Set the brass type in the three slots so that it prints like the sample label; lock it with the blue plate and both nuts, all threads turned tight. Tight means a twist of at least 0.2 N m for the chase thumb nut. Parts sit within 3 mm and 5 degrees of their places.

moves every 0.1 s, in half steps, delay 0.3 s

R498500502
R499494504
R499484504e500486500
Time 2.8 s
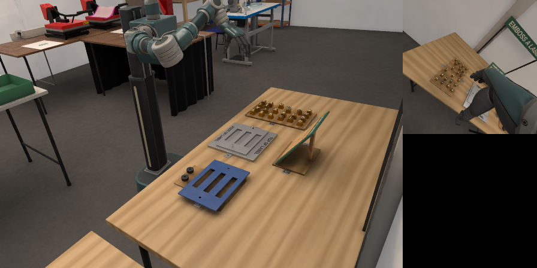C531 R534596581500600500586500449096t515488623i521606624m504606625r487607622l472604602e462577535

R501468504e500470500
R500456502e498458498
R498446502e500452500
R498442502e500448500
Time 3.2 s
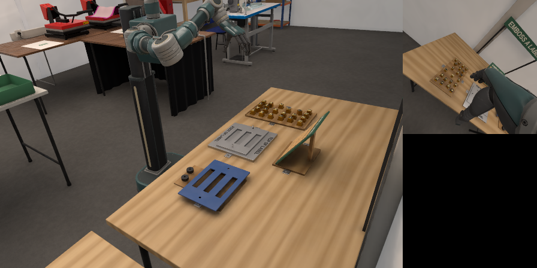C531 R534593581500600500586500449096t515488623i521606624m504606625r487607622l472604602e462574535

R499448504e500450500
R499452504e500454500
R499454504e498456498
R500458502e498460498
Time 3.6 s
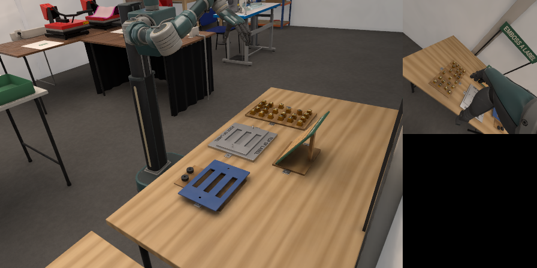C531 R534582581500600500586500449096t515488623i521606624m504606625r487607622l472604602e462563535

R500458502e498460498
R498458502e498460498
R499462504e498462498
R499472504e498470498
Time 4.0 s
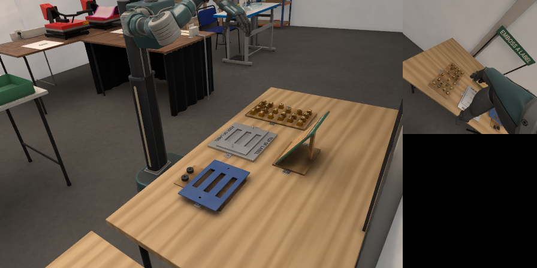C531 R534572581500600500586500449096t515488623i521606624m504606625r487607622l472604602e462554535

Re498484498
hold
hold
hold
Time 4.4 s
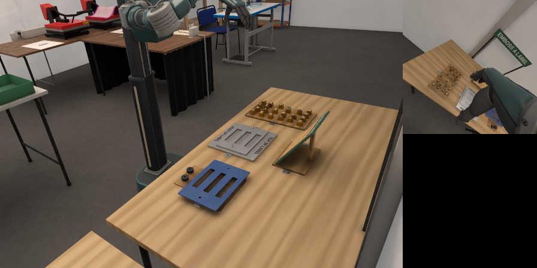C531 R534567581500600500586500449096t515488623i521606624m504606625r487607622l472604602e462548535

hold
hold
B505501498
B513503496
B523505493
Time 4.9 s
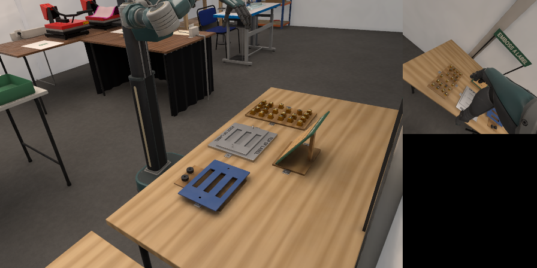C531 R534567581500600500586500449096t515488623i521606624m504606625r487607622l472604602e462548535

B531506490
B538507487
B543509485
B547510485
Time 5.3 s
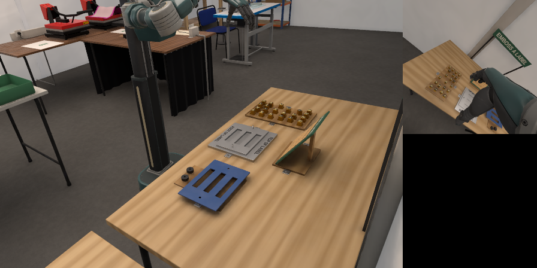C531 R540567577500600500585500448096t515488623i521606624m504606625r487607622l472604602e468548531

B549510484
B549509484
B546508484
B542508486
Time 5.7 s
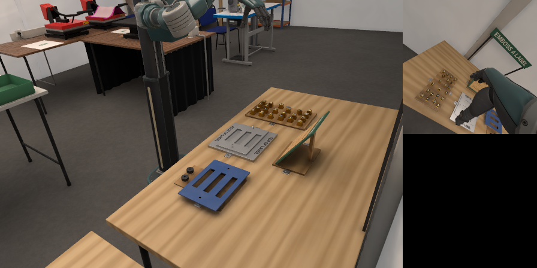C531 R556567565500600500583500444096t515488623i521606624m504606625r487607622l472604602e481548523

B537507488
B530506490
B522504493
B512503496
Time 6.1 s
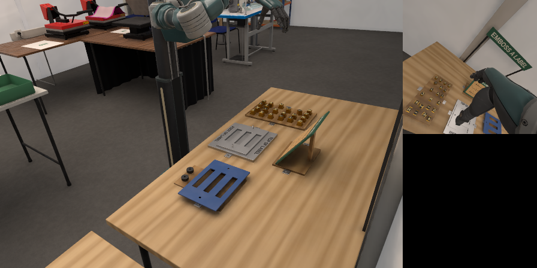C531 R568567554500600500581500441096t515488623i521606624m504606625r487607622l472604602e490548516

hold
hold
hold
hold
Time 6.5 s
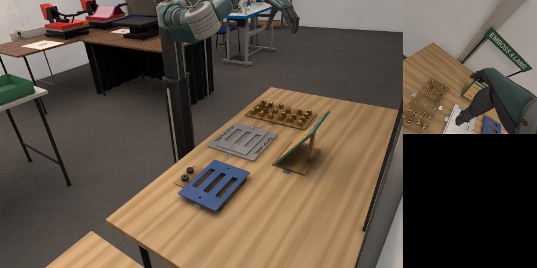C531 R575567549500600500580500439096t515488623i521606624m504606625r487607622l472604602e497548511

hold
hold
hold
hold
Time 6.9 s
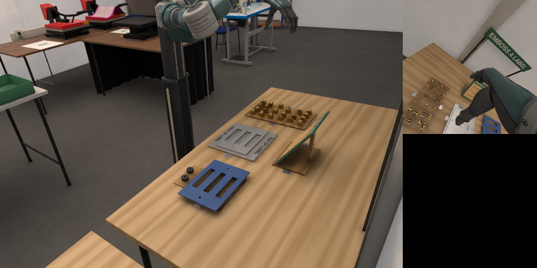C531 R574567549500600500580500439096t515488623i521606624m504606625r487607622l472604602e497548512

hold
Ri499500500m500496500
Ri497500500m500476497r500484501l500495502
Ri496500500m501449480r500456492l502471507
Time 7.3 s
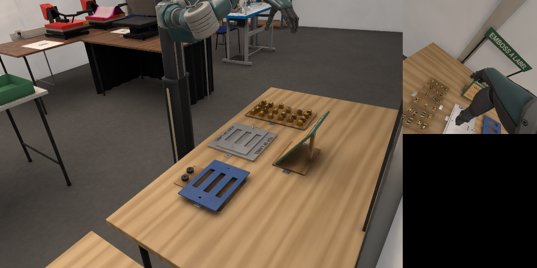C531 R574567549500600500580500439096t515488623i521606624m504606625r487607622l472604602e497548512

Ri495500500m502444456r502437465l506442492
Rm502464456r503450448l507440464
Rm501486471r503476456l505465455
Rr501496478l501492466
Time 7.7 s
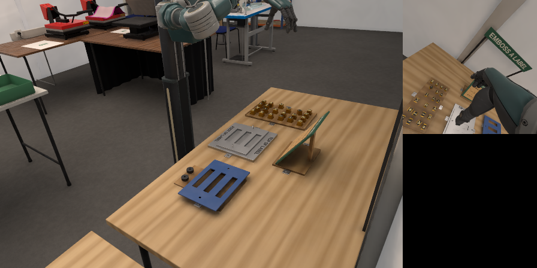C531 R574567549500600500580500439084t515488623i518605624m505568616r487577620l473587608e497548512

Rm500499495l500501488
Rr500501496l501500494
R501500504
R501502506502500500500r500500498l500500498
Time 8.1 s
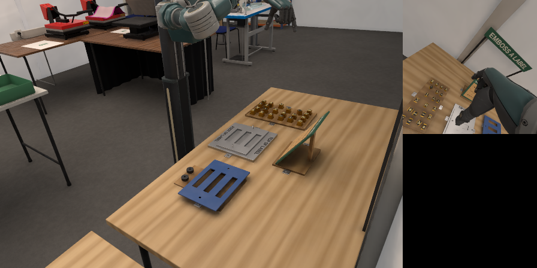C531 R574567549500600500580500439072t515488623i515605624m506544578r490539570l478539564e497548512

R502504512506502499500r500500499l500500499
R503506518514502498500e496504499
R506510525520504497500e495510497
R507514531526506496500e495514497
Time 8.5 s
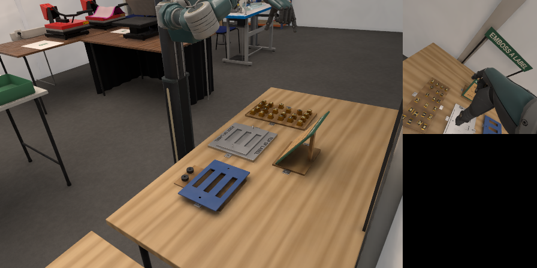C531 R574567550500600502579501439072t515488623i515605624m506544575r490540567l479539560e497548512

R508516541532508495500e495514497
R507518547538510496500
R508514553544512498500e493518495
R507512560552516498500e491516495
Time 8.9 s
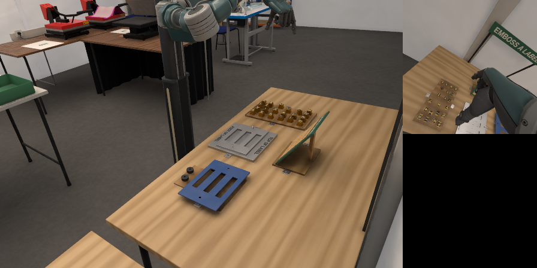C531 R576570555503599516577508437072t515488623i515605624m506544575r490540566l479539560e497549512

R507506564559520500500e489518496
R506502570565522503500e492524497
R506496572572526508500e494526499
R504490570577530513500e490530497
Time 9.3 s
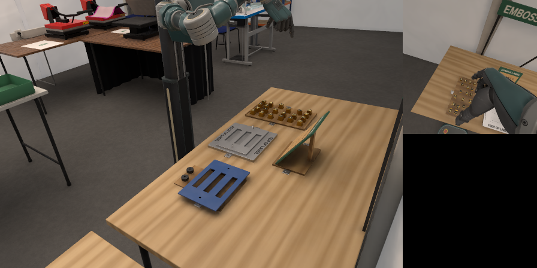C531 R578572570509585553570532436072t515488623i515605624m506544575r490540566l479539560e496554511

R506478566582534518500e490532497
R507470562589536525500e488532498
R510464553594538533500e490534499
R512454541597540540500e486534498
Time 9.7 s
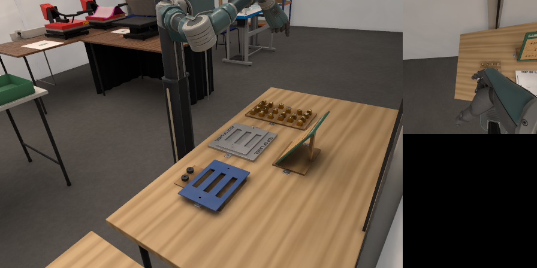C531 R580569585519547586553569451072t515488623i515605624m506544575r490540566l479539560e494559511

R515452530600540548500e486536500
R520450515603540554500e484536500
R524452500608538561500e484538502
R529454488613536564500e482540503
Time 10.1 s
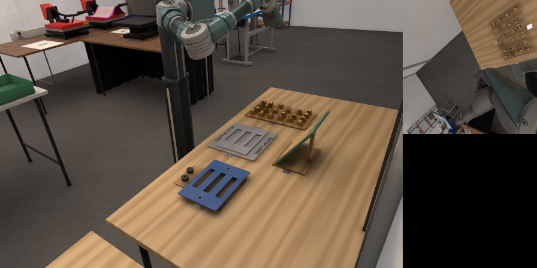C531 R583558594541490590521598501072t515488623i515605624m506544575r490540566l479539560e492566510

R530458483614532560500e482546505
R528466484606528549500e489542508
R528476482597526542500
R526490472593526539500
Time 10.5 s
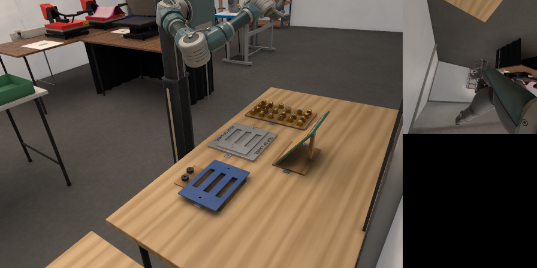C531 R591547590574457551492569571072t515488623i515605624m506544575r490540566l479539560e489573511

R523506464593526539500
R522524456593526541500
R519540453591526543500
R517556451590528546500
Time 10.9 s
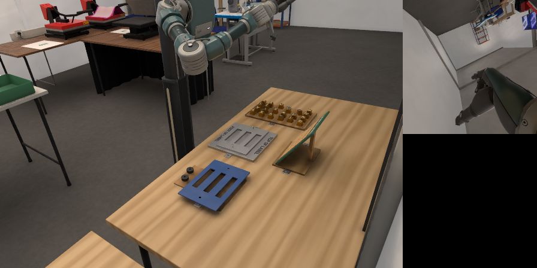C531 R596544583591460510495513599072t515488623i515605624m506544575r490540566l479539560e487579512

R511572452586530546500e488536514
R502586455582530547500e486532512
R490598461579532545500e486532512
R481606468575534546500e488532514
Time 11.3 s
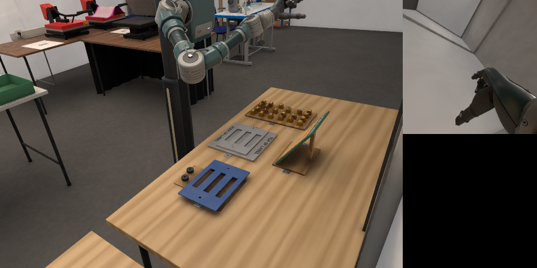C531 R601555571597497475520451585072t515488623i515605624m506544575r490540566l479539560e485588515

R472610476569534544500e488530514
R463610481563534543500e486528514
R454610489557536544500e488526514
R447606496551536543500e488524514
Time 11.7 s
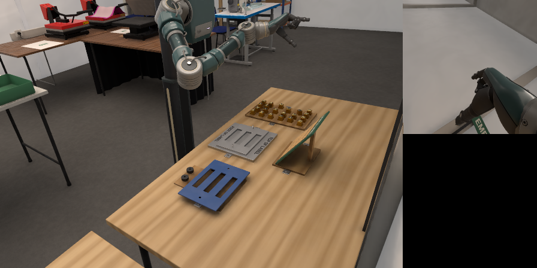C531 R598578563583545467556427539072t515488623i515605624m506544575r490540566l479539560e483595518

R440600503547534542500e488522512
R436592505540534541500e487520510
R432582508534532537500e489518510
R433572510530530536500e489516510
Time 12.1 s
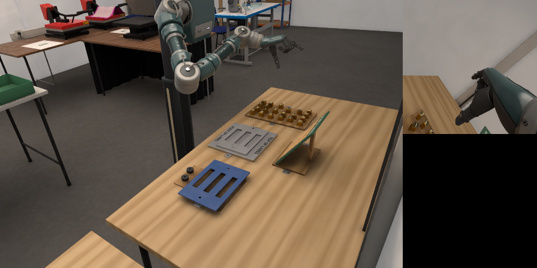C531 R585605561552582477582444489072t515488623i515605624m506544575r490540566l479539560e479602522

R435562512525528533500e489516510
R437552513521524531500e491514509
R441546513514522528500e493512507
R447538512512520525500e493510507
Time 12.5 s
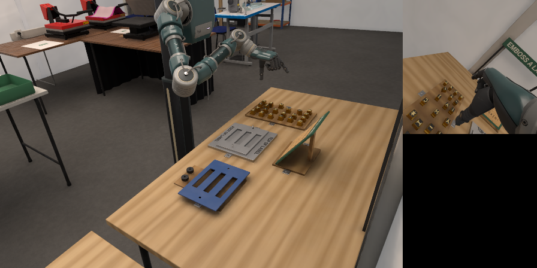C531 R572620562529595488587469462072t515488623i515605624m506544575r490540566l479539560e477605523

R453530511509516521500e495508507
R461522510509512517500e495506505
R469516509506510513500e496504503
R479510505503508510500
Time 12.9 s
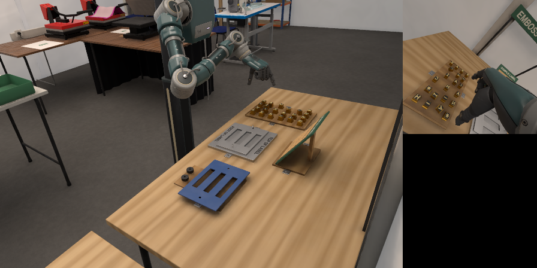C531 R558630565508600497583492445072t515488623i515605624m506544575r490540566l479539560e475608526

R486506504501504508500
hold
hold
hold
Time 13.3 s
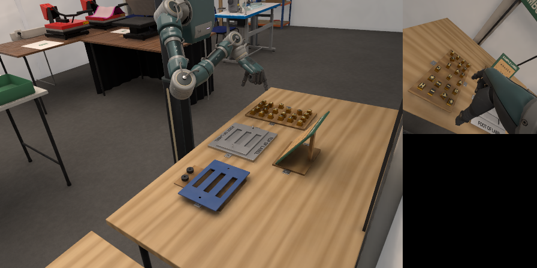C531 R552633566500600500580500441072t515488623i515605624m506544575r490540566l479539560e474609526

hold
R501500504
R499500506
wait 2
R501498504
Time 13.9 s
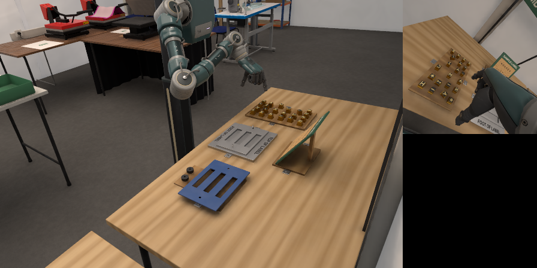C531 R552633566499600500580501441072t515488623i515605624m506544575r490540566l479539560e474609526

hold
hold
R500508502t500502501i500494502
R498518502t500507502i500487502
R498536502t500512501i500484501
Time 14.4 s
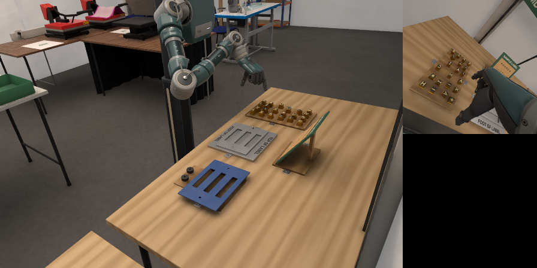C531 R552633566499600500580501441072t515488623i515605624m506544575r490540566l479539560e475609527

R498552502500502500500t500513501i500488500
R498564502t500510500i500491500
R498566502i500489500
R501556504t500504499i500488500e481506505
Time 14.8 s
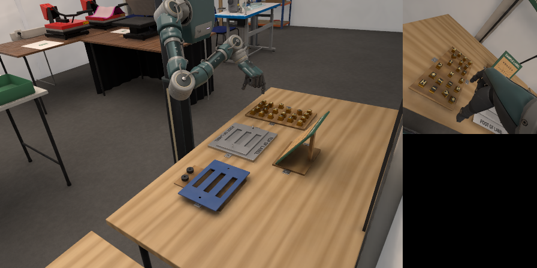C531 R552638566499600500580501441057t515496625i515591626m506544575r490540566l479539560e473610527

R501542504t500508499i500489499
R500524502t500510500i500488500
R498512502t500510500i500495500
Rt500511500i500496500
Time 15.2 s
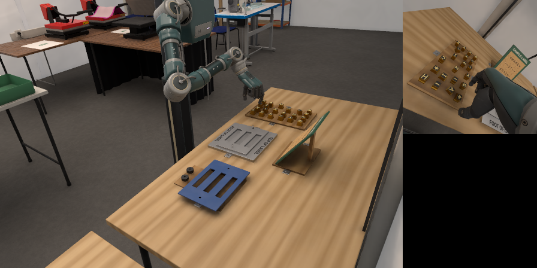C531 R552651566499600500580501440041t515505625i515578626m506544575r490540566l479539560e468613529

Rt500510500i500496500
Rt500511500
Rt500503499i500494499m500500499r500500499
Rt501515496i502483495m500500497r500500497l500500498
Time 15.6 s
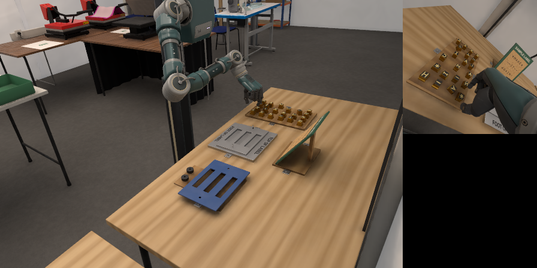C531 R552653566499600500580501440025t515517625i515571625m506544575r490540566l479539560e467614530

Rt500501500i500499500m500499500r499500500l500500499
Rt501511498i501492498m500500499r500500499l500500499
Rt499495502i498510503m500500502r500500502l500500501
R500500502t500497501
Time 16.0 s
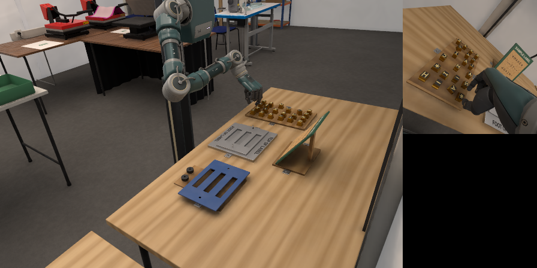C531 R552653566499600500580501440007t516529623i516559623m506544573r490540565l479539559e467614530

R501506504500500498500m500500501r500500501
R499514504
R499526504
R499532504
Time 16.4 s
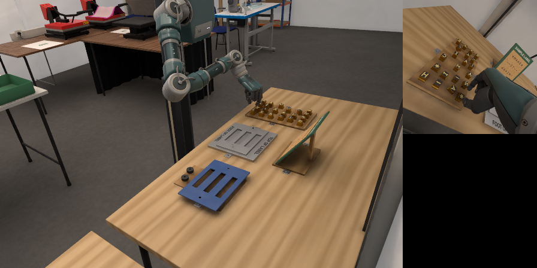C531 R552654566500600500580500440013t515527624i515566626m506544574r490540566l479539559e467614530

R501532504
R500528502
R500518502
R498510502
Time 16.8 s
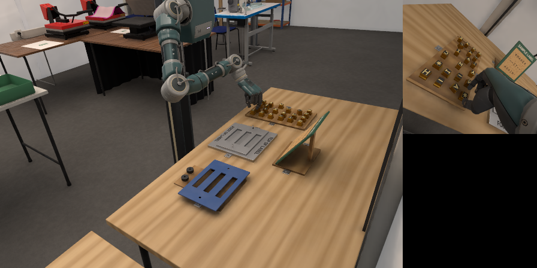C531 R552659567500600500580500440014t515526624i515567626m506544574r490540566l479539559e466615531

hold
hold
R500500502
hold
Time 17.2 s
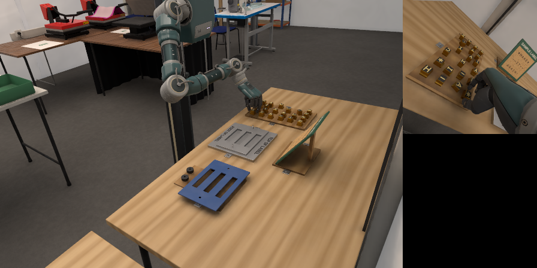C531 R552663566500600500580500440014t515526624i515567626m506544574r490540566l479539559e465616532

Rt500504500i500495500
Rt500506500i501493500
hold
Rt500505500i501493500
Rt500502499i500495499
Rt500509497i501490496m500500498r500501498l500500499
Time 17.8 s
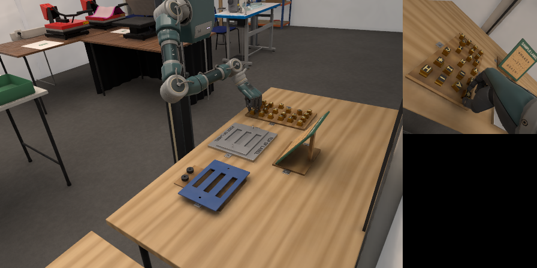C531 R552663566500600500580500440008t515530625i516562626m506543574r490540566l479539559e465616532

Rt501515495i502484494m500500497r500500497l501500497
Rt502518494i503484493m500500497
Rt502518494i503484494m500500497r500500497
R500488502m500500497r500500497l501501497
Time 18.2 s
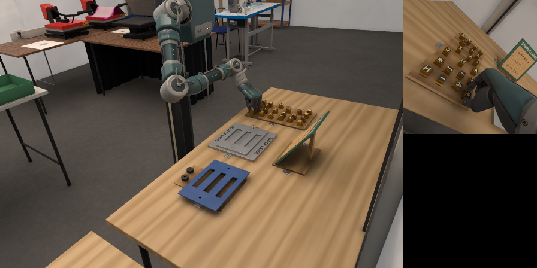C531 R552663566500600500580500440006t515531624i516559625m506544573r490540565l478539559e465616532

R498476500m500500497
R496462484m500500497r500500497e499482478
R491454465m500500497r500500497l500500498e489470467
R486458433e467456456
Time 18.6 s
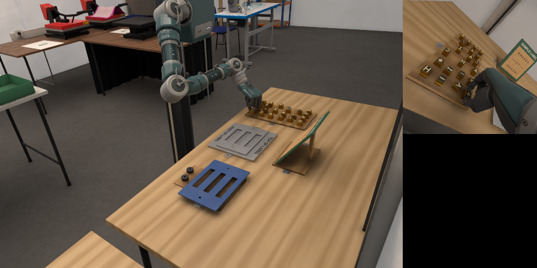C531 R552661566500600500580500440005t515532624i516559625m506544570r490540562l479540555e465616532

R479472412m500500497r500501497l500500498e447446453
R477482398e439440454
R477486396e438438461
R479490396m500501498r499501499l500501499e440438466
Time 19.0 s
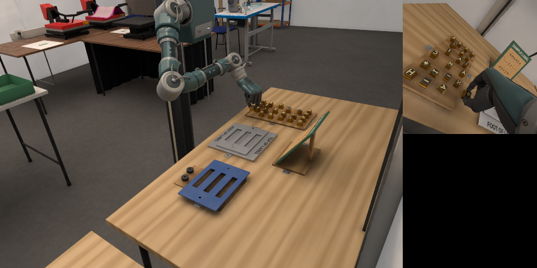C531 R549653553500600500580500440005t515532624i516559625m506544566r491540558l479540553e459607523

R477492398
R477496398
R477496396m500500499r500502499l500501499
R477500396498498498500
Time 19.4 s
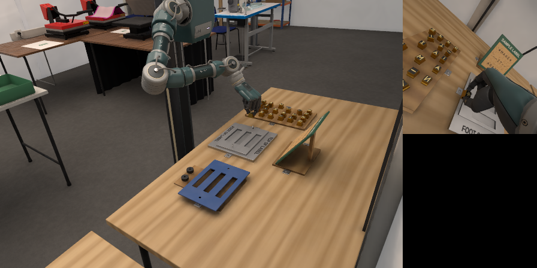C531 R545651534500600500580500440005t515532624i516559625m506545564r490541557l479541552e449598518

R477500398
R478506404
R481508414500500500500
R486514435
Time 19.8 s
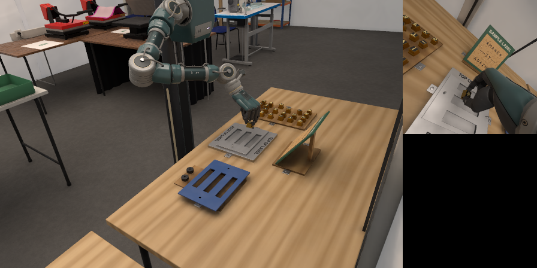C531 R540651512501600500581499441005t515532624i516559625m506545563r490543556l478542551e440588514

R490516457
R495514481
R497508496t503517495
hold
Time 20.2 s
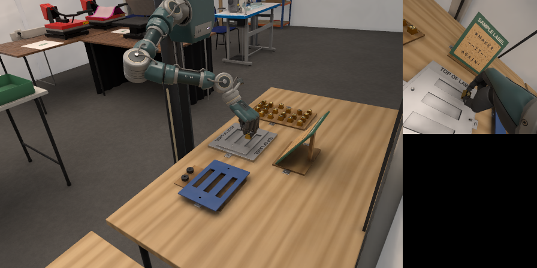C531 R537653495501600500581499441005t515532624i516559625m506545563r490543556l478542551e436583513

hold
hold
hold
hold
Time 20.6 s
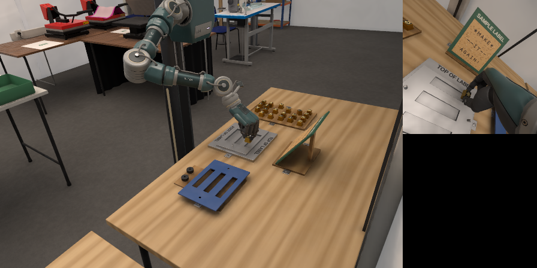C531 R536655493501600500581499441005t516532624i516559625m506545563r490543556l478542551e436583513

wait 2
R498500502498502500500
R498502502496502503500
R498504502496502503500e508498497
R500508502498502502500
R500510500
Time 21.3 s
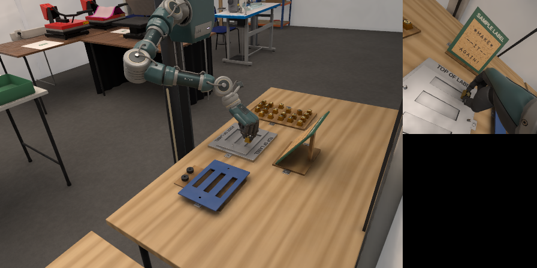C531 R536655493500600499580499440005t516532624i516559625m506545563r490543556l478542551e436583513

R500510502
R499508504
R499510504
R500510502
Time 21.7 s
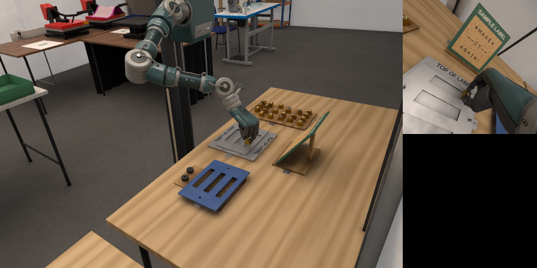C531 R536657493499600498580500439005t516532624i516559625m506545563r490543556l478542551e437584513

R500510502
R498510502
R498510502
R498506502
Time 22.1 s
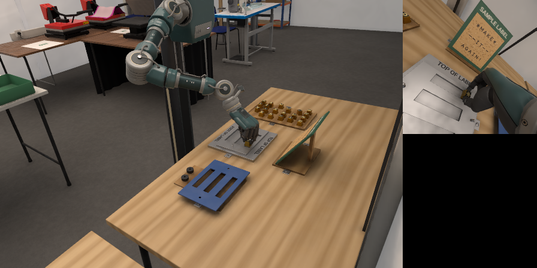C531 R536659493499600498580500439005t516532624i516559625m506545563r490543556l478542551e438585513

R498502502
hold
hold
R498498500t501509498i501492498
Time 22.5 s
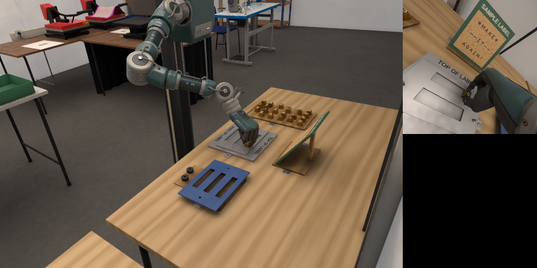C531 R536662493499600498580500439005t516532624i516559625m506545563r490543556l478542551e438586514

R498498498t500499500i500499500
R498498500i500501500
R500494502t500498500i500501500
R500486502t500498500i500502500
R501478506t500498500i500502500
R512470525t499496500i499505500m500499504r500498504l500499503
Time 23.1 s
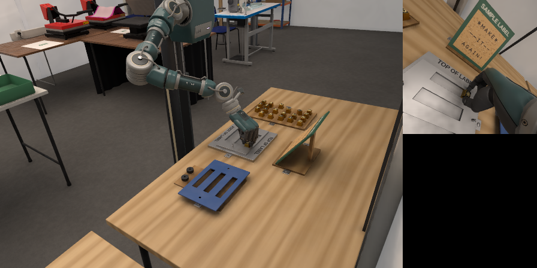C531 R535661492499600498580500439008t516530625i516561626m506545563r490543556l478542551e438585514

R525464545t499498500r500499504
R538468567m500499508r500498507l501498506
R546478582500502500500l500499503
R552484591r500500504
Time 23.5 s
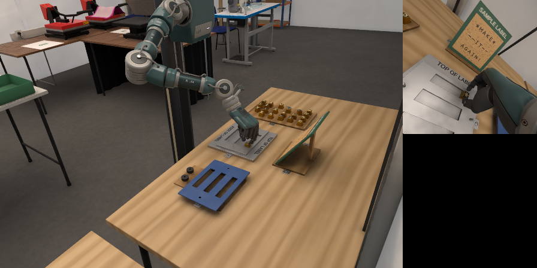C531 R537657495499600498580500439012t516527625i516564626m506544565r490542558l478541552e438585513

R552488591500502500500m500500502r500500502l500500502e553536506
R552490591m500500502r500500502
R552492591502502500500m500500502
R552494591m500500502r500500502l500500502
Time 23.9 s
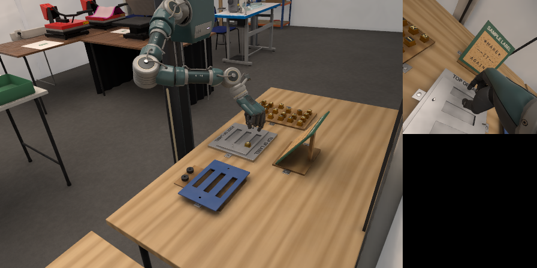C531 R545653509499600498579500439014t515526624i515567626m506543571r490541563l478540556e445590514

R552496591m500500502r500499501
R552496591500502500500e573538528
R552498591l501499501e575534531
R552500589500502498500e574532538
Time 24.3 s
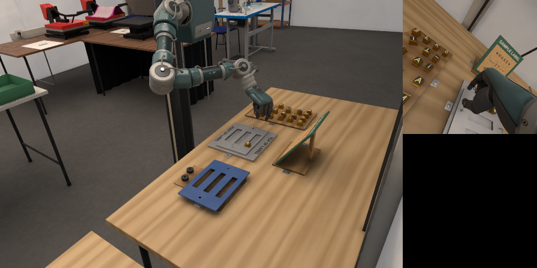C531 R558651530499600499578500438014t515526625i515567626m507543573r490541566l478540558e462601519

R550502590e573532544
R547504586e569528544
R544508578500502500500e563524545
R533512560e548518537
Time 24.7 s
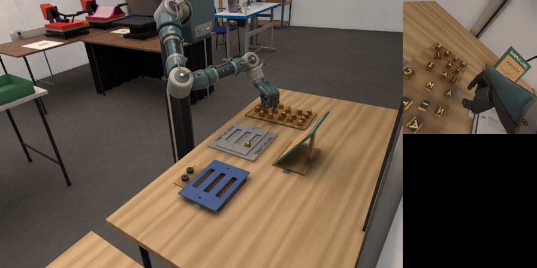C531 R568651547500600499577500437014t515526625i515567626m507543574r490540566l479539560e474607524

R522514539
R509512521
R503506508
R500502502
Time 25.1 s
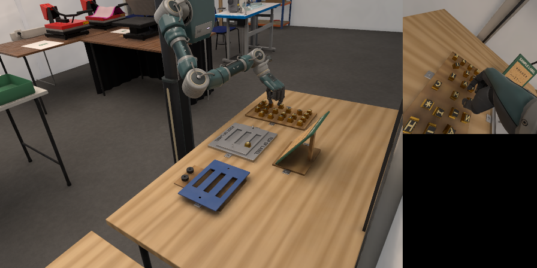C531 R577653563500600499577500436014t515526625i515567626m507543574r490540566l479539560e489613535

hold
hold
hold
hold
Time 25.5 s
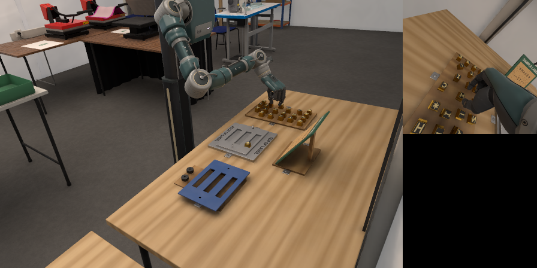C531 R578654564500600499577500436014t515526625i515567626m507543574r490540566l479539560e489613535

R501506504
R501514504502500500500
R501522504
R500528502
R498530502
R498526502
R500516502
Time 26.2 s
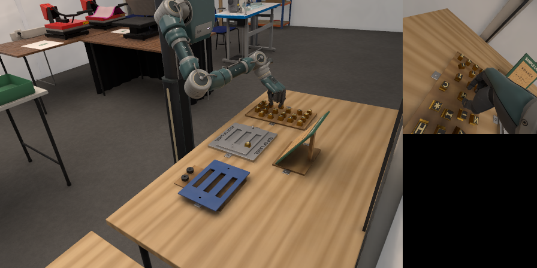C531 R579657565500600500577500436014t515526625i515567626m507543574r490540566l479539560e488614536

R500508502
hold
hold
hold
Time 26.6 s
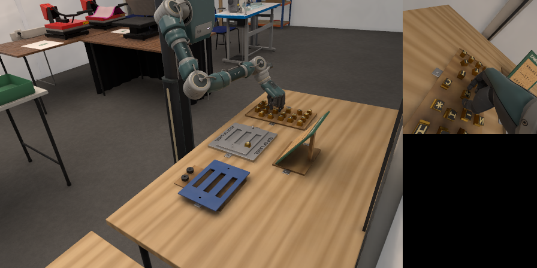C531 R579662565500600500577500436014t515526625i515567626m507543574r490540566l479539560e487615537

Rt500506500i500493500
hold
Ri501493500
Rt500505500i501494500
Rt500506498i501492497m500500499l500500499
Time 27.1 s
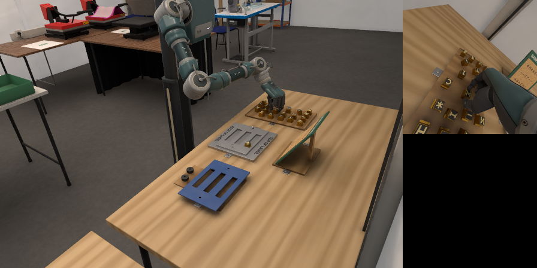C531 R579663565500600500577500436010t515529625i515564626m507543574r490540566l479539560e487615537

Rt501512496i502486495m500500497r500500497l500500498
Rt502518493i503481492l501500497
Ri503483494m500500497r500500497
R499494504t502518494i503483493m500500497r500500497l501501497
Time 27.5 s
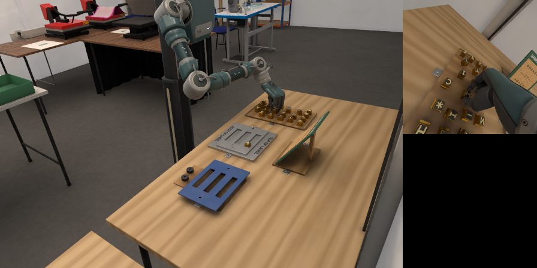C531 R579663565500600500577500436006t515531625i516560626m507543574r490540566l479539559e487615537

R499486504m500500497r500500497
R495472495i503482493m500500497r500500497l500500498
R487456478m500500497r500500497l500500498e492480473
R475454455e474472457
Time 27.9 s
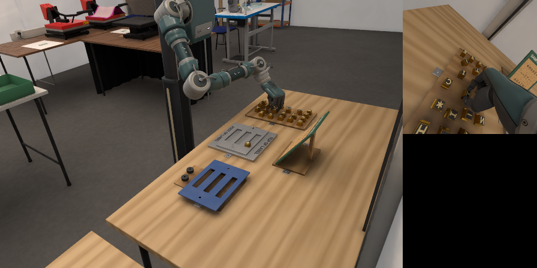C531 R578662565500600500577500436004t515532624i516559626m507543570r490540562l479539556e487615537

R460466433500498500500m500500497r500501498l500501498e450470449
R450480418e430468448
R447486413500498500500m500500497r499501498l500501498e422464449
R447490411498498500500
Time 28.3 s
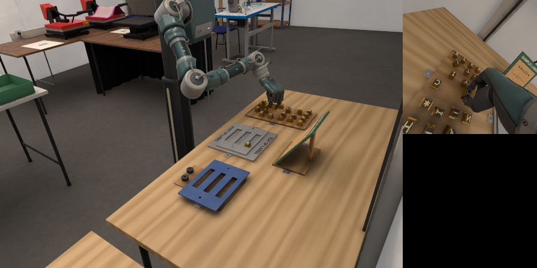C531 R573654556500600500577500436005t515532624i516559626m507544566r491540559l479540553e482611530

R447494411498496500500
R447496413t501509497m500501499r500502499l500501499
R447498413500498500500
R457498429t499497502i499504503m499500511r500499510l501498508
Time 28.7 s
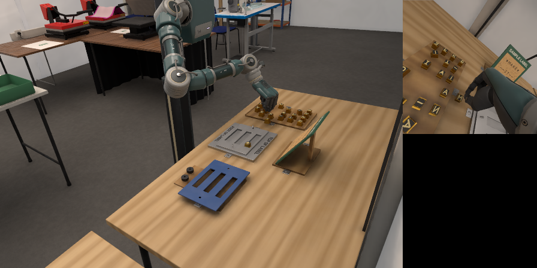C531 R563651539500600500578500437000t516540622i517550623m507544564r490541557l479541552e469605522

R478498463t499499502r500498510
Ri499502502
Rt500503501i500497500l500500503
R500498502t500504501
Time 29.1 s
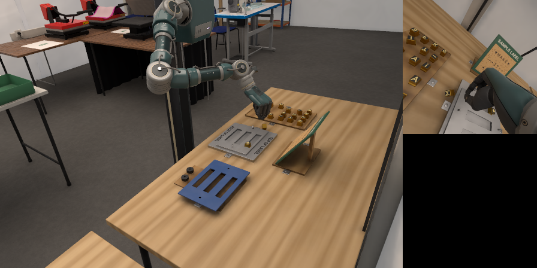C531 R554651522500600500579500438000t515539623i517552624m506543568r490540561l479540555e454597516

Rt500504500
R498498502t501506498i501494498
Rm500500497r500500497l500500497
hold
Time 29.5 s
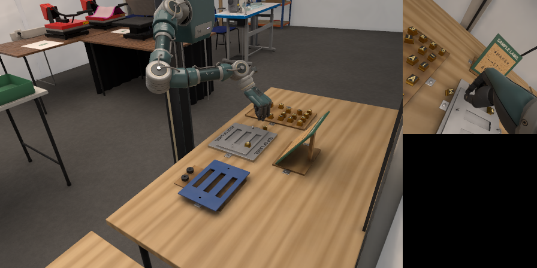C531 R554651522500600500579500439000t515540625i516552626m506544574r490540566l479539560e453596516

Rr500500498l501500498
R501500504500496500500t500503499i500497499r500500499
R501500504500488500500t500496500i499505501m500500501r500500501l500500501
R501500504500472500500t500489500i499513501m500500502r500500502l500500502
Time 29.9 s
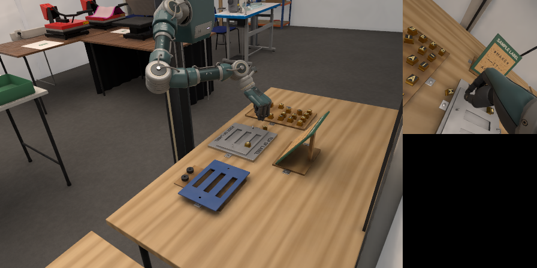C531 R554651522500600500579500438000t515540624i517551625m506544572r490540564l479539557e453596516

R503500506500456500500t500488500i498516501m500500503
R505502507500442500500i499511499
R506502511500434500500
R505502509500430500500r500500501
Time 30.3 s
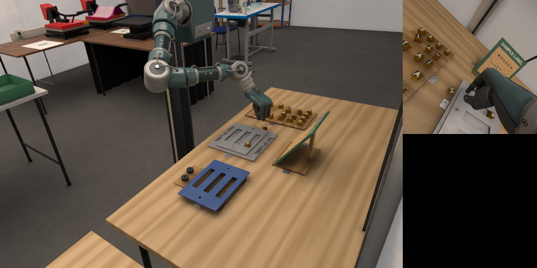C531 R554651523500600500587500450002t515534624i516558626m506544573r490540565l479539558e452595515

R505502509502428500500
R505502509502428500500
R507502509500428498500
R508502511500428498500
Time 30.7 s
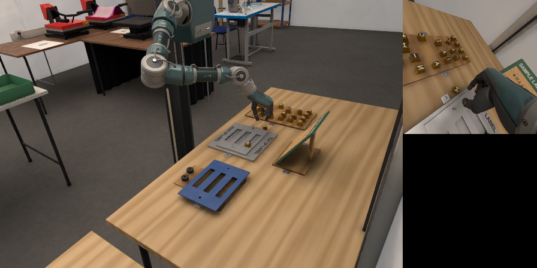C531 R555652524499600500600501496012t515528624i515566625m506544575r490540566l479539559e451589512

R506502511502426498500
R506502511502426498500
R506502511500428500500
R506504513500428500500
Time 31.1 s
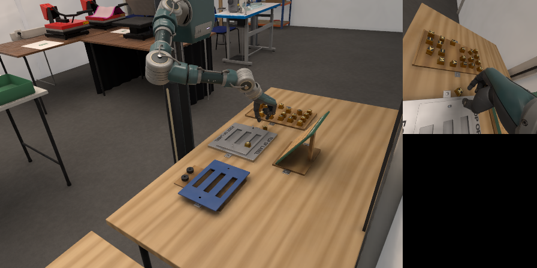C531 R557653525500600500586500551012t515528624i515566625m506544575r490540566l479539559e458586510

R508504511500426500500e570506510
R505506509500428498500e572502510
R505506509500432498500
R503506508498442500500
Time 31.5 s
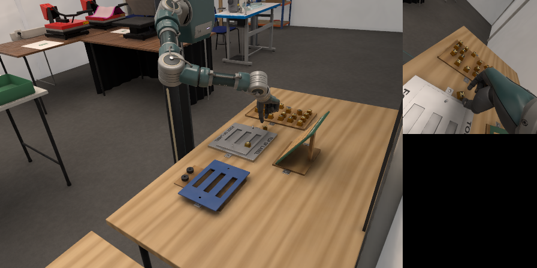C531 R558654527500600500555500584012t515528624i515566625m506544575r490540566l479539559e467588511

R503504508498456500500
R501506506500472500500
R501506504500486500500
R500502502498494500500
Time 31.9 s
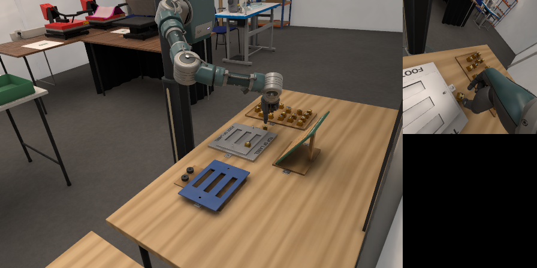C531 R559655529501600500509500600012t515528624i515566625m506544575r490540566l479539559e483588514

hold
hold
hold
hold
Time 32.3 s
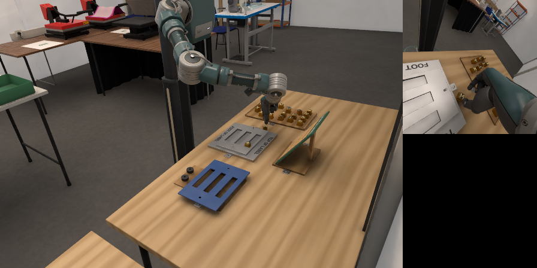C531 R559656529500600500502500600012t515528624i515566625m506544575r490540566l479539559e485589515

R499506504
R499514504
R499522504
R500526502498500500500
R501528504
R501526504
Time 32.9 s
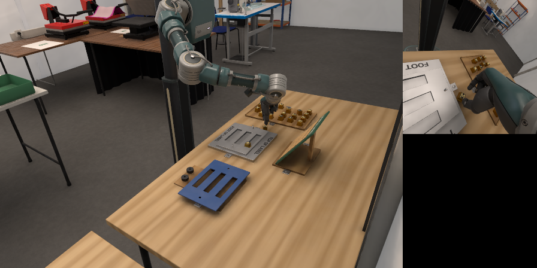C531 R559658529500600499502501600012t515528624i515566625m506544575r490540566l479539559e485590516

R498518502
R498508502
hold
hold
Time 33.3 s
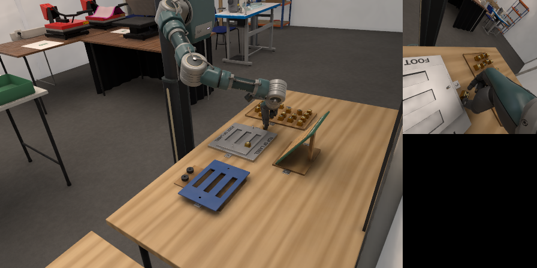C531 R559664529500600499502501600012t515528624i515566625m506544575r490540566l479539559e487592518

Rt500505500i500496500
hold
hold
Rt500506500i500496500
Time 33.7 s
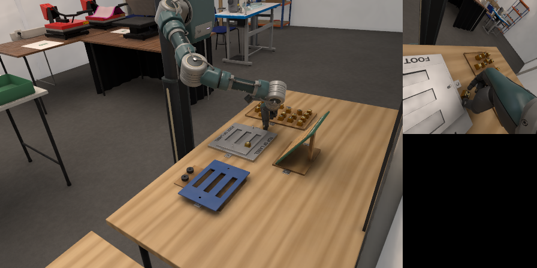C531 R559664529500600498502502600012t515528624i515566625m506544575r490540566l479539559e487592518

hold
R499504504t500506499i500496500
Rt501507498i501495499m500500499r500500499
Rt501513495i502489496m500500497r500500497l500500498
Rt502518494i503484494
Rm500500497r500500497l501500497
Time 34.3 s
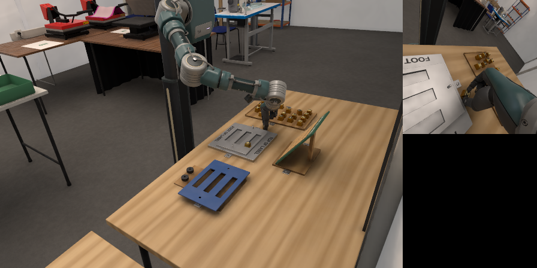C531 R559664529500600498502502600006t515531625i515561626m506544574r490540566l479539559e487592518

R499498504t501519494m500500497r500500497
R499488504m500500497r500500497l501501497
R498468500500506500500i502485494m500500497r500500497
R495446495500514500500e477474479
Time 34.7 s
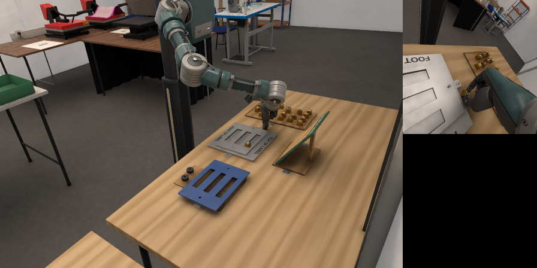C531 R559664528500600498502502600005t515532624i516560625m506544571r490540563l479539557e487592518

R488444486500532500500t503517494i502484494m500500497r500501497l500500498
R480460475502554502500
R475476467502570500500
R475486465500574500500m500500497r500501498l500501498
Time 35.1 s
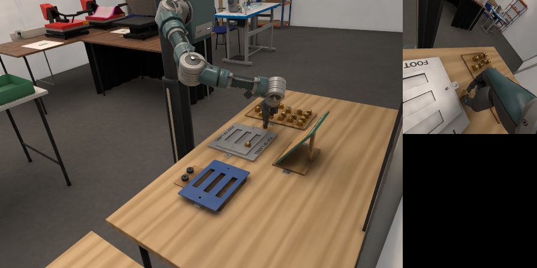C531 R559659528500600498507502600004t514533624i516560625m506544568r490540560l479540554e484590515

R475490465500574500500e417482486
R477492467500576500500
R475492467500576500500m500501498r499501499l500501499
R475494467500574500500
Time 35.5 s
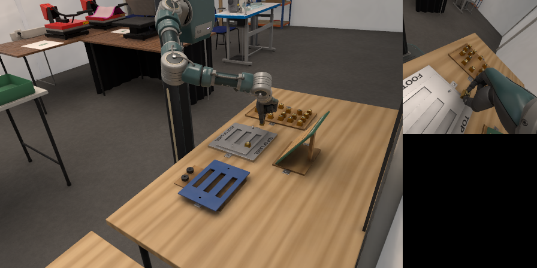C531 R554653521500600499550501587004t515533624i516560625m506544566r490541558l479540552e467587511

R475496465500574500500
R475498465500576500500
R475500465500576500500
R475502467500576500500
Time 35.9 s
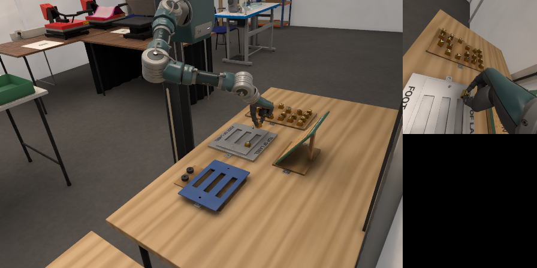C531 R549651514499600500587501549005t515533624i516560625m506545563r490542556l478542551e452582509

R477504467498576500500
R477504465498574500500
R479508467498570500500
R479512469498564500500
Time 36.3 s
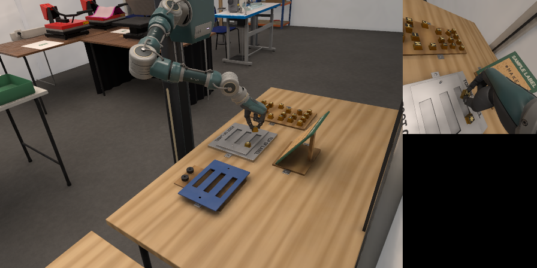C531 R544651506500600500600500497005t515533624i516560625m506545563r490542556l478542551e442578510

R487520480500546500500
R493528491500524500500
R498526500
R498516502
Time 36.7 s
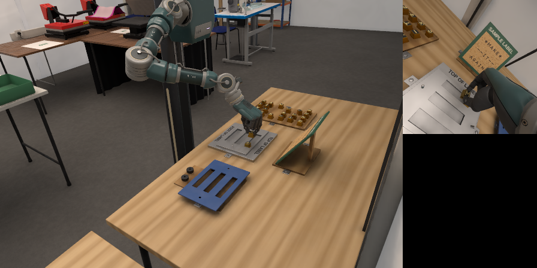C531 R539653499500600500586500449005t515533624i516560625m506545563r490542556l478542551e438581512

R498506502498500500500
R500500502
hold
hold
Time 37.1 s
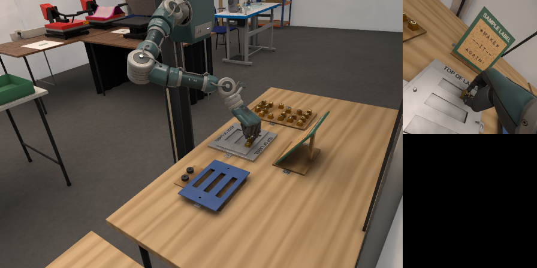C531 R538658497500600500580500441005t515533624i516560625m506545563r490542556l478542551e439584513

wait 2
R498498502500500498500
R498498498
R497502496499500496500
R498506498
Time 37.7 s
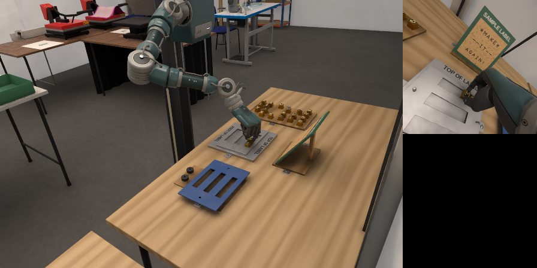C531 R538659497500600500580500440005t515533624i516560625m506545563r490542556l478542551e439584513

R498510502e502498500
R498510502
R500508500
hold
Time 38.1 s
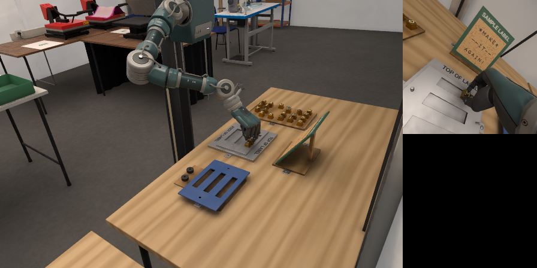C531 R538659496502600499580498441005t515533624i516560625m506545562r490542556l478542551e438584513

hold
hold
R498500500t501509498i502492498r500501500
Rt499500500i500499500r500500499
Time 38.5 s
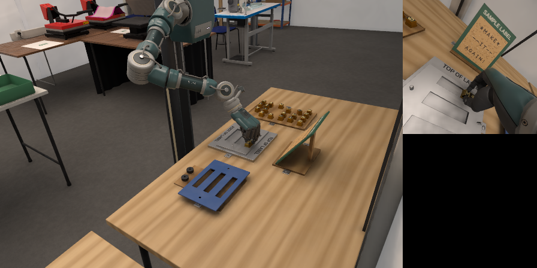C531 R538661496502600499580498441005t515533624i516560625m506545562r490542556l478542551e439584513

R498498500t500499500i500501500r500499500
R498494502t500499500i499502500r500499500
R498486502t500498500
R501476508t500498500i500502500r500501500
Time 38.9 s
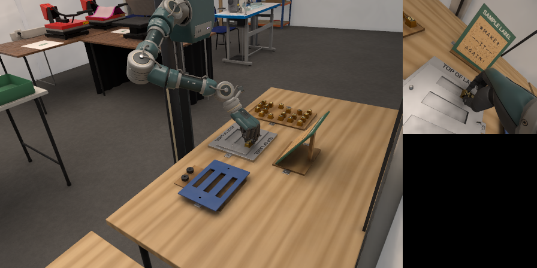C531 R538661496502600499580498441007t515532625i516561625m506545562r490542556l478542551e439584513

R512466525t500496500i500503500m500500502r500500501l500499501
R527462549i500504500r500501504l500499503
R541468571500500502500m500499505r500499505l500499503
R549478588m500498508l501498506
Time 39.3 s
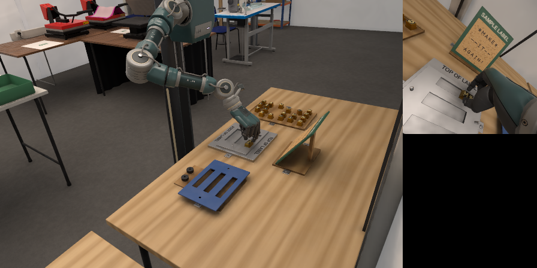C531 R538658496502600499580498440010t515529625i515563625m506545562r490542556l478542551e438583513

R552484595m500499505r500499506l500499504e555536504
R553488597l500500503e562538507
R552492595m500500502r500500504l500500502e568540512
R553496597498500502500m500500502r500500502e573544518
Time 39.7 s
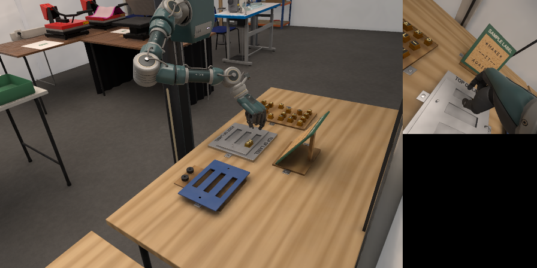C531 R548652514501600500580499440013t515527624i515567625m506543570r490541562l478539556e447589513

R553498597m500500502e576544523
R553500597m500500502l501500501e577542529
R550504590m500500502l501500501
R546508580m500500502
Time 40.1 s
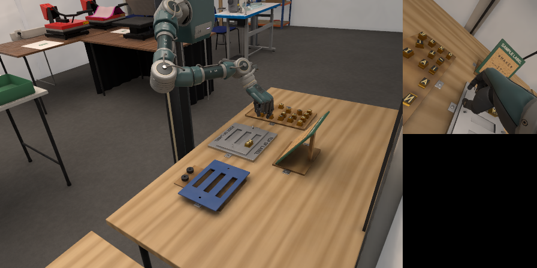C531 R558651531500600499580499440014t515527624i515567625m506543571r490540566l478539558e458596515

R534514564
R522516543500498500500
R509512523
R503508508
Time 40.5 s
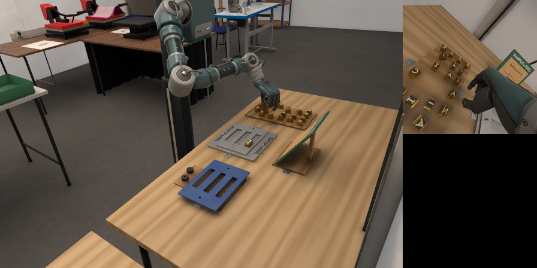C531 R569652549500600499580499440014t515527624i515567625m506543573r490540566l479539559e474604522

hold
hold
hold
hold
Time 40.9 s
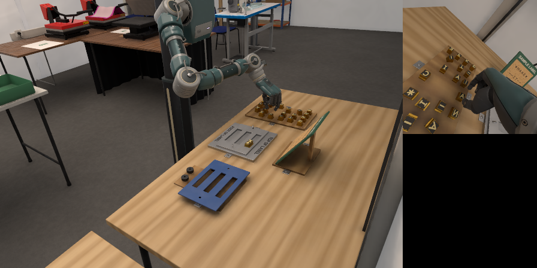C531 R571655552500600499581499441014t515527624i515567625m506543574r490540566l479539559e478607525

hold
R499506504
R499512504502502500500
R501522504
R500526502
R498528502
R498524502e500500500
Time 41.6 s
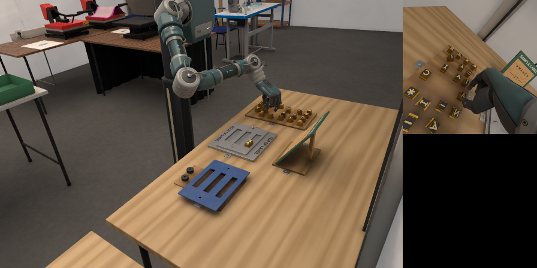C531 R571656553500600500580500440014t515527624i515567625m506543574r490540566l479539559e478608526

R500516502e502498500
R500508502
hold
hold
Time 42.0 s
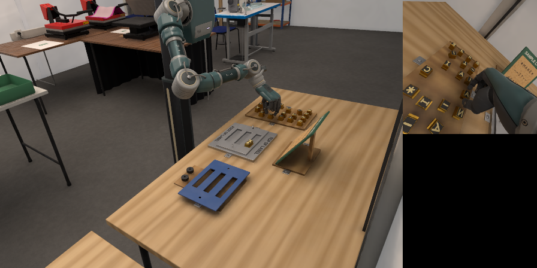C531 R570662553500600500580500440014t515527624i515567625m506543574r490540566l479539559e477609527

R500498502
hold
Rt500503500i500497500
Rt500505500i500495500
Rt500505500i500495500
Rt500505500i500495500
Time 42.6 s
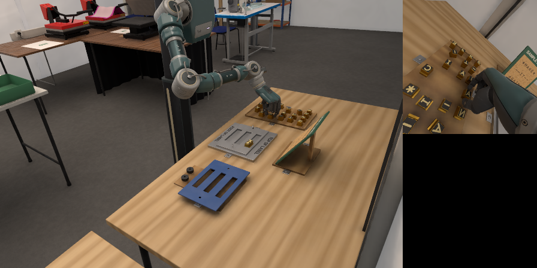C531 R571663553500600500580500440014t515527624i515567625m506543574r490540566l479539559e477609527

Rt500505500i501495500
Rt500501499i500498499
Rt500507497i501492497m500500499r500500499l500500499
Rt501513495i502486495m500500497r500500497l500500497
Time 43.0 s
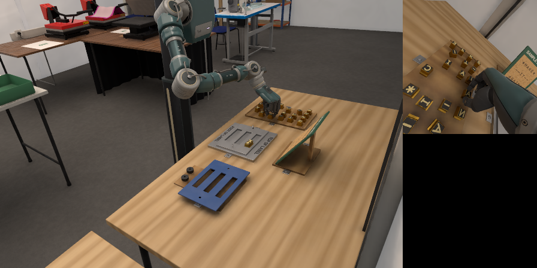C531 R571663553500600500580500440007t515531625i515563626m506543574r490540566l479539559e477609527

Rt502518494i503484494
R500488502t502517495m500500497r500500497
R498476500m500500497r500500497l501501498
R490460485t502516495m500500497l501501498
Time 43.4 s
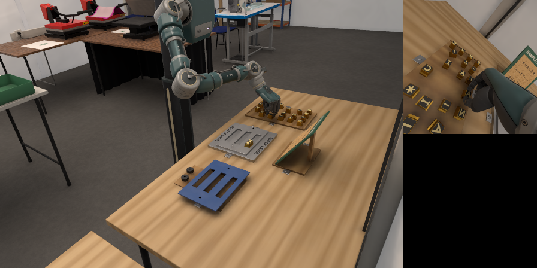C531 R571663553500600500580500440005t515532624i516561625m506544573r490540565l479539558e477609527

R479452467m500500497r500500497l501501498
R465456440m500500497r500500497l500500498
R454472420
R448482407m500500497r500501497l500500498e425450458
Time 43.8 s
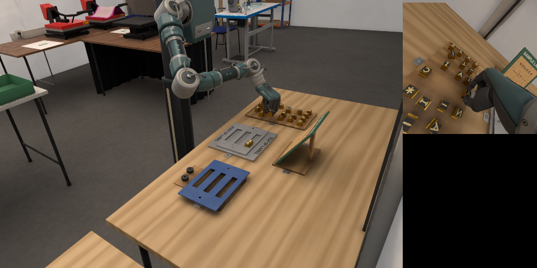C531 R570658552500600500580500440004t515533624i517561625m507544569r490540561l479540555e476608526

R446490405e424448463
R446494405e425448471
R446496407m500501498r499501499l500501499
R446500407
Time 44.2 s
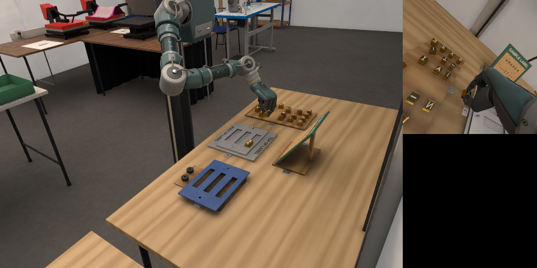C531 R561652536500600500580500440004t515533624i517560625m507544566r490540559l479540553e464599518

R448506409
R454514420t503516495r500501499l500501499
R460520435
R476526463
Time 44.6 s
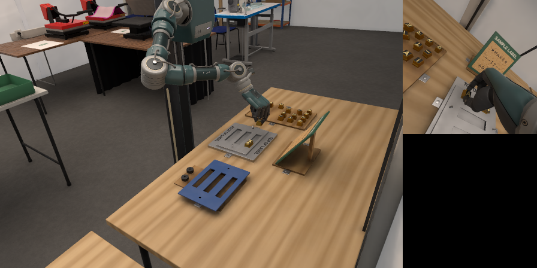C531 R548651513500600500580500440005t515533624i517561625m507545563r490542557l478541551e446587513

R492528487498500500500
R500522502
R501510504
hold
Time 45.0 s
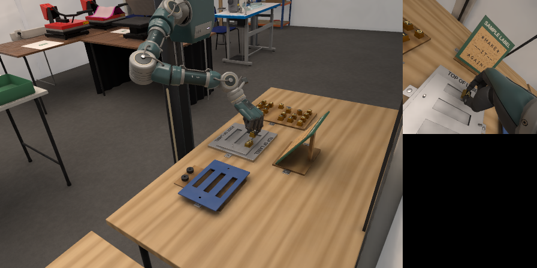C531 R541656501500600500580500440005t516533624i517560625m507545563r490542556l478542551e441585513

hold
R498498502
hold
hold
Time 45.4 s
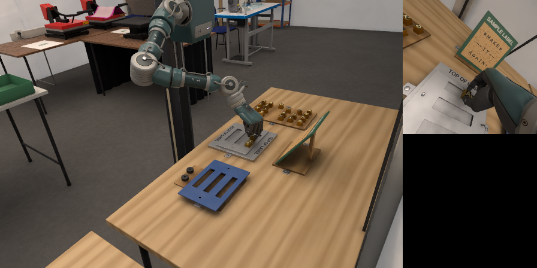C531 R541658501500600499580500440005t516533624i517560625m507545563r490542556l478542551e441586513

hold
R500500502498502500500
R498502498494502501500
R498506498494502501500
R498508500
R498510502498500500500
R498510502
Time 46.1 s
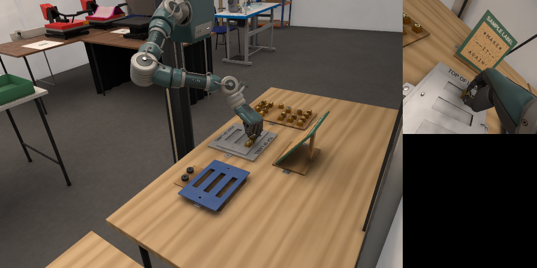C531 R541659500500600497580499440005t516533624i517560625m507545563r490542556l478542551e442587513

R498508502
hold
hold
hold
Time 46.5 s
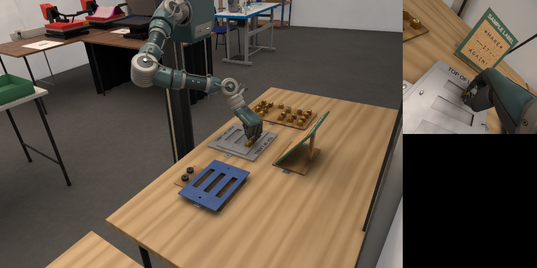C531 R541661500499600496580498440005t516533624i517560625m507545563r490542556l478542551e442588514

R498500500t501508498i500492498
R498498498t499500500i500499500
Rt500499500i500501500
R498494502t500498500i500501500
R500486502t500498500i500502500
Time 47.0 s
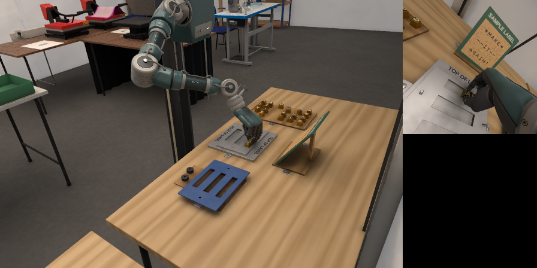C531 R541662500499600496580498440005t516533624i516561625m507545563r490542556l478542551e442588514

R505476505t500498500i500503500
R521468517t500497500e515490492
R541464532t500497500i500503500m500499504r500500503l500498503
R567468545i499502500m500498507r500499504
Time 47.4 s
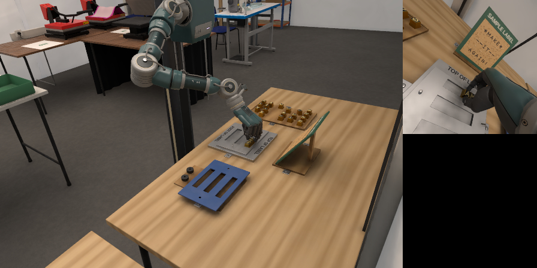C531 R540660500499600496580498439008t516530624i516563625m507545563r490542556l478542551e441587514

R581478553502500500500m500498508r500497504l501498506
R587484558t499499500i499501500m500500506r500499505l500500504
R588488560502498500500l501500503
R590490560m500500502r500500504l500500502
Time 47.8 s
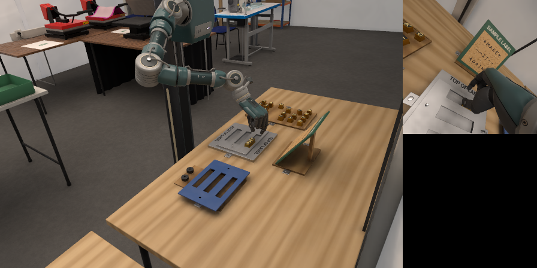C531 R548654505499600496580498439013t516527624i516566625m507544566r490542558l478540553e448588512

R588492560m500500502r500500502e592522521
R588494560r500500502l500500502e593516525
R590496560r500500502e593516531
R590498560502500500500e592516537
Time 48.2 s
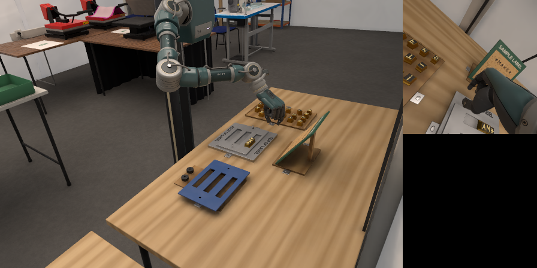C531 R570651518500600498580499440014t515527624i515567625m507543572r490540564l478540557e471597516

R588500560l501499501e589510542
R581504557
R574506550500498498500
R556510538
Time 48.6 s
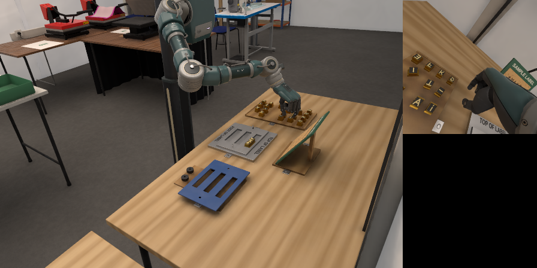C531 R586651528499600498580500440014t515526624i515567625m507543574r490540566l478540559e486599522

R538512527
R518510515
R505506507
R498504502
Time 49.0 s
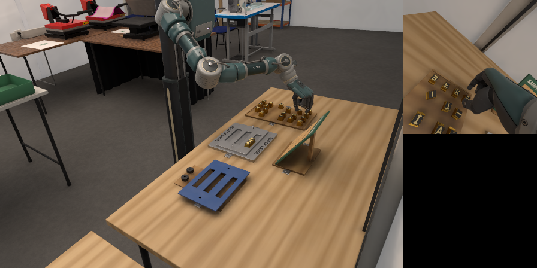C531 R602652538500600499581500441014t515526624i515567625m507543574r490540566l479539560e501600531

hold
hold
hold
hold
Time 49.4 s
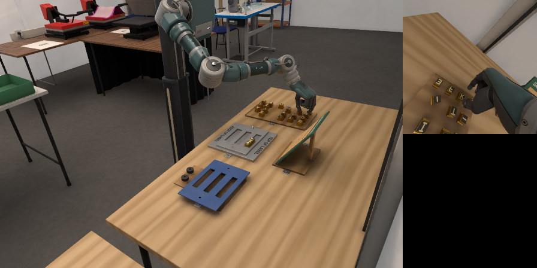C531 R604654540500600499581499441014t515526624i515567625m507543574r490540566l479539560e503601533

R500504502
R501512504502500500500
R501522504
R499528504
R499528504
R499524504
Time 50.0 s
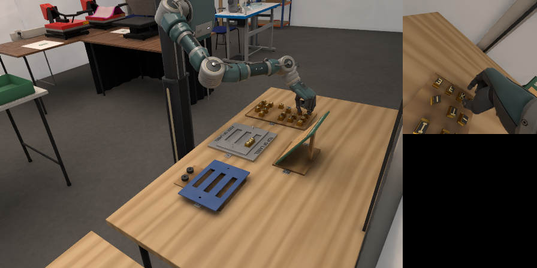C531 R604655540500600499581500441014t515526624i515567625m507543574r490540566l479539560e503601533

R500516500
R500508502
R500502502
R498502502
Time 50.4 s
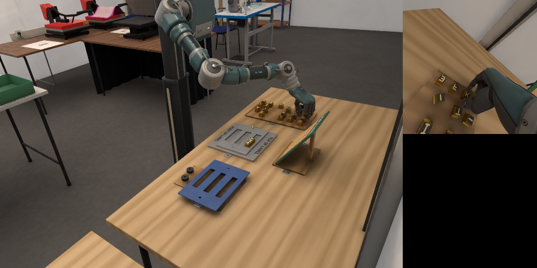C531 R604661540500600500581500441014t515526624i515567625m507543574r490540566l479539560e503604535

hold
hold
hold
hold
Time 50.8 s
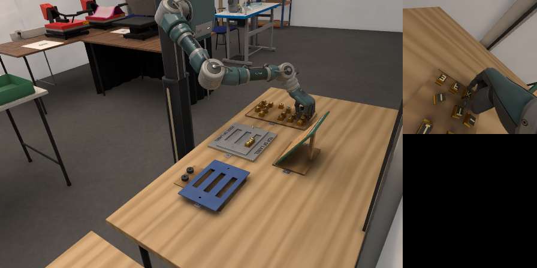C531 R605662540500600500581500441014t515526624i515567625m507543574r490540566l479539560e503604535

Rt500505500i500495500
hold
Rt500505500i500494500
Rt500504500i500494500
Rt500504500i501494500
Rt501503499i501496499
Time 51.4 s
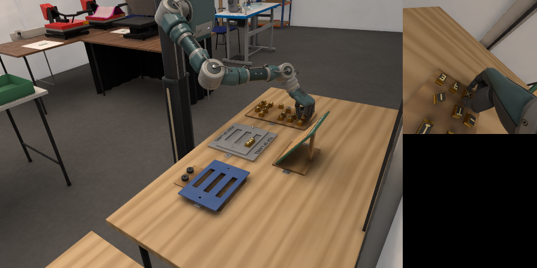C531 R604663540500600500581500441008t515530624i515563626m507543574r490540566l479539560e503604535

Rt501510496i502490496m500500498r500500498l500500498
Rt502517494i503485493m500500497r500500497
R500492502i502484494l501500497
R500482502t501517494m500500497r500500497e503490492
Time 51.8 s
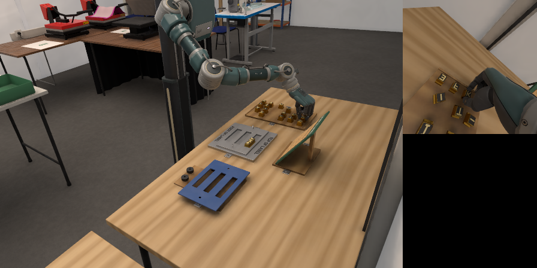C531 R604663540500600500581500441006t515531624i516560626m507543573r490540566l479539559e503604535

R494470499500494500500t502517495m500500497r500500497l501501497e495484481
R485458494500480500500m500500497e479478467
R474456486500460500500t502516495i503484494m500500497r500500497l500500498e461472451
R461468479500442500500m500500497r500500497l500500498e443468442
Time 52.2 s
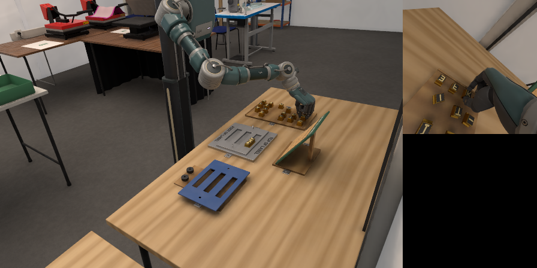C531 R604661540500600500581500441004t515533624i516560625m507543570r490540563l479539557e503603535

R452482475500430500500e437464441
R450488473502426500500m500500497r500501497l500501498
R450490473502424500500
R452490473502424500500
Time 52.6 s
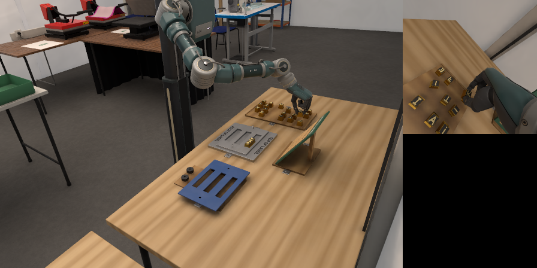C531 R598653536500600500595500470004t515533624i516560625m507543566r490540559l479540554e495598525

R452492473502426500500m500501498r499501499l500501499
R452492473502426500500
R452492473502426500500
R452492473502424500500r500502499l500501499
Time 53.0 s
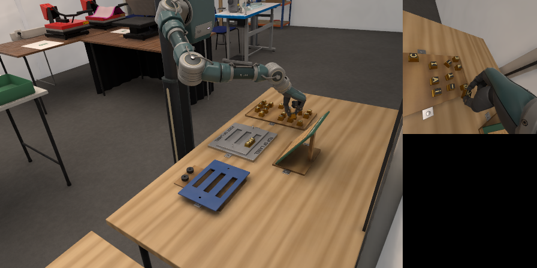C531 R586652529499600500596501529004t515533624i516560625m507544564r490541557l479541552e483589515

R450496473502424500500
R450496473500424500500
R452496473500424500500
R452498475500424500500
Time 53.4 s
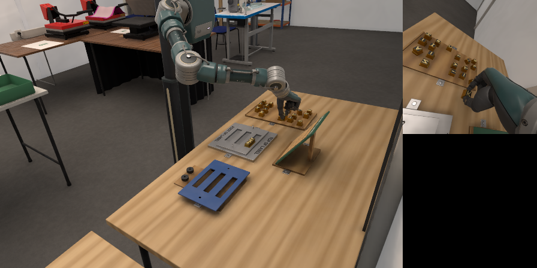C531 R577651524500600500572500569005t515533624i516560625m507544563r490542556l478542551e482588514

R450500473500426500500e539484506
R450500473498426500500e539480506
R449500471498426502500e540482508
R450502473498424502500e536488511
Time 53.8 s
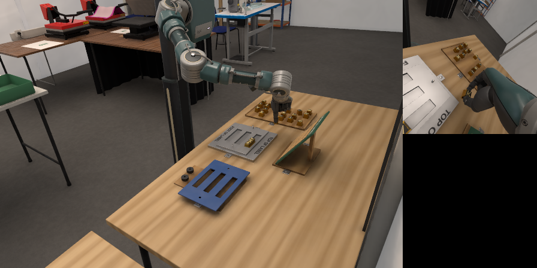C531 R567650518500600500526500596005t515533624i516560625m507544563r490543556l478542551e487587515

R450502473498424502500e529488508
R450504473498426502500e521488505
R450506475498428502500e510490503
R452506475498432500500e501488496
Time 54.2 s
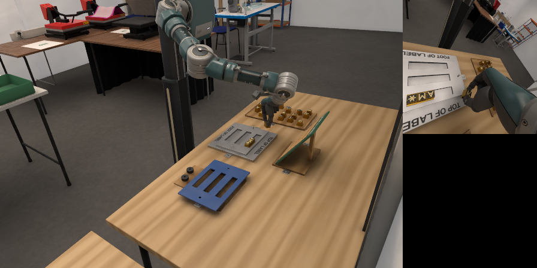C531 R555651511501600500467500594005t515533624i516560625m507544563r490543556l478542551e494583516

R461510479498442500500e497494496
R472514486498458500500
R483514494498474502500
R492508499
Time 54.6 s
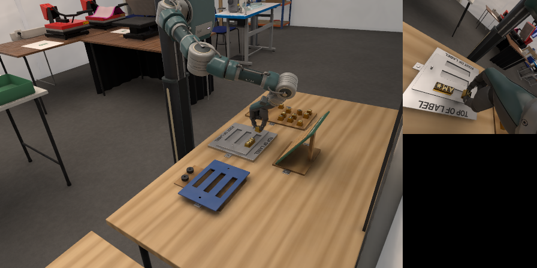C531 R547652505501600499430501572005t515533624i516560625m507544563r490543556l478542551e494581516

R498504502
R498500502500500500500
hold
R499498504t503516495
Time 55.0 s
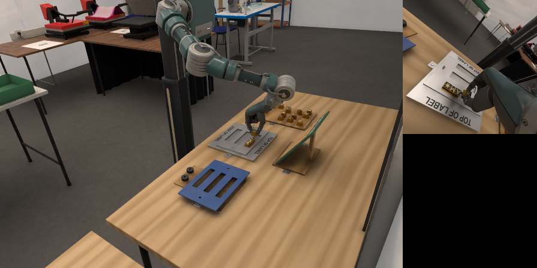C531 R544655504500600499420501559005t515533624i516560625m507544563r490543556l478542551e493582515

hold
hold
hold
hold
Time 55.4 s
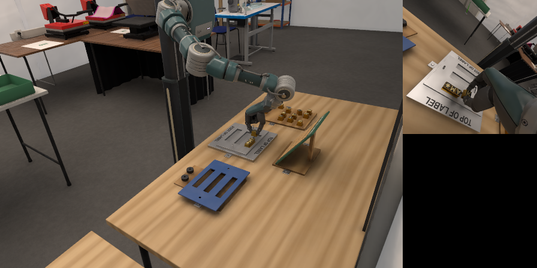C531 R544655504500600499420501559005t515533624i516560625m507544563r490543556l478542551e493582515

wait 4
R498500502
R498502502502500498500
R498506502
R498508502
R498510502
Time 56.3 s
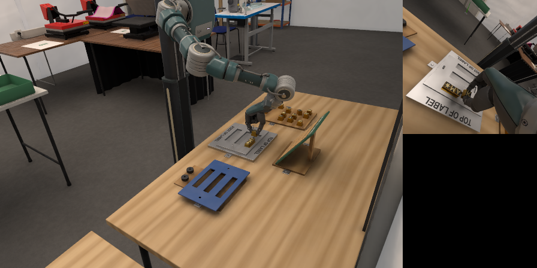C531 R544655504500600499420501559005t516533624i516560625m507544563r490543556l478542551e493582515

R499510504
R499510504
R500508502
R500508502
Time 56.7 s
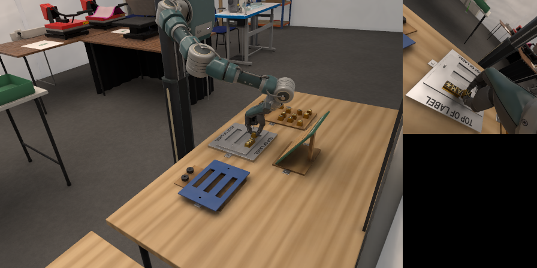C531 R543657504501600500420501559005t516533624i516560625m507544563r490543556l478542551e494583516

R498510502
R498510502
R498510502
R498508502
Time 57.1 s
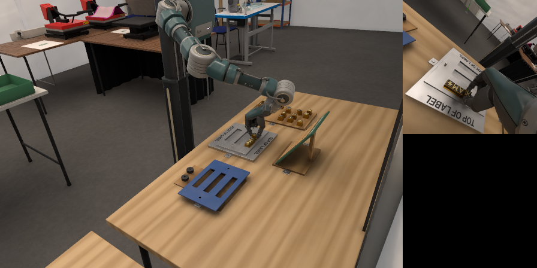C531 R544659504501600500420501559005t516533624i516560625m507544563r490543556l478542551e494584517

hold
hold
R498498502
hold
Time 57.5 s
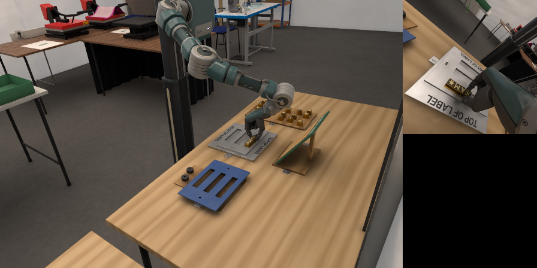C531 R543662503501600500420501559005t516533624i516560625m507544563r490543556l478542551e495585517

hold
R498498502t502513496i502487496
R498498500t501505499i501495499
R498496500t500499500i500501500
R498494502500502500500
R498486502t500498500i499501500
R501476506500504500500t501498500i500502500
R516468516500520500500t500496500i500504500
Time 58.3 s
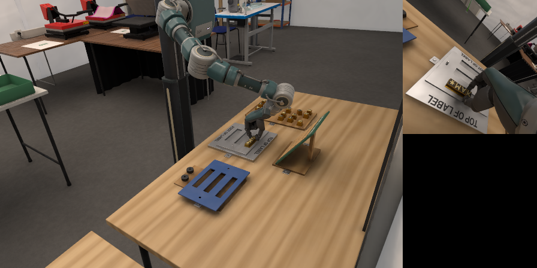C531 R543662503501600500419501559006t516532624i516561626m507544563r490543556l478542551e495585517

R534466527500542500500m500500502r500499502l500499501
R552472539500562500500i499503500m500499506r500497503l501497503
R559480546500574500500m499500507r500499505l500499504e513500506
R562486550500578502500m499500506r500499503l501498504
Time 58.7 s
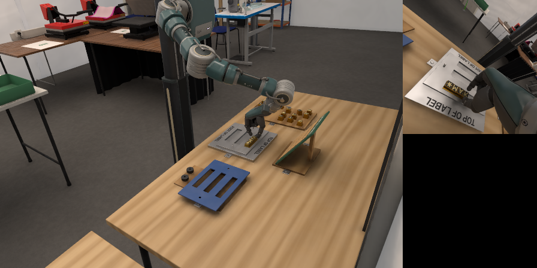C531 R544658504501600500424501564010t516529624i516564626m507544563r490543556l478542551e494584516

R562488550500578500500m500500502r500501505l501499506
R562492552500578500500t499500500m500500502r500499505
R560492550500580500500m500500502r500499505
R562492550500580500500
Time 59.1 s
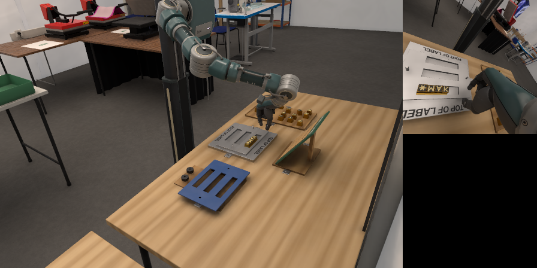C531 R556653512500600500464500593014t516527624i515567626m506544569r490541560l478540554e496584518

R562494550500580498500m500500502e473512494
R562494550500580498500m500500502
R562496550500580500500m500500502
R564496549498580500500m500500502
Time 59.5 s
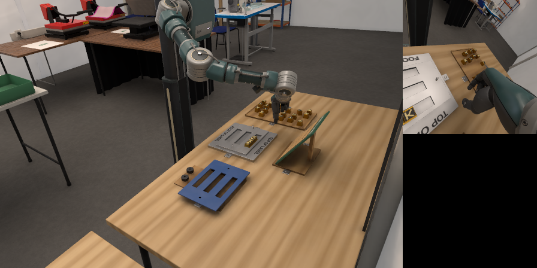C531 R571651523499600500527500596014t515527624i515567626m506544571r490540566l479539559e491588517

R564498549498580498500
R560498550498576498500
R558500548500574498500
R557500546500574498500
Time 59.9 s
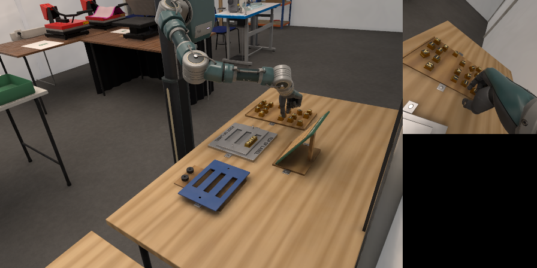C531 R585651533499600500575501566014t515527624i515567626m506543574r490540566l479539559e489589517

R557500546498574498500e541524532
R560500548498574498500
R562502550498578500500
R561504546498576500500
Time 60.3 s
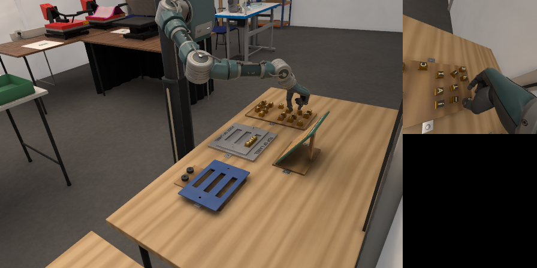C531 R597651542500600500598500518014t515527624i515567626m506543574r490540566l479539559e495591521

R557506544498572500500
R546508536498560500500
R532510528498546500500
R518512515498528500500
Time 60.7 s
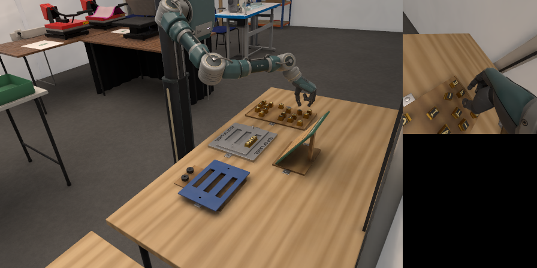C531 R608651550500600501596500472014t515527624i515567626m506543574r490540566l479539559e505597531

R507510509498512500500
R501506504
R498502502
hold
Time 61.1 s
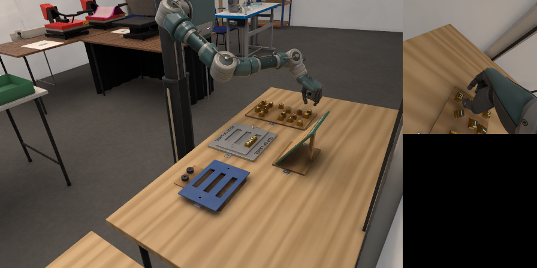C531 R616653556500600500580500441014t515527624i515567626m506543574r490540566l479539559e516600544

hold
hold
R498506502
R499514504498500498500
R499522504
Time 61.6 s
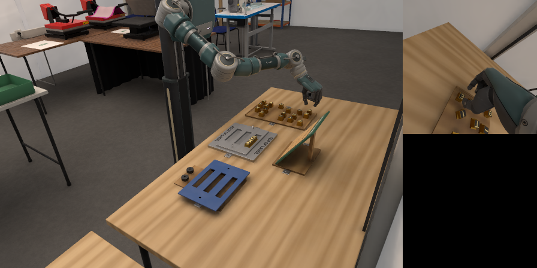C531 R616654556500600500580500440014t515527624i515567626m506543574r490540566l479539559e517600544

R499528504e503502506
R498528502e503502508
R498526502e501504508
R499518504e501506508
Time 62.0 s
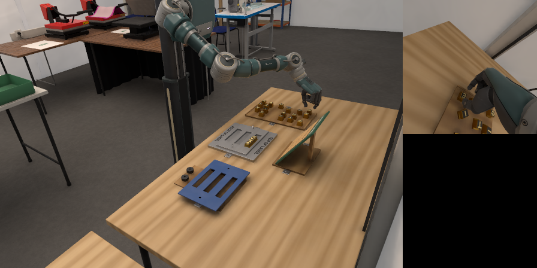C531 R616658556501600499580499440014t515527624i515567626m506543574r490540566l479539559e516601545

R498510502
R500502502
hold
hold
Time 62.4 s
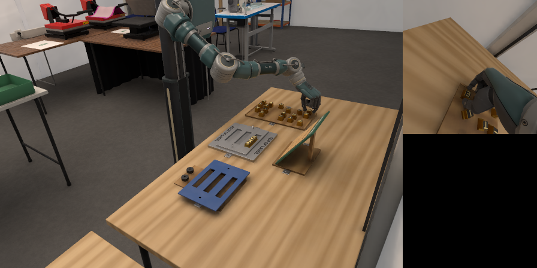C531 R616662556501600499580499440014t515527624i515567626m506543574r490540566l479539559e516602546

hold
Rt500505500i500494500
hold
Ri500494500
Rt500504500i501493500
Rt500501500i500497499
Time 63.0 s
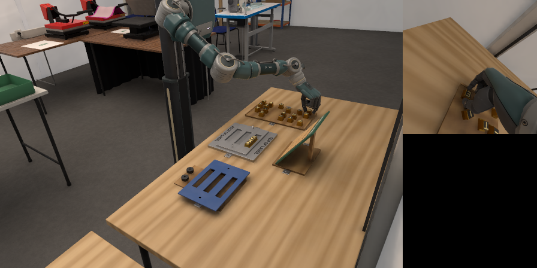C531 R616663556501600499580499440010t515529624i515565626m506543574r490540566l479539559e516602547

Rt501507498i502492497m500500499r500500499l500500499
Rt501514495i502487494m500500497r500500497l500500498
Rt502518494i503483494l501500497
R498494502m500500497r500500497
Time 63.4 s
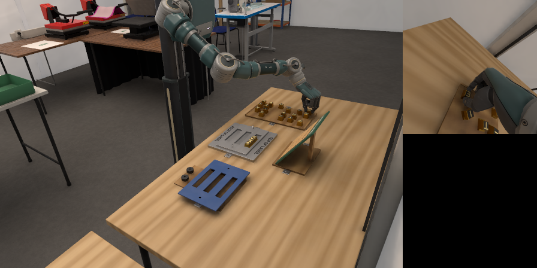C531 R616662556501600499580499440007t515530625i515560626m506544574r490540566l479539559e516602547

R498482502m500500497r500500497l501501497
R491468495m500500497r500500497
R475456483m500500497r500500497l500500498
R451456467m500500497r500500497l500500498
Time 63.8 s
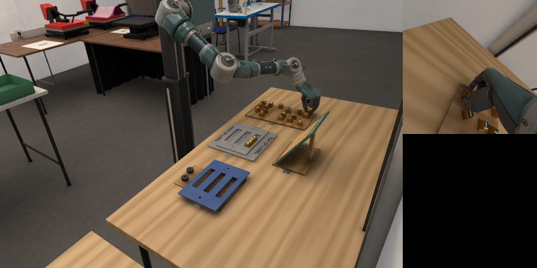C531 R616662556501600499580499440005t515532624i516559625m507544571r490540563l479539556e516602546

R426466452
R410480440m500500497r500501498l500501498e419498429
R406486437e413494432
R408490437m500500497r500501498e410490438
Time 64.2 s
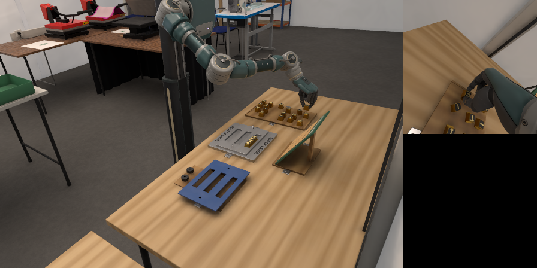C531 R609654551501600499580499440005t515532624i516559625m507544567r490540559l479539553e512601540

R408494439e407490447
R408496439m500501498r499501499l500501499e406486453
R408496439e403480458
R408498439e404476464
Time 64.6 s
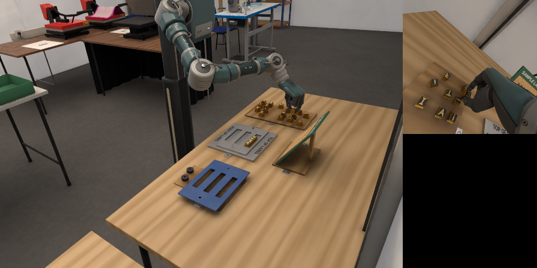C531 R590651538501600499580499440005t515532624i516559625m507544564r491541557l479540552e493600526

R408500437r500502499e402472468
R408504439e403468474
R408506439
R417510443
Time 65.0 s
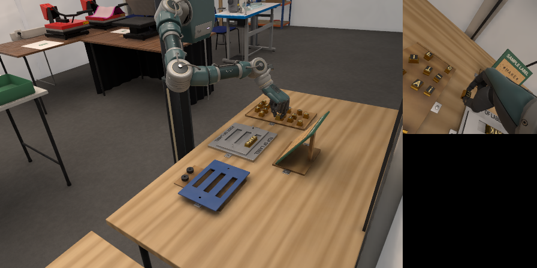C531 R570651524501600499580499440005t515532624i516559625m507545563r490542557l478541551e472596517

R426514452
R448522465
R473528484
R493526497
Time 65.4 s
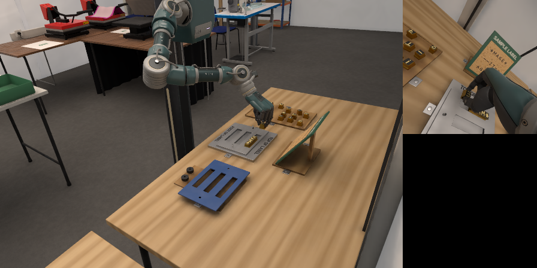C531 R552653512501600499580499440005t515532624i516559625m507545563r490543556l478541551e453590512

R500516502
R501506504
hold
hold
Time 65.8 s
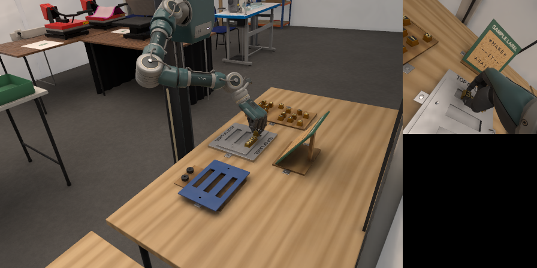C531 R547658508501600499580499440005t515532624i516559625m507545563r490543556l478541551e446588513

Rt503517494i502485494
hold
hold
R498500502
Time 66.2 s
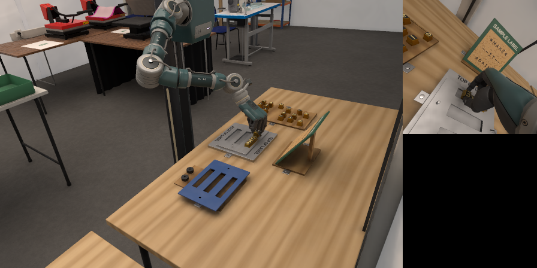C531 R547659508501600499580499440005t515532624i516559625m507545563r490543556l478541551e446589513

R498502498496502499500
R495506497496504499500
R498508500
R498510502
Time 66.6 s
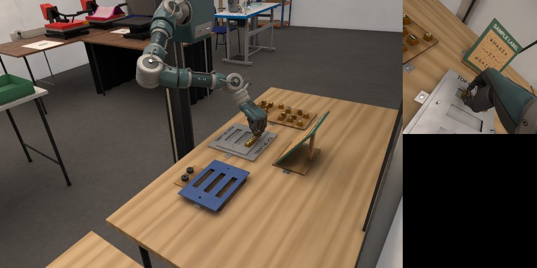C531 R547659508501600499580499440005t516533624i516560625m507545563r490543556l478541551e446589513

R500510502
R498508500
hold
R498500502
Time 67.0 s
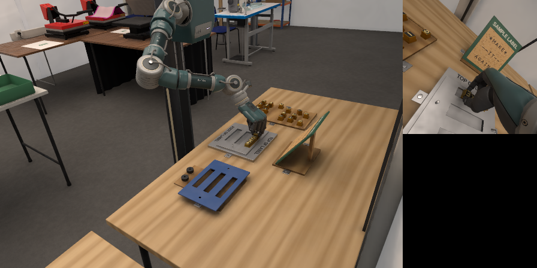C531 R546661507501600497579497439005t516532624i516560625m507545563r490543556l478541551e446590514

hold
hold
R500498500t500508498i501492498
R498498500t500499500i500499500
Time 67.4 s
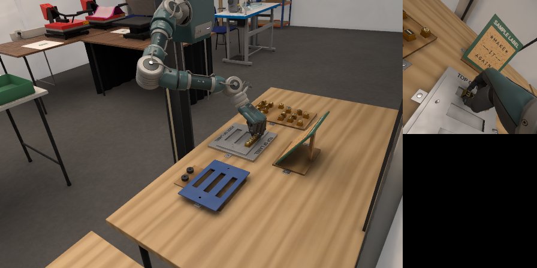C531 R546662507501600497579498439005t516532624i516560625m507545563r490543556l478541551e446590514

R498496500i500501500
R498494502t500499500i500501500
R500486502t500499500i500502500
R505476505t500498500i500503500
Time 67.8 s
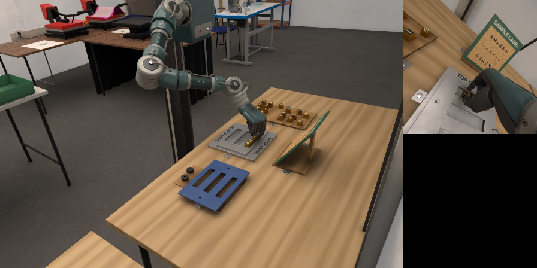C531 R546662507501600497579498439007t516531624i515561626m507545563r490543556l478541551e446590514

R521464519t500496500i499504500
R542460536500502500500t500497500i500504500m500499504r500498504l500500502e538502494
R564464553500504502500r500499503l500499503
R578476563500504502500t499500500m500499508r500498507l501498506
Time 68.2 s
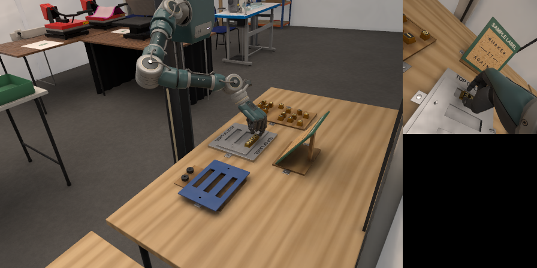C531 R547657508501600497579497439011t516529624i515564626m507545563r490543556l478541551e447589513

R587484570502504500500m500500505
R587488572502506500500m499500504r500500504l500500503
R587492572m499500502r500500502l500500502e601526530
R587496572500504500500t500499500m500500502r500500502l500500502e602520534
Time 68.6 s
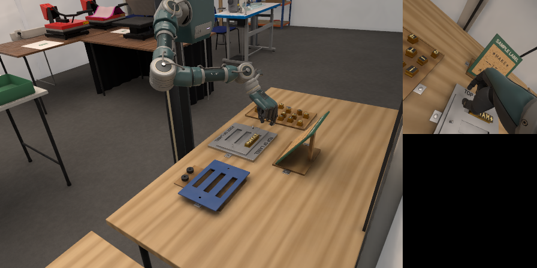C531 R561652518501600498578498437013t515527624i516567626m507543569r490541561l479540555e458593514

R583500567500504500500m500500502
R572506562500504500500m500500502r500500502
R555510546500504500500m500500502r500499501l500500501
R537514533
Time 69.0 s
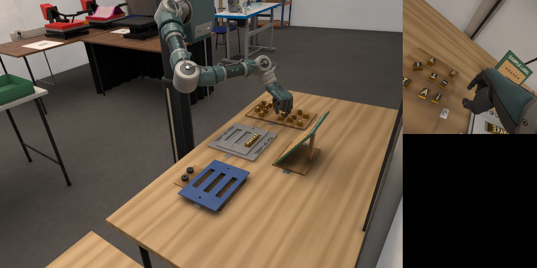C531 R579651533500600499576499435014t515527624i516567626m506543572r490541564l479539558e479599520

R518512515
R505508507
hold
R498500502500500500500
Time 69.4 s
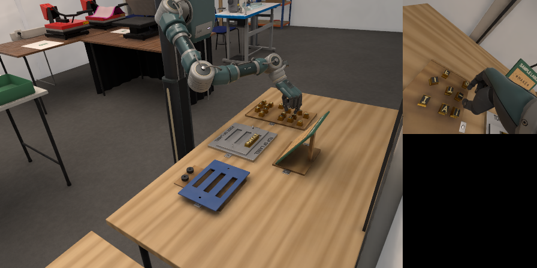C531 R590653541500600499574500433014t515526624i516567626m506543574r490540566l478539560e493603527

hold
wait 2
R498506502
R499514504
R501522504
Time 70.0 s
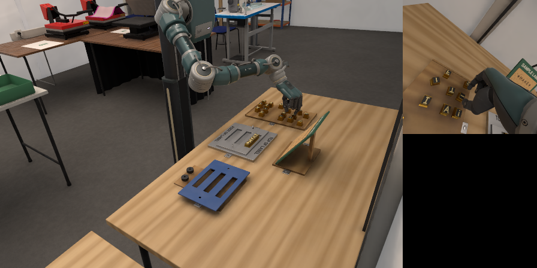C531 R590654541500600499574500433014t515526624i516567626m506543574r490540566l478539560e493603528

R501526504
R499528504
R498526502e501504504
R500518502e502500502
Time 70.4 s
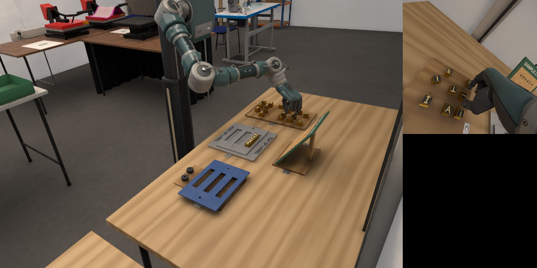C531 R590657541500600499574500433014t515526624i516567626m506543574r490540566l478539560e493604529

R500508502
R500502502
hold
hold
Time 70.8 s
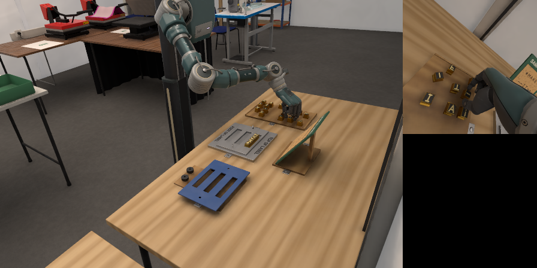C531 R590662541500600499574500433014t515526624i516567626m506543574r490540566l478539560e493605530

hold
Rt500504501i500494500
hold
Rt500505500i500494500
Rt500506500i500493500
Rt500506500i501493500
Rt501505498i501495498
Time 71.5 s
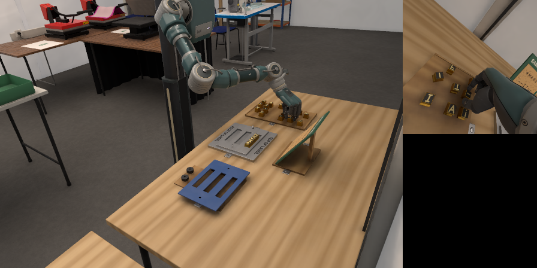C531 R590663541500600499574500433010t515528625i516563626m506543574r490540566l478539560e493605530

R498500502t501511496i502489495m500500498r500501498l501500498
Rt502517494i503483493m500500497r500500497
R498494502t502518494i503483493l501500497
R501484504m500500497r500500497
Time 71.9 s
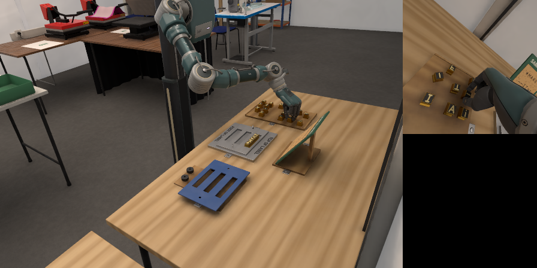C531 R590662541500600499574500433006t515531625i516560627m506543574r490540566l478539560e493605530

R493470497m500500497r500500497l501500498
R480456489m500500497r500500497l500500498
R458454474m500500497r500500497l500500498
R434466461502498500500
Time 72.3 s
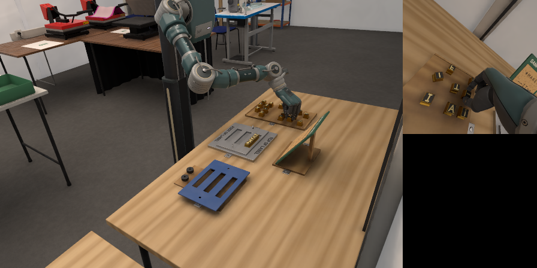C531 R590661541500600499574500433005t515532624i517559625m506544571r490540563l479539557e493605530

R418480449500496500500m500500497r500501497l500501498e416474452
R413486446500494500500
R415490446m500500497l500501498
R414494448500496502500
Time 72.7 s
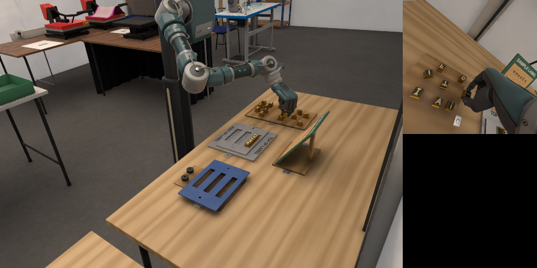C531 R582653536500600500574500433005t515532624i517559625m507544567r490540559l479539554e484602523

R414496448500496502500m500501498r499501499l500501498
R415494446500496500500
R413498446500496500500e409450483
R413500446500496500500r500501499e411444487
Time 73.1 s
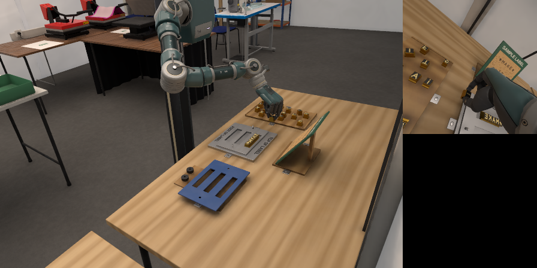C531 R564651524500600500577500436005t515532624i517559625m507544564r491541557l479541552e465596516

R413504446500496500500
R416506448500496500500
R422510453500496500500
R433516459
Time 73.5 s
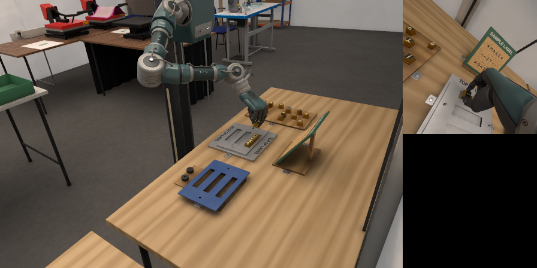C531 R546651512500600500578500438005t515532624i517559625m507545563r490542556l478541551e445586512

R453522470500498500500
R478528487
R494524499
R501514504
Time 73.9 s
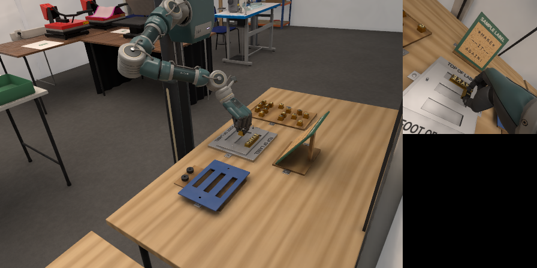C531 R529654502500600500580499440005t515532624i517559625m507545563r490542556l478541551e431577513

R501504504
hold
hold
Rt503518494m500500499r500501500
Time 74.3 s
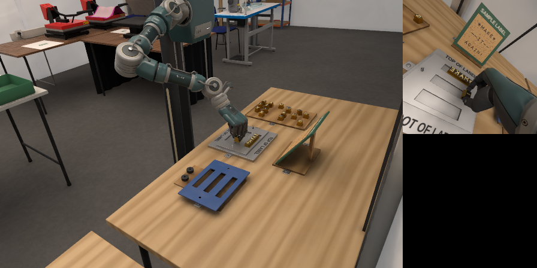C531 R526658500501600500580500440005t515532624i517559625m507545563r490542556l478541551e430577514

hold
hold
R500500502496502501500
R500504502492504503500
R500506502
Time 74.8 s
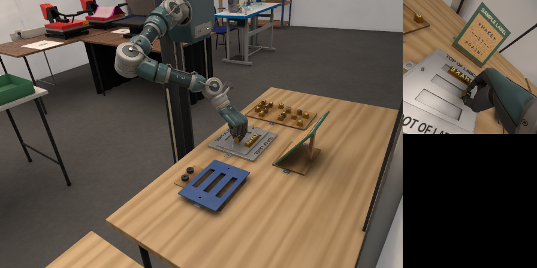C531 R526659500500600500580500440005t516532624i517559625m507545563r490543556l478541551e430577514

R500508502496502501500
R500510502
R500510502
R498506500
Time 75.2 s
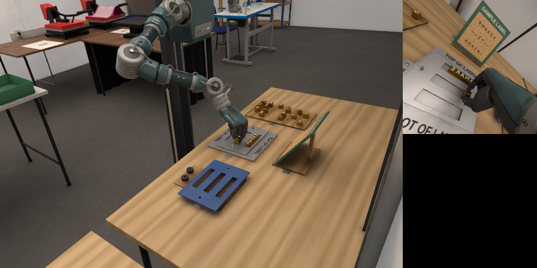C531 R526660500499600497579499439005t516532624i517559625m507545562r490543556l478541551e431579514

hold
R498500502
hold
hold
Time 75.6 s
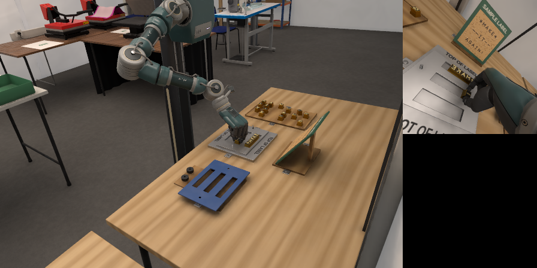C531 R526662499499600496579498439005t516532624i517559625m507545562r490543556l478541551e431580514

R498498500t502509498i501491498
Rt500499500i500499500
R498496500i500501500
R500494502t500498500i500501500
R500486502t500499500i500502500
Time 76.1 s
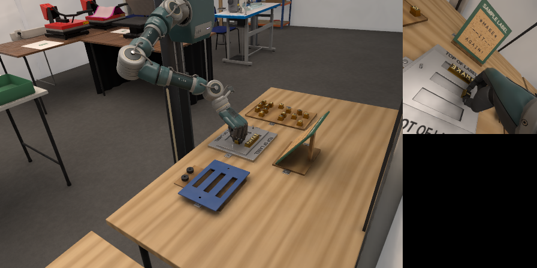C531 R526662499499600496579498439006t516532624i517560626m507545562r490543556l478541551e431580514

R503478506t500498500i500503500
R521470517500506500500t499496500i499506500m500499504r500498503l500500502
R541466534500514500500t500497500m500499506r500497504l500499503
R564470551500520500500t500499500r500498506l501498506e558536494
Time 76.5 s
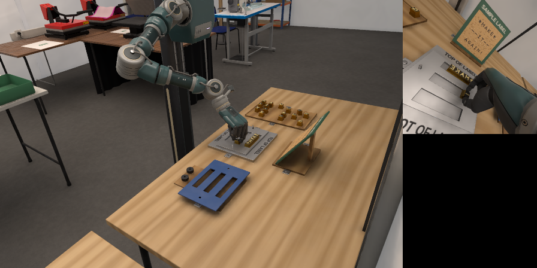C531 R526660499499600496579498439009t516529624i517562626m507545562r490543556l478541551e431579514

R578478561502524500500
R586484564502526500500i499500499m500498504l500500503
R584488564500528500500t499500500m500498504r500500502l500500502
R584490564500528500500r500500502l500500502
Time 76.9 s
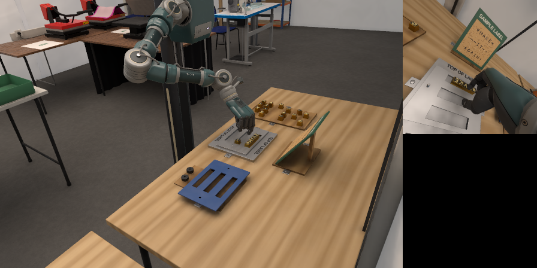C531 R538654508499600497570498429014t516527624i516567626m507544568r490540562l479540556e441586513

R585492566500528500500m500500502r500500502e611550528
R585494566500526500500r500500502e614542534
R585494566500526500500m500501501r500500502l500500501e613538542
R585496566500528500500e612532550
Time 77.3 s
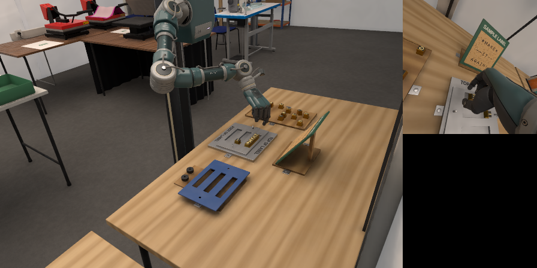C531 R554652519499600498557499418013t515527624i515567625m507542572r490540564l478540558e458596516

R585494566500528498500m499501501
R585498566500528498500
R584498564500526500500m500501501
R584500564500526500500m500501501
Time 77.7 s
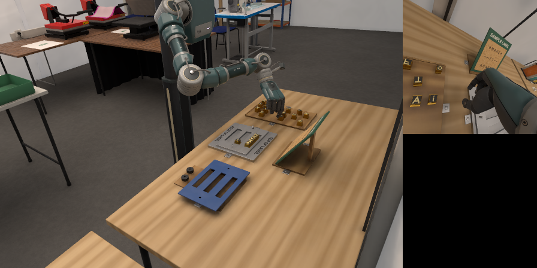C531 R574651535499600499537499407013t515527624i515568625m507542573r490540566l478540559e488606528

R583502567500526498500e601490580
R578504563500526498500
R571506556500522498500e584472575
R555510544500518498500e565466557
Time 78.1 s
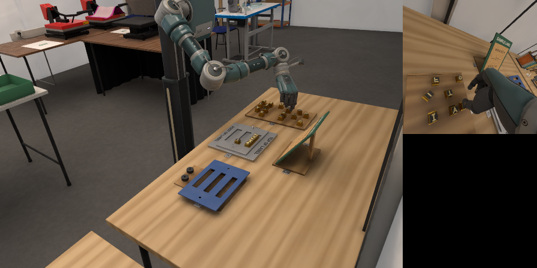C531 R590651546499600500520500402014t515527624i515568625m506543574r490540566l478540559e504607540

R537512529500512498500e548468537
R516510516e525478517
R505506505500502500500e509488505
Re504494499
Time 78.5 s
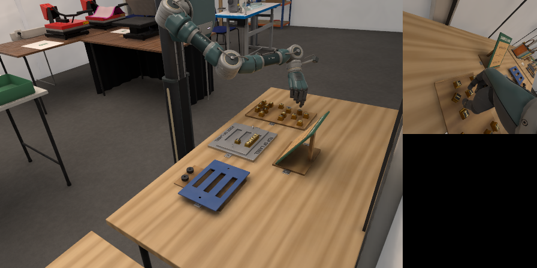C531 R604653557500600499505499400014t515527624i515568625m506543574r490540566l478540559e522602555

R498500500
hold
hold
hold
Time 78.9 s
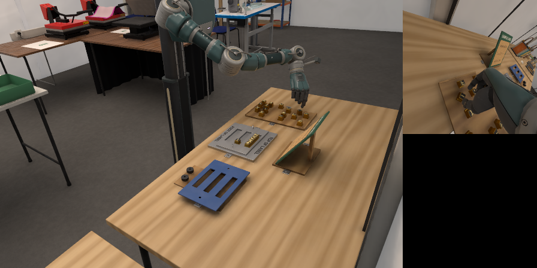C531 R606654558500600499504499400014t515527624i515568625m506543574r490540566l478540559e525599557

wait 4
R498506500
R496514503500500498500e499496496
R496522503e503492495
R498526500e506490497
R500528500e507492503
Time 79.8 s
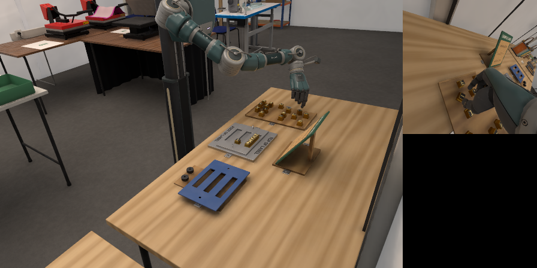C531 R605654557500600500504500400014t515527624i515568625m506543574r490540566l478540559e525599556

R500524502500498500500e505494505
R498516502e505494503
R499510504e504494501
hold
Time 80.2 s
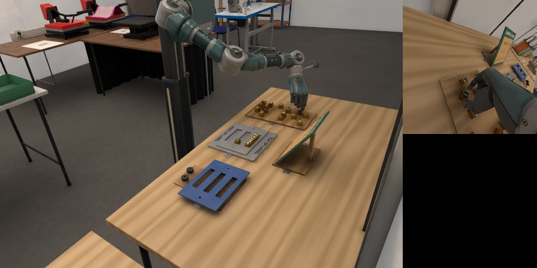C531 R605660557501600499504499400014t515527624i515568625m506543574r490540566l478540559e526598556

hold
hold
Rt500505500i500496500
hold
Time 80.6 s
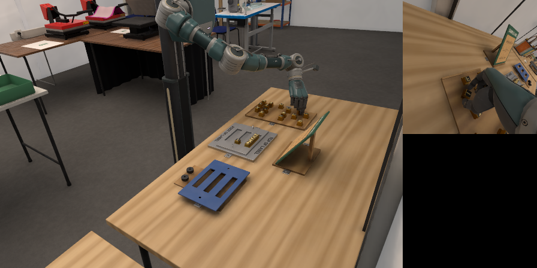C531 R605663557501600499504499400014t515527624i515568625m506543574r490540566l478540559e526597556

Rt500505500i500496500
Rt500505500i500496500
Rt500505500i500496500
Rt500502500i500496500
Rt501504499i501496499
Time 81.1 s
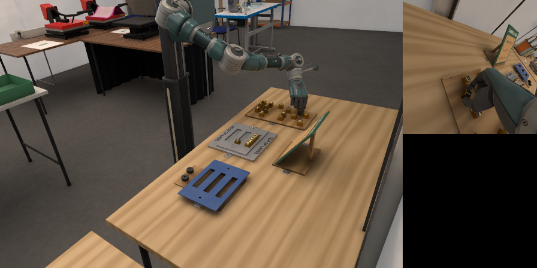C531 R605663557501600499504499400006t515532625i515563625m506543574r490540566l478540559e526597556

Rt501510496i502490496m500500498r500500497l501500498
Rt502517494i503484494m500500497
Rt502517494m500500497r500500497l501500497
R498492502m500500497r500500497
R498482502m500500497r500500497l500500498e505488493
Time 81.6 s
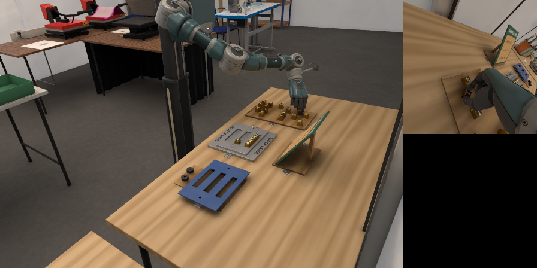C531 R605663557501600499504499400004t515534624i516561625m506544572r490540564l479540558e526597556

R491470493500498500500m500500497r500500497l500500498e500476472
R475458483500492500500m500500497r500500497l500500498e484476446
R453458467500484500500e458484419
R428468452500478500500m500500497r500501497l500501498e433490401
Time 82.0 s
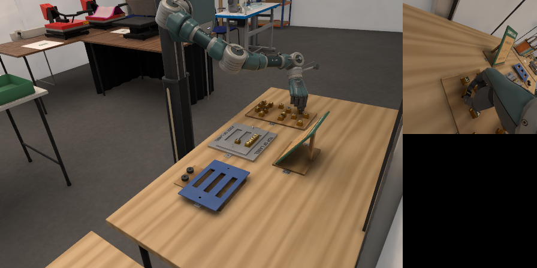C531 R605660558501600500505499400004t515534624i516561625m506544569r490540561l479540556e527596555

R412480440500472500500
R410486438500470500500
R412490438500470502500m500501497r499501498l500501498
R412492440500470502500
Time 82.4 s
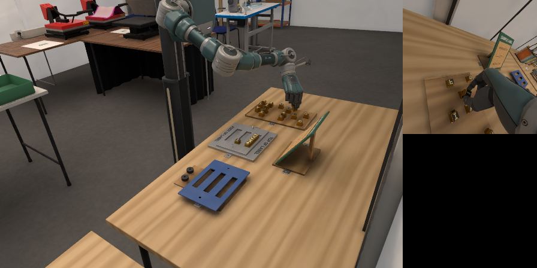C531 R594653550501600499517499401004t515534624i516562625m506544566r490541558l479540553e518592540

R412494440500470500500
R410496440500470500500r500502499
R410498440500470500500
R412498438500470500500
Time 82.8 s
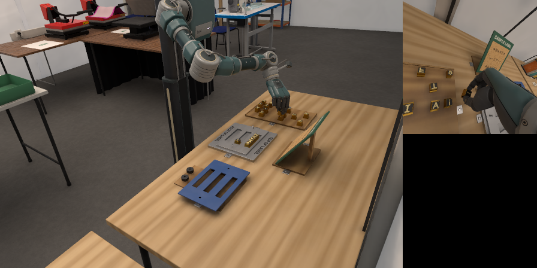C531 R573651534501600499541499409004t515534624i516562625m506545563r490542556l478541551e490589517

R412500440500470500500e380456469
R412502440500470502500e379450477
R412504440500470500500e383450489
R412506440500470500500
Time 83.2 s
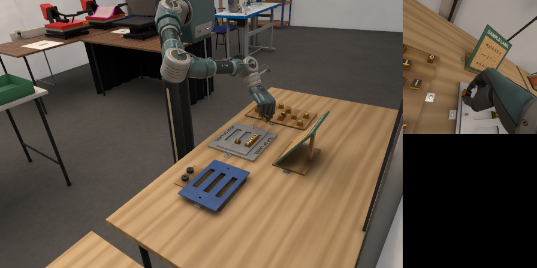C531 R557651523501600500557499418004t515534624i516562625m506545563r490543556l478541551e471584510

R419510445500472500500
R430514452500476500500
R450520465500484500500
R475528483500492500500
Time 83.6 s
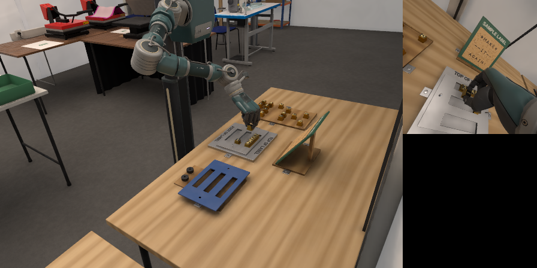C531 R538653510500600500574499433004t515534624i516562625m506545563r490543556l478541551e447574508

R494526499
R501514504
R501504504
hold
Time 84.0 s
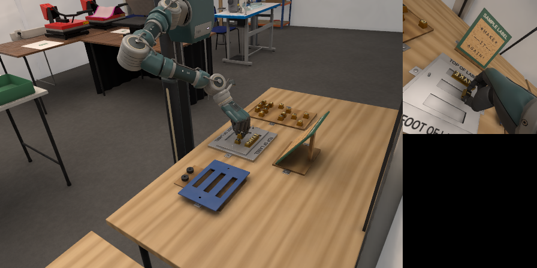C531 R529658503500600500581500441004t515534624i516562625m506545563r490543556l478541551e436570509

hold
hold
R500498502
hold
hold
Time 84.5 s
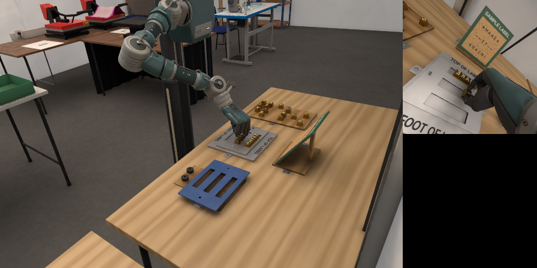C531 R529659504500600500580500441004t515534624i516562625m506545563r490543556l478541551e437571509

R498500502498500500500
R496500503496502499500
R494504503496502499500
R496506503
R498510502
R498510502
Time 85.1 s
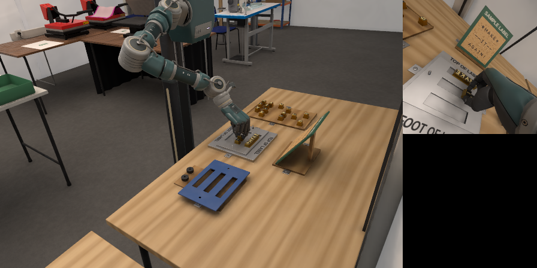C531 R529660503501600498580498440004t515534624i516562625m506545563r490543556l478541551e436571510

R498508500
Rt503516495
hold
hold
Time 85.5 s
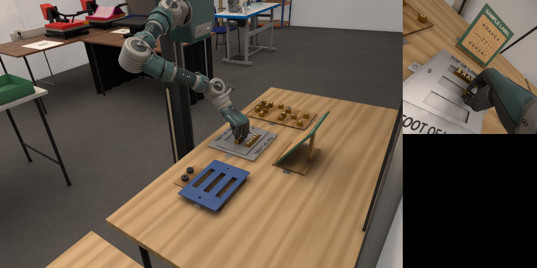C531 R528662503501600498580498440004t515534624i516562625m506545563r490543556l478541551e437572510

R498498502t501508498i501492498
R498498500t499500500i500499500
Rt499499500i500501500
R498494502t500498500i500501500
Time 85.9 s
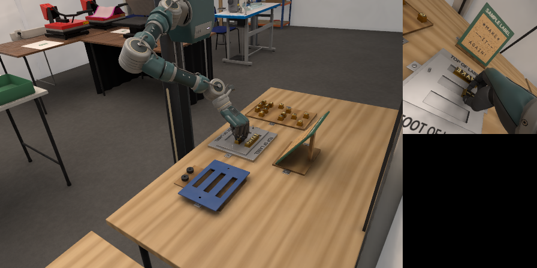C531 R528662503501600498580498440004t516534624i516562625m506545563r490543556l478541551e437572510

R498486502t500498500i500502500
R503476506t500498500i500502500
R519468521t500497500i500503500
R540466541t500496500i500502500m500499505r500499502l501498502e529500492
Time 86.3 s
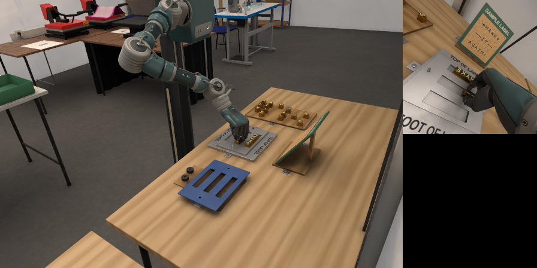C531 R528661503501600498580498440008t516532625i516564625m506545563r490543556l478541551e436572510

R561470558500498500500m500498507r500498506l501498505e551510489
R573478570500496500500i499501500m500498508r500498504l500499504e567522490
R578484576m500500505r500498507l500499503e578530495
R580486577500498500500m500501504l500500502e585530498
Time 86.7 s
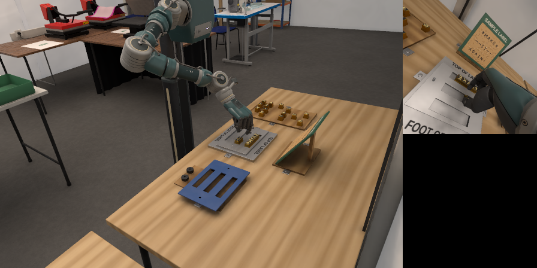C531 R534655508501600498580498440012t515528625i516566625m506544565r490543557l479540552e438571509

R578490578500498500500t500499500m500500502r500499505
R578494578500496502500m500500502r500500502l501500502
R578494578m500500502r500500502
R580494577500496500500r500500501l500500502e596524520
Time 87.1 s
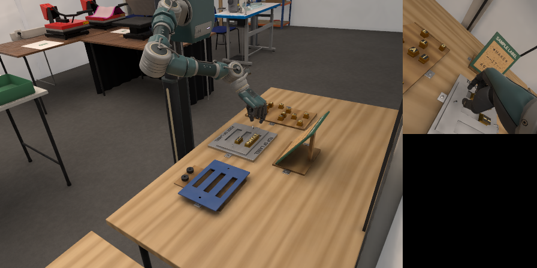C531 R550652523501600498581498442013t515527624i515567625m507543572r490540564l478539556e454577507

R580496577l500500502e595520525
R580498577500498500500e596520532
R578500578502498500500e591522539
R578500576500496500500e587518544
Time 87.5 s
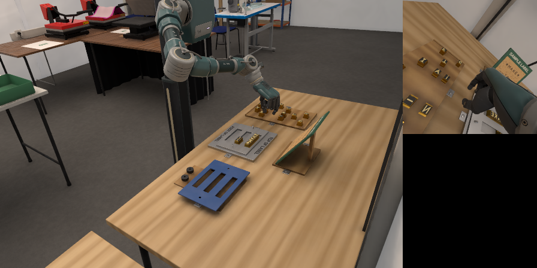C531 R569651541500600498583499444014t515526624i515567625m507543574r490540566l478539559e480584512

R573504572e582518549
R566506567500498500500e572516548
R550510551e552512541
R535512535500498498500
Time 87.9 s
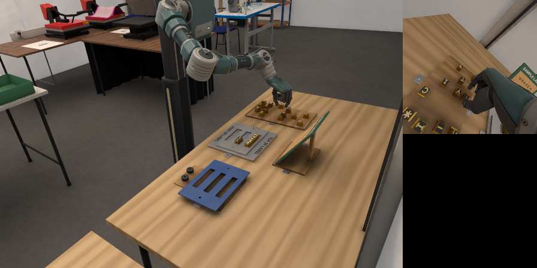C531 R584651554500600499584499445014t515526624i515567625m507543574r490540566l479539559e494588518

R517512518
R503508508
hold
hold
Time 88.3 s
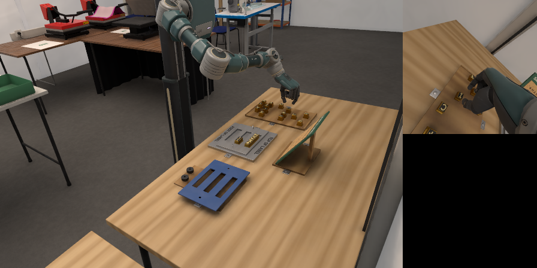C531 R594654564500600499584499446014t515526624i515567625m507543574r490540566l479539559e507591528

R500500502
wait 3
R500506502
R500514502502500502500
R499522504
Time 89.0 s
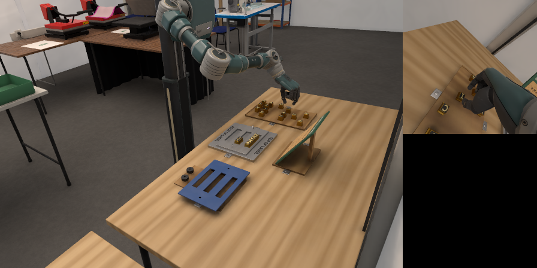C531 R594654564500600499584499446014t515526624i515567625m507543574r490540566l479539559e507591528

R499526504
R499528504
R500524502
R500516502
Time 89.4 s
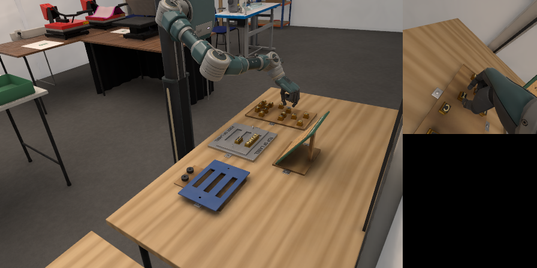C531 R594658564500600500584500446014t515526624i515567625m507543574r490540566l479539559e507592529

R500510502
hold
hold
hold
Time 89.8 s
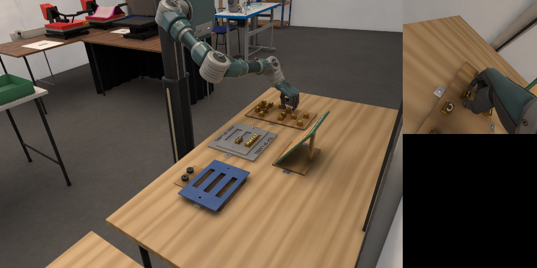C531 R594662564500600500584500446014t515526624i515567625m507543574r490540566l479539559e506595530

Rt500505500i500495500
hold
Ri500495500
Rt500504500i501495500
Rt500505500i501495500
Rt500501500i500498500
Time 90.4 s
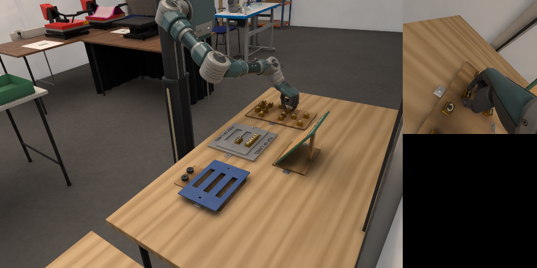C531 R594663564500600500584500446008t515530624i515563625m507543574r490540566l479539559e506595530

Rt501507498i501493498m500500499r500500499l500500499
Rt501513495i502487495m500500497r500500497l501500497
Rt502518494i503483494
Rm500500497r500500497
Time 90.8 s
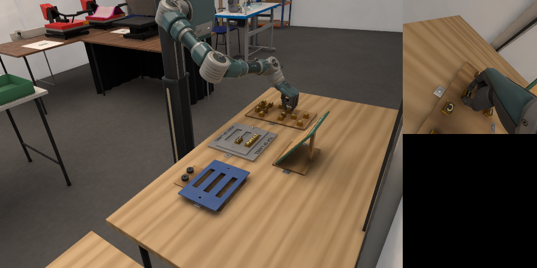C531 R594662564500600500584500446006t515532625i516562626m507543574r490540566l479539559e506595530

R498494502t501518494i502483494m500500497r500500497l501500498
R498484502i502483494m500500497r500500497l500500498
R493470495m500500497r500500497l500500498e496482484
R479456481m500500497r500500497l500500498e483474470
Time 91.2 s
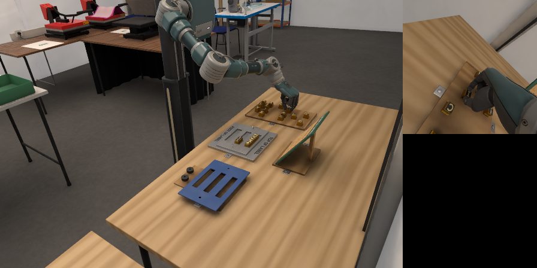C531 R594662564500600500584500446004t516533624i516560625m507543571r490540563l479539557e506595530

R458454462500502500500e461472455
R435466443t502517494m500500497r500501497l500501498e435474445
R421480431500502500500e417478443
R417486427500502500500m500500497e410478449
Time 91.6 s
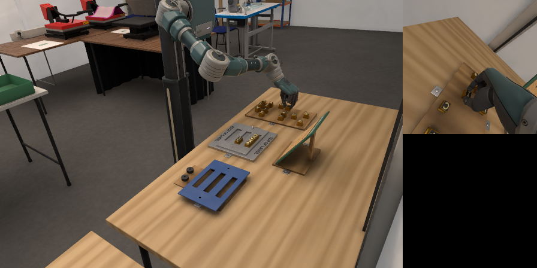C531 R591656561500600500584500446004t515533624i515560626m507544567r491540560l479539554e502591524

R419490429500504500500m500501498r499501499l500501499e407476455
R419494429e405472461
R419496427e402470468
R416496425498502500500m500501499r500501499l500501499e399468474
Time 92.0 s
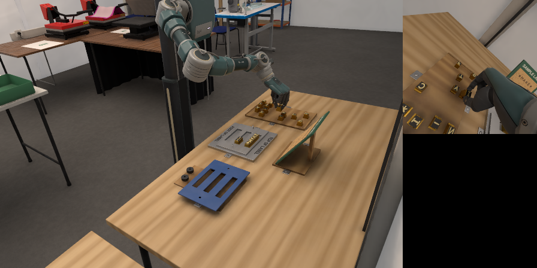C531 R575651546500600500583500445004t515533624i515560626m507544564r491541557l479540552e483586513

R417498427500504500500e400468482
R419502427e403466488
R419504427500502502500
R419506429
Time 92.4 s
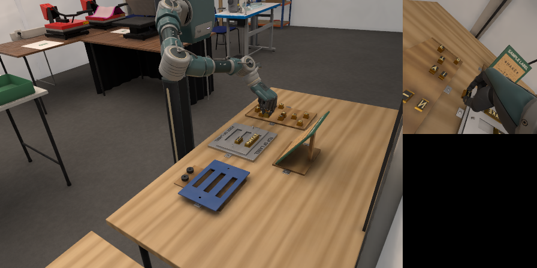C531 R560651532500600500582500443005t515533624i515560626m507545563r490541557l478541551e468581509

R426510434500504500500
R435514443
R453520458
R477528481
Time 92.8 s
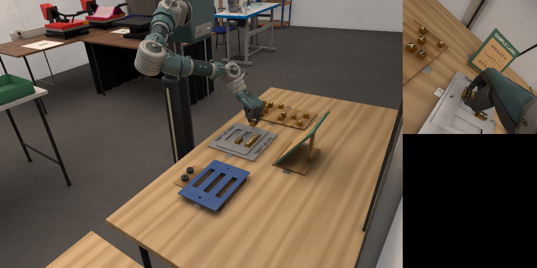C531 R542652517500600500582500442005t515533624i515560626m507545563r490542556l478542551e448574507

R493526497
R501516504
hold
hold
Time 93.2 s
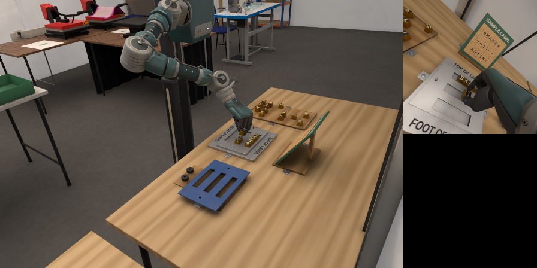C531 R532657507500600500581500441005t515533624i515560626m507545563r490542556l478542551e439572509

R500498502
hold
hold
hold
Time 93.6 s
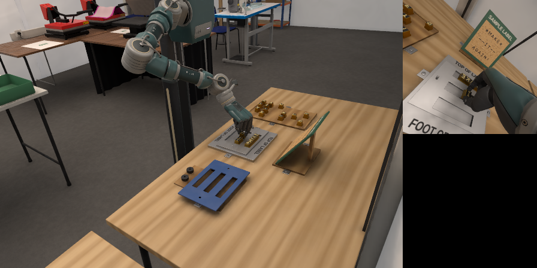C531 R532659508500600500581500441005t515533624i515560626m507545563r490542556l478542551e439573509

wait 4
R498498502498502498500
R496502501495502495500
R494506501495502495500
R496508503
R498508502t503517495r500501500
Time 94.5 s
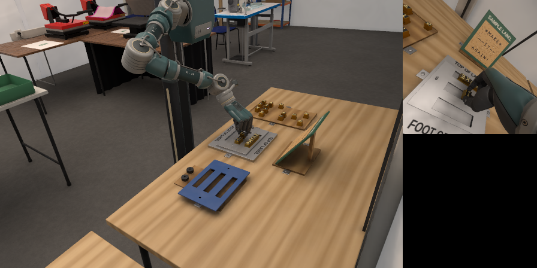C531 R532659507501600499580499440005t515533624i515560626m507545563r490542556l478542551e439573509

R500510500
R498508500
hold
hold
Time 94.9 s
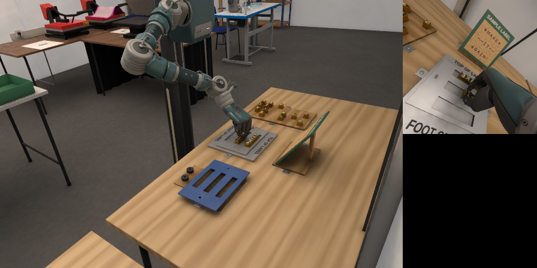C531 R532661507503600498580496440005t516533624i515560626m507545563r490542556l478542551e438574510

hold
R498500502t501509497i502491497
R498498500t499500500i500499500
Rt500499500i500501500
R500494502t500498500i499501500
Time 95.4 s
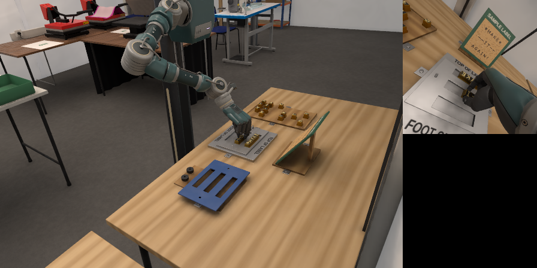C531 R531662507503600498580496440005t516533624i515560626m507545563r490543556l478542551e438574510

R500486502t500498500i499502500e500490498
R503476506t500498500i499502500e499484496
R521468517498498500500t500495500i500505500m500498503r500499502l500499503
R543466532498496502500t500496500m500499504r500498506
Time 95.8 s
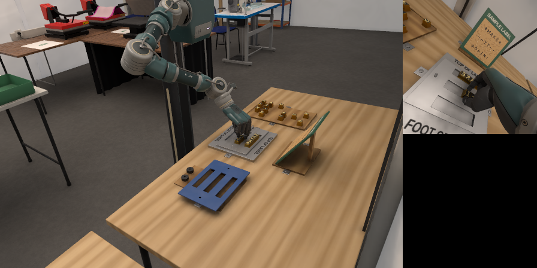C531 R531661507503600498580497440008t516531625i515562626m507545563r490543556l478542551e438574510

R567468547500494502500t499498500m499499508l501498506
R583476555m499500504r500499503l500499503
R590484560500494500500r500500502l500500503
R590488562500494500500m500500502r500500502l500500502e591522499
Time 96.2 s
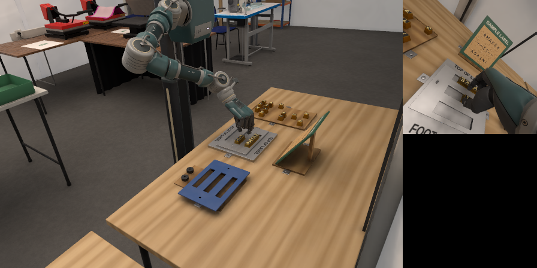C531 R537655511502600497581497441014t516526625i515567626m507544566r490541560l478541553e444574508

R590492562500494502500m500501503e596518504
R590494562500494502500r500500502e596518510
R592494561500494500500m500500502r500500502l501500501
R590496560500494500500m500500502r500500502
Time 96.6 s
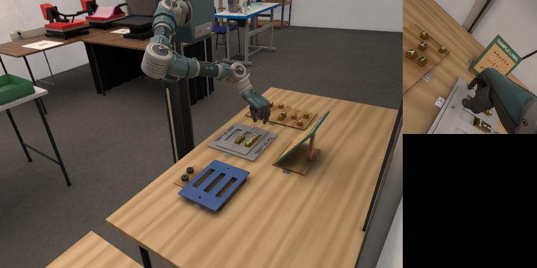C531 R556652523502600498583497445014t515527625i515568626m506544570r490541563l478540557e464579508

R590498560500494500500
R588500560500494500500m500500502l500499501e592512533
R583504559500494500500e588508538
R576506551500494500500
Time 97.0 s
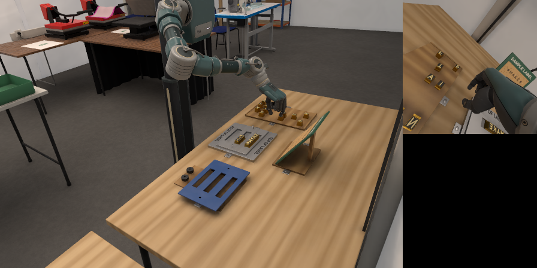C531 R575651535501600498586499448014t515527625i515568626m506544573r490541565l479540559e484584513

R559512542
R539514529500498500500
R518512515500498500500
R505506505
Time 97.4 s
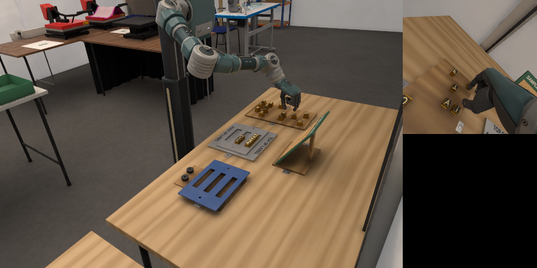C531 R591652545500600499588499452014t515527625i515568626m506544574r490540566l479539559e497585519

R498502502
hold
hold
hold
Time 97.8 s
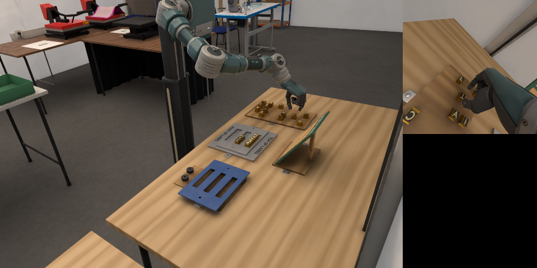C531 R596654548500600499588500453014t515527625i515568626m506544574r490541566l479539559e502587522

hold
R500506502
R500514502
R501522504
R500526502
R498528502
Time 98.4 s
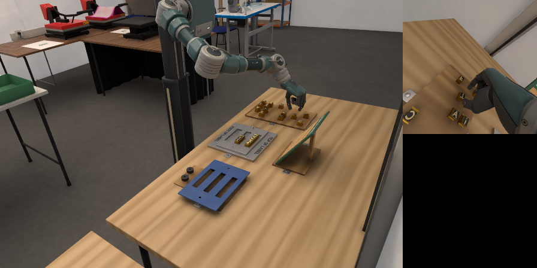C531 R596655548500600499588499453014t515527625i515568626m506544574r490541566l479539559e502587523

R498524502
R498516502
R500508502
hold
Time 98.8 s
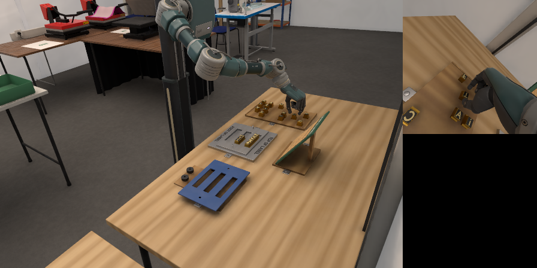C531 R596660548500600499588500453014t515527625i515568626m506544574r490541566l479539559e502590524

R501500504
hold
hold
Rt500504500i500495500
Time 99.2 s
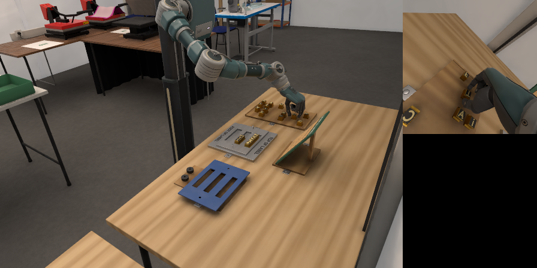C531 R596663548500600499588500453014t515527625i515568626m506544574r490541566l479539559e502591525

Rt500506500i500493500
Ri500493500
Rt500506500i501492500
Rt500502499i500496499
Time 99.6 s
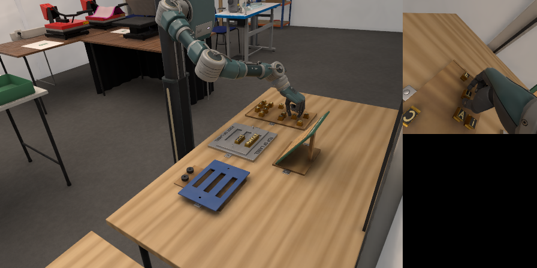C531 R596663548500600499588499453012t515528625i515566626m506544574r490541566l479539559e502591525

Rt501508498i502491497m500500499r500500499l500500499
Rt501514495i502485494m500500497r500500497l501500497
Rt502519493i503482493
Ri503483494m500500497r500500497
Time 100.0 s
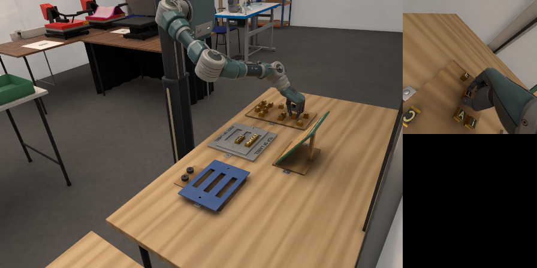C531 R596662548500600499588499453007t515531625i515561626m506544574r490541566l479539559e502591525

R498488502t502519494m500500497r500500497l501501497e501490494
R498476500502498498500t502518494m500500497e498484488
R489462496502486498500m500500497r500500497
R476456487500468500500i502482493m500500497r500500497l500500498
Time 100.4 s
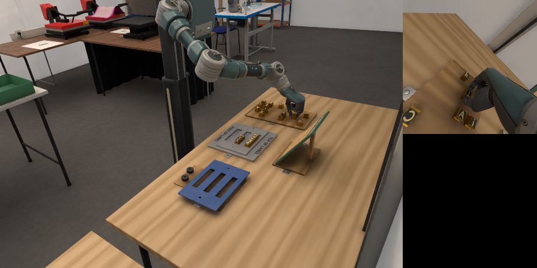C531 R596662548500600499588500453005t515533624i516560626m506544571r490540562l479539556e502591525

R460462478500448500500
R452476473500432502500m500500497r500501497l500500498
R445486472500426502500e449436455
R448488473502428500500e464424463
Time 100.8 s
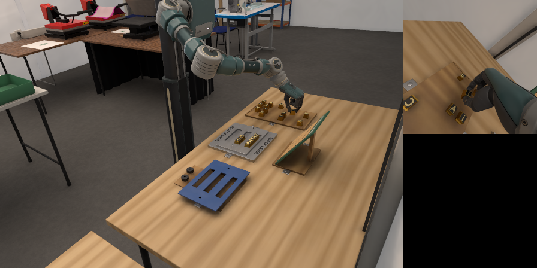C531 R593655546501600499594499467005t515533624i516560626m506544567r491540559l479540553e498586520

R454490474502436500500m500500497r499501499l500501499e480430475
R462492475502444500500
R465494479500448500500
R463496479500446500500m500501499r500502499l500501499e465522495
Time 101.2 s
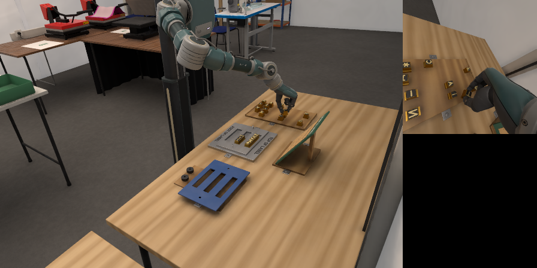C531 R582652540500600500598500517005t515533624i516560626m506544565r491541557l479540552e488574511

R458494478500440500500e462550502
R452494475502434500500
R448494473502428500500
R447496471500422500500
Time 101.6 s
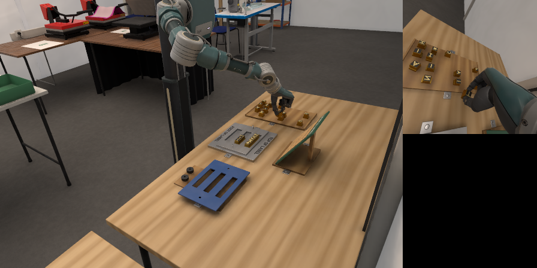C531 R575651535500600500585500553005t515533624i516560626m507545562r490543556l478541551e482569508

R447498471500420500500
R445498470500422500500
R443500468498422500500e525496504
R445500468498422500500e529490504
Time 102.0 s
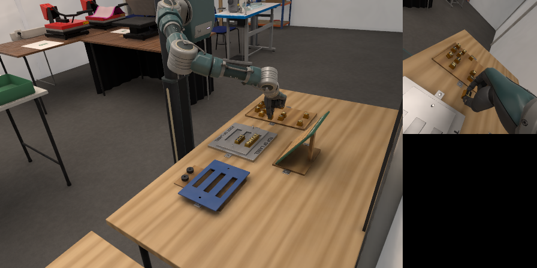C531 R564651528500600500547500588005t515533624i516560626m507545562r490543556l478542550e478576509

R447500469498422500500e529490504
R445502470498422502500e525492504
R445504468498420502500e523488505
R445504468496422501500e516482500
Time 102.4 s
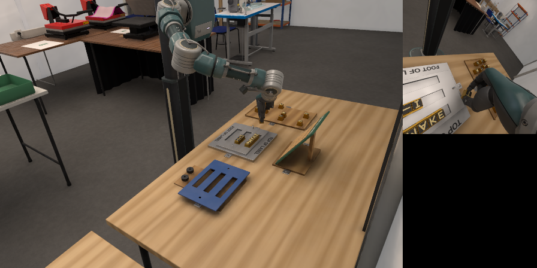C531 R552651521501600500493500600005t515533624i516560626m507545562r490543556l478542550e482576510

R449506469496428501500e508486499
R454510474496438501500e504490497
R465514481498452500500e502496500
R478514489498468502500e503504504
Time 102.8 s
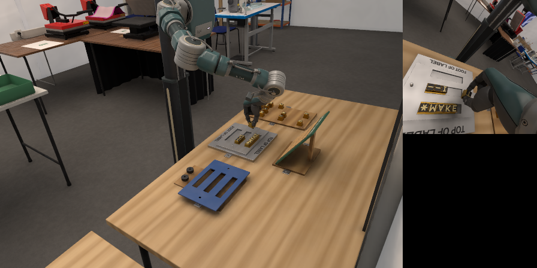C531 R540652514501600500437501578005t515533624i516560626m507545562r490543556l478542550e485573509

R489510496498484502500e505506503
R498506502
R500502502
hold
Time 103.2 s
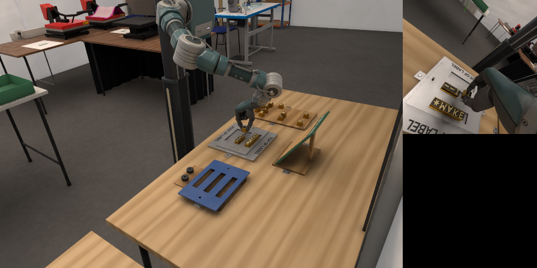C531 R535654511501600499420501560005t515533624i516560626m507545562r490543556l478542550e484572509

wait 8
R498502502504502501500
R496504503506504501500
R496508503
R498508502500500500500
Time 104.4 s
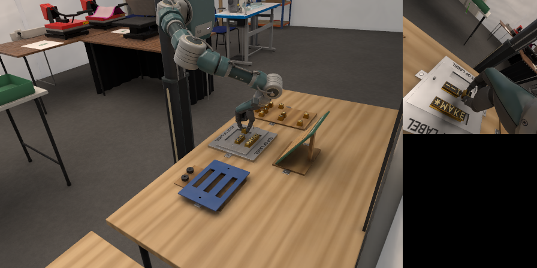C531 R535655510500600499420501559005t515533624i516560626m507545562r490543556l478542550e485573510

R500510502
R500510502
R500510502
R499510504
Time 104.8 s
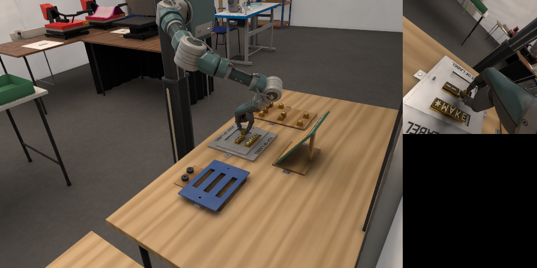C531 R534657510500600502420499561005t515533624i516560626m507545562r490543556l478542550e486575510

R499510504
R498510502
R498508500
R498508500
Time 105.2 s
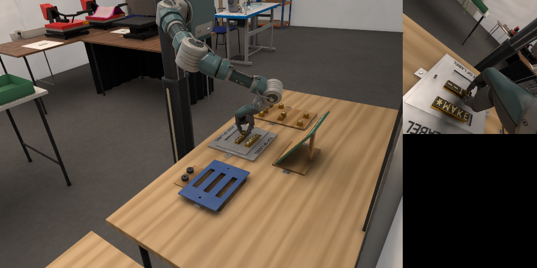C531 R534660510500600502420499560005t515533624i516560626m507545562r490543556l478542550e486576511

hold
hold
Rt503515495i503484494
R498498500t501507498i501492498
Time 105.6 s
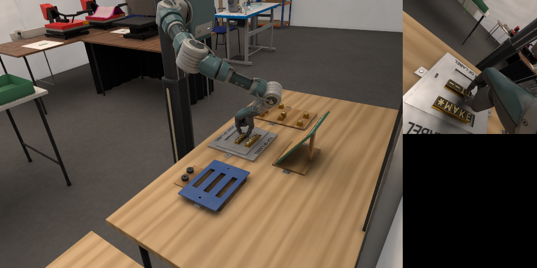C531 R534662510500600502420499560005t515533624i516560626m507545562r490543556l478542550e487577511

Rt500499500i500501500
R498494500
R498486502t500499500i500502500
R501476504500504500500t500498500i500502500
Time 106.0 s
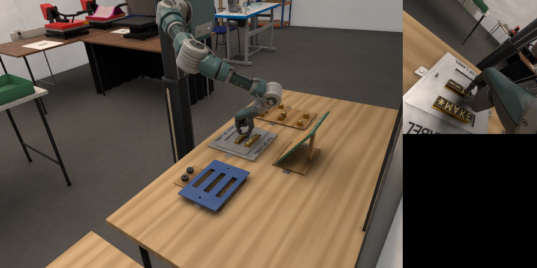C531 R534662510500600502420499560006t515532624i516560626m507545562r490543556l478542550e487577511

R512468514500522500500t500496500i499504500
R526466525500542500500t500496500i499505500m500499505r500498504l501498502e497490496
R535474533498562500500m500498507l500498505e495494497
R540480539498572500500m500499508r500498507l500499504
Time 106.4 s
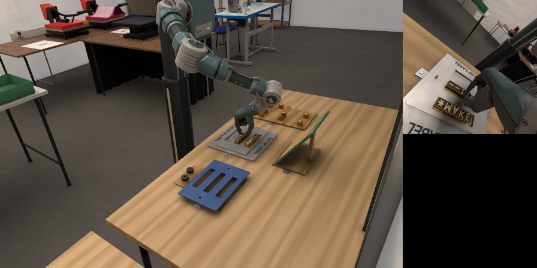C531 R534659510500600502421499561009t515530624i516562626m507545562r490543556l478542550e486576511

R543486542500578500500i500500499m500500504l500499506
R545488542500578500500m500501504r500500502
R545492542500580500500r500500502l501499504e471506494
R545492542500580500500r500500502e467500493
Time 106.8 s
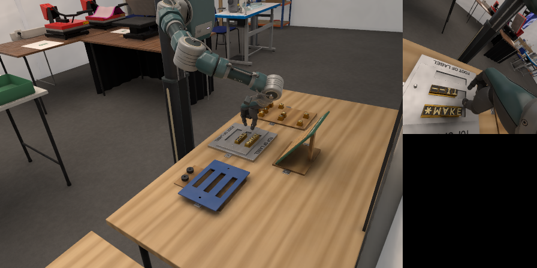C531 R541654516500600501451500587014t515527624i515567626m507543569r490541560l478540554e484575510

R545494542500580500500m499500502e465498493
R545494542500580498500r500500502e469498492
R545496542498580498500e469492492
R544494540498578498500m500499501r500499501
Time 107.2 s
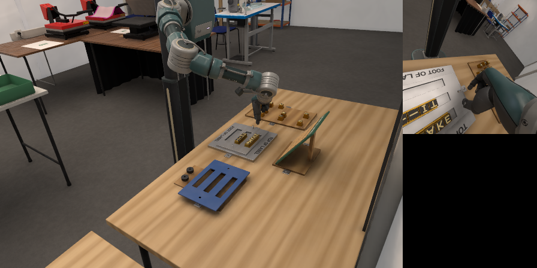C531 R551652525500600501514499599014t515527624i515567625m507544572r490541564l479539559e476575508

R540496539500572500500
R538498537500568500500m500500501e507472495
R535498533498562500500e521462495
R531498530498554498500e526470498
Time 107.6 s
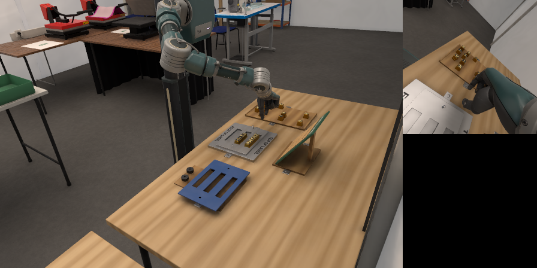C531 R560651531500600500560500580014t515527624i515567625m506544574r490541566l479539559e472574507

R527500530500550500500e517504504
R527498530500554500500e501544510
R533500534500560500500e499582520
R539500533498568498500e511594531
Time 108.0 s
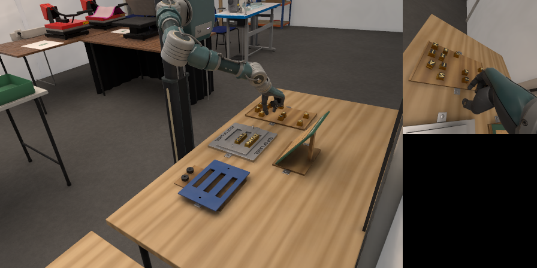C531 R567651538500600499588500547014t515527624i515567625m506544574r490540566l479539559e476567506

R543500534498576498500e532584538
R546500536498578498500
R544504538500576500500
R539508535498570500500
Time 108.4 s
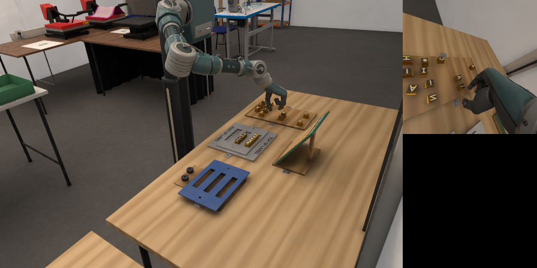C531 R574651544500600500600500507014t515527624i515567625m506544574r490540566l479539559e477581510

R530510528498554500500
R521510519498538500500
R510510511498520500500
R503508504498508500500
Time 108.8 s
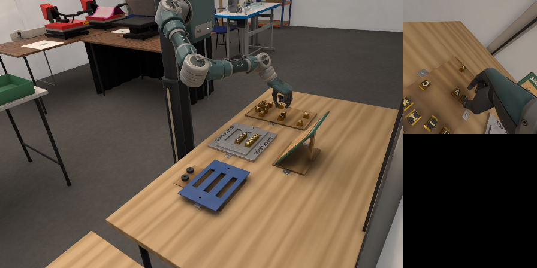C531 R583652551500600500590500456014t515527624i515567625m506544574r490540566l479539559e489594520

hold
R498502502
hold
hold
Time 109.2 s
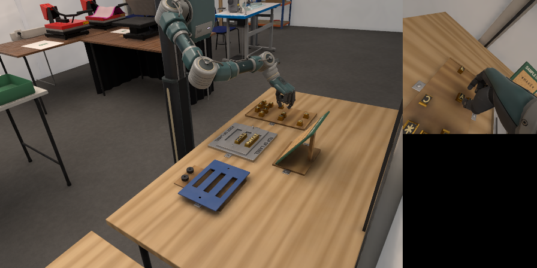C531 R586654554500600499580499440014t515527624i515567625m506544574r490540566l479539559e495598525

hold
R498506502
R499512504502498500500e502498500
R499522504
R500526502
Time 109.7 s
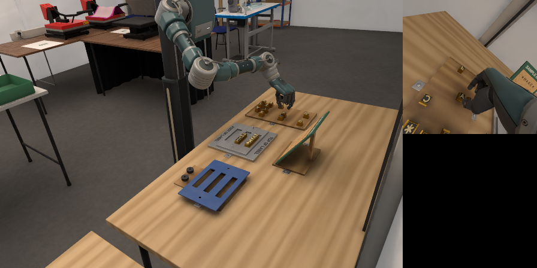C531 R586654554500600499580499440014t515527624i515567625m506544574r490540566l479539559e495598525

R499530504
R501524504
R500516502
R500508502
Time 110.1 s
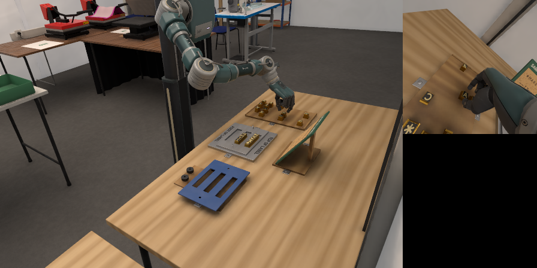C531 R586659554500600500581500441014t515527624i515567625m506544574r490540566l479539559e494599526

R498504502
hold
hold
hold
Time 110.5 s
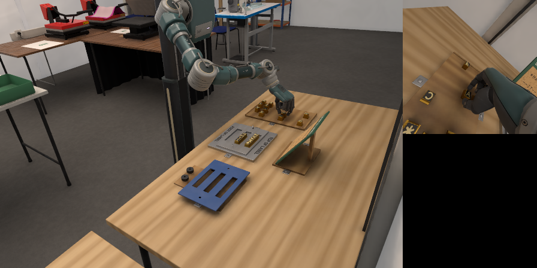C531 R586662554500600500581500441014t515527624i515567625m506544574r490540566l479539559e494601527

Rt500505500i500496500
hold
Ri500496500
Rt500504500i500496500
Rt500504500i500496500
Rt500502500i500496500
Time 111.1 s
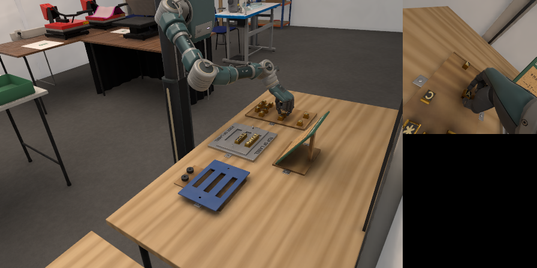C531 R586663554500600500581500441010t515530624i515565625m506544574r490540566l479539559e494601527

Rt500503499i500497499
Rt501510497i502491497m500500497r500500498l500501498
Rt502516494i503485494r500500497
Rt502517494i503484494m500500497l501500497
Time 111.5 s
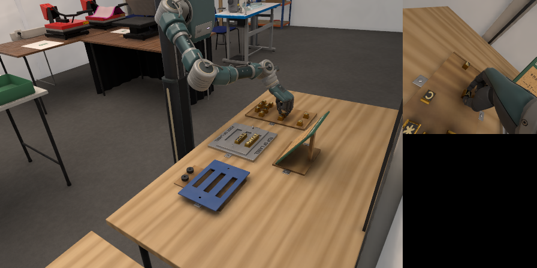C531 R586662554500600500581500441006t515532625i515562626m506544575r490540566l479539559e494601527

R500494502m500500497r500500497l501500497
R500484502m500500497r500500497
R491468495m500500497l500500498
R476456485m500500497r500500497l500500498
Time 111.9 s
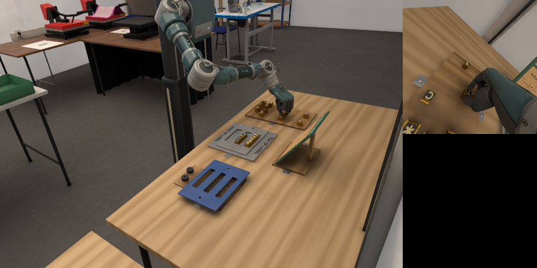C531 R586663554500600500581500441004t515533624i516561625m506544572r490540563l479539557e494601527

R453454468e458470460
R429466454m500500497r500501497l500501498
R413480442
R408488439500500502500m500500497l500501498
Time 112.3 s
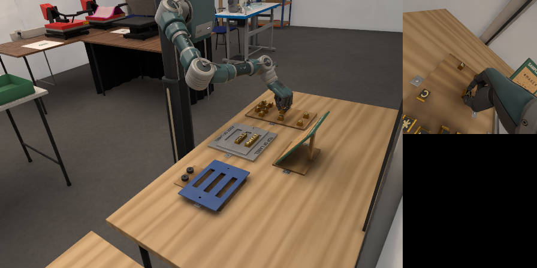C531 R583656552501600500581500441004t515533624i516561625m506544568r490540560l479539554e492599524

R410490438m500500497r499501499e402464464
R410492440e401458470
R408496441e396456479
R408498439m500501499r500501499l500501499e395452485
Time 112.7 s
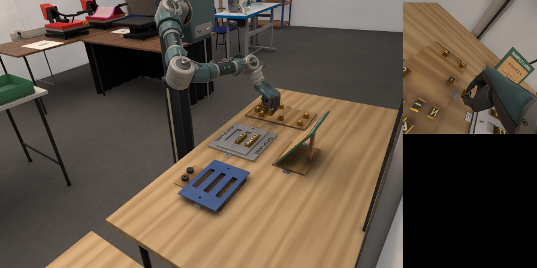C531 R565652539500600500580500441004t515533624i516561625m506544565r491541557l479541552e474593515

R408500439
R410500438
R410502440
R410506440
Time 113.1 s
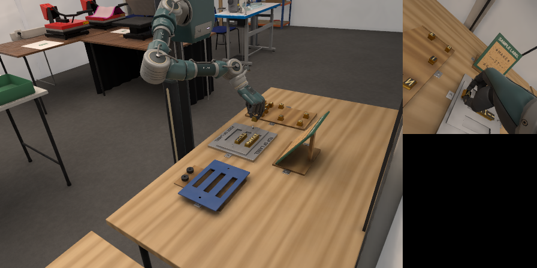C531 R543651524500600500581500441005t515533624i516561625m506545563r490542556l478541551e447581510

R417510443
R428514450
R449522467
R473528484
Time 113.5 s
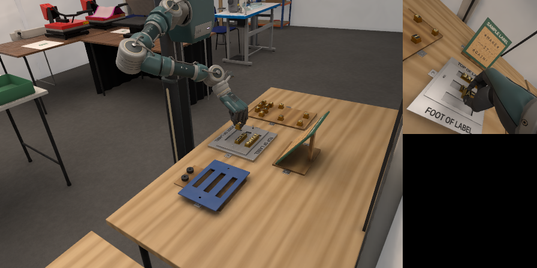C531 R526652513500600500581500441005t515533624i516561625m506545562r490542556l478542551e433573511

R492526499
R500514502
R501506504
hold
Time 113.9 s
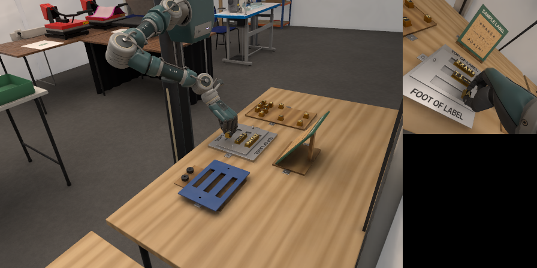C531 R517657506500600500581500441005t515533624i516561625m506545562r490542556l478542551e425568513

hold
hold
hold
hold
R500498502498500498500t503516495r500501500
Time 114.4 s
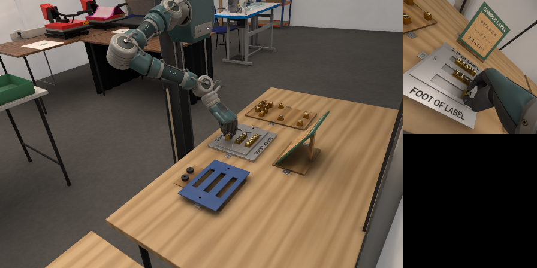C531 R517659506500600500581500441005t515533624i516561625m506545562r490542556l478542551e425569513

R499500504496502499500
R499504504496504499500
R499508504
R498510502
R498510500
R498508500
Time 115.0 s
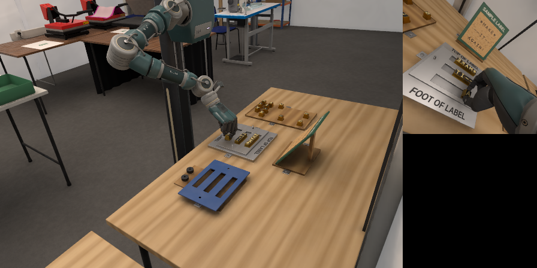C531 R517659507501600498580498440005t516533624i516561625m506545562r490543556l478542551e425570514

hold
hold
hold
R498498500t501508498i501492498
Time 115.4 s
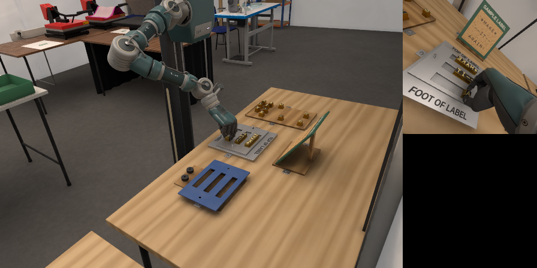C531 R517662506501600498579498439005t516533624i516561625m506545562r490543556l478542551e426571514

Rt499500500i500499500
Rt500499500i500501500
R500494502t500498500i500501500
R500486502t500498500i500502500
R505478503t500498500i500503500
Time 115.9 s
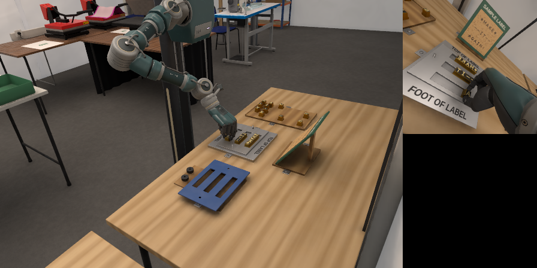C531 R517662506501600498580498439006t516532624i516562625m506545562r490543556l478542551e426571514

R522468511t500497500m500500501
R547464519t500497500m500499505r500498504l500499501
R575470527i499502500m500499506r500499504l500498505e550524485
R589478531t499498500m500500506r500498507l500498504e570532482
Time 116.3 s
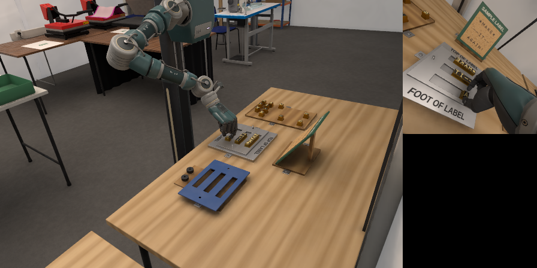C531 R517658506501600498579498439010t516530624i516564625m506545562r490543556l478542551e425570514

R598484534m500501504l501499506
R598488536m500501503r500499505
R598490536m500500502r500500502l501500504
R598490534500500500500m500500502r500500502l500500502
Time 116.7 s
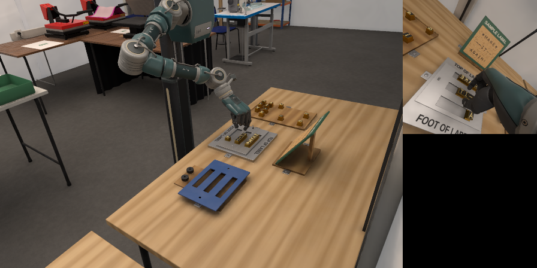C531 R533653511501600498579498439014t515527624i515567625m506544569r490541562l478540555e435574511

R600492534m500500502e596530504
R600494536500498500500l500500501e598522508
R598496536m500500502
R598498536
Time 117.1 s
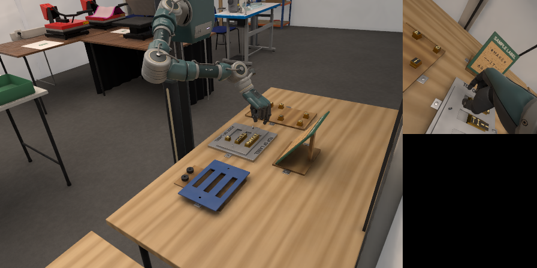C531 R557651519500600498579499439015t515526624i515567625m506545572r490540565l479539559e459585510

R598500534m500499501
R598500534m500499501
R592502533502500500500e590508533
R583506530e580504535
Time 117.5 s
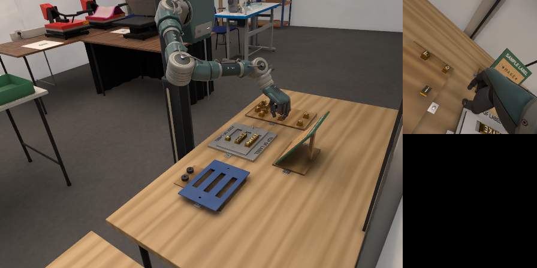C531 R575651525500600499580499440015t515526624i515567625m506545573r490540566l479539560e475588513

R564508523e561504531
R543512518
R522510509
R505508505
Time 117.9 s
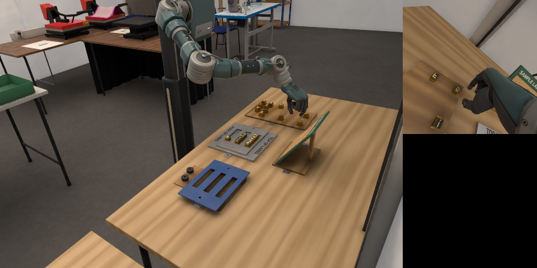C531 R594652531500600500580500440014t515526624i515567625m507544574r490540566l479539560e493591520

hold
R498500502
hold
hold
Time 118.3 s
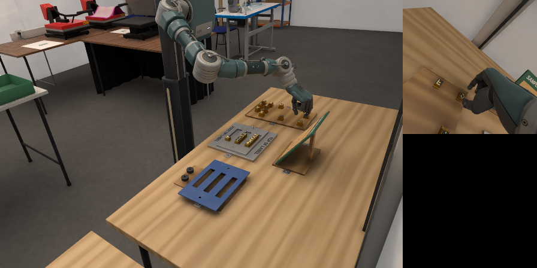C531 R598654532500600500580500440014t515526624i515567625m507544574r490540566l479539560e499592523

hold
R500506502
R500514502
R500522502
R500528502
R499528504498498500500
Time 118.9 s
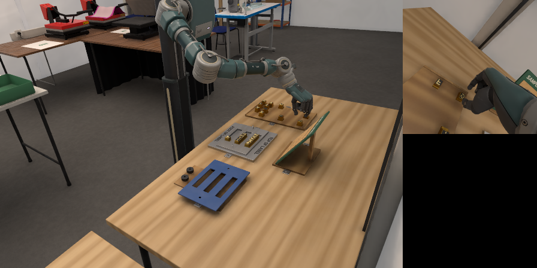C531 R598654532500600500580500440014t515526624i515567625m507544574r490540566l479539560e499592523

R498526502
R500516502
R498510502
hold
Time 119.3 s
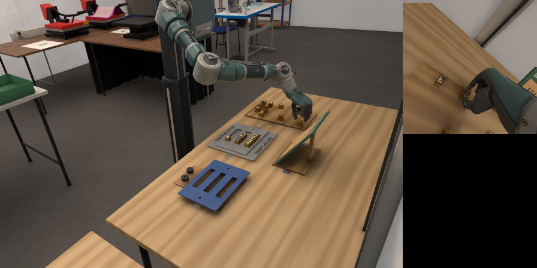C531 R598660532500600499581499441014t515526624i515567625m507544574r490540566l479539560e499595525

hold
R500498502
hold
Rt500503500i500497500
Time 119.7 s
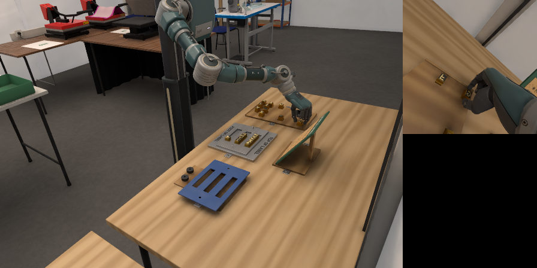C531 R598662532500600499581499441014t515526624i515567625m507544574r490540566l479539560e499596526

Rt500505500i500495500
Rt500505500
Rt500505500i500495500
Rt500505500i500495500
Rt500500499i500497500
Rt501506498i501494498m500500499l500500499
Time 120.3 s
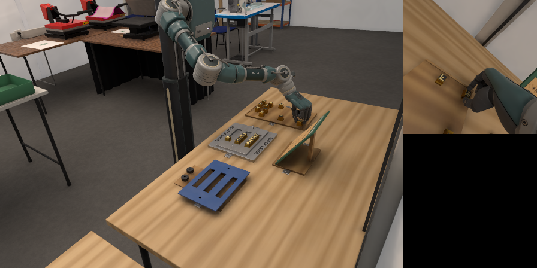C531 R598662532500600499581499441008t515531624i515563625m507544574r490540566l479539560e499596526

Rt501512496i502488496m500500497r500500497l500500497
R500498502t502518494i503484493l501500497
R500488502i503485494m500500497r500500497
R496476503t502517494i503484494m500500497r500500497l501501498
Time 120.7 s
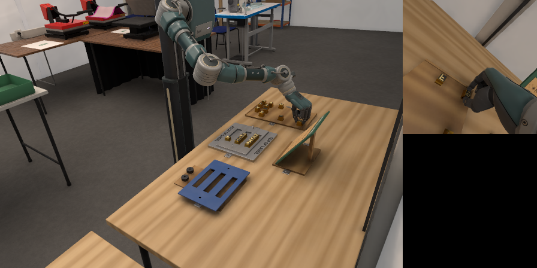C531 R598662532500600499581499441006t515531624i515561626m507544574r490540566l478539559e499596526

R481462497m500500497l501500498
R460454492m500500497r500500497l500500498e465478467
R431460484t502516495m500500497r500500497l500500498e439476456
R408472477e416480454
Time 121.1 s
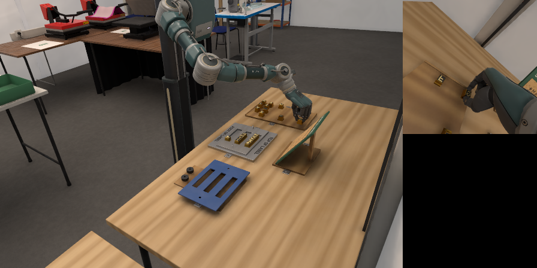C531 R597658532500600499581499441004t515533624i516560625m507544569r490540561l479540555e498594524

R397484475m500500497r500501497l500501498e405484459
R397488475e402484466
R395492475m500500497l500501498e401478470
R395496473e398476477
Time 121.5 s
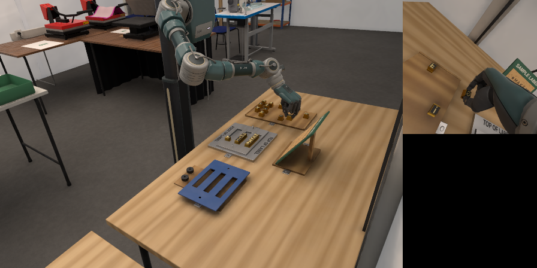C531 R582652528500600499580499441004t515533624i516560625m507544567r490540559l479540553e487591517

R395498473m500501498r499501499l500501499e396470483
R395498475e397466489
R395500475e398462495
R395502475r500502499e399458501
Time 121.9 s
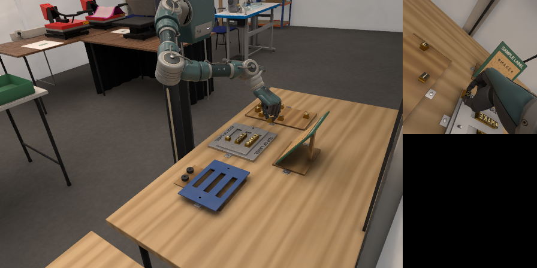C531 R561651522500600499580499441004t515533624i516560625m507544564r491541557l478541551e465586511

R397504473
R401508474
R412514477
R427518482
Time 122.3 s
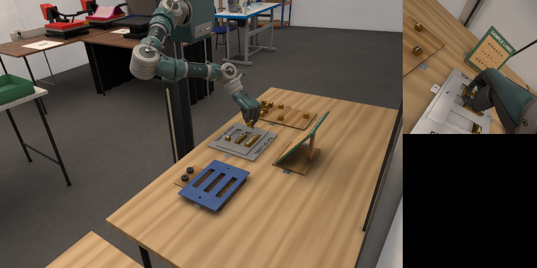C531 R538651516500600499581499441005t515533624i516560625m507545563r490543556l478542551e444579510

R456524490
R484528498
R498522502
R500510502
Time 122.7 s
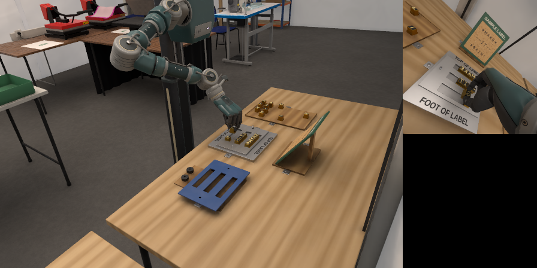C531 R520655511500600499581499441005t515533624i516560625m507545563r490543556l478542551e427570513

hold
hold
hold
hold
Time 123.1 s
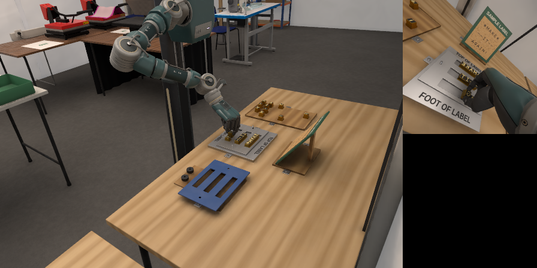C531 R520659511500600499581499441005t515533624i516560625m507545563r490543556l478542551e428572513

hold
R500502502498502498500
R496504501495504497500
R496506501495504497500
R496504501
R500504502
R500504502
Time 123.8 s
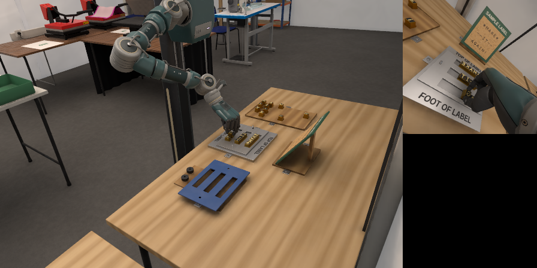C531 R520659510501600497580497439005t515533624i516560625m507545563r490543556l478542551e427572513

R500506502
R498508500
R498508500
Rt503516495
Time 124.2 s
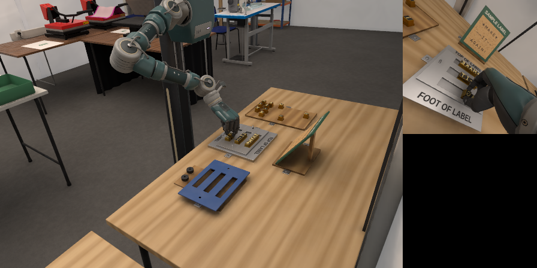C531 R520660510502600497579497439005t515533624i516560625m507545563r490543556l478542551e428573513

hold
hold
R498500502t502508498i501492498
R498500500t499500500i500500501
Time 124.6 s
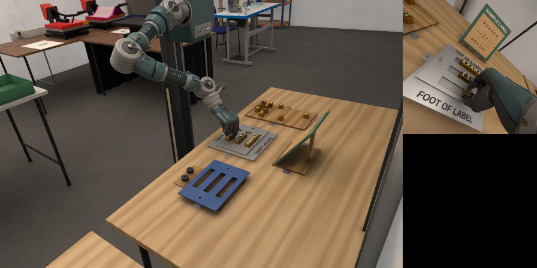C531 R520662510502600497579497439005t516533624i516560625m507545563r490543556l478542551e428573513

R498498500t500499500i500501500
R498494502t500498500i500501500
R500486502t500498500i500502499
R503478506t500498500
R511468523500488500500t500497500i500503500
R525464545500474500500i500503500m500499504r500498504l500498502
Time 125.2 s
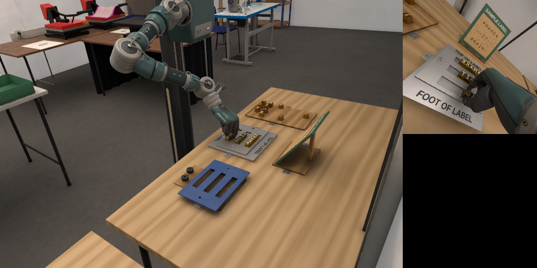C531 R519662510502600497579497439008t516531624i516562626m507545563r490543556l478542551e427573513

R540468567500462500500i499503500m500499506r500499503l501497503
R550476582500454502500m500500507r500498507l501498505
R555484589500448502500t500499500m499500506r500500504e544510485
R556488591502448502500m500500502r500500504l500500503e550512485
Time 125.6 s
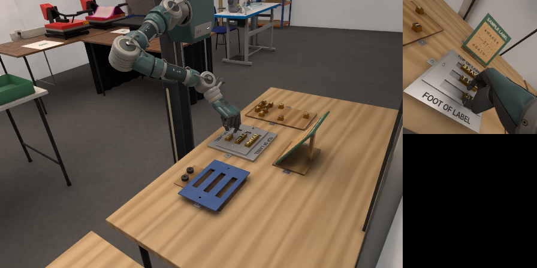C531 R522656514502600497584497446012t515528624i516565625m507545563r490543556l478541551e427571513

R553490589502448500500m500500502r500500502e555516488
R554492591502448500500m500500502r500500502l500500502e561518489
R554494591500446502500m500499503
R556496591500446502500m500500502r500500502l500500502
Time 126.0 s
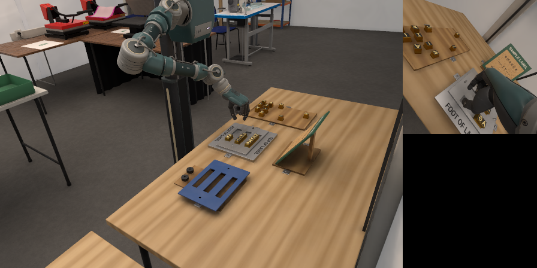C531 R533652531502600498598498479014t515527624i515567625m506544571r490542562l479539556e436574510

R555498589500448502500m500500502r500499501
R553500589500448500500
R549504586500450500500r500499501e597500502
R544508576500456500500
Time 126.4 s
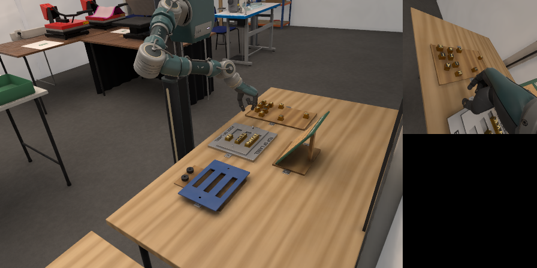C531 R545651550501600499599499517014t515527624i515567625m507543573r490542564l478539558e451578508

R535510558500466502500
R522512541500476502500
R511510523
R501508510
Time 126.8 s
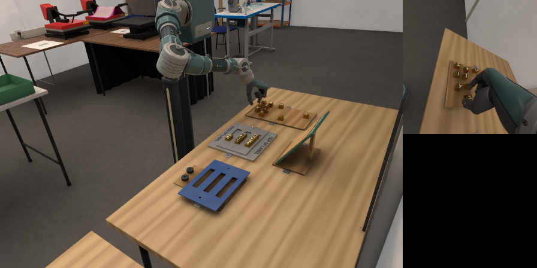C531 R556652567501600499586500550014t515527624i515567625m507543574r490540566l478539559e472579508

R498504502
hold
R500500502
hold
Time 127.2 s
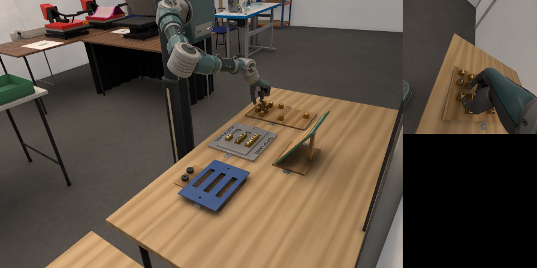C531 R559654572500600499581501559014t515527624i515567625m507543574r490540566l478539559e478580510

hold
R499506504502498498500
R499514504
R500522502
R500526502
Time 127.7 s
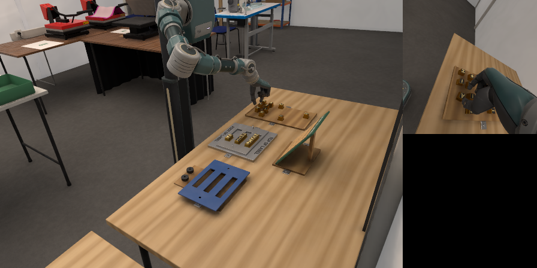C531 R559654572500600499581501559014t515527624i515567625m507543574r490540566l478539559e478580510

R500528502
R499526504
R501518504
R500510502
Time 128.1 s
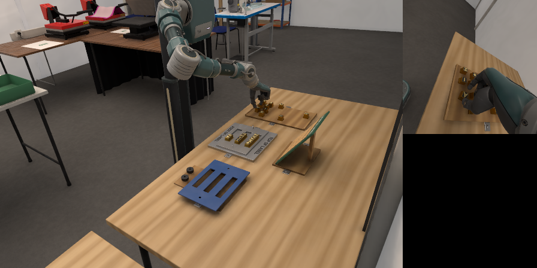C531 R559659572501600500580500560014t515527624i515567625m507543574r490540566l478539559e478582511

hold
hold
hold
Rt500504500i500496500
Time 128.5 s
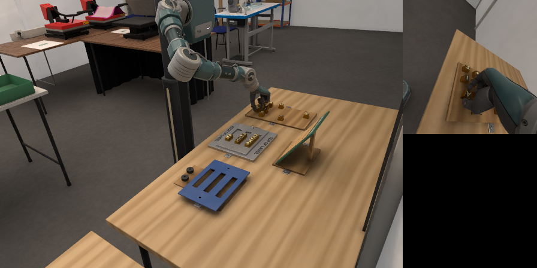C531 R559663572501600500580500560014t515527624i515567625m507543574r490540566l478539559e479584512

hold
Ri500495500
Rt499504500i500495500
Ri500495500
Rt500504500i500497500
Rt501504499i501494498m500500499r500500499
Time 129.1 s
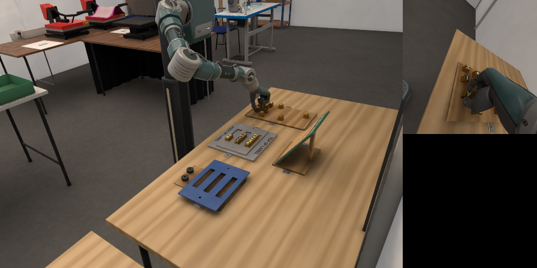C531 R559663572501600500580500560008t515530624i516563625m507543574r490540566l478539559e479584512

Rt502511497i502488496m500500497r500500497l501501498
Rt502516494i503483493
Ri503485494m500500497r500500497l501501497
R499494504t502517494i503483494m500500497r500500497
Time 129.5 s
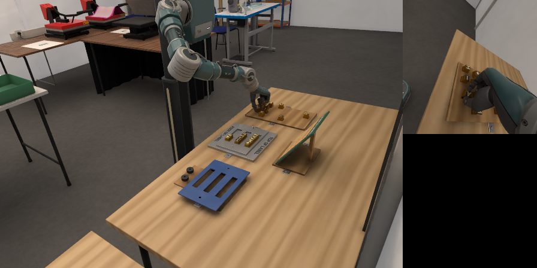C531 R559663572501600500580499560006t515531625i515561626m507544574r490540566l478539559e479584512

R498484502m500500497l500500498
R495468493500492500500m500500497r500500497l500500498
R485454478500478500500m500500497r500500497l500500498
R476456463500464500500
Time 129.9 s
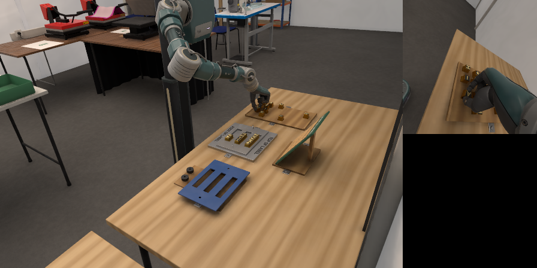C531 R559663572501600500580500560005t515532624i516559625m507544571r490540562l479540556e479584512

R469470452500454502500m500500497r500501497l500501498
R466482448500448502500
R461486439500440500500m500500497l500501498e467506497
R455488430500430500500e467514499
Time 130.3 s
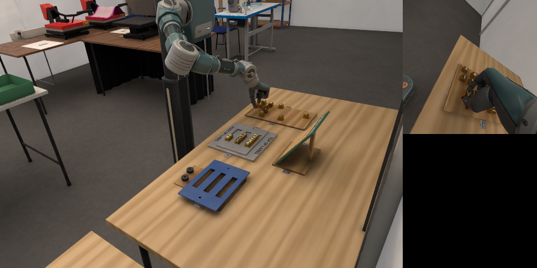C531 R556655567501600500571500570005t515532624i516560625m507544567r490540559l479540554e477575508

R450490422500424500500m500501498r499501499e484510500
R450492420500422500500e496496499
R448496421500422500500e508492499
R448498421500422500500e514492500
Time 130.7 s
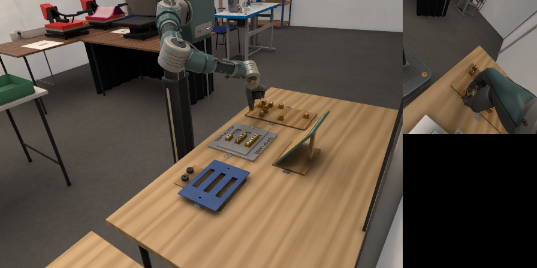C531 R548652554500600499536500593005t515532624i516559625m507544564r490541557l478541552e471574507

R448500419498422502500e516490500
R450502418496422501500e518488499
R452506420496424501500
R453508426496428501500
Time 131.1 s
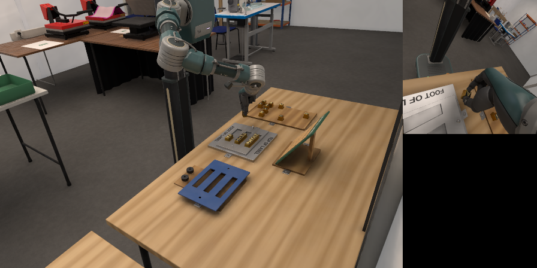C531 R537651537501600500481500598005t515532624i516559625m507545563r490542556l478541552e471572506

R461514439498442502500
R471518456498458502500
R482518476496474503500
R493512493496488501500
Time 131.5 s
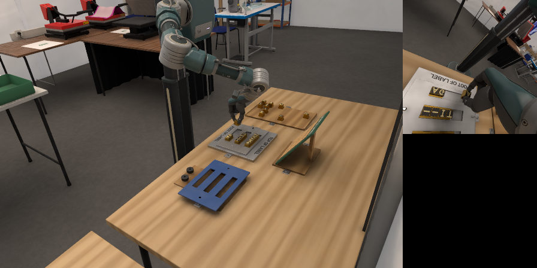C531 R526652519502600500430501571005t515532624i516559625m507545563r490542556l478541552e473570506

hold
R500502502
hold
hold
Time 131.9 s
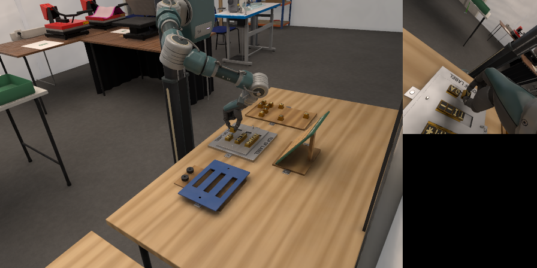C531 R523655514501600499419501559005t515532624i516559625m507545563r490542556l478541552e473571507

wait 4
R498500502502504502500
R496502503505506503500
R496506503
R498508502
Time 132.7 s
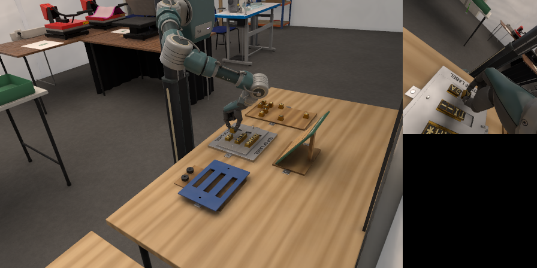C531 R523655514501600499419501559005t515532624i516559625m507545563r490542556l478541552e473571507

R500508502
R501508504
R499510504
R498510502
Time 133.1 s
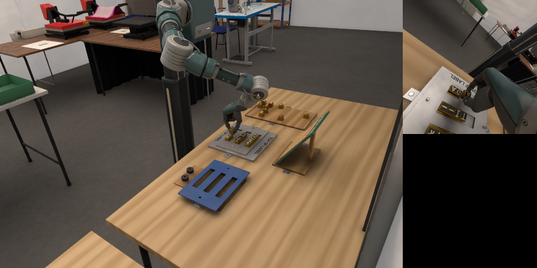C531 R522657514499600501421499561005t515532624i516559625m507545563r490542556l478541552e474572507

R498510502
R500510502
R500510502
R498510500
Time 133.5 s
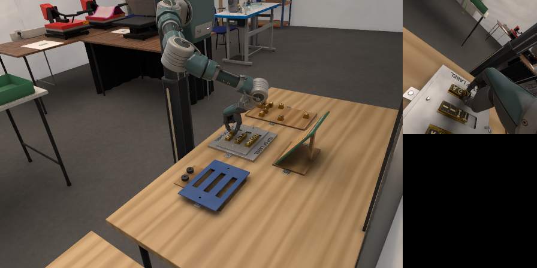C531 R522659514499600501421499561005t515532624i516559625m507545563r490542556l478541552e474574507

hold
hold
Rt503516495i502485494r500501499
R498498502t501508498i501493498r500501500
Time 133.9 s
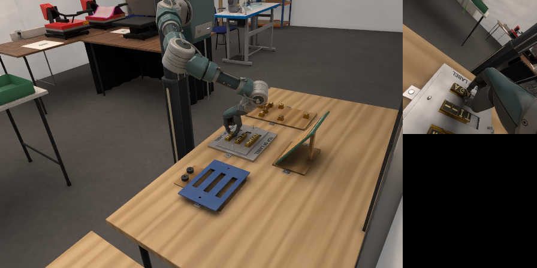C531 R522662514499600501421499561005t515532624i516559625m507545563r490542556l478541552e475575508

R498498500t499500500i501500500r500499500
Rt499499500i500501500r500499500
R498494502t500498500i500501500
R500486502t500498500i499502500
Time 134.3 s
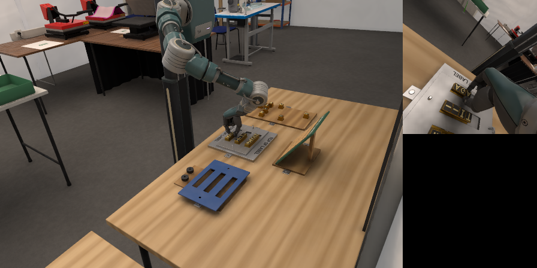C531 R522662514500600501421499561005t516532624i516560625m507545563r490542556l478541552e475575508

R503476506500504500500t501497500i500503500e499484496
R511468517500522500500i500504500
R520466529498542500500t500498500i500504500m500498503r500499502l500499501
R530474540498560500500m500498507r500499506l501497503
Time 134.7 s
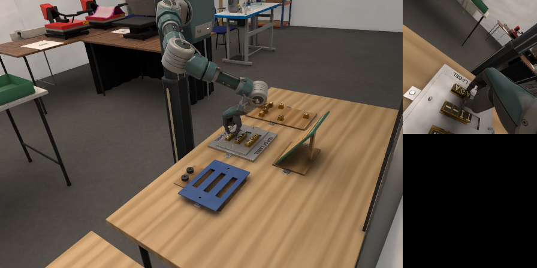C531 R522661513499600501421499561009t515529624i516562626m507545563r490541556l478541551e474574507

R535482547500572500500i499502500m499499509r500500505l501498505
R538486549500578500500r500500504l501499505e475502498
R538488549500580500500m500500502r500500502l500500503e471498496
R538490551500580500500m500500502r500500502l500500502e467498497
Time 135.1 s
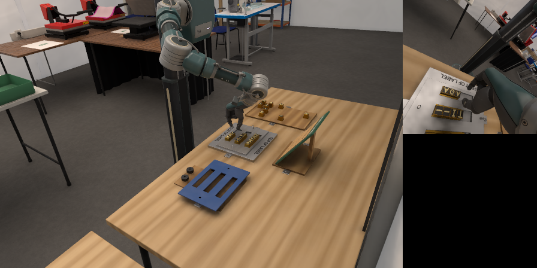C531 R527654519500600500446500584013t515527624i516567626m507543567r490540560l479539553e471573507

R538494551500578500500m500500502r500500502l500500502e461498498
R538494551500578500500r500500502
R538494551500580500500m500501502r500500502l500500502
R538496551498580498500r500500502
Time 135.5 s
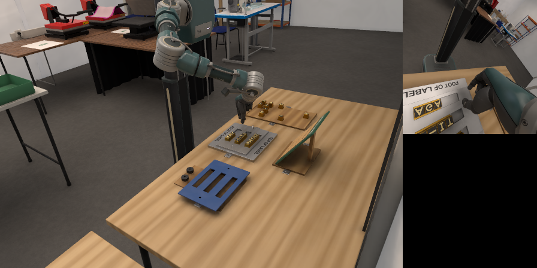C531 R534652528500600500493500600013t515527624i515568626m506543572r490540563l479539557e466572506

R538496549498578498500
R535498543498570498500e495484497
R532498540500560498500
R528498538500556500500e506500499
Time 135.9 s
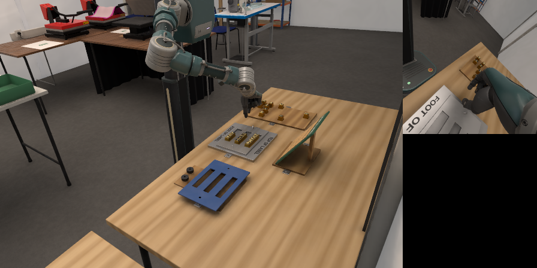C531 R542651538500600500548500588014t515527624i515568626m506543574r490541565l478539560e460572506

R526498539500554500500e499530506
R526498537500554500500e492560515
R528500536498558500500e495578523
R532500540498566500500e512582529
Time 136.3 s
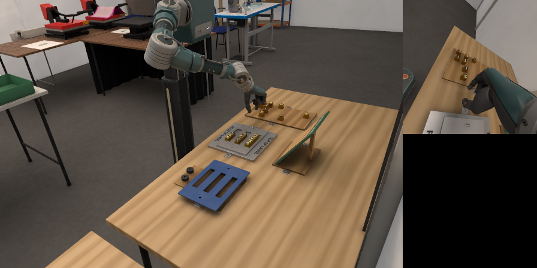C531 R549651546500600500582500558014t515527624i515568626m506544574r490541566l478539560e461570505

R537500545498574498500e533582534
R541500547498578498500e552582541
R541502547498580498500e568580551
R537504545498576500500
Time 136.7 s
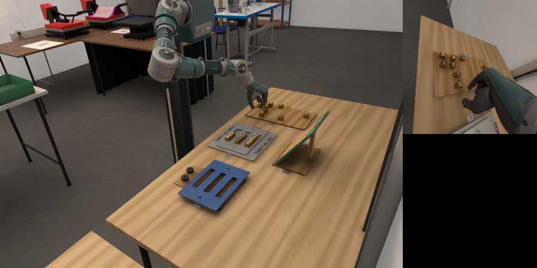C531 R556651555499600500599501513014t515527624i515568626m506544574r490541566l478539560e463588511

R532508542498568500500
R525510535498552500500
R516512524498536500500
R508510511498518500500
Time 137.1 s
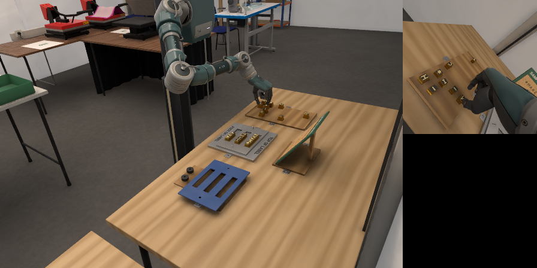C531 R563651563500600500594500465014t515527624i515568626m506544574r490541566l478539560e474601520

R501508506
hold
R500502502
hold
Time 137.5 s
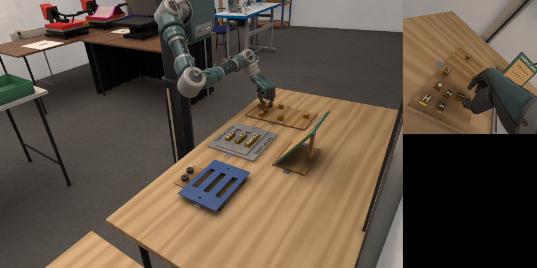C531 R567654568500600499580499440014t515527624i515568626m506544574r490541566l478539560e483609529

hold
hold
R499506504
R501514504500500502500
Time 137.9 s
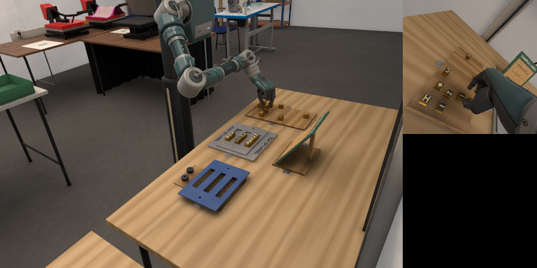C531 R567654567500600499580499440014t515527624i515568626m506544574r490541566l478539560e483609529

R501522504
R501526504e498502500
R499528504
R498526502
R498518502
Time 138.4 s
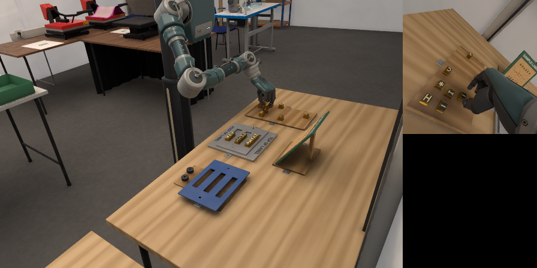C531 R567657568499600499580500440014t515527624i515568626m506544574r490541566l478539560e483610530

R500510502
hold
hold
hold
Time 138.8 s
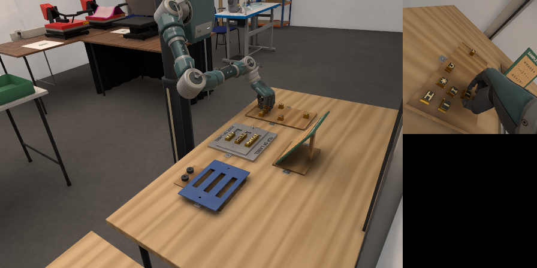C531 R567662568499600499580500440014t515527624i515568626m506544574r490541566l478539560e482611530

Rt500504500i501494500
hold
Rt500504500i500494500
Rt500504500i500494500
Ri500494500
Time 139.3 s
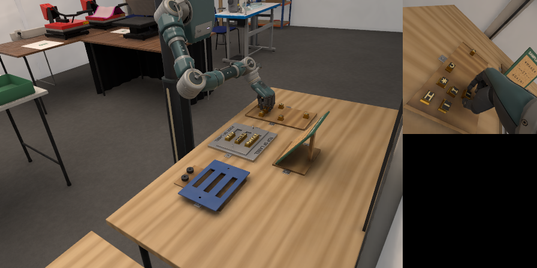C531 R567663568499600499580500440009t515529624i516564626m506544574r490541566l478539560e482611530

Rt500501500i501497499
Rt500507498i501492497m500500499r500500499l501500499
Rt501514495i502486494m500500497r500500497l501500497
Rt502518494i503483494
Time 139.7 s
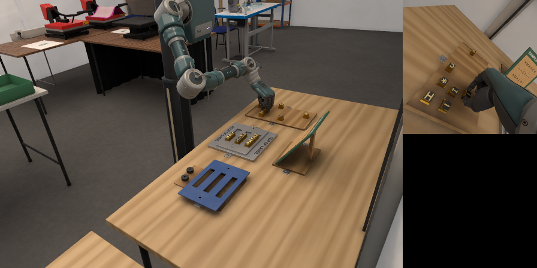C531 R567663568499600499580500440007t515531625i515560626m506544574r490541566l478539560e482611530

Rm500500497r500500497
R498494502m500500497r500500497l501501497
R498484502i502483494m500500497
R495468495m500500497r500500497
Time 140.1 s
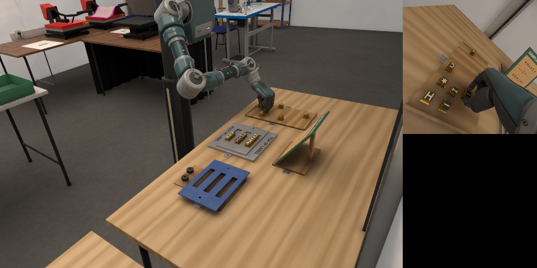C531 R567663568499600499580500440005t515532624i516559626m506544572r490540563l479539557e482611530

R487454478m500500497r500500497l500500498
R473454451
R457464425m500500497r500501497l500500498e438456446
R448478409e419448443
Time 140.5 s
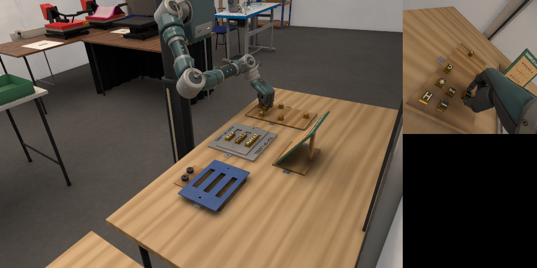C531 R566657566500600500580500440005t515532624i516559626m506544568r490540560l479540554e481609528

R446486405e410448451
R446492405m500500497r499501499l500501499e407446459
R446496405
R446500405500500500500
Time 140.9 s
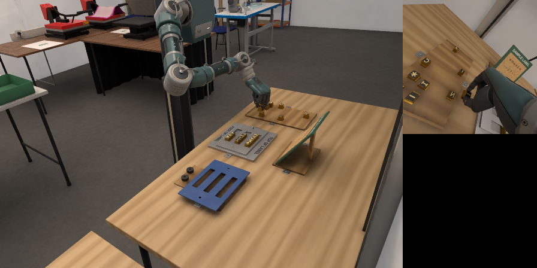C531 R557652550499600500580500440005t515532624i516559626m507544565r490541557l479540552e470602520

R446504407m500501499r500501499l500501499
R449510412
R456516424
R470522448
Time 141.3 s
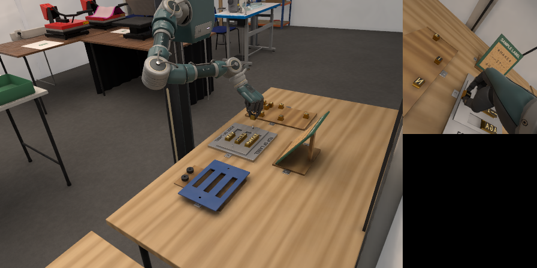C531 R546651530500600500580500440005t515532624i516559626m507544563r490542557l478541552e452591513

R484530476
R495526495
R500516502
hold
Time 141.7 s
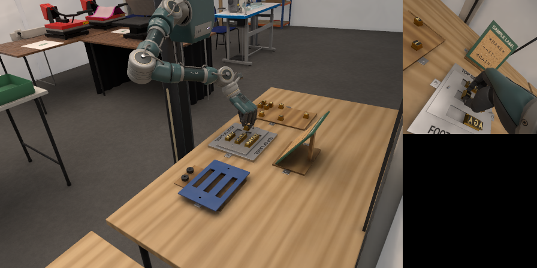C531 R538656515499600500580500440006t515532624i516559626m507545562r490543556l478542551e440584513

hold
hold
hold
hold
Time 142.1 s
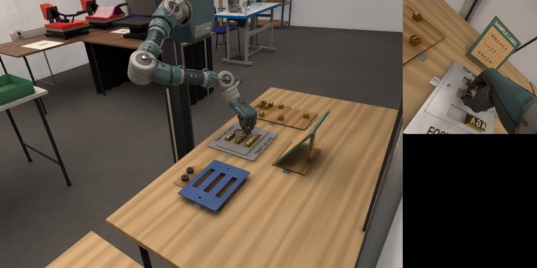C531 R538659515499600500580500440006t515532624i516559626m507545562r490543556l478542551e440585513

hold
R498500502500500498500
R498502500497500496500
R498504498495500497500
R500508500e502498498
R500510502
R500510500
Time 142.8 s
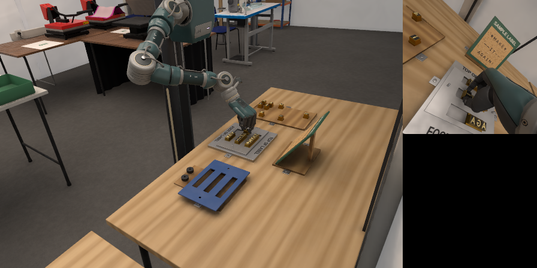C531 R537659515501600499580498440006t515532624i516559626m507545562r490543556l478542551e439585513

R498508500
hold
hold
R498500502t502513496i502488496
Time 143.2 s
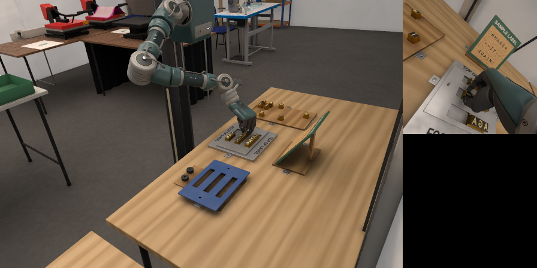C531 R537661514501600498580498440006t515532624i516559626m507545562r490543556l478542551e440585513

R496500501t501505499i501496499
R496498501t500499500i500501500
R498494502t500498500i500501500
R500486502t499498500i499501500
R503476506500498500500t500498500i500502500
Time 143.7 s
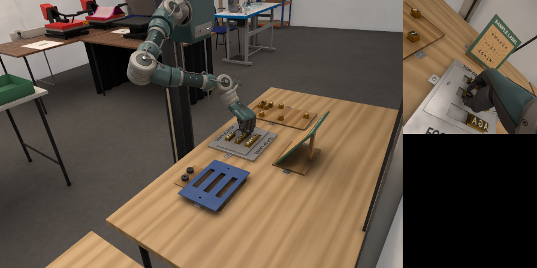C531 R537662514501600498580498441006t516531624i516560626m507545562r490543556l478542551e440585513

R514468526500486500500t500497500
R528464551500470500500t500498500i500504499m500499504r500500503l500499503
R541468575500454500500t499500500r500499504
R550478590500442502500t500501500m500499508r500498507l501498506
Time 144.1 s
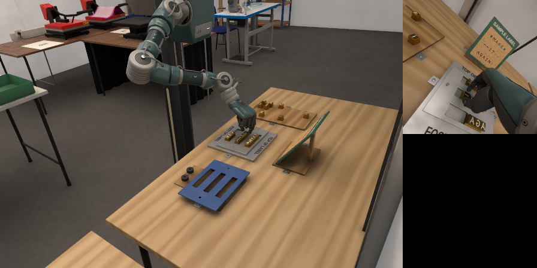C531 R538657516501600498583498444011t515528624i516563626m507545562r490543556l478542551e440584512

R555484599500436502500m500500504e553502490
R557488599500436500500r500500504l500500503e563502491
R555490599500436500500m499500502r500500502l500500502e570502494
R555492599502436502500r500500502l500500502e578502497
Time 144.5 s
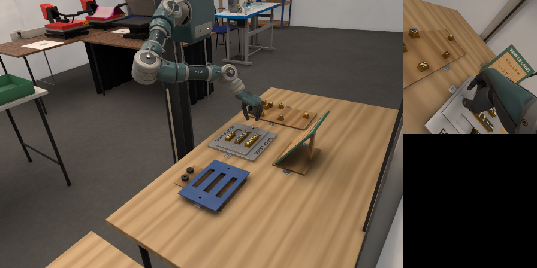C531 R548652533501600498598499479012t515528624i515566625m507544569r490541562l479540556e448584511

R555494599502436502500l501499502e587500499
R555498599500436500500m500500502r500500502e596498504
R555500599500436500500m500500502e603496511
R555500599500438500500m500500502e606494519
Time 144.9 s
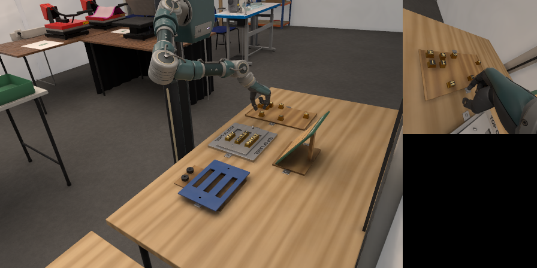C531 R560651553500600499597500525012t515528624i515566625m506544571r490541565l478539559e465585510

R552502593500442500500m500500502
R545506584500446500500
R534510566500458500500
R523512545500470500500
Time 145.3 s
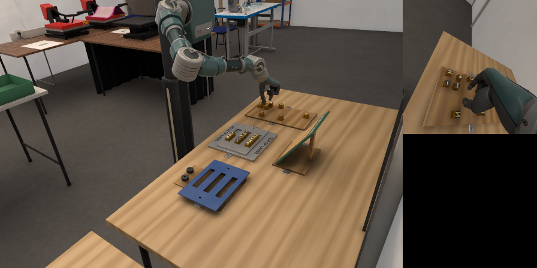C531 R570651570500600499580500560012t515528624i515566625m506544573r490541566l479539559e482585512

R509512523
R503508508
R498504502
hold
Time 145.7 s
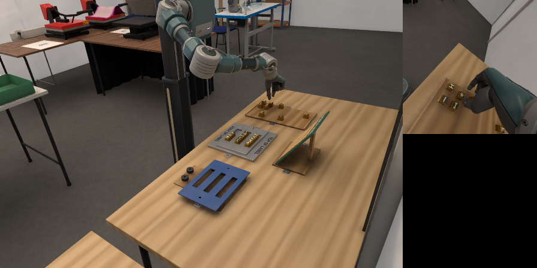C531 R577654583500600499560501580011t515528624i515566625m506543574r490541566l479539559e498586520

hold
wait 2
R501506504500498500500
R501514506
R499522506500498500500
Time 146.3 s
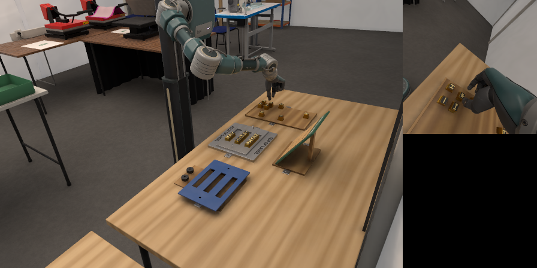C531 R577654583500600499560501580011t515528624i515566625m506543574r490541566l479539559e498587520

R499528504
R498528502
R500526502
R500516502
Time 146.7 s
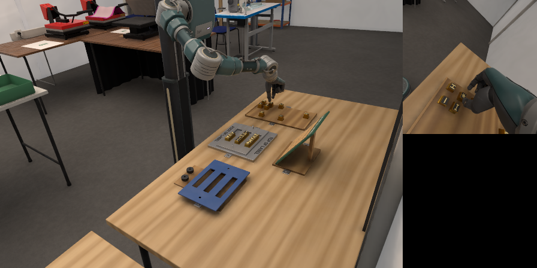C531 R577657583500600499559501581011t515528624i515566625m506543574r490541566l479539559e498588521

R501510504
hold
hold
hold
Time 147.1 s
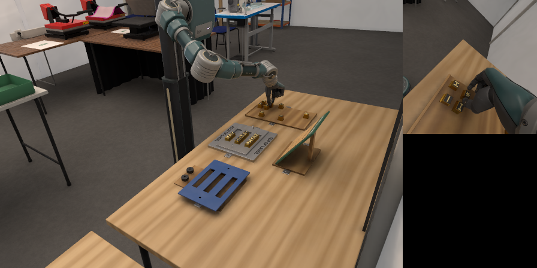C531 R577662583500600499559501581011t515528624i515566625m506543574r490541566l479539559e498591522

Rt500502500i500499500
Rt500504500i500497500
hold
Rt500504500i500496500
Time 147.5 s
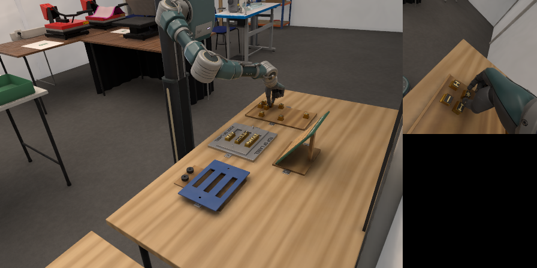C531 R577663583500600499559501581011t515528624i515566625m506543574r490541566l479539559e498591522

Rt500504500i500496500
Rt500499500i500498500
Rt500505498i500495498r500500499
Rt501512496i502489496m500500497r500500497l500500498
R498498502t502518494i503485495l501500497
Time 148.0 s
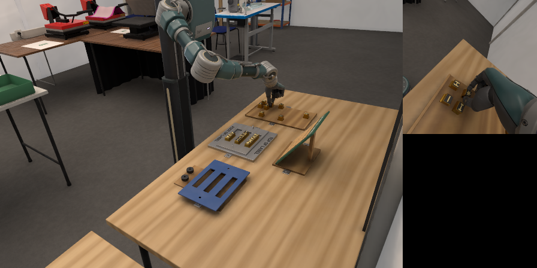C531 R578663583500600499559501581007t515532625i515563626m506544574r490541566l479539559e498591522

R498488502i502486495m500500497r500500497
R498476500500502500500m500500497r500500497l501501497
R494462485500512500500t501515495i501485495m500500497r500500497
R485454464500524500500m500500497r500500497l500500498e465468467
R474460433500542500500m500500497r500500497l500500498
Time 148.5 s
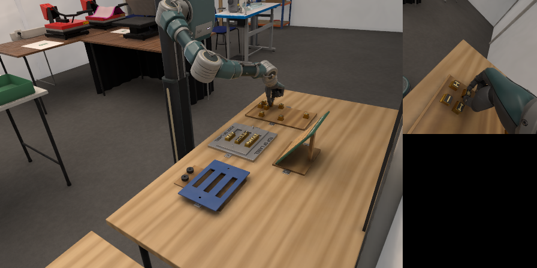C531 R577661583500600499560501580004t515534624i515562625m506544571r490541562l479539556e498590522

R465472412500556500500
R461482401500562500500t502515495m500500497r500501497l500501498
R461486399500564500500
R459492401500566500500m500500497l500501498
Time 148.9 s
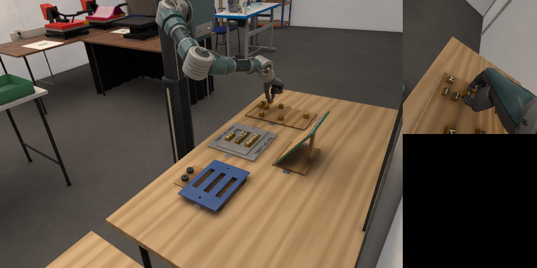C531 R573653573500600499576500565004t515534624i515561625m506544567r490540559l479540554e491585516

R461494401500566500500
R461496399500566500500m500501498r499501499l500501499
R461498397498566500500
R459500399498566500500e443492498
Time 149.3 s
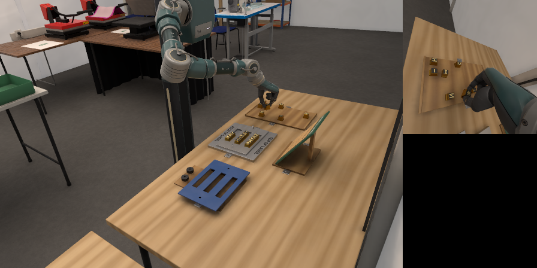C531 R565651551501600500597499524004t515534624i515561625m506544564r490541557l479541552e471584510

R461502401500566500500
R464506406500562500500
R467510414498556502500
R474514435498542502500
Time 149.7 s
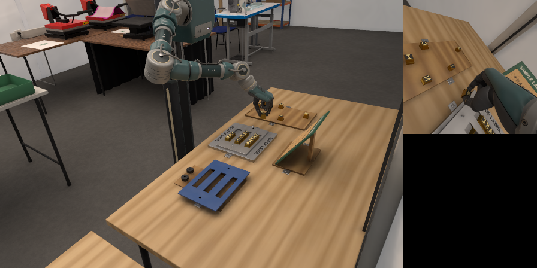C531 R555651526501600500596499471004t515534624i515561625m506545563r490542556l478541551e454584510

R484516458500528500500
R491514481500514500500
R495508497
R501502504498500500500
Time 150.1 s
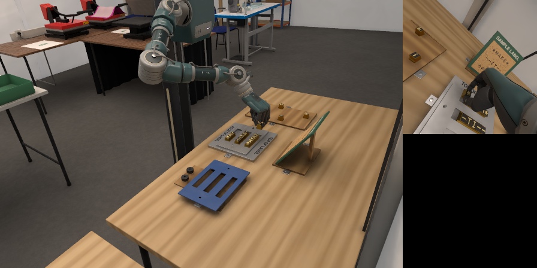C531 R550654512500600500582500443004t515534624i515561625m506545563r490542556l478541551e450585511

R501500504
hold
hold
hold
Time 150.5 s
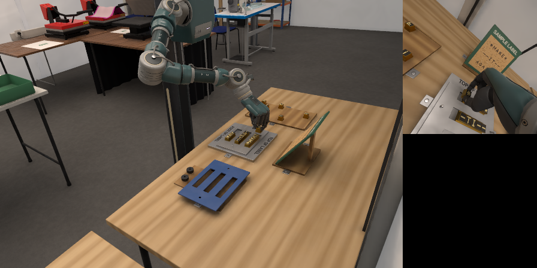C531 R549655511500600500581500441004t515534624i515561625m506545563r490542556l478541551e450585511

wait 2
R499500504500500498500
R495502505497502496500
R495506505495502497500
R497508505
R498510502
R500510502
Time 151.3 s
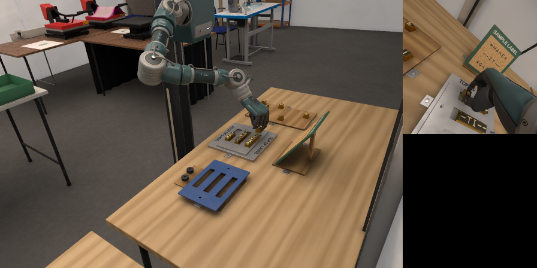C531 R549656511502600498580498440004t515534624i515561625m506545563r490542556l478541551e449586511

R500510502
R501510504
R498510502
R498510502
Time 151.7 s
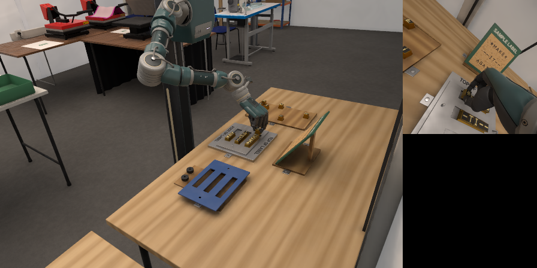C531 R549658511502600498580497440004t515534624i515561625m506545563r490542556l478541551e449587512

R500510502
R501510504
R500506502
R498502502
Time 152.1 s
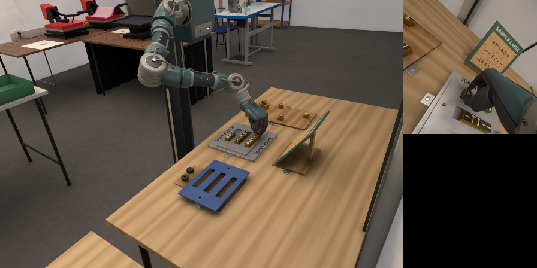C531 R548660511502600498580497440004t515534624i515561625m506545563r490542556l478541551e449588512

hold
hold
hold
R498500500t501508498i501492498
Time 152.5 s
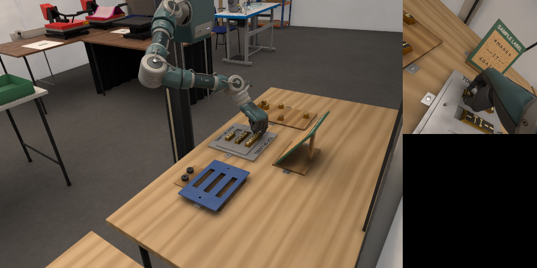C531 R549662511502600498580497441004t515534624i515561625m506545563r490542556l478541551e449589512

R498498498t500499500i500499500
Ri500501500
R500494502t500498500i500501500
R500486502t500498500i500502500
R501476508500498500500t500498500i500503500
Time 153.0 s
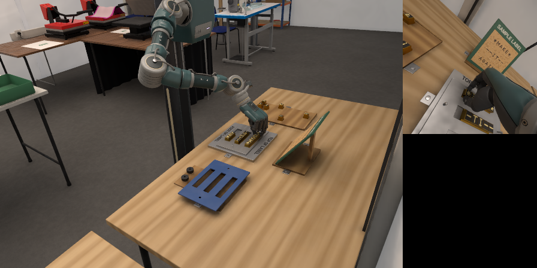C531 R548662511502600498580497440006t515533624i515562625m506545563r490542556l478541551e449588512

R508466529500484500500t500498500e499478490
R518460556500464500500t500497500m500500502r500499504l501498502
R526466583500446500500t500497500m500498507l501498506
R533476602502436502500i500501500m500499509r501497505
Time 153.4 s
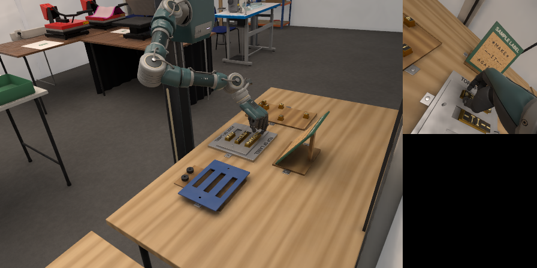C531 R549659511502600498581497442010t515530624i515565625m506545563r490542556l478541551e449587512

R536484610502430502500r500499505l500499503
R536488610500428502500t500499500m500500505r500500504l500500502
R535490612500428500500m500500502r500501504l500500502e562488493
R535492612502428500500m500500502r500500502
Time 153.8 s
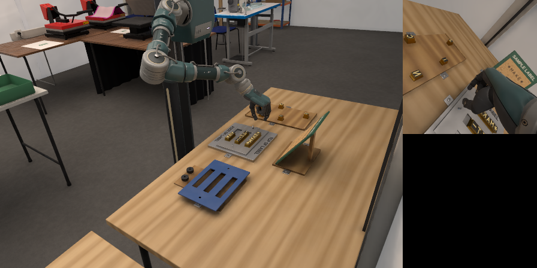C531 R555652529502600499597498478013t515527624i515567625m506543570r490540561l479539556e452584510

R537496612500428502500r500500502l500500502
R536500610500430502500
R533502604500434500500
R530504595500440500500
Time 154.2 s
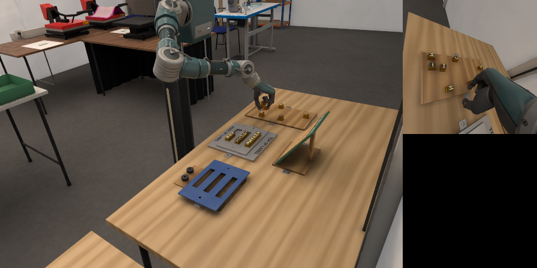C531 R563651554501600500594499535014t515527624i515567625m507543573r490540566l478539559e470582509

R521510574500452500500
R515514550500466500500
R506512525
R501508510
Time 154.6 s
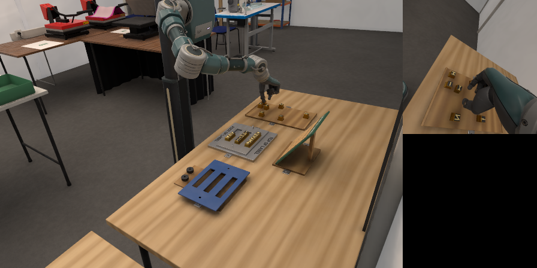C531 R570652572500600499573500569014t515527624i515567625m507543574r490540566l478539559e484582512

R498504502500500500500
hold
hold
hold
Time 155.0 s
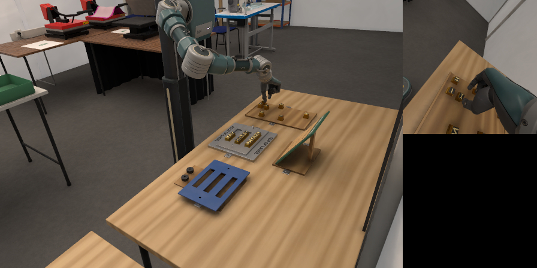C531 R571654576500600500565500576014t515527624i515567625m507543574r490540566l478539560e490584515

hold
R499506504500502500500e500498500
R497514505500504500500e500502502
R497522505500506500500e501508504
R499528504
R498530502
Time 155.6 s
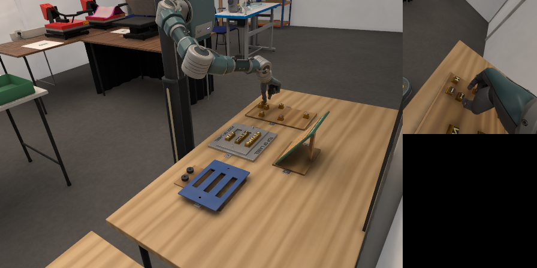C531 R571655577500600500566500575014t515527624i515567625m507543574r490540566l478539560e491584515

R498526502
R498518502
R500510502
hold
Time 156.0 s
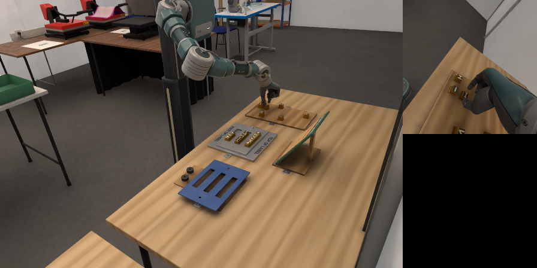C531 R571660577500600500567500574014t515527624i515567625m507543574r490540566l478539560e491586516

hold
hold
Rt500504500i500495500
hold
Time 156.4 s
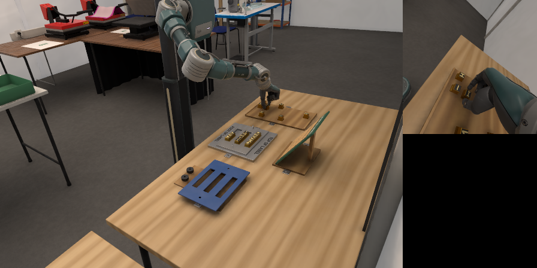C531 R571663577500600500567500574014t515527624i515567625m507543574r490540566l478539560e491587517

hold
Rt500504500i500495500
Ri500495500
Rt500501500i500495500
Rt501504499i501494498r500500499
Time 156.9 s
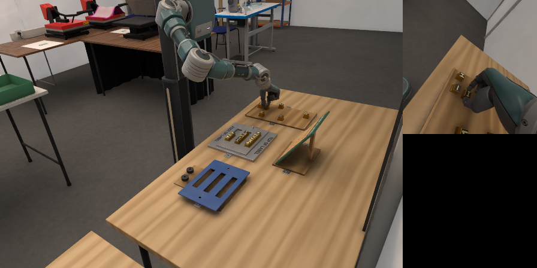C531 R571663577500600500567500574008t515530624i515563625m507543574r490540566l478539560e491587517

Rt501511497i502489496m500500497r500500497l501500497
Rt502518494i503485493
Ri503486494m500500497r500500497
R499494504t502518494i503484494m500500497r500500497l501501497
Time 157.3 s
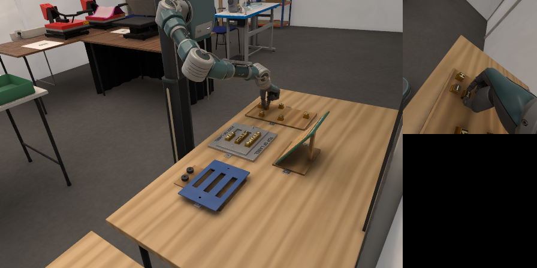C531 R571663577500600500567500574006t515531624i516559625m507544573r490540565l478539559e491587517

R499484504m500500497r500500497
R493468493500506500500m500500497r500500497
R482456476498518500500m500500497r500500497l500500498
R463454455498534500500
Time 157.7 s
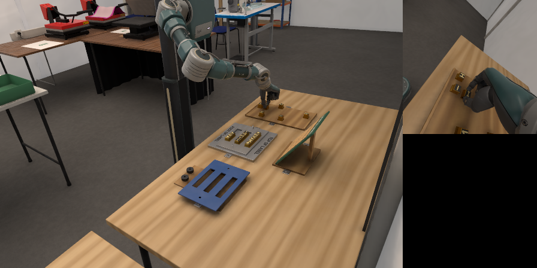C531 R570661577500600500567500574004t515532624i517560625m507544569r490540561l479540555e490587516

R446466433500550500500m500500497r500501497l500500498
R433480417500562500500
R430488411500566500500m500500497l500501498
R433492413500566500500
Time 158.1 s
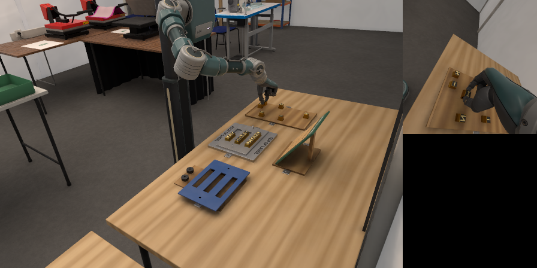C531 R565654570500600499579500561004t515532624i517560625m507544566r490540559l479540553e483583512

R433494413500566500500m500501498r499501499
R432496411500566500500
R430500411500566500500e412476507
R430504411498566502500t503517495r500502499l500501500
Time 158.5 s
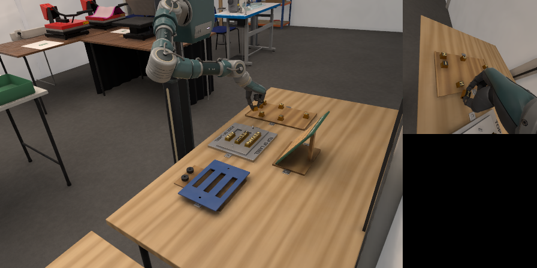C531 R549651548501600500599499513005t515532624i517560625m507544563r490541557l478541551e453582509

R433506413498564502500
R438510420500560500500
R445514429500552500500
R461522451500538500500
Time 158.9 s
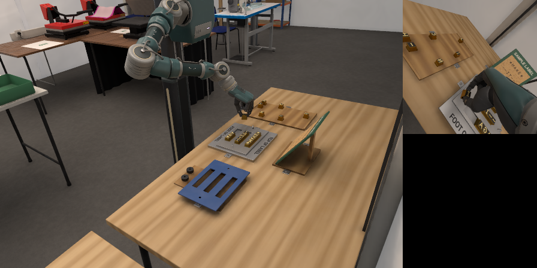C531 R536652532500600500596500471005t515532624i517560625m507545563r490543556l478542551e440579511

R480530477498520500500
R495528497
R500516502
hold
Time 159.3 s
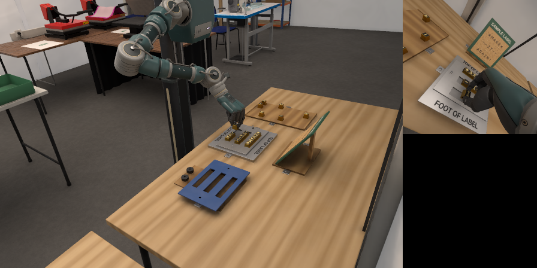C531 R526655518501600500581500442005t516533624i517560625m507545563r490543556l478542551e431576513

hold
hold
hold
hold
hold
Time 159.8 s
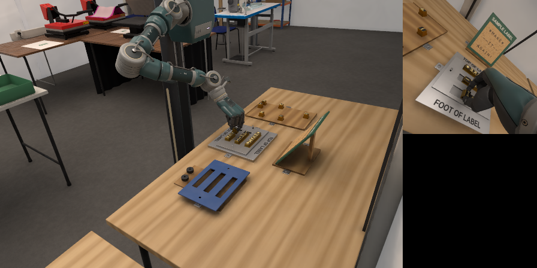C531 R525659518500600499581499441005t516533624i517560625m507545563r490543556l478542551e431578513

R500500502500502500500
R498502498498506500500
R495506497496506501500
R498510500
R498510502
R498510502
R498508500
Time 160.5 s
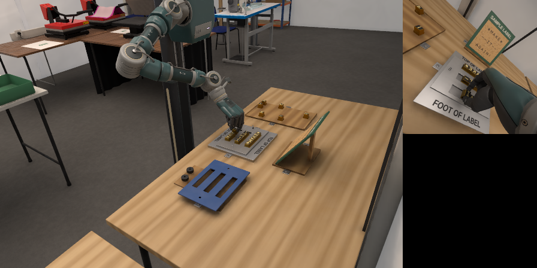C531 R525659517500600498579499439005t516533624i517560625m507545563r490543556l478542551e431578513

hold
hold
R498500500t503513496i501488496
Rt501504499i500496499
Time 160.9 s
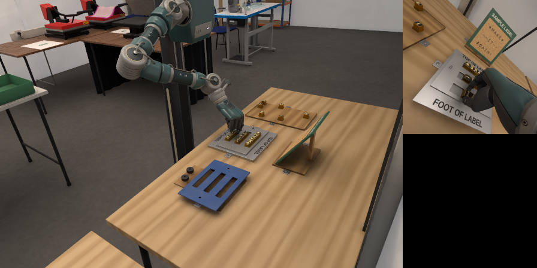C531 R525662517500600498579499439005t516532624i517560625m507545563r490543556l478542551e432579513

R498498500t500499500i500501500
R498496502t499499500i500501500
R500488502t499498500i500502500
R503476506t500498500i500502500
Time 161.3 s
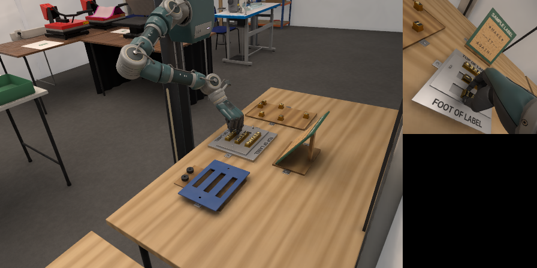C531 R525662517500600498579499439006t516532624i517561626m507545563r490543556l478542551e432579513

R514466524t500496500i500504500m500500502r500499501l500499501
R525464549i499504500m500499506r500500503l500500503
R541468571m500498507r500499504l500499504e542524494
R549476586502498500500t499499500m500499507r500497505l501497504e558536496
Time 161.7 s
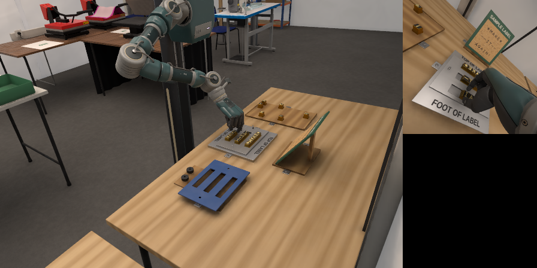C531 R526658518500600498579499438010t516529624i517564626m507545563r490543556l478542551e432578513

R554484593i499501500m500500503r500498506l501498505e569550502
R554488595m500500502r500500504l500500503e576558509
R554490595m500500502r500501503l500501503e583558514
R552492595500498500500r500500502l500500502
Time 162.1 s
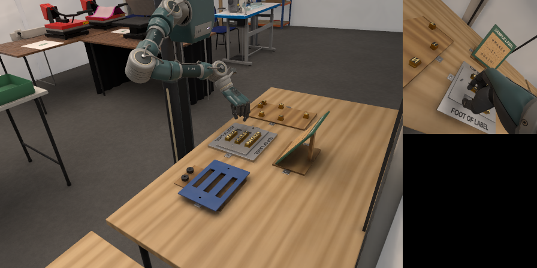C531 R534653532500600499579499439013t515527624i516567626m507543570r490541561l478540555e439583512

R554494595m500500502l501500501
R554496595m499500502l501499501
R554500595r500499501e593548543
R552502593502498500500m500501501e590540546
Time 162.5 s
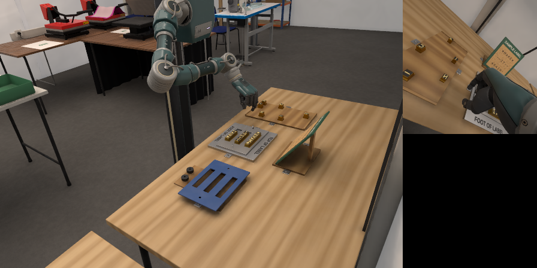C531 R547651554500600499580499440014t515526624i515567626m507543573r490541565l478540559e462599517

R551504588e582534549
R546506580e572532550
R535510562e553522543
R522514543
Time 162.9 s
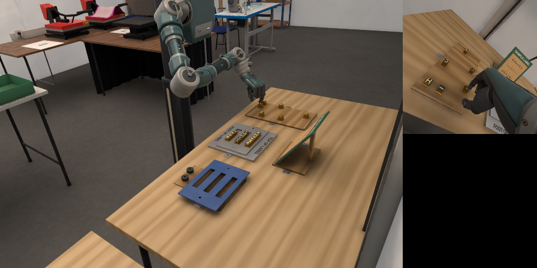C531 R557651571500600500580500441014t515526624i515568626m506543574r490540566l479539560e477606524

R509512523
R501508510
R500502502
hold
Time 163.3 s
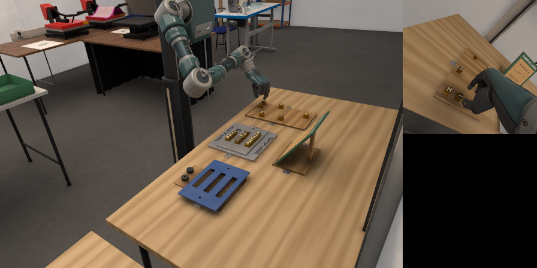C531 R564654582500600500580500441014t515526624i515568626m507544574r490540566l479539560e489612534

hold
hold
hold
R498506502
R499514504
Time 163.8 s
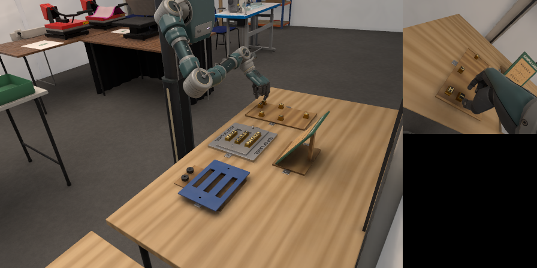C531 R564654582500600500580500441014t515526624i515568626m507544574r490540566l479539560e489612534

R501524504
R501530504
R500530502
R498526502
R498518502
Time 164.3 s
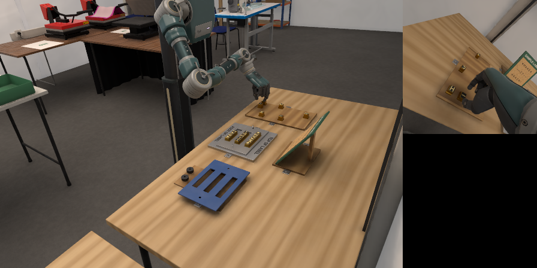C531 R564657582500600500580500441014t515526624i515568626m507544574r490540566l479539560e488613535

R498510502
hold
hold
hold
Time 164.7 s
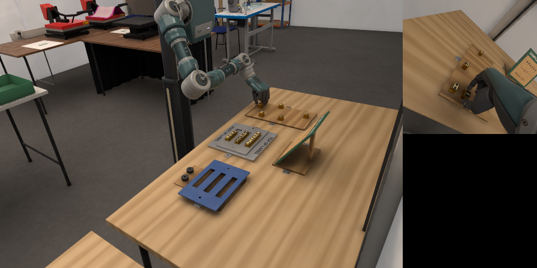C531 R564662582500600500581500441014t515526624i515568626m507544574r490540566l479539560e487615536

Rt500505500i500494500
hold
Rt500505500i500494500
Rt500504500i501493500
Rt500504500i500498500
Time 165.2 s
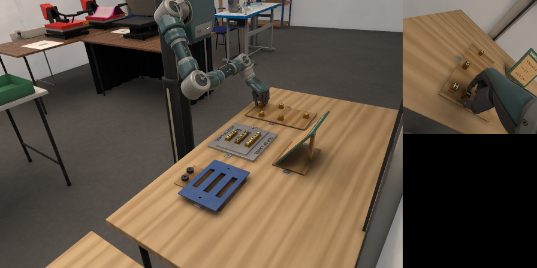C531 R564663582500600500580500441011t515528624i515565626m507544574r490540566l479539560e486615536

Rt500504499i501494498
Rt501511497i502489496m500500497r500500497l500500498
Rt502516494i503483493l501500497
R500494502t502517494i503483494m500500497r500500497
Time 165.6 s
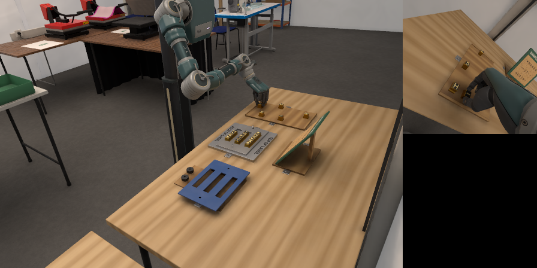C531 R564663582500600500580500441006t515531625i515561626m507544574r490540566l479539560e486615536

R501486504t502518494i503482494m500500497r500500497l501501497
R497472494m500500497r500500497e506486487
R491456481m500500497l500500498
R484454458m500500497r500500497l500500498
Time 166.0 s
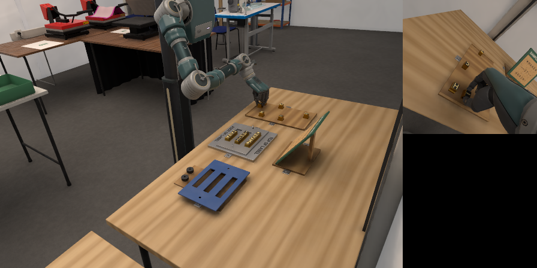C531 R564662582500600500580500441005t515532624i516560625m507544571r490540563l479539557e486615536

R474464433
R467476414m500500497r500501497l500501498
R464484408e429452442
R466490408498498500500m500500497l500501498e427448446
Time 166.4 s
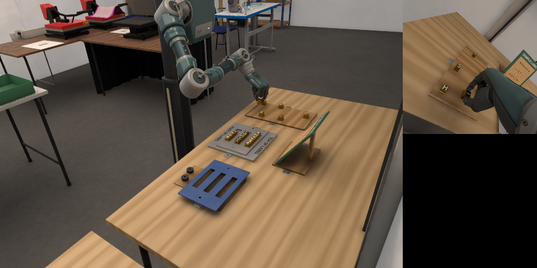C531 R562654576500600500580500441005t515532624i517560626m507544567r490540560l479540554e485611531

R466492408t503518494r500501498e425450454
R466494408e424450463
R464496408m500501499r499501499l500501499e425448469
R464498408e428446474
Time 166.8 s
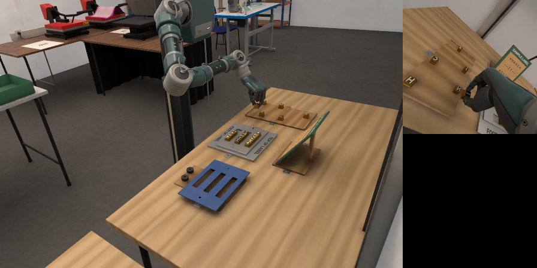C531 R553651554500600499581499441005t515532624i517560626m507544564r490541557l478541552e467600518

R464500408
R467504412r500502499
R470508418
R474512431
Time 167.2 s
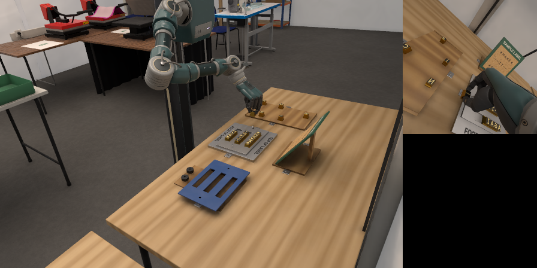C531 R546651534500600499581499441005t515532624i517560626m507545563r490542556l478542551e452589512

R481516452
R490516475
R497510492
hold
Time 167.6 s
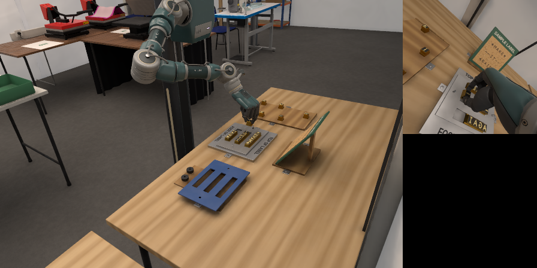C531 R540653519500600500581500441005t515532624i517560626m507545563r490543556l478542551e443583511

R499500504
R498500502
hold
Rt504518494
hold
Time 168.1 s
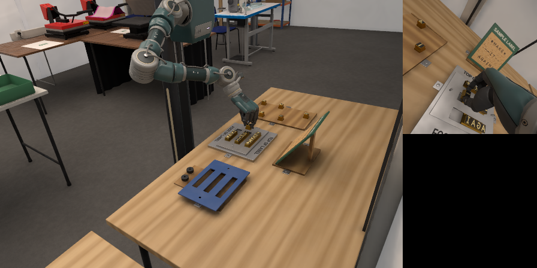C531 R540655518500600499581499441005t515532624i517560626m507545563r490543556l478542551e442583512

hold
hold
R501500504498504498500
R498502502495508497500
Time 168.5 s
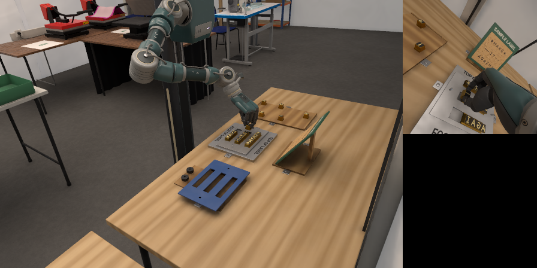C531 R540655517500600499581499441005t517532624i517560626m507545563r490543556l478542551e442583512

R496506503495508497500
R498508502
R500508502
R500510502
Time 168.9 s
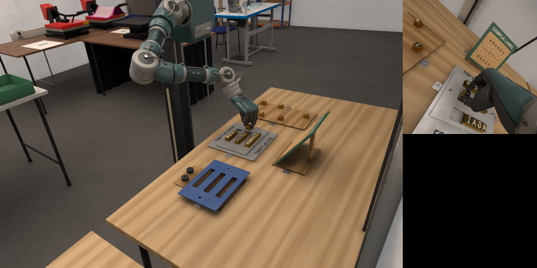C531 R540656517502600498579497438005t517532624i517560626m507545563r490543556l478542551e442584512

R499510504
R499510504
R499510504
R500510502
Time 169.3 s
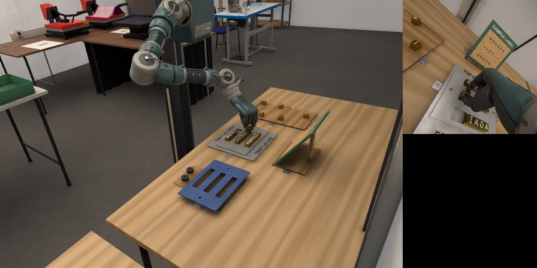C531 R540658517502600497578497438005t517532624i517560626m507545563r490543556l478542551e442586513

R500510502
R500510502
R500508502
hold
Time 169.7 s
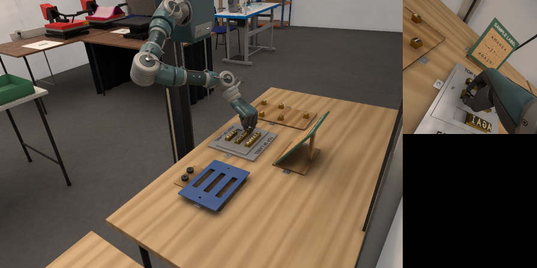C531 R540660517502600497578497438005t517532624i517560626m507545563r490543556l478542551e443586513

hold
hold
R498500502t501509498i501491497
R498500500t500501500i500500501
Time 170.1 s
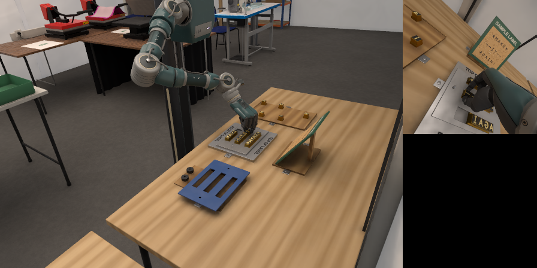C531 R540662517502600497578497438005t517532624i517560626m507545563r490543556l478542551e443587513

R498498500t500499500i500501500
R498494502t500499500i500502500
R498488502t500498500i500502499
R501478506t500497499i500502499
R509466521t499495499i499506499m500499504r500498504l500499503e507488493
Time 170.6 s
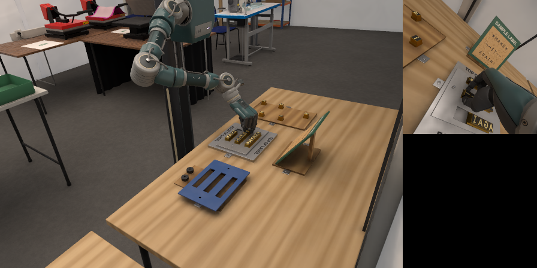C531 R539661517502600497578497438008t517531625i517561627m507545563r490543556l478542551e443587513

R520460540t499497500i499505500m500499506
R531464562502498500500r500498507l501498506
R540474577502498502500i499501500m499500506r500500504l500499503
R543482587502498502500t499500500m499500506r500500504l500500503
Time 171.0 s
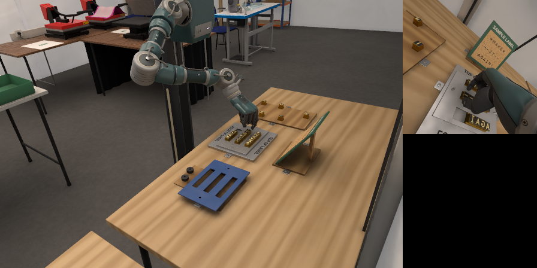C531 R540656519502600497578496438013t516527624i517565625m507544565r490542557l478541552e443586512

R543488589500498502500m500500502r500500502l500500502e568538512
R544492591500496502500m500500502r500500502e573536516
R543496589m500500502r500500502e574538522
R540502583502498502500m500500502l501500501e569538528
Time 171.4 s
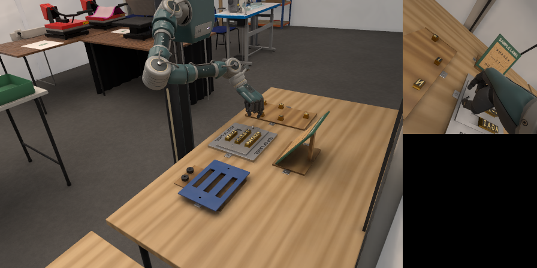C531 R549651535502600499579498439015t515526624i516568626m506544572r490541563l478540557e453591513

R537506575r500499501e561536529
R529512558r500499501e546528526
R518516540500498500500l500499501
R507514519
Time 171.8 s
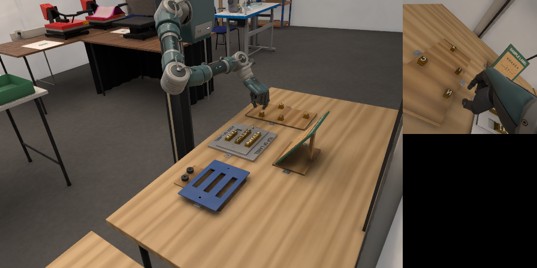C531 R558651553500600499580499440015t515526624i515568626m506544574r490541565l478540558e468599518

R501508508
hold
hold
hold
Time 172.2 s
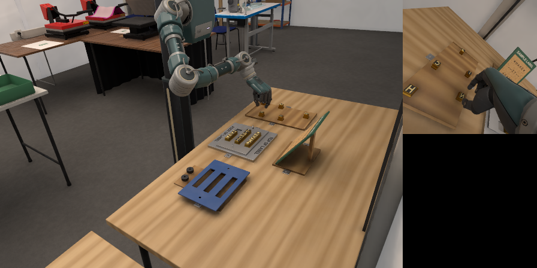C531 R561654560500600500581500441015t515526624i515568626m506544574r490540566l478539559e476604522

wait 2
R500506500
R502512500
R502522502500502500500
R501528504
R501530504
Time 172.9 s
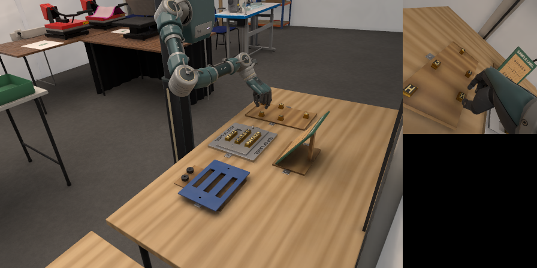C531 R561656559500600500581500441015t515526624i515568626m506544574r490540566l478539560e475604522

R501524504
R500516502
R498510502
hold
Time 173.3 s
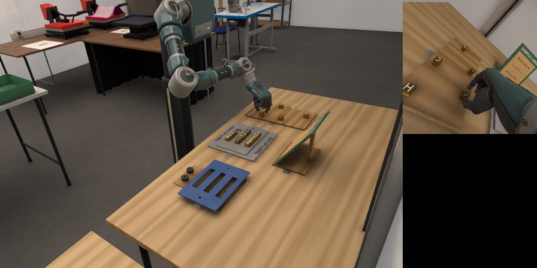C531 R562661559500600500580500440015t515526624i515568626m506544574r490540566l478539560e475606524

hold
hold
Rt500505500i500495500
hold
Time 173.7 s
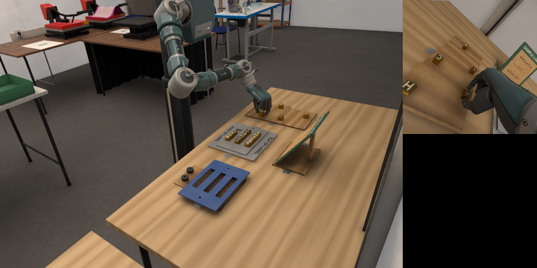C531 R561663559500600500580500440015t515526624i515568626m506544574r490540566l478539560e474607524

Ri500495500
Rt500504500i500494500
Rt500504500i500495500
Rt500502500i500498500
Rt500506498i501494498r500500499
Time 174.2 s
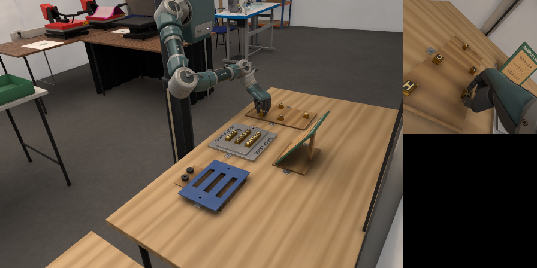C531 R561663559500600500580500440008t515531624i516563626m506544574r490540566l478539560e474607524

Rt501512496i502487495m500500497r500500497l501501498
Rt502517494i503483493
Ri503484494m500500497r500500497l501501497
R501494504t502518494i503484494m500500497r500500497
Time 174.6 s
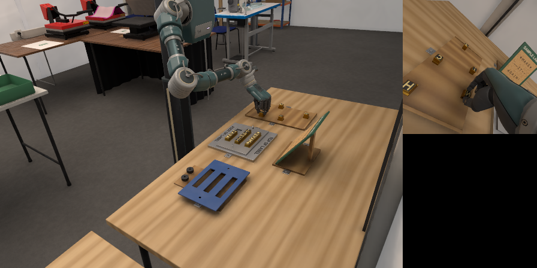C531 R561663559500600500580500440006t515532624i515561626m506544574r490540566l478539559e474607524

R501486504m500500497l500500498
R495470497m500500497r500500497l500500498
R486456486e489474477
R471452470m500500497r500500497l500501498e469464466
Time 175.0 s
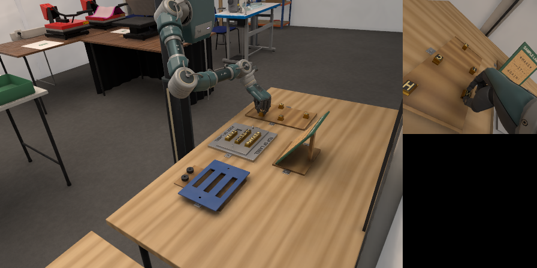C531 R561662559500600500580500440005t515532624i516560625m506544570r490540562l479540556e474607524

R454462448e442458462
R442476436m500500497r500501498l500501498e420456463
R437486430e412448466
R437492430m500500497r500501498l500501498
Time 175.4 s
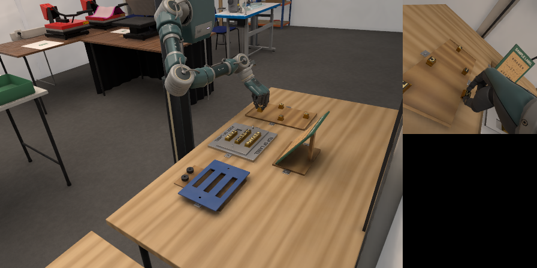C531 R556653553500600500580500440005t515532624i516560625m507544566r490540559l478541554e468600519

R437496428
R435500431
R435504431m500501499r499502499
R442510436
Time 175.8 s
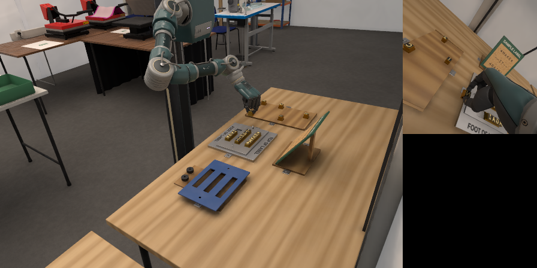C531 R544651540500600500580500440005t515532624i516560625m507544564r490541557l478541552e454592514

R452520446
R468526464
R486530486
R496524499
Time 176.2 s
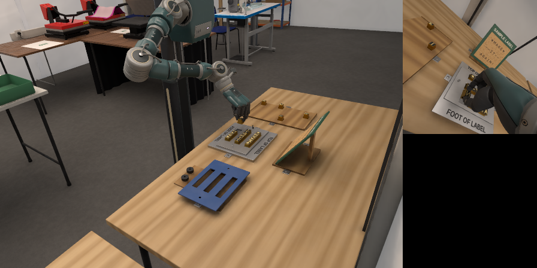C531 R531653525500600500580500440005t515532624i516560625m507545562r490543556l478542551e437582512

R501514504
hold
hold
hold
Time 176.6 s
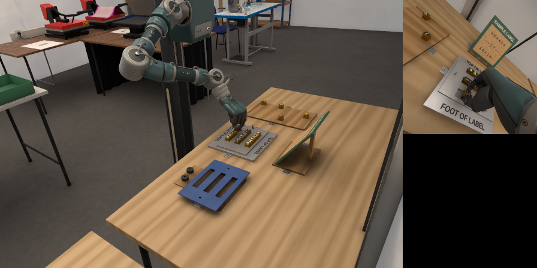C531 R528658522500600500580500440005t515532624i516560625m507545562r490543556l478542551e434581513

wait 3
R498500500
R496502499498502500500
R495504497
R498508500498502500500
R500510502
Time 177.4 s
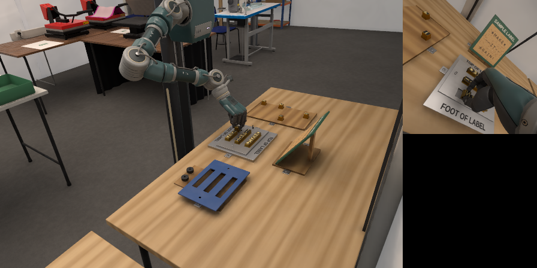C531 R528659521500600499580500440005t515532624i516560625m507545562r490543556l478542551e434581513

R498510502t503517494
R498508500
hold
hold
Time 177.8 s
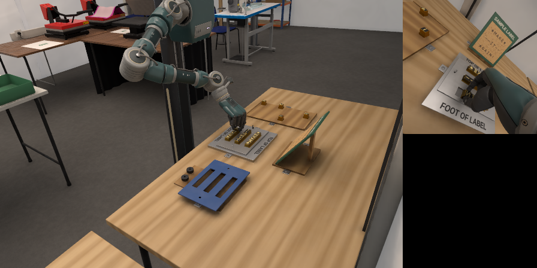C531 R528661521500600499579499439005t515532624i516560625m507545562r490543556l478542551e434582514

hold
Rt501509498i501492498
R498498500t499500500i500499500
Rt500499500i500501500
R498496500t500498500i500501500
R498488502t500498500i500502500e499486494
R503478504t500498500i500502500
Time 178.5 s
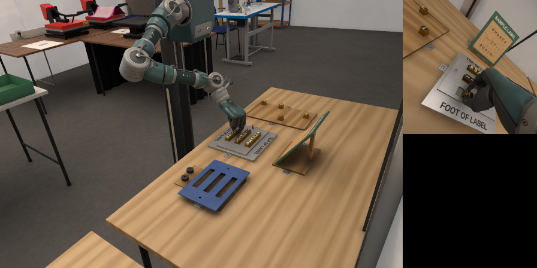C531 R527662520500600499579499439007t516531624i516561626m507545562r490543556l478542551e434582514

R520466513t500497500i500503500
R540460524i499504500m500499505r500499502l500500502
R564466535m500499506r500498506l501498505
R579476541m500500507r500499505l500499503
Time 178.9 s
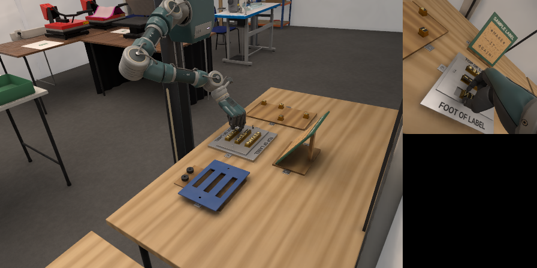C531 R528659520500600499579499439010t516529624i516563626m507545562r490543556l478542551e435580513

R588484546t500499500m500500503r500499503l501498505
R590486547m500500502r500498503l501499504
R588490548500498500500m500500502r500498504l501499503e592534509
R588492548l500500502e593528513
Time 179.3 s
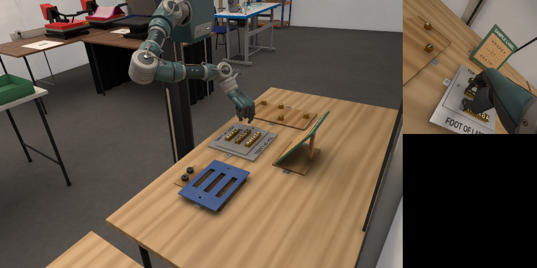C531 R542652527500600499579499439014t516527624i515567626m507544569r490541561l478540555e449588512

R588496546m499500502r500500502l500500501e594526519
R588498548m499500502r500501501e591526527
R581502545m500500502r500501501e585522530
R575506542m500500502r500501501e575518529
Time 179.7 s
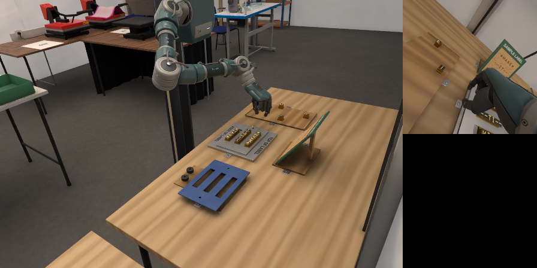C531 R561651537500600499580500440014t515526624i515567626m507544571r490539565l478539559e469595515

R555512530m500500502
R537514521502500500500
R518512512
R505508505500500498500
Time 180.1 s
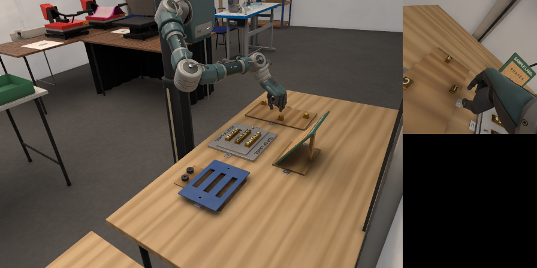C531 R576651544500600499580500440014t515526624i515567626m506544573r490540566l478539559e482598520

hold
hold
hold
hold
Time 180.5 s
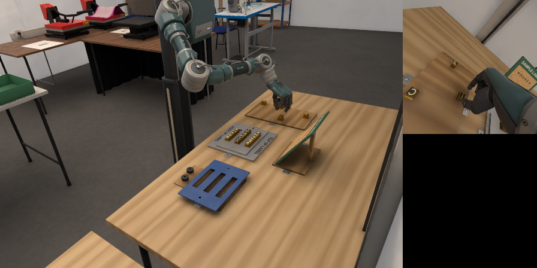C531 R581654547500600500580500440014t515526624i515567626m506544574r490540566l478539559e487600523

hold
R501506504
R501514504
R501522504
R500528502500502500500
R500528502
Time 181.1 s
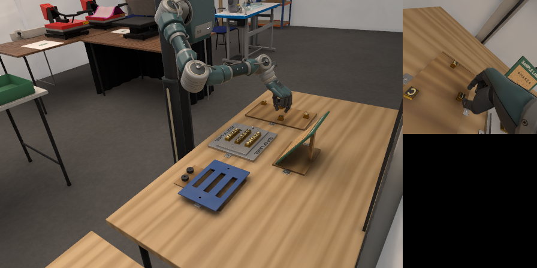C531 R581655547500600499580500440014t515526624i515567626m506544574r490540566l478539559e487600523

R500524502500500500500
R498516502
R498510502
hold
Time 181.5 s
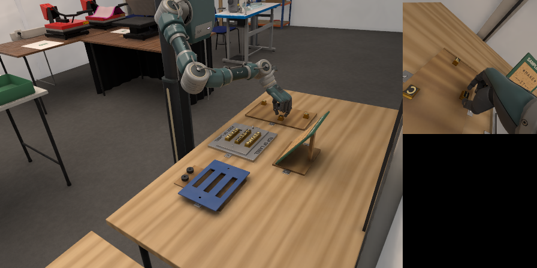C531 R581661547500600500579500439014t515526624i515567626m506544574r490540566l478539559e487603525

hold
hold
Rt499505500i500494500
hold
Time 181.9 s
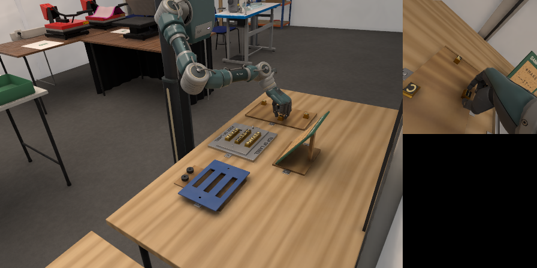C531 R581663547500600500579500439014t515526624i515567626m506544574r490540566l478539559e486604525

Ri500494500
Rt500504500i500493500
Rt501500500i500498499
Rt501506498i501492497m500500499r500500499
Rt501513496i502487495m500500497r500500497l501500497
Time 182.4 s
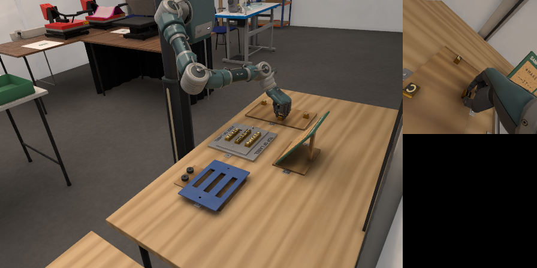C531 R581663547500600500579500439008t515530624i515562626m506544574r490540566l478539559e486604525

Rt502518494i503484494
R498494502m500500497r500500497
R498484502i503484494m500500497r500500497l501500498
R496470501500492500500m500500497l501500498
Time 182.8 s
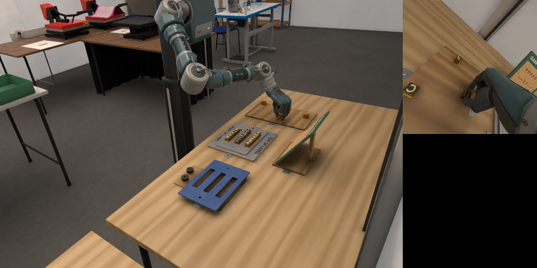C531 R581663547500600500579500439006t515531624i516559625m506544572r490540564l479539558e486604525

R488458498500478500500m500500497r500500497l500500498e483468470
R477458493500460500500e463456457
R468468487500442500500m500500497r500501497l500500498e446448451
R460482486500430500500e439444454
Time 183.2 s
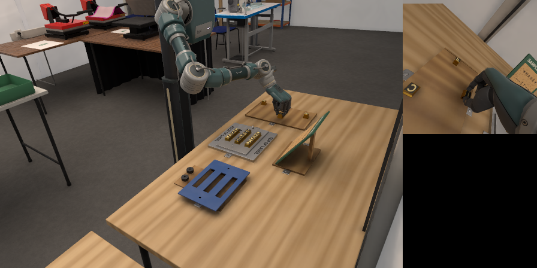C531 R580659547500600500582500442005t515532624i516559625m506544569r490540561l479539555e486602524

R458488486502426500500m500500497r500501498l500501498
R460490486502426502500
R461492485502426500500m500500497r500501498
R461492485502428500500e478436473
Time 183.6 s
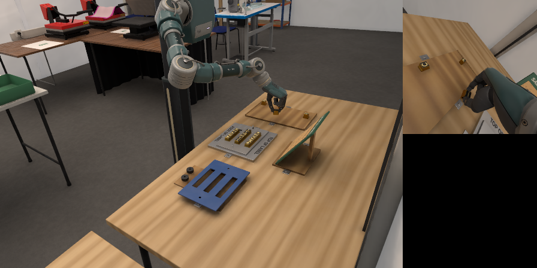C531 R573653544500600499598500482005t515532624i516559625m506544566r490541558l479540553e476592515

R461494485502432500500m500501498r499501499l500501499e487446480
R463494483500436500500
R463496485500434500500
R461494485502430500500r500502499
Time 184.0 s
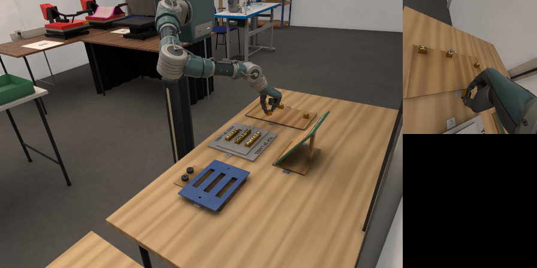C531 R565651540499600500594501533005t515532624i516559625m506544563r490541556l478540552e469580508

R462494487502426500500
R460496486502424500500
R460498486500424500500
R460498486500424500500e525498502
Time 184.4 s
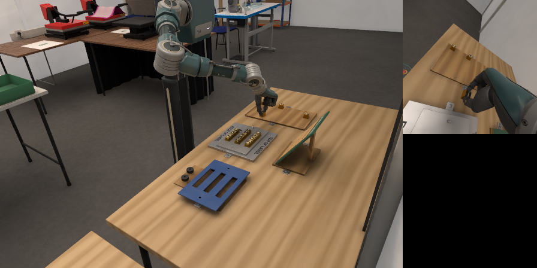C531 R557651536500600500568500573006t515532624i516559625m506545562r490543556l478541551e466576507

R460500486500424500500
R459500484500424500500
R457502484498424502500
R457502484498424500500
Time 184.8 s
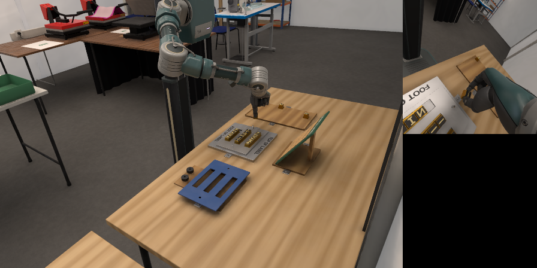C531 R549650533500600500521500598006t515532624i516559625m506545562r490543556l478541551e469577508

R457504484498426500500e527492502
R459504484498426500500e526486500
R461506483498430500500e524480499
R464508487498436502500
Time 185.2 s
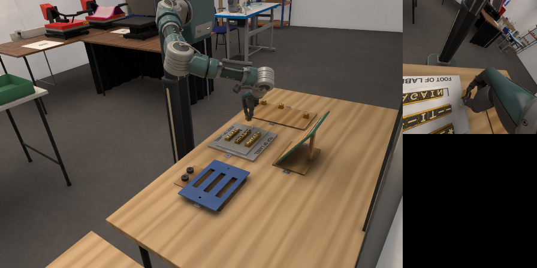C531 R540651529501600500467500594006t515532624i516559625m506545562r490543555l478541551e475577508

R472512490498450500500
R481514495500466500500
R490512497500482500500
R496508501
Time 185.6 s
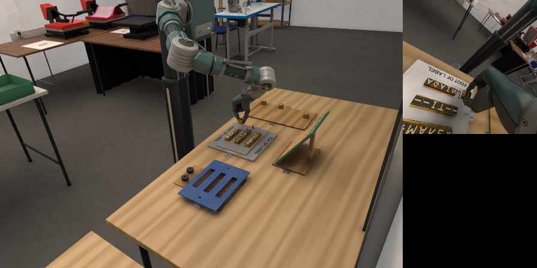C531 R532653525501600499425501566006t515532624i516559625m506545562r490543555l478541551e479574508

R500504502498500500500
R501500504
Rt503517495
hold
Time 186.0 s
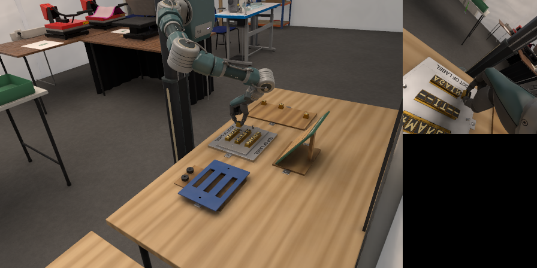C531 R530655524501600499420501560006t515532624i516559625m506545562r490543555l478541551e479575509

hold
hold
hold
hold
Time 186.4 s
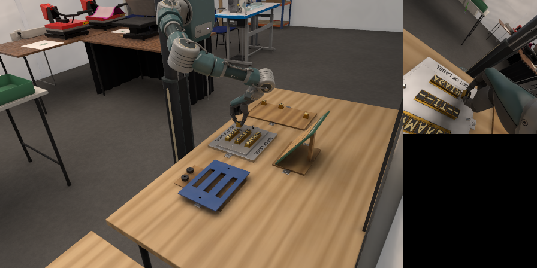C531 R530655525501600499420501560006t516532624i516559625m506545562r490543555l478541551e479575509

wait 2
R498500502
R496502501502502498500
R496506501
R496508503
R499510504502500500500
R501510504
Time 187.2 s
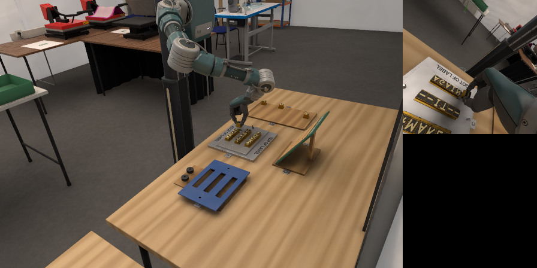C531 R530655524502600500420501560006t516532624i516559625m506545562r490543555l478541551e478575508

R500510502500500500500
R500510502
R498510502
R498510502
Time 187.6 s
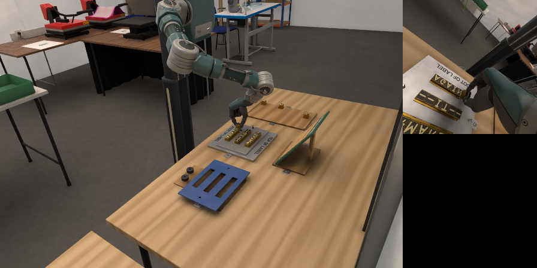C531 R530658525502600501420501561006t516532624i516559625m506545562r490543555l478541551e479576509

R500510502
R501510504
R501508504
hold
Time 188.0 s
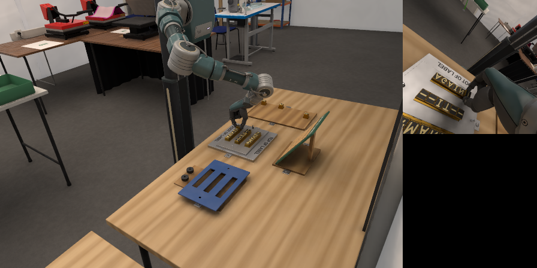C531 R530660524502600501420501561006t516532624i516559625m506545562r490543555l478541551e479577509

hold
R498498502
hold
Rt501510497i501491497
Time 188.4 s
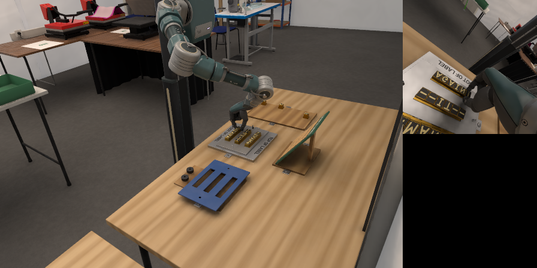C531 R530662525502600501420501561006t516532624i516559625m506545562r490543555l478541551e480578510

R498498500t500501500i500499500
Rt500499500i500501500
R498496500t500498500i500501500
R500492502t500498500i500502500
R500484502t501498500i500502500
R497474494500508500500t500496500i499505500m500500502r500499502l500499502
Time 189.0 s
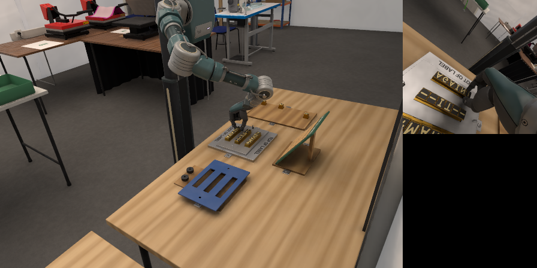C531 R530662524502600501420501561008t515531624i516561626m506545562r490543555l478541551e479578510

R491468477500526500500t500498500m500497505r500498506l500499503
R484470458500546500500m500499505r500498504l501497504e462482487
R480478444500562500500m500499508r500497504l501499505e450480487
R477486437500570500500r500498504
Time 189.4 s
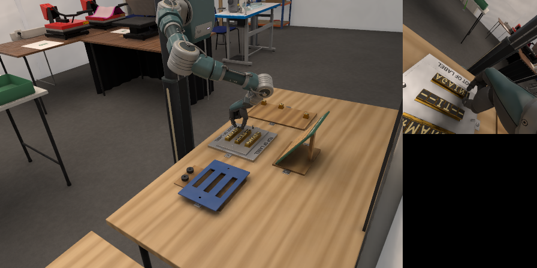C531 R530659524502600501422501562011t516528624i516563626m506545563r490543556l478541551e478577509

R476490435500574502500m500501504l500500503
R476492433500574502500m500500502
R476494433498572500500m500500502r500500502l500500502
R474494435498572500500
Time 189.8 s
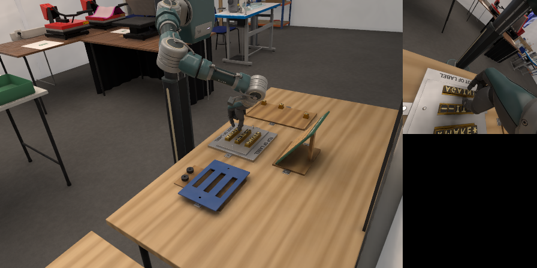C531 R526654512502600500453501588013t515527624i515567626m506543571r490540562l478539557e468573506

R476494435500572500500m500500502l501500501e454490501
R476496435500572500500r500501501
R478496432498572500500r500501501
R476498435500574500500
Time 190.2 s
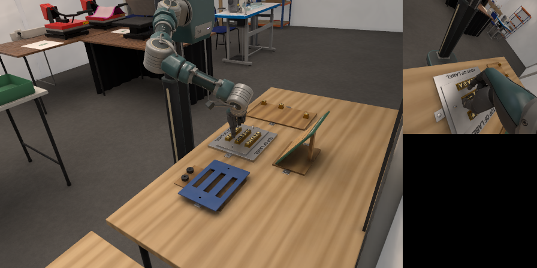C531 R521653498501600499504501600013t515527624i515567626m507543573r490539565l478539559e456573506

R474498435500574500500
R474498435498572500500
R476498435498572500500e466488505
R478498434500572500500
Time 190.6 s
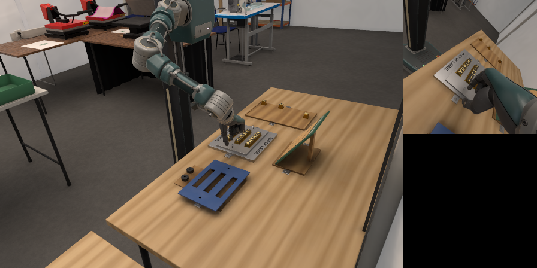C531 R515652481500600500560500580013t515527624i515567626m507543574r490540566l479539560e445571507

R476498433500572500500
R476500433498572500500
R476502435498572500500
R476502435498572500500
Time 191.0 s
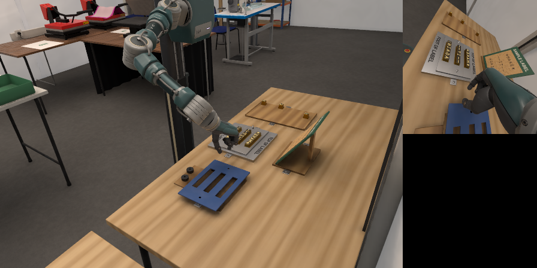C531 R510652469500600500590500544013t515527624i515567626m507543574r490540566l479539560e439569508

R477502437498574500500
R477502439498570500500e500488498
R480502444498564500500
R485504452498552500500
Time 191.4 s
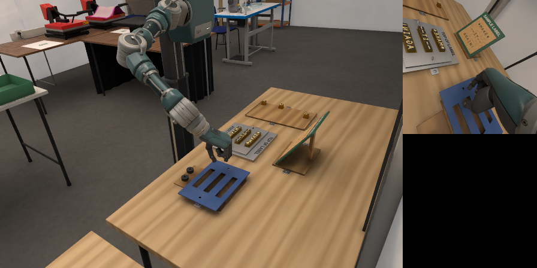C531 R505653454500600500600500493013t515527624i515567626m507543574r490540566l479539560e434568509

R489510467498538500500
R493508483500524500500
R497506494500512500500
R500502502
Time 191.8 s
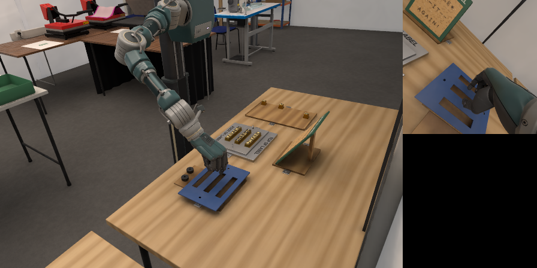C531 R501654441500600499586500450013t515527624i515567626m507543574r490540566l479539560e435565509

hold
hold
hold
hold
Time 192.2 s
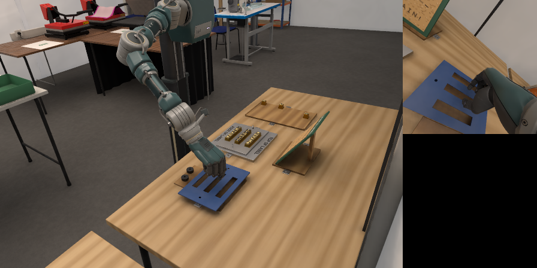C531 R500656438500600500580500440013t515527624i515567626m507543574r490540566l479539560e436566508

R501496506
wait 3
Rt500499500i500502500
Rt499492502i500511502m499501508
Rt499478502i503523502m498512532
Rt500468500i506531500m497538547
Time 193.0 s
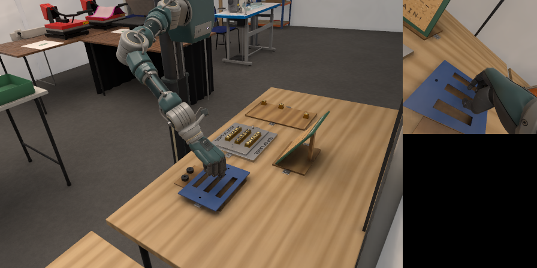C531 R500655438500600499580500440013t515527624i515567626m507543574r490540566l479539560e436566509

Rt500469497i506526497m499558541
Ri506517496m501545521
Rm503527503
Rm502513499
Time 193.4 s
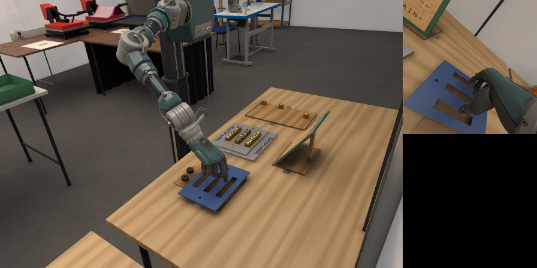C531 R500656438500600499580500440062t515502626i519594627m504563615r490540566l479539560e436566509

hold
Rm500505500
hold
hold
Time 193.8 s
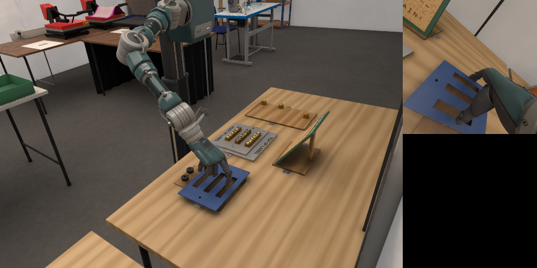C531 R500656439500600499580500440096t515488623i523601626m506604625r490540566l479539560e436566508

R501498506t500509501i500498500m500494500
R501502506i500492500m500489500
R501504506i500492499m500488500
R503502506t500505500m500495500
R503502506t500505500i501501499m500495500
R501502506i501501500m500498500
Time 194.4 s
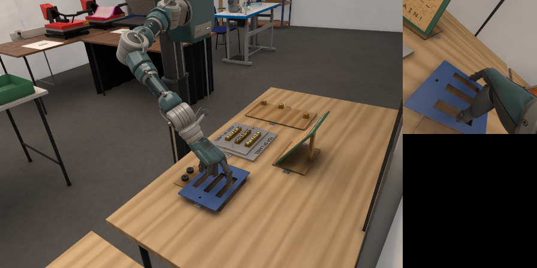C531 R500656439500600500580500440086t515496624i523595627m506599625r490540566l479539560e436566508

R499504504t500509501i500496501m500494500r500500498l500500499
R499506504t500501500i500498500m500499500r500500501l500500501
R501512504t500499500r500500501l500500501
R501514504r500500501l500500501
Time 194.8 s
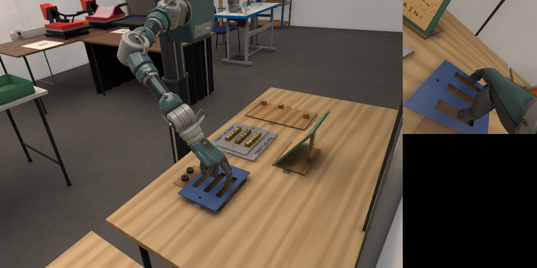C531 R500657439500600499580500440078t515501624i524594625m506593625r490540566l479539560e437567508

R501518504i500501500
R501518506l500500499
R501514504
R501508504
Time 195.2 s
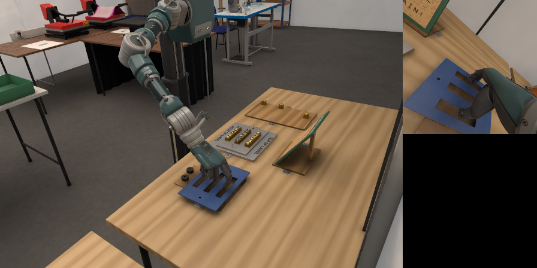C531 R500660439500600499580500440075t515502624i524592625m506592625r490540566l479539560e438568508

hold
hold
R501498504t500503500i500498500m500497500
Rt500505500i500496500m500495500
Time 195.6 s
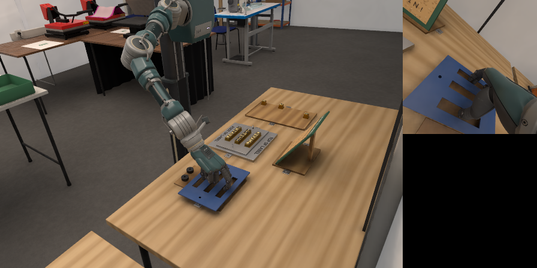C531 R500663439500600499580500440075t515502624i524592626m506592625r490540566l478539559e439571509

Ri500496500m500495500
Rt501500500i500496500m500495500
Ri500496500m500500501
Ri500501500
Rt500510500i500498500m500497500r500500499
Rt500518500i499495500m500492499r500500497l501500497
Rt501523499i499490500m500489498
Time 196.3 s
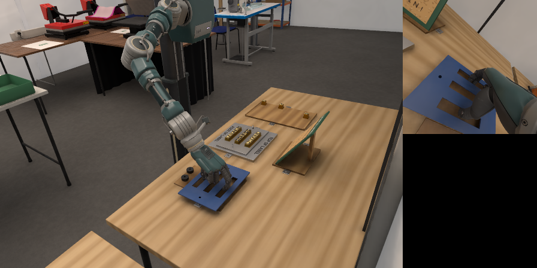C531 R500664439500600499580500440071t515502624i524588626m506588626r490540566l478539559e439571509

R501488504i499490500r500500497
R501480506t501521499i500488500m500488498r500500497l501501497
R504464514r500500497
R510452527r500500497
R524456553r500500497l500500498e480456499
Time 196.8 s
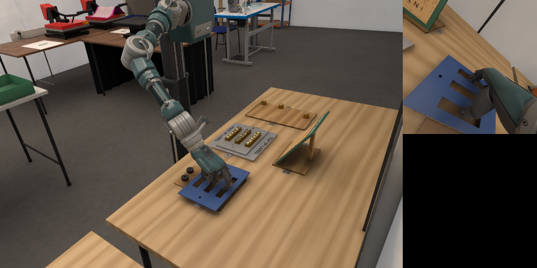C531 R500663439500600500580500440067t515506624i523588625m506588626r490540563l479539557e439571509

R536470580e480458501
R542482595t501522498i499490499r500501497l500500498
R543488599500500502500
R543492599
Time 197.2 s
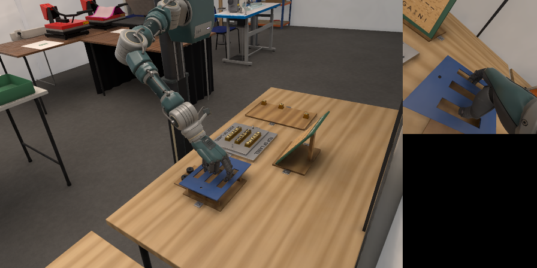C531 R504656446500600499580499440067t515505625i524587626m507587625r490540559l479540554e434561509

R543494599i499490500r499501499l500501499
R543496599
R543496599
R545498599r500502499l500501499
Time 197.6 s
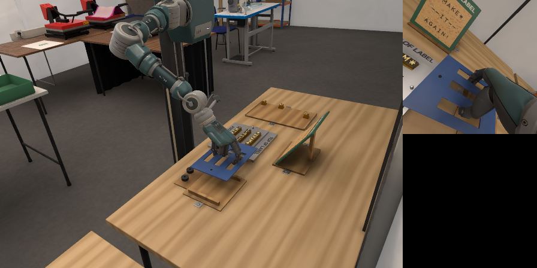C531 R512654463499600499581500441067t515505624i524587625m507587625r491541557l479540552e431559509

R544500597
R542500595
R540500591e531512491
R536502580500500498500
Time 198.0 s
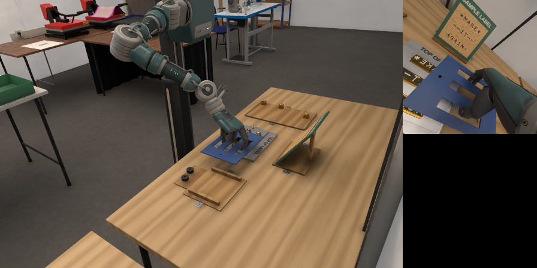C531 R521654483499600499580500441067t515505624i524587625m506587625r490542556l478541551e432562509

R530504566
R519506550
R513506532
R507506517
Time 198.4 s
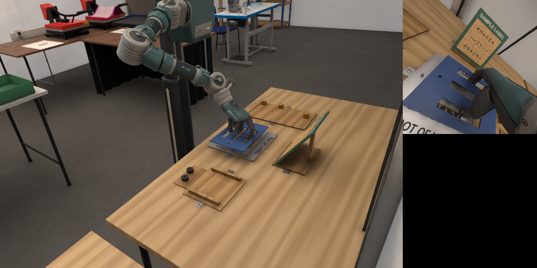C531 R530654501500600499580500441067t515505624i524587625m506587625r490543556l478542551e438565508

hold
hold
R498498502
hold
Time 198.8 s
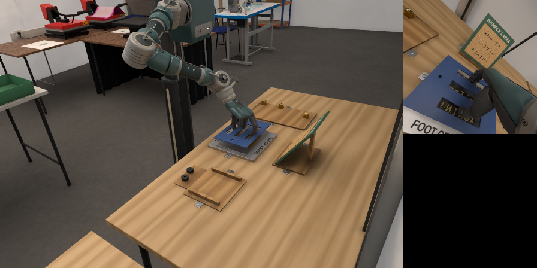C531 R533656509500600499580500441067t515505624i524587625m506587625r490543556l478542551e442568507

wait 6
R498498500
hold
hold
R501498504t502521499m499489499
hold
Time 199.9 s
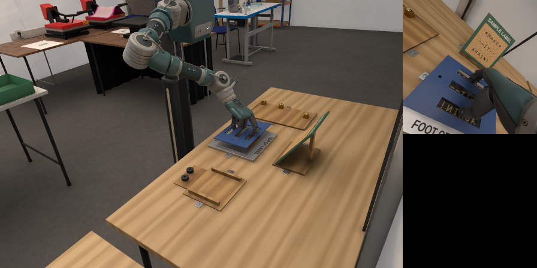C531 R533657508500600499580500441067t515505624i524587625m506587625r490543556l478542551e442568507

hold
R500498502
R500500502502500500500
R501502504
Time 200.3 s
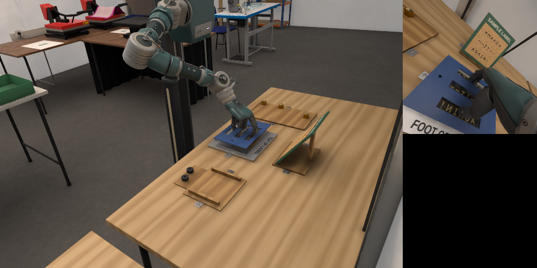C531 R533657509500600500580500441067t516505624i524587625m506587626r490543556l478542551e442568507

R501504504
R501504504
R500506502
R498506502t500521499
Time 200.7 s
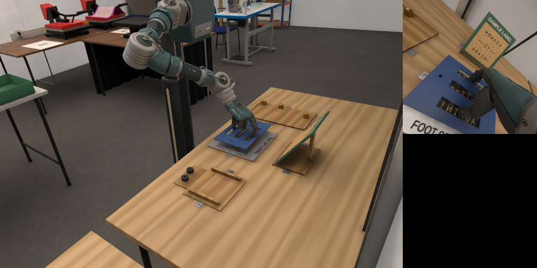C531 R533658509500600501580500441067t516505624i524587625m506587626r490543556l478542551e442568507

R498496502
R498496502
hold
hold
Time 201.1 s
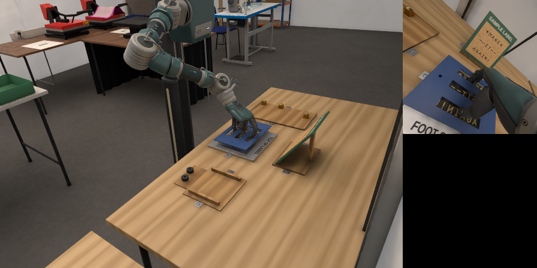C531 R533658509501600500580499441067t516505625i524587625m506587625r490543556l478542551e442569507

hold
hold
R498496502498498502500t499522499
R498496502496496503500
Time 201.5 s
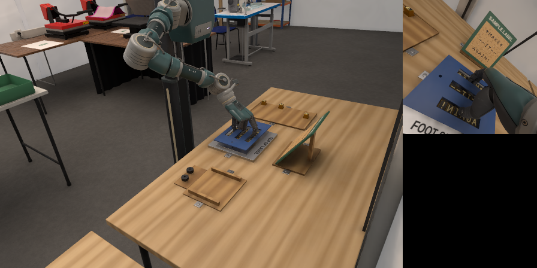C531 R533658508500600500580500441067t516505625i524587625m506587626r490543556l478542551e442569507

hold
R501498504498498500500
hold
hold
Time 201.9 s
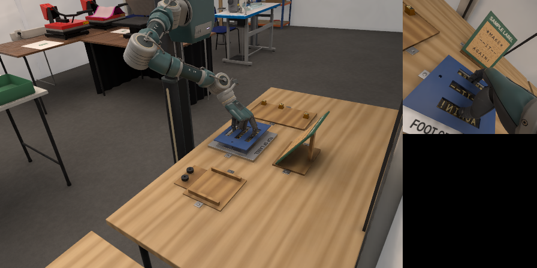C531 R533658508499600499581500442067t515505625i524587625m506587626r490543556l478542551e442569507

hold
R500496502502502500500
R500496502504504497500
hold
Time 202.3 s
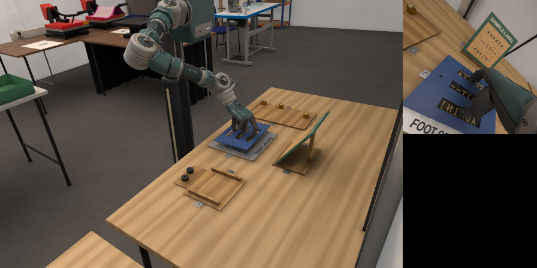C531 R533658508499600499582500442067t514505625i524587625m506587626r490543556l478542551e443569507

R498498502
hold
hold
Rt502521498
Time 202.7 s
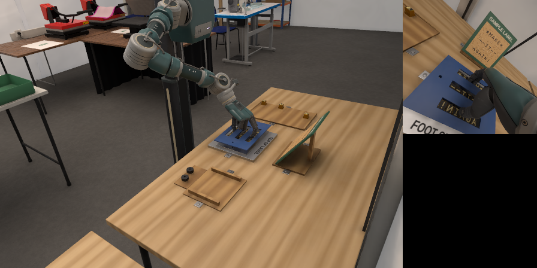C531 R533658508500600500581500441067t514505625i524587625m506587626r490543556l478542551e442569507

hold
hold
R501500504t500511500i500495500m500494499
Rt499500500i500499500m500500501
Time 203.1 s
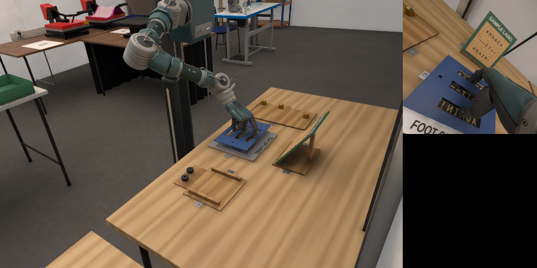C531 R533658508500600500581500441067t514505625i524587625m506587626r490543556l478542551e442569507

Rt499499500i500501500m500501500
Rt499499500i500502500m500502500
R498500502t500499500i500503500m500503500
Rt500497500i500504500m500504500
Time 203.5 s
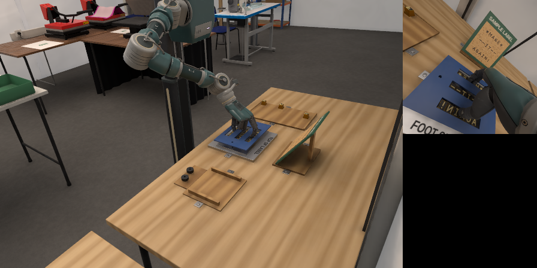C531 R533658508500600500581500441069t515503624i524587625m506587626r490543556l478542551e442569507

Rt500499500
Ri500501500m500503500
R500498502
R500494502m500502500
R500486502i500501500
R499476504r500499502l500499501
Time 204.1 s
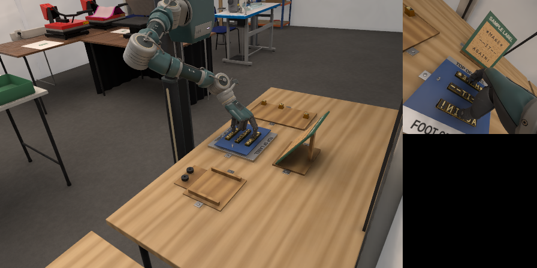C531 R533658509500600500581500441074t514502624i524591625m506591626r490543556l478542551e442569507

R499472504t501499500r500498506l500498505
R500476502m501500500r500498505l500498504
R500484502r500497505l501499506
R500492502r500498503
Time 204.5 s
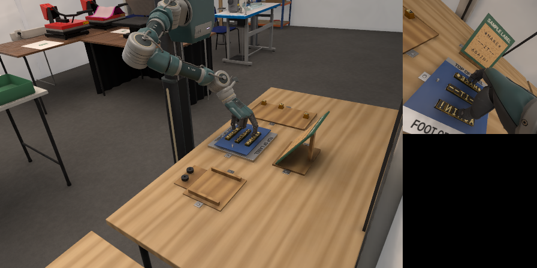C531 R533655509500600500581500441075t514502624i524592625m506593626r490542557l478541551e441568507

Rr500499503l501500504
Rl500500502
Rr500500502
R496498501t500506500i500495500m500495500r500501502
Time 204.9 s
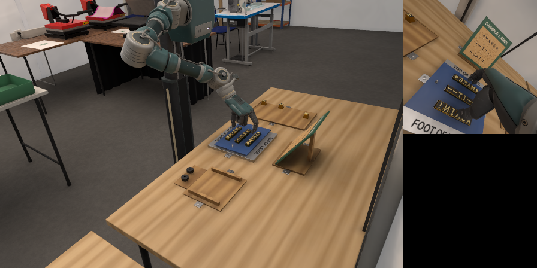C531 R533652508500600500581500441076t515501624i524592625m506593626r490539564l479540558e440566507

R489496494t500511500i500489500m500489500
R472494478500496500500t500512500i500488500m500488500
R452494461500494500500t500511500i500488500m500488500
R433496445500492500500t500511500i500488500m500488500
R421498433500490500500t500510500i500495500m500494500
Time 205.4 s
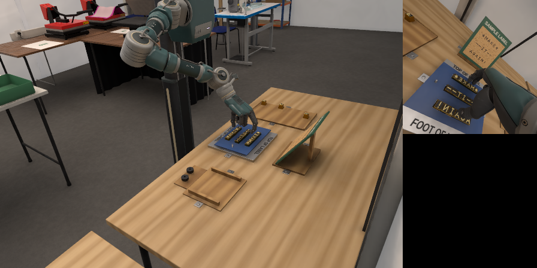C531 R532652507500600500581500441062t515508624i524585625m506586626r490540566l478540559e437565508

R417498427498488500500t500502500i500495500m500494500
R414498426498488500500t500502500
R417500429500490500500m500497499
R419502433500490500500t500509498i500495499m500495498r500500498l501500499
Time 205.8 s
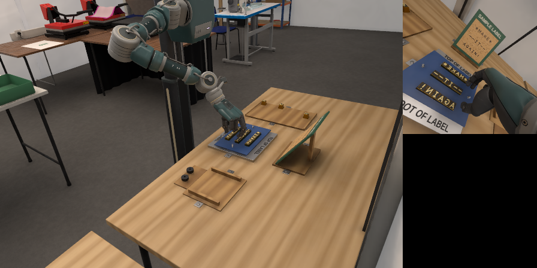C531 R517652494500600500585500447038t515521624i524573626m506574626r490540566l478540559e424560513

R426502436500490500500t500501500i500499500m500499500r499500500l500500501
R430504439498490500500t500501500m500501500r500500501
R433506445498490500500r500500501
R436506447500490500500
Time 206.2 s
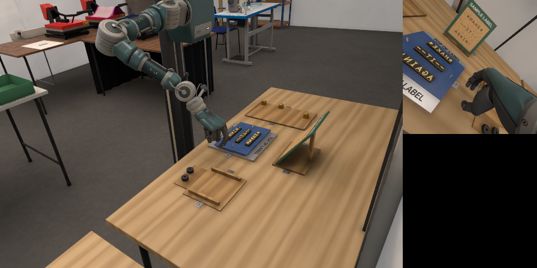C531 R502652481500600500588500452033t515522624i524571625m506570625r490540566l479540559e417557516

R436508447500490500500
R447512455498492500500
R465516469498494498500
R482514486
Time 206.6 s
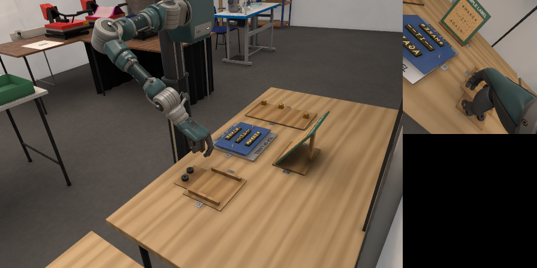C531 R487653468500600500591500458032t515523624i524570625m506571625r490540566l478540560e413556518

R493508497500498500500
R499502504
hold
hold
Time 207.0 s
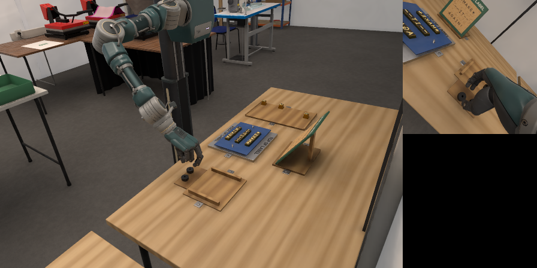C531 R478657460500600499592499462032t515523624i524570625m506571625r490540566l478540560e415557517

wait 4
R503496504
hold
R503496504
hold
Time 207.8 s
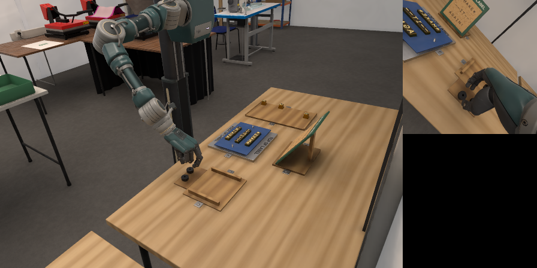C531 R478657460500600499593500462032t515523624i524570625m506571625r490540566l478540560e415557517

hold
R501502504
R501510504
R501518504
R503524504
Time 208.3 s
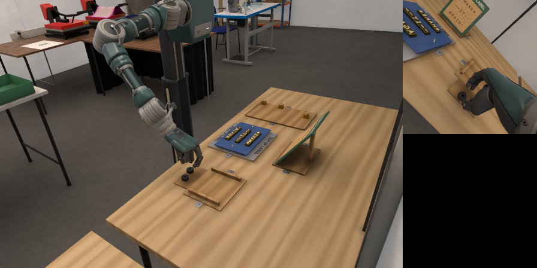C531 R478657460500600499593500462032t515523624i524570625m506571625r490540566l478540560e415557517

R501524504
R501522504
R499514504
R500506502
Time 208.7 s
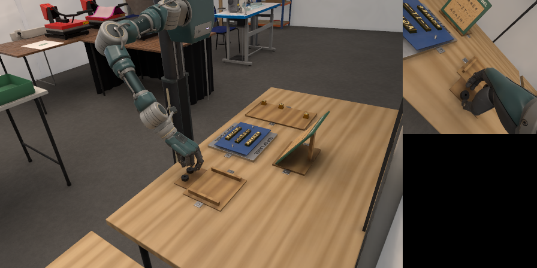C531 R478662460500600499593500462032t515523624i524570625m506571625r490540566l478540560e417559516

hold
hold
hold
Rt500505500i500495500m500496500
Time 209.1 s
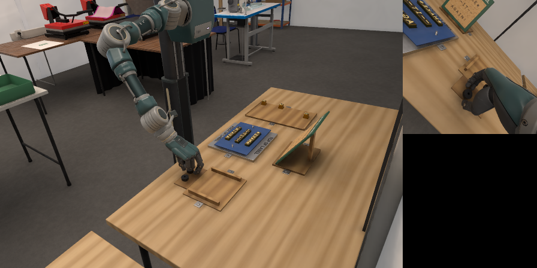C531 R478665460500600499593500462032t515523624i524570625m506571625r490540566l478540560e419560515

hold
Ri500494500m500496500
Rt500504500i500494500m500496500
Rt500504500i500494500m500496500
Rt500501500i500496500m500496500
Rt500499500i500500499m500495500
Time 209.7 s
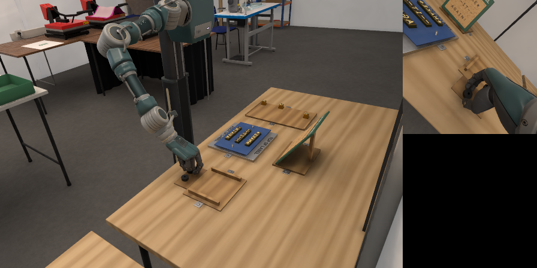C531 R478665460500600499593500462023t515528624i524565626m506567625r490540566l478540560e419560515

R501498504t500504499i499497499m500499500
Rt501511497i499494498m500498499r500500498l501500498
Rt501513497r500500497
R501492504m500497498l501500497
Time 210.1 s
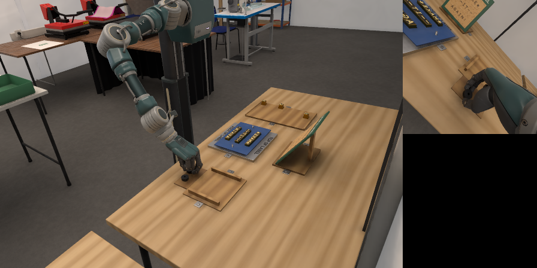C531 R478665460500600499593500462021t515527625i524562626m506563625r490540566l478540560e419560515

R501482504i499494498r500500497
R507468509500496500500i499493498m499496498r500500497l501500498
R517456522500490502500r500500497l501500498
R538454539500482500500
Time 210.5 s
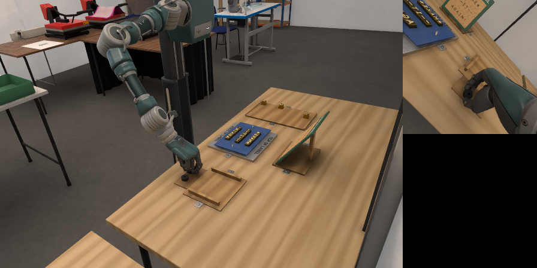C531 R478665460500600499593500462018t514529624i524562626m507564625r490540564l479540558e419560515

R557464558500472500500t502511497m500496499r500500497l500500498
R569476573500464500500l500500498
R576484578500462500500t502512497i498493498r500501497l500500498
R576488578500462500500i498492498l500501498
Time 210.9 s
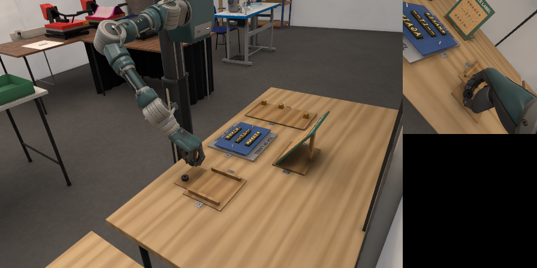C531 R482657464500600499595500469018t514529624i524561625m506563625r490540561l479540555e416557517

R574490576500462500500m500495498
R574492576500462500500r499501499
R574494578500460500500t502513497r499501499l500501499e545510477
R574494578502460500500e553510476
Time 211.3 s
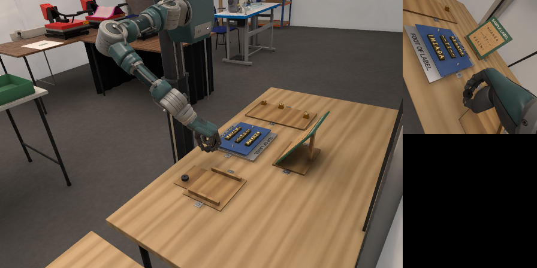C531 R497654479499600499600500495018t515530624i524562626m506564625r491540558l479540553e418558515

R576494576502462500500i499491497r500501499l500501499e553510478
R574498578500462500500t503513496r500501499e560516479
R574500578500462500500t503514496i498491497r500502499e564518481
R572500578500462500500m500495498e570516482
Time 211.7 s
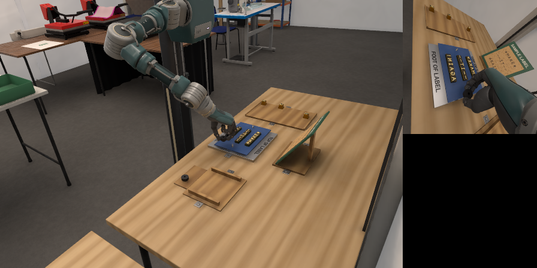C531 R515653496499600499596501527018t515530624i524561626m506563625r490541557l478541552e430561510

R572502576500462500500e575518485
R569502573500464498500e577520489
R564506567502466498500e578520493
R551506555500472500500
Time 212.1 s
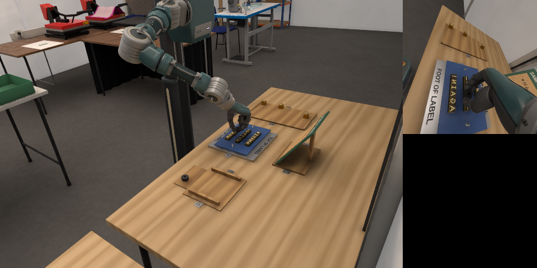C531 R529653510499600499587501549018t515530624i524561626m506563625r490543556l478542551e441563507

R536508539500480500500
R522508525500490500500
R508506513
R501502504
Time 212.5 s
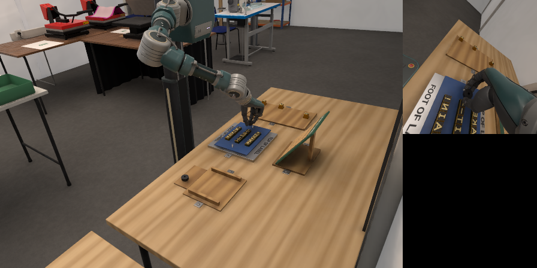C531 R543654523500600499572501569018t515530624i524561626m506563625r490543556l478542551e456566505

hold
hold
hold
hold
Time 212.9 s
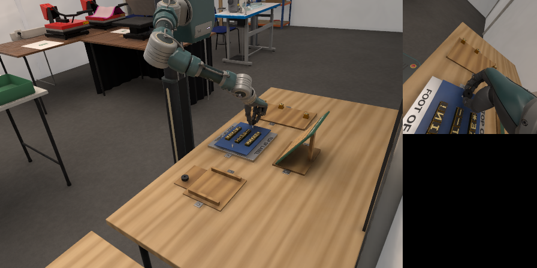C531 R546656526500600499569501572018t515530624i524561626m506563625r490543556l478542551e460568505

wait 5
R498502502
hold
Rt501514496i499490497
hold
hold
hold
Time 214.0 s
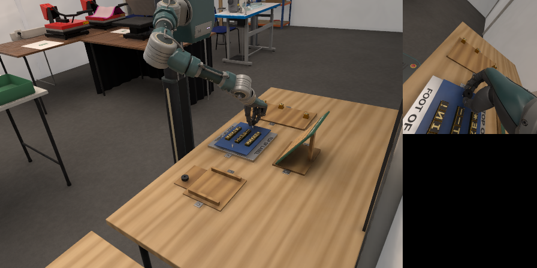C531 R545656526500600499569501572018t515530624i524561626m506563625r490543556l478542551e460568505

R501500504498498500500
R501504504
R501508504
R500508502
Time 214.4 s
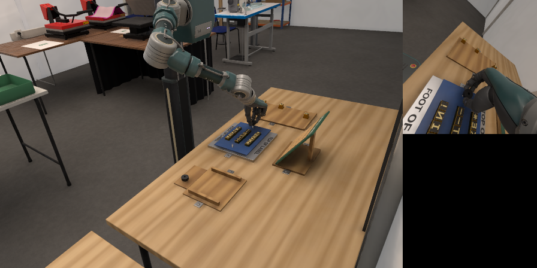C531 R545656526500600499569501572017t514530624i525561626m506563625r490543556l478542551e460568505

R500508502
R498508502500500498500
R498508502
R498508502
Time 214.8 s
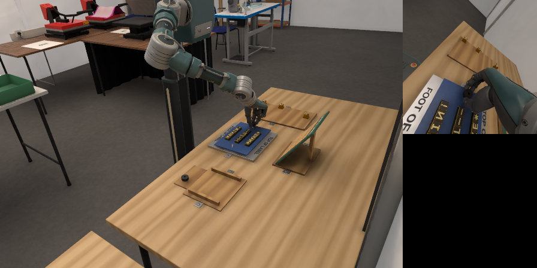C531 R546658526500600499569501573017t514530624i525561626m506563625r490543556l478542551e461569505

R500508502t503514496i497490496m500496499
R500498502
hold
hold
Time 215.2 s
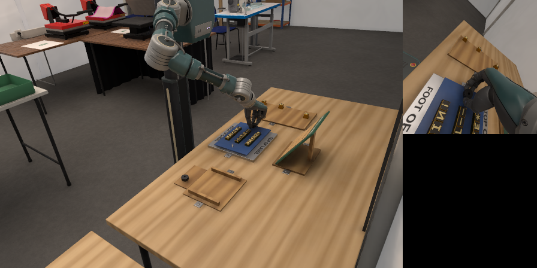C531 R546660526501600499569501573017t514530624i525561626m506563624r490543556l478542551e461570506

hold
hold
hold
R500500502500520500500
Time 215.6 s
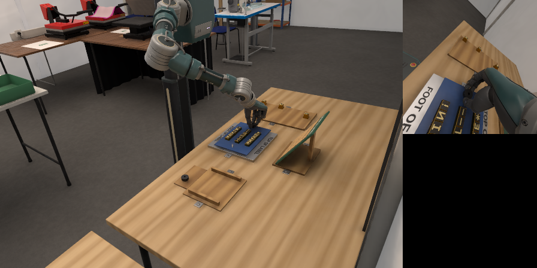C531 R546659526500600499569501573018t514530624i524561625m506563625r490543556l478542551e461570506

R500500502500540502500
R500500502500546502500
R500500502500542500500e493470495
R500500502498540500500
R498500502498540500500
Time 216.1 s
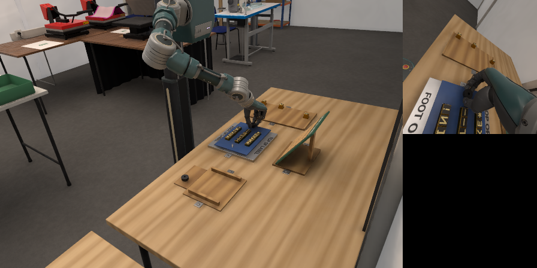C531 R546659526500600499581501559018t514530624i524561625m506563625r490543556l478542551e459569505

R499500504500542500500e484500500
R499500504502544500500e467536507
R499500504500546500500e455556513
R500500502498546500500t504514496e458560516
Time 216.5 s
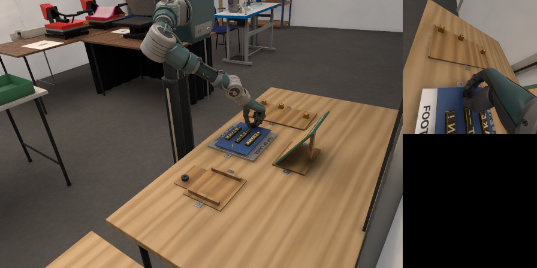C531 R546659526500600499594501534018t515530624i524561625m506563625r490543556l478542551e459563504

R500500502498548500500
R500500502500552500500
R500498502500554500500
R500498502498540498500
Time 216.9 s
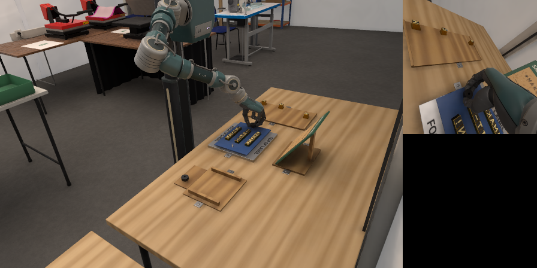C531 R546659526500600500600500502018t514530624i524561625m506563625r490543556l478542551e451572506

R500500502498522498500
R500498502500510500500
hold
hold
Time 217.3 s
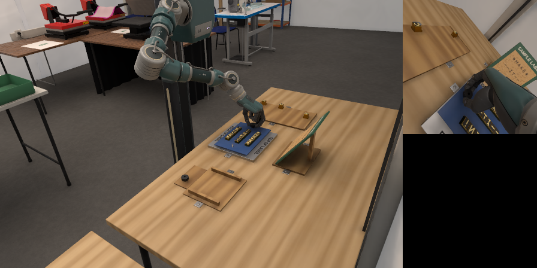C531 R546659526500600499595500470018t515530624i524561625m506563625r490543556l478542551e449580509

R502500500t503511497i499492498m500497499
R504500499t501504499i499497499m500499499
R508500497t499500500i500501500m500501500
R512502498t499500500i500502500m500502500
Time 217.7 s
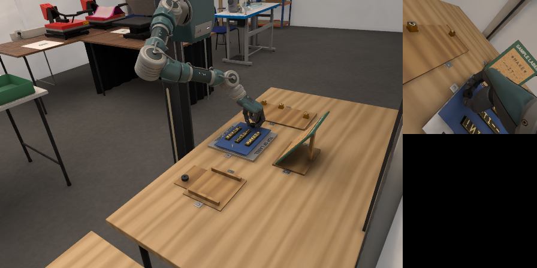C531 R546659526500600500595500468018t515529624i524561625m506563625r490543556l478542551e449580509

R524502509t500500499i500503500m500503501
R535500521t500501499i500503500m500504500
R544500510t501503499i500504500
R542500486t502508499m500502500
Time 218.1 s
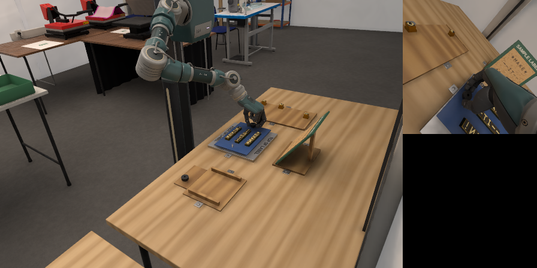C531 R547660526500600500595500468025t515523625i524562625m506564625r490543556l478542551e450581509

R521498461t499510498
R495498450t496510498
R466498461t492506499
R450502489t494500500
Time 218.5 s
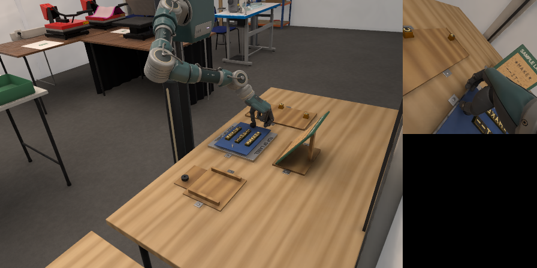C531 R555660526500600500595500468031t520521625i524566625m506567625r490543556l478542551e457583509

R461500524t498498501i500501500r500499501l500499501
R485498547t500497501r500499502l500500503
R511500549t501497501m500501500r500498506l501498505
R532500540500498500500t505498501i500501500e535512501
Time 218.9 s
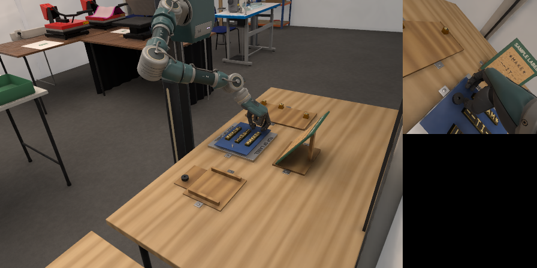C531 R548660520500600500595500468023t514529623i524566625m506567625r490543556l478542551e451580509

R545498516t507502500r500499504
R547498487t507508499r500500502l500500501
R524498460t503511499l500500501
R496498448t498511499r500500501
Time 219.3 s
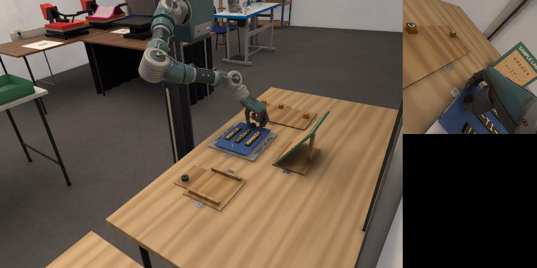C531 R551660528499600500595500469037t515517625i524568625m506568625r490541562l479540556e455583510

R466498461t494507499
R451500485t492501500
R461500522t495496500
R484498545t497495501
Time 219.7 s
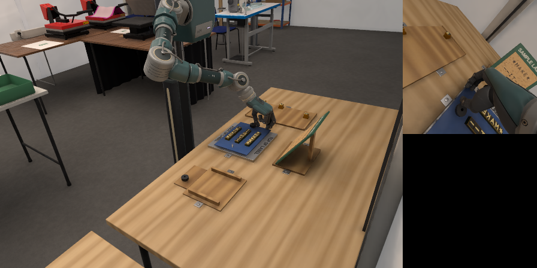C531 R554660521500600500595500469023t521530624i524568625m506568625r490541563l478540557e456582509

R511500549t499495501
R532500542t504496501
R545498518t508500500
R547498489t510508499e536500497
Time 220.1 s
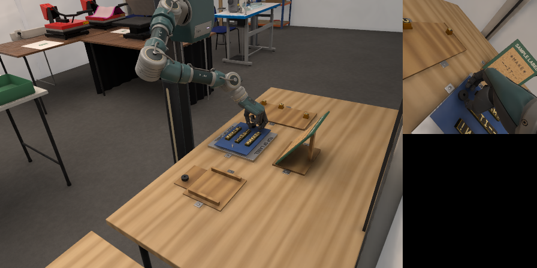C531 R547660524500600499595500468026t509527624i524568625m506568625r490541563l478540557e450581509

R526498460t505513499
R498498448t499514498
R466498459t494509499
R451500483t492502500
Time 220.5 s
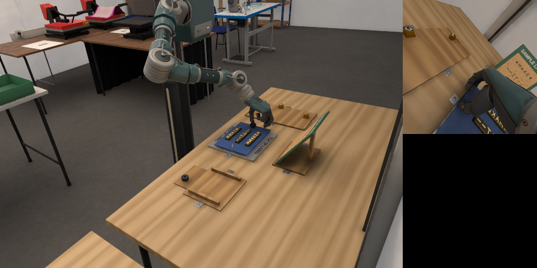C531 R555660525500600500595500469032t523521625i524568625m506568625r490541563l478540557e457583509

R458502520t494497501
R482500545t497495501
R511498549t499495501
R533498544t504494501
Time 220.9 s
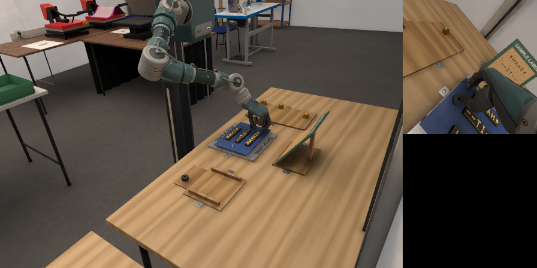C531 R548660520500600500595500469022t514532623i524568625m506568625r490541563l478540557e450580509

R545498518t508499501
R547498487t510507500
R526498460t506512499e515486494
R498498446t500514498
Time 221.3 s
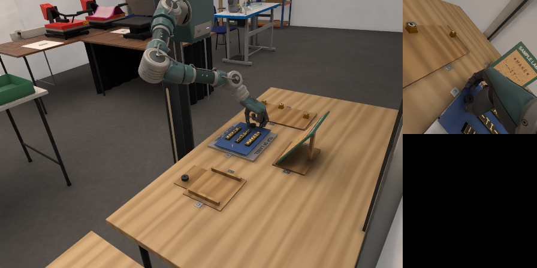C531 R550660528499600500595501469037t509517625i524568625m506568625r490541563l478540557e452583510

R470498458t495510498
R451500481t492503499
R458500518t493496501
R476500542t495492502
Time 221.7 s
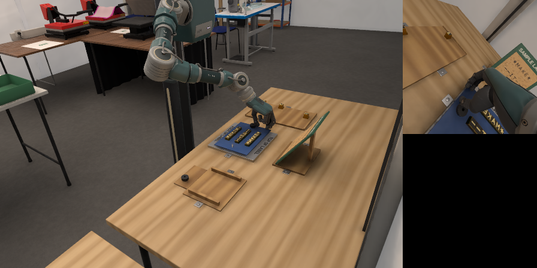C531 R554660521500600500595500469022t523531623i524568625m506568625r490541563l478540557e457582509

R490498540t498492502
R490498530t502493502
Rt505496501
Rt503498500r500500501
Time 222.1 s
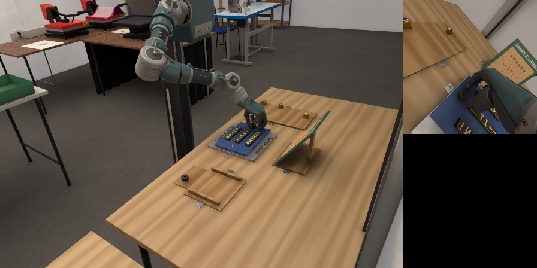C531 R546660524500600500595500469026t510528624i524568625m506568625r490541563l478540557e449581509

R498500500t502500500r500500502l500500501
Rt501501500
Rr500500502l500500502
hold
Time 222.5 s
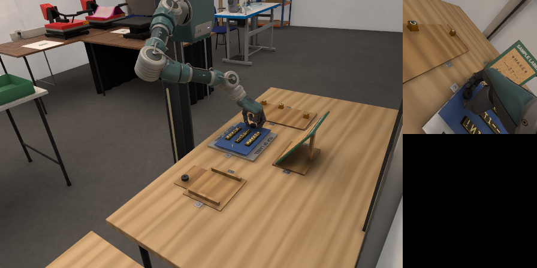C531 R546660526500600500595500469029t514524624i524568625m506568625r490541563l478540557e449581510

R502500502r500499501
R508500499l501499501
R514502498
R526502510
R535500521
R544498508t501506499
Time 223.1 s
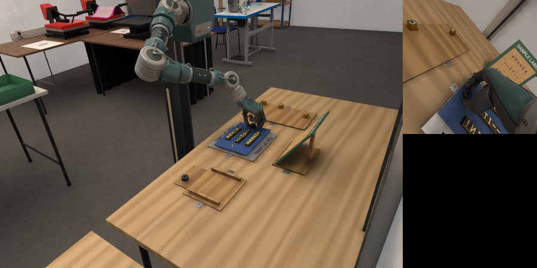C531 R546660525500600500595500469029t515525625i524568625m506568625r490540566l479539560e450581510

R542496484t501509499
R522498460t499511498
R495498450t496509498e489478492
R466498461t494506499
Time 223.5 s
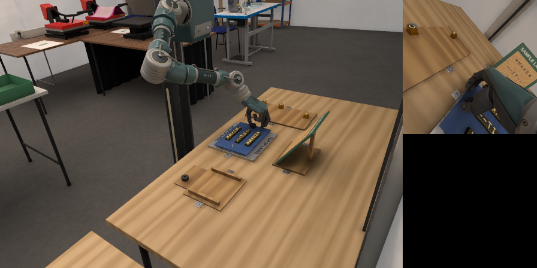C531 R553661527499600500595501469034t518519625i524568625m506568625r490540566l479539560e457584510

R452500489t495500500
R463498524t499497501
R484498545t500495501
R511500547t502495501
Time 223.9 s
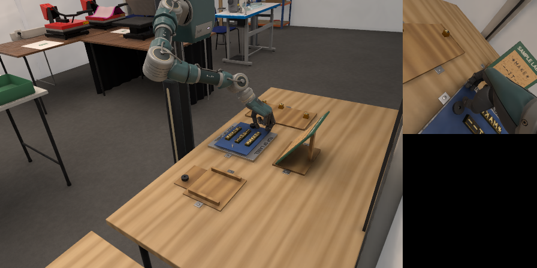C531 R553661519500600500595500469023t516530623i524568625m506568625r490540566l479539560e454581509

R531500544t506496501
R543498518t509502500
R545498487t509508500
R524498460t504511499
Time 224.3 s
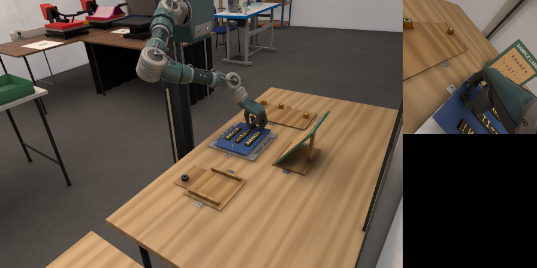C531 R548661525500600499595500469031t508523624i524568625m506568625r490540566l479539560e451582509

R496498448t499511499
R468498460t495507499
R451500485t493501500e461478496
R459502522t494496500
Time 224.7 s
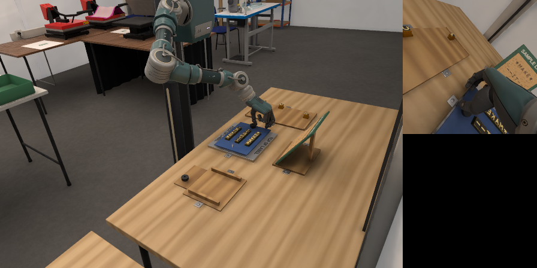C531 R555661525500600500595500469030t522523625i524568625m506568625r490540566l479539560e457584510

R480502545t497493501
R510500551t499493501
R529498546t504494501
R528490538t511497501
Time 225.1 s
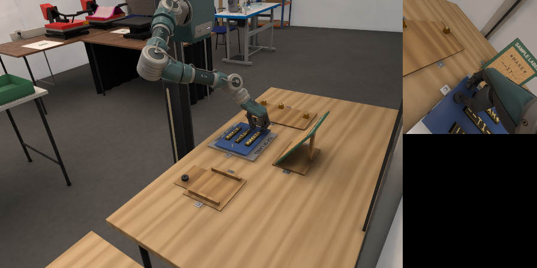C531 R547661521500600499595500469021t512532623i524568625m506568625r490540566l479539560e450581509

R518484530t515504501
R512478510t514510500
R501482496500496500500t505506500
R495488491500476500500t500502500
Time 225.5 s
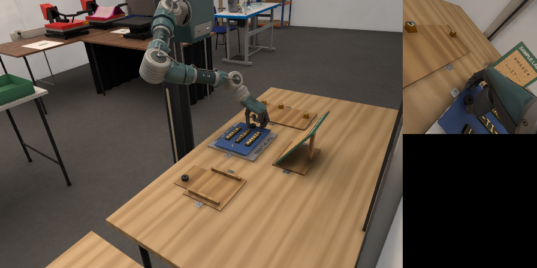C531 R550661528499600500595501469037t506516624i524568625m506568625r490540566l479539560e454583510

R490496497500452500500t497501500
R492498499500444500500
R494498501500446500500t498500500e512448484
R494500499500448500500
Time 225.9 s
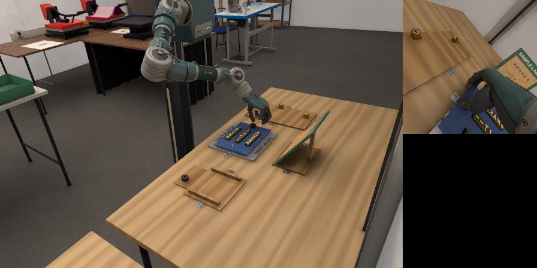C531 R551657529500600500597500476027t519526624i524568625m506568625r490540566l479539560e454581509

R494500499500448500500
R492500499500448500500
R492500499500448500500t499499500
R494500501500450500500e503520504
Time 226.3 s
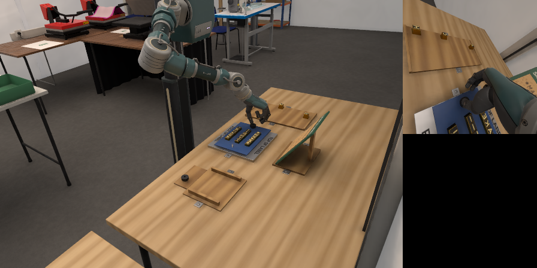C531 R550657528500600499598500519027t516526624i524568625m506568625r490540566l479539560e456569505

R494500503502450500500e497540508
R490502501502436500500e506550511
R490502499500414500500e532544511
R490506499500414500500e548532509
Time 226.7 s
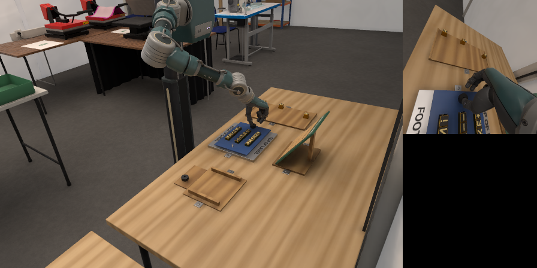C531 R548657527500600499585501553027t515526624i524568625m506568625r490540566l479539560e458571506

R494510499500430498500e548520507
R494512501500456500500
R496510501
R498508502498496500500
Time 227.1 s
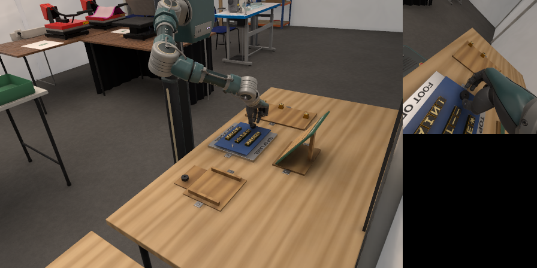C531 R546658526500600499550501586028t515526624i524568625m506568625r490540566l479539560e463577507

hold
hold
R500498502
hold
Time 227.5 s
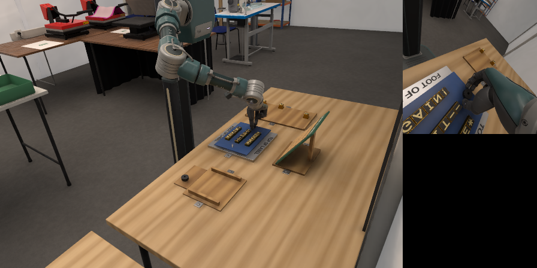C531 R546661526500600499532501595028t515526624i524568625m506568625r490540566l479539560e468579508

hold
R498498502t500503500i500497500m500497500
R498498502500502500500t500504500i500495500m500495500
R499498504500504500500t500504500
R499498504500508500500t500504500i500495500m500495500
R498500502500514500500t500499500i500495500m500495500
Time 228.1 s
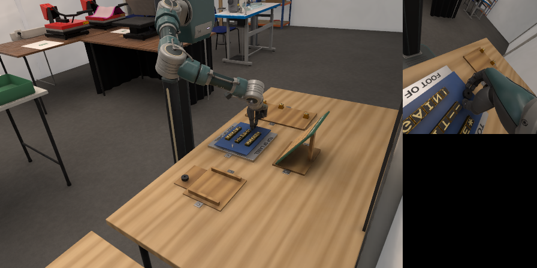C531 R546661526500600499533501595027t515526624i524568625m506568625r490540566l479539560e468579508

R498500502500520500500t500501500i500499500m500499500
R498500502500528500500t501514496i499494498m500495497r500500499l500501499
R498500500500536500500t503527491i498489496m499490495r500500497l500500497
R498498502500542500500t505534486i497485494m499485493l501500497
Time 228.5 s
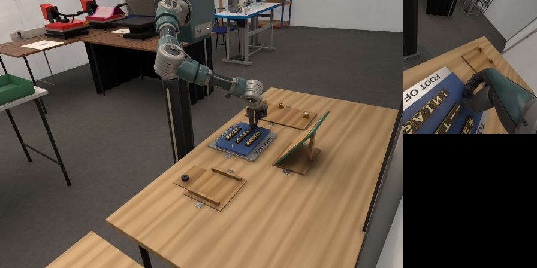C531 R546660526500600499538501592020t515528625i524563626m506563626r490540566l479539560e466579508

R500498502500542500500i497485494m499484493r500500497l501500497e471484496
R500498502500542500500t507532486i497484493m499483492r500500497l501501497
R500498502498542498500i497484494
R500498502498542498500t509532486r500500497l500500498
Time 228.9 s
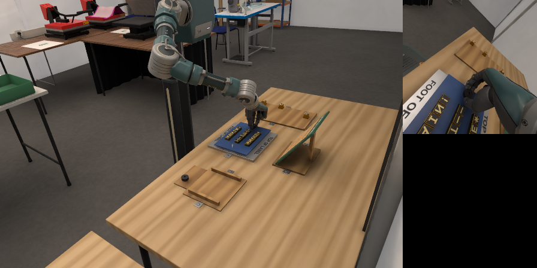C531 R545661526500600499559501580016t513531624i524561625m506563625r490540564l479539557e460578508

R502498502500542500500r500500497l500500498
R502498502500536500500
R502498502500528500500
R500498502500516500500t511532486m500482492r500501498l500501498
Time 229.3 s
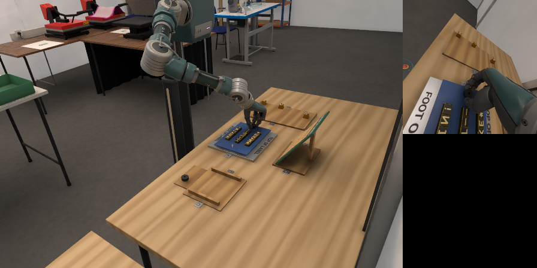C531 R545661526500600499580500559015t511532624i525560625m506563625r490540561l479540555e455575507

hold
hold
R500498502500506500500t513532486r499501499l500501499
R500498502500512500500
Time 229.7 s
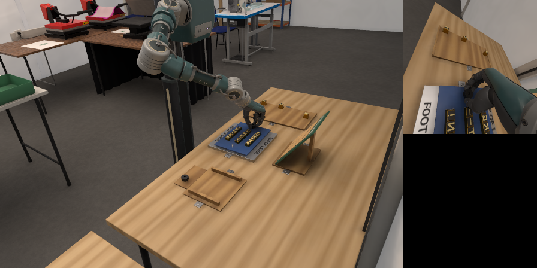C531 R545661526500600500591500542015t510531624i525560625m506563625r490540558l479540553e453574507

R500498502498520500500
R500498502498526500500t514532486m497481491r500502499
R500498502500526500500
R500498502500522500500e496498501
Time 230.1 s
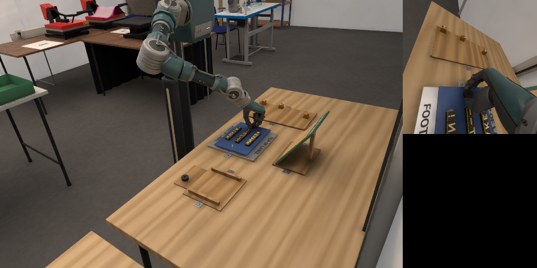C531 R545661526500600500592500539016t511531624i525560625m508563625r490541556l478541551e453573507

R500498502t515533485i495483493m500484492
R500498502500506500500
hold
hold
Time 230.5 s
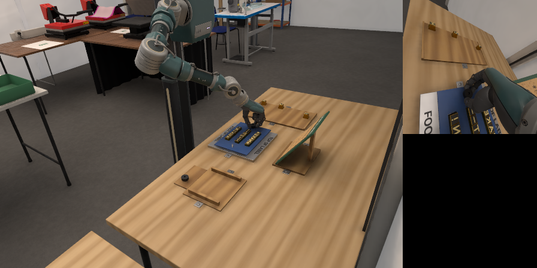C531 R545661526500600500597500524014t511531624i525560625m504561625r490543556l478542551e451573507

R500498502498494500500t512525490i497487495m501489495
R500498502498488500500t504509498i499495499m501496499
R500498502500486500500t500499500i500501500m500501500
R499496504500486500500t499499500
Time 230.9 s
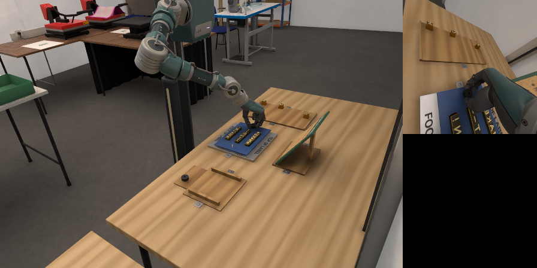C531 R545661526500600500598500522015t512531624i524561625m504561625r490543556l478542551e451573507

R499486504t500498500i499501500m499502500
R496478501t500498500i499502500m500502500
R479472481500512500500t501495500i500505500m500506500r500499501l500499501
R458472460500524500500t502494500i500508499m501507500r500499502
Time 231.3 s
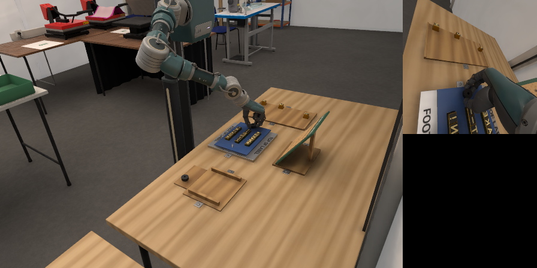C531 R546660526500600499595500531019t512529624i525563626m504563625r490543556l478542551e453572506

R438478438500536500500i500506499m501505500r500498506l501498505
R429486428500544502500t502498500i499503500m502502500r500499505l501499504
R424490420500548502500m501501500
R424492420500546500500r500498503l500501503
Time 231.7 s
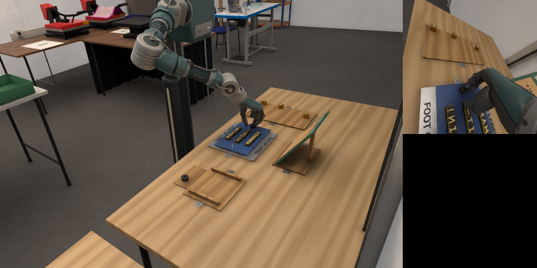C531 R542655521500600499597500525028t513525624i524568626m504568625r490542557l478541551e446569507

R424494420500546500500r500498503l500500503
R424496420498548500500r500499503
R424496420498548500500
R424496420500546500500r500501501l500500501
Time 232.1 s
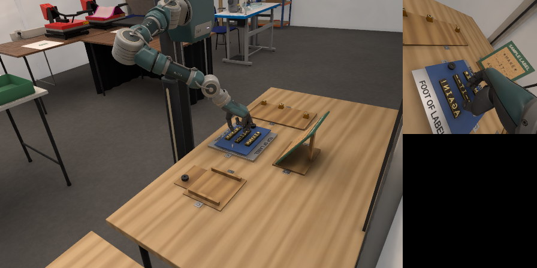C531 R526653505500600500600500492033t515523624i524571625m506571625r490540562l479540556e430564510

R421498419500546500500r500501501
R421500419498548500500r500501501
R422502421498548502500
R424502420500548500500l501499501
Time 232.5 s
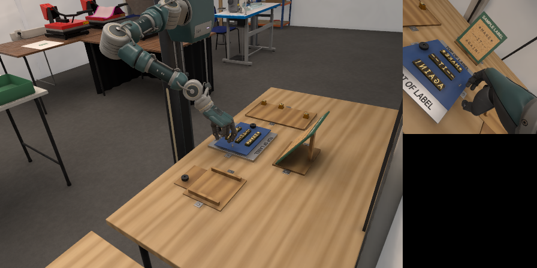C531 R509652487500600500591500459033t515523624i524571626m506571625r490539565l478540558e420559515

R423502418500546500500
R426504422498546500500
R429506428498542502500
R438510436498538500500
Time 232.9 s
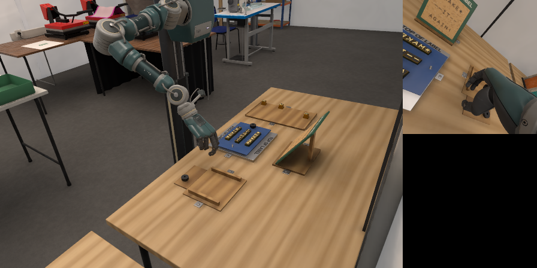C531 R493653470500600500572500431033t515523624i524571626m506571625r490540566l478540559e415556517

R455512454500528500500
R472514472500518500500
R486512488
hold
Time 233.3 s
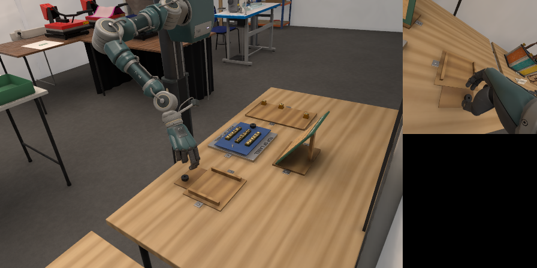C531 R478654454500600500548500412033t515523624i524571626m506571625r490540566l479539560e414556518

R501502504
hold
hold
hold
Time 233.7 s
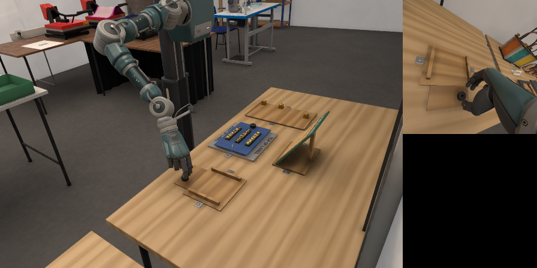C531 R474657449501600500540500409033t515523624i524571626m506571625r490540566l479539560e416558517

R499498504
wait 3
R501506504498502500500
R501512506
R501520506
R499526504
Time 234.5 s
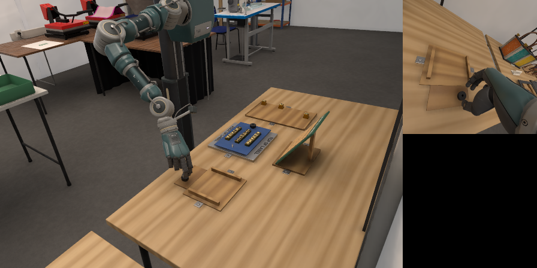C531 R474657450500600500541500409033t515523624i524571626m506571625r490540566l479539560e416558517

R501528504
R501524504
R499514504
R501508504
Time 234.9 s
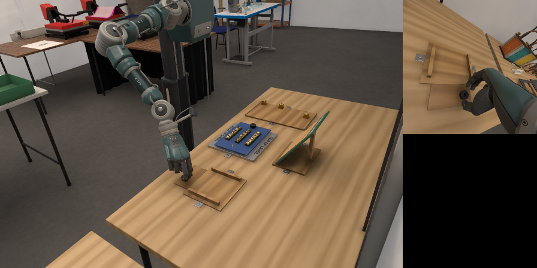C531 R474661450500600499540499408033t515523624i524571626m506571625r490540566l479539560e417559516

hold
hold
hold
Rt500502500i500497500m500497500
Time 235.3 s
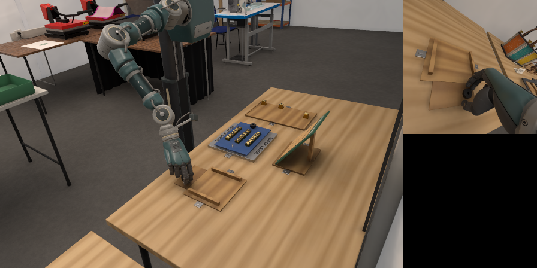C531 R474665450500600499540499408033t515523624i524571626m506571625r490540566l479539560e419561515

Rt500505500i500495500m500495500
Ri500495500
Rt500504500i500494500m501495500
Rt500504500i500494500m501495500
Ri500494500m500495500
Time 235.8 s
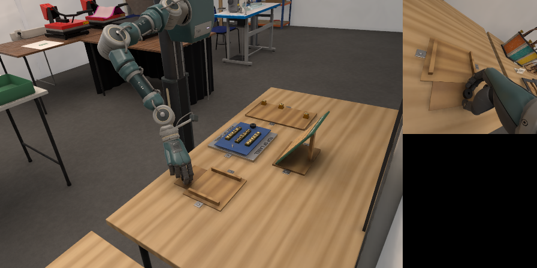C531 R474665450500600499540499408026t515526624i524567626m506567625r490540566l479539560e419562515

Rt500499500i500499500m500497500
Rt501505499i500498499m500498499l500500499
Rt501511497i499496498m500497498r500500497l500500498
Rt502516495i499494497m499495497l501500497
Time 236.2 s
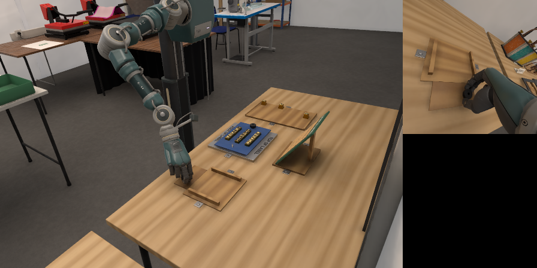C531 R474665450500600499540499408020t515527625i524562626m506563626r490540566l479539560e419562515

R499496504t501514496
R499488504t501514496i499492498m500493497r500500497l501500497
R503478506500498500500t501513497
R514462514500490500500m500493498r500500497l500500498
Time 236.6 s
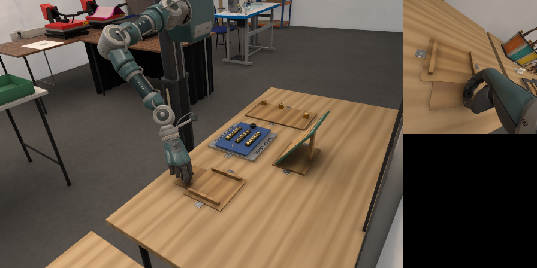C531 R474665450500600499540499408018t515530624i524562625m506563625r490540563l479539557e419562515

R528450528500478500500r500500497l500500498
R547456548500458500500
R568470567500442500500r500501497l500501498
R578482576500434500500
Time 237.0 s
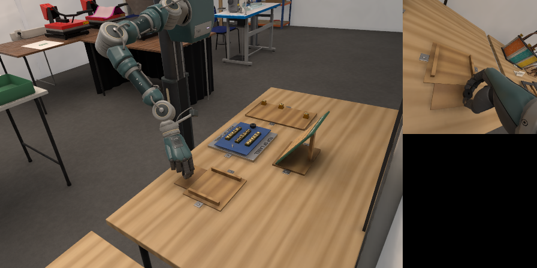C531 R476659451500600499544499410018t515529624i524562625m506562625r491540560l479539555e417559516

R580488577500432500500
R580492577500432500500r499501499l500501499
R580496577500432500500
R580498577500432500500
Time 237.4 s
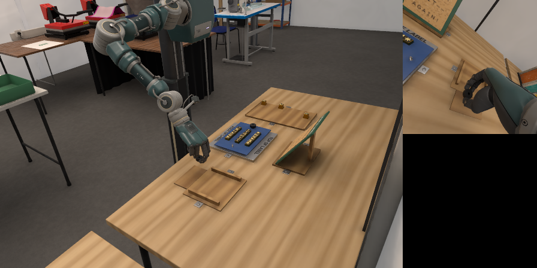C531 R490654464500600499576500435018t515529624i524562625m506562625r491541557l479540553e415557517

R580500577500432500500t502514496r500501499l500501499
R573504572500438500500
R564506563500446500500e548524481
R545508548500458500500
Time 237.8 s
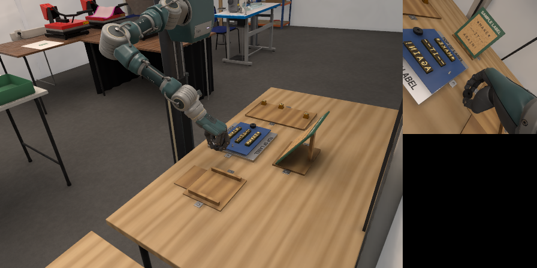C531 R507653479500600499598500478018t515529624i524562625m506562625r490541557l478541552e420560515

R531508532500472500500
R515510518500486500500
R505506507
hold
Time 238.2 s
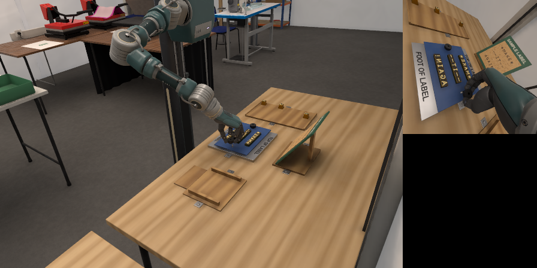C531 R519655490500600499599501514018t515529624i524562625m506562625r490542556l478542551e429565511

hold
hold
hold
hold
hold
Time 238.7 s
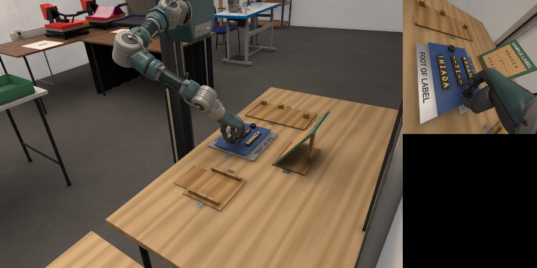C531 R520656491500600499599501517018t515529624i524562625m506562625r490542556l478542551e431567510

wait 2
R498500502500498500500
R498502502
R499504504
R501506504
R501508504
R500508502
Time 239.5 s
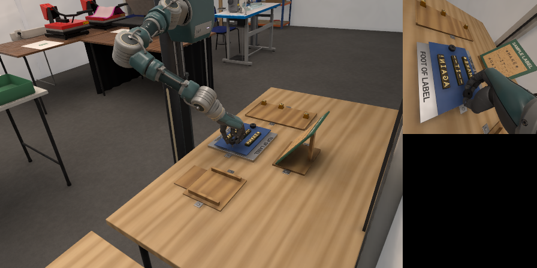C531 R520657491500600499598501518018t515529624i524562625m506562625r490542556l478542551e431567510

R498510502
R499508504
R499508504
hold
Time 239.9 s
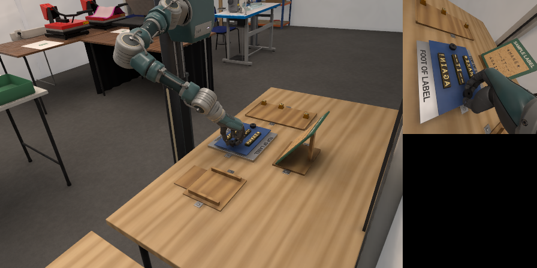C531 R520659491500600499598501518018t515529624i524562625m506562625r490542556l478542551e432568510

R499498504
hold
R498498502500500500500
hold
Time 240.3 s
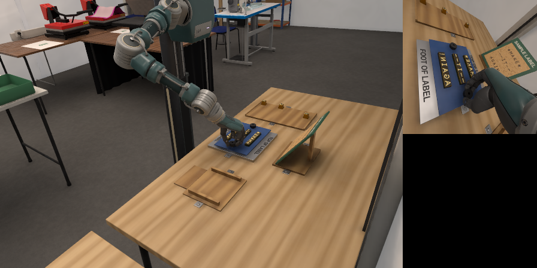C531 R520660491500600499598500518018t515530624i524562625m506562625r490542556l478542551e432569510

hold
hold
R499500504500520500500
R498500502500538500500
R498500502500546500500
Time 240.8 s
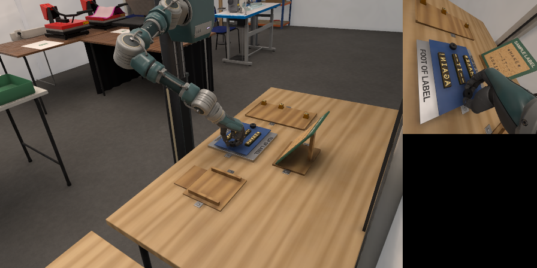C531 R520660491500600499598500518018t515530624i524562625m506562625r490542556l478542551e432568510

R498500502500544500500
R499500504500542500500
R499500504500542500500
R499500504500544502500e483520511
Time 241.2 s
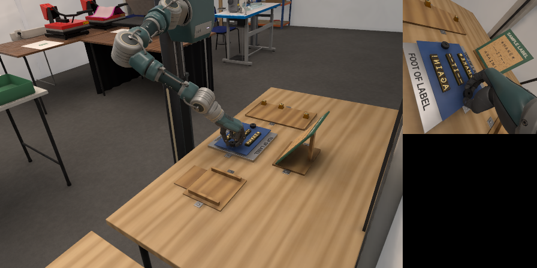C531 R520660491500600499600500493017t515530624i524562625m506563625r490542556l478542551e430566511

R499500504500552502500
R499500504500558500500e488538514
R499498504498562500500
R498498502498562500500
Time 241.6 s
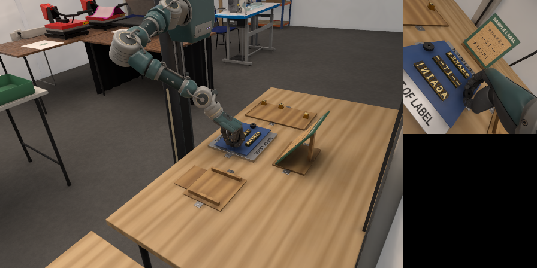C531 R520660491500600500595500467017t514530624i524562625m506563625r490542556l478542551e428567512

R498500502498556500500
R498498502500538500500
R498498502500520500500
R498500502500508500500i498491497r500501500
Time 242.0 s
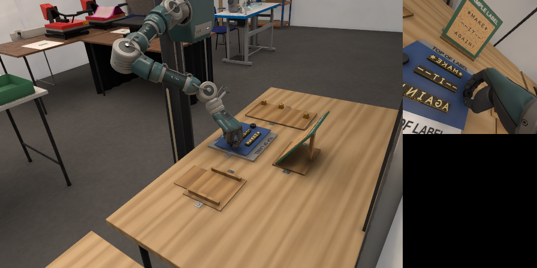C531 R520660491500600500573500431017t515530624i524562626m506563626r490542556l478542551e427574514

hold
hold
R500500500t501509498i498494498m500495498
R502500498t500503499i500498499m500498499
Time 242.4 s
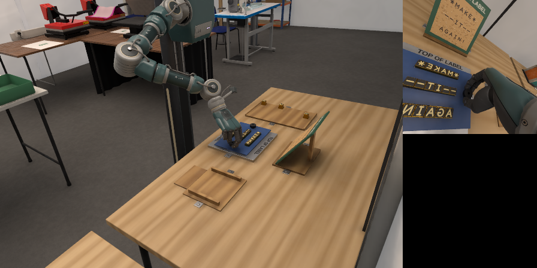C531 R520660491501600500558499419017t515530624i524562626m506563626r490542556l478542551e429577514

R503500493t500499500i500501500m500501500
R507500491i501502500m500502500
R523498495t500500499i500503500m500503500
R540498496t500501499i500504500m500504500
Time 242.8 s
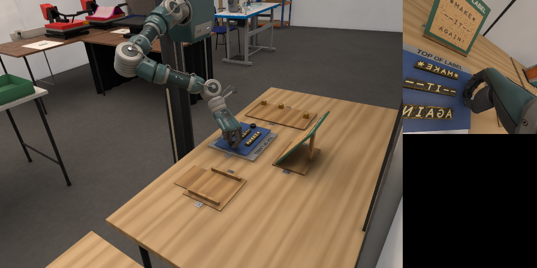C531 R520660491500600500558500419019t515528624i524562625m506562625r490543556l478542551e429577514

R540498482t501503499i500504500m500504500
R527498464t502508499
R496498456t499511498
R466498461t496512498
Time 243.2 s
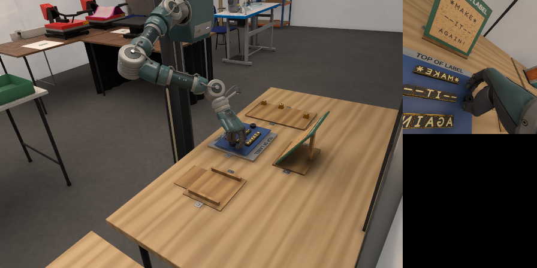C531 R525660489500600500558500419034t516517625i524566625m506566625r490543556l478542551e433580513

R447498485t492508498
R450500517t491500500
R482498541t495497501
R515496546t499496501i500501500r500498502l500499502
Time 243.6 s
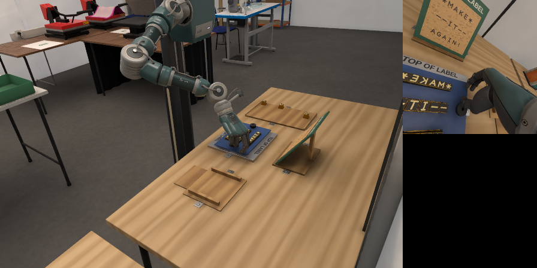C531 R523660482500600500558500418022t519531622i524568625m506568625r490543556l478542551e433579513

R537500535t501496501r500498504l501497503
R547500515t505497501r500499503
R543498488t509502501r500500502l501499502
R529498463t510508500r500500502
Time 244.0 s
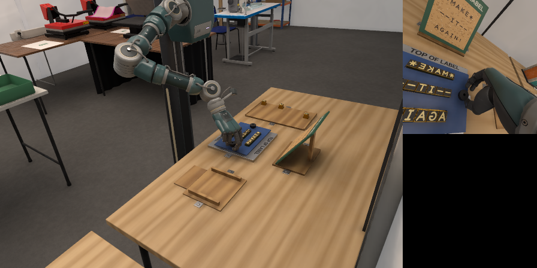C531 R521660489500600500558500419029t508524623i524568625m506568625r490541558l478540553e430579514

R497498452t505512499l500500501
R466498461t499512499r500500502l500500501
R448498487t495508499l500500501
R450500517t493501500r500500501
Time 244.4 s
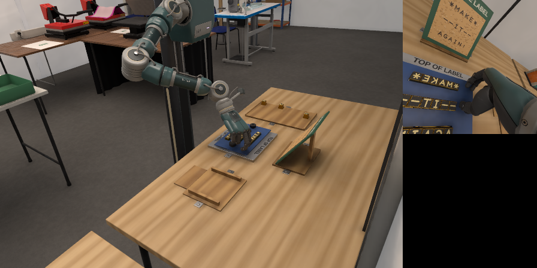C531 R528660486500600500559500419033t520521625i524569625m506568625r490541560l479539555e435581513

R478502540t493495501l500501501
R507502547t496492502
R535500535t498492501
R549498519t503493501
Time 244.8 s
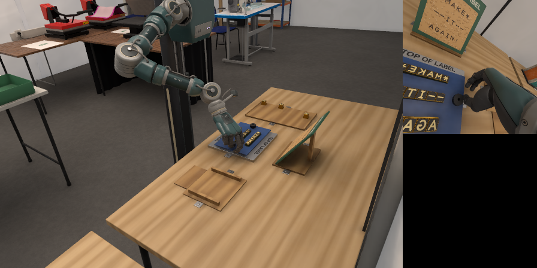C531 R519660484500600500558500419019t517534623i524569625m506568625r490541562l479539556e429577514

R545498491t508498501
R529498465t510506500
R497498452t507512499
R467498456t501515498
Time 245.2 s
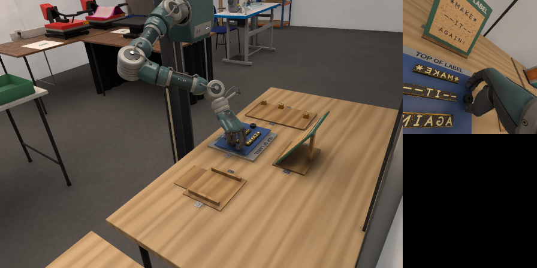C531 R524660490500600500558500419037t508516625i524569625m506568625r490541562l478540556e431580514

R449498481t495512498
R447498510t489507499
R473502538t491498501
R505502550t493492502e504502499
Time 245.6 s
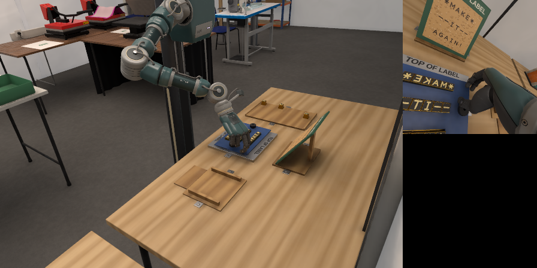C531 R523660483501600500558499419020t524533623i524569625m506568625r490541562l478540556e431579514

R536500537t496492502
R549498519t501491502
R545498491t508496501
R532498467t513505501
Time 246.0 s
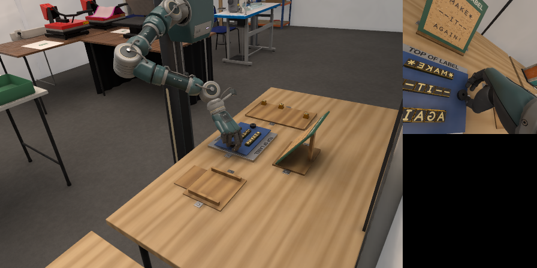C531 R519660488500600499558499418022t508532623i524569625m506568625r490541562l478540556e428578514

R502498455t513514500
R473498455t508523498
R454498476498500500500t499526497
R450498503t492522497
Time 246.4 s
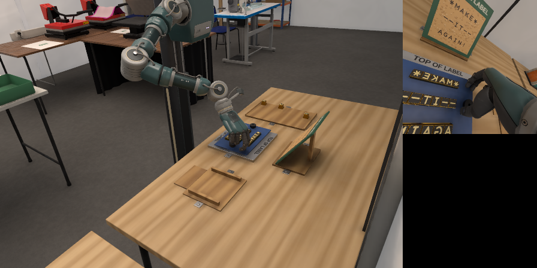C531 R526660487500600501559500419047t516507625i524569625m506568625r490541562l478540556e434581514

R467498523t484519497
R488498530t480512498
R494498525t479504499
R490498516t480499500
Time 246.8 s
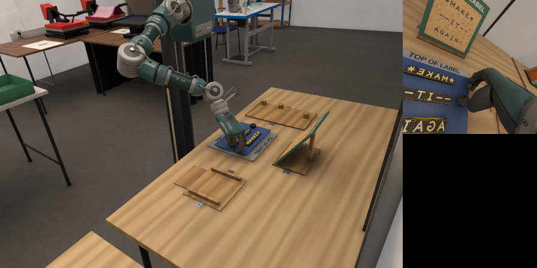C531 R521660488501600501558500419020t534534622i524569625m506568625r490541562l478540556e430578514

R486498504t483496500
Rt483497499
Rt488498499
Rt494497500
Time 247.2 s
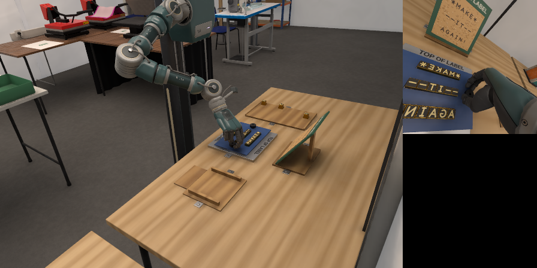C531 R520660492501600500558500419021t516532623i524569625m506568625r490541562l478540556e428578515

Rt505495502r500499501l500499501
Rt509495502i499500500r500500502l500500501
Rt509496502l501499502
Rr500500502
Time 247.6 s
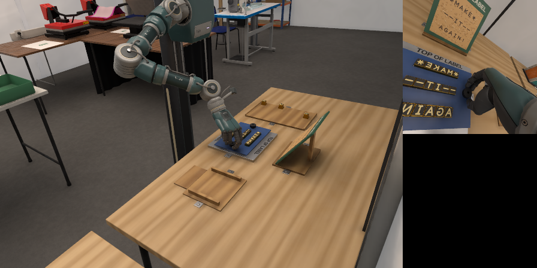C531 R520660491500600500558500419024t506529622i524569625m506568625r490541562l478540557e428578514

R502498498l500500502
R507500491i500499500r500500502l500500501
R519500491498500500500l500500501
R536498497
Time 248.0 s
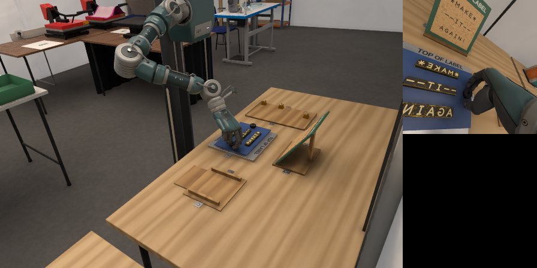C531 R520660491500600500559500419028t514526624i523569625m506568625r491541564l479539558e428578514

R541498492t502504500
R534500473t503509499
R510500456t502511499
R478498457t498512498
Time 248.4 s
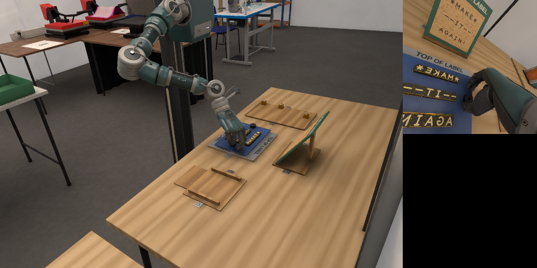C531 R525660490500600500559500419036t514517625i523568625m506568625r491541566l479539560e433582514

R454498476
R449500508t496502499
R468498533t498497500r500499500
R498498545t499495501e496492499
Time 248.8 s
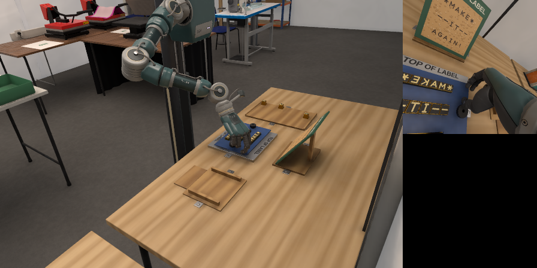C531 R525660482500600499558500419024t517529624i523568625m506568625r491541566l479539560e434581514

R524500541e518508495
R545500528t503495501e528526498
R547500505t508499501e532526497
R539498474t510506500
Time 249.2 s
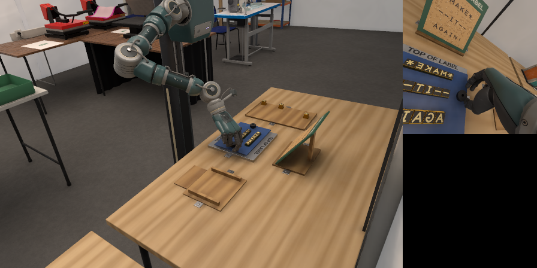C531 R519660488500600499558499419026t510527623i523568625m506568625r491540566l479539560e429578514

R512498456t507511499
R479498455t502512499
R456498474t497509499
R448500504t494503500
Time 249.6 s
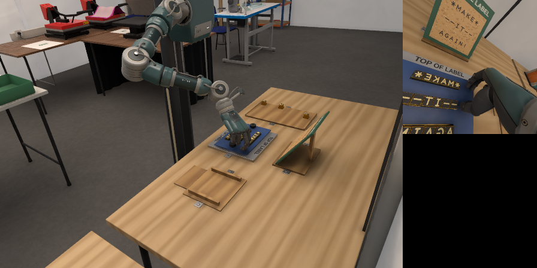C531 R528660487500600500559500419035t519518625i523568625m506568625r491540566l479539560e435582513

R464500532t494498500
R495500547t496494501
R511500545t498493501
R511500537t501493502
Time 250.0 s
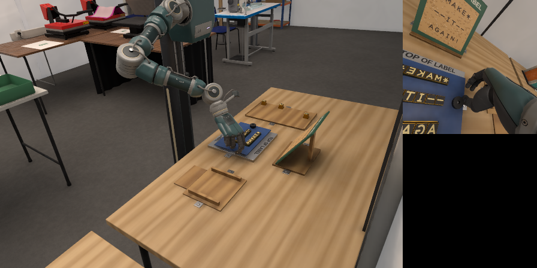C531 R520660483500600499558499419019t517534623i523568625m506568625r491540566l479539560e430578514

R503498524t506496501
R499498510t505498501
Rt502500500
hold
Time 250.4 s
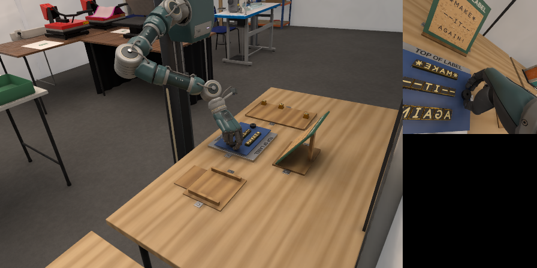C531 R520660491500600499559499419028t512525624i523568625m506568625r491540566l479539560e429578514

hold
hold
R501500496
R507500491
R525500494
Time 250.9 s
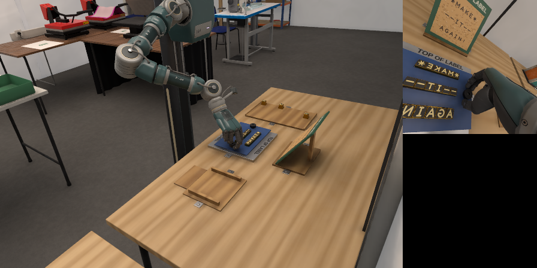C531 R520660491500600499559499419028t515525625i523568625m506568625r491540566l479539560e429578514

R540500496t500502499
R540498482t500506499
R525496462t501509499
R493498454t499511498
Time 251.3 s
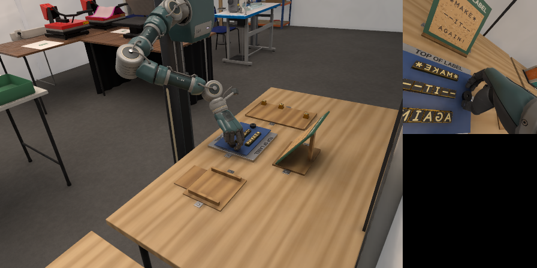C531 R522660490500600500558500419033t514521625i523568625m506568625r491540566l479539560e431580514

R464498463t496509498
R448498489t494506499
R453500521t495500500
R482498541t499497501
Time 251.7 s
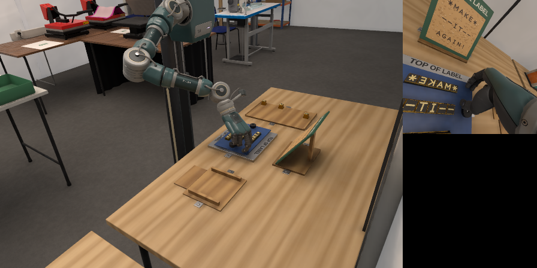C531 R528661485500600500559500419028t520525625i523568625m506568625r491540566l479539560e435582513

R513498545t500496501
R535500533t502495501
R547500517e533518493
R545498489t509502500e533516493
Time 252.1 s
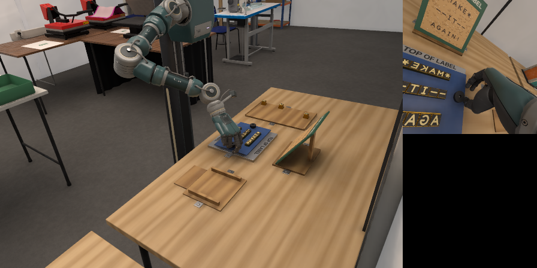C531 R519660487500600499558499419024t512529624i523568625m506568625r491540566l479539560e429579514

R536494466t511509500e525508494
R523488464500500498500t508515499
R513484478t501515498
R500482498t498506499
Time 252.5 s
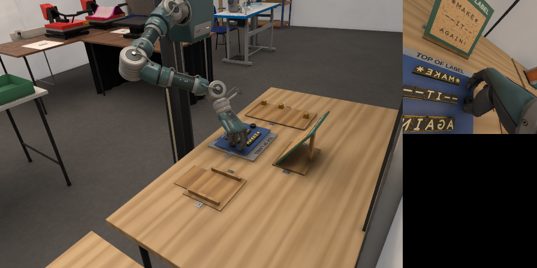C531 R526661489500600500559500419040t515513625i523568625m506568625r491540566l479539560e435582513

R491480507500496500500t496500500
R487486510500476500500t496497500
R491494509500456500500
R491498509500442500500t499498500
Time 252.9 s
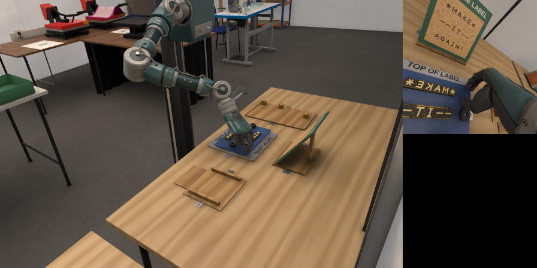C531 R528658484500600500559500419024t518529624i523568625m506568625r491540566l479539560e435580513

R491500509500438500500
R489498510500436500500
R489498510500440500500
R491498509500444500500
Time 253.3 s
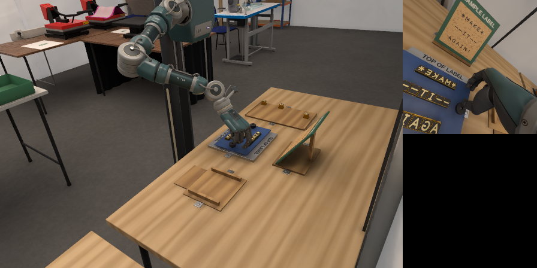C531 R526657486500600500582500442027t515526624i523568625m506568625r491540566l479539560e431575512

R491500509500446500500
R492500511500444500500
R494500513500438500500
R494498513502432498500e516530502
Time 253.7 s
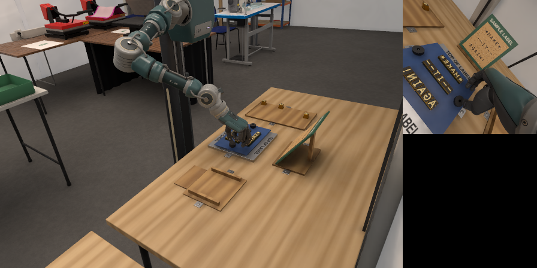C531 R524657487499600500597501476027t515526624i523568625m506568625r491540566l479539560e430571512

R490500514502426498500
R486502514500416500500
R488504514500416500500
R492508511500432498500
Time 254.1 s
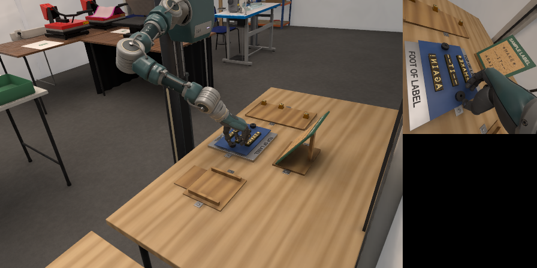C531 R523657488499600499598501519027t515526624i523568625m506568625r491540566l479539560e432574512

R493512509500454500500
R497512505498476500500
R498508502
hold
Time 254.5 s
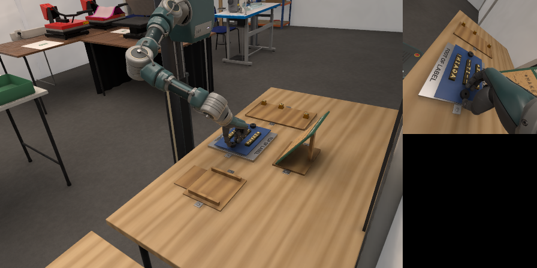C531 R520659491500600500571500571027t515526624i523568625m506568625r491540566l479539560e442581511

hold
hold
hold
hold
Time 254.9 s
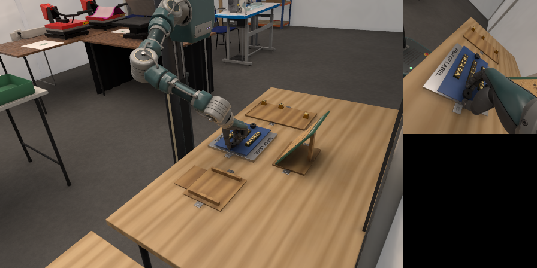C531 R520661491500600499566501575027t515526624i523568625m506568625r491540566l479539560e443582511

Rt500503500i500496500m500496500
R499498504500502500500t500504500m500495500
R499498504500506500500i500495500m500495500
R499498504500508500500t500504500i500495500m500495500
R501498504500514500500t500499500i500499500m500498500
R500498502500520500500t501511497i499495498m500495497r500501499l500500499
R498500502500528500500t503524492i498489496m499490495r500500497l500500497
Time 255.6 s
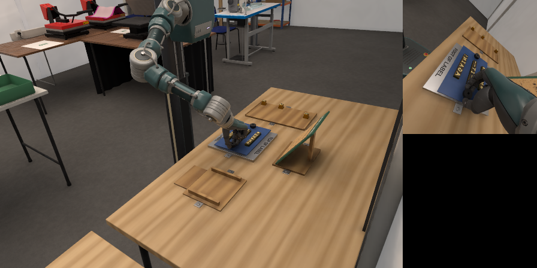C531 R520661491500600499567501574021t515528624i524564625m506564625r491540566l479539560e442582511

R498500502500536500500t504534486i498485494m499485493l501500497
R499498504500542500500t505532487r500500497
R501498504500544500500t507532487i497484494m500484493r500500497l501501497
R501498504498542500500e474478502
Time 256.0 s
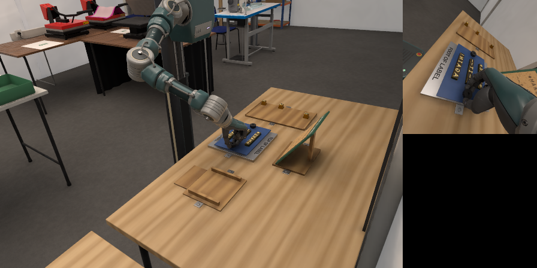C531 R520661491500600499577501564018t514529624i524563625m506562625r491540565l479539559e439581512

R501498504498542500500t510531487r499500497
R499498504500542500500r499500497l500500498
R499498504500540500500
R499498504500536500500t512532486r500501497l500500498
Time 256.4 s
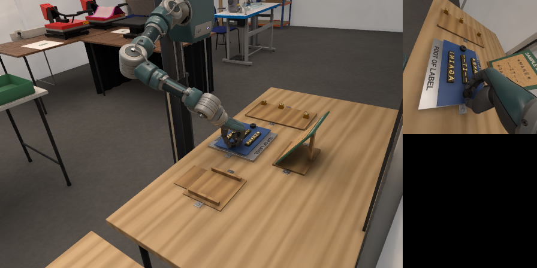C531 R520661491500600499594501534016t510531624i524562625m507562625r491540561l479540555e432576512

R501498504500528500500
R501498504500516500500
Rt513532486i497484494r500501499l500501499
hold
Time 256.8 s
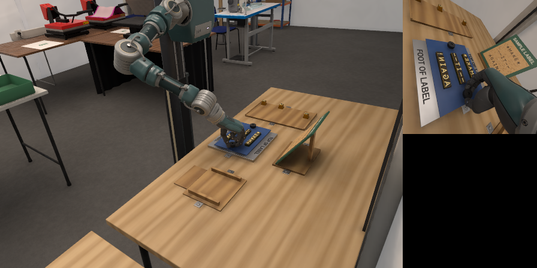C531 R520661491500600499599500511016t510531623i524562625m507562625r490540558l479540553e429574513

Rt514532486r500501499
hold
R501498504500506500500
R499498504500512500500t514533485m498484492r499502499l500501499
R498498502498518500500
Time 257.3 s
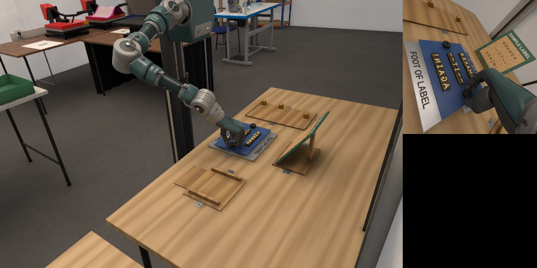C531 R520661491500600500600500504016t510531624i524562625m507562625r490541557l478541551e429573513

R498498502498524500500
R498498502500524500500t508532486
R500498502500520500500
hold
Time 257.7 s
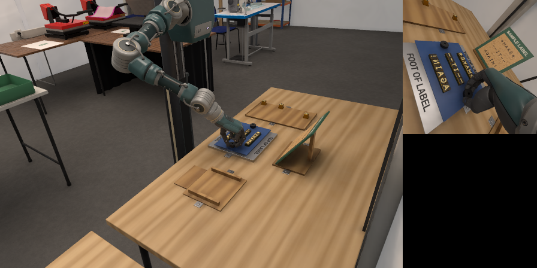C531 R520661491500600499600500495016t517531624i524561625m506562625r490543556l478542550e428572513

hold
hold
R500498502500496500500t504517495i499492498m500492497
R500498502500490500500t500501500i500499500m500499500
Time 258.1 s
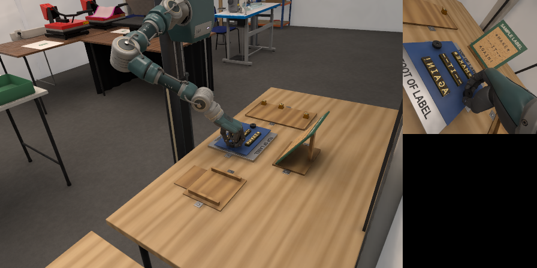C531 R520660491500600500599500485016t517531624i524561625m505562625r490543555l478542550e427572513

R498498502500486500500t500499500i500501500m500501500
R498496502500484500500t500499500i499502500m500502500
R499488504t500499499i499502499m500502499
R501476504t500498500i500502500m500502500
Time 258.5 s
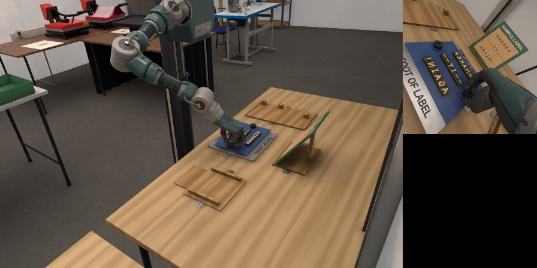C531 R520660491500600500599500488018t517530624i524562625m506562625r490543555l478542550e427572513

R501454504t500492500i500509500m500509500r500498504l500499503
R501434504498502500500t499487500i500515500m500514500
R501416504500506500500t499484500i500517500m501516500r500498507l501498506
R501408504500508500500t499489500i500511500r500500504l501499503
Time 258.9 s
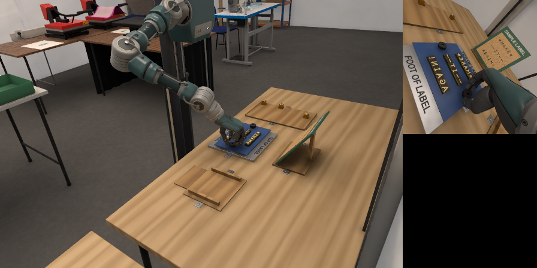C531 R520658491500600500600500495022t516528624i523565625m506565625r490543555l478542550e427571513

R501410504500510500500r500500504l501498504
R501422504500510500500l501499503
R501440504500510500500r500500502
R500456502500506500500r500500502
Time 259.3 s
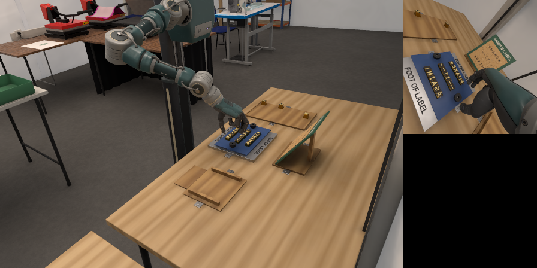C531 R520640491500600499600500491055t515512624i524582625m506582625r490541562l478540556e421562514

R500476502500504500500l500500501
R501488504r500499501l500500501
Rr500499501
hold
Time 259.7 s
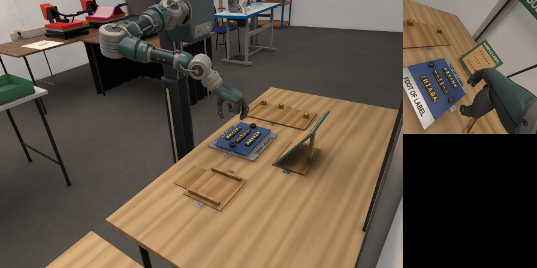C531 R520629491500600499599500485057t515511624i524583625m506583625r490541564l479539558e419559515

hold
hold
hold
hold
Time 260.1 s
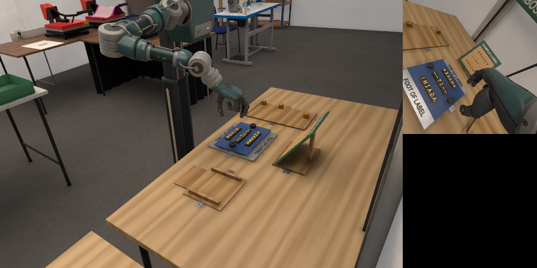C531 R520628491500600499599500485057t515511624i524583625m506583625r490540566l479539559e419559515

hold
hold
hold
hold
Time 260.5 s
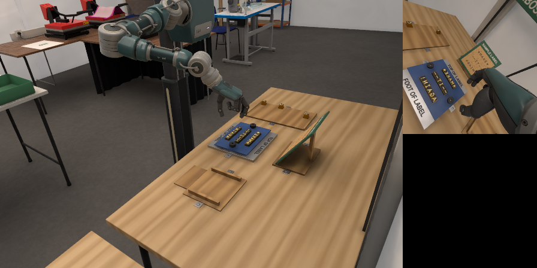C531 R520628491500600499599500485057t515511624i524583625m506583625r490540566l479539559e419559515

hold
hold
hold
hold
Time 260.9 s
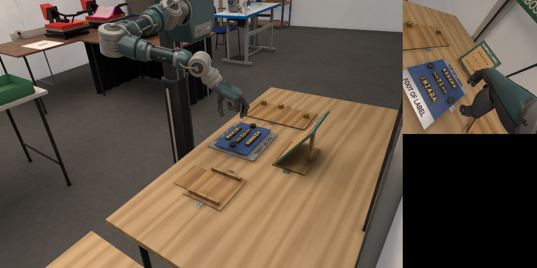C531 R520628491500600499599500485057t515511624i524583625m506583625r490540566l479539559e419559515

done
